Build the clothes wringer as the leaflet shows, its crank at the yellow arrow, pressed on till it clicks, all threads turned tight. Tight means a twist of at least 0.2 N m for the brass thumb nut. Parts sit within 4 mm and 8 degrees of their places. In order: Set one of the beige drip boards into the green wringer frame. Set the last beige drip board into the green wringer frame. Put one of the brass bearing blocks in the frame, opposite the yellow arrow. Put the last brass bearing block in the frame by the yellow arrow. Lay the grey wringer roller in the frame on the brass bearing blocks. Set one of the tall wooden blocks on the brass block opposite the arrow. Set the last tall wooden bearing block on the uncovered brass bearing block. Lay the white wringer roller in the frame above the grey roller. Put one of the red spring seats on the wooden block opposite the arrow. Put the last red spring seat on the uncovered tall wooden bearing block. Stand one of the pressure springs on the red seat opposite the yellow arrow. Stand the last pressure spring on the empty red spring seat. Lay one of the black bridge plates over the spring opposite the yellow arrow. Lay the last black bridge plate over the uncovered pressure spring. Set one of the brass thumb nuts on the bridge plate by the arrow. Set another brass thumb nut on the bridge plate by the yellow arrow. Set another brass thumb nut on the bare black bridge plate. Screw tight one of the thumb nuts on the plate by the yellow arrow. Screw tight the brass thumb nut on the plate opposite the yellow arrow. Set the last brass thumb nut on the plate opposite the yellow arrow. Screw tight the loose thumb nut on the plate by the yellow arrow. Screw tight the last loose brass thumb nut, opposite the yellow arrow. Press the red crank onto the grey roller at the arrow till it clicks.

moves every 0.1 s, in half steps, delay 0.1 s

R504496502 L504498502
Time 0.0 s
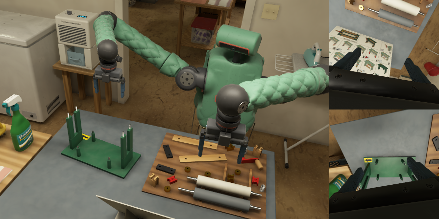C536 R453698553500600500598500479110e437658678 L555673429500600500598500479110e656638504

E510505
E535517
E566532
E586542
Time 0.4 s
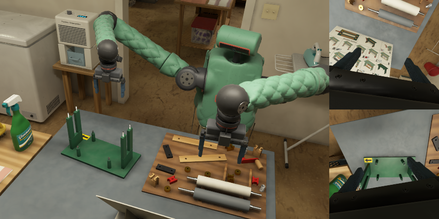C536 R453698553500600500598500479110e437658678 L555673429500600500598500479110e656638504

E586543
E563531
hold
hold
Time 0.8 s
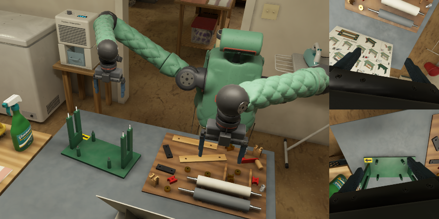C536 R453698553500600500598500479110e437658678 L555673429500600500598500479110e656638504

hold
L502496502
hold
hold
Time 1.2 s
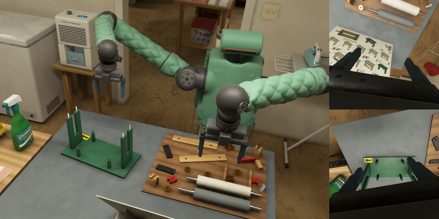C536 R453698553500600500598500479110e437658678 L555673429500600500598500479110e656638504

hold
R502494502 L504494503
R502488502e496492488 L504488503e481502494
R502480502e494482489 L502480504e481494494
R502470504e494474489 L502472502e481484492
R502464504e494468489 L504464501e481478492
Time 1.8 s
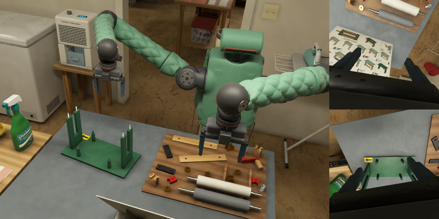C536 R453697553500600500598500479110e437656678 L555671429500600500598500479110e656636505

R502458502e496462486 L504458501e481472494
R502450502e496456486 L502450504e479468495
R502444502e498452486 L502446504e477466495
R502440502e498450488 L502442502e475466495
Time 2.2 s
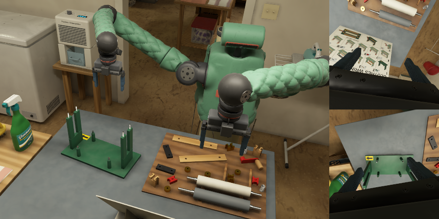C536 R453687553500600500598500479110e437646678 L555662429500600500598500479110e656626505

R504444501e498452486 L504444501e477466495
R504450501e496454488 L504450501e479466495
R502454502e496456488 L504454503e481468494
R502456504e494458489 L502458502e479470493
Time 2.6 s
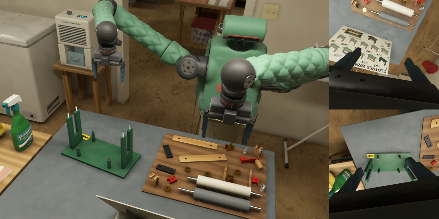C536 R453678553500600500598500479110e437638678 L555652429500600500598500479110e656619505

R502456504e494458489 L502456502e479470493
R502452502e496456486 L502452502e479468493
R502448502e496454486 L502448504e479466495
R504452503e496456486 L504454503e479468495
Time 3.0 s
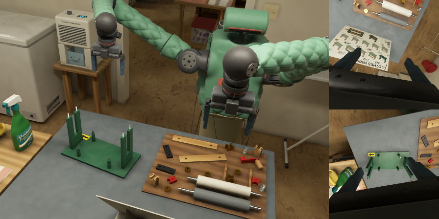C536 R453669553500600500598500479110e437629678 L555643429500600500598500479110e656610505

R504452503e496456486 L504452503e479468495
R502454502e496456486 L504454503e479470493
R502454502e496456486 L502454502e479470493
R502452502e496454486 L502454502e477468493
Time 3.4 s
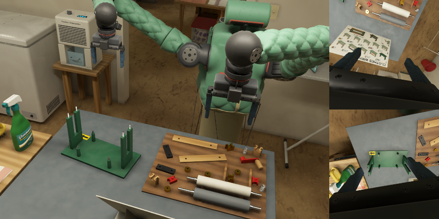C536 R453660553500600500598500479110e438620678 L555634429500600500598500479110e656601505

R504454503e494456487 L504454501e477468495
R504450503e496456486 L504450503e477468495
R504452503e496458486 L504454503e477470493
R502452502e496456486 L504454503e477470493
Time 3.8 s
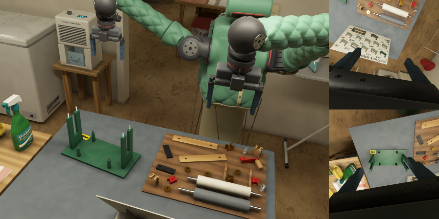C536 R453649553500600500598500479110e438609678 L555624429500600500598500479110e656589505

R502456502e494458485 L504456501e479470493
R502456502e494458487 L504456501e477470493
R502452502e496456486 L502454502e477470493
R502452504e496454486 L502452504e477470493
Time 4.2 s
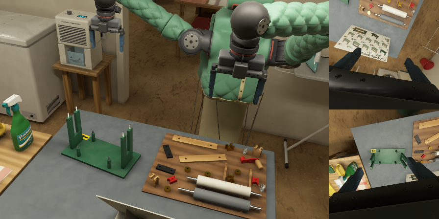C536 R453641553500600500598500479110e437600678 L555615429500600500598500479110e656580505

R504450503e496454486 L504450503e477468493
R504454503e496456484 L504454503e477468493
R504454501e496456484 L504454503e477470493
R502452502e496454484 L502452504e475468493
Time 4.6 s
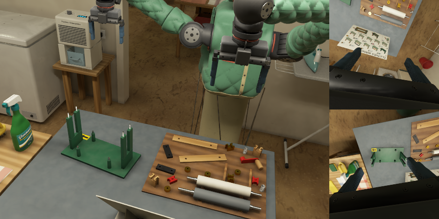C536 R453633553500600500598500479110e437593678 L555607429500600500598500479110e656573505

R502452504e496456486 L504452501e475470493
R502452504e496456486 L504454501e475470493
R504452503e496456484 L504454503e477470493
R504454501e494456485 L504456503e477470493
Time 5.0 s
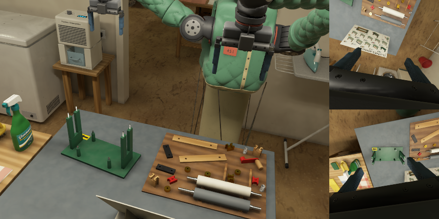C536 R453622553500600500598500479110e438582678 L555597429500600500598500479110e656562505

R504458501e494458485 L504458503e477470493
R504466503e492462485 L504466503e479474491
R504472503e494472485 L504474503e477484491
R502480504e494482485 L504482501e475496493
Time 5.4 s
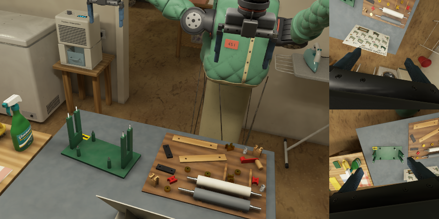C536 R453615553500600500598500479110e437574678 L555589429500600500598500479110e657554504

hold
hold
L502496504
hold
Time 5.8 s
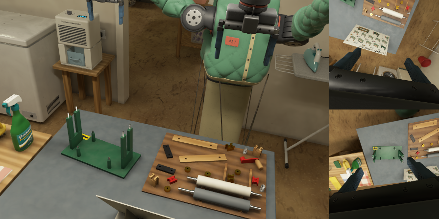C536 R453614553500600500598500479110e437573678 L555588429500600500598500479110e657553505

hold
hold
B499496497
B496488491
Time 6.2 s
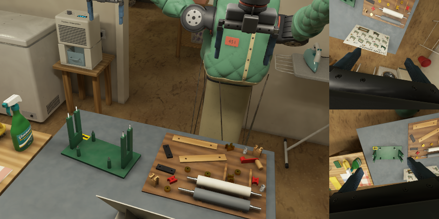C536 R452613554500600500598500479110e437573679 L554588429500600500598500479110e656553505

B493479484
B490471478
B488464472
B487461470
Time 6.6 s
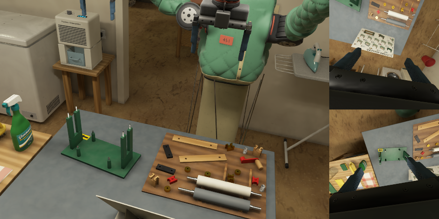C536 R441613566500600500597500474110e432574691 L536588437500600500597500474110e643553507

B487462470
B487464471
B490470476
B493478483
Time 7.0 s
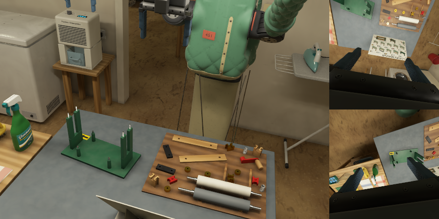C536 R418614592500600500594499465110e421573718 L502588455501600500594499465110e615553515

B496488490
hold
hold
R502496501
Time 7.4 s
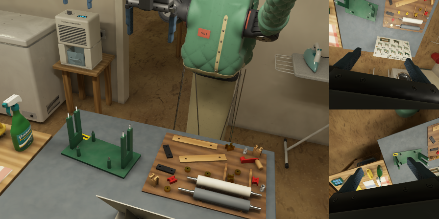C536 R416613596500600500593500464110e420572722 L498588458500600500593500464110e611553516

hold
hold
L497494509
hold
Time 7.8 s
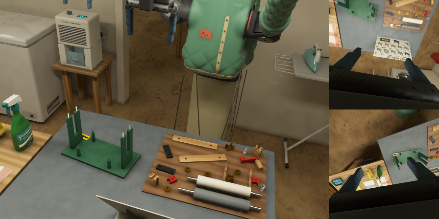C536 R415613597500600500593500464110e420574723 L497588458500600500593500464110e609553517

hold
hold
hold
L505498503
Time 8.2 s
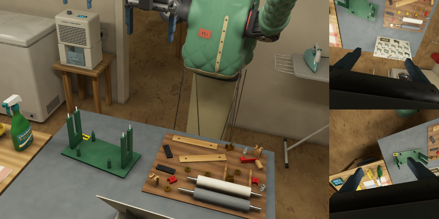C536 R416613596500600500593500464110e420573723 L497588458500600500593500464110e610553517

R501498504 L502496506
hold
hold
hold
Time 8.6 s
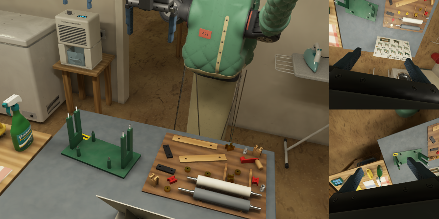C536 R415614596500600500593500464110e420574723 L497588458500600500593500464110e610553517

hold
hold
hold
hold
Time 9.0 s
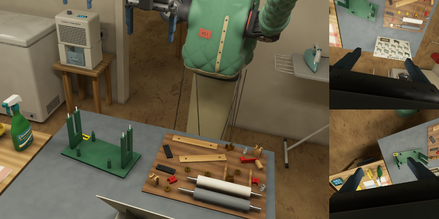C536 R415613596500600500593500464110e420573723 L497588458500600500593500464110e610553517

hold
hold
R503498503
R503502503500502500500
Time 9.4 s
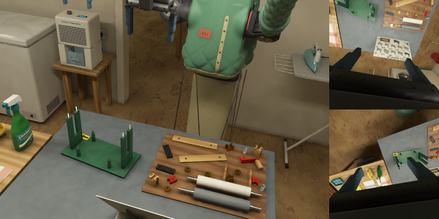C536 R415614596500600500593500464110e420573723 L497588458500600500593500464110e610553517

R501506504499504498500
R499512504499506498500e484520488
R497518505499508496500e478530490
R497524505499508496500e476534490
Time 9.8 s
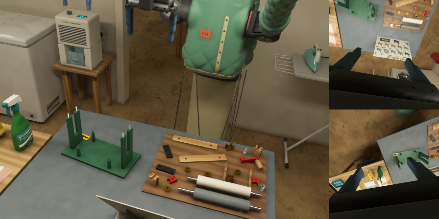C536 R415617597502600499592498460110e418577723 L497588458500600500593500464110e610553517

R495528506499510496500e476536490
R497534505499512496500e476542488
R499540502500514494500e472550490
R500544500500516494500e468556484
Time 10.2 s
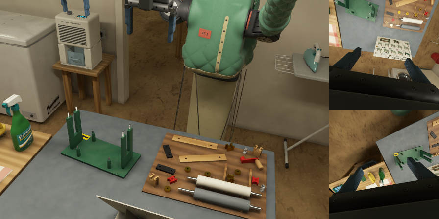C536 R413623597505600498589495454110e416583724 L497588458500600500593500464110e610553517

R499548496500516494500e467560480
R502554493500516492500e465570481
R506558492500516492500e465578479
R511562488500518492500e465580473
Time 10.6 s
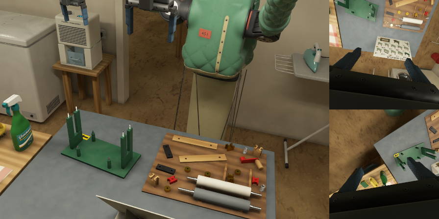C536 R413634596510599498582490444110e411594723 L497588458500600500593500464110e610553517

R518564482502518491500e462586463
R522566477502518491500e460596457
R528566473502516491500e461602453
R534568467503516491500e461604447
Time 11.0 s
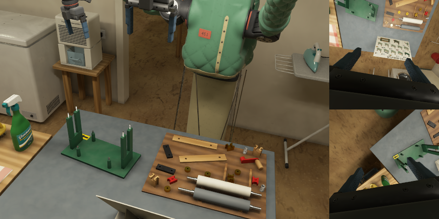C536 R416650591517598497573485433110e404612718 L497588458500600500593500464110e610553517

R541566463504516493500e463602438
R548566457504516493500e468600432
R555564453504514493500e470598427
R561562451505514494500e472596419
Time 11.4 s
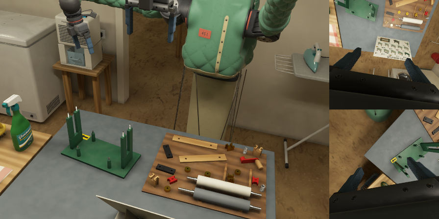C536 R423662583522598497565483426110e399625711 L497588458500600500593500464110e610553517

R568556449505512494500e477592415
R572550446505512496500e481580408
R579548443505510496500e484572403
R586544444506510498500e488566397
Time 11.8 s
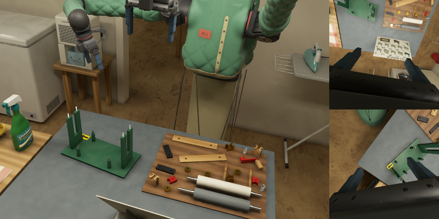C536 R439676570526597499556484419110e394644691 L497588458500600500593500464110e610553517

R588538445506510500500e492560396
R592534446504508501500e496554395
R593530448505506503500e499546392
R594526451503506503500e504538393
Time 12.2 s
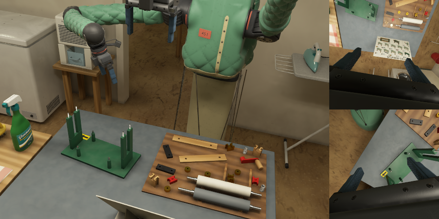C536 R457684558525597502552488415110e393654670 L497588458500600500593500464110e610553517

R593520456504506505500e508530391
R596516459504506505500e510524393
R595514462502506508500e514518392
R590510467500504508500e516510399
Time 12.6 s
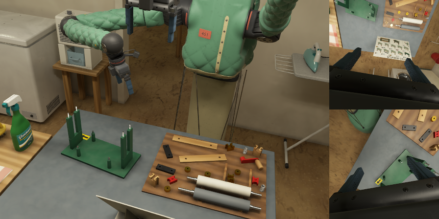C536 R473688550522597504549492413110e394658654 L497588458500600500593500464110e610552517

R590510472500504508500e519506401
R586506475500504508500e520498405
R579506479500504508500e523498410
R574504482498504509500e525494415
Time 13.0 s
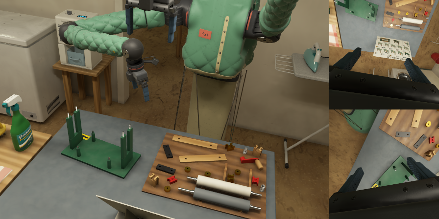C536 R493691543515599504546496411110e398658630 L497588458500600500593500464110e610552517

R569504486498504509500e525492422
R564502490498502509500e525488428
R560502493498502509500e526490432
R557502494497502509500e524488439
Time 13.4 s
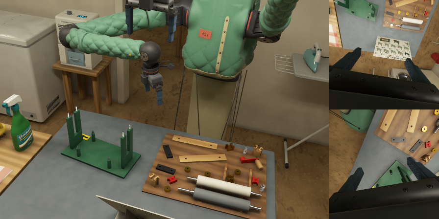C536 R504692541510599503545499411110e402656618 L497588458500600500593500464110e610552517

R548502494497502509500e522488446
R543500496498502507500e521486452
R537500498498502507500e517488459
R531500499497502505500e519490465
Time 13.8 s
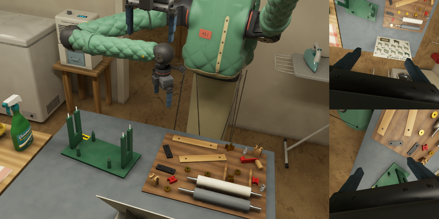C536 R513693539504600501543500410110e406652606 L497588458500600500593500464110e610552517

R527500500497502505500e513496473
R521498502e511494480
R515498502499500502500
R511498501
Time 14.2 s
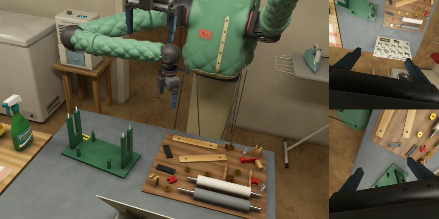C536 R518693539501600500542500409110e409650600 L497588458500600500593500464110e610552517

hold
hold
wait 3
R505494503
hold
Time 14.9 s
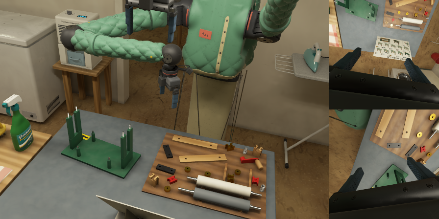C536 R518694539500600500542500409110e409649599 L497588458500600500593500464110e610552517

R505494503
hold
hold
R524518491501504502460
R546540480501510502460
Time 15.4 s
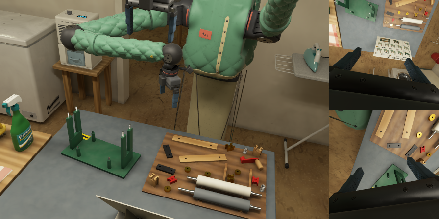C536 R520694538500600500542500409110e411650597 L497588458500600500593500464110e610552517

R568560468500514500460
R578568460500516500460
R584574459500516500473e561552432
R584574459500516500500e564552435
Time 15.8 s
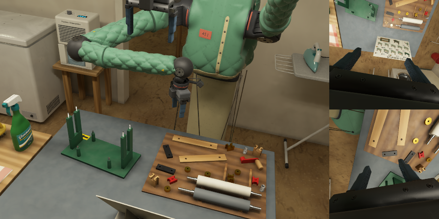C536 R534708530500600501532501405058e422659583 L497588458500600500593500464110e610552517

R582574459500518500500e567550438
R582576459498518501500
R582574459498516501500
R582574459498516501500
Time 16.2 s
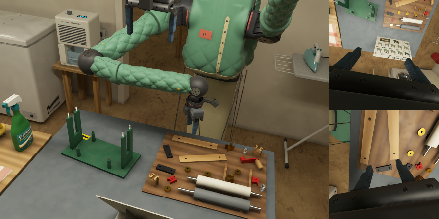C536 R548722523500600501521501402058e432666574 L497588458500600500593500464110e609552517

R575574463500516500500
R564572469500514500500
R539556482e537534485
R515538495e516520497
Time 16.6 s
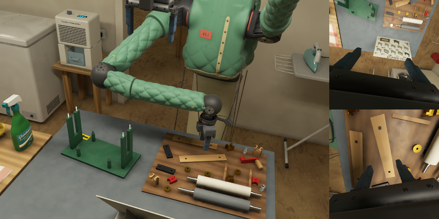C536 R563739515499600502511502401058e449679564 L498588458500600500593500464110e609552517

R502516499e504508501
hold
hold
hold
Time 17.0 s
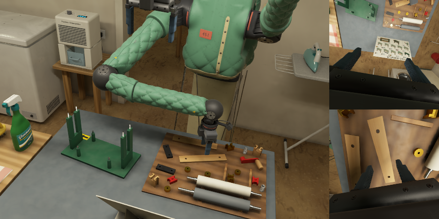C536 R563741515500600501511501401058e449680564 L497588458500600500593500464110e609552517

hold
hold
R501498502
R499498502
hold
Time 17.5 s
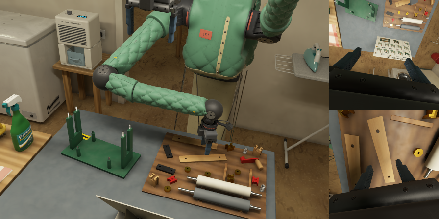C536 R563741514500600501511501401058e449680565 L497588458500600500593500464110e609552517

hold
hold
R501522502498502499500
R501550502
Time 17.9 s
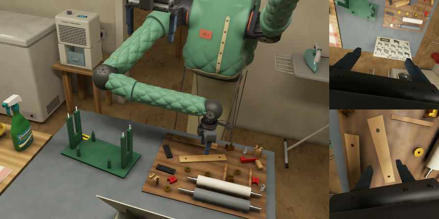C536 R563741515500600501511501401058e449680565 L497588458500600500593500464110e609552517

R501566504
R502562501e509528508
R501544502
R501524502498500501460
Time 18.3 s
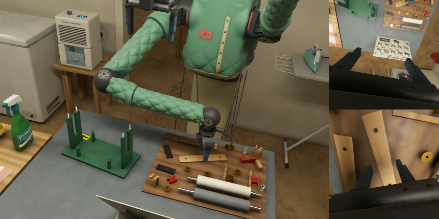C536 R563754514500600500510500401058e450686567 L497588458500600500593500464110e609552517

R501510502500500500460
R502502501500500500460
R502498501500500500460
hold
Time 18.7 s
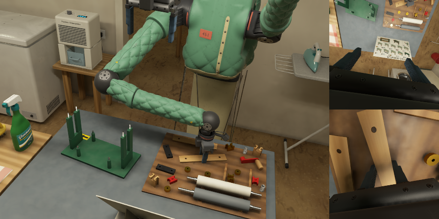C536 R563757515500600500510500401039e450687568 L497588458500600500593500464110e609552517

hold
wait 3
R501468502
R501434502
R494402502e486458489
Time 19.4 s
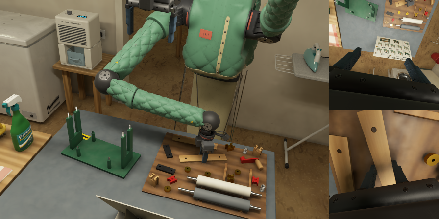C536 R563753515500600500510500401039e449685567 L497588458500600500593500464110e609552517

R487392504500502500500e479448492
R466388506500506500500e465444502
R447398509501508502500e451446517
R422414512500512500500
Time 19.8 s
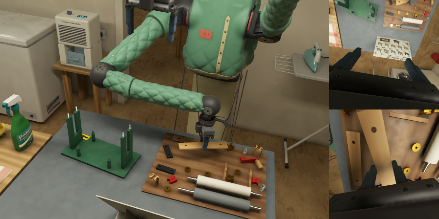C536 R559734515500600499509499400039e445677566 L498588458500600500593500464110e609552517

R406432513500514500500
R392450515502514499500
R388460516501514502500e423472573
R390466516501516502500e428468573
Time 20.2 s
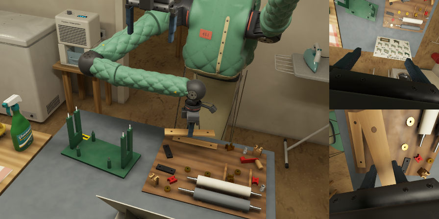C536 R541720518501600499500499400039e430668577 L497588458500600500593500464110e609552517

R387466514501516502500
R388468516502516499500
R390468516500516500500
R390468516501516502500e447474580
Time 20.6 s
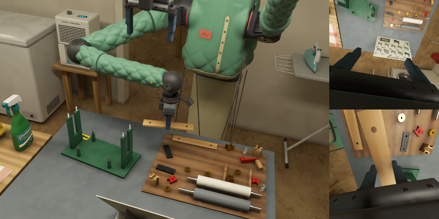C536 R514713521501600500487500401039e412661599 L497588458500600500593500464110e610552517

R389468514501516502500e449470582
R387466514501516502500
R387466514500516500500
R390468516500516500500
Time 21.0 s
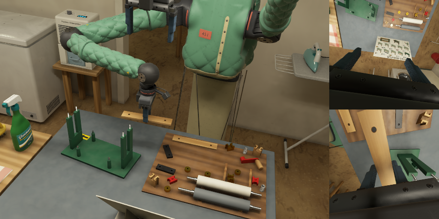C536 R491706524500600500476500403039e402655617 L497588458500600500593500464110e610552517

R387468514500516500500e469476578
R388476516501516502500e473476572
R392492515501516502500
R402526514501514502500
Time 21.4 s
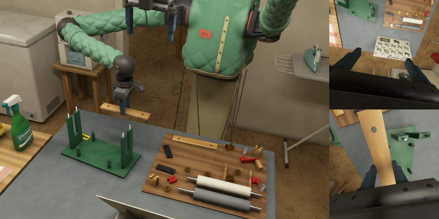C536 R467702528500600500465500406039e396650634 L497588458500600500593500464110e610552517

R420560511500512500500
R450592506
R478606502e505534503
R494612502499502502500
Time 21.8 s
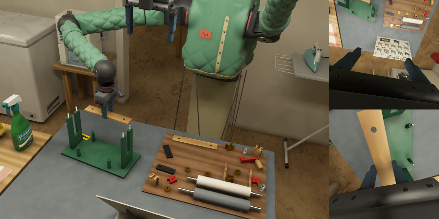C536 R452716529501600500459500409039e395655642 L497588458500600500593500464110e610553517

R502598501
R505574503
R503542503500500500500
R503516503
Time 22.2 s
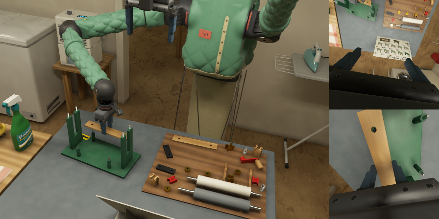C536 R451735529500600500458500409039e396660642 L497588458500600500593500464110e610552517

hold
hold
hold
hold
hold
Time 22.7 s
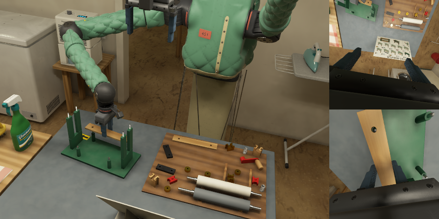C536 R452736530500600500458500409039e396661642 L497588458500600500593500464110e610552517

hold
R504494501
hold
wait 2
R502508501
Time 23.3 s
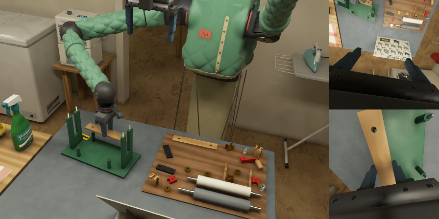C536 R452736529500600500458500409039e396661642 L497588458500600500593500464110e610552517

R501518502
R501518502
R501512502
R503510503
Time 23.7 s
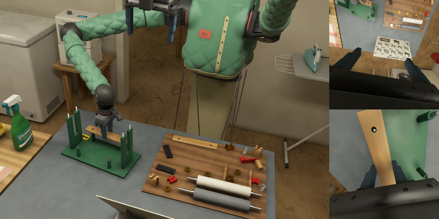C536 R451740529500600500458500409039e396662642 L497588458500600500593500464110e610552517

R503512503
R502512501
R502510501
R502506501
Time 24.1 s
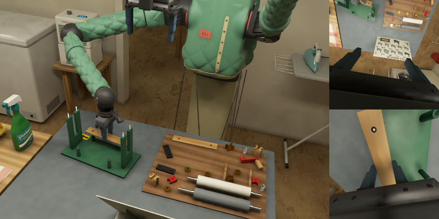C536 R451743530500600500458500409039e397663642 L497588458500600500593500464110e610552517

R502502501500500500510
R502500501500500500508
hold
hold
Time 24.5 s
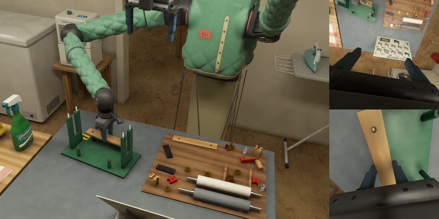C536 R451744530500600500458500409047e397664642 L497588458500600500593500464110e610552517

hold
hold
R506468500500498500500e500490487
R515444502500490500511e498480486
R543442506498462501500e501482477
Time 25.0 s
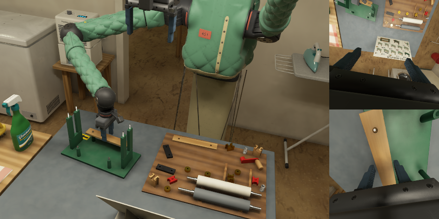C536 R452740530500600500459500409047e397663641 L497588458500600500593500464110e610552517

R574466512500434500500
R591484513500420500500
R598494513500416500500
R596498514500416500500e517510445
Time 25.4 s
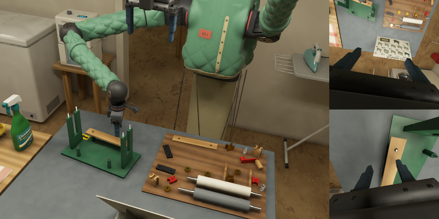C536 R467734531500600499504499400058e397661637 L497588458500600500593500464110e610552517

R594500514500416500500e519508442
R594498514500416500500e520508440
R598498513500414500500e523512437
R596498514502414499500e526512434
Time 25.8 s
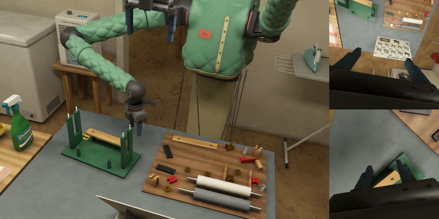C536 R485735534500600499560499420058e400662627 L497588458500600500593500464110e610552517

R598498513502414499500e529508429
R594498514500416500500e530506431
R596498514500414500500e533504428
R594500514500416500500
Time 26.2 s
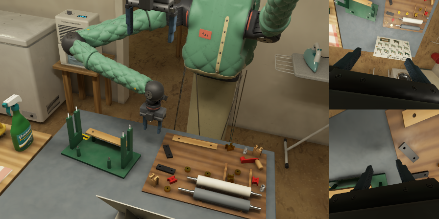C536 R505735536500600500595500469058e405663613 L497588458500600500593500464110e610552517

R598498513500414500500
R596498515500416500500
R596498514500416500500e546502424
R594500514500416500500e550496423
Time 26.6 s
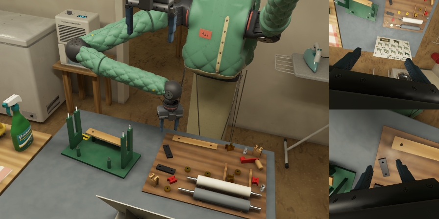C536 R526735539500600500593500536058e416664594 L497588458500600500593500464110e610552517

R596498514500414500500e556496421
R596498514502414499500e558496422
R593500512502418499500e562496426
R587506514500422500500e561498432
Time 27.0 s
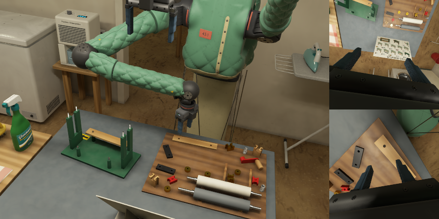C536 R543736541500600501562500579058e424663582 L497588458500600500593500464110e610552517

R576512511500432500500e556500442
R548522509500456500500
R522522504
R503516503
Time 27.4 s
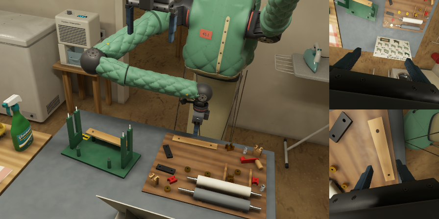C536 R556739542500600500526500597058e436663569 L497588458500600500593500464110e609552517

hold
R501498502
hold
R502502501
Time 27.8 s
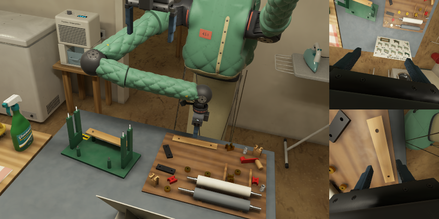C536 R556741542500600500526500597058e436664569 L497588458500600500593500464110e609552517

R502524501
R502550501
R502564501
R502564501
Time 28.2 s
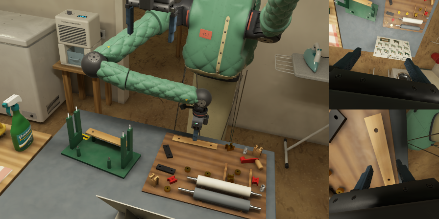C536 R556747542500600500526500597058e437667570 L497588458500600500593500464110e609552517

R502546501
R502526501499500498460
R502510499499500498460
R502504501500500500460
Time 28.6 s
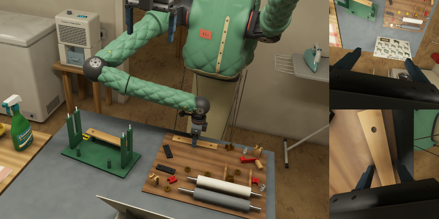C536 R556756542501600500526499597044e438673571 L497588458500600500593500464110e609552517

R502500501498500501490
R502500501500500500490
R502500501500500500490
hold
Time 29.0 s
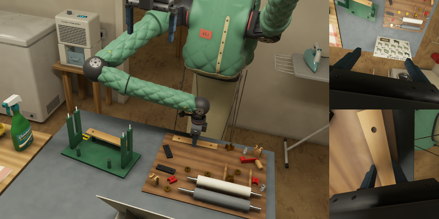C536 R556756542501600500526499597039e437674572 L497588458500600500593500464110e609552517

hold
hold
R503470503e496480495
R501436502
R498402499
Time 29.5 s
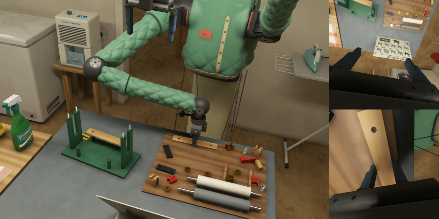C536 R556753542501600500526500597039e437670571 L497588458500600500593500464110e609552517

R489388497
R470386490
R452394485501502502500e455426524
R433412478501504502500
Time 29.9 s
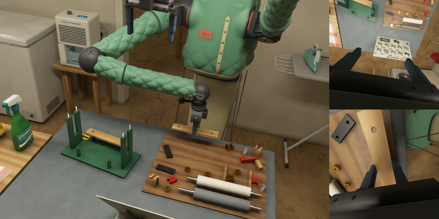C536 R553734541501600500526500597039e433660572 L497588458500600500593500464110e609552517

R417428472500504500500
R402442466500504500500
R400456465500504500500
R396460464501504502500
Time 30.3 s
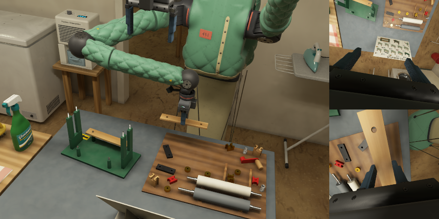C536 R533718535501600500529500596039e417646586 L497588458500600500593500464110e609552517

R398462465501504502500e451470567
R398462463501506502500e455472565
R400460465500506500500e462474561
R396460464
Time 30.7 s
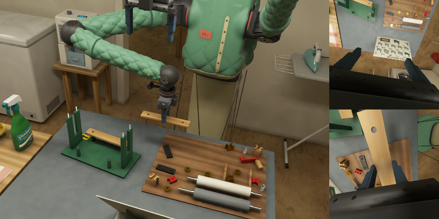C536 R511710527501600500532500595039e408640600 L497588458500600500593500464110e610552517

R398462465500504500500
R396462464501504502500
R398460463499506502500
R396460464e482484539
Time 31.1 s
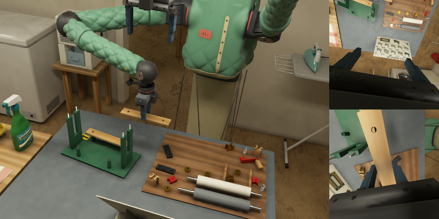C536 R492704521501600501534499594039e403637610 L497588458500600500593500464110e610552517

R396460464500504500500e486482531
R399460463500504500500
R398460463501506502500
R398468465499504502500
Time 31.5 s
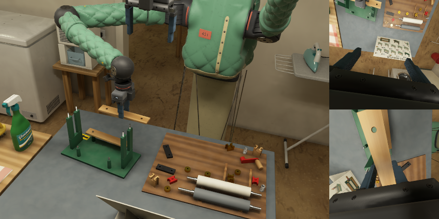C536 R467695512501600500538499593039e399632620 L497588458500600500593500464110e610552517

R394476465499504502500
R402508466500504500500e501508498
R416544470500504500500e503518491
R444580479e506534484
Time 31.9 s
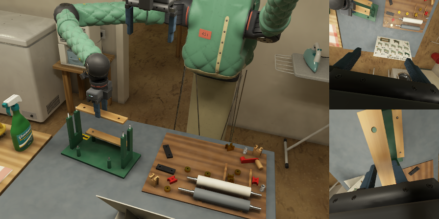C536 R448693506501600500540499592039e398632622 L497588458500600500593500464110e610552517

R472600490499502502500e508546483 Le469520494
R493612498e510550476
R501616502e510548478
R505610503
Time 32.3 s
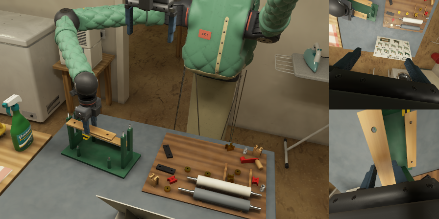C536 R439716503500600501542499591039e399641621 L497588458500600500593500464110e610552517

R505598503
R503570503
R503544503
R502516501
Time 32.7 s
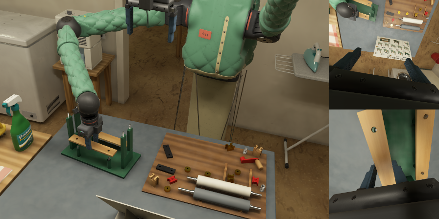C536 R439734503500600500542500591039e400648620 L497588458500600500593500464110e610552517

hold
hold
hold
R502506501
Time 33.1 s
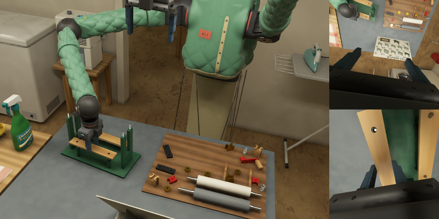C536 R440736503500600500542500591039e400648620 L497588458500600500593500464110e610552517

R502516501498500501500
R502518501
R501512502
R502510501
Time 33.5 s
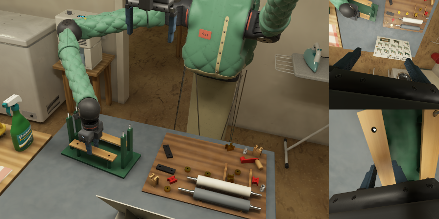C536 R440739503500600499542501591039e400650620 L497588458500600500593500464110e610552517

R502510501e509510481
R502510501e509510481
R502510501e508508483
R504506501
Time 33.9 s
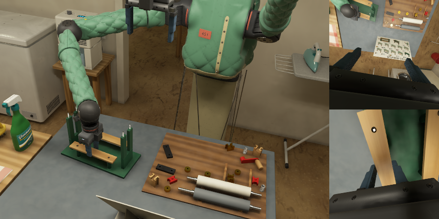C536 R439743503500600499542500591039e400651619 L497588458500600500593500464110e610552517

R504502501500500500510
R502498501500500500508
hold
hold
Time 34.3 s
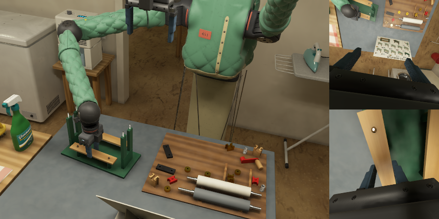C536 R439743503500600499542500591049e401651619 L497588458500600500593500464110e610552517

hold
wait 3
R502466501
R502434501
R502404499
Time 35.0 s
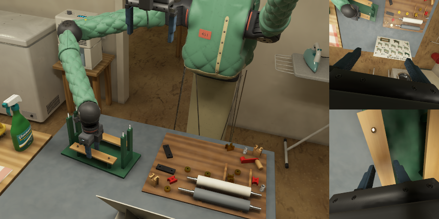C536 R439740503500600499542500591047e400649620 L497588458500600500593500464110e610552517

R502392501e498464494
R503382503e498456494
R505380503
R513380502
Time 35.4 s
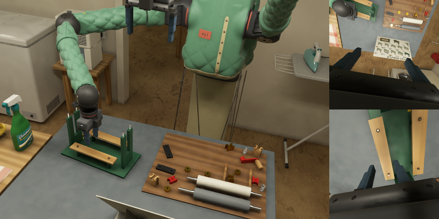C536 R439718503500600499542501591047e398639623 L497588458500600500593500464110e610552517

R526390505501498502500
R551406512500494506500e507466475
R578430519501490512496
R598468521502488514500
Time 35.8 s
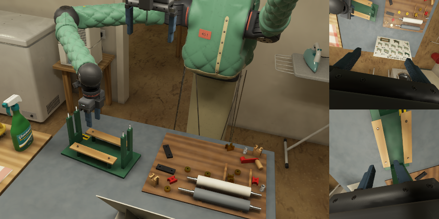C536 R445699504498600499540502592047e398634622 L497588458500600500593500464110e610552517

R611496522502486514500
R611516524502484514500e527504436
R609522524500484515500e530502433
R609524524500486515500
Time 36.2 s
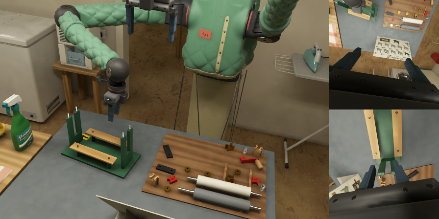C536 R468697509487599499529505595043e403631610 L497588458500600500593500464110e610552517

R610524526502486514500
R609522524502486514500
R612524525500486515500
R610524526500486515500e556512413
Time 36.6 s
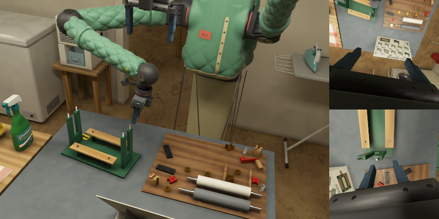C536 R490703513477597498519507598043e411632595 L497588458500600500593500464110e610553518

R607524525500486515500e559508412
R609524524502486514500e569512409
R609524522502486514500e573514410
R611522524500486515500
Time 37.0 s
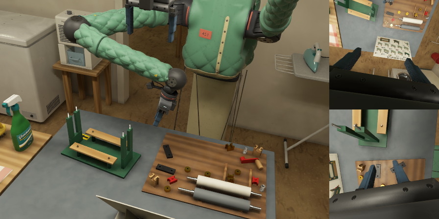C536 R512709518467594496509507599043e424633577 L497588458500600500593500464110e610552517

R609522522500486515500
R611524524502486514500e598496409
R609524524502486514500e609474410
R609520522500486515500e622456412
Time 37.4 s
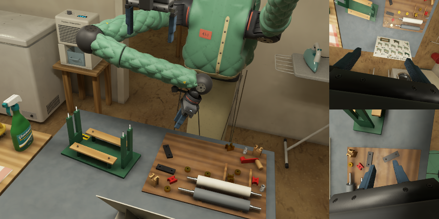C536 R534714522458590493498507600043e444631558 L497588458500600500593500464110e610552517

R609522524500486515500e630464418
R609522522500486515500e625484428
R607522523501486512500e622510439
R607522523501486512500e626518446
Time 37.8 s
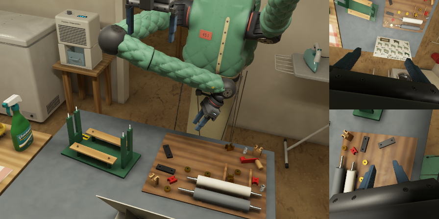C536 R556719526449586488487506599043e471627542 L498588458500600500593500464110e609552518

R605522523500486513500e638490451 Le476522490
R603522524500486515500e644486458
R607518523500486515500e642502466
R607528525502486514500e626530475
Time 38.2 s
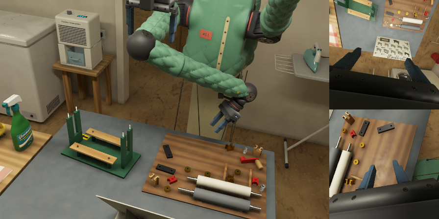C536 R577724530442580484477503597043e501626532 L498588458500600500593500464110e609552517

R603530524501486512500e627534484
R580546518501490510500e599542490
R556566515500492506500
R529560508499496502500
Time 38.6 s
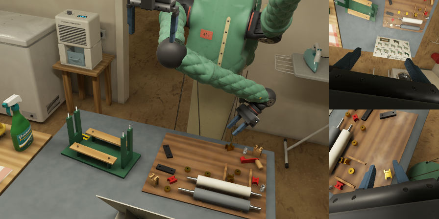C536 R596731533437575480469500595043e520631530 L498588458500600500593500464110e609552517

R510542505
R501516502
R499504504
hold
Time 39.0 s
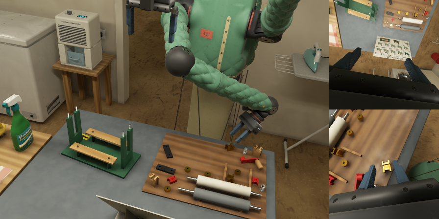C536 R599741534437574478468500595043e527638530 L498588458500600500593500464110e609552517

hold
hold
R499498502
R497498503
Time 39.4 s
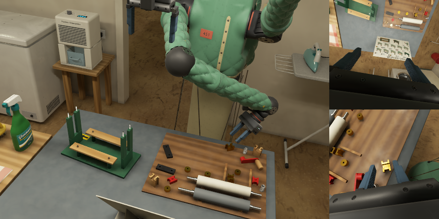C536 R600740534437575478468500595043e527638530 L498588458500600500593500464110e609552517

R495500504
R495498504
R497498503
hold
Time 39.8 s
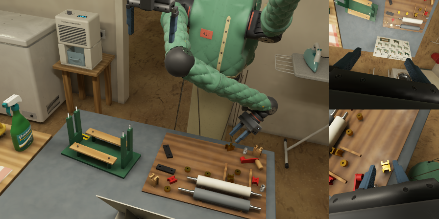C536 R599741534437575478468500595043e526638530 L498588458500600500593500464110e609552517

hold
R499518502
R499540502
R499552502500498500500
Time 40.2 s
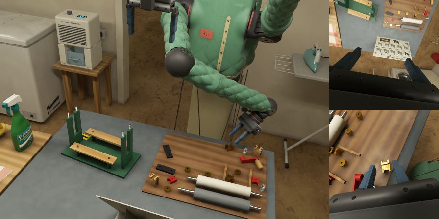C536 R599744534437575478468500595043e526639530 L498588458500600500593500464110e609552517

R499552502
R499540504
R499522504500500500460
R499508504500500500460
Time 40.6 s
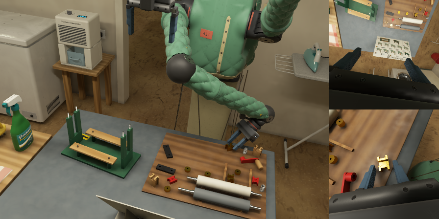C536 R599753534437574478467500594043e528646530 L498588458500600500593500464110e609552517

R499502502500500500460
R499498502500500500465
hold
hold
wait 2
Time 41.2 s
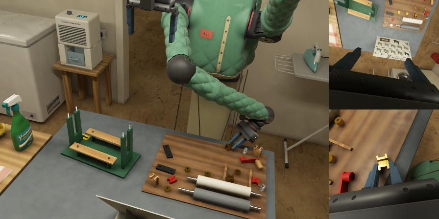C536 R599754535437574478467499594025e529647530 L498588458500600500593500464110e609552517

R499468502e493480498
R494438500e480454495
R469418493498494499500
R440420486498490501500
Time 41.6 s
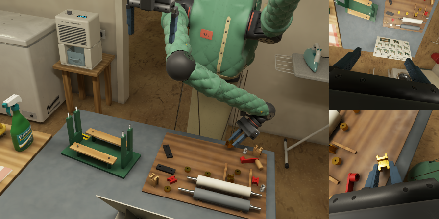C536 R597745534438575477465500594025e525639530 L498588458500600500593500464110e609552517

R413430480500484500500
R400444477501482502500
R395452475501482502500
R397452476501482502500
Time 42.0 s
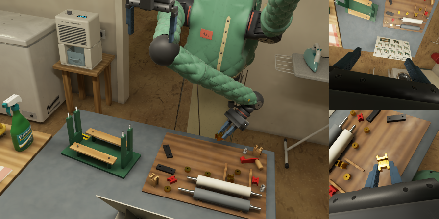C536 R577733529441574469454500589025e506624532 L497588458500600500593500464110e609552517

R397452476500480500500
R397452476500480500500e394426535
R395452475500480500500e396426543
R395452475498482501500
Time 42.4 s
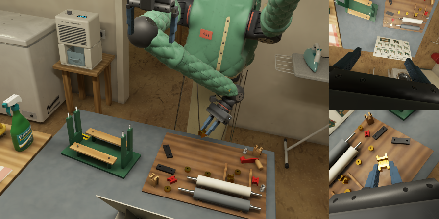C536 R556723523446575461442500581025e485608539 L498588458500600500593500464110e609552517

R395452477498482501500
R393450475501480502500
R397450476501480502500
R399452476500482500500
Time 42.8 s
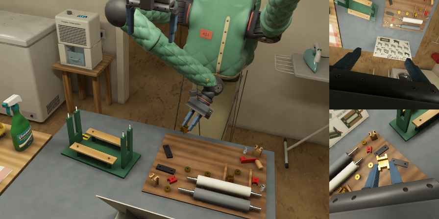C536 R537715519451574455432500574025e469598548 L498588458500600500593500464110e609552517

R399454476500482500500e397452582
R396452474498480501500e399452590
R399452476498480501500e407456594
R399450476500480500500
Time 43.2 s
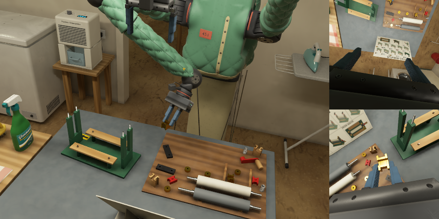C536 R513705513459574447422500562025e444583571 L497588458500600500593500464110e609552517

R401452477500482500500
R399452475500482500500
R398452474498480501500e428480602
R403458474499480502500e435490596
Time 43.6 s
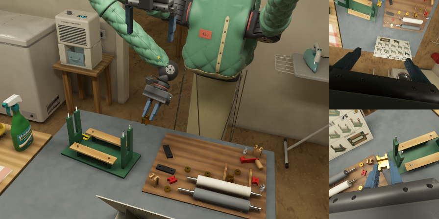C536 R494697508465575443415500552025e430578588 L497588458500600500593500464110e609552517

R414486477501484502500e427540578
R433522484500488500500e425588556
R460538491500492500500e436600531
R484532496e461586509
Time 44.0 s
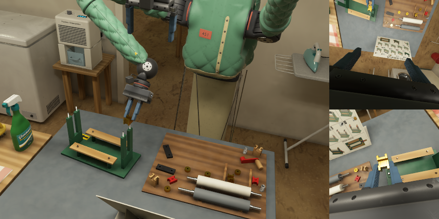C536 R477698504472575440409500542025e413588608 L497588458500600500593500464110e610553517

R502516499e480550497
R507504502498500501500
hold
hold
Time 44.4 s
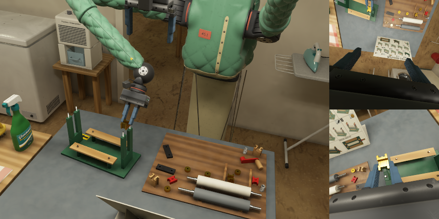C536 R476701504472574439409500542025e410594608 L497588458500600500593500464110e610552517

hold
hold
hold
R504496499
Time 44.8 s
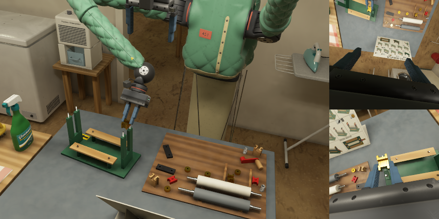C536 R476700504472574439409500542025e410594608 L497588458500600500593500464110e610552517

hold
hold
hold
hold
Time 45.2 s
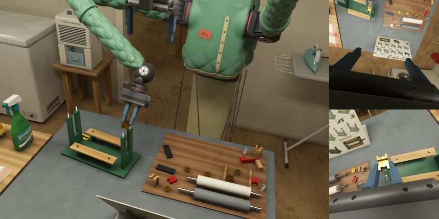C536 R477700504472574439409500542025e411594608 L497588458500600500593500464110e610552517

R503498503e496518495
R503502503e493528496
Re494526495
hold
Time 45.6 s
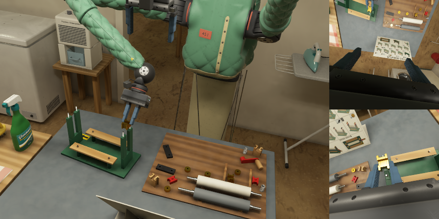C536 R477701504472574439409500542025e409597609 L497588458500600500593500464110e610552517

hold
hold
hold
R502496501
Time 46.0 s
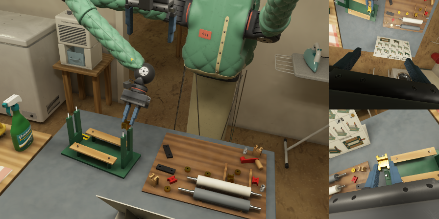C536 R477701504472574439409500542025e409597609 L497588458500600500593500464110e610552517

R502496501
hold
hold
hold
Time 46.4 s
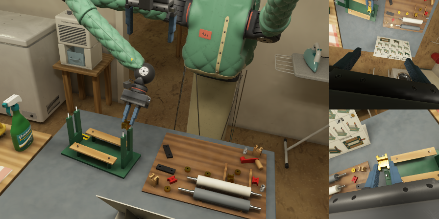C536 R477701504472574439409500542025e409597609 L497588458500600500593500464110e610552517

hold
R505508503e495532491
R507522502500502500500e487560491
R505530503e487568491
R502528501e493558490
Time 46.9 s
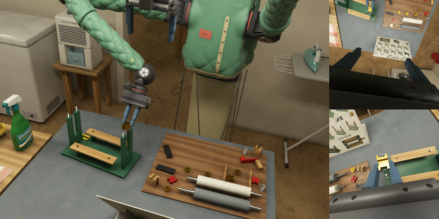C536 R477703504472574440409500542025e408602609 L497588458500600500593500464110e610552517

R502520501e494544493
R503514503e493540498
R503518503
R503528503
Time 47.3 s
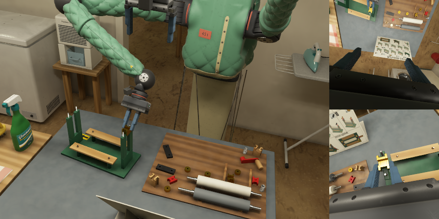C536 R477709504472574440410500543025e405612609 L497588458500600500593500464110e610552517

R504540501
R504548501
R502554501
R502552501e504558484
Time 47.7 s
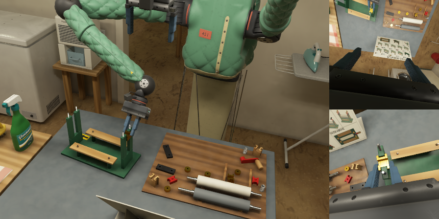C536 R477717504472574440410500543025e406617607 L497588458500600500593500464110e610552517

R503552503e496570495
R503554503e498566494
R502548501
R502542501
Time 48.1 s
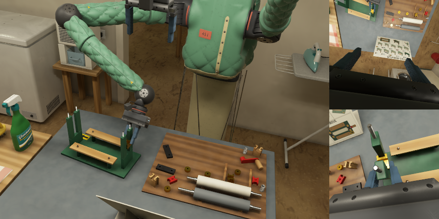C536 R477730504472575440410500543025e405630605 L497588458500600500593500464110e610553517

R502530501
R504520501
R505508503
R502502501501500502510
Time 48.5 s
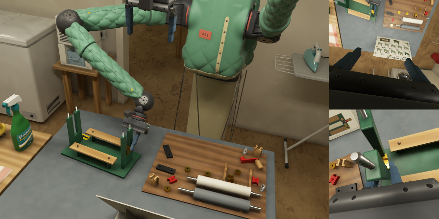C536 R477737504471574440410500543025e406634604 L497588458500600500593500464110e610552517

R502498501500500500507
hold
hold
hold
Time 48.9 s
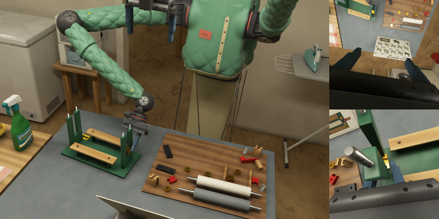C536 R477737504472574440410500543032e406634604 L497588458500600500593500464110e610553517

hold
R502466501
R502434501
R502402501e497444511
R503388503
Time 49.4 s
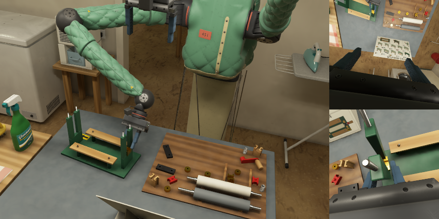C536 R477729504472574440410500543032e405627607 L497588458500600500593500464110e610552517

R504378501
R506380500
R514380498
R530390495500498500500e512442497
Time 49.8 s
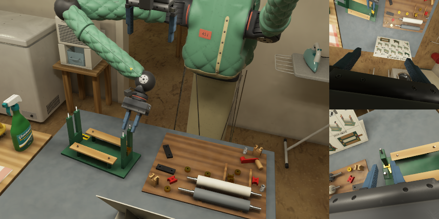C536 R477707504472574439409500543032e404617611 L497588458500600500593500464110e610552517

R562420490501494502500e528454461
R594454485501492502511e543470427
R613498481500492500500
R617528480500490500500
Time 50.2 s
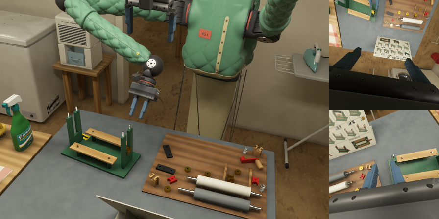C536 R491691502474574439408500539038e411606600 L497588458500600500593500464110e610552517

R609546482500490500500
R608548485500490500500e563534402
R609546487498492501500e567534403
R611544486498492501500e572538406
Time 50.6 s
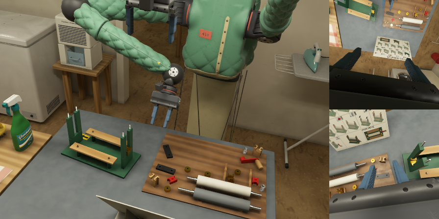C536 R514700497478575437405499533043e424612580 L497588458500600500593500464110e609552517

R613548486500490500500e574544411
R612548484500490500500e578546417
R609548482499490498500
R612548484499490498500
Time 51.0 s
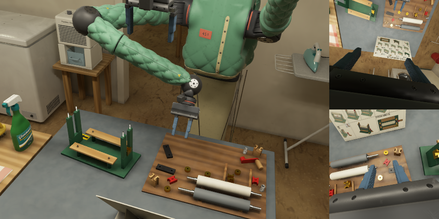C536 R533709494481574436404499528043e435617567 L497588458500600500593500464110e610552517

R608548485500490500500
R608546485500490500500
R611548486500490500500
R608546485500492500500e591548446
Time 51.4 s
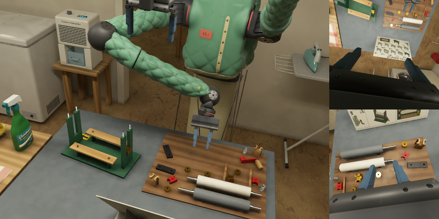C536 R558721489487575435402500520043e457629549 L497588458500600500593500464110e610552517

R608548485500492500500e594550451
R606546485500490500500e588548459 Le475522493
R602552487499490498500e584552465
R586552489498492499500e576556474
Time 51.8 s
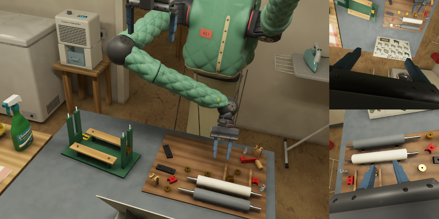C536 R580731486490575434401499514043e476638540 L498588458500600500593500464110e609552517

R552542493
R519530501500498500500
R501518504
hold
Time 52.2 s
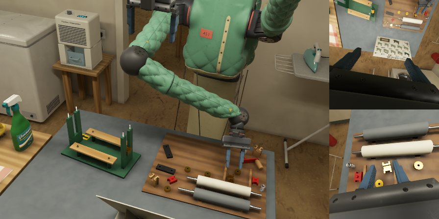C536 R590740484492574434401500511043e483644538 L498588458500600500593500464110e610551517

hold
hold
hold
hold
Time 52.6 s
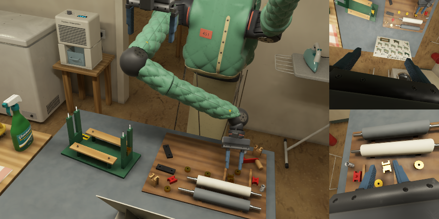C536 R590741484492575434401500511043e483644538 L498588458500600500593500464110e610552517

R499498502
R497498503
hold
R497496505
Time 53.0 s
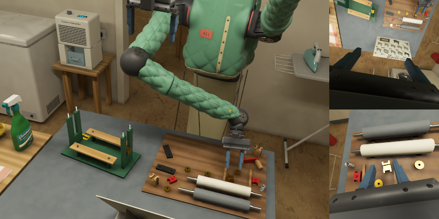C536 R590741484492575434401500511043e483645538 L498588458500600500593500464110e610552517

hold
hold
R499516502
R499538502
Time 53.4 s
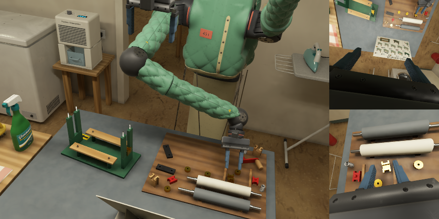C536 R589741484492574434401500511043e482645538 L498588458500600500593500464110e610552517

R499550504
R499546502
R499536502
R499522502499500498460
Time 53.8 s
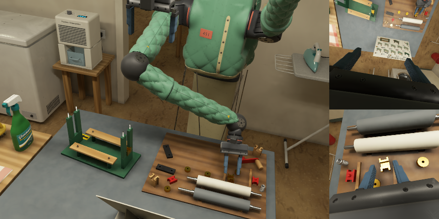C536 R589751484492575434401500511043e484652538 L498588458500600500593500464110e610552517

R499508502500500500460
R497502503500500500460
R499498504500500500463
hold
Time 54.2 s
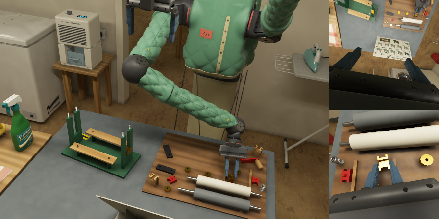C536 R589753484493575434401500511025e484653538 L498588458500600500593500464110e610551517

hold
hold
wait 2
R499470502
R493440504
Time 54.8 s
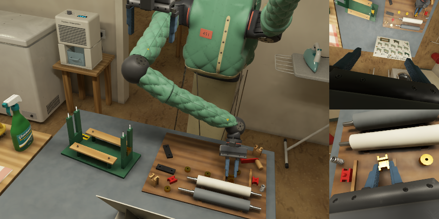C536 R589752485493575434401500511025e484652538 L498588458500600500593500464110e610552517

R469424515
R443426531498502501500e436446517
R415442544498506501500e419456528
R404460549500506500500e411466537
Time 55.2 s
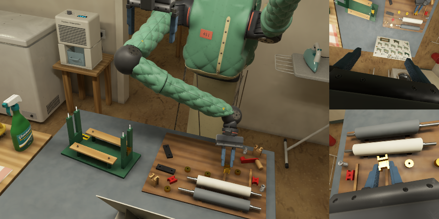C536 R581739488492574434401500512025e476644540 L498588458500600500593500464110e609552517

R398468551500506500500
R396472551500506500500
R398468551500506500500
R398470551500506500500
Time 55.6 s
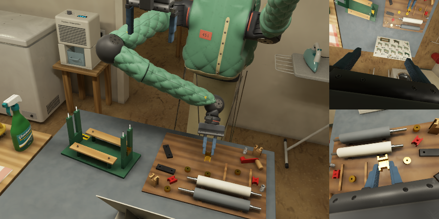C536 R558732500489574434401500517025e453635551 L497588458500600500593500464110e609553518

R399470553500506500500
R396470551501506502500e412470570
R400470548501506502500e413466573
R401470546500506500500e417472581
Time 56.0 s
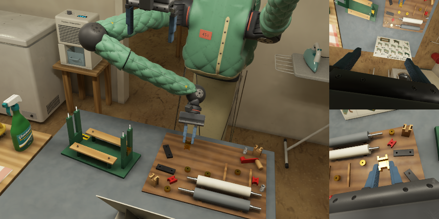C536 R537726510487575435402500520025e435628566 L497588458500600500593500464110e610552517

R396472545500508500500e414476590
R397468541e421470594
R396470537501506502500
R394470537501506502500
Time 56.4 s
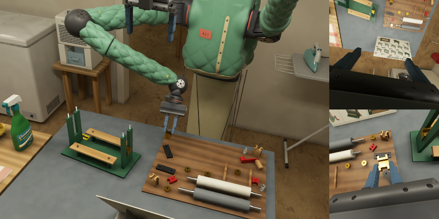C536 R518721518484575435403500524025e422624580 L497588458500600500593500464110e609552517

R395470533500506500500
R396468529498506501500
R392468523498506501500e445476618
R395470520501506502500e451484617
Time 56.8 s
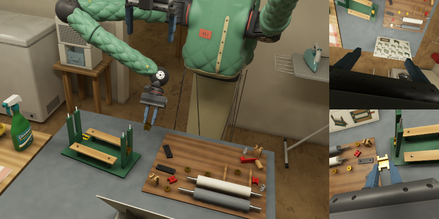C536 R493715525481574436404501528025e404617611 L497588458500600500593500464110e610552517

R394470516501506502500e446520635
R391470513500506500500e449554646
R387470512500506500500e458542642
R386468511500506500500e476514617
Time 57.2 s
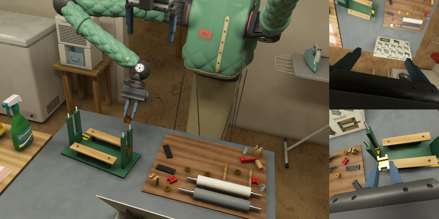C536 R470710528479575437405500532025e394623640 L497588458500600500593500464110e610552517

R390466509498506501500e486500602
R392468507498508501500e490506595
R392468509501506502500e494524592
R390470507501506502500e494524587
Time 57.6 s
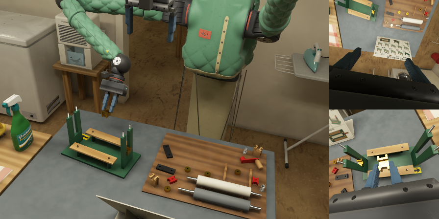C536 R446704530476575438407500537025e392625663 L497588458500600500593500464110e610553517

R392470509500506500500e499514573
R390468509498506501500e502508564
R395470510499506502500e503506553
R409476508499506502500e502502537
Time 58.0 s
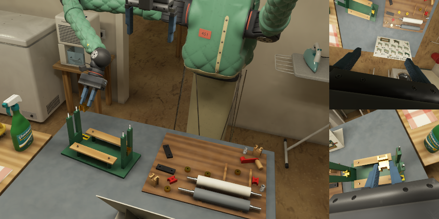C536 R426699532474574439408500540025e392627676 L497588458500600500593500464110e610552517

R441492505e501502512
R476508503500502500500
R496512501
hold
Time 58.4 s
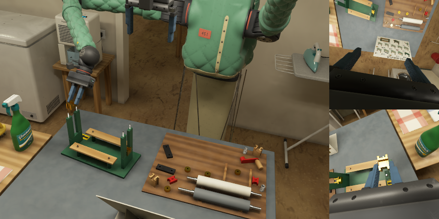C536 R415699532472574439409500542025e392628683 L497588458500600500593500464110e610552517

hold
R505494503
hold
hold
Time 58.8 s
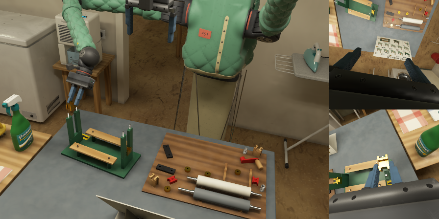C536 R415699532472574439409500542025e393628683 L497588458500600500593500464110e610552517

R504496501
R506494500
R506494500
hold
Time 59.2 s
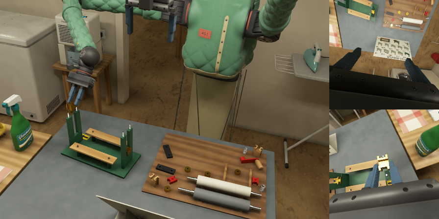C536 R416699532472574439409500542025e392628683 L497588458500600500593500464110e610552517

hold
R503510503500498500500
R503524503500496500500
R502532501
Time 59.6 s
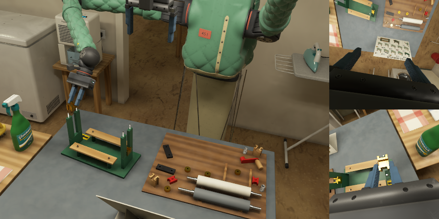C536 R416701532473574439409500541025e392628683 L497588458500600500593500464110e610552517

R504528501
R504522501
R504514501
R504516501
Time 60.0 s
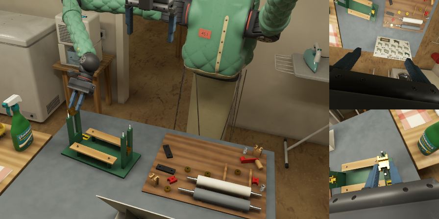C536 R416707532473574439408500540025e392629681 L497588458500600500593500464110e610552517

R503524503
R503538503
R502548501
R502554501
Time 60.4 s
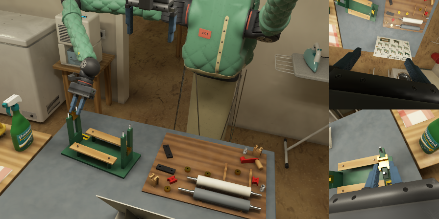C536 R416714532473574439408500540025e392630680 L497588458500600500593500464110e610552517

R504554501
R504552501e499506463
R503552503e497506461
R503546503
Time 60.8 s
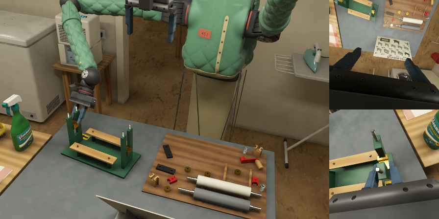C536 R416727532473574439408500540025e392633674 L497588458500600500593500464110e610552517

R503542503
R504534501
R502520501
R503510503
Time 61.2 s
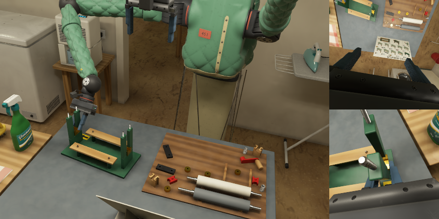C536 R416735532473574439408500540025e391635671 L497588458500600500593500464110e610552517

R502502501500500500510
R502496501500500500507
hold
hold
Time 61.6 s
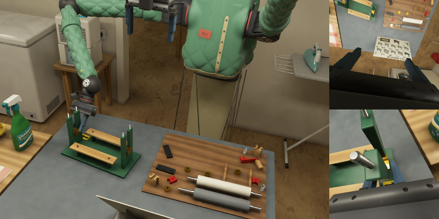C536 R416736532473575439408500540032e391635671 L497588458500600500593500464110e610552517

hold
R502498501
hold
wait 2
R502466501
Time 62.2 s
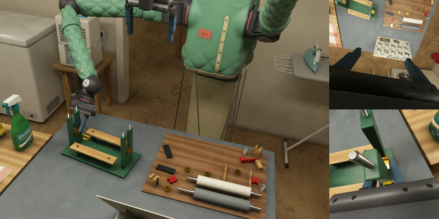C536 R416736532473574439408500540032e391635671 L497588458500600500593500464110e610552517

R502434501
R502404501
R504392501
R504382501
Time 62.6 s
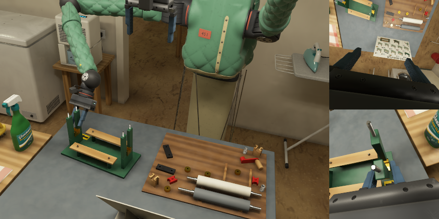C536 R416725532473574439408500540032e392633675 L497588458500600500593500464110e610552517

R502384501
R502384501
R504382499
R512382497500502500500
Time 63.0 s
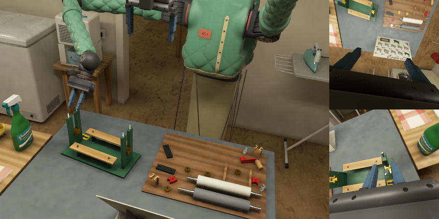C536 R416699532473574439408500540032e393629684 L497588458500600500593500464110e610553517

R522388491501506498500e498472480
R548410478503512495500e496458443
R573434464504518493530
R593476454505522490500
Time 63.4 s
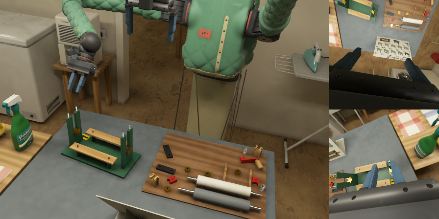C536 R422679529472576441411502545032e392622676 L497588458500600500593500464110e610553517

R599508452507524488500
R599530454507524488500
R600536456507524488500e515474360
R600538456506524486500
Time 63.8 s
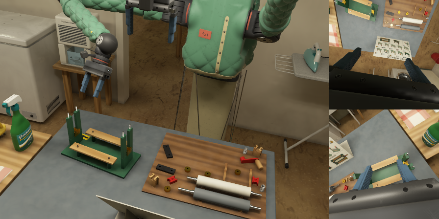C536 R441681519469581450420507560062e393616650 L497588457500600500593500464110e610553517

R602534455504524486500
R602538455505524488500
R597536455507524488500e543502362
R599538454507524488500e546504367
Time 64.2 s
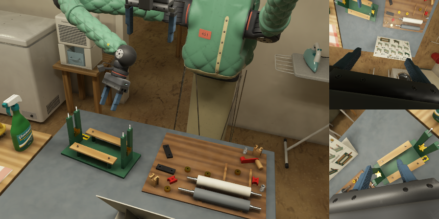C536 R461689509469585458433511573062e400614623 L497588458500600500593500464110e610552517

R601536454507524488500e550512373
R602538456507522488500e557522375
R600536456505522488500e558526385
R598536457505524488500e562532390
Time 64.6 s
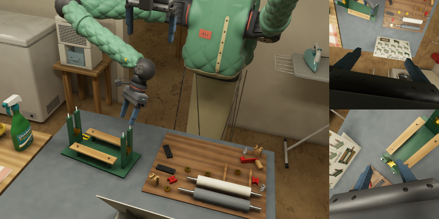C536 R478697500471590467445513583062e407615604 L497588458500600500593500464110e610552517

R602536456504524486500e568534392
R601534454504524486500
R602538456507524488500
R600536456507524488500
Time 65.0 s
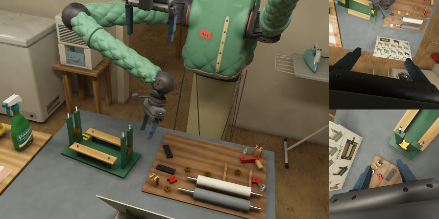C536 R501706489474594476464514592062e423622578 L497588458500600500593500464110e610552517

R602536456505522488500e577544415
R601538454505522488500e582546417
R599534454505524488500e579552427
R602536456504524486500e584554430
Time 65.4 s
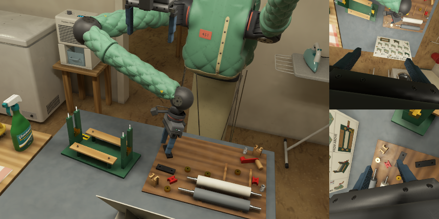C536 R521714479479597484481512597062e439630562 L497588458500600500593500464110e610551517

R600538456504524486500e582554438
R603536453504524486500e590558438
R601534454507524488500e595556441
R600540456505522488500e595560447
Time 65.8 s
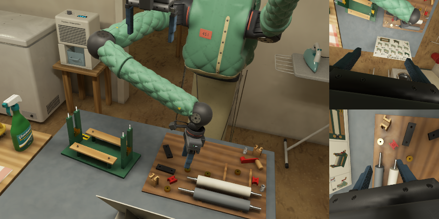C536 R539721471486598490497509600062e451637553 L497588458500600500593500464110e610551517

R603536453504524486500e600560450
R601534454504524486500e600558456
R596536457505522488500e599558462
R588538459503520489500e595560470
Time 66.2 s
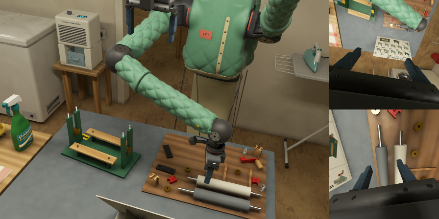C536 R559729460493600497515504599062e469647543 L498588458500600500593500464110e610552518

R576542467503518491500e586556479
R546540480502512493500e564546485
R515530494
R496514501
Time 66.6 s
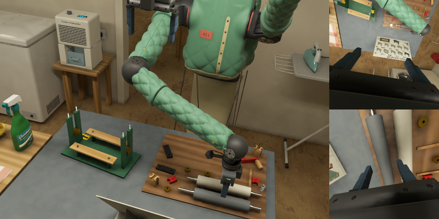C536 R575739453500600501527499596062e485656538 L498588458500600500593500464110e610552518

hold
hold
hold
hold
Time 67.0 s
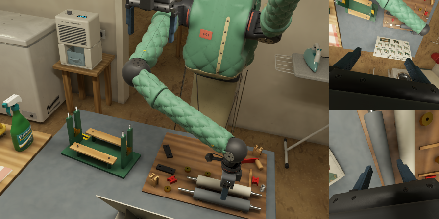C536 R574740453500600500527500596062e485657538 L498588458500600500593500464110e610552518

hold
R499498502
R495498504
hold
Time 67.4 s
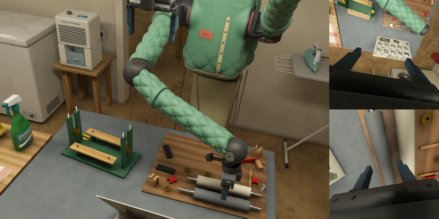C536 R575741453500600500527500596062e485657538 L498588458500600500593500464110e610552518

R497496503
hold
hold
R499518502
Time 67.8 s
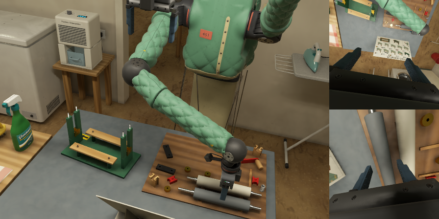C536 R574741453500600500527500596062e485657539 L498588458500600500593500464110e610552518

R499540502
R499554504
R499550504
R497538503e521528500
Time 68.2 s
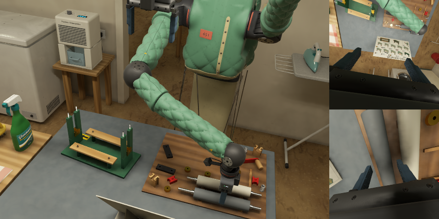C536 R574749453500600501527499596062e487663539 L498588458500600500593500464110e610552518

R499520502498500501460
R501506502498500501460
R501502504500500500460
R499498504500500500460
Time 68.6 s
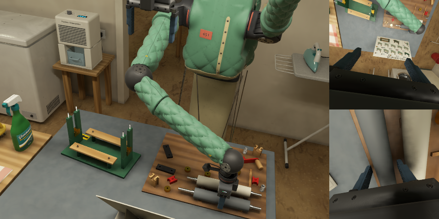C536 R574754453500600500527500596054e487664539 L498588458500600500593500464110e610552518

R499498504500500500490
R499498504500500500490
R499498504500500500490
hold
hold
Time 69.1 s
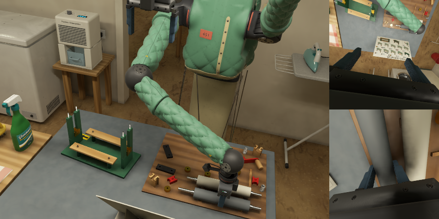C536 R574754453500600500527500596044e487664539 L498588458500600500593500464110e610552518

hold
R499468502
R499434502
R499396502e495456491
R499376502e491444492
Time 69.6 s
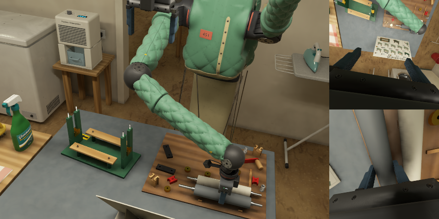C536 R574744453500600500527500596044e485659539 L498588457500600500593500464110e610552518

R493366504e484442496
R484372511e479448500
R466384518500502500500e466452506
R445396527e448456515
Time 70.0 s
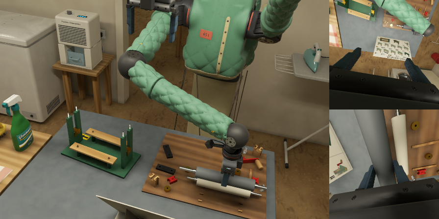C536 R571720455500600500527500596044e478646539 L498588458500600500593500464110e610552518

R421416538500504500500e427466528
R405438547e413472538
R396458551502504499500e409484546
R392468553502504499500e409496552
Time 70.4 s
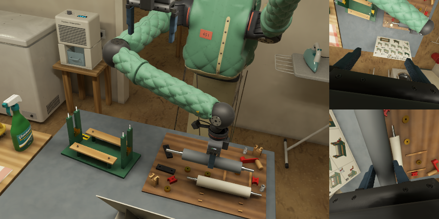C536 R556708462500600499529501596044e465639545 L498588458500600500593500464110e610552518

R392474552500504500500e412500555
R393478554500504500500e413494559
R393480554500504500500e416496562 Le471532492
R394478552500504500500e421500565
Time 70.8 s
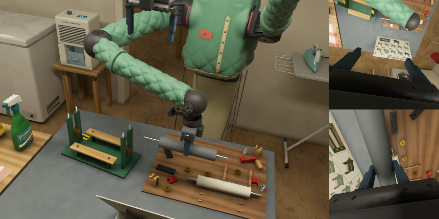C536 R532704474500600500532500595044e440636561 L497588458500600500593500464110e610553518

R394474550500504500500e424496568
R397480553e432498566
R397478553500504500500e435496569
R396478551e436496573
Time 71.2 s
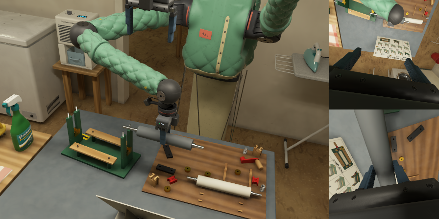C536 R510701485500600500534500594044e424634577 L497588458500600500593500464110e610553518

R394476552501504502500e439496576
R394478552501504502500e442498580
R396476551500504500500e447498580
R398476551500504500500e452500579
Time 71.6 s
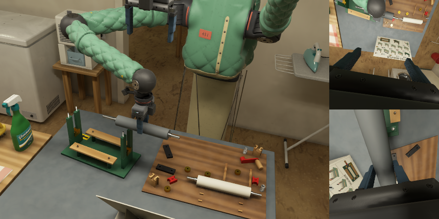C536 R488698496500600499537500593044e410632596 L497588458500600500593500464110e610552517

R397478553501504502500e458498577
R397478553502504501500e460498578
R398478551502504499500e463502580
R398482551500504500500e467502580
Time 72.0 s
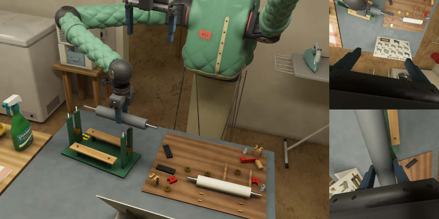C536 R469695505500600500539500592044e403631610 L497588458500600500593500464110e610552517

R402504550500504500500e473510572 Le469524493
R410530547501504502500e479522563
R434552532e487524541
R463578521e496532514
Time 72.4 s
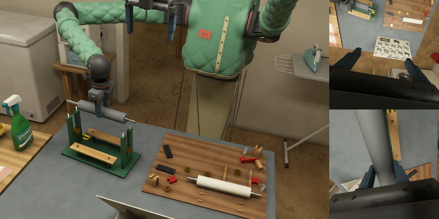C536 R447700515500600500541500591044e396633631 L497588458500600500593500464110e610552517

R486564508 Le467520495
R497542503
R504512501
hold
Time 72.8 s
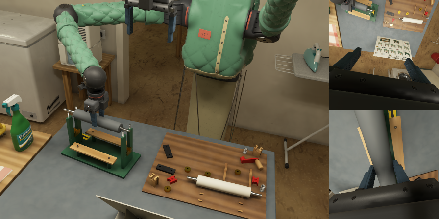C536 R445712516500600500541500591044e396636631 L497588458500600500593500464110e610552517

hold
hold
hold
hold
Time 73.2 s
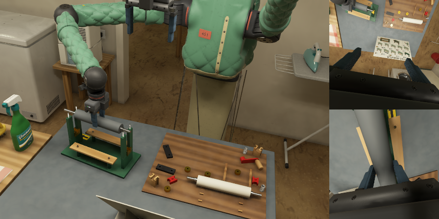C536 R445711517500600500541500591044e396636632 L497588458500600500593500464110e610552517

R504494501
R506492500
R506492500
hold
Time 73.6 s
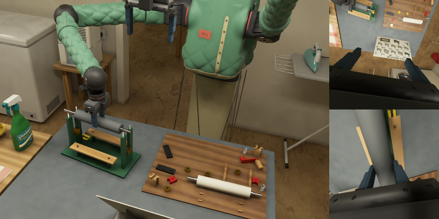C536 R446712516500600500541500591044e396636631 L497588458500600500593500464110e610552517

hold
hold
R504514501
R504536501
R504558501
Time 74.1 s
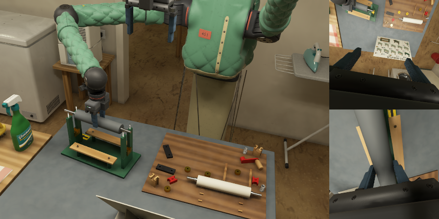C536 R446714516500600500541500591044e396638631 L497588458500600500593500464110e610552517

R504562501
R505562503
R502556501
R503542503
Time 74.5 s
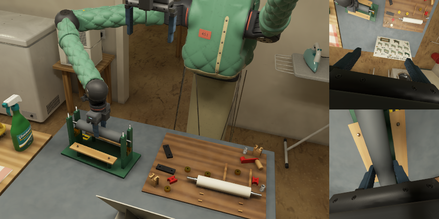C536 R446728516500600500541500591044e397644629 L497588458500600500593500464110e610552517

R503526503
R503514503
R502510501
R502508501
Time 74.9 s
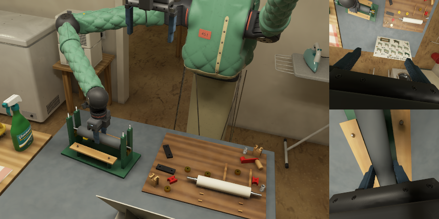C536 R446735516500600500541500591044e397646628 L497588458500600500593500464110e610552517

R502508501e506506484
R502506501e506506484
R502502501500500500510e506506484
R502498501500500500508
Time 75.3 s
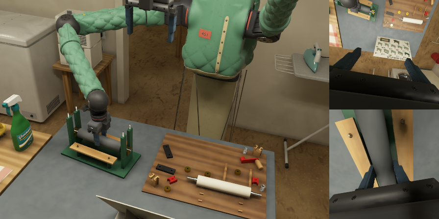C536 R446738516500600500541500591044e397647628 L497588458500600500593500464110e610552517

hold
hold
hold
hold
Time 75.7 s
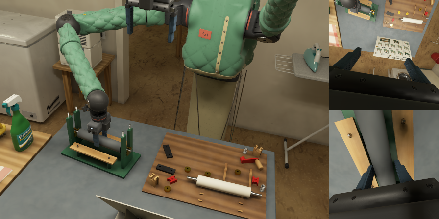C536 R446738516500600500541500591052e397647628 L497588458500600500593500464110e610552517

R502468501
R502438501
R502406501
R503394503e499464496
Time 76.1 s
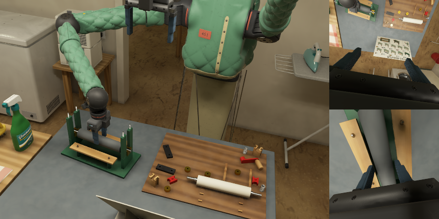C536 R446730516500600500541500591052e396643630 L497588458500600500593500464110e610552517

R506384500e499458496
R509384495e502462487
R523394487501504502500e507470473
R543404475501506502500e513476452
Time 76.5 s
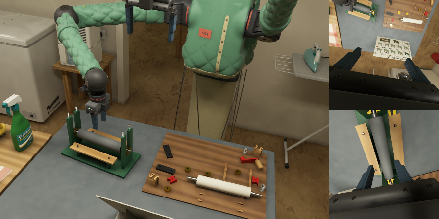C536 R447707516500600500541500591052e396634630 L497588458500600500593500464110e610552517

R567434457500508500500e524484426
R584466446500508500491e532492409
R591496442500510500500e539506399
R591514442500512500500e543512400
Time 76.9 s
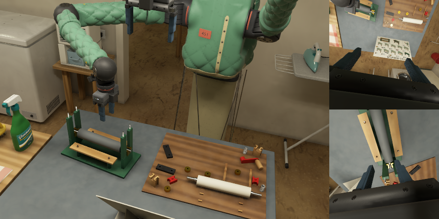C536 R458697508500600500546500589052e399631619 L497588458500600500593500464110e610552517

R592524444500512500500e548518400
R596526443500510500500e552518399
R594524443500510500500
R593524441498510501500
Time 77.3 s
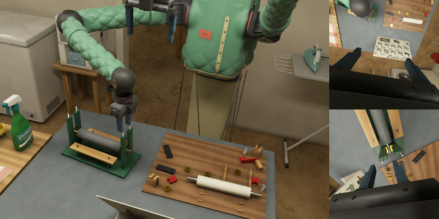C536 R479702494500600501554500584043e410634596 L497588458500600500593500464110e610552518

R591530442498512499500
R588540445499510498500e564532414
R578554452500510500500e563534423
R571568458498508501500e563544429
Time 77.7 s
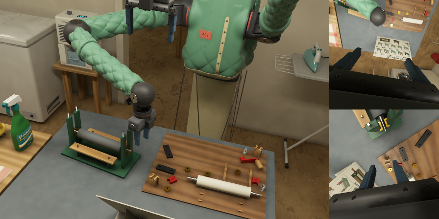C536 R495708483500600500559499581043e419637583 L497588458500600500593500464110e610552518

R554588470498506501500e555558444
R537594479498504501500e544560460
R520598490e532562476
R510590497e528558481
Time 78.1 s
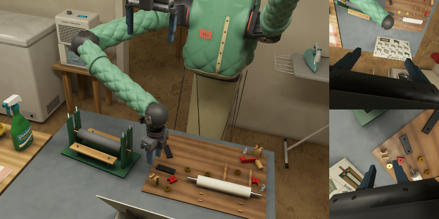C536 R506728475500600500563500577043e430648572 L497588458500600500593500464110e610552518

R504566501e518544491
R502538501
R502514501500500500500
hold
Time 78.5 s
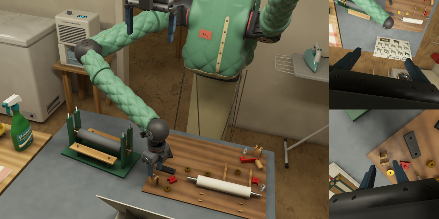C536 R507740475500600500563500577043e431653571 L497588458500600500593500464110e610552518

hold
hold
hold
hold
R501496502
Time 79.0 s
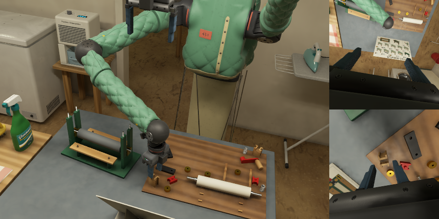C536 R507741475500600500563500578043e431654571 L497588458500600500593500464110e610552518

hold
hold
hold
R502508501
R501520504
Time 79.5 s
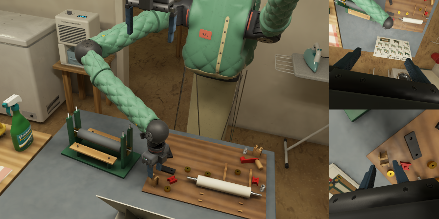C536 R507741475500600500563500577043e431654572 L497588458500600500593500464110e610552518

R501530504
R501528502
R502522501
R502516501498500501460
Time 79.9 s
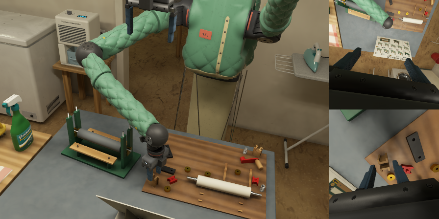C536 R506746475500600500563500577043e432657572 L497588458500600500593500464110e610552518

R502508501498500501460
R502502501500500500460
R502498501500500500475
hold
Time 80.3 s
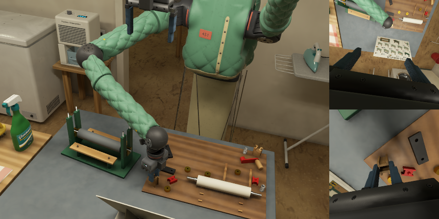C536 R506749475500600500563500577025e432658572 L497588458500600500593500464110e610552518

hold
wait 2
R502470501e506490492
R502440501e500474494
R502406501e496460495
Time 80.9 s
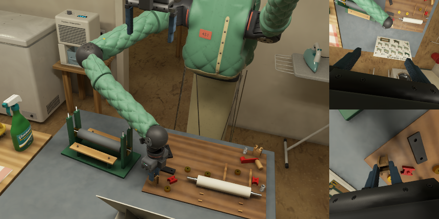C536 R506743475500600499563500577025e431655572 L497588458500600500593500464110e610552518

R503394503e495460497
R501386504502504499500e495454497
R497388505502508499500e497456497
R487386514500520500500e488456508
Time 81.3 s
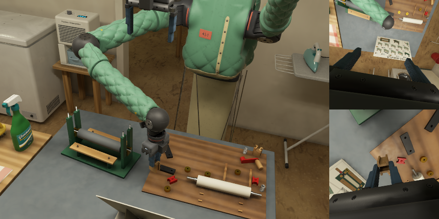C536 R506722475500600500565500576025e428644573 L497588458500600500593500464110e610552518

R476394526500532500500e477460521
R459406539500552500500e465466537
R446422551500568500500e461472545
R438442558501578502500e454482557
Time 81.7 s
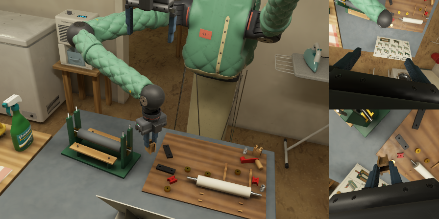C536 R498703483500600499587500549025e419635582 L497588458500600500593500464110e610551517

R438460560502582499500e458492556
R436466560502584499500e459494560
R437470562502584499500e457494567
R440470559501578502500
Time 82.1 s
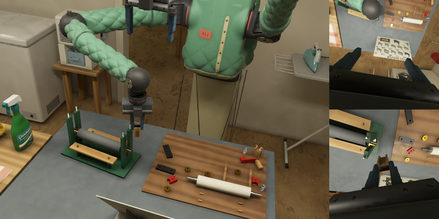C536 R484696495500600500600500493025e410632597 L497588458500600500593500464110e610552517

R446476551501570502500
R466492535500548500500
R486510517502522499500
R499512504
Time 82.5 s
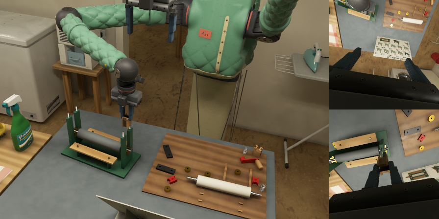C536 R476694503500600500591500459025e405632606 L497588458500600500593500464110e610552517

hold
hold
R505496503498500501500
hold
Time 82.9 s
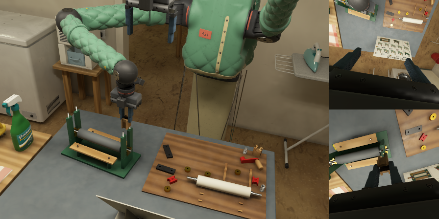C536 R476695502500600501591500459025e405632606 L497588458500600500593500464110e610552517

hold
hold
hold
R504498499
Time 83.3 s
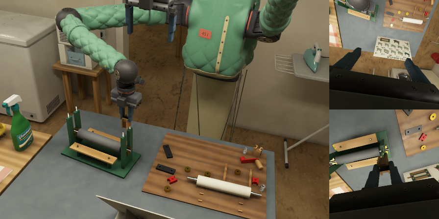C536 R476695503500600500591500458025e404632607 L497588458500600500593500464110e610552517

hold
R504496501
hold
hold
hold
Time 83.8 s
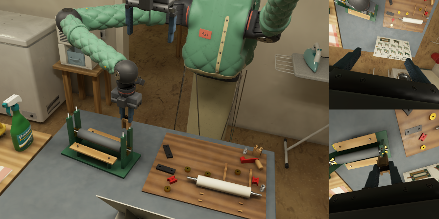C536 R476695502500600500591500459025e405632607 L497588458500600500593500464110e610552517

R504510501
R504524501
R504534501
R502532501e508516485
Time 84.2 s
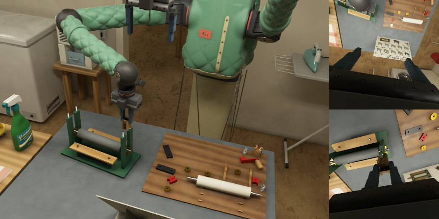C536 R476698502500600500591500459025e405633606 L497588458500600500593500464110e610552517

R502524501
R502514501
R505516503
R502524501
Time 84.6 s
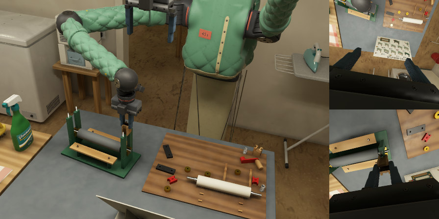C536 R476703502500600500591500458025e405635606 L497588458500600500593500464110e610552517

R502544501
R502550499
R504554501
R504552501e511526482
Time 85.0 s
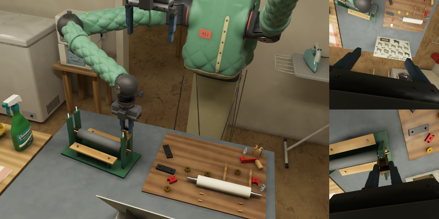C536 R476713502500600500591500459025e405641605 L497588458500600500593500464110e610552517

R502548501
R502542501500500500500
R502530501
R503520503
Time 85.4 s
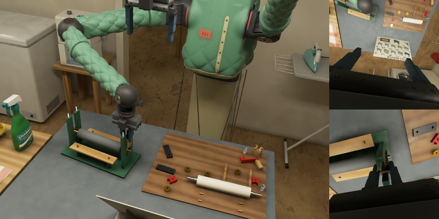C536 R476723502500600500591500458025e406644605 L497588458500600500593500464110e610552517

R503510503
R505502503500500500510
R504498501500500500504
hold
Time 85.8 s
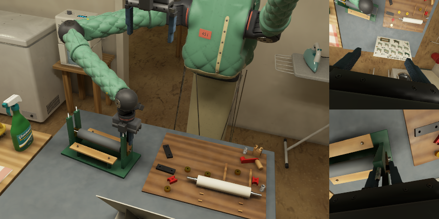C536 R476726502500600500591500458032e406645605 L497588458500600500593500464110e610552517

R502496501
hold
hold
hold
hold
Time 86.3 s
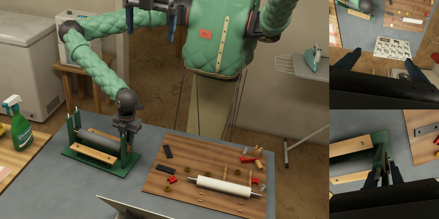C536 R476726502500600500591500458029e406645605 L497588458500600500593500464110e610552517

hold
hold
R503496503
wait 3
R502466501
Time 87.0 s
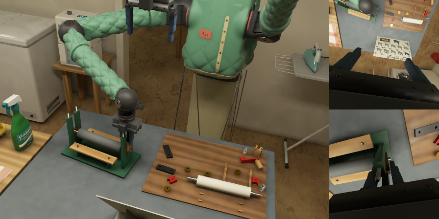C536 R476725502500600500591500458029e406645605 L497588458500600500593500464110e610552517

R503434503e500472494
R502400501
R507390502
R524384503500494500500
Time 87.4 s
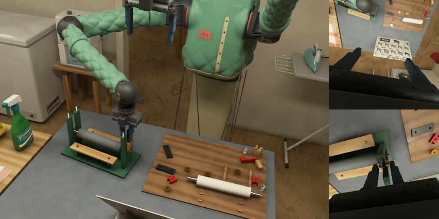C536 R476712503500600500591500458029e405637606 L497588458500600500593500464110e610552518

R548400509500488500514e513466473
R579438512501482502500e522478456
R603476518502476501500e533490442
R614512519502472499500
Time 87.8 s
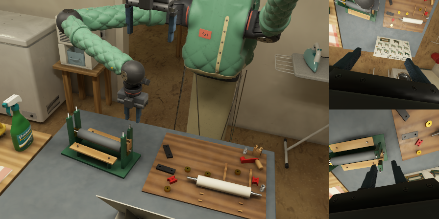C536 R488695504500600500595500467043e408631599 L497588458500600500593500464110e610551517

R614524519500470500500
R614530521500470500500
R615530522500470500500e547524432
R614530521499472498500e552520430
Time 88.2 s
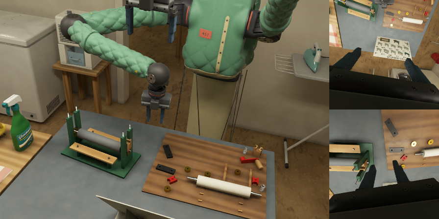C536 R511701508499600500599501488043e416635587 L497588458500600500593500464110e610552517

R614528519499472498500
R614528519500472500500
R616532520500470500500
R616532520500470500500e571528429
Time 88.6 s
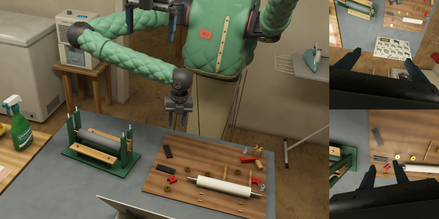C536 R534707511500600500600500508043e428639572 L497588458500600500593500464110e610552517

R614532521500472500500e570526434
R612528519500472500500e575528436
R614530521500472500500e579530437
R614530521500470500500e583532440
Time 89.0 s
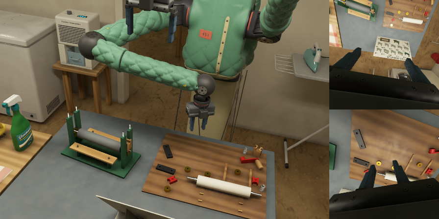C536 R554713514500600500597500526043e439642562 L497588458500600500593500464110e609552517

R612532519500472500500e586532444
R611528517499472498500e591526446
R613530521499472498500
R614530521499470498500
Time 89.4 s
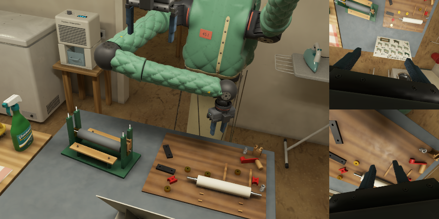C536 R577720518500600500589500545043e458646549 L498588458500600500593500464110e609552518

R613530521500470500500
R610530520500472500500
R610530520499472498500
R613530521499472498500e602526472
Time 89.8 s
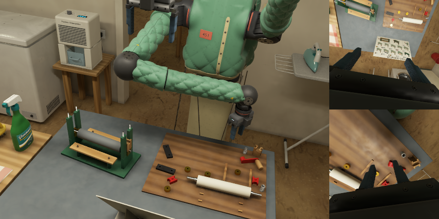C536 R603728521500600501576500565043e484654538 L498588458500600500593500464110e609552518

R608530520498472501500
R602534520498474501500
R584538517499478498500
R551534512499486498500
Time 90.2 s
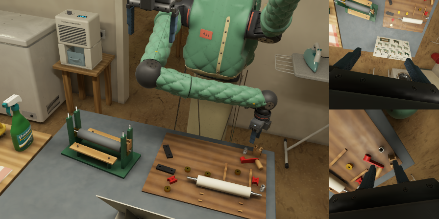C536 R625735525499600500563500578043e504658534 L498588458500600500593500464110e609552518

R521530506
R501516502
R497504503
hold
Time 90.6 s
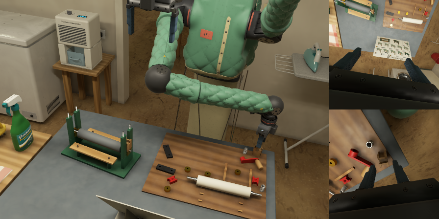C536 R630741525500600500559500581043e507661534 L498588458500600500593500464110e609552518

hold
hold
hold
R497496503
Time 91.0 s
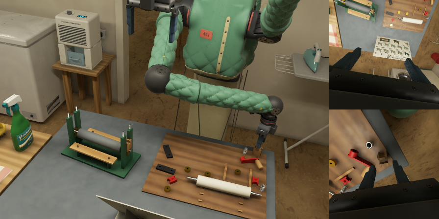C536 R630741526500600500559500581043e507661534 L498588458500600500593500464110e609552518

R494496502
hold
hold
hold
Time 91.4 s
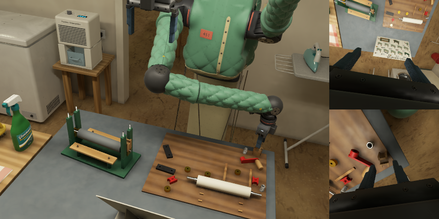C536 R629740526500600500559500581043e507661534 L498588458500600500593500464110e609552518

hold
R499510502
R499522502
R497528503e499518504
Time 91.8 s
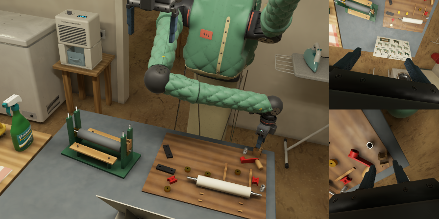C536 R629741525500600500559500581043e507662534 L498588458500600500593500464110e609552518

R497528503e501516504
R499524504e501516504
R501516504500500500460
R499508502500500500460
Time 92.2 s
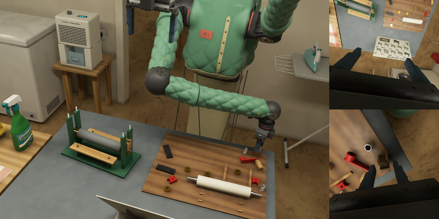C536 R629748526500600500559500581043e508665535 L498588458500600500593500464110e609552518

R499502502500500500461
hold
hold
hold
hold
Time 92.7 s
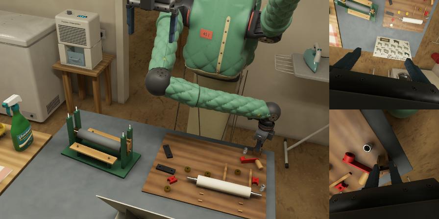C536 R629749526500600500559500581025e508665535 L498588458500600500593500464110e609552517

hold
R499470502
R495440504
R478414502499504498500
R456408505500508500500e444452500
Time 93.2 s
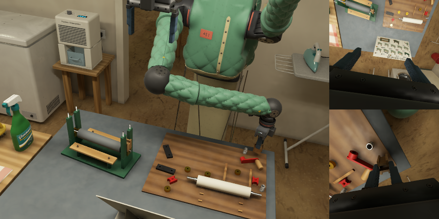C536 R628741526500600500559500581025e507662534 L498588457500600500593500464110e609552518

R424426504500514500500e417456508
R401450504500518500500
R388470504500520500500
R387476504501520502500
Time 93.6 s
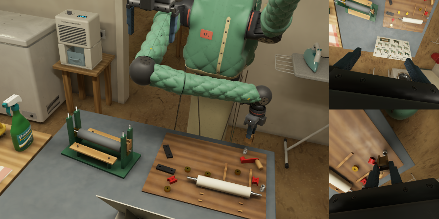C536 R609728526501600500569500573025e486653537 L498588458500600500593500464110e609552518

R388478504501520502500
R388478504500520500500e390486545
R387476504500522500500e388484552
R385476505500522500500e392484557
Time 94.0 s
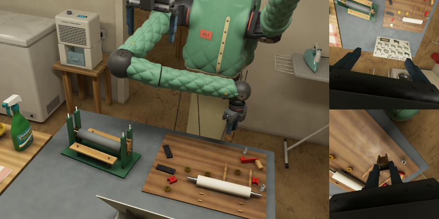C536 R586723526501600500579500562025e464649546 L498588458500600500593500464110e610552517

R387476504501520502500e395486560
R386476502501520502500e398484563
R388476504500520500500e403484568
R387478504500522500500e405482574
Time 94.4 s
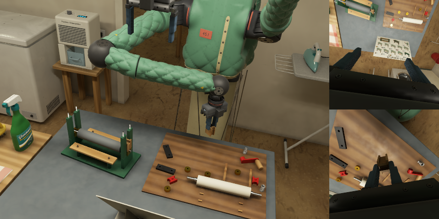C536 R565720527500600500586500551025e448646555 L497588458500600500593500464110e610552517

R388476504500522500500
R388476504502520501500
R392478502501520502500
R390478503501520502500
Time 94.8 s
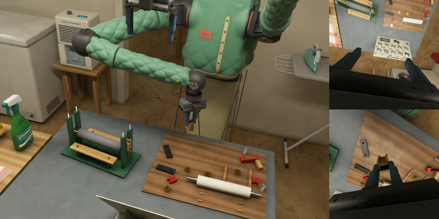C536 R539715528500600500593500536025e425641576 L497588458500600500593500464110e609552518

R390478503500522500500e430486587
R390476501500522500500e434480588
R390476501501522502500
R390476503501520502500
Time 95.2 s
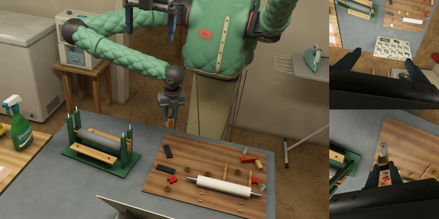C536 R518711528501600500597499523025e414638590 L497588458500600500593500464110e610552517

R392476502501520502500
R390476501500520500500e456490586
R390476501500520500500e462486582
R390476503500520500500
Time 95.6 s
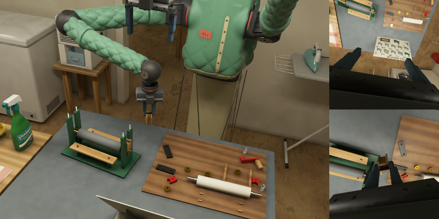C536 R492706529501600500600499507025e401634614 L497588458500600500593500464110e610552517

R390476503501522502500
R388476502501522502500
R388476502501522502500e480494566
R390476503500520500500e483494561
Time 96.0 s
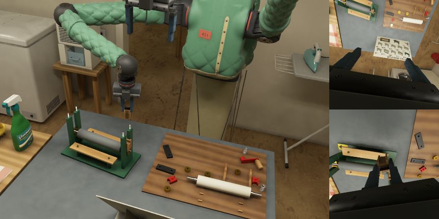C536 R469702529500600500600500492025e396633631 L497588458500600500593500464110e610552517

R392474502498520501500e487494556
R392478502499520502500e489496549 Le472518491
R392476502501520502500e493498540
R392476502501520502500e494498537
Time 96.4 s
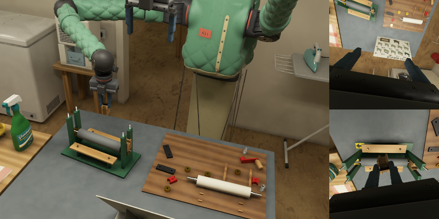C536 R446698530500600500597500478025e393631644 L497588458500600500593500464110e610552517

R390476503500522500500e495502533
R388476502500522500500e497500526
R394476502500520500500
R409482504499518502500
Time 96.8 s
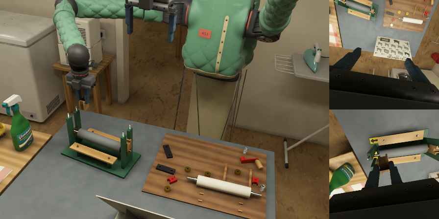C536 R425694530501600500594499465025e392630652 L497588458500600500593500464110e610552517

R442494502499512502500
R475510501
R498512501
hold
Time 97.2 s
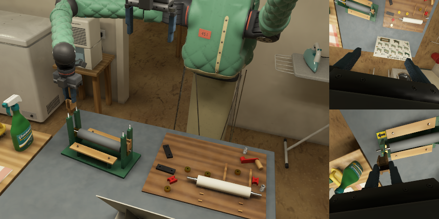C536 R414695530500600500591500458025e392631656 L497588458500600500593500464110e610552517

hold
hold
hold
hold
R504496501
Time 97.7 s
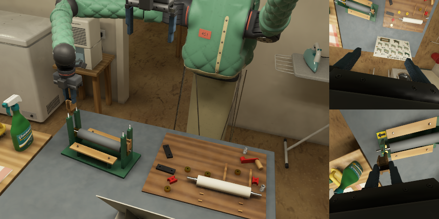C536 R414695531500600500591500459025e392631656 L497588458500600500593500464110e610552517

R506496500
hold
hold
hold
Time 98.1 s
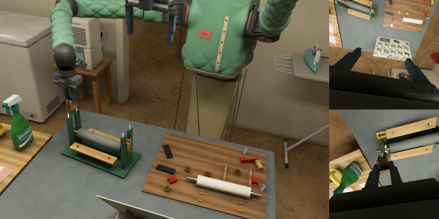C536 R415695530500600500591500459025e392631655 L497588458500600500593500464110e610552517

hold
R503510503
R504524501502500499500
R504532501
R502528501
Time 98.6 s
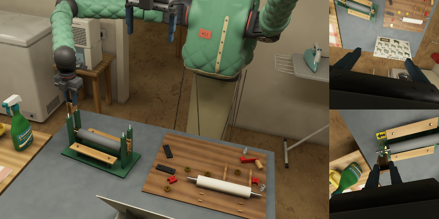C536 R415699530501600501591500459025e392632655 L497588458500600500593500464110e610552517

R502524501
R502514501
R502516501e501502481
R503522503
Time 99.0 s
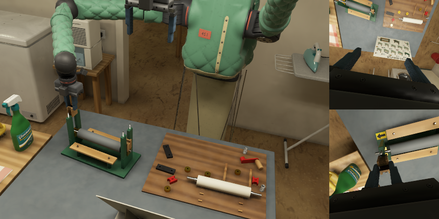C536 R415704530500600501591500459025e392634654 L497588458500600500593500464110e610552517

R504536501
R504546501
R502554501
R502552501
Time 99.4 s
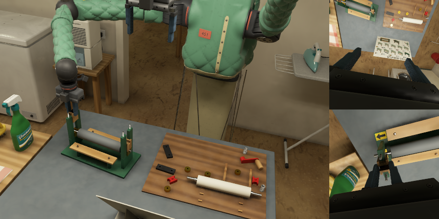C536 R415712530500600501591500458025e392635653 L497588458500600500593500464110e610552517

R502550501
R503542503
R503532503
R503518503
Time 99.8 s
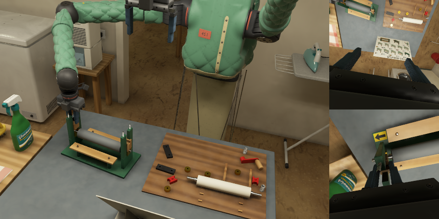C536 R415723530501600501591500459025e392639652 L497588458500600500593500464110e610552517

R502508501e503504480
R502502501500500500510e503502480
R504498501500500500504e503504480
Re503506480
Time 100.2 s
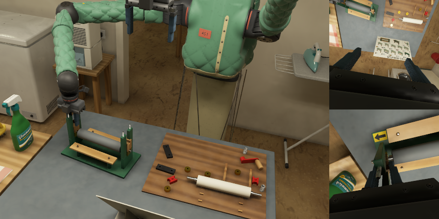C536 R415725530500600500591500459028e392639652 L497588458500600500593500464110e610552517

hold
hold
hold
R502468501
R502436501
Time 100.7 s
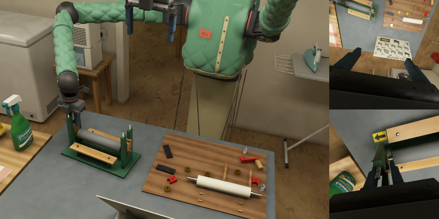C536 R415725530500600501591500459029e392639652 L497588458500600500593500464110e610552517

R502406501
R503392503e499472496
R510384499e501470489
R521388494500496500500e503468480
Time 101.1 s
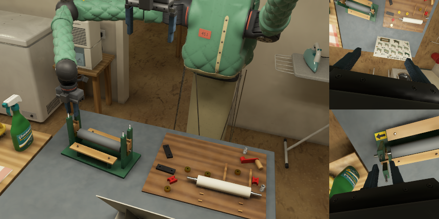C536 R415706530500600500591500459029e392633655 L497588458500600500593500464110e610552517

R547402484500486500500e504476463
R572424475502478499533e508482441
R595460468502472499500e510488428
R602494466500470500500
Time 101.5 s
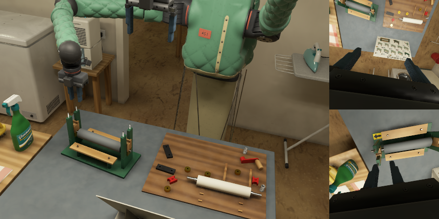C536 R423689527501600500594499467029e392629650 L497588458500600500593500464110e610552517

R608512464500468500500
R607522466500470500500
R607526466500470500500e522514410
R607526466500468500500e524510412
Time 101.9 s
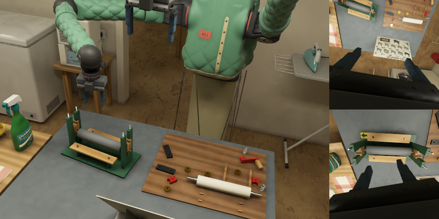C536 R447692519500600501600500490062e396629632 L497588458500600500593500464110e610553517

R608526464500468500500e529510406 Le471516494
R608528464500468500500e532516405
R606522463498470501500e535516406
R607528466498468499500e539520407 Le469522493
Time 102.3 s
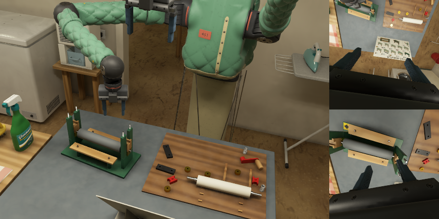C536 R465697512500600501599500510062e400630619 L497588458500600500593500464110e610552517

R608526464499468498500e546520403
R606526465500470500500e549520404
R606524465500470500500e552520408
R604526465500470500500e555520411
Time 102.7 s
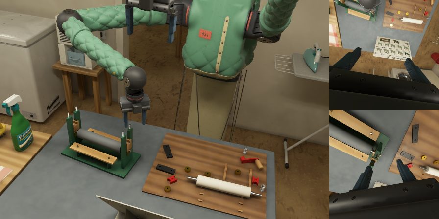C536 R487703504500600501595500532062e408632600 L497588458500600500593500464110e610552517

R607526466500468500500
R608526464498468501500
R606526465498468499500
R606526465499468498500e572526418
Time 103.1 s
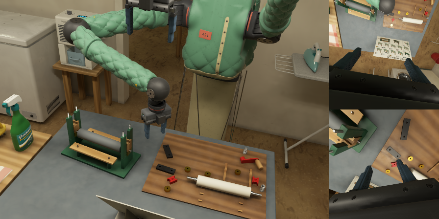C536 R508709496500600501585500552062e419636583 L497588458500600500593500464110e610553518

R606526465500468500500e576520419
R604526465498470501500e581524422
R607528466498470501500e581530428
R608524464499468498500e587526428
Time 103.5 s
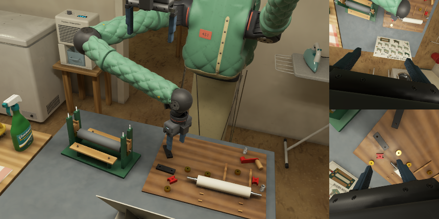C536 R532716487500600500570500572062e438640563 L497588458500600500593500464110e610552517

R606526465500468500500
R606526465498470501500
R606526465498470501500
R607528466499468498500e600528443
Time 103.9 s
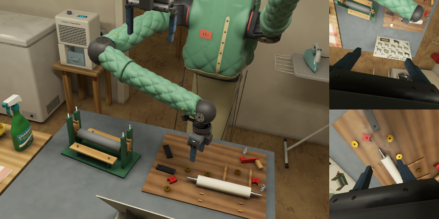C536 R554722479500600500552500585062e456645550 L497588458500600500593500464110e610552518

R602528466499468498500
R599534467498470501500
R576552476498478501500
R552566485498486501500
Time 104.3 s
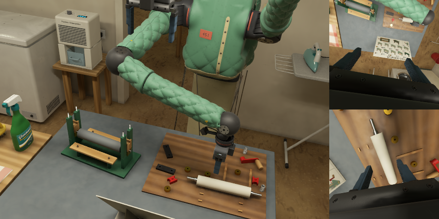C536 R572728472500600501534500594062e470648543 L498588458500600500593500464110e610552518

R525560493499492498500e541542490
R508538500e524528495
R499514502e510516499
R499502504498500501500e508514500
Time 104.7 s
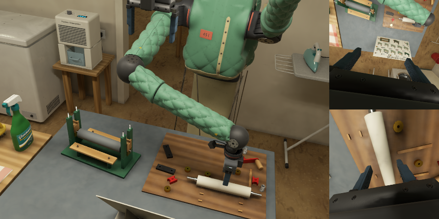C536 R579740469500600501527499596062e479654540 L498588457500600500593500464110e609552518

hold
hold
hold
hold
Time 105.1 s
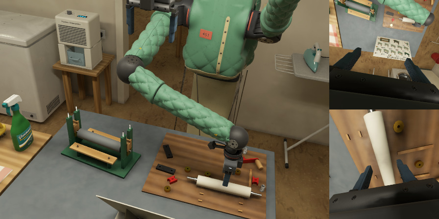C536 R579740470500600500527500596062e479655540 L498588458500600500593500464110e610552517

R497498503
R494498502
hold
hold
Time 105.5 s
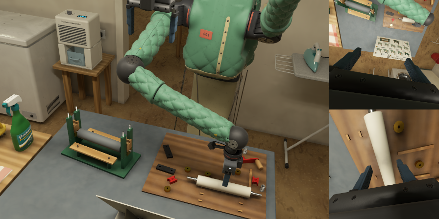C536 R579741470500600500527500596062e478655540 L498588458500600500593500464110e610552517

R499496504
hold
R499504502
R499526502
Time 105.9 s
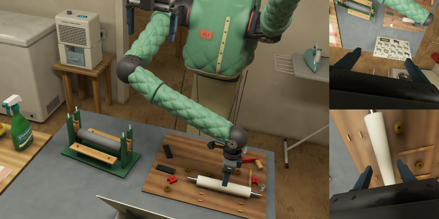C536 R579741470500600500527500596062e478655541 L498588458500600500593500464110e610552517

R499546502
R499554504
R501546504
R501532502
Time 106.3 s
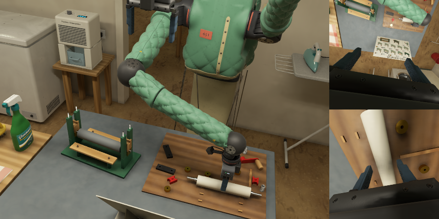C536 R578750470500600500527500596062e480662541 L498588458500600500593500464110e610552517

R499516502500500500460e514514498
R499506502500500500460
R499500502500500500460
R499498502500500500460
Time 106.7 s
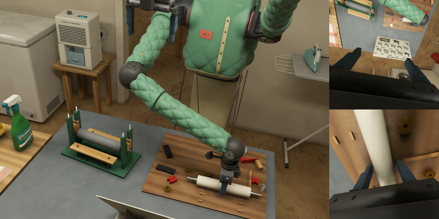C536 R579754470500600500527500596052e481662541 L498588458500600500593500464110e610552517

R499498502500500500490
R499498502500500500490
R499498502500500500490
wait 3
R499468502
R499434502
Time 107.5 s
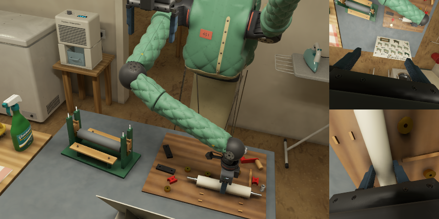C536 R578753470500600501527499596044e480662541 L498588458500600500593500464110e610552517

R501398502
R501378504e488444495
R495372506e486438496
R485374506e481440499
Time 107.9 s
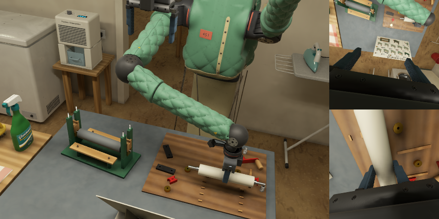C536 R578732470500600500527500596044e477650540 L498588458500600500593500464110e610552518

R465382515500502500500e463446509
R444394521e444452521
R421418528499504498500e428468532
R405438532e418476541
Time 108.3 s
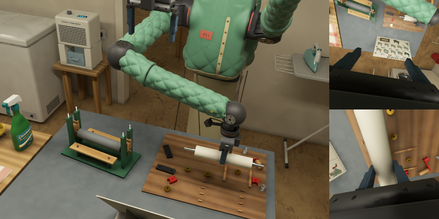C536 R570713473500600500528500596044e469641543 L498588458500600500593500464110e609552518

R394460537500504500500e412484549
R388468539e413490553
R389474541500504500500e411494559
R391478540500504500500e416498562
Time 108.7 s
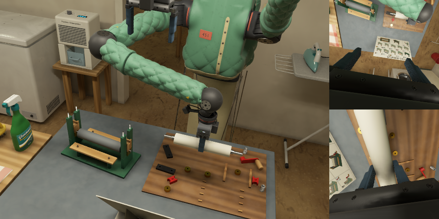C536 R546705481500600500531500595044e446634556 L497588458500600500593500464110e610553518

R388478539e417496566
R390476538500504500500e426498566
R388478539e427500569
R391478540502504501500e433498570
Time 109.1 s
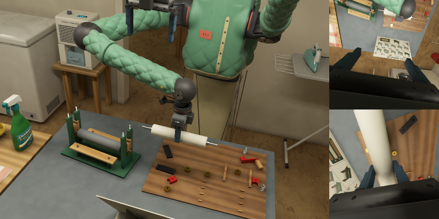C536 R523702489501600499533500594044e428632572 L497588458500600500593500464110e610552518

R393478540502504501500e437498571
R394478537500504500500e440498574
R392478538500504500500e442498578
R392476538500504500500e446500578
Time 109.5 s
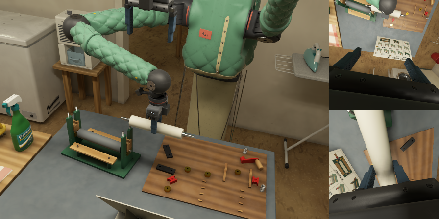C536 R503699496501600500535500594044e418631585 L497588458500600500593500464110e610552517

R390474538501504502500e452494577
R395478539501504502500e459498573
R393478540501504502500e458500577 Le471522492
R394476537500504500500e465500573
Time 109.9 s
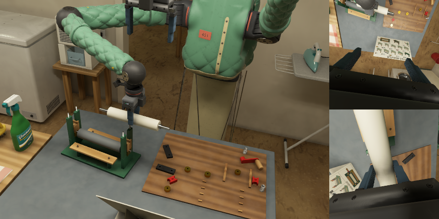C536 R478695505500600500538500593044e404629608 L497588458500600500593500464110e610553518

R394478537500504500500e468498574
R393484540500504500500e470502576
R396502537500504500500e475512570
R406526534501504502500e481520556 Le469518493
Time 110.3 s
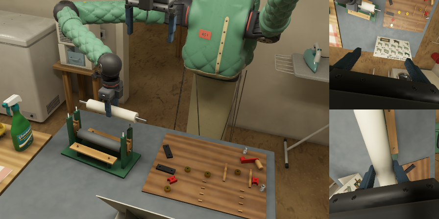C536 R456694513501600500540500592044e397629625 L497588458500600500593500464110e610553517

R434556524e489530533
R462570513e496530507
R488568508e502532493
R499540502e503520489
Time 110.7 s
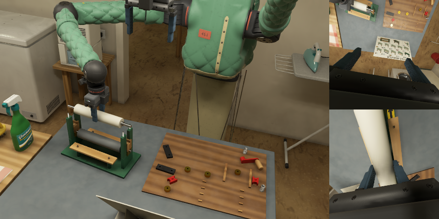C536 R445706516500600500541500591044e396633631 L497588458500600500593500464110e610552517

R504512501
hold
hold
hold
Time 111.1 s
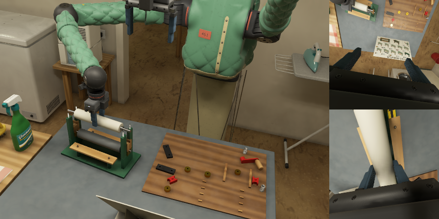C536 R445710516500600500541500591044e395635632 L497588458500600500593500464110e610552517

R502494501
hold
R504494501
R508494500
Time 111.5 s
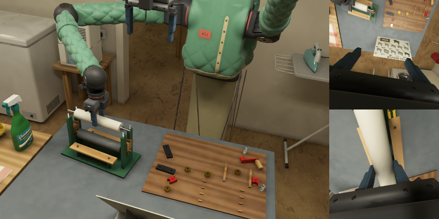C536 R445711516500600500541500591044e396635631 L497588458500600500593500464110e610552517

hold
hold
hold
hold
R502494501
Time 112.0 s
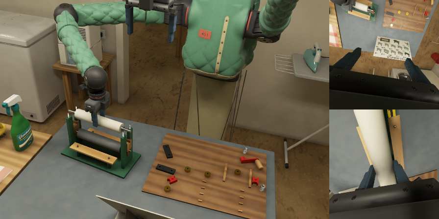C536 R446711516500600500541500591044e396635631 L497588458500600500593500464110e610552517

R502496501
R502496501
hold
hold
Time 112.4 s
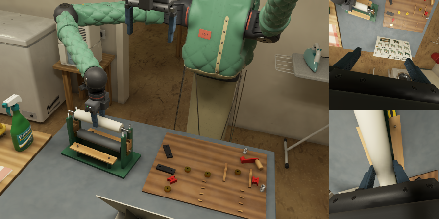C536 R446711516500600500541500591044e396635631 L497588458500600500593500464110e610552517

hold
hold
R503492503
hold
R503492503
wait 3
R504510501
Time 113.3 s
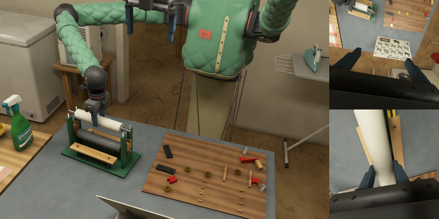C536 R446711517500600500541500591044e396635631 L497588458500600500593500464110e610552517

R504530501
R504546501
R502544501
R503534503
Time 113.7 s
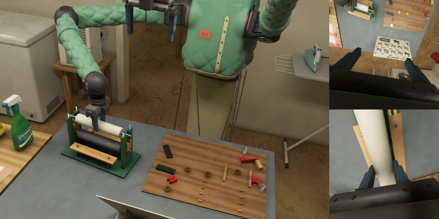C536 R446719516500600500541500591044e396638630 L497588458500600500593500464110e610552517

R502516501
R502508501
R502506501
R504508501
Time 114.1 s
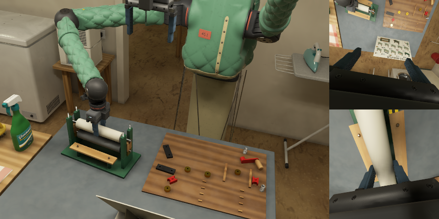C536 R446724516500600500541500591044e396641630 L497588458500600500593500464110e610552517

R504508501e506506479
R502506501e506504479
R502504501501500502510e506504479
R502500501500500500507
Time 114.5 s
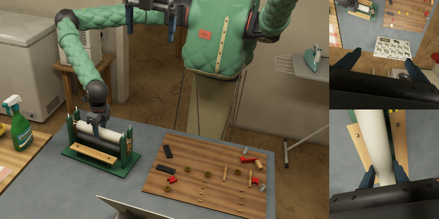C536 R446727516499600501541500591044e396641629 L497588458500600500593500464110e610552517

hold
hold
hold
hold
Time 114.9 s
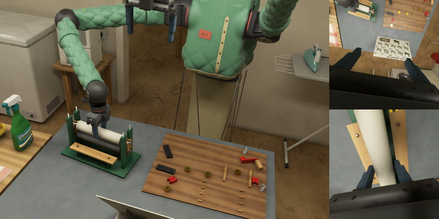C536 R446727516500600500541500591051e396641629 L497588458500600500593500464110e610552517

hold
hold
R504468501
R504436501
R506404500
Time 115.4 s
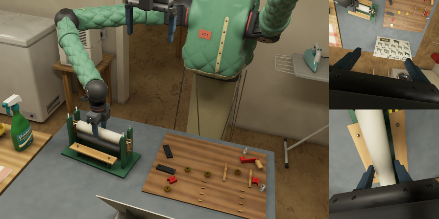C536 R446723516500600500541500591051e396640629 L497588458500600500593500464110e610552517

R512394499500498500500e502468491
R530390489500490500500e505466476
R550402479500484500500e515468452
R576434467500476500500e521482431
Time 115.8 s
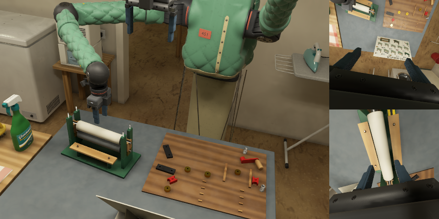C536 R451701514500600500536500593051e397632628 L497588458500600500593500464110e610552517

R594464460500470500492e529490414 Le467522495
R605494454500466500500e535502406
R604512457500466500500e539512405
R603514455500464500500e545512403 Le469516494
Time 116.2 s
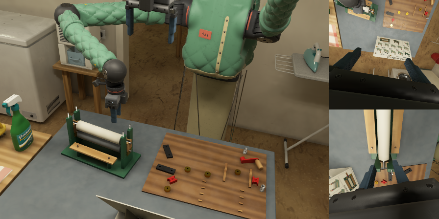C536 R468698506500600500517500599043e401630616 L497588458500600500593500464110e610553517

R607518458500464500500e552516399
R607522458500466500500e551522406
R604516457500466500500e556518406
R602520457500466500500e560516407
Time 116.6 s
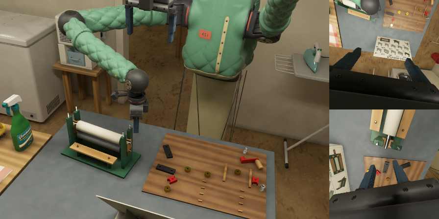C536 R491702496500600500489500599043e412632593 L497588458500600500593500464110e610552517

R606522456500466500500
R602522457498468499500
R603530459498466499500
R593548462500468500500e570538425
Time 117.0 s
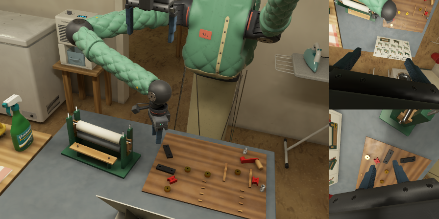C536 R509707487500600500469500595043e421634580 L497588458500600500593500464110e610552517

R584564465500472500500e570540432 Le472522491
R564582475500480500500e558550448
R544596485498486501500e546564464
R524596491e533562478
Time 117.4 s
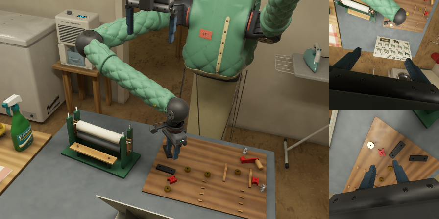C536 R524722481500600501452499588043e434641567 L497588458500600500593500464110e610552517

R512594499e525558486
R504568501499500498500e520548490
R501538502
R501516502
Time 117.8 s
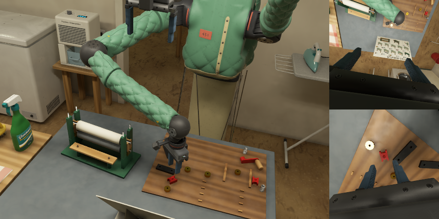C536 R526740480501600500450500587043e438652564 L497588458500600500593500464110e610552517

hold
hold
hold
hold
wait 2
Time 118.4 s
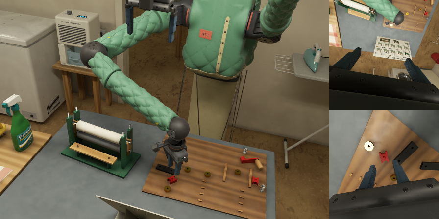C536 R526741480501600500450500587043e438652565 L497588458500600500593500464110e610552517

hold
R502498501
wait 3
R502522501
R501546502
R501562502
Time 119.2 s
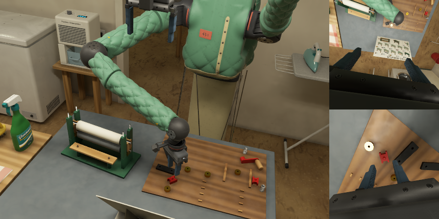C536 R526744480501600500450500587043e439655565 L497588458500600500593500464110e610552517

R502558501e521536492
R502542501
R502524501498498501460
R503510503501498502460
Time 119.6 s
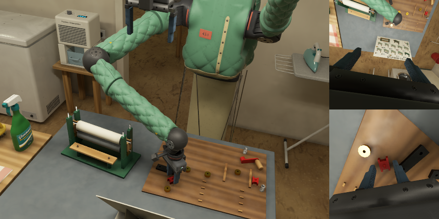C536 R526754479501600500450500587043e440660564 L497588458500600500593500464110e610552517

R503502503501500502460
R502498501500500500460
R501498502500500500475
hold
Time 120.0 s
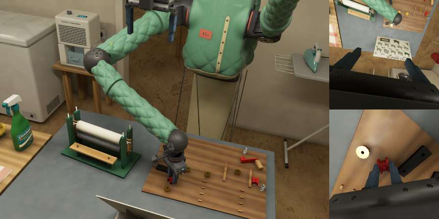C536 R526756480500600500450500586024e441660564 L497588458500600500593500464110e610552517

hold
hold
hold
R502466501
R502434501
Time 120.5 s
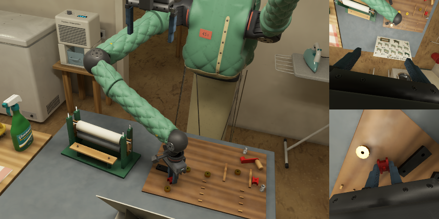C536 R526754480500600501450500586024e440659564 L497588458500600500593500464110e610552517

R502400499
R501388504500500500500e493452496
R497376503500498500500e487438500
R488378508500494500500
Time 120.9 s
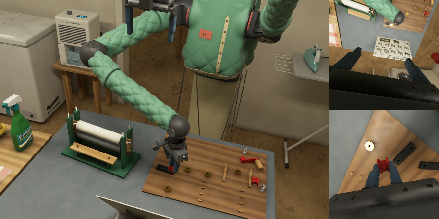C536 R526736480500600500450500586024e438652565 L497588458500600500593500464110e610552517

R469386515500488500500
R451396525500482500500
R429418535502476499500e453462545
R414434540500470500500e444466558
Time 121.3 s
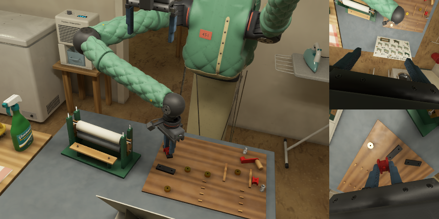C536 R516712484500600500439500580024e428637573 L497588458500600500593500464110e610552517

R401450546500464500500
R398462549500462500500
R400468548502464501500
R400472548502464501500e451492573
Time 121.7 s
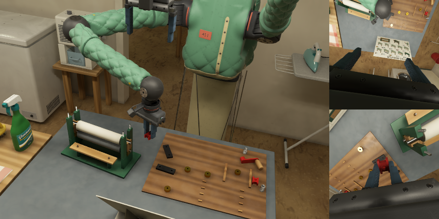C536 R495704494500600500421501561024e414632590 L497588458500600500593500464110e610552517

R405472545501464502500e453488574
R412474542500468500500e461492568 Le472520491
R442494530500478500500
R475512514
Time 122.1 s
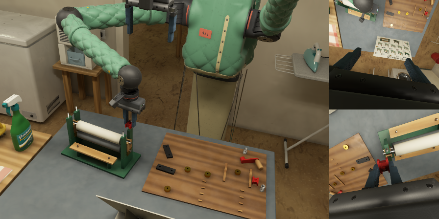C536 R478700502501600500410501544024e406630603 L497588458500600500593500464110e610551517

R495510504501496502500
hold
R504498501
hold
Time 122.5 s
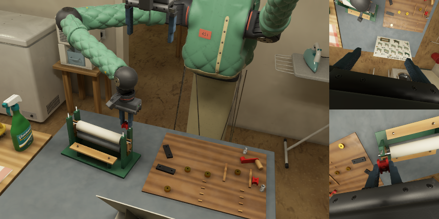C536 R476702502500600500409500541024e405631606 L497588458500600500593500464110e610552517

hold
hold
hold
R505496503
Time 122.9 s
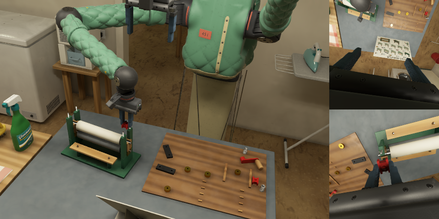C536 R476702503500600500409500541024e405631606 L497588458500600500593500464110e610552517

hold
hold
hold
hold
R502512501
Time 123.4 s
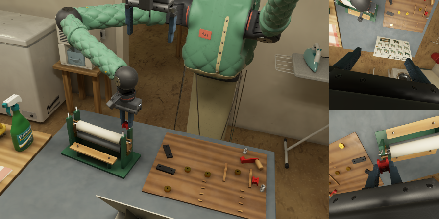C536 R476702503500600500409500541024e405631606 L497588458500600500593500464110e610552517

R502526501
R502534501
R504530501
R504522501
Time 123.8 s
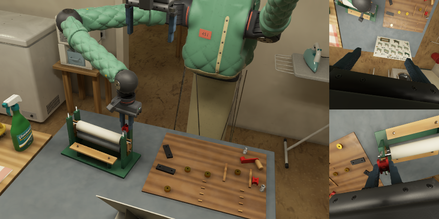C536 R476706503500600500409500541024e405633606 L497588458500600500593500464110e610552517

R502516501
R503518503
R503526503e507516488
R502534501e508516485
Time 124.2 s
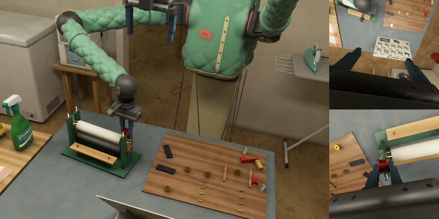C536 R476712503500600500409500541024e405636605 L497588458500600500593500464110e610552517

R502540501
R502534501
R502522501
R502510501
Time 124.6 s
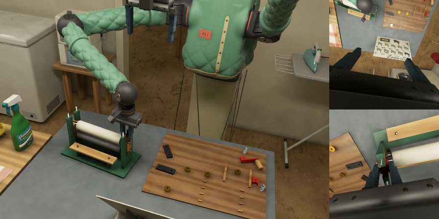C536 R476720503500600500409500541024e406639605 L497588458500600500593500464110e610552517

R502502501500500500510
hold
hold
hold
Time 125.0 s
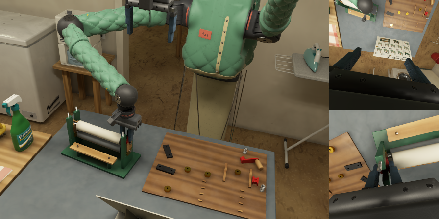C536 R476721503500600500409500541033e406639604 L497588458500600500593500464110e610552517

hold
R502496501498500501492
hold
hold
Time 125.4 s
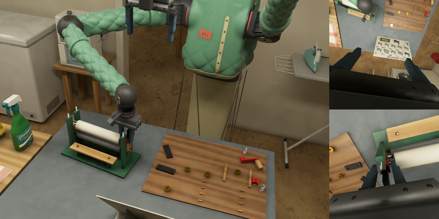C536 R476721503500600500409500541026e406639605 L497588458500600500593500464110e610552517

hold
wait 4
R502498501
hold
hold
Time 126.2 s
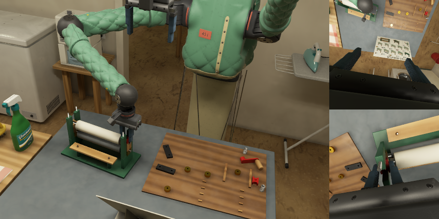C536 R476721503500600499409500541026e406639605 L497588458500600500593500464110e610552517

hold
R502466501
R504432501
R510402499e503462491
R523396500502500499517e511458480
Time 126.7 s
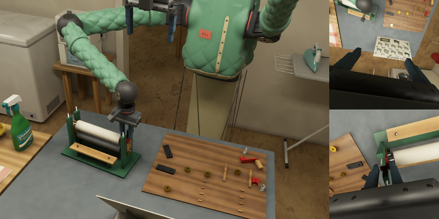C536 R476713502500600499409500541026e405635605 L497588458500600500593500464110e610552517

R558422493e524472455
R593464489500498500500e538492432
R614502485501496502500
R616522485
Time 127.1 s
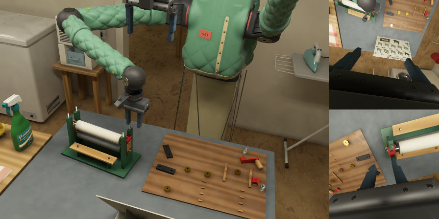C536 R489701501500600500409500540043e411630595 L497588458500600500593500464110e610553517

R615528487500498500500
R617530488499496498500e559522418
R617528488
R617526486500496500500
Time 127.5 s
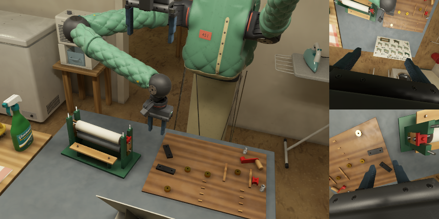C536 R510706498500600500408500539043e419633583 L497588458500600500593500464110e609553517

R619530488
R617530486498496501500e579528422
R619530486
R614528485500496500500
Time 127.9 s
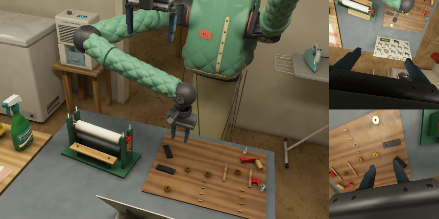C536 R536713494500600500407500536043e437638564 L497588458500600500593500464110e610552517

R617530488
R615528487499496498500e590532438
R617528486e593530441
R617528486498496501500e598530444
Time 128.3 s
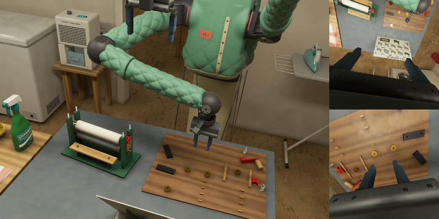C536 R560720490500600500406500534043e455643551 L497588458500600500593500464110e610552517

R615530487e598536450
R617530486500496500500e603534453
R613528488e601534460
R615528487499496498500e608532462
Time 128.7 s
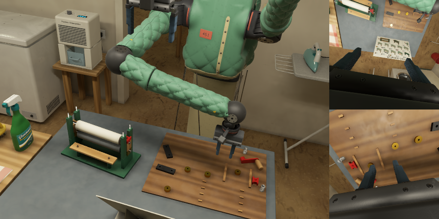C536 R583726487500600501405499532043e475648541 L498588458500600500593500464110e610552517

R615528487498496499500
R611528488
R603532490498498501500
R591536492
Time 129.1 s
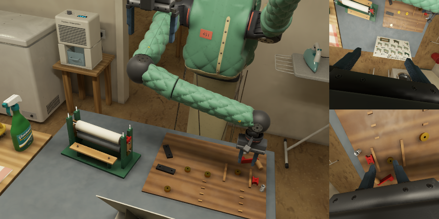C536 R607733484500600500405500530043e497654535 L498588458500600500593500464110e610552517

R555534494499498498500
R518530499499498498500
R499516502
hold
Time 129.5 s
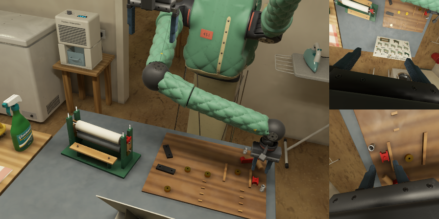C536 R617740482500600501404500528043e505659534 L498588458500600500593500464110e609552517

hold
hold
hold
R501498502
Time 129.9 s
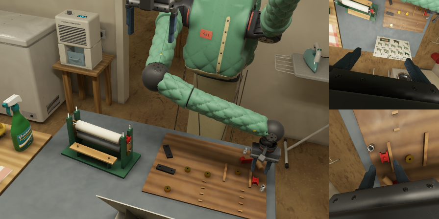C536 R617741482500600500404500528043e505659534 L498588458500600500593500464110e609552517

R497498503
Re504500499
hold
R499496502
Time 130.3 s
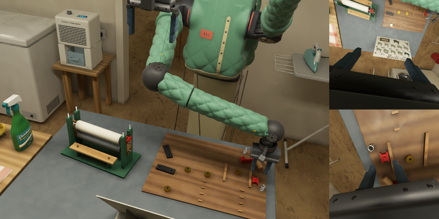C536 R616741482500600500404500528043e505658534 L498588458500600500593500464110e609552517

hold
hold
R499520502
R499544502
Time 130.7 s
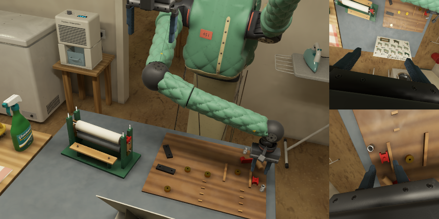C536 R616741482500600500404500528043e505658534 L498588458500600500593500464110e609552517

R499560502
R499556502
R497540503
R497524503500500500460
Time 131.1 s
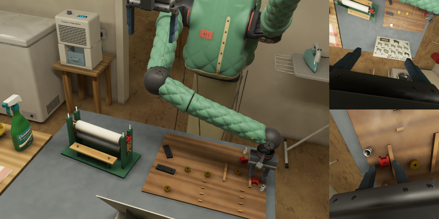C536 R616752482500600500404500528043e506664535 L498588458500600500593500464110e609552517

R499508502498500501460
R501500502498500501460
R501500502500500500473
hold
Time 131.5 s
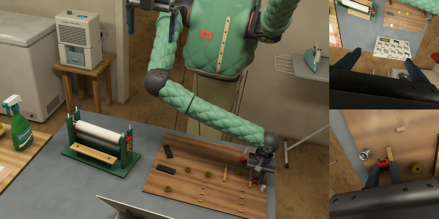C536 R616755482500600500404500528024e507666535 L498588458500600500593500464110e609552517

hold
hold
hold
hold
R499470502
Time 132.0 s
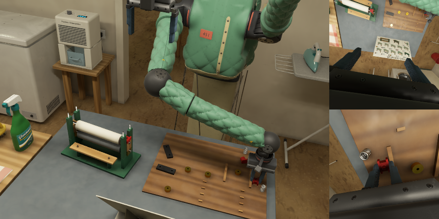C536 R616755482500600500404500528024e507666535 L498588458500600500593500464110e609552517

R493440506e488472495
R467424516e460458497
R436430529500502500500
R409446539
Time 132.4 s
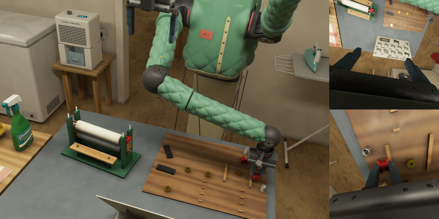C536 R612744484500600500404500528024e498658535 L498588457500600500593500464110e609552517

R398464545500502500500
R391472547e394482529
R395474548502502499500e396484535
R395472546502504499500e399482538
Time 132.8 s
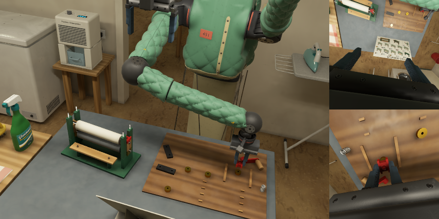C536 R594738491500600499405500530024e481654539 L497588458500600500593500464110e609552517

R393474546
R393474548
R391472547501502502500
R391472547
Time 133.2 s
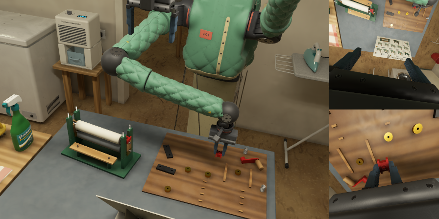C536 R570732502501600500405501531024e455649552 L498588458500600500593500464110e610552517

R393474546e406480563
R397476545502502499500e413480565
R393474542e413478572
R393474540500504500500
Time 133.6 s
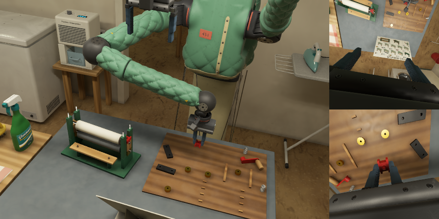C536 R548727511501600500406501533024e435643566 L497588458500600500593500464110e610552517

R392472538
R394474535501502502500
R393472532502502501500
R391472528e434478586
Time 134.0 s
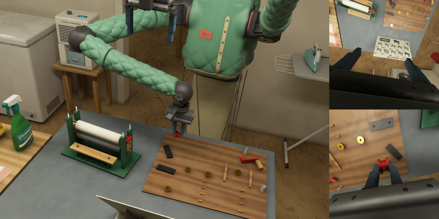C536 R528723518501600499406501534024e422640580 L497588458500600500593500464110e610552517

R391472526501502502500
R392474521501502502500
R389474518500504500500
R390474516e456488586
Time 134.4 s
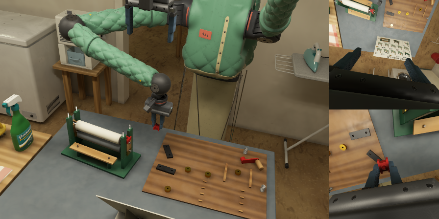C536 R505718523500600500407500536024e409636599 L497588458500600500593500464110e610552517

R387472514e460486585
R390472509501502502500e468488576
R388472508e472492575
R388474508501502502500e477494569
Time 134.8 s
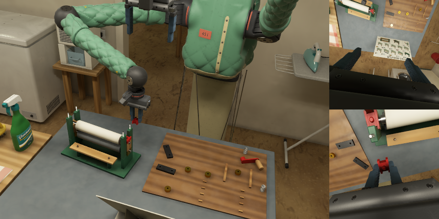C536 R482713526501600500407501537024e400632618 L497588458500600500593500464110e610552517

R388474508500502500500e479496569
R388470508500502500500e483494563 Le471514494
R392474509501502502500e487496554
R390474507499504502500e489500553
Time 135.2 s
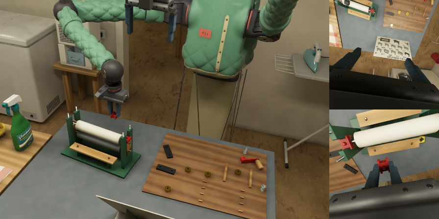C536 R455707528501600500408501539024e394630638 L497588458500600500593500464110e610552517

R389470506e492498544
R386472509500502500500e493498542
R388472508
R394474508501502502500
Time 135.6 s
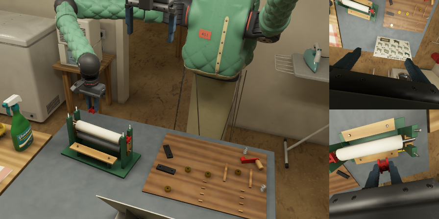C536 R435703529501600500408501540024e392629648 L497588458500600500593500464110e610552517

R406476507
R438494503
R474510503
R496512501
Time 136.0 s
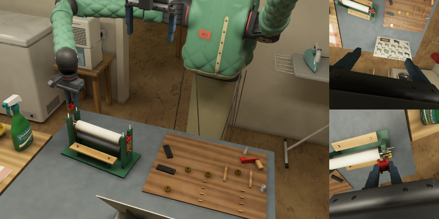C536 R415700530500600500409500541024e392629655 L497588458500600500593500464110e610553517

hold
hold
hold
hold
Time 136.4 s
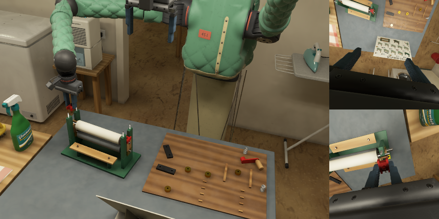C536 R414702530500600500409500541024e392630655 L497588458500600500593500464110e610553517

hold
R505496503
R507494502500502500500
hold
hold
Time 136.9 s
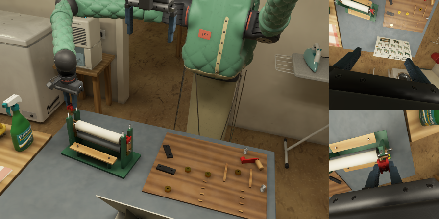C536 R415701531500600500409500542024e392630655 L497588458500600500593500464110e610553517

hold
hold
R502510501
R502524501e501502483
R502532501
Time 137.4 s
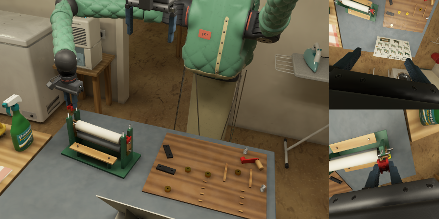C536 R415702531500600500409500542024e392630655 L497588458500600500593500464110e610553517

R502528501498500501500
R502524501
R502516501
R502518501
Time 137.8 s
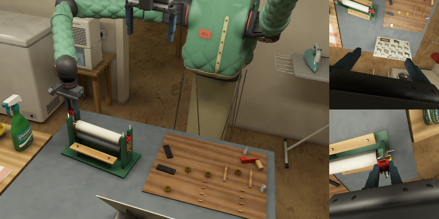C536 R415709531500600500409500542024e392631654 L497588458500600500593500464110e610552517

R505526503
R505534503
R502538501
R502532501
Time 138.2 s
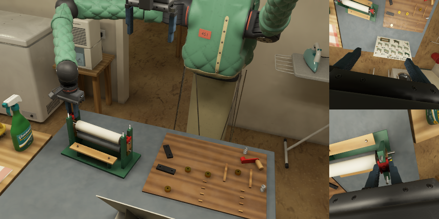C536 R415715531500600500409500542024e392633653 L497588458500600500593500464110e610552517

R502520501
R502508501
R503508503500500500510
hold
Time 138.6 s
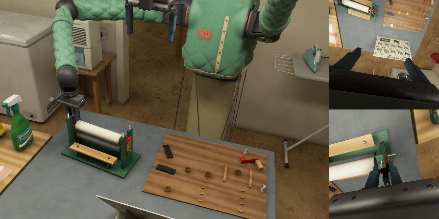C536 R415719530500600499409501542024e392635653 L497588458500600500593500464110e610552517

hold
hold
hold
R504494501501500502492
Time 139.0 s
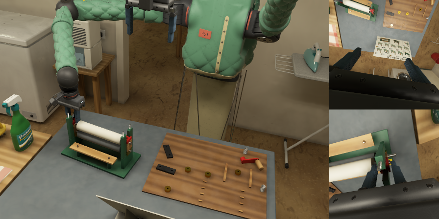C536 R415721530500600499409501542034e392635652 L497588458500600500593500464110e610553517

R505492503
hold
hold
hold
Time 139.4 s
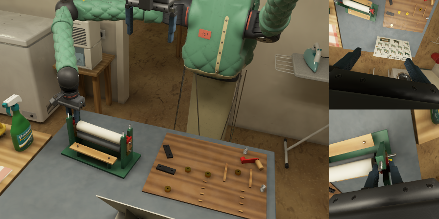C536 R415720530500600500409500542026e392635652 L497588458500600500593500464110e610552517

hold
hold
hold
R503466503
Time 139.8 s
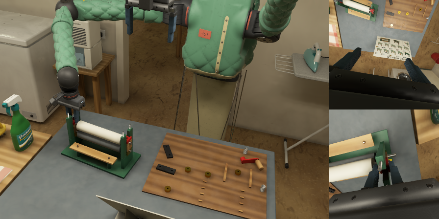C536 R415721530500600500409500542026e392635652 L497588458500600500593500464110e610552517

R505432503e500482492
R511404501e502474491
R523398501500500500510e502472487
R554424501
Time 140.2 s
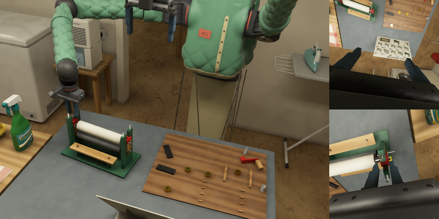C536 R416707531500600499409500542026e392630654 L497588458500600500593500464110e610552517

R589458499
R610492499
R619510500e508504441
R617518501500502500500e509500439
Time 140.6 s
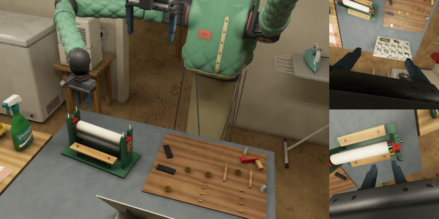C536 R433700530500600500409500542036e392629648 L497588458500600500593500464110e610553517

R621520502
R620520502
R617518501
R617520501500502500500e520512419
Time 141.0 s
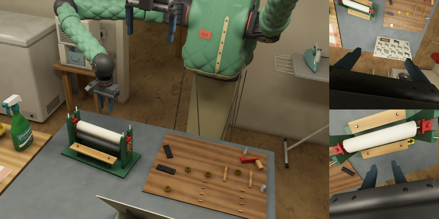C536 R457705530499600499410500543036e394630636 L497588458500600500593500464110e610552517

R619520500e521508417
R617520501e525510415
R619520500e528512412
R617520501502502499500
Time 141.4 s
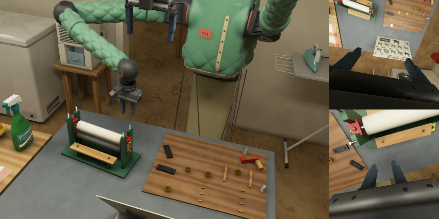C536 R481710530499600499410500544036e399631619 L497588458500600500593500464110e610552517

R617516501
R615520502
R618520503e548522407
R617518501499502498500e554520407
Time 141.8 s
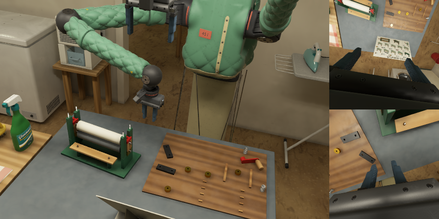C536 R505714529499600500410499545036e408634600 L497588458500600500593500464110e610552517

R617518501e558522408
R619520500e566524406
R619520500
R619520500498502501500
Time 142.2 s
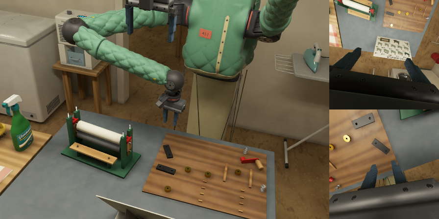C536 R525718529500600500411500545036e417637586 L497588458500600500593500464110e610552517

R619520500
R617520501
R617518501e588530422
R615520502e589530428
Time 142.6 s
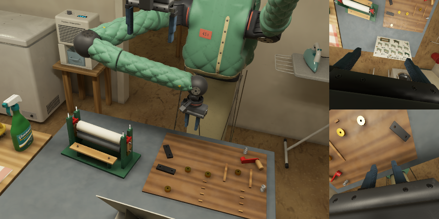C536 R552723528500600500411500546036e438644564 L497588458500600500593500464110e609552517

R618520503500502500500e594530431
R615520502
R617520501
R619520500
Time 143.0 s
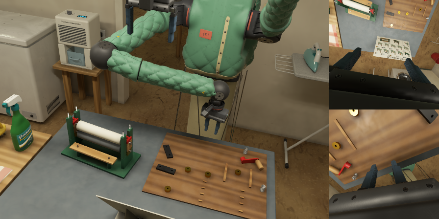C536 R576728528499600500412500547036e459650549 L497588458500600500593500464110e609552517

R615518500
R615518502499502498500
R616522503e602528464
R605526502e596530472
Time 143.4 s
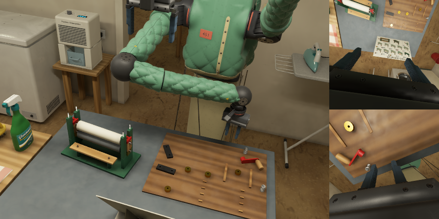C536 R597732527500600500412500547036e475655542 L498588458500600500593500464110e609552517

R588530501e580530481
R557532502e550532492
R521524502
R499514504
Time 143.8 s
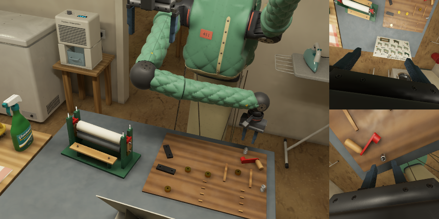C536 R615738527500600500412500548036e493659537 L498588458500600500593500464110e609552517

hold
hold
hold
hold
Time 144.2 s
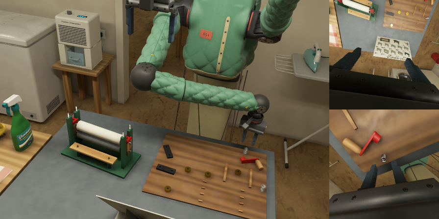C536 R615740527500600500412500548036e493661537 L497588458500600500593500464110e609552518

R501498502
R498498501
R496498501
hold
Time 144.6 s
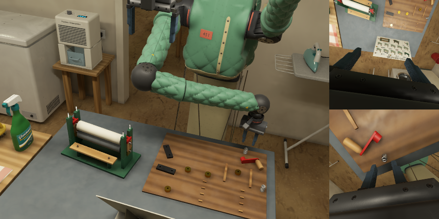C536 R616741527500600500412500548036e493661537 L498588458500600500593500464110e609552517

hold
hold
hold
R501518502
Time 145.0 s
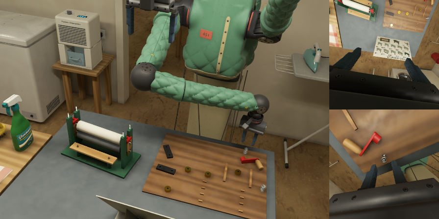C536 R615741527500600500412500548036e493661537 L498588458500600500593500464110e609552517

R501538502
R499548504
R499546502
R499534502
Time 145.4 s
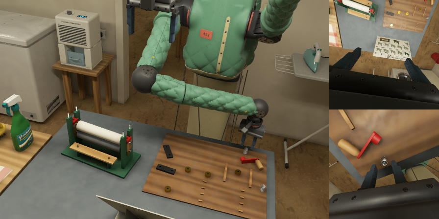C536 R615747527500600500412500548036e494665538 L498588458500600500593500464110e609552517

R499520502500502500464
R501508504
R501502504
hold
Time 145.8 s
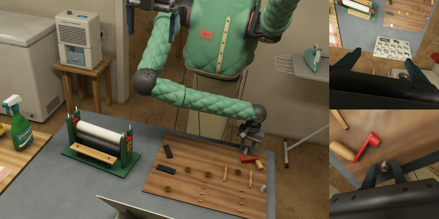C536 R615753527500600500413500549035e495668538 L498588458500600500593500464110e609552517

hold
hold
hold
R499498502
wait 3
R499468502
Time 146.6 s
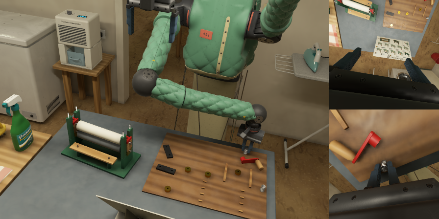C536 R615753527500600500413500549018e495668538 L498588458500600500593500464110e609552517

R494440502
R470420496
R441422492500498500500
R417434487
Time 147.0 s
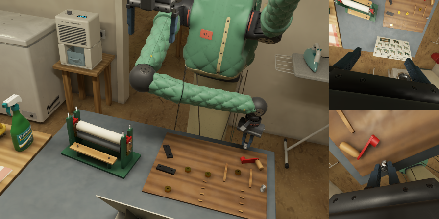C536 R610740526500600500412500548018e488661538 L498588458500600500593500464110e609552517

R401446483e405454524
R395454483500498500500e401458531
R395456483
R395456483
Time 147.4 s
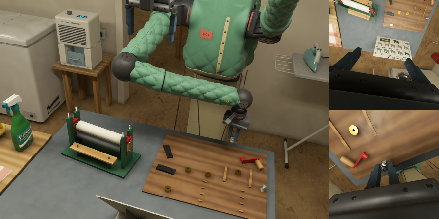C536 R589730522501600500412501547018e468651544 L498588458500600500593500464110e609552517

R397458484501498502500
R394454481
R397456484
R397456482500498500500e414468556
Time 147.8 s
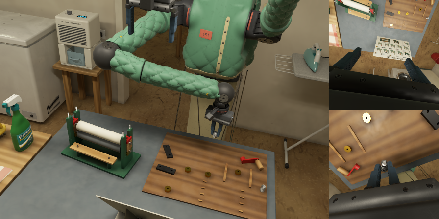C536 R568722519500600500411500546018e450644554 L498588458500600500593500464110e609552517

R396456480e421464557
R397456482
R397458482
R399454482501498502500
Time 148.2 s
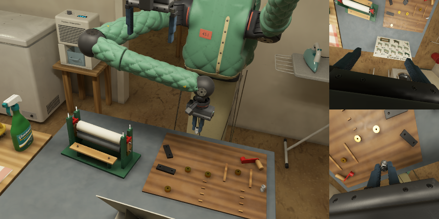C536 R548714515500600500411501545018e437638564 L497588458500600500593500464110e610552517

R401456481
R401456481500498500500
R399458482e447480561
R399456482
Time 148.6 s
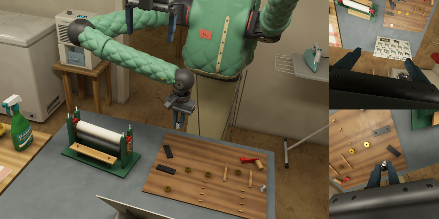C536 R524705511501600500410501544018e421632581 L497588458500600500593500464110e610552517

R401456483501498502500
R401458483
R401456481
R399456482500498500500e469482551
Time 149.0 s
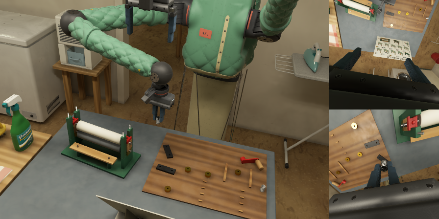C536 R505697508500600500410500543018e414628591 L497588458500600500593500464110e610551517

R401460481
R401480481
R407506481
R428544488499498502500
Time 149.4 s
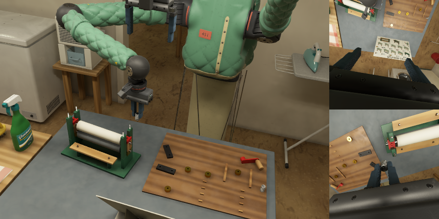C536 R484692504501600500409501542018e407625602 L497588458500600500593500464110e610552517

R460568493e497534503
R487564498
R500540500
R505516503500500500500
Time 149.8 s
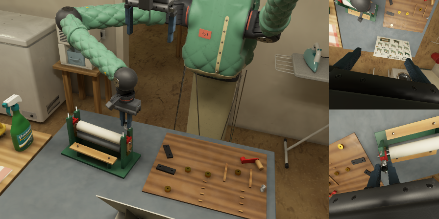C536 R476704502500600500409500542018e405630606 L497588458500600500593500464110e610552517

hold
hold
R502496501
hold
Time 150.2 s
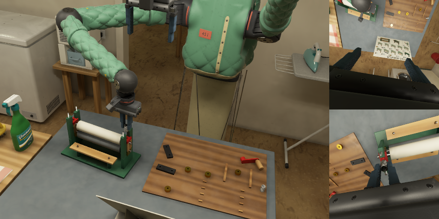C536 R476705503500600500409500542018e405632606 L497588458500600500593500464110e610552517

hold
R506496500
hold
hold
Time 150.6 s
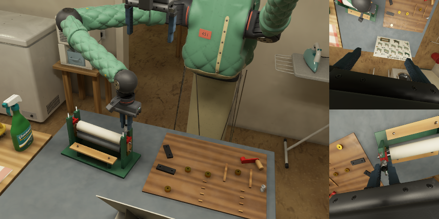C536 R476705502500600500409500542018e405632606 L497588458500600500593500464110e610552517

hold
hold
R504510501
R505522503
R505532503
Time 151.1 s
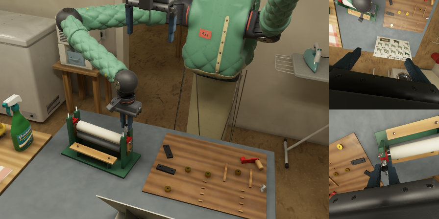C536 R476706502500600500409500542018e405632606 L497588458500600500593500464110e610552517

R502530501
R502524501
R502514501
R504510501
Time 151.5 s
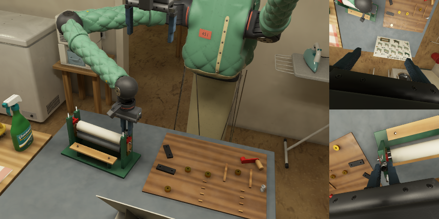C536 R476713502500600500409500542018e405636605 L497588458500600500593500464110e610552517

R504508501
R502506501
R502502501500500500510
R502500501500500500508
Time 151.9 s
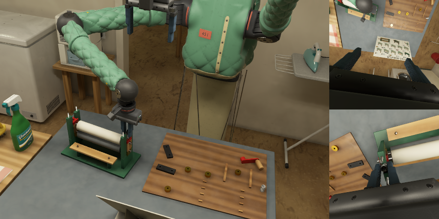C536 R477715502500600500409500542018e406637605 L497588458500600500593500464110e610552517

hold
hold
hold
hold
hold
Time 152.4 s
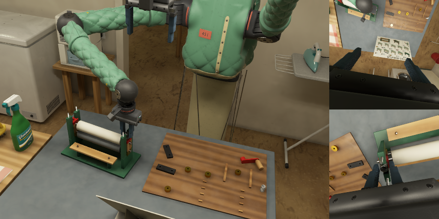C536 R477715502500600500409500542026e406637605 L497588458500600500593500464110e610552517

hold
R503496503
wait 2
R502496501
hold
R502492501e507498488
R502468501e504486493 Le472518491
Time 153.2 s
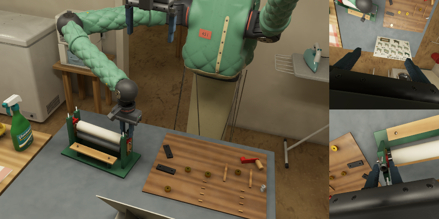C536 R477715503500600500409500542026e406636605 L497588458500600500593500464110e610552517

R504438501
R516412499
R534402496
R566424489e526474453
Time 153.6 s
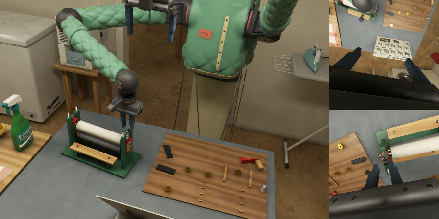C536 R479700502500600500409500542026e406630604 L497588458500600500593500464110e610552517

R593464483500502500511e539486432
R612498476e550500416
R610520476500502500500
R610530478500502500500
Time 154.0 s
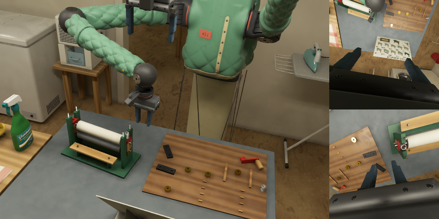C536 R496697498500600500409500542037e412627594 L498588458500600500593500464110e610552517

R611530480
R609530482500502500500e566526418
R609528480e570524419
R608530479498502501500e573522422
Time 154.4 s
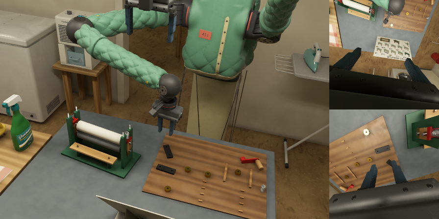C536 R518703493500600500410500544037e423631578 L497588458500600500593500464110e610552517

R613534479e576530425
R612530477500502500500e582528426
R608530477500502500500
R608530479500502500500
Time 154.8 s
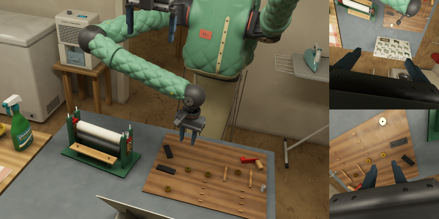C536 R543711487500600500411500545037e442635559 L497588458500600500593500464110e609552517

R609532480
R609528480498502501500e593534441
R611530480e596528445
R611530480499502498500e599528448
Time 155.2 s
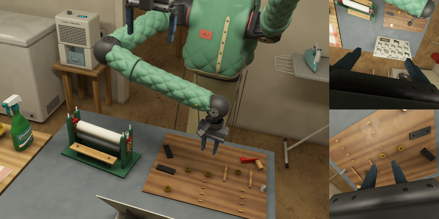C536 R563717483500600500411499546037e455640550 L497588458500600500593500464110e610552517

R608532479499502498500e599536454
R605530480e597540461
R609530480498502501500e604536463
R605530480e607534466
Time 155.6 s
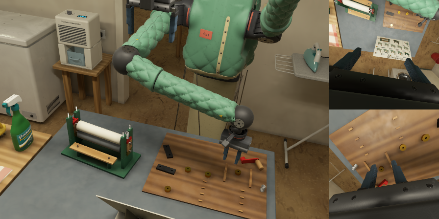C536 R588725478500600500412500547037e480646539 L498588458500600500593500464110e610552517

R605528480498502501500e607538473
R605530482e612536476
R603530482499502498500
R597534482499502498500
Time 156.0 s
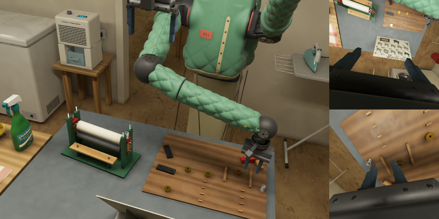C536 R607731473499600500412499548037e497650534 L498588458500600500593500464110e610552517

R581538485
R548534492
R518528499
R499514502
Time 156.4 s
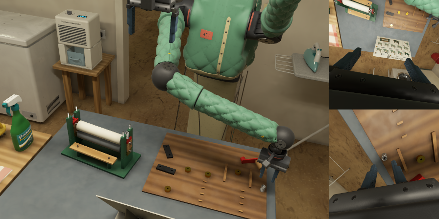C536 R622740470500600501413500549037e515657532 L498588458500600500593500464110e609552518

hold
hold
hold
hold
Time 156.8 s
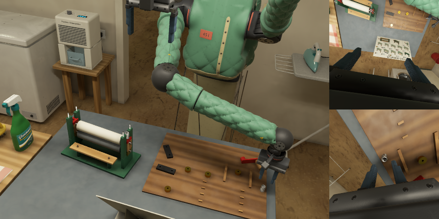C536 R621740470500600500413500549037e515658532 L498588458500600500593500464110e609552518

hold
R497498503
hold
R495496504
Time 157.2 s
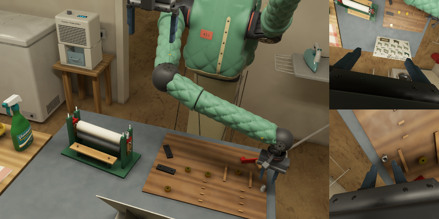C536 R621741470500600500413500549037e514658532 L498588458500600500593500464110e609552518

R497496503
hold
hold
R501516502e513512502
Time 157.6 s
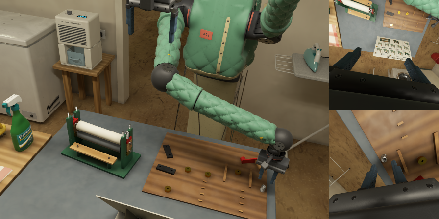C536 R621741470500600500413500549037e514658532 L498588458500600500593500464110e609552518

R499536502
R499548504
R499546504
R499534502
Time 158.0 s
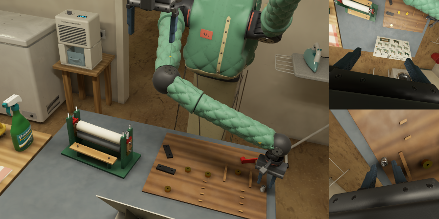C536 R621750470500600500413500549037e516662533 L498588458500600500593500464110e609552517

R499520502498500501463
R499508504
hold
hold
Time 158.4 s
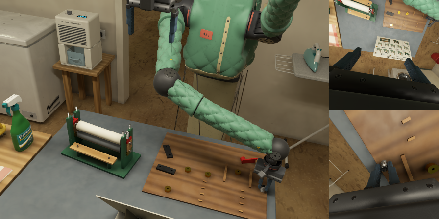C536 R621753470500600500413500549018e516664534 L498588458500600500593500464110e609552517

hold
hold
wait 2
R499468502
R493438506e492474494
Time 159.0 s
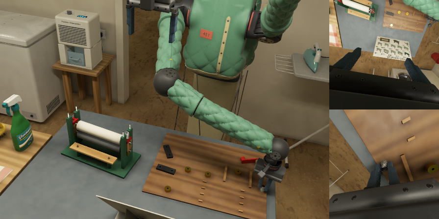C536 R621753470500600500413500549018e516664534 L498588458500600500593500464110e609552517

R468422518e459462495
R436430531e429466500
R410446541e403476510
R400462548e393486519
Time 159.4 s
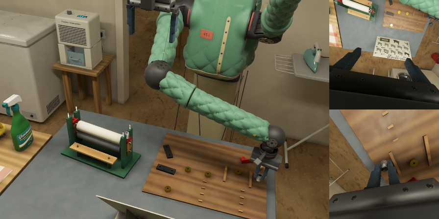C536 R610738475500600499413500549018e501654534 L498588458500600500593500464110e609552518

R394472552502498499500e394486523
R396474551e394488529
R398474551e399486532
R396474551e397488539
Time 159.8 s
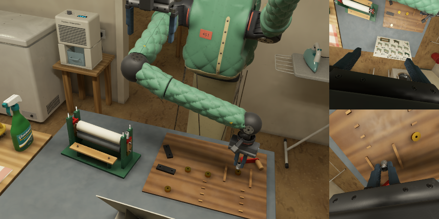C536 R591733484500600499412501548018e484651538 L498588458500600500593500464110e609552517

R394474550501498502500e398486543
R394472550e401484546
R392474552e399484553
R394472552502500499500e400488558
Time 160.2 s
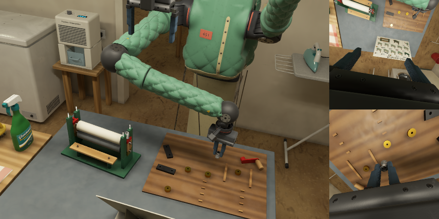C536 R570728494500600499412500547018e462646547 L498588458500600500593500464110e610552517

R392472551502498499500e405484561
R396474549
R397474547
R395472546
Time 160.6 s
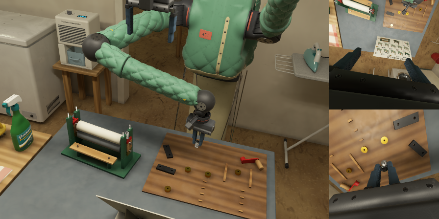C536 R548723505500600500411501546018e442641560 L497588458500600500593500464110e609552517

R395472541501498502500e420484576
R395472539e425482578
R390472537e427484584
R391474534e430484587 Le474522491
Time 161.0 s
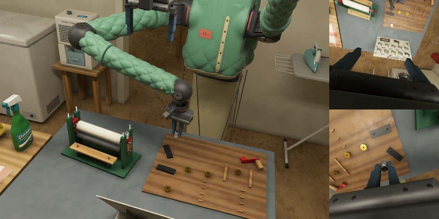C536 R523717514500600499411500546018e420636581 L497588458500600500593500464110e610551517

R392474530502498499500e434484588
R393472525
R392472521
R389472520
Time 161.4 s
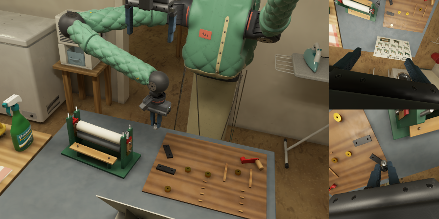C536 R500712519501600500411500545018e407632601 L497588458500600500593500464110e610552517

R389472518501498502500e456490586
R388472516e465488579
R392472515e471490573
R392474515500498500500e474496574 Le471520494
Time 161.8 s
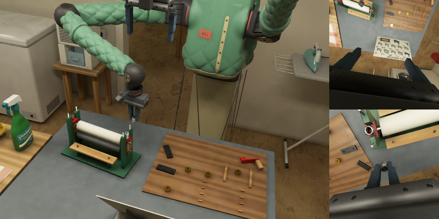C536 R477708523500600500410500544018e399629620 L497588458500600500593500464110e610553517

R391472513e475496572
R391472513e480496566 Le472512491
R387474514e485500561
R392474515e489502553
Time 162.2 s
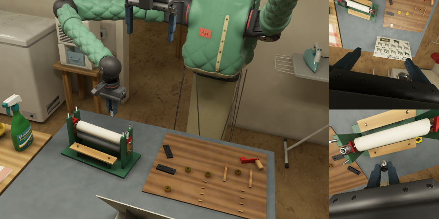C536 R454703526501600500410501543018e394628636 L497588458500600500593500464110e610552517

R387468512501498502500e489498553
R387472514e492502544
R389470514e493498542
R394478515498498501500
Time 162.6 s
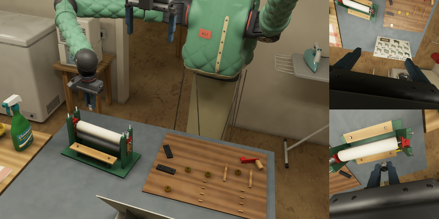C536 R430697529500600500409500542018e392627649 L497588458500600500593500464110e610552517

R408506513
R430536510
R462546505
R488534501
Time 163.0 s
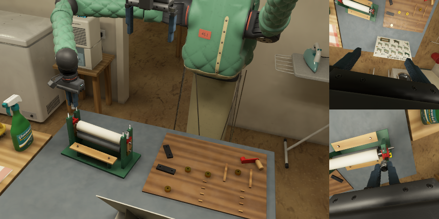C536 R415702531501600500409501542018e392629655 L497588458500600500593500464110e610553517

R502514499
R505504503
R505496503
hold
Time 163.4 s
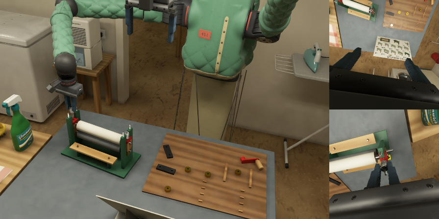C536 R414705531500600500409500542018e392631655 L497588458500600500593500464110e610553517

hold
hold
R504496499
R506496498
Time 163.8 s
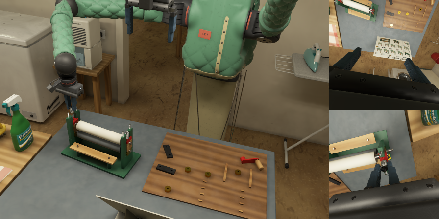C536 R414705531500600500409500542018e392631655 L497588458500600500593500464110e610553517

R506496500
hold
hold
hold
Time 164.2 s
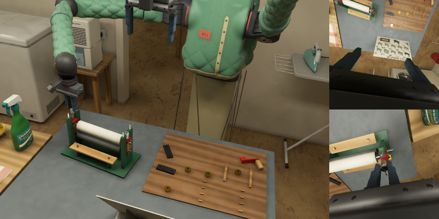C536 R415705531500600500409500542018e392631655 L497588458500600500593500464110e610553517

R502508501
R502522499498500501500e502506479
R504532499e502506479
R504530501
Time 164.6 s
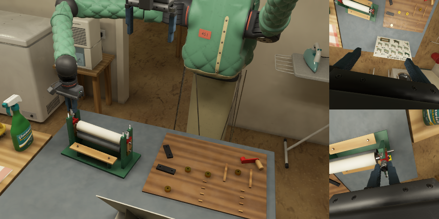C536 R415708530500600499409501542018e392631654 L497588458500600500593500464110e610552517

R503524503
R503512503
R502508501
R502506501
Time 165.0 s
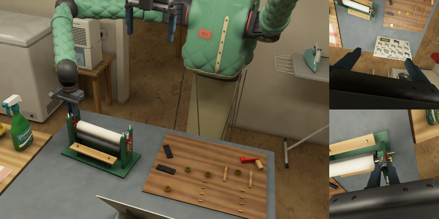C536 R415714530500600499409501542018e392632654 L497588458500600500593500464110e610552517

R502504501
R502502501500500500510
R504500501500500500507
hold
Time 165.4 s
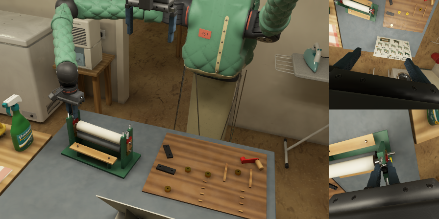C536 R415715530500600499409501542028e392633653 L497588458500600500593500464110e610552517

R502496501
hold
hold
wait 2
R504468501
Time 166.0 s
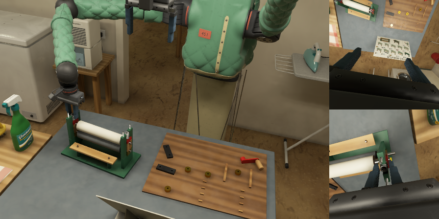C536 R415715530500600499409501542025e392633653 L497588458500600500593500464110e610552517

R507438502
R517410501501498502500
R532408501501494502500e502476485
R564432498500490500500e504480470
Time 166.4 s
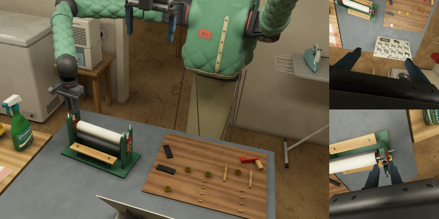C536 R416705530500600499409500541025e392631655 L497588458500600500593500464110e610552517

R593472496500484500521e505490459
R609510495502482499500e506504444
R607530496502482499500e508508441
R605538496500482500500
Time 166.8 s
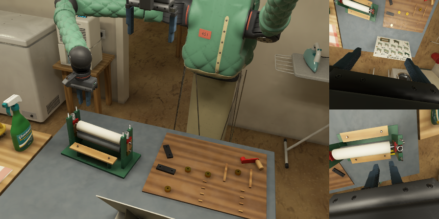C536 R435699529500600499405500531045e393627647 L497588458500600500593500464110e610552517

R606540498500480500500
R608538498500482500500
R608540498500482500500e515516425
R608542498500482500500e519516422 Le472512491
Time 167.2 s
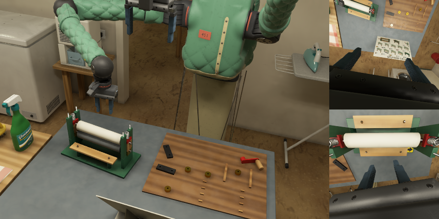C536 R456708528499600499402500518046e395631635 L497588458500600500593500464110e610552517

R605540496499482498500e521518423
R605544496499482498500e524526420
R607538496500480500500
R606540498500482500500
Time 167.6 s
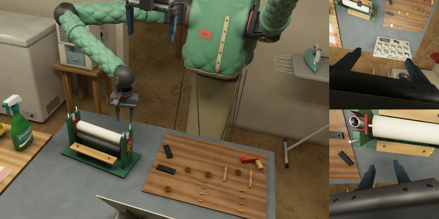C536 R477717527500600499400500505046e399634619 L497588458500600500593500464110e610552517

R606540498500482500500
R608540498500482500500e542530410
R605538496500482500500e547530411
R607540496500482500500e551528410
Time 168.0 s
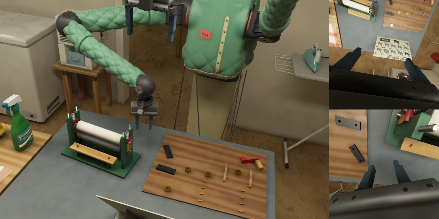C536 R496725526500600500400500493046e405638607 L497588458500600500593500464110e610552517

R605542496500482500500
R595544497500484500500
R579546500499486498500
R548540500499490498500
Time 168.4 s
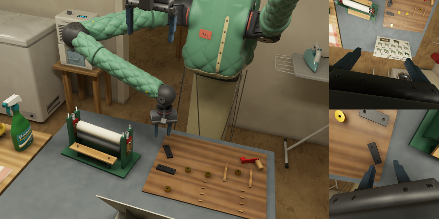C536 R516733524499600500402499481046e415643589 L497588458500600500593500464110e610552517

R519528501500496500500
R505514503
hold
hold
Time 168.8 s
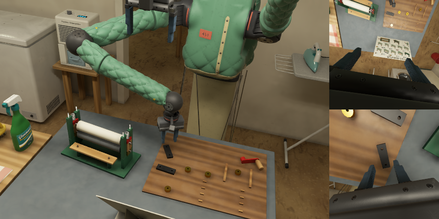C536 R522741524500600500403500477046e419648585 L497588458500600500593500464110e609552517

hold
R504524499
R504552499
R503568503500502500500
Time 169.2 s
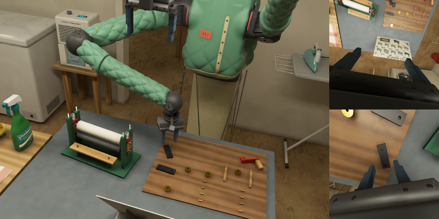C536 R523742524500600500403500477046e419649584 L497588458500600500593500464110e610552517

R501564502e514536492
R501546502
R502526501500500500460
R503508503500500500460
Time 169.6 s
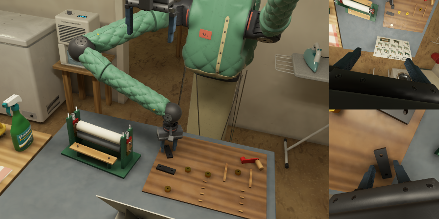C536 R522756524500600500403500478046e421656584 L497588458500600500593500464110e610552517

R503502503500500500460
R502498501500500500464
hold
hold
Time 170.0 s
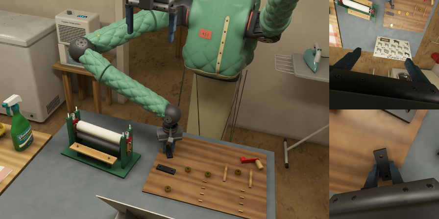C536 R522756524500600500403500478027e421657584 L497588458500600500593500464110e610552517

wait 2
R502470501
R502438501
R495406497498502501500
R488390493500506500500
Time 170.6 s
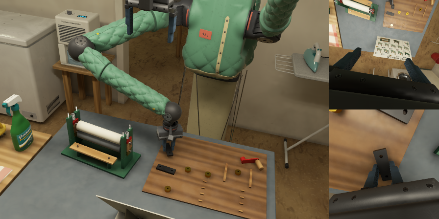C536 R522751524500600500403500478027e420654584 L497588458500600500593500464110e610552517

R471386486500512500500e478440519
R458392479500518500500
R442408473501526502500
R432414466500530500500
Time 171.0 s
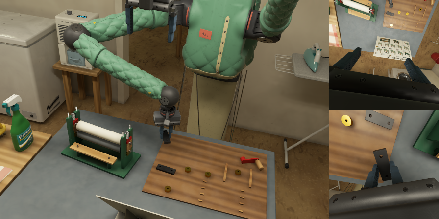C536 R517730521500600500401500485027e415642589 L497588458500600500593500464110e610552517

R425422464500532500500
R422420462500532500500e478466531
R425424464501532502500e483466528
R424420462501534502500e488468522
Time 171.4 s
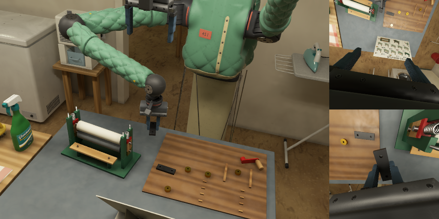C536 R499712513501600500401501510027e408631599 L497588458500600500593500464110e610552517

R424424462501534502500e488476522
R424430462500532500500e492476517
R432464468500528500500
R440494472498524501500
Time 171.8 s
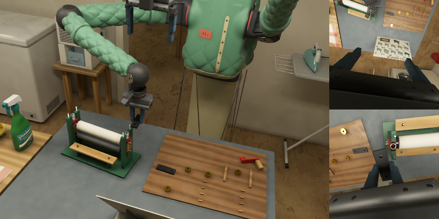C536 R483698505501600500406500533027e406626605 L497588458500600500593500464110e610552517

R466522483499516502500
R490526493
R504514501
R505502503
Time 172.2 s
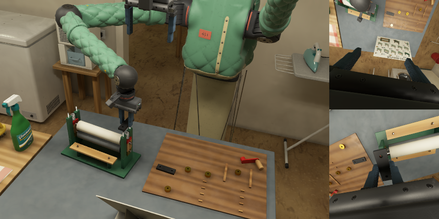C536 R476701502500600500409500542027e405628606 L497588458500600500593500464110e610552517

hold
hold
R503504503
R503510503502500499500
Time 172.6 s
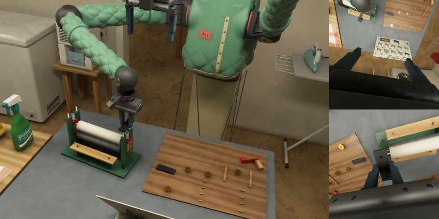C536 R476702502500600500409500542027e405628606 L497588458500600500593500464110e610552517

R502510501
R504506501
R504504501
R504504501
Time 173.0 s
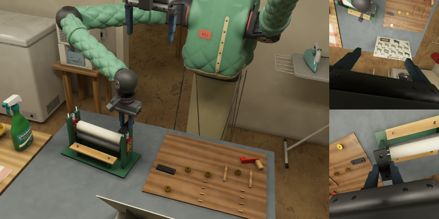C536 R476705502500600501409500542027e405630605 L497588458500600500593500464110e610552517

R502500501
hold
hold
hold
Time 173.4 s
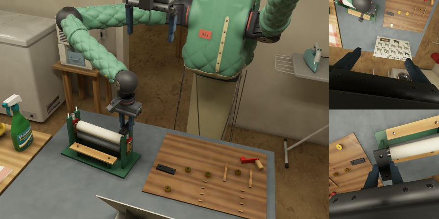C536 R476706502500600501409500542027e405630605 L497588458500600500593500464110e610552517

R502508501
R504520501e505514488
R505522503e508512485
R502512501
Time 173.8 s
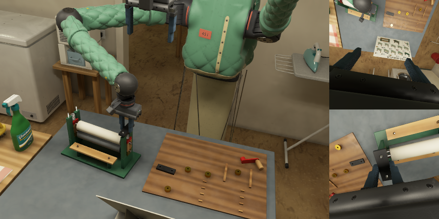C536 R476709502500600501409500542027e405631605 L497588458500600500593500464110e610552517

R503506503
R502500501500500500510
R503500503500500500508
hold
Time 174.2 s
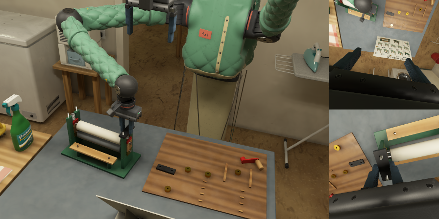C536 R476711502500600500409500542028e406632605 L497588458500600500593500464110e610552517

hold
hold
hold
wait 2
R504466501500502500500
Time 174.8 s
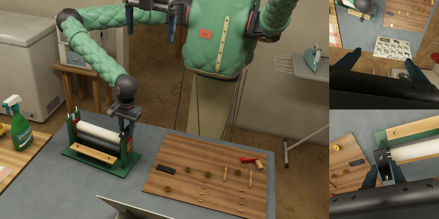C536 R476711502500600501409500542035e406632605 L497588458500600500593500464110e610552517

R512440499500510500511
R538440495498534501500
R567468493498562501500e526492453
R585504490501580502500e537504435
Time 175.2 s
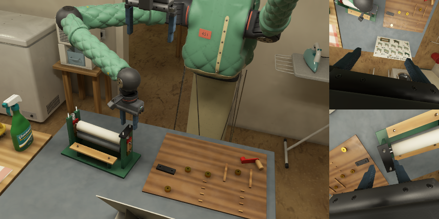C536 R483702502500600500421500561046e407628601 L497588458500600500593500464110e610552517

R590532486501586502500e542516429
R592548486500588500500e544534429 Le465530496
R590544486500590500500e544536431
R588548489500590500500e549536431
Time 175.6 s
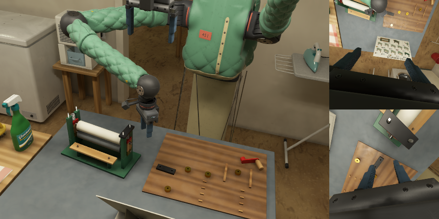C536 R500710498500600500471500596046e415632588 L497588457500600500593500464110e609553517

R589556491500588500500
R581572491498578501500
R569584492498566501500
R544592495500544500500e541564461
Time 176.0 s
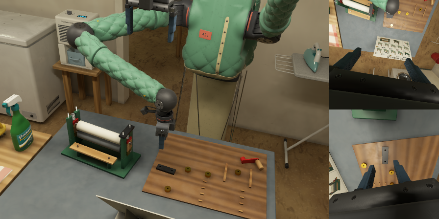C536 R515722496500600500521500598046e422638579 L497588458500600500593500464110e610552518

R527590498500526500500e530558474
R512570499e519544486
R507548502
R502516501
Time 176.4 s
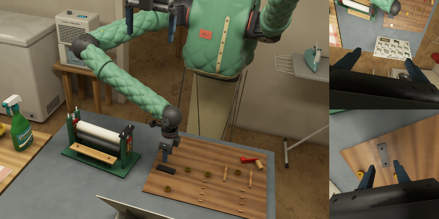C536 R520739495500600501537500593046e428648574 L497588458500600500593500464110e610552517

hold
R502496501
hold
R502502501
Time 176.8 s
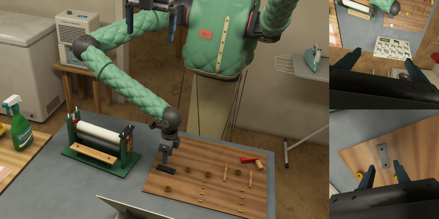C536 R520741495500600500537500593046e428649574 L497588458500600500593500464110e610552517

R502524501500502500500
R502550501
R503564503
R502560501e515538494
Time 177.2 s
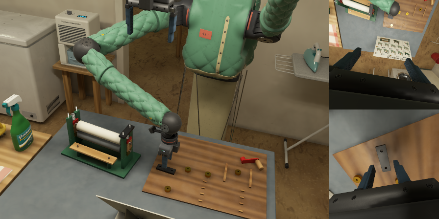C536 R520748495500600500538500593046e429653574 L497588458500600500593500464110e610552517

R503544503e514526492
R502524501500500500460
R504508501498500501460
R502502501498500501460
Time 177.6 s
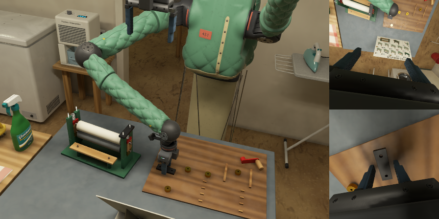C536 R520756495500600500538500593039e430658573 L497588458500600500593500464110e610552517

R502498501500500500461
hold
R502498501
hold
hold
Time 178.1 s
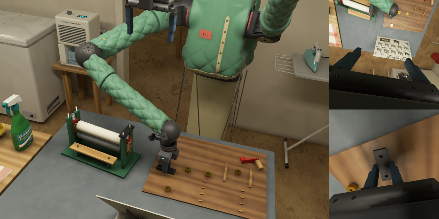C536 R520756495500600500538500593027e430658573 L497588458500600500593500464110e610552517

hold
R502470501
R502438501
R502406501
R502390501e491446498
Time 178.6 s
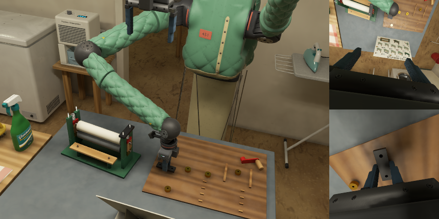C536 R520749495500600500538500593027e428653574 L497588458500600500593500464110e610552517

R502382501
R502380499
R499384502500498500500
R493382504500494500500e490448507
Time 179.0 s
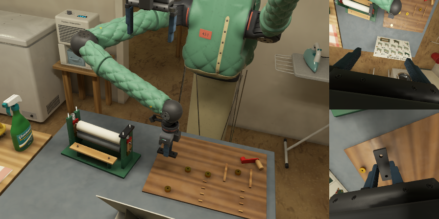C536 R520726495500600500538500593027e425641576 L497588458500600500593500464110e610552517

R474392512500488500500e482446518
R453404516500480500500
R428422525500470500500
R412446532501462502500
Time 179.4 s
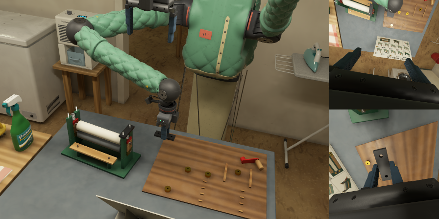C536 R512705498500600499527500596027e418630584 L497588458500600500593500464110e610552517

R402470535502458501500e450492571
R396484535500456500500e450496577
R396494535500456500500e452504579
R394496537500454500500e458504577
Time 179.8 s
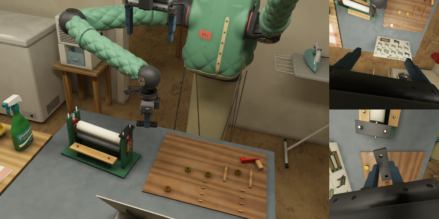C536 R494700504501600500502500600027e410628597 L497588458500600500593500464110e609553518

R396498537501454502500
R398496536501456502500
R396494535501456502500
R394496537500454500500e472506575
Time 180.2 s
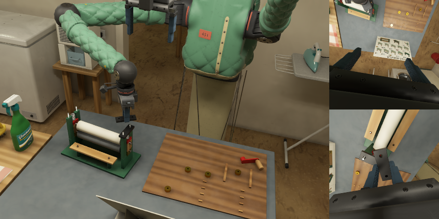C536 R469700512500600500466500594027e399629619 L497588458500600500593500464110e610552517

R396494537500456500500e478502567
R396494537500456500500e481504564
R394494535500454500500e483506563
R396496537500454500500e485508563
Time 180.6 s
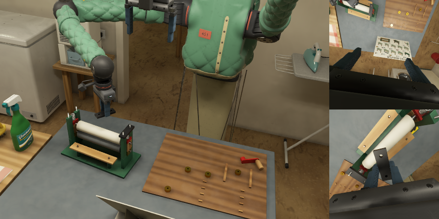C536 R447700520501600500438500579027e394629636 L497588458500600500593500464110e610552517

R394494535501454502500e488510558
R396494537501454502500e491510553
R404494535500458500500e494504543
R415498531500462500500
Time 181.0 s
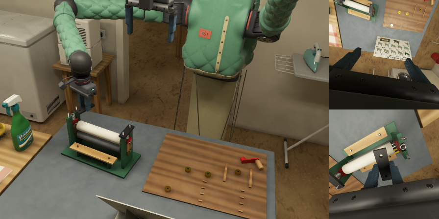C536 R428700526500600500418500558027e392630647 L497588458500600500593500464110e610552517

R444506521498476501500
R478514509499490502500
R499510502501496502500
R504500499
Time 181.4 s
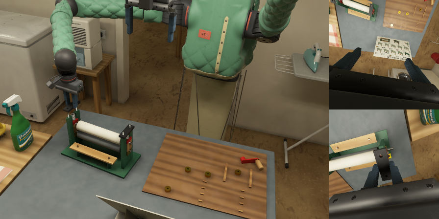C536 R415702531500600500409500542027e392631655 L497588458500600500593500464110e610553517

R504496499500500500500
R502496501
hold
hold
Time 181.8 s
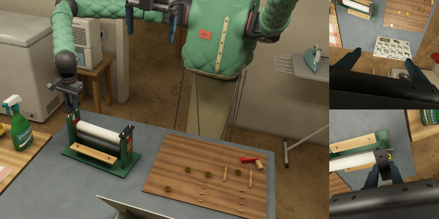C536 R415702530500600500409500541027e392631655 L497588458500600500593500464110e610553517

R503494503
hold
hold
hold
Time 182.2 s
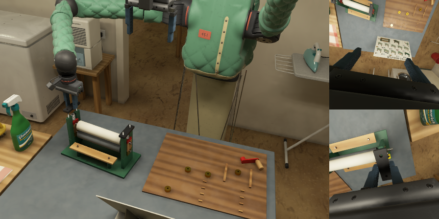C536 R415702531500600500409500542027e392631655 L497588458500600500593500464110e610553517

R504500501
R503506503499500502500
R503508503
R503506503
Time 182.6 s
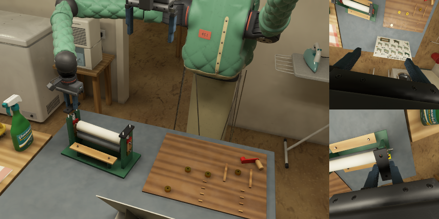C536 R415704531499600500409499542027e392631655 L497588458500600500593500464110e610553517

R504504501
R502504501
hold
hold
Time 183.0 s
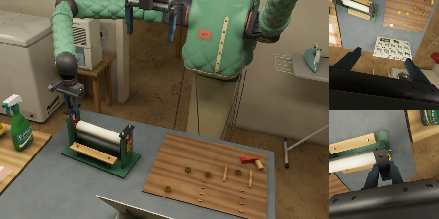C536 R415705531499600499409499542027e392632655 L497588458500600500593500464110e610553517

hold
R505508503
R505518503
R502520501
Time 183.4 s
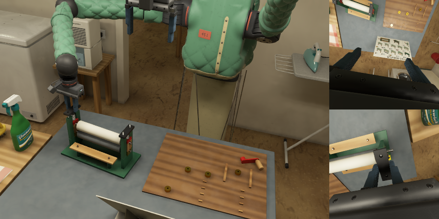C536 R415707531499600500409499542027e392632655 L497588458500600500593500464110e610553517

R502512501
R502506501
R502502501500500500510
R502498501500500500508
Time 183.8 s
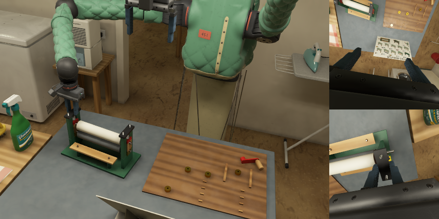C536 R415711531499600500409499542027e392634654 L497588458500600500593500464110e610553517

hold
hold
hold
hold
R508470500
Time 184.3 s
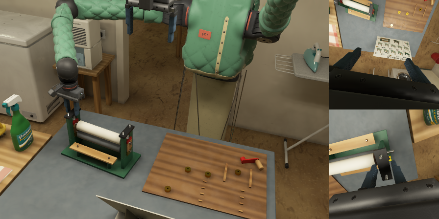C536 R415710531499600500409500541035e392634654 L497588458500600500593500464110e610553517

R518444497500500500509e502482485
R551444489500498500500
R586460481500496500500
R609482472500496500500
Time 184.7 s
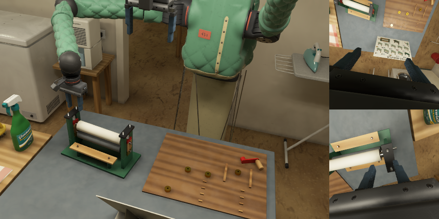C536 R424702529499600500408500540044e392630651 L497588458500600500593500464110e610553517

R612492469500496500500e512498421
R612498471500496500500e514496421
R613496473500496500500e516498420
R613496473500496500500e522504410
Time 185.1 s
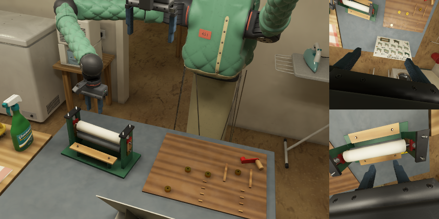C536 R444701523499600499408499538044e394629640 L497588458500600500593500464110e610553517

R611494474500496500500e524502412 Le471510494
R613496473500496500500e526502411
R614498475500496500500e530508410
R614492471499496498500e537502406 Le467522495
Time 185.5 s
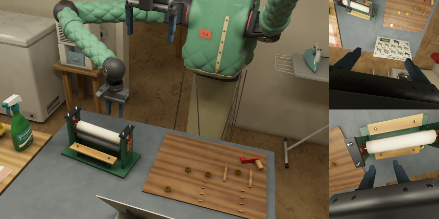C536 R469701516499600500406499535044e399629620 L497588458500600500593500464110e610551517

R614498471499496498500e541502405
R612498471500496500500
R610492472500496500500
R611496474500496500500
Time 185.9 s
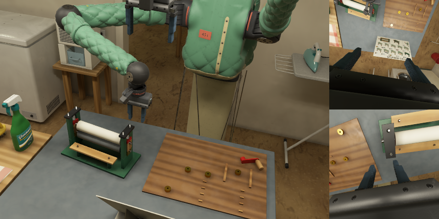C536 R491701509499600500405499533044e407628602 L497588458500600500593500464110e610552517

R613498473500496500500e559508403
R611496474500496500500e562504407
R613494473499496498500e563504410 Le472520491
R613498473499496498500e565510416
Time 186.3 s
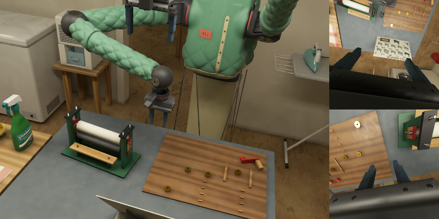C536 R511700504499600500405499530044e416628588 L497588458500600500593500464110e610552517

R610504472e571516416
R607514473500496500500e572520420
R601538476500496500500e576530424
R582562480
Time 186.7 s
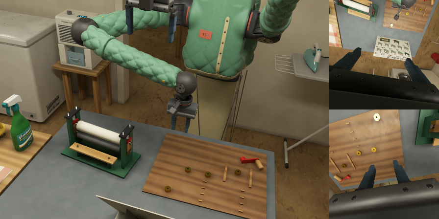C536 R535704497500600500404500527044e433630568 L497588458500600500593500464110e610552517

R563586486
R536600494500498500500
R518608499
R504604501e515564494
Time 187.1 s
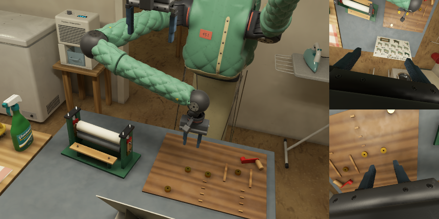C536 R544724495500600501404499526044e441642561 L497588458500600500593500464110e609552517

R501594502498500499500e513556496
R501568502
R503540503
R502516501
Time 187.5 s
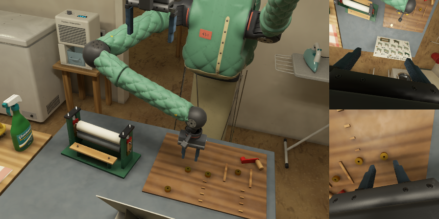C536 R544739495500600500404500526044e442649561 L497588458500600500593500464110e610552517

hold
hold
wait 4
R502498499
hold
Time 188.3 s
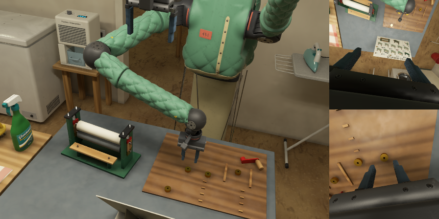C536 R544740495500600500404500526044e442651561 L497588458500600500593500464110e610552517

R502498501
hold
R501502504
R501522502
R502546501
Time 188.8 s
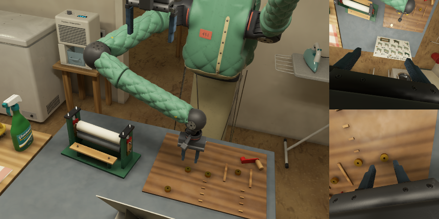C536 R544741495500600500404500526044e442652561 L497588458500600500593500464110e610552517

R502560501
R502560501
R501544502e513528496
R501524502500500500460
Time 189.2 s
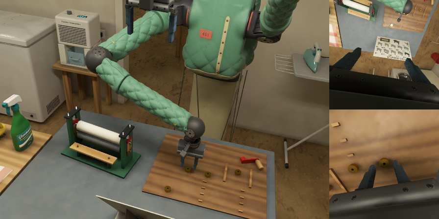C536 R544752495500600500404500526044e444658561 L497588458500600500593500464110e609552517

R501508502498500501460
R502502501500500500460
R502500501500500500460
hold
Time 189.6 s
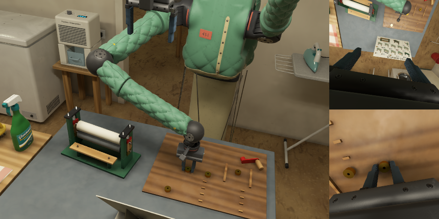C536 R544756495500600500404500526025e445659561 L497588458500600500593500464110e610552517

R501498502
hold
hold
hold
R501468502
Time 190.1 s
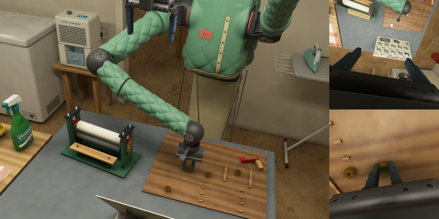C536 R544756495500600500404500526024e444659561 L497588458500600500593500464110e609552517

R495438506
R474418518
R447424539e448460536
R424438554e429462556
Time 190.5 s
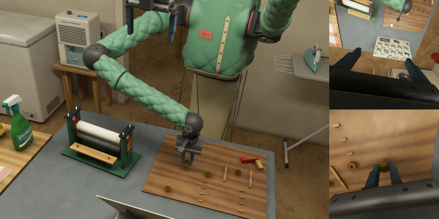C536 R540744497500600500404500526024e441654563 L497588458500600500593500464110e610552517

R411452560e422466569
R406460563
R405460561
R405462561
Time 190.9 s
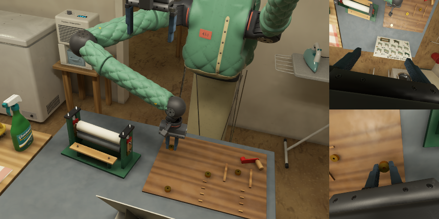C536 R519734511501600499404501526024e421644582 L497588458500600500593500464110e610552517

R407460559
R408460556e441474588
R405460551e447472589
R401460546e449478594
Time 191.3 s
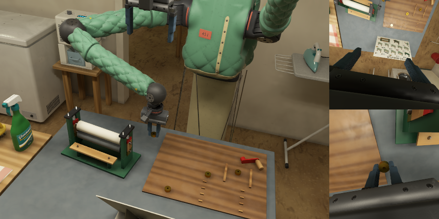C536 R499726522501600500404501526024e407638602 L497588458500600500593500464110e610552517

R400462544e455484595
R397460539e459484595
R397458532e464482592
R395460527e471488586
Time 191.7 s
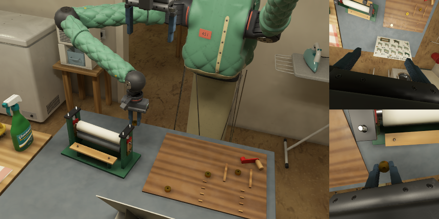C536 R478718530501600500403501526024e398634624 L497588458500600500593500464110e610552517

R392458523501498502500e476488582
R392460517e481488577
R392460515e485488569
R389460512e489492562
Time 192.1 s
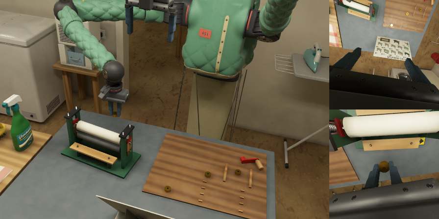C536 R455711534500600500403500525024e393631642 L497588458500600500593500464110e610553517

R388458508e491492555
R390460507e493496548
R393460506e496498537
R395460506e497498532
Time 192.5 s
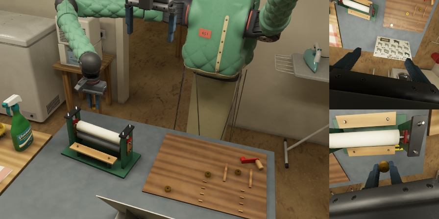C536 R435704536500600500403500525024e392629652 L497588458500600500593500464110e610552517

R408468506e499498519
R439486505e500500506
R474508503e501506489
R496508501
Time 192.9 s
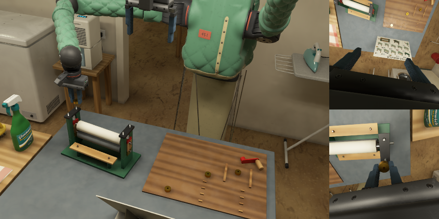C536 R418700537500600500403500525024e391629660 L497588458500600500593500464110e610553517

hold
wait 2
R502496501
hold
R502500501
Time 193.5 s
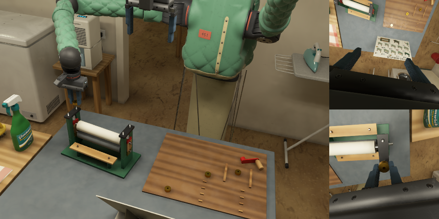C536 R418702537500600500403500525024e391629660 L497588458500600500593500464110e610553517

R503506503
R505510503
R504508501
R502506501
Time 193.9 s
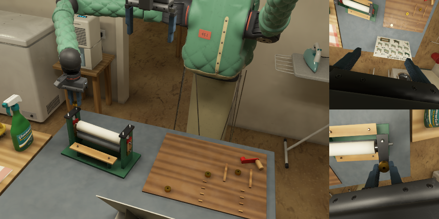C536 R418703537500600500403500525024e391629660 L497588458500600500593500464110e610553517

R502504501
R503502503
hold
R502498501
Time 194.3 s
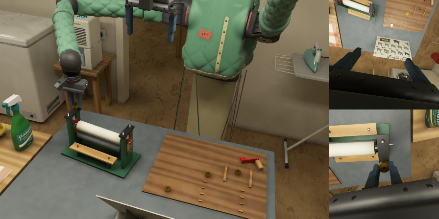C536 R418705537500600500403500525024e391630660 L497588458500600500593500464110e610553517

hold
hold
R502500501
R502504501
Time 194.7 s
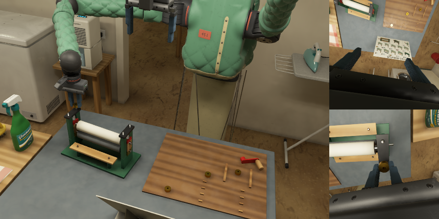C536 R418705537500600500403500525024e391630660 L497588458500600500593500464110e610553517

hold
R502500501498500501510
R502498501498500501509
hold
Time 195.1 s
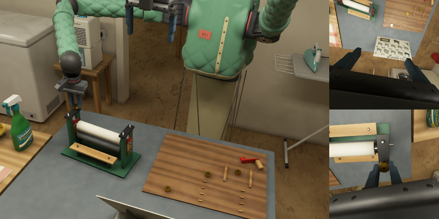C536 R418706537500600499403500525030e391630660 L497588458500600500593500464110e610553517

hold
hold
hold
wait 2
R505494503
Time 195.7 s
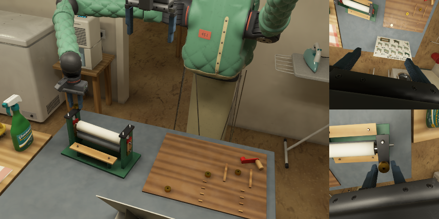C536 R418707537500600499403500525033e391630660 L497588458500600500593500464110e610553517

hold
hold
hold
R504468501
R510438497
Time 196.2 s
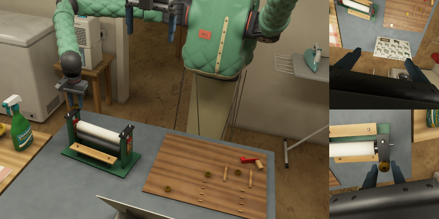C536 R418706537500600499403500525033e391630660 L497588458500600500593500464110e610553517

R528418483
R552420470500502500511e506474442
R576446453e508476421
R589476442e512484405
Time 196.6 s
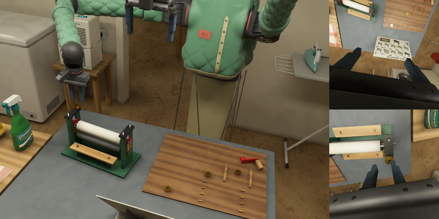C536 R424691533500600499403500526033e392625653 L497588458500600500593500464110e610552517

R595506439502502499500e517498393
R597516438e520500392
R597518438500502500500e524504391
R595518441e529506392
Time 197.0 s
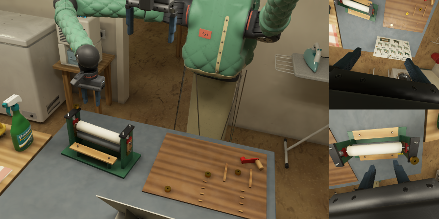C536 R441692521500600500404500527044e394624638 L497588458500600500593500464110e610552517

R600516441500502500500e532510390
R598518442e537508393
R597518440498502501500e542510394
R596518436498502501500e547512392
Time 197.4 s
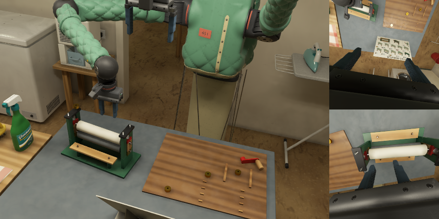C536 R462697507500600500404500528044e402624613 L497588458500600500593500464110e610552517

R595516439e551514395
R596518438500502500500e555516396
R597516440e561518397
R598518438500502500500e564520400
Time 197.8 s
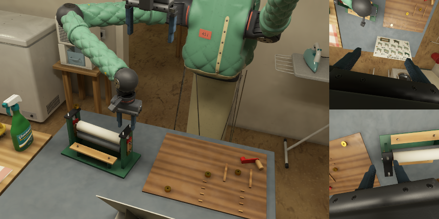C536 R481701493500600500405500530044e412625594 L497588458500600500593500464110e610552517

R597518440498502501500e566524406
R597518440498502499500e572522406
R593522441e574522412
R591530442500502500500
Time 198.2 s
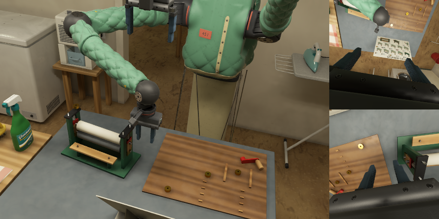C536 R501706480500600500405500531044e425628576 L497588458500600500593500464110e610552517

R584542446
R578562452498502501500
R558582464498502501500e565556443
R541594475e554558457
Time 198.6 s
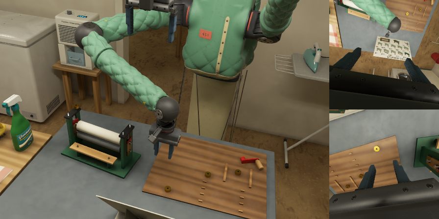C536 R517717469500600500405500532044e438636563 L497588458500600500593500464110e610552517

R521598487e543564469
R510590497e528566483
R505568503e520550490
R502540501
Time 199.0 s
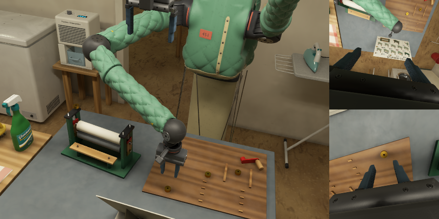C536 R521735466500600500405500533044e443644560 L497588458500600500593500464110e610552517

R501514502
R501504502
hold
hold
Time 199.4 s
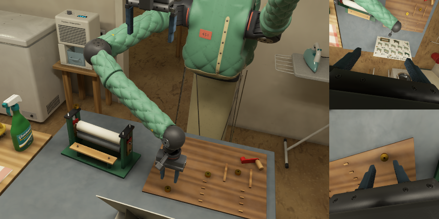C536 R521740466500600500405500532044e443647559 L497588458500600500593500464110e610552517

hold
hold
hold
R501498502
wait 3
R501522502
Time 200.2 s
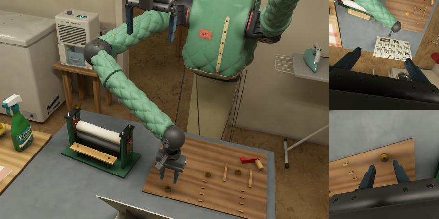C536 R521741466500600500405500532044e443647559 L497588458500600500593500464110e610552517

R501548502
R501564504
R502558501
R502542501e522532489
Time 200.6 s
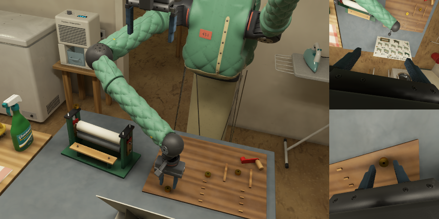C536 R521752466500600500405500532044e445654559 L497588458500600500593500464110e610552517

R502522501500500500460
R502506501500500500460
R503502503500500500460
R502498501500500500460
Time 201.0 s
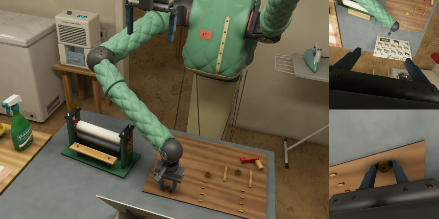C536 R521756466500600500405500532026e446655559 L497588458500600500593500464110e610552518

hold
hold
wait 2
R502470501
R499440502
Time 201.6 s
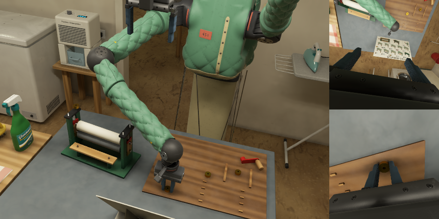C536 R521756466500600501405500532025e446655559 L497588458500600500593500464110e610552518

R483410505
R464406511e472456517
R434418515500500500500e458460529
R412436520500498500500e452472537
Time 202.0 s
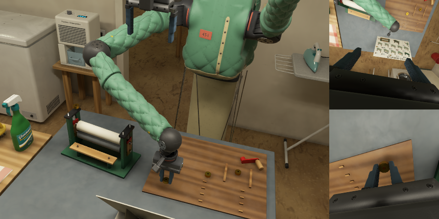C536 R517741467500600500405500533025e441647561 L497588458500600500593500464110e610552517

R399458524e447484547
R396462522500498500500
R396464522
R397462524501498502500
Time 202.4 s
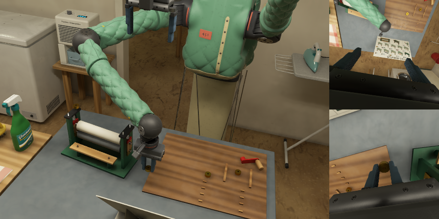C536 R497731471501600500405501531025e428640572 L497588458500600500593500464110e610552517

R402462529e461488545
R399462532500498500500e459484552
R401462538500498500500e459488554
R402462541e460490556
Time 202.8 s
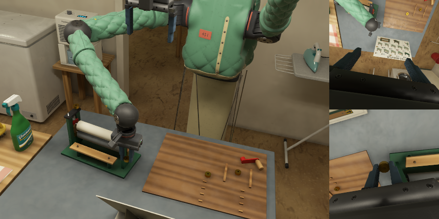C536 R473723478500600500405501530025e415635589 L497588458500600500593500464110e610551517

R404462549501498502500e461494559 Le467528493
R406458550500498500500e462494561
R412460555502498499500e466492562
R416466560502498499500e467494566
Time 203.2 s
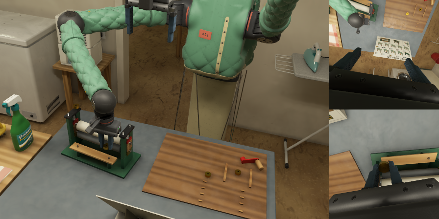C536 R453716488500600500404500529025e405632606 L497588458500600500593500464110e610552517

R419462564e468492570
R418462570501498502500e470492574
R420460574501498502500e472492575
R424464574e477496569
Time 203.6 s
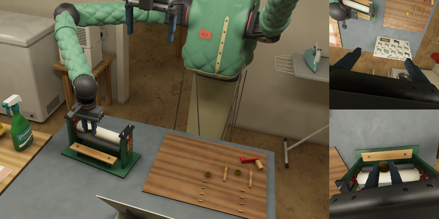C536 R435709502500600500404500527025e398629624 L497588458500600500593500464110e610552517

R424464574500498500500e479498571
R426462574e482500572
R429466571500498500500e485502569
R436470565e490500557
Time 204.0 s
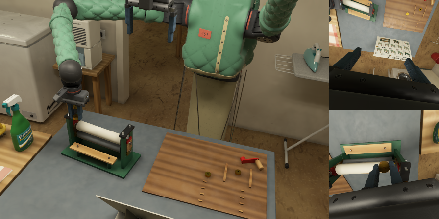C536 R421703515500600500403500526025e394627638 L497588458500600500593500464110e610552517

R459488543
R483506520
R499510504
hold
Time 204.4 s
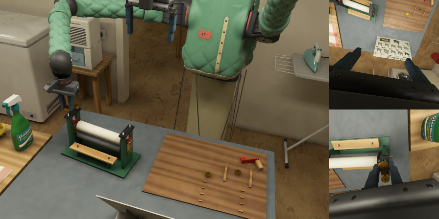C536 R412701524500600499403500526025e392628649 L497588458500600500593500464110e610553517

R502498501
hold
hold
hold
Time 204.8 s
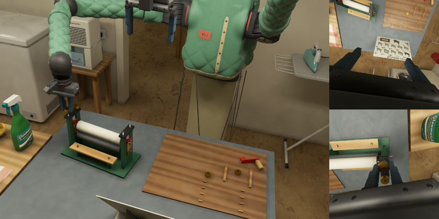C536 R412702524500600500403500526025e392628649 L497588458500600500593500464110e610553517

R505494503
hold
hold
hold
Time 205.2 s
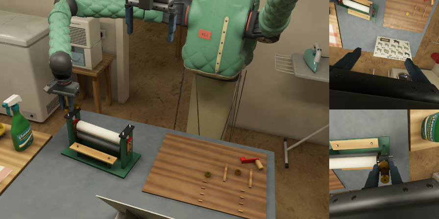C536 R412701524500600500403500526025e392628649 L497588458500600500593500464110e610553517

hold
hold
R503502503
R502508501502500499500
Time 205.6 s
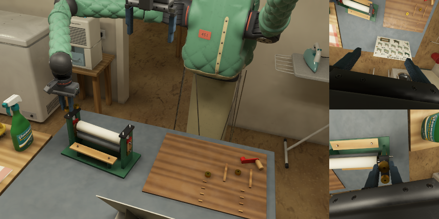C536 R412701524500600500403500526025e392628649 L497588458500600500593500464110e610553517

R502510501
R504508501
R504506501
R504504501
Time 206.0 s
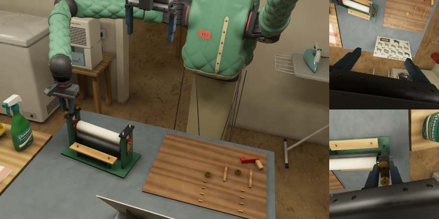C536 R412704524501600501403500526025e392629648 L497588458500600500593500464110e610553517

hold
hold
hold
R502500501
R502504501
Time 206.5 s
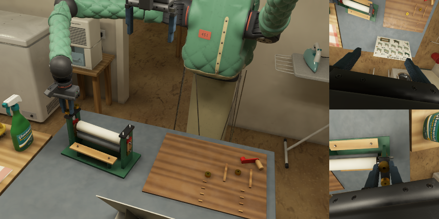C536 R412705524501600501403500526025e392629648 L497588458500600500593500464110e610553517

R502504501
R502502501501500502510
R503498503501500502508
hold
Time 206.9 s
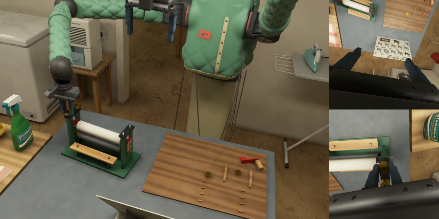C536 R412706524500600501403500526033e392629648 L497588458500600500593500464110e610553517

hold
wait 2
R502478501 L524520510500502500460
R502462501500500500507 L544544516500502500460
R506456500498500501500 L564566521500502500460e559514472
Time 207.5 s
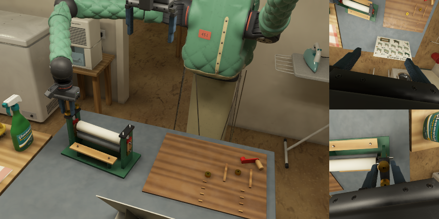C536 R412704524500600501403500526033e392629648 L499591459501600500593499463110e616553516

R506466500 L574576524501504502460e565516473
R502480501 L579584529501504502464e569522473
L577584527500504500500e564530475
R501496502 L573584529500504500500e562530476
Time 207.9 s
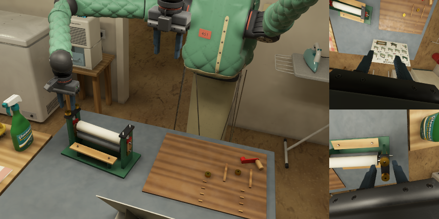C536 R412699524500600500403500526040e392627649 L512605463500600500592500461044e631553513

L571584529500504500500e558530479
L576588530502504499500e561534480
L577584529502504499500e557536481
L579582527500504500500e555536482
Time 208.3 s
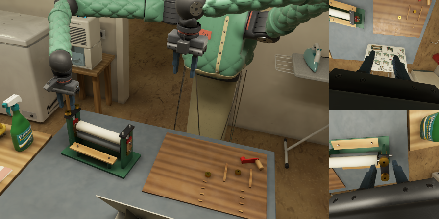C536 R412699524500600500403500526040e392627649 L526624468500600500591500459045e648557510

L577582527500504500500e554536484
L575584528500504500500e550538485
L577588527502504499500e550542485
L575586528502504499500e550542487
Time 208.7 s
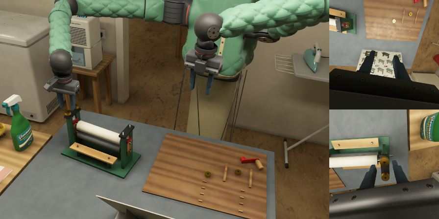C536 R412699524500600500403500526040e392627649 L544644474500600499590500456045e667564508

L575586528500504500500e549542488
L575584528500504500500e547542490
R502496501 L577584527500504500500e548544492
L575584528500504500500e549552490
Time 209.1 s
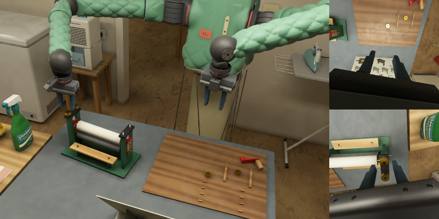C536 R412699524500600500403500526040e392627649 L559662479500600500588500453045e680572508

L575584528500504500500e558578483
L577586527500504500500e561584486
L579588527500504500500e558578493
L575584528500504500500e559584495
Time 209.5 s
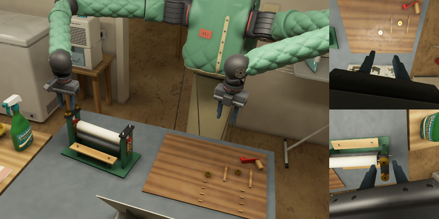C536 R412699524500600500403500526040e392627649 L572678484500600500587500451045e691583507

L575586528500504500500e558586498
L572588527502504499500e559592501
L568592526500504500500e549588504
L559598522500504500500e536578502
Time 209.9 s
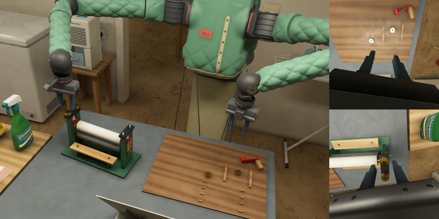C536 R412699524500600500403500526040e392627649 L589699490500600500585500448045e709604509

L549602517e520562498
L537608514500502500500e503554491
L528612510e489552484
L517606508e479548479
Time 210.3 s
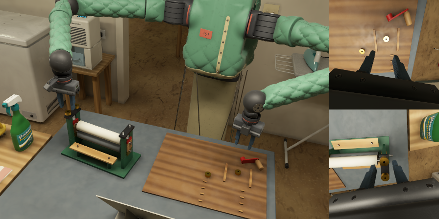C536 R412699524500600500403500526040e392627649 L598721493500600500584500446045e712615508

L507596504
L503572503e480550481
L502544501e491554490
L502516501e499536496
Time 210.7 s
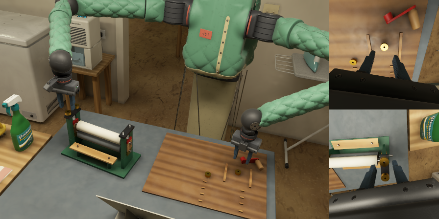C536 R412699524500600500403500526040e392627649 L599738493500600500584500446045e710623506

L503504503
hold
hold
hold
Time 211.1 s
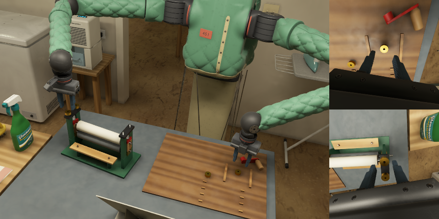C536 R412699524500600500403500526040e392627649 L599741494500600500584500446045e711627506

hold
L502496501
R502498501
hold
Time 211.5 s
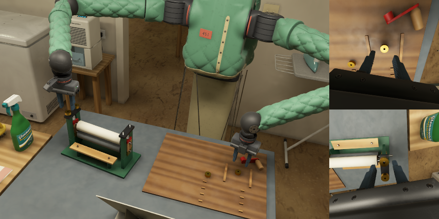C536 R412699524500600500403500526040e392627649 L599740494500600500584500446045e711627506

L502496501
hold
hold
L502524499
R502496501 L502552499500502500500e481542487
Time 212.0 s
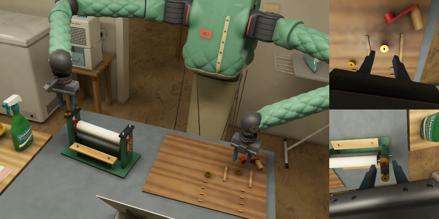C536 R412699524500600500403500526040e392627649 L599740493500600500584500446045e711627506

Re503502480 L504568499e485562490
L504562499e483556491
L504546501
L503526503500500500460
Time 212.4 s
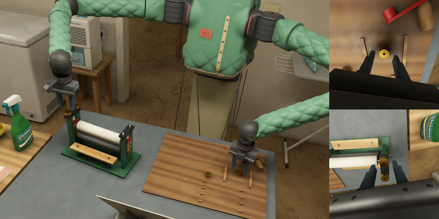C536 R412699524500600500403500526040e392627649 L599752493500600500584500446045e710636505

L501508504500500500460
L501502504500500500461
L502500501
hold
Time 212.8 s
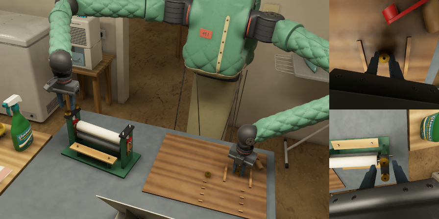C536 R412699524500600500403500526040e392627649 L599756493500600500584500446024e709638505

hold
hold
hold
L502470501
L496438501500494500500
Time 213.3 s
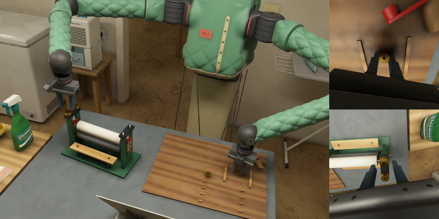C536 R412699524500600500403500526040e392627649 L599756493500600500584500446024e709638505

L468418505499472502500
L438424510500448500500e454478472
R501496502 L412436513500428500500e421482457
L397448512500416500500
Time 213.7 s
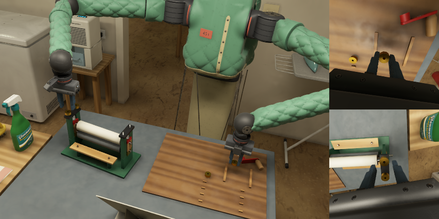C536 R412699524500600500403500526040e392627649 L591740494500600500595500468024e707633504

L391458513500410500500
L392458515500410500500
L394456516501410502500e399502461
L396454516499410502500e394496465
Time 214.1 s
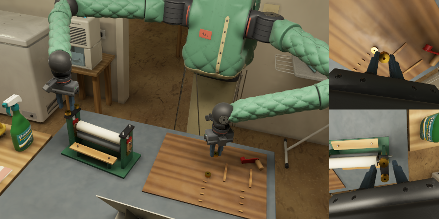C536 R411699524500600500403500526040e392628649 L568732497501600500595499530024e689632495

L396456514498408501500e390498468
L394458515500408500500e392500471
L394458515501410502500
L393454513499410502500
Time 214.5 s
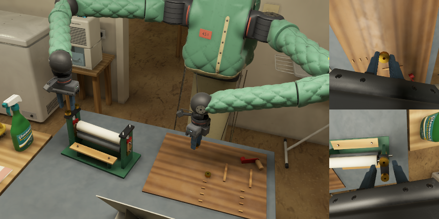C536 R412699524500600500403500526040e392628649 L546724500501600500558499582024e669631489

L396458514498410501500
L394456515500410500500e388494489
L396458516500410500500e386492494
L392454515498408501500e387490498
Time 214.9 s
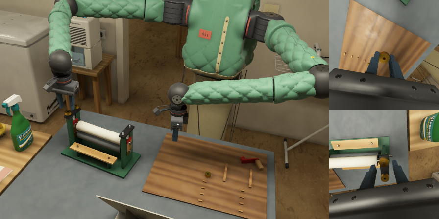C536 R412699524500600500403500526040e392628649 L521714503501600500490500599024e642628486

L394456515498410501500e386496502
L396456514499408502500e392492507
L396456514501408502500
L396458514500410500500
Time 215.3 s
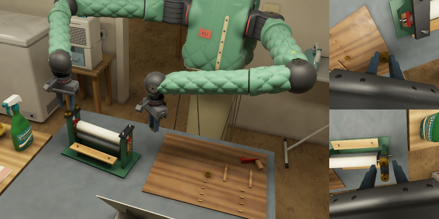C536 R412700524500600500403500526040e392628649 L499706506500600500432500573024e622625487

L398456513500414500500
L410464514498422501500
L442484509499448502500
L474504505499474502500
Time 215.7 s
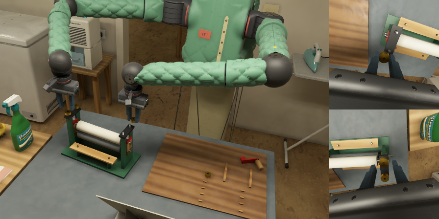C536 R412699524500600500403500526040e392628649 L481700508501600500405501532024e607623491

L498510501
L502502501500498500500
hold
hold
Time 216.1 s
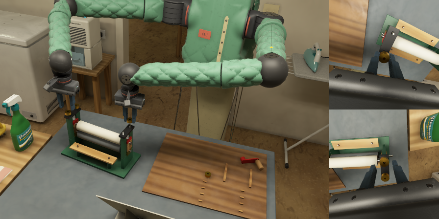C536 R412699524500600500403500526040e392628649 L479701509500600500403500525024e603623491

hold
hold
L505496503
hold
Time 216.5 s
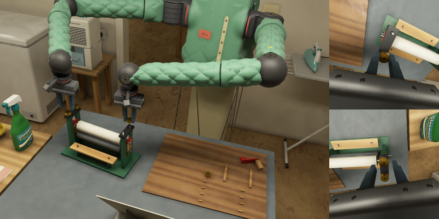C536 R411699524500600500403500526040e392628649 L479701509500600500403500526024e603623491

hold
hold
hold
hold
R502518501 L503504503
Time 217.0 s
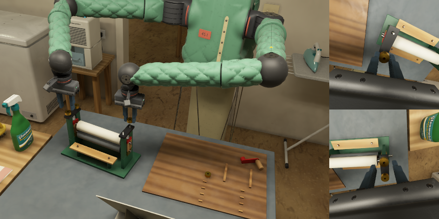C536 R412699524500600500403500526040e392628649 L479701509500600500403500526024e603623491

R502536501 L503512503
R504536501 L503514503
R504520501e503504480 L502512501
L502510501
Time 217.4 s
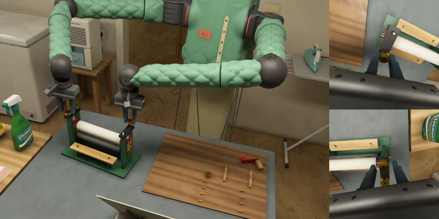C536 R412705524500600500403500526040e392630648 L479704509500600500403500526024e603625491

L505510503
L505506503
R502496501500500500460 L502504501
R502498501
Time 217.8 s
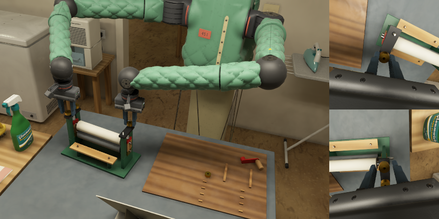C536 R412706524500600500403500526040e392629648 L479706509500600500403500526024e603626491

hold
hold
hold
hold
R502500501500544500500 L503498503500520500500
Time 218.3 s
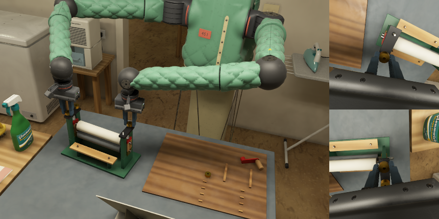C536 R412706524500600500403500526025e392629648 L479706509500600500403500526024e603626491

R502500501500588500500 L503498503501542502500
R502500501500610500500e501504483 L503498503501564502500e490516503
R502500501500616500500 L503498503500582500500
R502500501501616502500 L503498503500592500500
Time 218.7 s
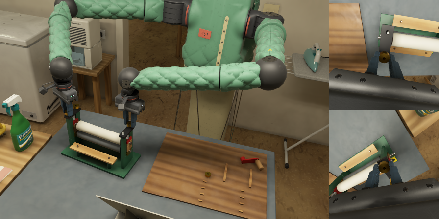C536 R412706524500600500442500582025e392629648 L479706509500600500422500563024e603627491

R502500501501614502500e503506480 L503498503500594500500
R502500501501616502500 L503498503500598500500
R502500501500616500500 L503498503501598502500
R502500501500616500500e503502482 L503498503500596500500
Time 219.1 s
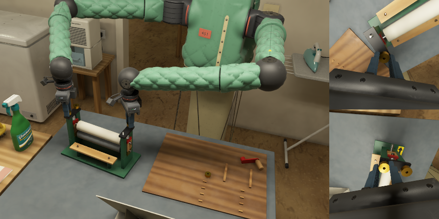C536 R412706524500600500519500598025e392630648 L479706509500600500478500598024e603628491

R502500501501618502500 L503498503500596500500
R502500501501616502500e503498480 L503498503502598499500
R502500501501614502500 L503498503502596499500
R502500501498616501500 L503498503500596500500
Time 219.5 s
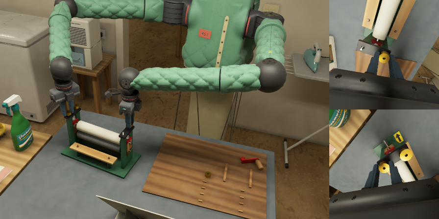C536 R412706524500600501584499554025e392629648 L479706509500600500544500590024e603629491

R502500501498618501500e503504482 L503498503500596500500
R502500501500616500500 L503498503502596499500e488510503
R502500501501616502500 L503498503502598499500
R502500501501616502500 L503498503500596500500
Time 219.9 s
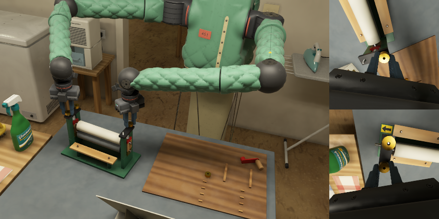C536 R412706524501600500599499486025e392629648 L479706509500600500587500550024e603629491

R502500501501618502500 L503498503500596500500
R502500501500614500500e503506480 L505498503502594499500
R502500501500614500500 L505498503502594499500
R502500501501616502500e503500480 L505498503500596500500e487514504
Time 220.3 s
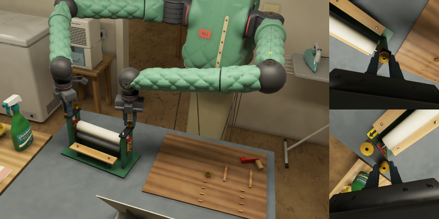C536 R412707524501600500549500413024e392629648 L479706509500600500597500475024e603630491

R502500501501616502500 L503498503500596500500
R502500501501616502500e503502480 L503498503500594500500
R502500501501614502500 L503498503500594500500
R502500501501614502500e503502480 L503498503500594500500e487512506
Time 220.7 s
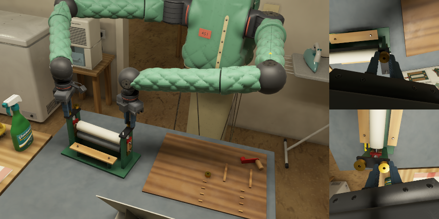C536 R412707524500600500479500402024e392629648 L479706509500600500567500425024e603630491

R502500501501614502500 L503498503500594500500
R502500501501596502500 L503498503500580500500
R502500501500568500510 L503498503500556500510
R502500501500508500500e503502480 L503498503500500500500
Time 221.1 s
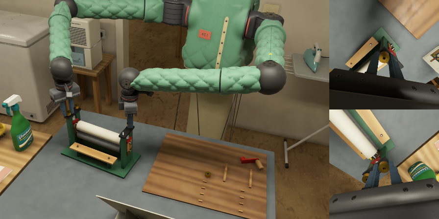C536 R412707524501600500418500443027e392630648 L479706509500600500509500400024e604631491

R502500501500444500500e503500480 L503498503500440500500
R502496501501400502500 L504498501500398500500
R505496503500388500500e503506480 L504498501500386500500
R505496503500386500500 L504496501500384500500
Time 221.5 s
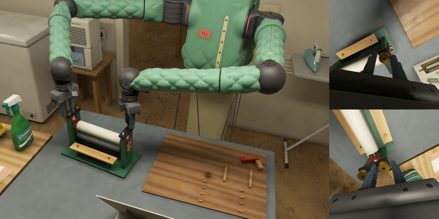C536 R412707524500600500451500413034e392629648 L479707509500600500554500416034e603630491

R502494501498386501500e503500482 L502496501500386500500
R502496501500384500500 L502498501500386500500
R502494501500384500500 L502496501500386500500
R502496501500384500500e503504482 L502494501500384500500e486502502
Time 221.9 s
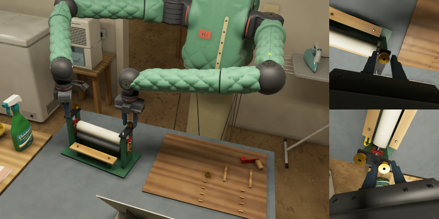C536 R412707524500600500539500408034e392629648 L479707509500600500599500490034e603630491

R503498503500386500500 L503498503500384500500
R502496501500384500500 L503498503500384500500
R503498503500384500500e503504482 L503498503500384500500e486514502
R502496501500386500500 L502496501500386500500e487502504
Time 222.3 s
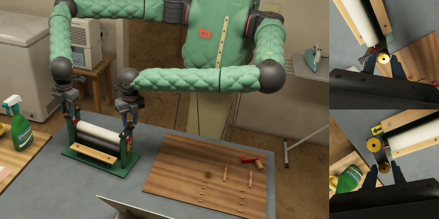C536 R412707524500600500590500456034e392630648 L479707509500600500582499558034e603630491

R502494501500384500500 L502496501498384501500
R502496501500386500500e503506480 L502498501498388501500
R502496501500386500500 L502496501500386500500
R502496501500386500500e504498478 L502496501500384500500
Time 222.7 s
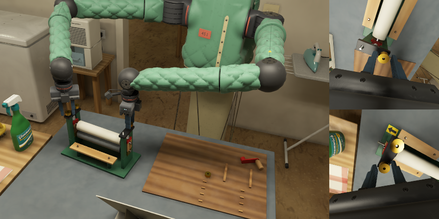C536 R412707524500600500594500535034e392630648 L479707509500600500514500599034e603628491

R503498503500386500500 L504498501500386500500
R502494501500386500500 L502496501500386500500
R502494501500386500500e503504480 L502492501498386501500e488496503
R502498501500384500500 L503498503498384501500e487496504
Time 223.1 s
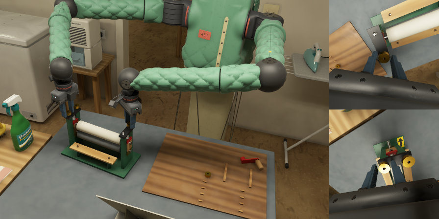C536 R412707524500600500539500592034e392630648 L479707509500600500437500578034e603628491

R502496501500386500500 L502498501500388500500
R504498501500388500500e503508480 L504500501500386500500
R504496501500388500500 L502496501500388500500
R504496501500384500500e503504480 L502496501500386500500
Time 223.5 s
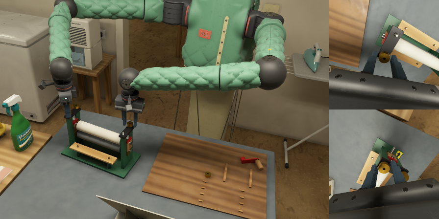C536 R412707524500600500461500592034e392630648 L479707509500600500400500509034e603626491

R502496501500386500500 L502498501500386500500
R502494501498394501500e503498482 L502496501500392500500
R502498501500420500500 L504498501500420500500
R502496501500466500466 L504496501500466500466
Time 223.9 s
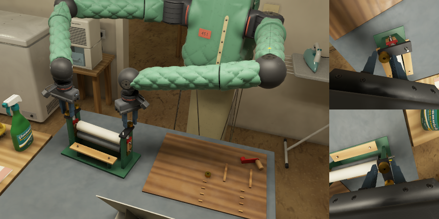C536 R412707524500600500408500539034e392629648 L479707509500600500422500437034e602625492

R504496501500532500500 L502494501500532500500
R503496503500586500500 L503498503500586500500
R503496503500610500500e502506485 L503498503500610500500
R503496503500614500500 L502496501501614502500
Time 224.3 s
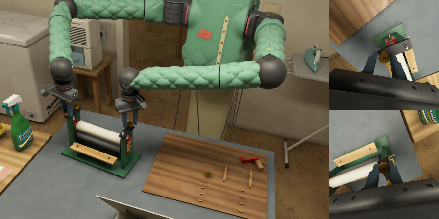C536 R412707524500600500430500572026e392630648 L479707509500600500404500473026e603626491

R502496501500614500500e503498482 L503496503501612502500
R502496501500616500500 L503496503500616500500e490516503
R502496501501614502500 L503496503500614500500
R502496501501614502500 L503496503500614500500
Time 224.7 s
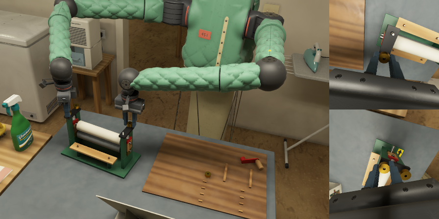C536 R412707524500600500504500600026e392629648 L479707509500600500414500551026e603627491

R502496501501614502500 L503496503501614502500
R504496501500614500500e503506480 L503496503501614502500
R504496501500616500500 L503496503500616500500
R504496501500614500500 L503496503500614500500
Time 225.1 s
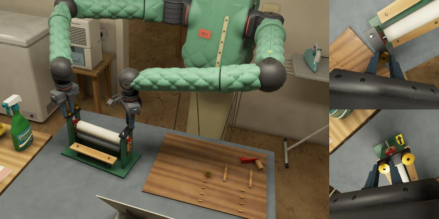C536 R412707524500600500575500566026e392630648 L479707509500600500477500597026e603628491

R502496501500614500500e503500482 L503496503500616500500
R502496501501614502500 L503496503500616500500e488510503
R502496501501616502500 L503496503500616500500
R502496499501616502500 L503496503500616500500
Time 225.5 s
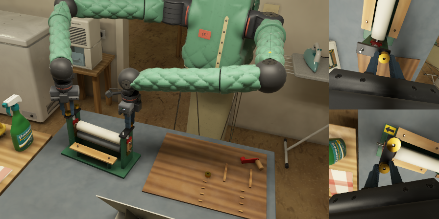C536 R412707524500600501600500492025e392629648 L479707509500600500555500583026e603629491

R502496499499616502500e503506480 L503496503502614499500
R502496499499616502500 L503496503502614499500
R502496499498616501500e503502480 L503496503500616500500
R502496499500616500500 L503496503500616500500
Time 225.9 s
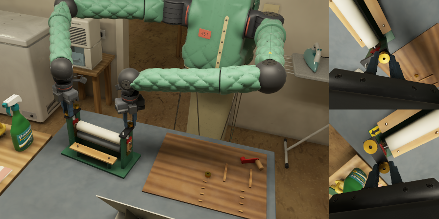C536 R412707524500600500562500421025e392629648 L479707509500600500599500517026e603630491

R502496499501614502500e503500480 L503496503500614500500e485512505
R502496499501616502500 L503496503500616500500
R502496501501612502500e503502482 L505496503500614500500
R502496501501612502500 L505496503500612500500
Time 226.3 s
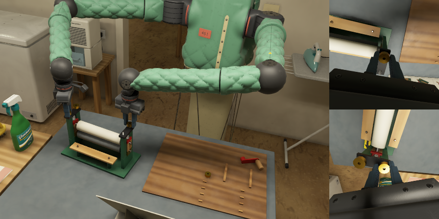C536 R412707524500600500487500401025e392629648 L479707509500600500581500441026e603630491

R502496501501616502500e503502482 L505496503500616500500e486510502
R501496502500616500500 L505496503500614500500
R501496502500592500500 L505496503500592500500
R501496502501560502500 L505496503500560500500
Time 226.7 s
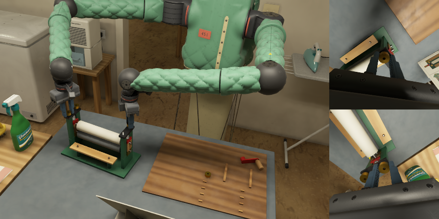C536 R412707524501600500422500438025e392629648 L479707509500600500518500402026e604631491

R502496501501530502500 L505496503499530498500
L505496503499512498500
R502496501500502500500
L505496503500500500500
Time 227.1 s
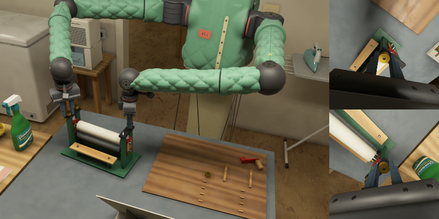C536 R412707524500600500414500449025e392630648 L479707509500600500504500400026e603631491

R502496501498498501510 L505496503500496500510
R502496501500464500509e503500480 L505496503500462500508
R503496503500420500500 L505496503500420500500
R503496503500392500500e503498482 L505496503500392500500
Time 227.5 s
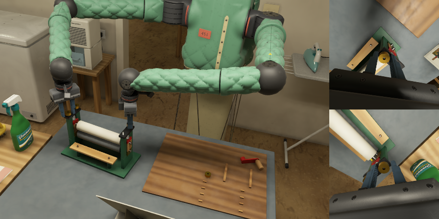C536 R412707524501600500424501435034e392630648 L479707509500600500520500402036e604631491

R503498503500386500500 L502498501500384500500
R502494499500386500500 L502496501500386500500e487504504
R502494499500388500500 L502494499500388500500
R502498501500384500500 L502498501500384500500
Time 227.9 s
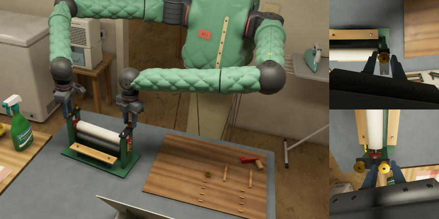C536 R412707524500600500504500400034e392629648 L479707509500600500590500456034e603630491

R503498503500386500500e502508485 L503500503500386500500
R503496503500386500500 L503496503500386500500
R504494501500384500500e503500482 L502496501500384500500e488508503
R505498503500386500500 L502498501501386502500
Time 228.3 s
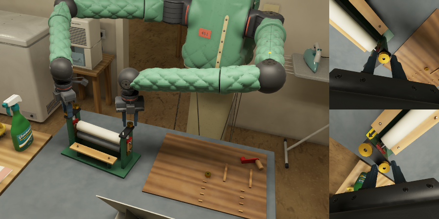C536 R412707524500600500568500427034e392629648 L479707509501600500597499525034e603629491

R502494501500386500500e503504480 L502496501500386500500
R501494502500386500500 L502494501500386500500
R502496501500386500500 L503496503500386500500
R503500503500384500500e503504482 L503500503500384500500
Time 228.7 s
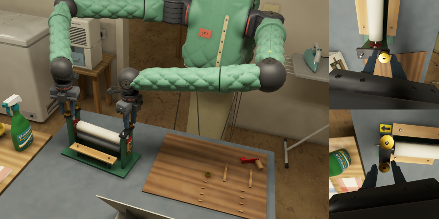C536 R412707524500600500600500509034e392630648 L479707509500600501540499592034e603629491

R502496501500386500500 L502496501498384501500
R502494501500384500500 L502496501498384501500
R502494501500386500500e503504480 L502494501500388500500
R502496501500386500500 L502496501500386500500
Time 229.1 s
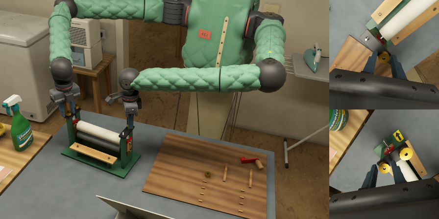C536 R412707524500600500561500579034e392630648 L479707509500600500460500592034e603628491

R502496501500388500500e503502480 L502498501500386500500
R504498501500386500500 L504498501500386500500
R504496499500384500500e503502480 L504496501500386500500e488510503
R502498501500384500500 L504498501500384500500e485500505
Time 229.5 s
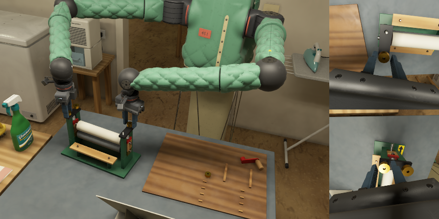C536 R412707524500600500486500599034e392630648 L479707509500600500406500535034e603627491

R502496501500384500500 L502498501500384500500
R503494503500386500500e502506485 L502494501498386501500
R505496503500388500500 L503496503500388500500
R504496501500400500500e503500482 L502496501500400500500
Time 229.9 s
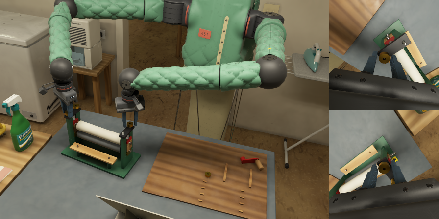C536 R412707524500600500425500566034e392630648 L479707509500600500406500465034e603625491

R502498501500426500500 L502498501500426500500
R502494499500478500466 L502498501500478500466
R502494501500544500500 L502494501500544500500
R503496503500592500500e503502480 L503498503500592500500
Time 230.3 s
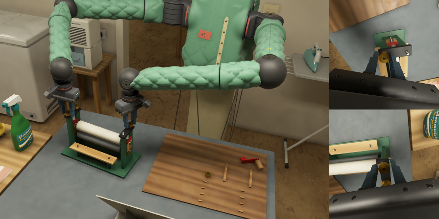C536 R412707524500600500410500543026e392630648 L479707509500600500419500441026e603625491

R503498503500612500500 L503498503500612500500
R503498503500616500500 L503498503500616500500
R503498503500616500500e503506480 L503498503500616500500
R505498503501614502500 L502498501500612500500
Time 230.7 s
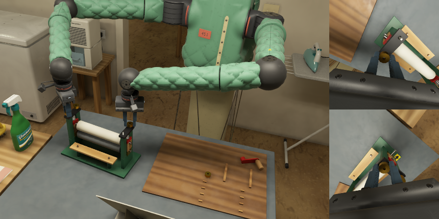C536 R412707524500600500458500591026e392630648 L479707509500600500400500507025e603626491

R505498503501614502500e503500480 L502498501500614500500e488514503
R504498501500614500500 L502498501500614500500
R504498501500616500500 L502498501500616500500
R504498501500612500500e503504480 L502498501501612502500
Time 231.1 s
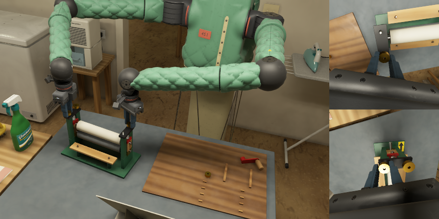C536 R412707524500600500537500593026e392629648 L479707509500600500436500577025e603627491

R504498501500616500500 L503498503501616502500
R504498501500614500500e503500482 L503498503500616500500e492514502
R504498501500616500500 L501498504502616499500
R504498501500616500500 L501498504502614499500
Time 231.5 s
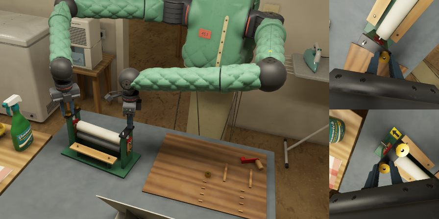C536 R412707524500600500596500528026e392629648 L479707509500600500522500598024e603628491

R504498499500616500500e503502480 L501498504500614500500
R504498499500614500500 L503498503500616500500
R502498499501616502500 L503498503502616499500
R502498499501614502500e503506480 L504498505502614499500
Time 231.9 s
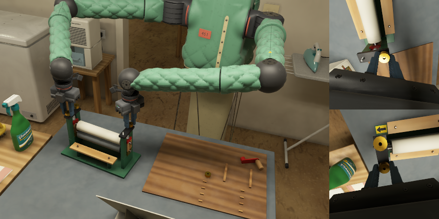C536 R412707524501600500591500458026e392629648 L479707509500600500580500560024e603629491

R502498499501614502500 L504498505500616500500
R502498499499614502500e503498482 L504498505500616500500
R502498499499616502500 L504498505500616500500
R500498500501616502500 L504498505500616500500
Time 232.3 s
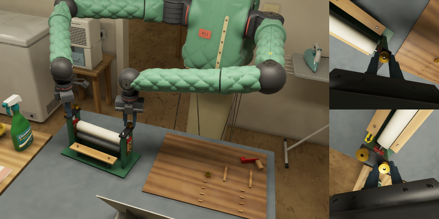C536 R412707524500600500533500406026e392629648 L479707509500600500599500483024e603630491

R500498500500616500500e503500480 L504498505500616500500e487506504
R500498500501614502500 L506498505499612498500
R501498502501614502500 L506498505499614498500
R501498502501610502500 L505498503499610498500
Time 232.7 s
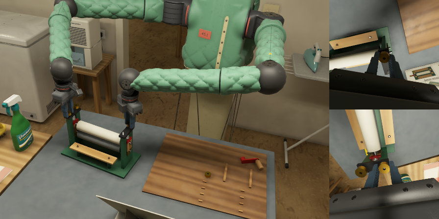C536 R412707524500600500445500416026e392629648 L479707509500600500547500412024e603631491

R501498502501586502500e503504480 L505498503500586500500
R501498502501550502510 L505498503500550500510
R502498501500482500508 L505498503499482498500
R503498503500424500500e503504482 L505498503499422498500e482510503
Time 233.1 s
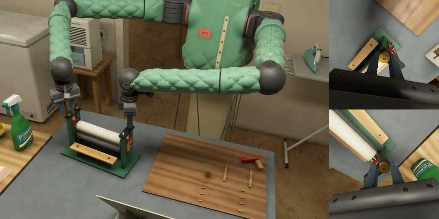C536 R412708524500600500417500444036e392629648 L479707509500600500510500400028e603631491

R502494501500392500500 L504496501500392500500
R502494501498386501500 L504496501500388500500
R502496501500384500500e503504482 L504496501500386500500e486512502
R503496503500386500500 L503498503500384500500
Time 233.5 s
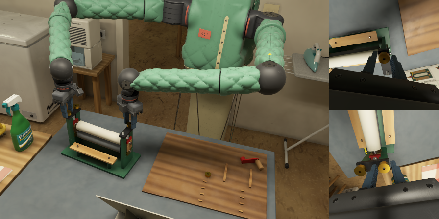C536 R412708524500600500478500402034e392630648 L479707509501600500575500434034e603631491

R502494501500388500500e503500480 L502496501498386501500e485504505
R503498503500388500500 L502496501498386501500
R502496501500386500500 L502496501500388500500
R503498503500384500500e503506482 L503500503501386502500e488516501
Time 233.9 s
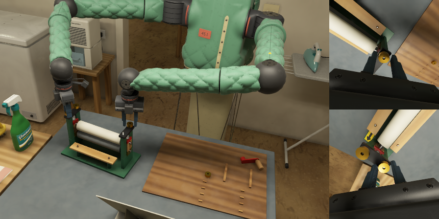C536 R412708524500600500563500422034e392630648 L479707509501600500598499518034e603630491

R502496501500384500500 L502496501500384500500e487502504
R504494501500386500500 L502496501500386500500
R502496501500386500500e503506480 L502496501500386500500
R502498501500386500500 L503498503500386500500
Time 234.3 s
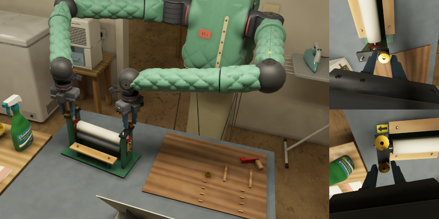C536 R412707524500600500600500492034e392630648 L479707509500600500555499584034e603629491

R502496501500384500500 L502496501498384501500
R502496501500384500500e503502482 L502498501498384501500
R502496501500386500500 L502496501500386500500
R502494501500386500500 L502496501500386500500e487502504
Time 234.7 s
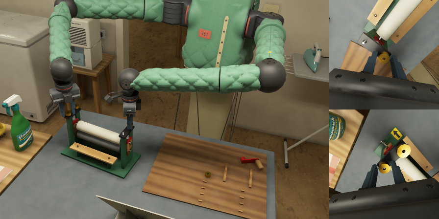C536 R412708524500600500581500559034e392630648 L479707509500600500487500599034e603629491

R502494501500384500500 L502494501500384500500
R502496501500386500500 L503496503500386500500
R503500503500386500500e503508480 L505500503500386500500
R504496501500384500500 L502496501498384501500
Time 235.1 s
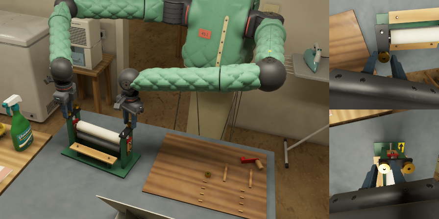C536 R412708524500600500511500599034e392630648 L479707509500600501418500558034e603628491

R504494501500388500500e503500482 L502496499498386501500
R504496501500386500500 L502498501500384500500e485506505
R502494499500384500500 L504496501500384500500
R502494501499384498500 L502494501500386500500
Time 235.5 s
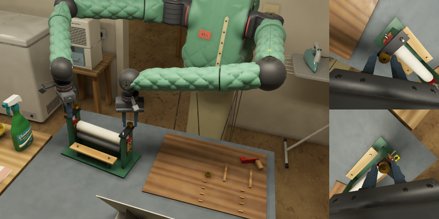C536 R412707524500600500428500570034e392629648 L479707509500600500405500470034e603625491

R503500503499406498500 L503500503500406500500
R503498503500434500500e503506480 L502498501500434500500
R502496501500464500500 L502496501500464500500
R504494501500486500500 L504496501500486500500
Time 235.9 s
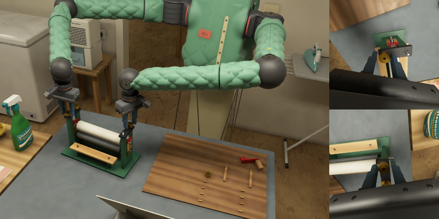C536 R412707524500600500404500528034e392630648 L479707509500600500430500429034e602625492

hold
hold
R502496501
hold
R502496501498510501466 L502498501500510500466
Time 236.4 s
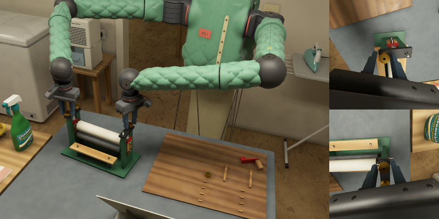C536 R412707524500600500403500525034e392630648 L479707509500600500432500427034e602625491

R502496501498548501500 L502498501500548500500
R502496501501588502500e503500482 L503496503500590500500
R502498501501610502500 L503496503501610502500
R502496501500616500500 L503496503501616502500
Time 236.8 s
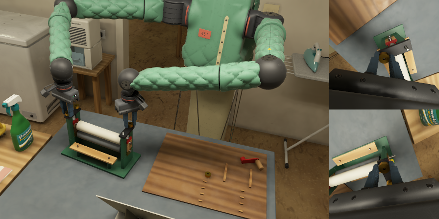C536 R412707524500600500428500569026e392630648 L479707509500600500405500470025e603626491

R502496501500616500500e503502482 L503496503500616500500e484514503
R503496503500616500500 L503496503500616500500
R503496503500614500500 L503496503500614500500
R502496501501612502500e503504480 L503496503500612500500e488516503
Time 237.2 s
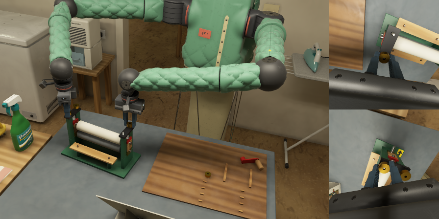C536 R412707524500600500501500600026e392630648 L479707509500600500413500549024e603628491

R502496501501614502500 L503496503500614500500
R504496501500614500500e503502480 L503496503500614500500
R502496501500614500500 L503496503500614500500
R502496501500616500500e503500480 L503496503500616500500e488514503
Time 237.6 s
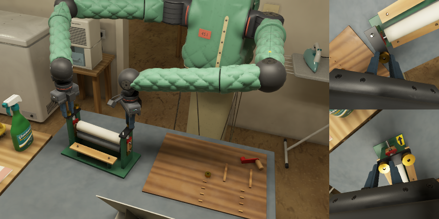C536 R412708524500600500573500568026e392630648 L479707509500600500475500597024e603628491

R502496501500614500500 L503496503500614500500
R502496501500614500500 L503496503500614500500
R502496501500616500500e503504480 L503496503500616500500e488514503
R502496501500614500500 L503496503500614500500
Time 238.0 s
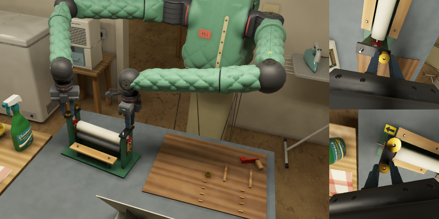C536 R412708524500600500600500492026e392630649 L479707509500600500554500584024e603629491

R502496501500612500500e503502480 L503496503500612500500
R502496501500616500500 L503496503500616500500
R502496501500616500500 L503496503500616500500
R502496499501614502500e504500478 L503496503500614500500
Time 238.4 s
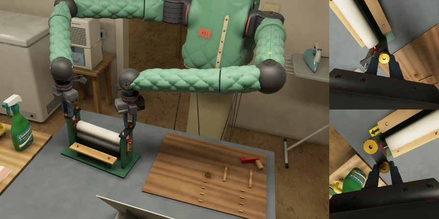C536 R412708524500600500571500430026e392629649 L479707509500600500596500529024e603630491

R502496499501616502500 L503496503500616500500
R502496499500614500500 L505496503500614500500
R502496501500612500500e503502480 L503496503500612500500e485506505
R501496502500614500500 L503496503500614500500
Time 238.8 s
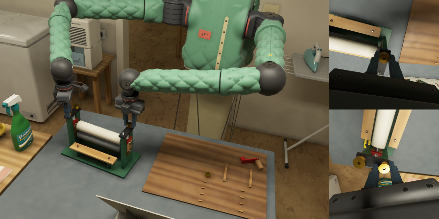C536 R412708524501600500488500401026e392629648 L479707509500600500581500442024e604631491

R501496502501614502500 L503496503500614500500
R502496501501614502500e503506480 L505496503500614500500
R502496501501592502500 L505496503500592500500
R502496501500562500510 L505496503500562500510
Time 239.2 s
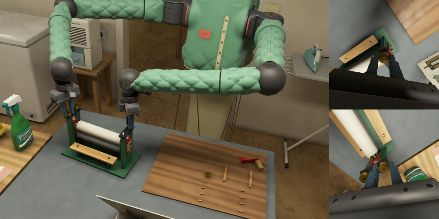C536 R412708524500600500423500436026e392629648 L479708509500600500519500402024e604631491

R502496501500502500508e503500480 L505496503500502500500e486512502
R502496501500438500500e503500480 L505496503499438498500e487506506
R502496501500398500500 L502496501500398500500
R503500503500388500500e503508480 L502498501500388500500
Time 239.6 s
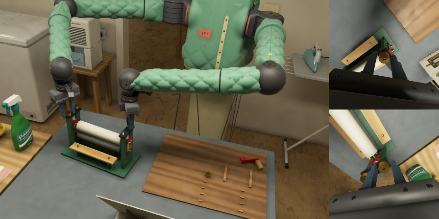C536 R412708524500600500436500423034e392629648 L479707509500600500537500407034e604631491

R502496501500386500500 L502496499500386500500
R504496501500384500500 L502498501500384500500
R503496503500386500500e503504482 L503498503500386500500
R503496503500384500500 L502496501500384500500
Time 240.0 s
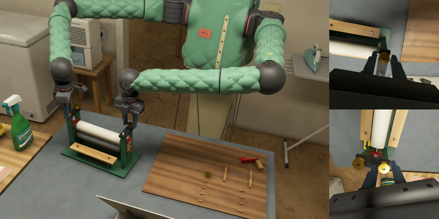C536 R412708524500600500522500403034e392630648 L479708509500600500596500473034e603631491

R502494501500386500500 L502496501500386500500e487504504
R502496501500388500500 L502496501500388500500
R502496501500386500500e503502480 L503496503500386500500
R503498503500384500500 L503498503500384500500
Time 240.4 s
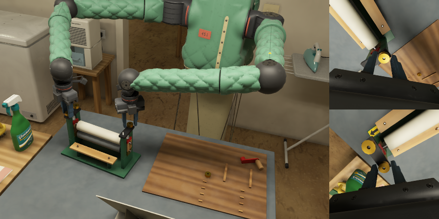C536 R412708524500600500585500448034e392630648 L479708509500600501586499550034e603630491

R502494501500384500500 L502496501498384501500
R502498501500384500500e503502482 L502498501500384500500
R502496501500386500500 L502496501500386500500
R502496501500384500500 L504496501500384500500
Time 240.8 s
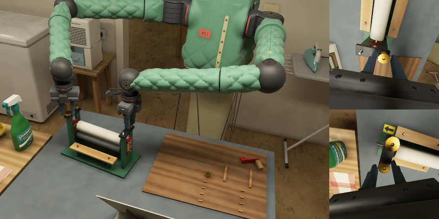C536 R412708524500600500596500527034e392629648 L479708509500600501523499597034e603630491

R503496503500384500500e503506480 L502496501500384500500
R502496501500386500500 L502496501500386500500
R502494501500388500500e503500482 L503496503500386500500
R504496501500384500500 L503498503498384501500e485502505
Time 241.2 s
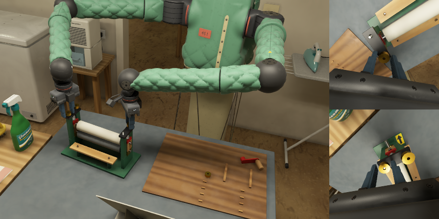C536 R412708524500600500547500588034e392629648 L479707509500600501445500583034e603629491

R504494501500384500500 L502498501500384500500
R504494499500386500500 L502492499500386500500
R502500501500386500500 L504500501500386500500
R502498501500386500500e502506485 L502496501500386500500
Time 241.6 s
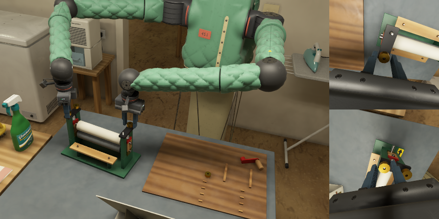C536 R412708524500600500478500597034e392629648 L479707509500600500404500527034e603628491

R502496501499386498500 L502496501500386500500
R502494501499386498500e503498482 L502496501500386500500
R503498503500398500500 L505498503500398500500e485502505
R504494501498424501500 L504496501500424500500
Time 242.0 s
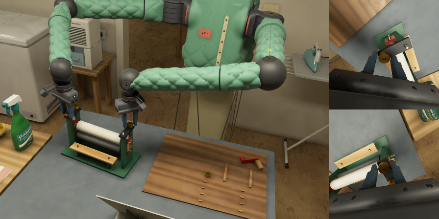C536 R412708524500600500410500545034e392629648 L479708509500600500418500442034e603626491

R504494501500460500466 L502494501500464500466
R503498503500504500500 L503500503500518500500
R502498501500538500500 L502498501500564500500
R502496501500562500500 L503498503500594500500
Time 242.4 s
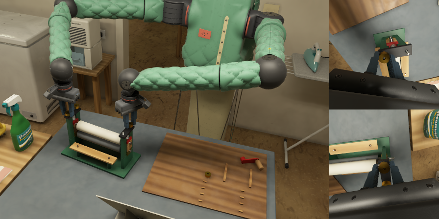C536 R412708524500600500408500540026e392630648 L479707509500600500416500446025e603626491

R502496501500574500500 L503498503500608500500
R502496501501582502500 L503498503500616500500
R502496501501580502500e503498480 L503498503500614500500e488518503
R502496501500582500500 L503498503500616500500
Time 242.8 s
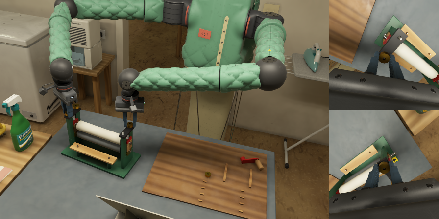C536 R412708524500600500436500577026e392630648 L479707509500600500401500511025e603627491

R502496501500580500500 L503498503500614500500
R502496501500580500500e503502480 L503498503500616500500
R502496501501580502500 L503498503500614500500
R502496501501580502500 L503498503500614500500
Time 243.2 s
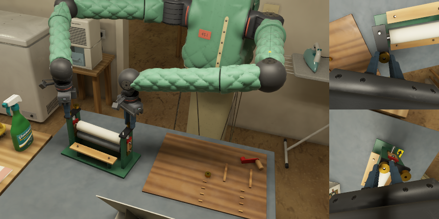C536 R412708524500600500488500599026e392630648 L479707509500600500439500579025e603628491

R502496501500582500500 L503498503500616500500
R502496501500580500500 L503498503500616500500
R502496501500580500500e503498480 L503498503500616500500e485516505
R502496501501580502500 L503498503500616500500
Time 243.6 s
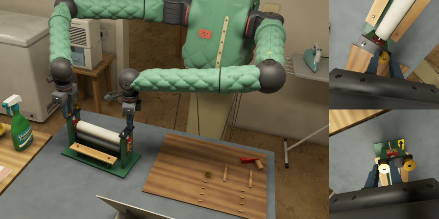C536 R412708524500600500543500590026e392630648 L479707509500600500516500599025e603629491

R502496501501580502500 L503498503500614500500
R502496501500578500500 L503498503500612500500
R502496501500562500500e503502482 L503498503500588500500e486514502
R502496501500540500500 L503498503502558499500
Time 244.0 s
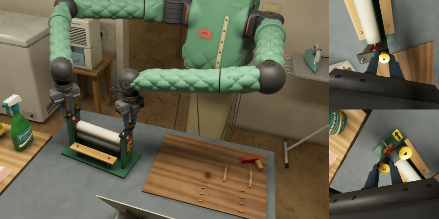C536 R412708524500600500586500551026e392630648 L479708509500600500584500554025e603630491

R502496501500520500500 L503496503502530499500
R502496501500508500500
hold
hold
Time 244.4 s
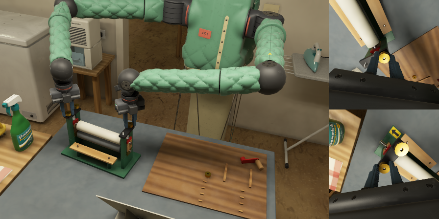C536 R412708524500600500591500542026e392629648 L479708509500600500591500542025e603631491

R502496501500544500500 L503496503500516500500
R502496501500590500500e503504480 L503496503500536500500e485510505
R502496501500612500500 L503498503500556500500
R502496501501614502500 L503498503500572500500
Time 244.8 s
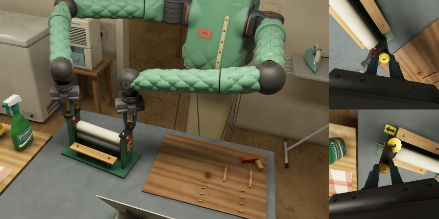C536 R412708524500600500600500493026e392629648 L479708509500600500598500520025e603631491

R502496501501612502500e504502478 L503498503500580500500
R502496499501614502500 L505498503500584500500e488506503
R502496499501616502500 L505496503500586500500
R502496501500614500500 L503496503500584500500
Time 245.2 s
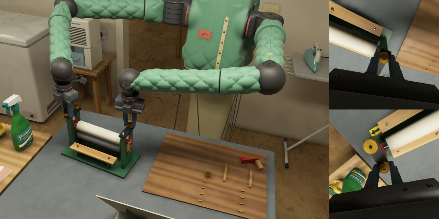C536 R412708524500600500564500423025e392629648 L479708509500600500593500463024e603630491

R505496503498614501500e502506485 L503496503500584500500
R505496503501616502500 L503496503500584500500
R504496501501612502500e503500480 L503496503500580500500e485510505
R502496501500590500500 L502496501500562500500
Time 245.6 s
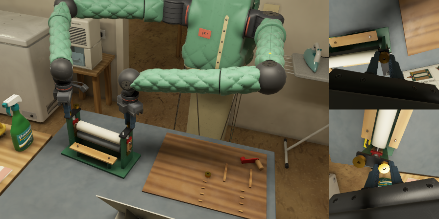C536 R412708524500600500500500400027e392630648 L479708509500600500562500422024e603630491

R502496501500558500500 L502496501500540500500
R502496501500530500500 L503496503500520500500
hold
hold
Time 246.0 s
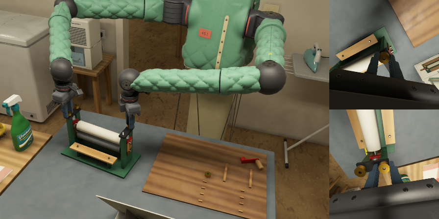C536 R412708524500600500464500407025e392630648 L479708509500600500541500409024e603631491

hold
R502496501500520500500 L503496503500546500500
R502496501500538500500e503498482 L503496503500582500500
R502496501501532502500 L503496503500570500500
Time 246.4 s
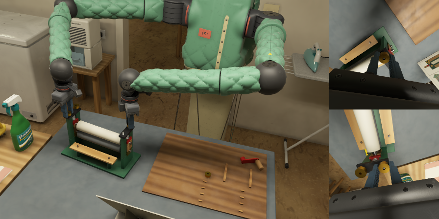C536 R412708524501600500453501412025e392629648 L479708509500600500516500401024e604631491

R504496501499514502500
hold
hold
R504496501500546500500
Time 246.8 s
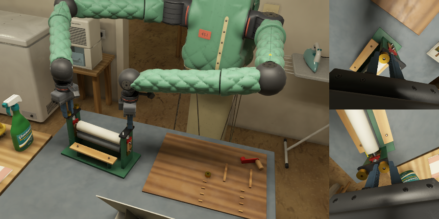C536 R412708524500600500448500415024e392629648 L479708509500600500503500400025e604631491

R504496501500584500500
R502496501500570500500
hold
hold
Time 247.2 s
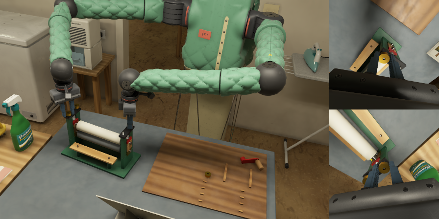C536 R412708524500600500419500441026e392630648 L479708509500600500503500400025e604631491

R502496501
R502496501500502500510 L502496501500502500511
hold
hold
hold
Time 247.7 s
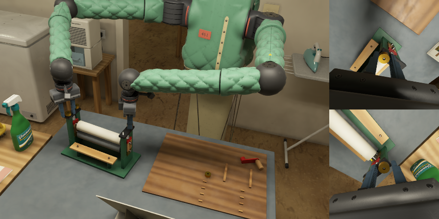C536 R412708524500600500418500442036e392630648 L479707509500600500502500400036e603631491

hold
hold
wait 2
R505496503
L504498501
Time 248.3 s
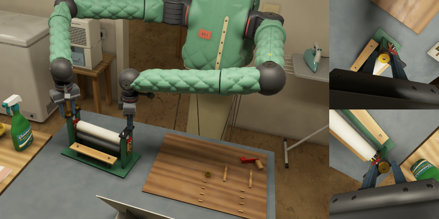C536 R412708524500600500418500442036e392630648 L479708509500600500502500400036e604631491

hold
hold
hold
R504466501500498500500e502488487 L506468500500498500500
R504436501500490500504 L515442500500490500503
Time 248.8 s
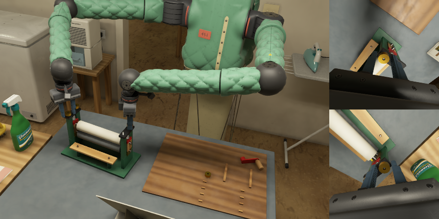C536 R412706524500600500419501442036e392629648 L480706509500600500503500400036e604631491

R506426505498464501500 L544444493500464500500
R507444508500436500500 L573476487500436500500
R507466508500420500500e502494491 L592508481500420500500
R506486507500412500500 L598530478500414500500
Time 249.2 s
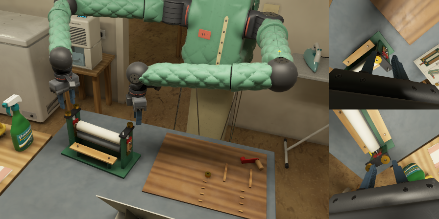C536 R413695525500600500447500415040e392626650 L492700506500600499540499408039e617627488

R504500507500412500500 L598544478500414500500e578520490
R505502509500408500500e501504489 L598546478500412500500
R505500511500410500500 L596542480500412500500
R505496511500412500500 L597540482500414500500
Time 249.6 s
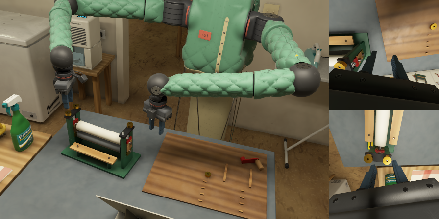C536 R413695526500600500500500400040e392627651 L509709501500600500581500442039e630629486

R505500511500412500500 L599544483500414500500
R507498508500410500500e501502489 L600544479500412500500
R507498508500410500500 L598542479500414500500
R505500509500408500500 L600544479502412499500
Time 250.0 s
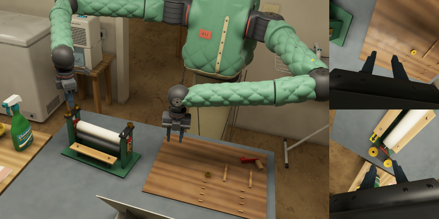C536 R414696528500600500565500424040e392626653 L531719497500600500600500508039e654634487

R505502509500412500500 L596542480500414500500
R505500509500412500500e501500489 L594544481500414500500
R507498508500410500500 L596542480500412500500
R507498508500412500500 L594542481500416500500
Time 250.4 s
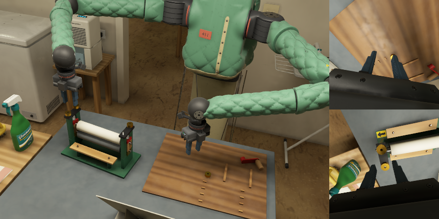C536 R415696530500600500597500477040e392627654 L550728492500600500577500564039e673640490

R507500510500410500500 L591548482500420500500e569532523
R505500509500410500500 L577550484500432500500e552530520
R505498509500410500500 L549544490500458500500e526522511
R505502509500410500500 L520532496500484500500
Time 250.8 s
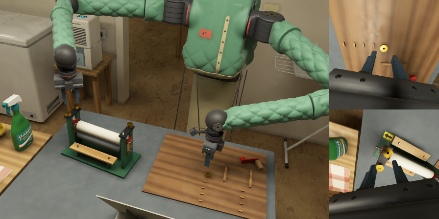C536 R415697531500600500592500540040e392627656 L565738488500600501540500592039e686645495

R505500509500412500500 L502514501
R505500509500412500500e501498489
R507498508500412500500
R507496510500412500500
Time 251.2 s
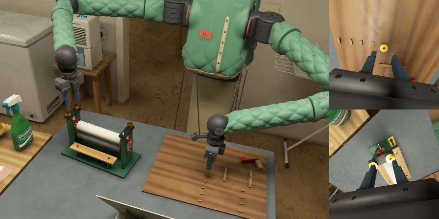C536 R416698532500600500557500582040e392628657 L565741488500600501539499592039e686646495

R507496510500410500500
R505498511500410500500e501498489
R505500509498412501500
R506500507498412501500
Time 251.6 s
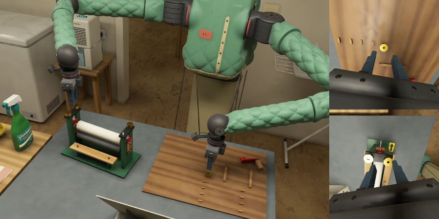C536 R417698534500600500497500600040e392628658 L566740488500600500539500592039e686646495

R507500508500412500500
R507498508500412500500e500502487
R507500510500410500500e501496489
R507498508500412500500
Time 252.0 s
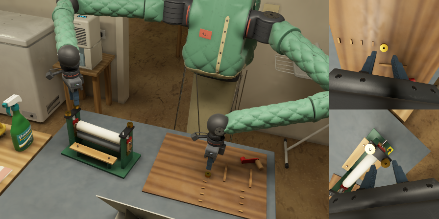C536 R417699536500600500439500579040e391629660 L565740488500600501539499592039e686646495

R507498508500428500500
R506494505500448500500
R503498503500470500500
hold
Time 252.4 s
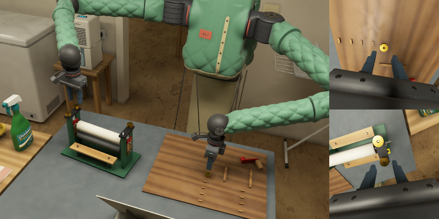C536 R418699537500600500409500542040e391629661 L565740488500600500539500592039e686646495

hold
hold
hold
L502524501
L501550502
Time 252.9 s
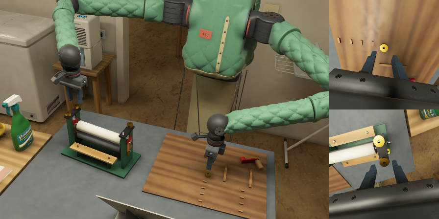C536 R418699537500600500409500541040e391629661 L565742488500600500539500592039e686647495

L501564502
L502560501498498501500
L502542501
L502522501
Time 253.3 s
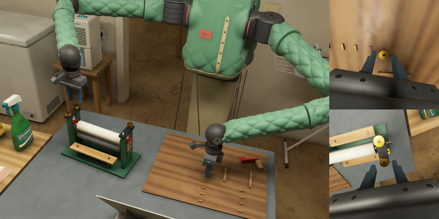C536 R418699537500600500409500542040e391629660 L565754488500600500538500592039e684654495

L502506501
L502502501500500500461
L501500502
L501502502
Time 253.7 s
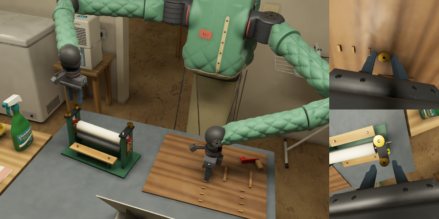C536 R418699537500600500409500542040e391629661 L565756488500600500538500592026e683655495

L502500501
hold
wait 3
L502472501e493486496
L501442502500498500500e496472495
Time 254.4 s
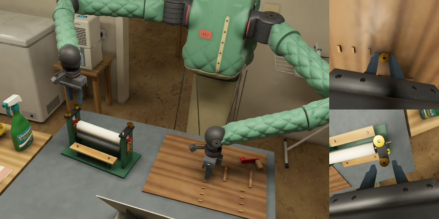C536 R418699537500600500409500542040e391629660 L565756488500600500538500592026e683655495

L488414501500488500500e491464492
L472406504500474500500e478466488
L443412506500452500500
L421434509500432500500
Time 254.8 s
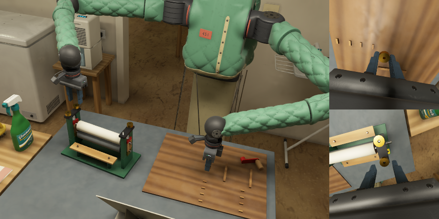C536 R418699537500600500409500542040e391628661 L561739489500600500527500596026e681646493

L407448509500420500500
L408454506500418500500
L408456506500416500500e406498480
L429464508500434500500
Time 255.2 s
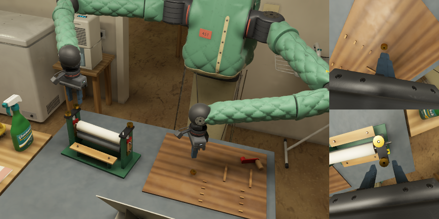C536 R417699537500600500409500542040e391628660 L544729490500600500478500598000e668646490

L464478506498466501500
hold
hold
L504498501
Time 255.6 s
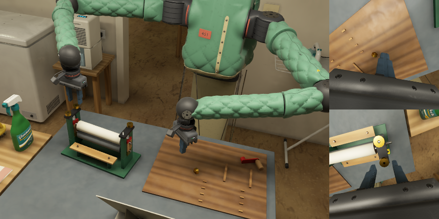C536 R418699537500600500409500542040e391628660 L535725491500600500450501587000e659645488

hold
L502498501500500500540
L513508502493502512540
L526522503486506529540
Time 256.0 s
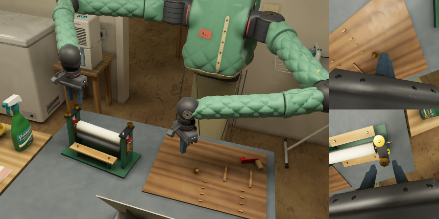C536 R418699537500600500409500542040e391628660 L535725491500600499451500587000e661646488

L542538502478508546540
L553542503473510558526
L558548506469512563500
R502496501 L556546506469512565500
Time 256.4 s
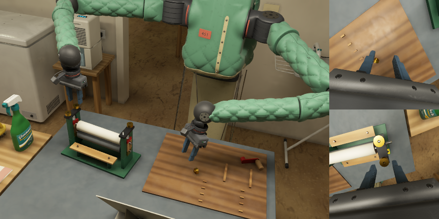C536 R418699537500600500409500542040e391628660 L541732491472595487455499589045e681653494

L543534506474510553500
L533526505481508541500
L516514504488506524500e538526530
L509506502
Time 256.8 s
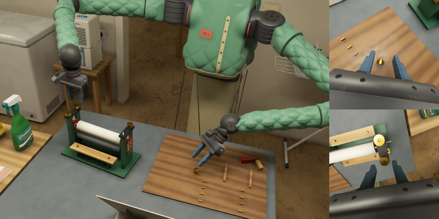C536 R418699537500600500409500542040e391628661 L551740492436573475463500593045e709668510

hold
hold
L503520503
L506544505
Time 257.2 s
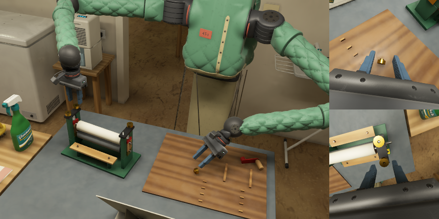C536 R418699537500600500409500542040e391628660 L551741492435571474463500593045e709668511

L506560505
L502558501499498502500e484536503
L501542502
L502524501500500500460
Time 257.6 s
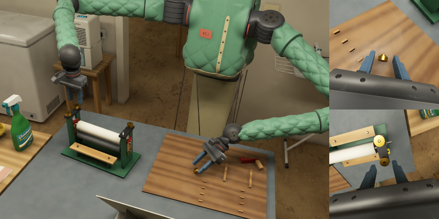C536 R418699537500600500409500542040e391628660 L552751492434571474463500593045e708674512

L502508501500500500460
L502502501500500500460
L502500501500500500463
hold
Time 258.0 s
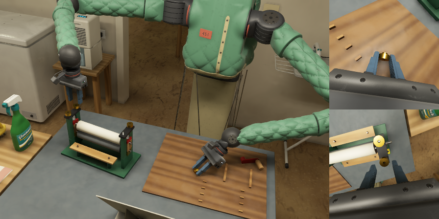C536 R418699537500600500409500542040e391628660 L552755492434571474463500593024e708676512

hold
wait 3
L502468501
L501438502500498500500
L494408502506494500500e494454481
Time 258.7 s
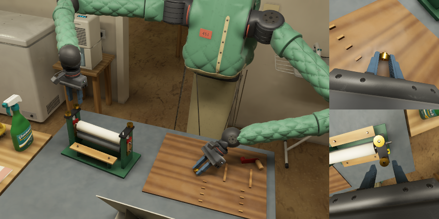C536 R418699537500600500409500542040e391628660 L552754492434571474463500593024e708675512

L482396503514488498500e481448470
L461398503528476496500e452458458
L438412504543464496500e425474449
L421434502553452495500e403490445
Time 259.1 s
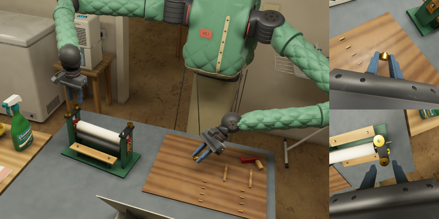C536 R418699537500600500409500542040e391629660 L546732493439576476451488586024e701665505

L411448503561446495500e384500447
L410458506565444493500e378508453
L410458508563444494500e380510460
L409456508565442493500e378514467
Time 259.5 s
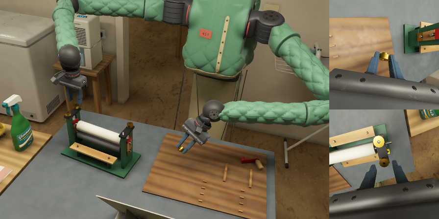C536 R418699537500600500409500542040e391628660 L528722493450586490423460550024e679665496

L407456509565442493500e382518474
L405456509565442493500e384518480
L407458509563442494500e392518486
L406456507561444495500
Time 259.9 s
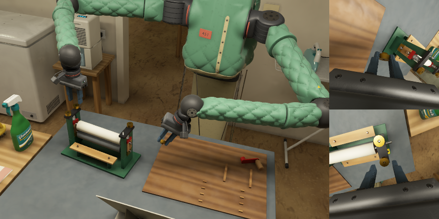C536 R418699537500600500409500542040e391628660 L508714495454588512411455494024e657668492

L406454507563444494500
L404452507565442495500
L406452507563444494500
L408454506559446495500
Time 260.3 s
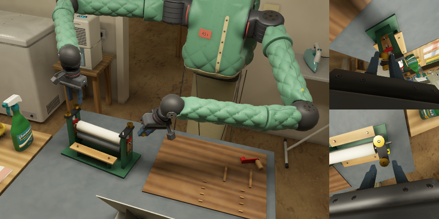C536 R418699537500600500409500542040e391628660 L490706496451582529420471448024e643671491

L416458504553450495500
L446484501537466498500
L477504500516484499500
L499512502504496501500
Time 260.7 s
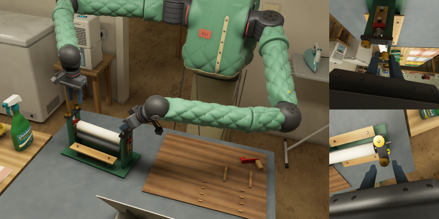C536 R418699537500600500409500542040e391628660 L473699497443572540441499419024e630674493

hold
hold
hold
L502502501500500500500
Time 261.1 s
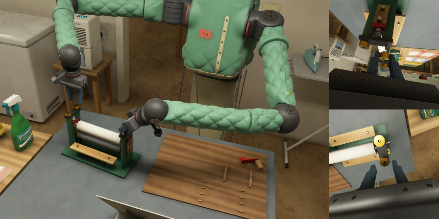C536 R418699537500600500409500542040e391628660 L473701497442571540443500418024e629676493

L502510501
L502512501
L502508501
L502504501
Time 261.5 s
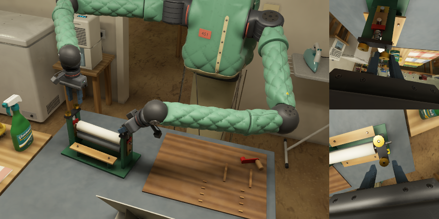C536 R418699537500600500409500542040e391628660 L472703497442571541443500418024e629677494

hold
hold
hold
L504500501
L504504501
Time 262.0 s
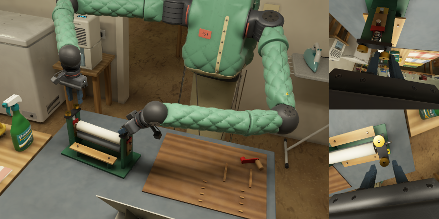C536 R418699537500600500409500542040e391628660 L472704497442571540443500418024e629677494

L502506501
L503502503500500500510
hold
hold
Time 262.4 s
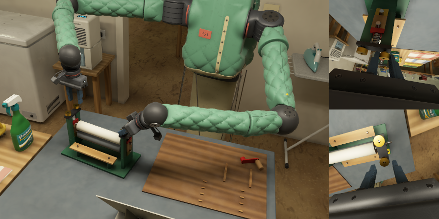C536 R418699537500600500409500542040e391628660 L472706497442571540443500418030e630678494

hold
hold
hold
L502468501499500496500
L502442501495500491506
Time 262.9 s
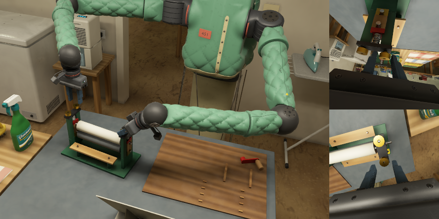C536 R418699537500600500409500542040e391628660 L472704497443572541443501418034e629676493

L502440501479500471500
L504466501464500448500
L502486499454500434500
L504508499451500431500
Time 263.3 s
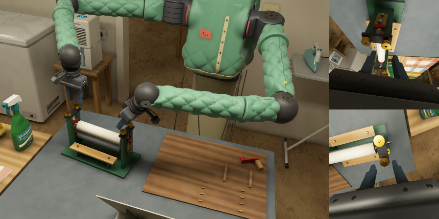C536 R418699537500600500409500542040e391628661 L473696497463589527443501418040e622661490

L506514498458500442500
L510508497470500455500
L510502497482500474500
hold
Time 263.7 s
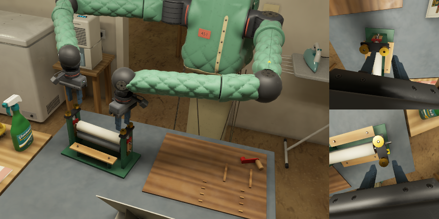C536 R417699537500600500409500542040e391628660 L473699496499600502443500418040e603640491

hold
hold
hold
hold
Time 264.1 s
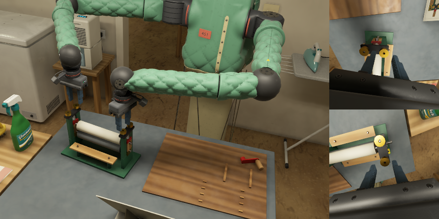C536 R418699537500600500409500542040e391628660 L473699496500600500443500418040e601638492

L499498502
hold
L503498503
hold
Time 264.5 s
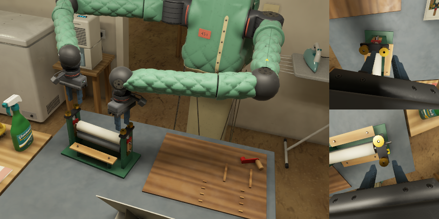C536 R418699537500600500409500542040e391628660 L473699496500600500443500418040e600638492

L502496501
hold
R502498501500492500500 L502508501
R502498501500478500500 L503528503
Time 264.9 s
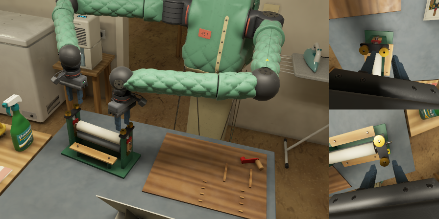C536 R418699537500600500408500540040e391628660 L473700496500600500443500418040e600638492

R504510501500472500500 L503538503
R504528501500478500500 L502528501
R502534501500488500500 L502516501
R502524501
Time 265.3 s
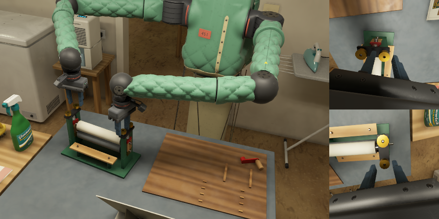C536 R418704537500600500403500526040e391630660 L473706496500600500443500418040e600642492

R503514503501498502460 L503498503500500500460
L505496503
R504498501498500501500
L504498501
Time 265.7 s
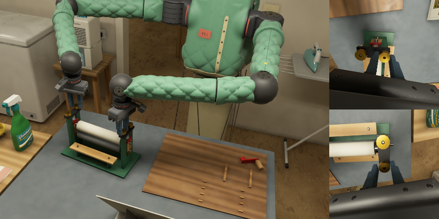C536 R418706537500600501403499525025e391630659 L473707496500600500443500418025e600642492

hold
hold
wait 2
R504498501500540500500 L505500503500546500500
R504498501500580500500e501502483 L505500503500590500500
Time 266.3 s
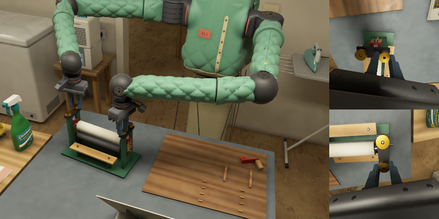C536 R418706537500600500404500527024e391631660 L473707496500600500441500419024e600642492

R504498499500604500500 L505500503500614500500
R504498499500610500500e501498483 L507500502500614500500
R504498499500616500500 L507500502500618500500
R506498498500616500500 L507500502502616499500
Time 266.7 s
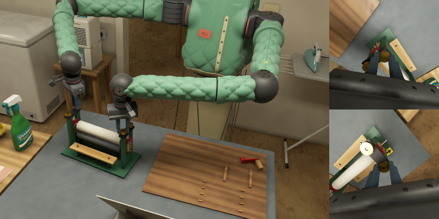C536 R418706537500600500446500584024e391630659 L473707497500600500401500483024e600641492

R504498499500616500500e501504483 L506500500502616499500
R504498499500614500500 L506500500500614500500
R504498499501614502500 L506500500500614500500
R504498499501614502500e501504483 L506500500500614500500
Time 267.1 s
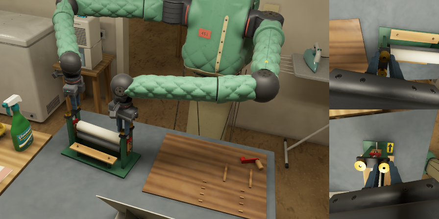C536 R418706537500600500525500597024e391630659 L474707497500600500421500561024e601640492

R504498499500614500500 L506500498500614500500
R504498499500614500500 L506500498500616500500
R504498499500614500500e501504483 L506500498500614500500
R504498499500616500500 L504500499500616500500
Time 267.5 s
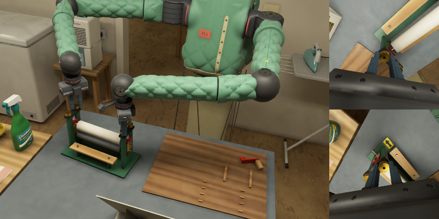C536 R418706537500600500587499550024e391631659 L474707496500600500489500599024e601640492

R504498499501616502500e501500483 L504500499500616500500
R504498499501614502500 L504500499500614500500
R504498499500614500500 L504500499500614500500
R504498499498616501500e502504485 L502500499500616500500
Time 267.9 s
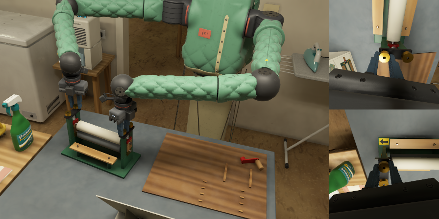C536 R418707537501600500592499461024e391631659 L474707496500600500572500569024e601639492

R504498499499614502500 L502500499500614500500
R504498499501616502500 L502500499500616500500
R504498499500616500500e502504485 L502500499500616500500
R504498499500616500500 L502500499500618500500
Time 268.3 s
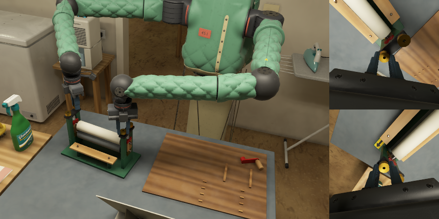C536 R418707537500600500545500411024e391631659 L473707496500600500600500506024e600638492

R504498499500616500500e502500485 L502500501500618500500
R504498499500616500500 L502500501500616500500
R504498499501614502500 L502500501500614500500
R504498501501616502500e500504487 L502500501500616500500
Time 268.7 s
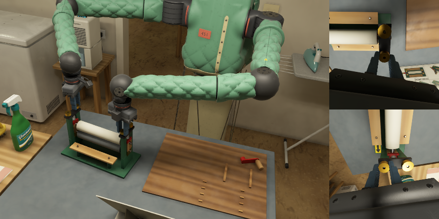C536 R418707537500600500467500406024e391631659 L473707496500600500573500432024e600638492

R504498501500598500500 L503500503500600500500
R504498501500568500510 L502500501500574500510
R504498499500508500500 L504500501500514500500
R504498499500444500500e502498485 L504500501500448500500
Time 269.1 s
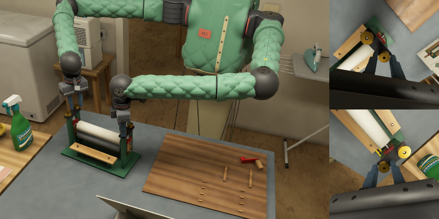C536 R418707536500600500422500438034e391632659 L473707496500600500524500403034e600638492

R502496501500400500500 L502496501500402500500
R501494504498386501500 L502494501500388500500
R501496504498384501500e501500489 L505494503498384501500
R503496503500386500500 L505496503498386501500e485502505
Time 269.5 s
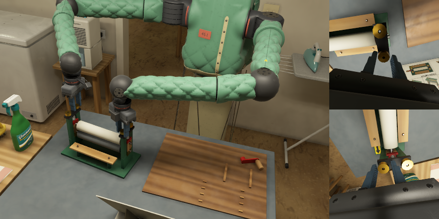C536 R418707537500600499486499401034e391631660 L473707495500600500583500445034e600639492

R504496501500388500500 L506496500500386500500
R504496499500386500500 L506496498500386500500
R502498499500388500500e501500483 L506500500500388500500
R502496501500386500500 L505498503500388500500
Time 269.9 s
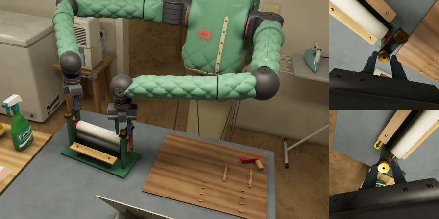C536 R418707536500600499562499422034e391631660 L473707495501600500597500522034e600638492

R504496501500388500500 L505498503501386502500
R505496503500386500500e502502479 L506496505500384500500
R504496501500386500500 L506496505500386500500
R502496501500384500500 L503496503500386500500
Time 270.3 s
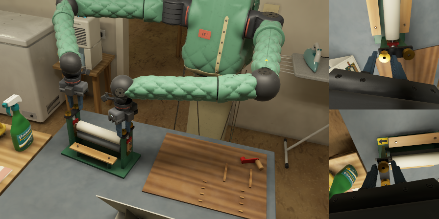C536 R418707536501600500598499480034e391631659 L474707496501600500560499580034e601638492

R502498501500384500500e501502483 L503498503498386501500
R502496501500384500500 L503496503498384501500
R504494501500384500500 L504496505500384500500
R505498503500388500500e501502483 L503496503500386500500
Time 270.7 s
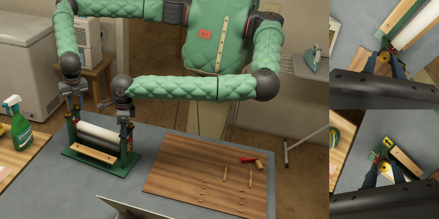C536 R418707536501600500576499566034e391631659 L474707496500600500473500596034e601639492

R503498503500386500500 L501496504500384500500
R502496501498386501500 L501496504500386500500
R502496501500384500500e501502483 L501498504500386500500
R502496501500386500500 L501498502500386500500
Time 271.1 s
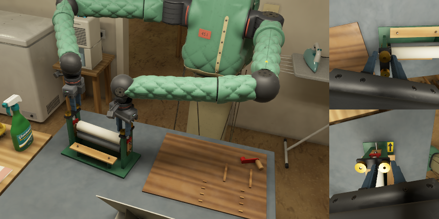C536 R418707536500600500515500599034e391631659 L474707497500600501417500555034e601640492

R502496501500386500500 L501498502500384500500
R503498503500384500500e502500485 L501498502500384500500
R503496503500386500500 L501496502500388500500
R502494501500386500500 L500496500500388500500
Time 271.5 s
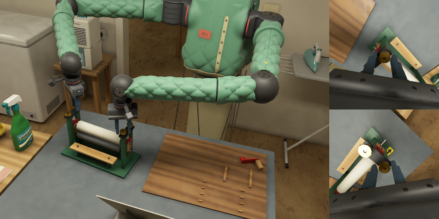C536 R418707537500600501430499572034e391630659 L473707497500600501405500468034e600642492

R502494501500394500500 L502496499500394500500
R502496501500424500500e501500483 L502498501500422500500
R503498503500466500466 L502496501500466500466
R504496501500532500500 L502496501500532500500
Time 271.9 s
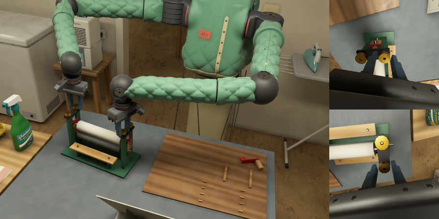C536 R418707537499600500403499525033e391630659 L473707496500600501436500423034e600642492

R504496501500586500500 L505498503500586500500
R504496501498612501500e500502487 L505498503500610500500
R506496500498616501500 L505498503500614500500
R506496500500616500500 L505498503500616500500
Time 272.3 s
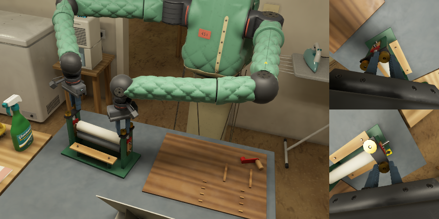C536 R418707537500600500441500581025e391630659 L473707497500600501402500481026e600641492

R506496500500614500500e501504483 L507498502500614500500
R506496500500614500500 L507498502500614500500
R506496498500616500500 L507498502500614500500
R506496498500616500500e501500483 L506498500500614500500
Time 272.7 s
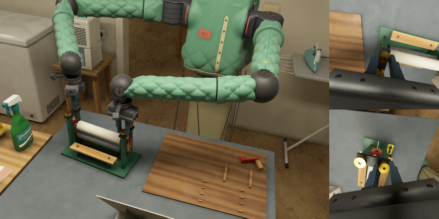C536 R418707537500600501508500600025e391631659 L473707497501600500414500550026e600640492

R504496499500614500500 L506498500500612500500
R504496499500616500500 L506496500500616500500
R504496499500614500500e501506483 L506498498500614500500
R504496499501614502500 L506498498500614500500
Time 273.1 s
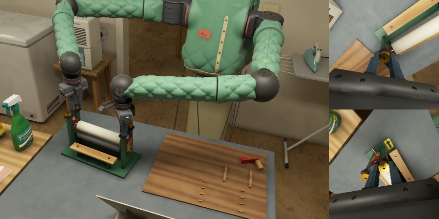C536 R418707537501600501578499563024e391631659 L474707496501600500477500597026e601640492

R504496499501616502500e501498483 L506498498500614500500
R504496499500614500500 L506498498500612500500
R504496499498616501500 L504498499500614500500
R504496499499614502500e500506487 L504496499500614500500
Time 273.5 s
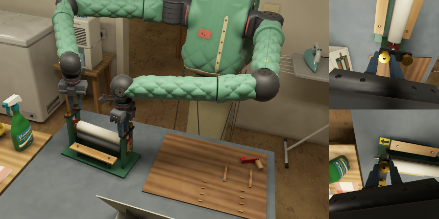C536 R418707537501600500597499477024e391631659 L474707496500600499563500578026e601639492

R504496499501616502500 L504496499500614500500
R504496499500616500500e501502483 L504496499500616500500
R504496499500616500500 L502498499500616500500
R504496501501616502500 L502498499500616500500
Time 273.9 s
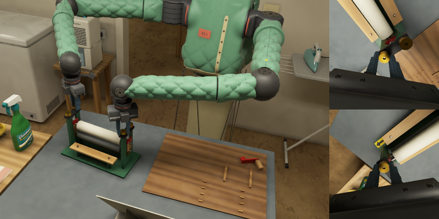C536 R418707537501600500550500413024e391631659 L473707496500600500600500507026e600638492

R504496501501614502500e502500485 L502498499500612500500
R504496501500614500500 L502498499500612500500
R504496499500614500500 L502498499500614500500
R504496499500618500500e500504487 L502498501500616500500
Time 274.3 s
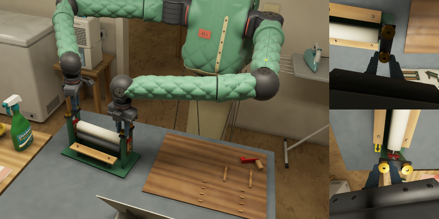C536 R417707537500600500482500402024e391631659 L473707496500600500581500442026e600638492

R504496499500614500500 L502496501500614500500
R504496499500592500500 L502498501500592500500
R504496499500560500500 L502498501500560500500
R504496499500532500500 L502498501500530500500
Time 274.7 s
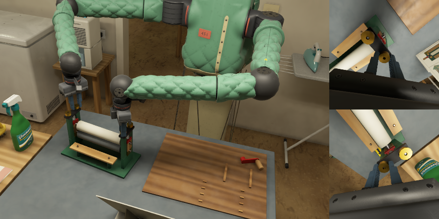C536 R418707537500600500421500439024e391632660 L473707496500600500520500402026e600638492

R504496499500514500500 L502496501500512500500
hold
hold
R504496499500454500510e501498483 L504496499500454500510
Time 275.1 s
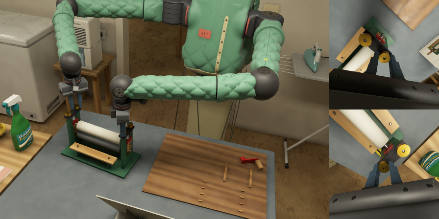C536 R418707537500600500417500444024e391632660 L473707496500600500515500401026e600638492

R504496499500410500500 L504496499500410500508
R504496499500388500500e502498485 L504498499500388500500
R504498501500384500500 L504498499500384500500
R502494501500384500500 L504496501500384500500
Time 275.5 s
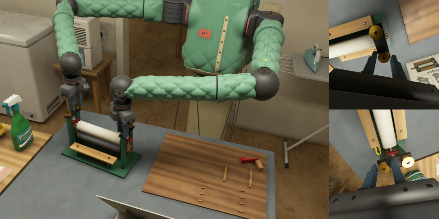C536 R418707536500600500473500404034e391631659 L473708495500600500576500434034e600639492

R502494501500386500500e501502483 L505492503500386500500
R502496501500384500500 L507496502500384500500
R504496501500384500500e501500483 L507496502500384500500
R504498501500388500500 L506498500500386500500
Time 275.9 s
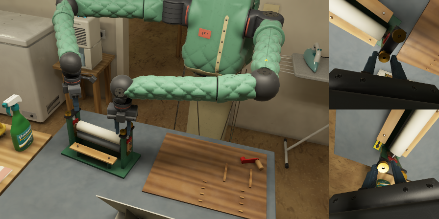C536 R418707536500600500542500409034e391631659 L473707495500600500600500499034e600638492

R504496501500384500500e501500483 L504496501500384500500
R502498501500386500500 L505498503500388500500
R502496501500386500500 L505496503500388500500
R503496503500386500500e503502482 L506498505500384500500
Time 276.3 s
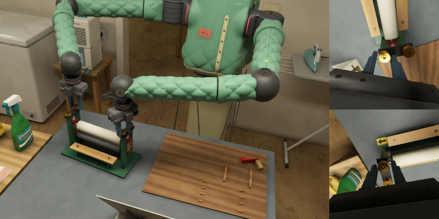C536 R418707536500600500595500469034e391631659 L474707496500600500569500572034e601639492

R502494501500388500500 L503496503500386500500e485504505
R504494501500386500500 L504498505500386500500
R504496501500384500500e501500483 L503494503498386501500
R503496503500386500500 L504496505500386500500
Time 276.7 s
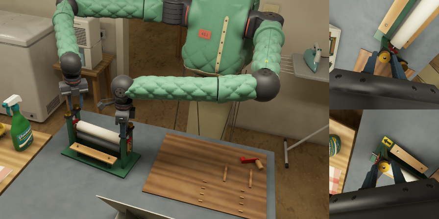C536 R418707536500600500583500556034e391631659 L474707496500600500486500599034e601639492

R502496501500384500500 L501496504500384500500
R503498503500386500500e501504483 L501498504500386500500
R504496501500386500500 L501496504500386500500
R502496501500388500500 L501496502500388500500
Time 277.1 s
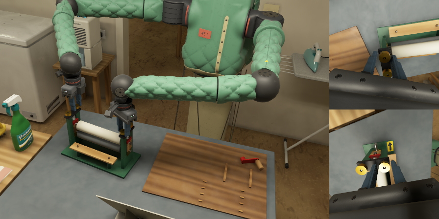C536 R418707537500600500526500596034e391631659 L474707497500600500424500565034e601639492

R503498503500384500500e502502485 L501498502500384500500
R503496503500384500500 L501498502500384500500
R502496501500386500500 L501498502500386500500
R502496501500388500500e501502483 L501496502500388500500
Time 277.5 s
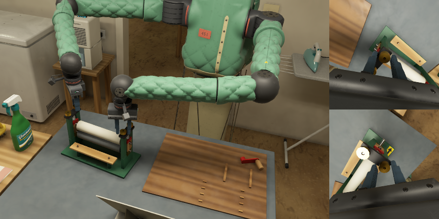C536 R418707537500600500448500585034e391631659 L473707497500600500401500490034e601641492

R502496501500386500500 L500496500500386500500
R502496501500404500500 L502496499500402500500
R503498503500434500466e502502485 L502498501500434500466
R502496501498492501500 L503496503500492500500
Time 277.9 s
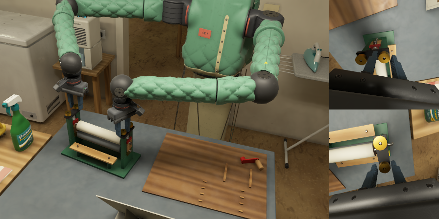C536 R418707537500600501403500526034e391631659 L473707496500600500435500424034e600642492

R504494501498556501500 L503496503500556500500
R504494501500600500500e501500483 L505496503500600500500
R504494501500616500500 L505496503500616500500
R506494500500614500500 L507496502500614500500
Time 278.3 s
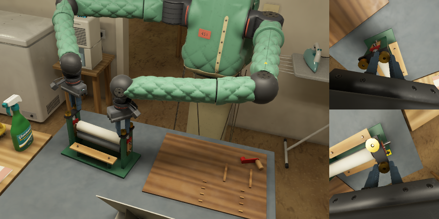C536 R418707537500600500424500565026e391630659 L473708497500600500408500460025e600642492

R506494500500614500500e501502483 L507496502500614500500
R506494498500614500500 L507496502500614500500
R506494498501614502500 L506496500500614500500
R506494498501618502500e501506481 L506496500500616500500
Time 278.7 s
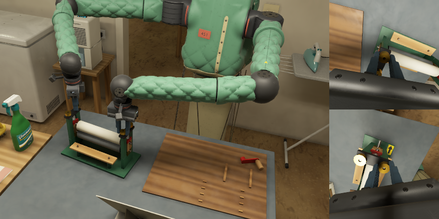C536 R418707537500600500495500600026e391630659 L473708497500600500408500539025e601641492

R506494498500616500500 L506496500500614500500
R506494498500614500500e501502483 L506496500500614500500
R506494498498616501500 L506496498500616500500
R506494498498614501500e502498485 L503496497500614500500
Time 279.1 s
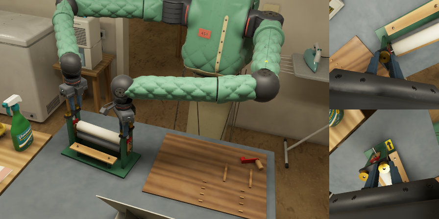C536 R418707537500600501576500565026e391631659 L474708496500600500474500597024e601640492

R504494499498616501500 L503496497500616500500
R504494499500616500500 L504496499500614500500
R504494499500614500500 L502496499500612500500
R503494497498614501500e500502487 L502496499500614500500
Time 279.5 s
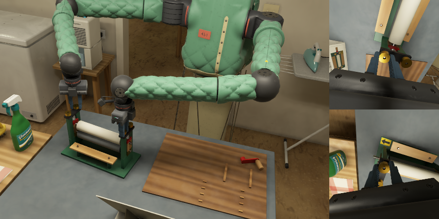C536 R418707537500600501600500499026e391631659 L474708496500600500544500590024e601639492

R503494497498616501500 L502496499500616500500
R504494499499616502500 L502496499500616500500
R504494499499618502500e501504483 L502496499500616500500
R504494499500616500500 L501496502500616500500
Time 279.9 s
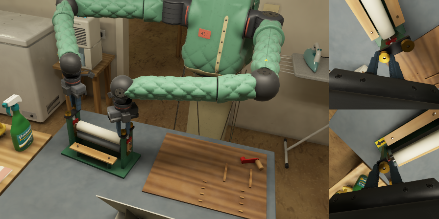C536 R418708537500600500561500421026e391631659 L473708495500600500598500520024e601638492

R504494499500616500500e502498485 L501496502500616500500
R502494499500616500500 L501496502500614500500
R504494499501616502500 L503496503500614500500
R504494499501614502500e501500483 L503496503500614500500
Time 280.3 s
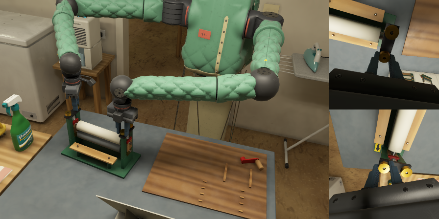C536 R418708537500600500484500401026e391631660 L473708496500600500582500443024e600638492

R504494499499616502500 L503496503500616500500
R504494499498608501500 L503496503500608500500
R502494501498578501500 L503496503500576500500
R502494501500536500510 L505496503500536500510
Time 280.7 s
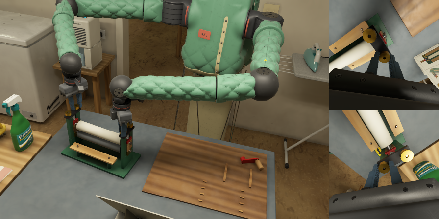C536 R418708537500600500426500432026e391631659 L472708496500600500529500404024e600638492

R504494499500468500508e501496483 L506496500500468500500
R504494499500416500500 L506496498500414500500
R502496501498390501500 L504496501500390500500
R501498502500386500500 L504498501500386500500
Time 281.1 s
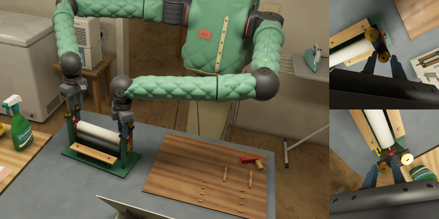C536 R418707536500600500449500414034e391631659 L473708495500600500556500417034e600638492

R501498502500386500500e501500483 L502496501500386500500e481502506
R502496501500386500500 L504496501500386500500
R504496501500384500500 L504496501500384500500
R504496501500386500500e501502483 L507500502500386500500
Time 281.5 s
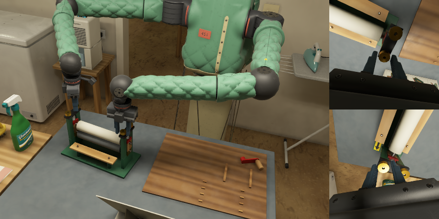C536 R418707537500600500537500407034e391631659 L473708495500600500600500494034e600638492

R504496501500386500500 L507496502500386500500
R502496501500384500500 L507496502500384500500
R502498501500388500500e503500480 L505498503500388500500
R502496501500386500500 L503496503500386500500
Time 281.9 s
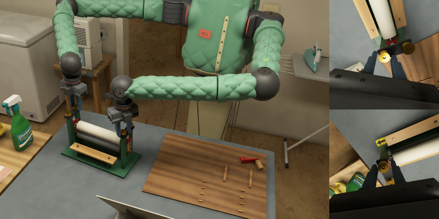C536 R418708536500600500593500463034e391631659 L474708496501600500573499568034e600638492

R504494501500386500500 L503496503498386501500
R505496503500388500500 L505494503498388501500
R505496503500384500500e501500483 L504496505500384500500
R503496503500384500500 L504496505500384500500
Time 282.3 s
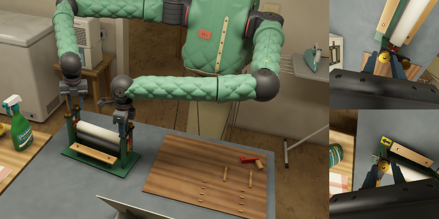C536 R418707536500600500595500532034e391631659 L474708496501600500512500599034e601639492

R502496501500386500500 L501496504500386500500
R502498501500386500500e501504483 L503498503498386501500
R502496501500386500500 L501496504498384501500
R504494501500386500500e501498483 L501496504500386500500
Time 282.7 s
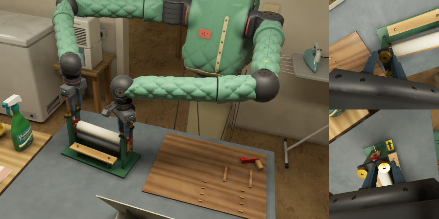C536 R418707536500600500542500591034e391631659 L474708496501600500436500577034e601640492

R505496503500384500500 L501498502500386500500
R502496501500386500500 L501498502500388500500
R502496501500386500500e501502483 L501498502500384500500
R502496501500388500500 L501496502500386500500
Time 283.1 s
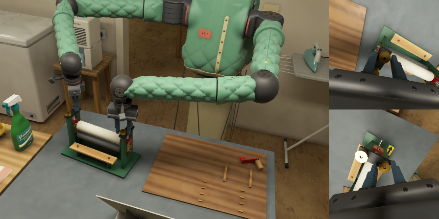C536 R418707537500600501453499588034e391631659 L473708497500600501400500495034e600641492

R503496503500386500500 L501496502500386500500
R503498503500388500500e502502485 L501498502500388500500
R502496501500410500500 L500496500500410500500
R502496501500442500500 L502496499500442500500
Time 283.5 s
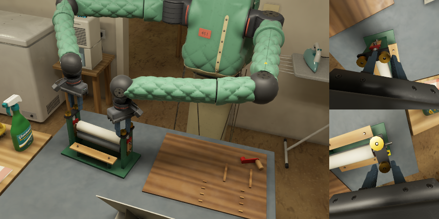C536 R418707537499600500406499533034e391630659 L473708497500600501430500428034e600642492

R502496501500468500500 L504496501500470500500
L502496501498488501500
L502496501
L502496501500500500500
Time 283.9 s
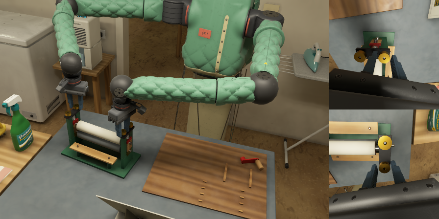C536 R418707537499600500402499519034e391631659 L473708496500600500441500419034e600642492

hold
R502496501500504500466 L502496501500504500466
R502496501500536500500 L505498503500536500500
R504496501498580501500e502500485 L506496505500580500500
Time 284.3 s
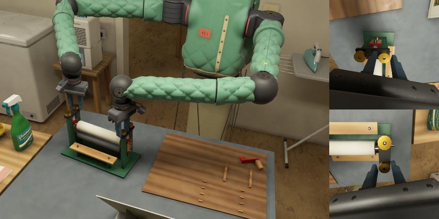C536 R418707537500600501404499528026e391631659 L473708496500600500433500425029e600642492

R507498502498606501500 L505496503500606500500
R507498502500612500500 L505496503500612500500
R507498502500614500500e501500483 L505496503501614502500
R506498500500614500500 L507496502500614500500
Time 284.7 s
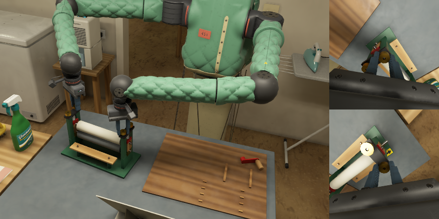C536 R417707537500600500451500587026e391630659 L473708497500600500400500493025e600641492

R506498500500614500500 L507496502500614500500
R506498500500614500500 L507496502500614500500
R506498500500618500500e501504483 L507496502500616500500
R506498498500616500500 L506496500500616500500
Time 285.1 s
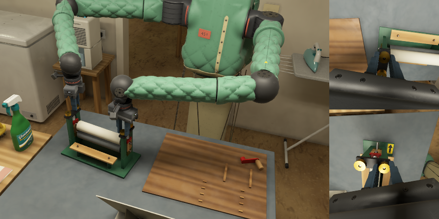C536 R417707537500600500530500595026e391631659 L474708496500600500427500568025e601640492

R506498498500612500500e502500479 L506496500500612500500
R506498498500616500500 L506496500500616500500
R505498496500618500500 L506496498500616500500
R505498496500616500500e501502483 L504496499500614500500
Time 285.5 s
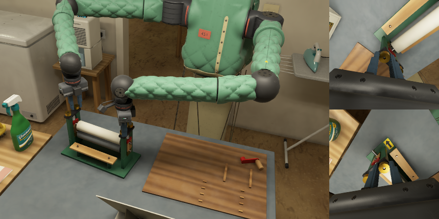C536 R418707537500600501585499553026e391631659 L474708496500600500488500599025e601640492

R505498496498616501500 L504496499500616500500
R505498496498614501500 L502496499500616500500
R503498497498614501500e501506483 L502496499500614500500
R503498497499614502500 L502496499500612500500
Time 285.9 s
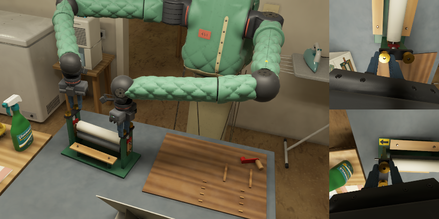C536 R418707537501600501594499466026e391631659 L474708496500600500571500570024e601639492

R503498497499618502500 L502496499500616500500
R503496497499614502500e502502485 L502496499500614500500
R501496498498616501500 L502496501500616500500
R501496498498616501500 L502496501500614500500
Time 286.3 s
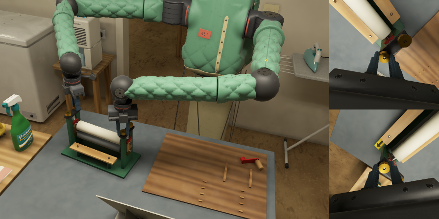C536 R418707537501600500540500408026e391631659 L473708495500600500600500496024e600639492

R501496498499616502500e501500483 L502496501500614500500
R502496499499618502500 L502496501500616500500
R502496499501614502500 L503496503500614500500
R502496499501616502500e501504483 L503496503500616500500
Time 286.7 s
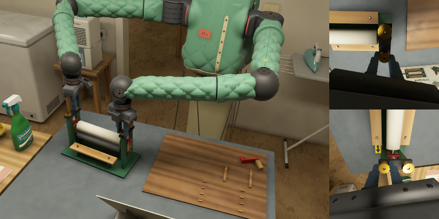C536 R418707537500600500461500408026e391631659 L473708496500600500566500425024e600639492

R502496501501602502500 L503496503500602500500
R502496501498572501500 L505496503500572500500
R502496501498522501510 L504496501500522500510
R502496501500456500508 L506496500500456500500
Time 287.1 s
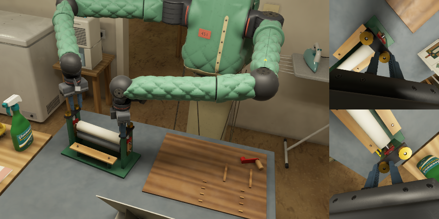C536 R418707537500600500421500438026e391632660 L473708496500600500522500402028e600638492

R502496501500408500500e501498483 L506496498500408500500e483510505
R502498499500388500500 L504498501500388500500
R502496499498384501500 L504496501500384500500
R502496501500386500500e501504483 L504496501500386500500
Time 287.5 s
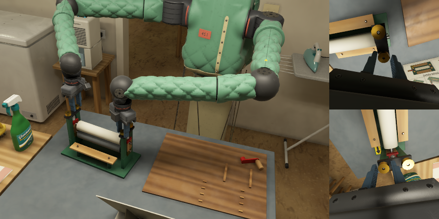C536 R418708536500600500481500402034e391631659 L473708496500600500581500441034e600639492

R503496503500386500500 L504496501500386500500
R504496501500388500500e501500483 L504498501500388500500
R504498501500386500500 L506498500500386500500
R504496499500384500500e501498483 L507496502500384500500
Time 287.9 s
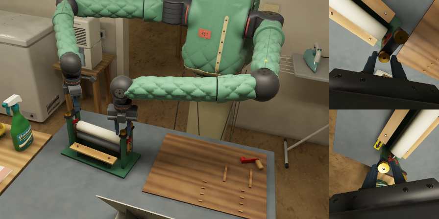C536 R418708537500600500549500413034e391631659 L473708495500600500600500507034e600639492

R502496501500384500500 L507496502500384500500
R502494501500386500500 L505496503500386500500
R503496503500386500500e501502483 L503496503500386500500e483502505
R504498501500384500500 L504496505500384500500
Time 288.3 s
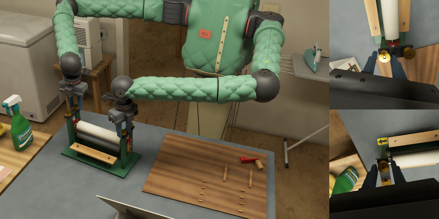C536 R418707536500600500597500476034e391631659 L474708496500600500564500577034e601640492

R504496501500384500500 L504496505498384501500
R504496501500386500500e501502483 L505498503500386500500
R503496503500384500500 L503498503500384500500
R503496503500386500500 L503496503500386500500
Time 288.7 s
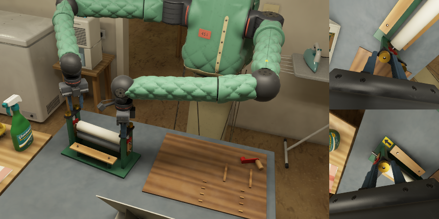C536 R418708536500600500584500554034e391631659 L474708496500600500487500599034e601639492

R503496503500386500500e502500485 L502496506500386500500
R502496501500386500500 L501496504500386500500
R502496501500384500500 L501498504500384500500
R502496501500386500500e501502483 L501496502500386500500
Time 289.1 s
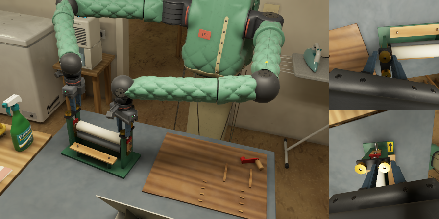C536 R418708537500600500508500600034e391631659 L474708497500600500413500550034e601640492

R502496501500386500500 L501496502500386500500
R504494501500388500500 L501496502500388500500
R505498503500386500500e500502487 L501498502500386500500
R502496501500386500500 L500498500500386500500
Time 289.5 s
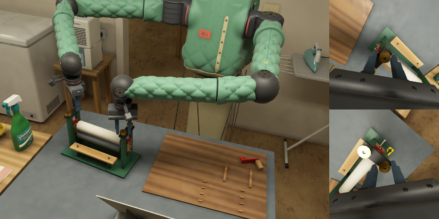C536 R418708537500600500433500574034e391631659 L473708497500600500404500472034e600641492

R501496502500392500500 L500496500500390500500
R502496501500416500500e502500485 L502498501500416500500
R503496503500450500466 L502496501500450500466
R504496501500498500500 L502496501500498500500
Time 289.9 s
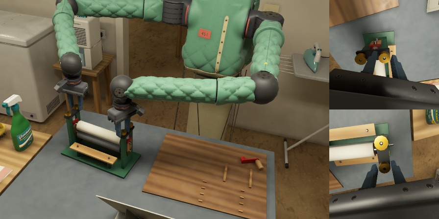C536 R418708537499600500403499524031e391630659 L473708497500600500437500423034e600643492

R502496501500542500500 L502494501500540500500
R504496501500582500500 L505498503500578500500
R504496501500604500500e501500483 L505498503500600500500
R506496500500616500500 L505498503500612500500
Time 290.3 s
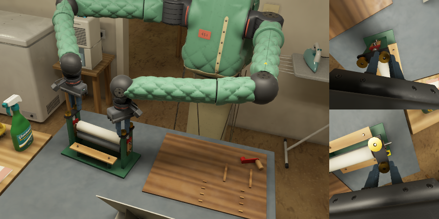C536 R418708537500600500424500565026e391631659 L473708497500600500409500458025e600642492

R506496500500618500500 L507498502500612500500
R506496500500616500500e501502483 L507498502500610500500
R506496500501616502500 L507498502500612500500
R506496498501616502500 L507498502500612500500
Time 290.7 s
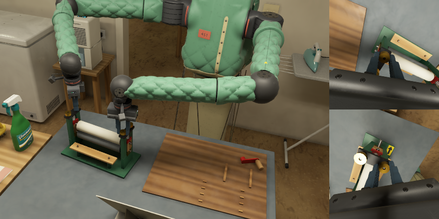C536 R418708537500600500487500599026e391631659 L473708497500600500403500526025e601641492

R506496498500616500500 L506498500500612500500
R506496498500616500500e501500483 L506498500500610500500
R506496498500618500500 L506498500500612500500
R506496498500598500500 L506498500500594500500
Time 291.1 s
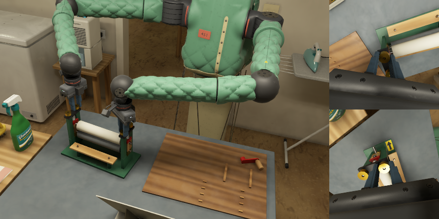C536 R418708537500600501563499578026e391631659 L474708496500600500450500587025e601640492

R506496498498570501500 L506498500500568500500
R506496498498538501500 L506498500500536500500
R506496498500516500500
L506498500500504500500
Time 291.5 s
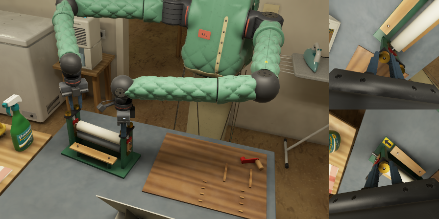C536 R418708537500600501590500543026e391631659 L474708496500600500491500600025e601640492

hold
hold
hold
R504496499498546501500e500500487 L506498500499542498500
R504496499498590501500 L506498498499588498500
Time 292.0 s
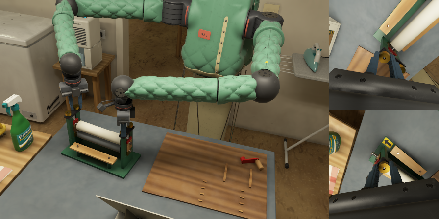C536 R418708537500600501590500543026e391631659 L474708496500600500492500600025e601640492

R504496499498612501500 L506498498499612498500
R504496499498614501500e502502485 L506498498500614500500
R504496501500616500500 L504498499500614500500
R504496501500616500500 L502498499500614500500
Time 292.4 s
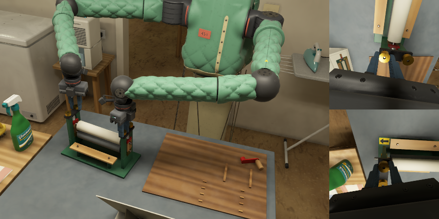C536 R418708536500600500593500464024e391631659 L474708496500600500566500575024e601639492

R504496501500614500500e500504487 L502498499500612500500
R504496501500616500500 L502496499500616500500
R506496500498614501500 L502496501500616500500
R506496500498614501500e502504485 L502496501500614500500
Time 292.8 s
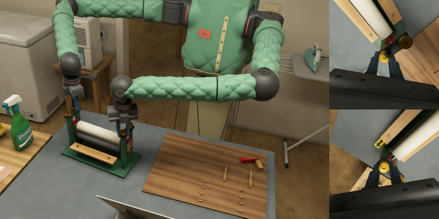C536 R417708537500600500538500408024e391631659 L473708495500600500600500504024e600639492

R506496500500610500500 L501496502500608500500
R506496500500590500500 L503496503500588500500
R504496499500558500500 L503496503500558500500
R502496499498532501500 L504498501500532500500
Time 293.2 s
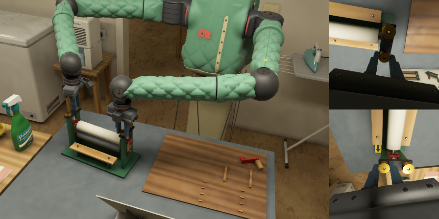C536 R418708537500600500474500403027e391632659 L473708496500600500582500442027e600638492

hold
hold
hold
R504496499500500500510 L504498501500500500510
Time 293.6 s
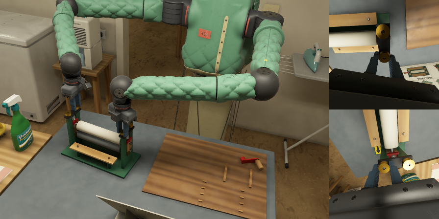C536 R418708537500600500465500406026e391632660 L473708496500600500576500435026e600639492

hold
hold
hold
hold
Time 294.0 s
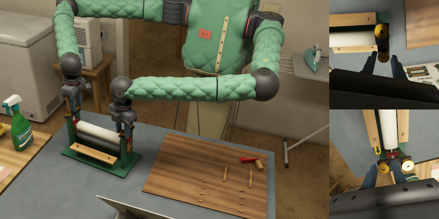C536 R418708536500600500465500406036e391632659 L473708495500600500576500435036e600639492

hold
hold
hold
L506496500
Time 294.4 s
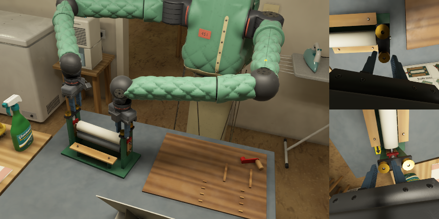C536 R418708537500600500465500406036e391632660 L473708496500600500576500435036e600639492

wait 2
L502496501
hold
R503496503500500500464 L502496501500500500464
hold
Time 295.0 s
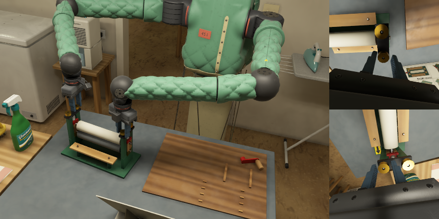C536 R418708537500600500465500406036e391632660 L473708495500600500576500435036e600638492

R502496501
hold
hold
hold
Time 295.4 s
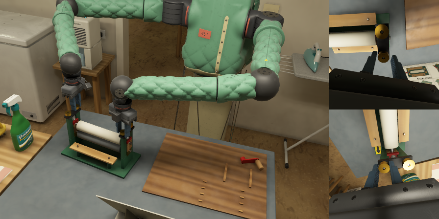C536 R418708537500600500465500406026e391632660 L473708495500600500576500435036e600638492

hold
hold
R502496499500504500500 L506496498498504501500
R502496499501528502500e501496483 L506496498498528501500
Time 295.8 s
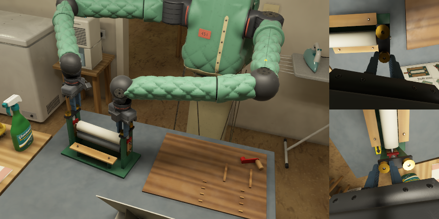C536 R418708537500600500465500406026e391632660 L473708496500600500576500435026e600639492

R502496499501548502500 L506496500500548500500
R504496499498540501500 L506496500499540498500
R504496499498518501500
hold
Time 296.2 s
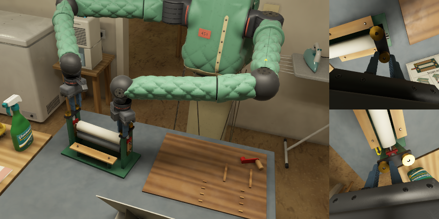C536 R418708537500600500444500417025e391631659 L473708496500600500558500419025e600638492

L506496498500500500500
R504496499500506500500 L506496498500506500500
R504496499500534500500 L506498498500534500500
R502496499500558500500 L506498498500558500500
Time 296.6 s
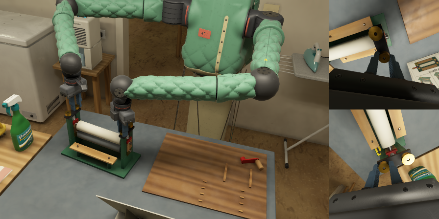C536 R418708537500600500442500418025e391631659 L473708496500600500557500418025e600638492

R502496499498548501500 L506496498500548500500
hold
hold
R502496501500504500500
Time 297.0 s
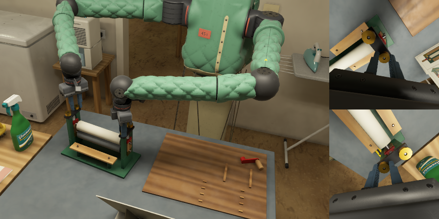C536 R418708537500600500423500436025e391632659 L473708496500600501533501406025e600638492

R502496501500504500511 L505496496498504499511
hold
L505496496498502501500
L504498501
hold
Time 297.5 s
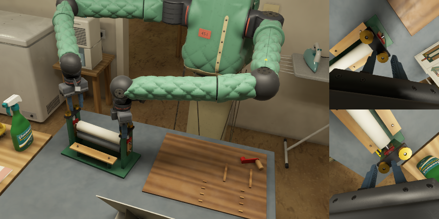C536 R418708536500600500422500437036e391632659 L473708495500600500532500405036e600638492

hold
hold
R502496501
hold
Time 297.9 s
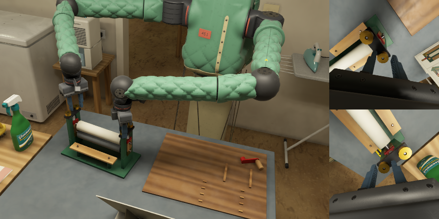C536 R418708537500600500422500438036e391632660 L473708495500600500531500405036e600638492

hold
hold
hold
L504496501
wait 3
R506468500e502490485 L508470498500498500500
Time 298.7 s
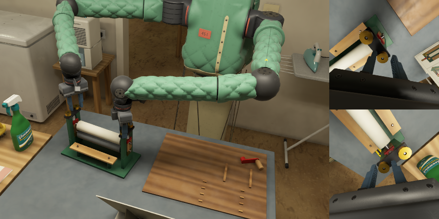C536 R418708537500600500422500438036e391632660 L473708495500600500531500405036e600638492

R516442499500498500488e500482487 L516442491500496500500
R551438495499494496500e501488477 L540430472500488500500
R587458491497488490500e502492466 L565434452500480500500
R613486486496484487500 L581448436500476500500
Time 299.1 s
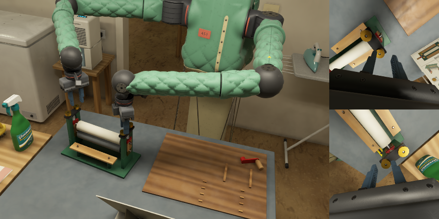C536 R424699536502600499424501435024e392629658 L478698491500600500537500407036e608632490

R616508485494484487500 L585454433500474500500e559478489
R617520486494484487500 L584454432500474500500
R617524488495482485500 L583454434500474500500
R614522490495484485500 L582458438500474500500
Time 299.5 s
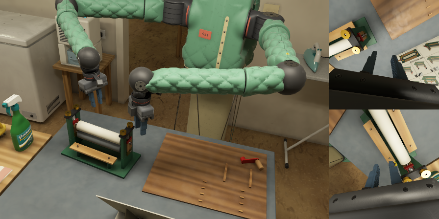C536 R445700533510599496431504428024e392630652 L493689479499600500551500414036e620627487

R617522488494484485500e510518435 L583454436500472500500
R617520488494484487500e511514430 L585454435500474500500
R617520486496484487500e514516427 L585454433500474500500
R619522488495482485500e517522424 L587456433500474500500
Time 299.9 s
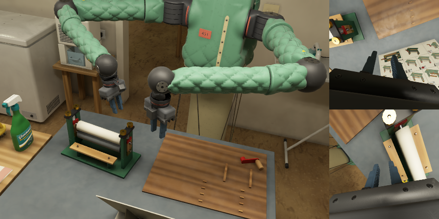C536 R471706529522597495442509419024e394633637 L512680463499600500568500427036e640622486

R615520487494484485500 L579458437500474500500
R615520487494484485500 L566466449499478498500
R617520488494484485500 L548472465499484498500
R616522489496484487500e528530419 L525484484
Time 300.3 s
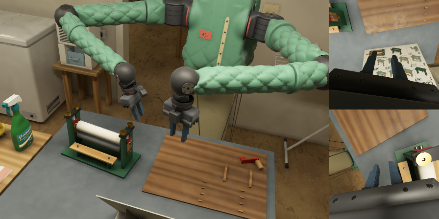C536 R494711526532594494453511413024e398638624 L526673451500600500580500439036e649620487

R620524490495482485500e535530413
R617520486494482485500 L504498501500500500500
R617522488494484485500
R616520489494484487500
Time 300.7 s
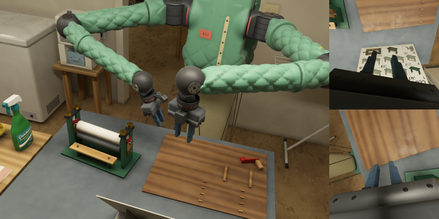C536 R515715523541591495464512408024e403642612 L528672449500600500581500441036e650619487

R619520488494484487500e550544416
R617520488494484487500e555542417
R616520489495484485500e557546423
R616520489494484485500e560552426
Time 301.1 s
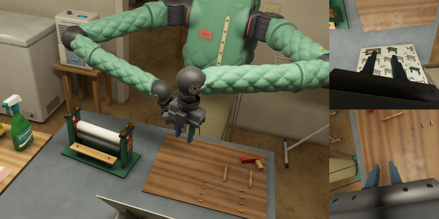C536 R542721520551586498477511403024e414652592 L528672449500600500581500441036e650619487

R617520488494484485500e566554426
R616520491494484487500e569554430
R616520491494484487500e572556433
R616520491494482485500e577556436 L501496504
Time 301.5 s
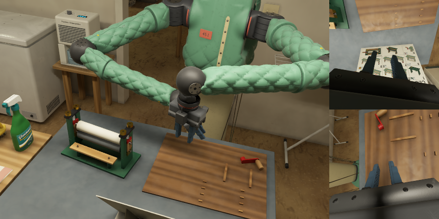C536 R565725517559581501490509401024e427661577 L528672449500600500581500441036e650619487

R616522491494484485500
R612518490494484485500
R617520493495484485500
R614520490496484487500e588562453
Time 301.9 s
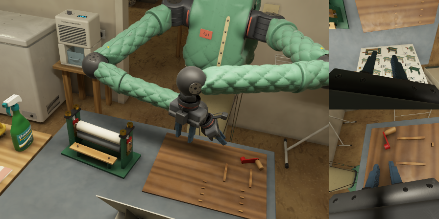C536 R589730514567574506503505400024e444673566 L529671449500600500581500441036e650619487

R610522491494484487500e590556457
R600526492494486487500e584556467
R588530495495488489500e577558477
R552530499496492493500e550548492
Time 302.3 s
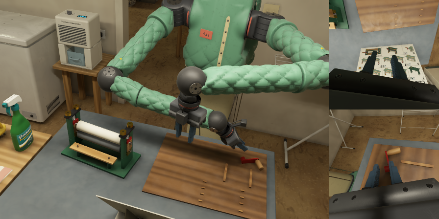C536 R609735512572569511513502401024e457680559 L529671449500600500581500441036e650619487

R519524501
R499514502
hold
hold
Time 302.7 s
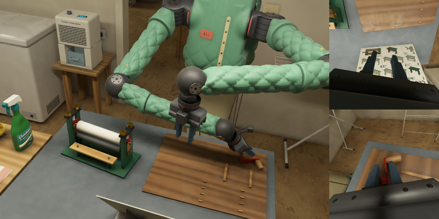C536 R616740511573567512517500401024e463686558 L529671449500600500581500441036e650619487

hold
hold
hold
L495498504
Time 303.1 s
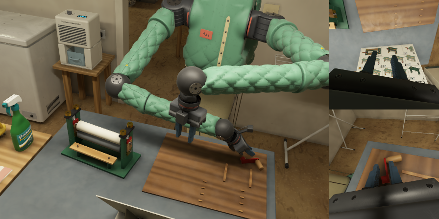C536 R616740511573567512517500401024e463686558 L529671449500600500581500441036e650619487

R495498504 L493496506
L493496506
hold
R501496502
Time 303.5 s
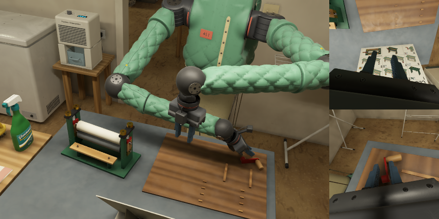C536 R615741511573567512517500401024e463686558 L528671449500600500581500441036e649619487

hold
R499502502
R499516502
R497530503500502500500
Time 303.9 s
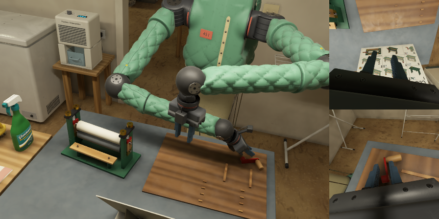C536 R616741511573567512517500401024e463687559 L528671449500600500581500441036e649619487

R499538502
R498536501
R499526502
R499516502500500500476
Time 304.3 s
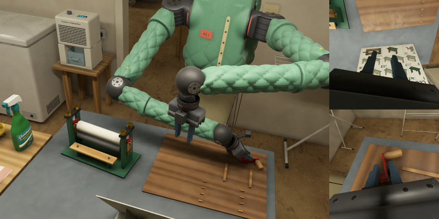C536 R615748511573567512516500401024e464691560 L528671449500600500581500441036e649619487

R499506504
R499502502
R499498502
hold
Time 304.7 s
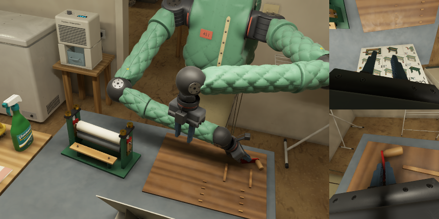C536 R615751511573567512516500401005e464693561 L528671449500600500581500441036e649619487

hold
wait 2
R499468502e498484492
R493438504499496502500
R463422509497480509500
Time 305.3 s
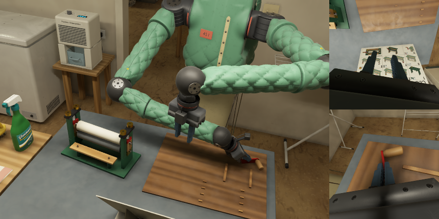C536 R615749511573567512516500401005e464691560 L528672449500600500581500441036e649619487

R427430515497460518500
R395446520497444526500
R381460520498436530500e484424480
R371466521497430532500e486418479
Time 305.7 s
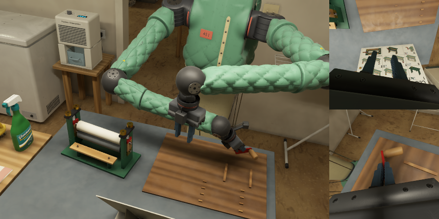C536 R600735514557577529543502410005e457674556 L528671449500600500581500441036e649619487

R368468520497428532500e490418480
R368468518497430532500e494418481
R367466516497432532500
R369466514498432534500
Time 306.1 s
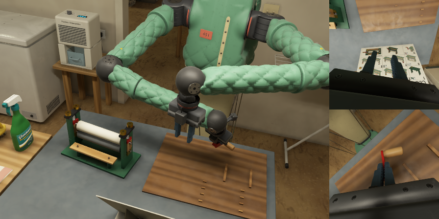C536 R577730517525586545576512436005e455660553 L528672449500600500581500441036e649619487

R368466512496430535500
R367464510494430531500e491418497
R369464507493432527500 L496498507500500500506
R370464505487430520500 L478506523500498500500
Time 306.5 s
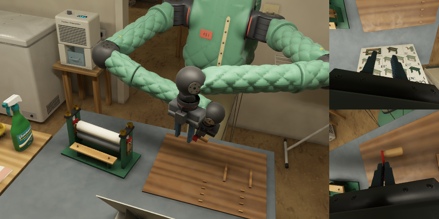C536 R550724519483588544592530476005e452643553 L528671449500600500581500441036e649619487

R376466505484432511500 L457516544500496500500
R378468503479432500500e415446567 L436524565500494500500
R382468502478432490500e401450588 L426528576500492500500e434518496
R384468501477432484500e389460610 L420534584500492500500
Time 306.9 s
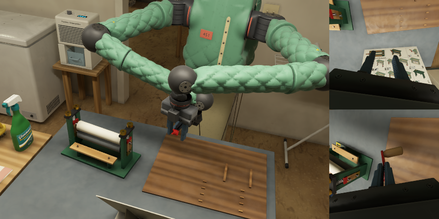C536 R522717520460590515590537522005e434626567 L519676459500600500583500444042e641621487

R387464500474432483500e379468634 L420532584500490500500
R399470503476436482500e391472640 L425532578500492500500
R404468501476438482500e397478653 L428530573500492500500
R408468500478438481500e406494663 L432528572500492500500
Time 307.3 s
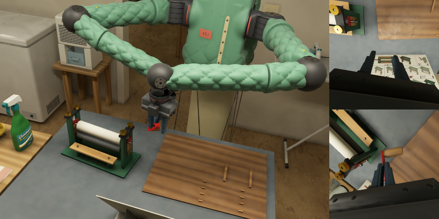C536 R499711520472594482576533556005e411619597 L503683475500600500586500449042e627624487

R411468501478438481500e418510668 L433528572501492502500
R409468504478438481500e430518673 L432532574501492502500
R410468506480438483500e443520667 L432528572501492502500
R412468507484440482500e462518647 L437530569500492500500
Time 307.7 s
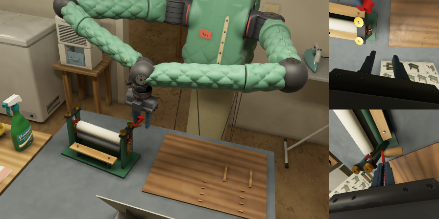C536 R480705520498592460550536579005e396621634 L488689490500600500589500454042e613627489

R419470507491446484500e477512613 L448530557500494500500
R428472509496450487500e487512583 L458532548502496499500
R429472508503450489500e492510557 L472528533501496502500
R429472513511448488500e497502526 L489524518501498502500
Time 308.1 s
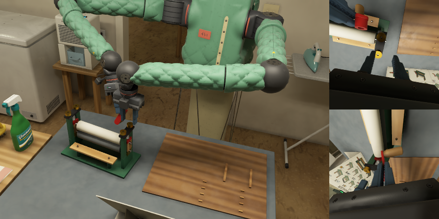C536 R463699522524588459522536591005e392623655 L477696501501600501591500458042e603631491

R425474516517448489500e500496500 L499518504
R414470521522442489500e501496483 L502510501
R403468524526436488500e503502462
R395464527530432487500e507500438
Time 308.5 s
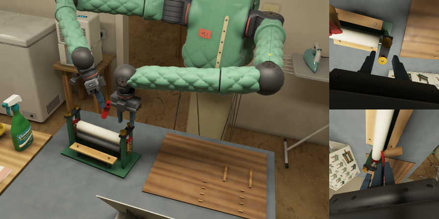C536 R446694526542589483488524596005e392622655 L476700502500600501591500458042e602632491

R391462528531430487500e511492417
R390460528530430489500e515488408
R397462526528434490500e517490403
R437474519519456494500
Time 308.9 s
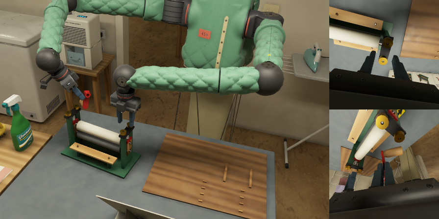C536 R425688530550585518450510586005e393620646 L475700503500600501591500458042e602632491

hold
R500496506502496501500
hold
hold
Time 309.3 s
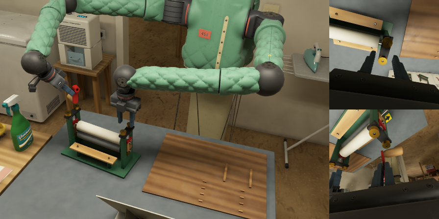C536 R417686533547581535435506576005e394619640 L476700503500600501591500458042e602632491

hold
hold
R506496498 L504498499
R508496500 L508498498
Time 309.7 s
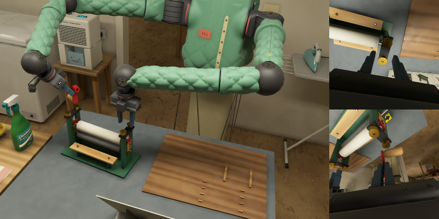C536 R417686532547581535435505576005e394619639 L476700502500600501591500458042e602632491

hold
hold
hold
R502496501
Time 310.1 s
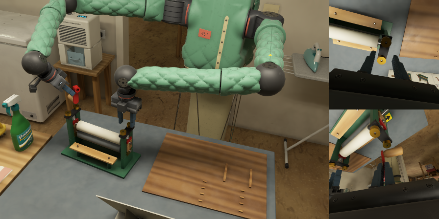C536 R417686532547581535435505576005e394619639 L476700502500600501591500458042e603632491

R488496503504492499500
R445492512515466495500
R408498519524446491500e524508405
R403530518526442490500e532498390
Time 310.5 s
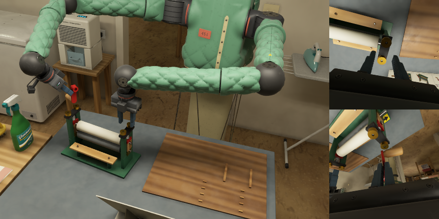C536 R413685533545579542428503570005e395619636 L476700502500600501591500458042e603632491

R423564516521454492500e536488396
R451590512513470496500e531512414
R478604511e521540431
R496614507501494502500e517560445
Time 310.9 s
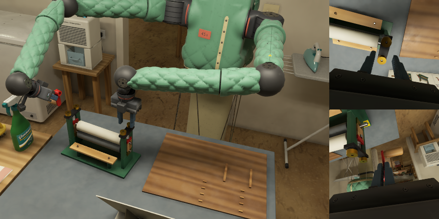C536 R396697536532568565410501544005e400618620 L476701502500600501591500458042e603632491

R501612504e518568441
R503616503500500500500e522572439
R502614501e524572441 Le484514503
R502606501e526568446
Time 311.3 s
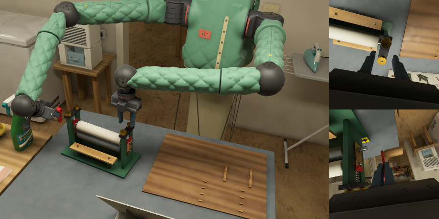C536 R395725537531568567409500542005e402631612 L476700502500600501591500458042e603632491

R506594500e527568448
R514556498e523550458
R518522497
R514500498
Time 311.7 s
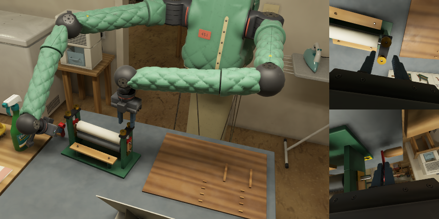C536 R396741536531568567409500542005e404638608 L476701502500600501591500458042e603632491

hold
hold
hold
hold
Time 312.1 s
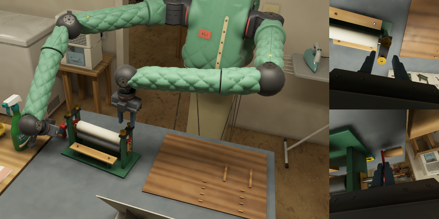C536 R397742536531568566409500542005e404638608 L476700502500600501591500458042e603632491

hold
R503494503 L503496503
R501492504
hold
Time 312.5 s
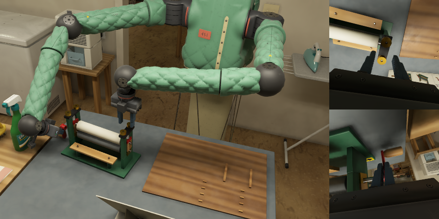C536 R397742536531568567409500542005e404638608 L476700502500600501591500458042e603632491

hold
hold
R510496497 L502514501
R515496494 L503530503
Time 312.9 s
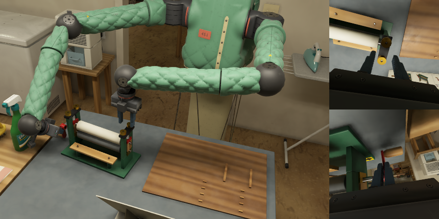C536 R397741536531568566409500542005e404638608 L476700502500600501591500458042e603632491

R517496493 L503542503
R513496496 L502540501
R514496498 L502530501
R514496498 L502516501
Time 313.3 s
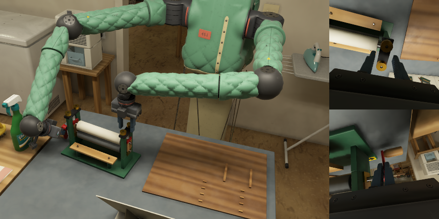C536 R400741534531568567409500542005e405639607 L476708502500600501591500458042e602636491

R514494498 L503506503
R513494496 L503502503500498500460
R510494497 L502498501500498500460
R506496500 L502498501500500500460
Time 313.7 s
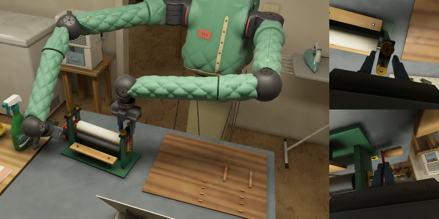C536 R402741533531568566409500542005e405639606 L476711502500600501591500459042e602638491

L502498501500500500460
hold
hold
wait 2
R510496499 L501502502
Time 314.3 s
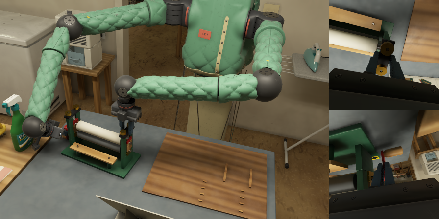C536 R402741533531568566409500542005e405639606 L476711502500600501591500459028e602638491

R517496495e518510470 L501506502
R521496494 L499508502
R517496493 L499512502
R519496492
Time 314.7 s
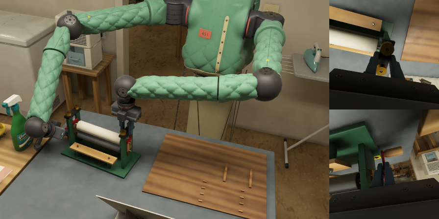C536 R404741532530568567409500541005e405638605 L476711502500600501591500459028e602638492

R521496492
hold
hold
R512496497
R502496499
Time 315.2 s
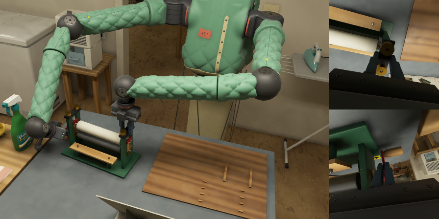C536 R404741532529568567409499540005e406639604 L476711502501600500591499459028e601638492

R499496502
R497496503
R497496503
hold
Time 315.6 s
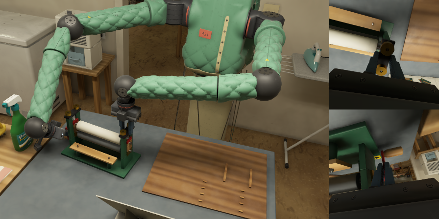C536 R404741532531568567409500541005e406639605 L476711502501600500591499459028e601638492

hold
R502496499500500500521 L502504501
R504496499 L502498501501500502515
R506496498 L502498501
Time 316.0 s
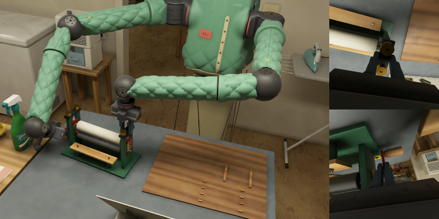C536 R404742532531568567409500542008e406639605 L476711502501600500591499459028e601638492

hold
hold
R502490501 L507490502
R500482492 L507472502
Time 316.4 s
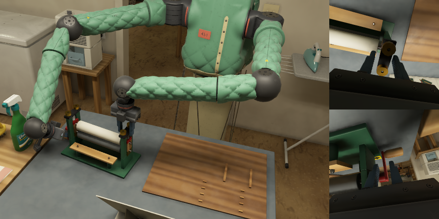C536 R404741532531568567409500542026e405639605 L476711502500600501591500459043e602638491

R492472481e523508458 L505454503
R490464472e527506450 L507440504
R486458467e530504452 L516432506
R486442460e531502449 L536428510
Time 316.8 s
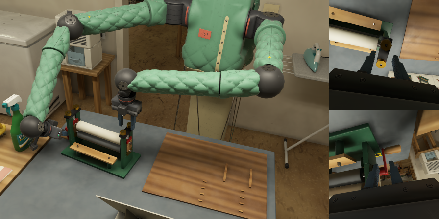C536 R402735526531568567409501542026e407637601 L477700503500600501591500459043e604632491

R485422463e528494452 L556434515500500500538
R488406466e525484457 L570434519
R491402476500500500540e521482467 L571442523
R492400479500500500540e520482469 L557452517
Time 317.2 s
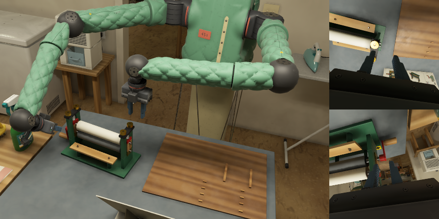C536 R399721520531568566409500542026e409632598 L488689505500600500591501459055e613627489

R491406482500500500540e522480468 L541466513
R494428487500500500535e523484464 L521484506
R495444489e525482459
R499472496e524496462
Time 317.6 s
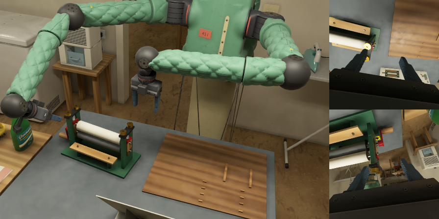C536 R397704516531568566409501542080e410624598 L495683507500600500591500459081e620622488

Re520510467
hold
hold
hold
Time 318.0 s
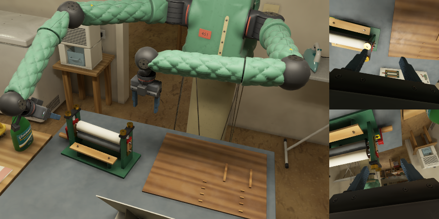C536 R396702515531568566409501542080e410621597 L495684507500600501591500459081e620622488

hold
R505496503
hold
hold
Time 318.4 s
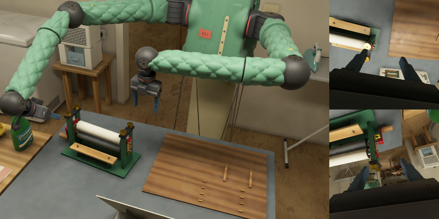C536 R397702515531568566409501542080e410621597 L495684507500600501591500459081e620622488

hold
hold
hold
hold
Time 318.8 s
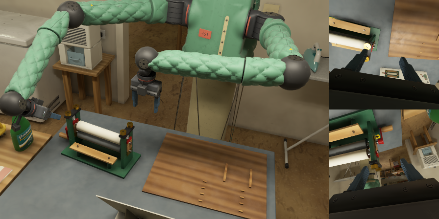C536 R397702515531568566409501542080e410621597 L495684507500600501591500459081e620622488

done
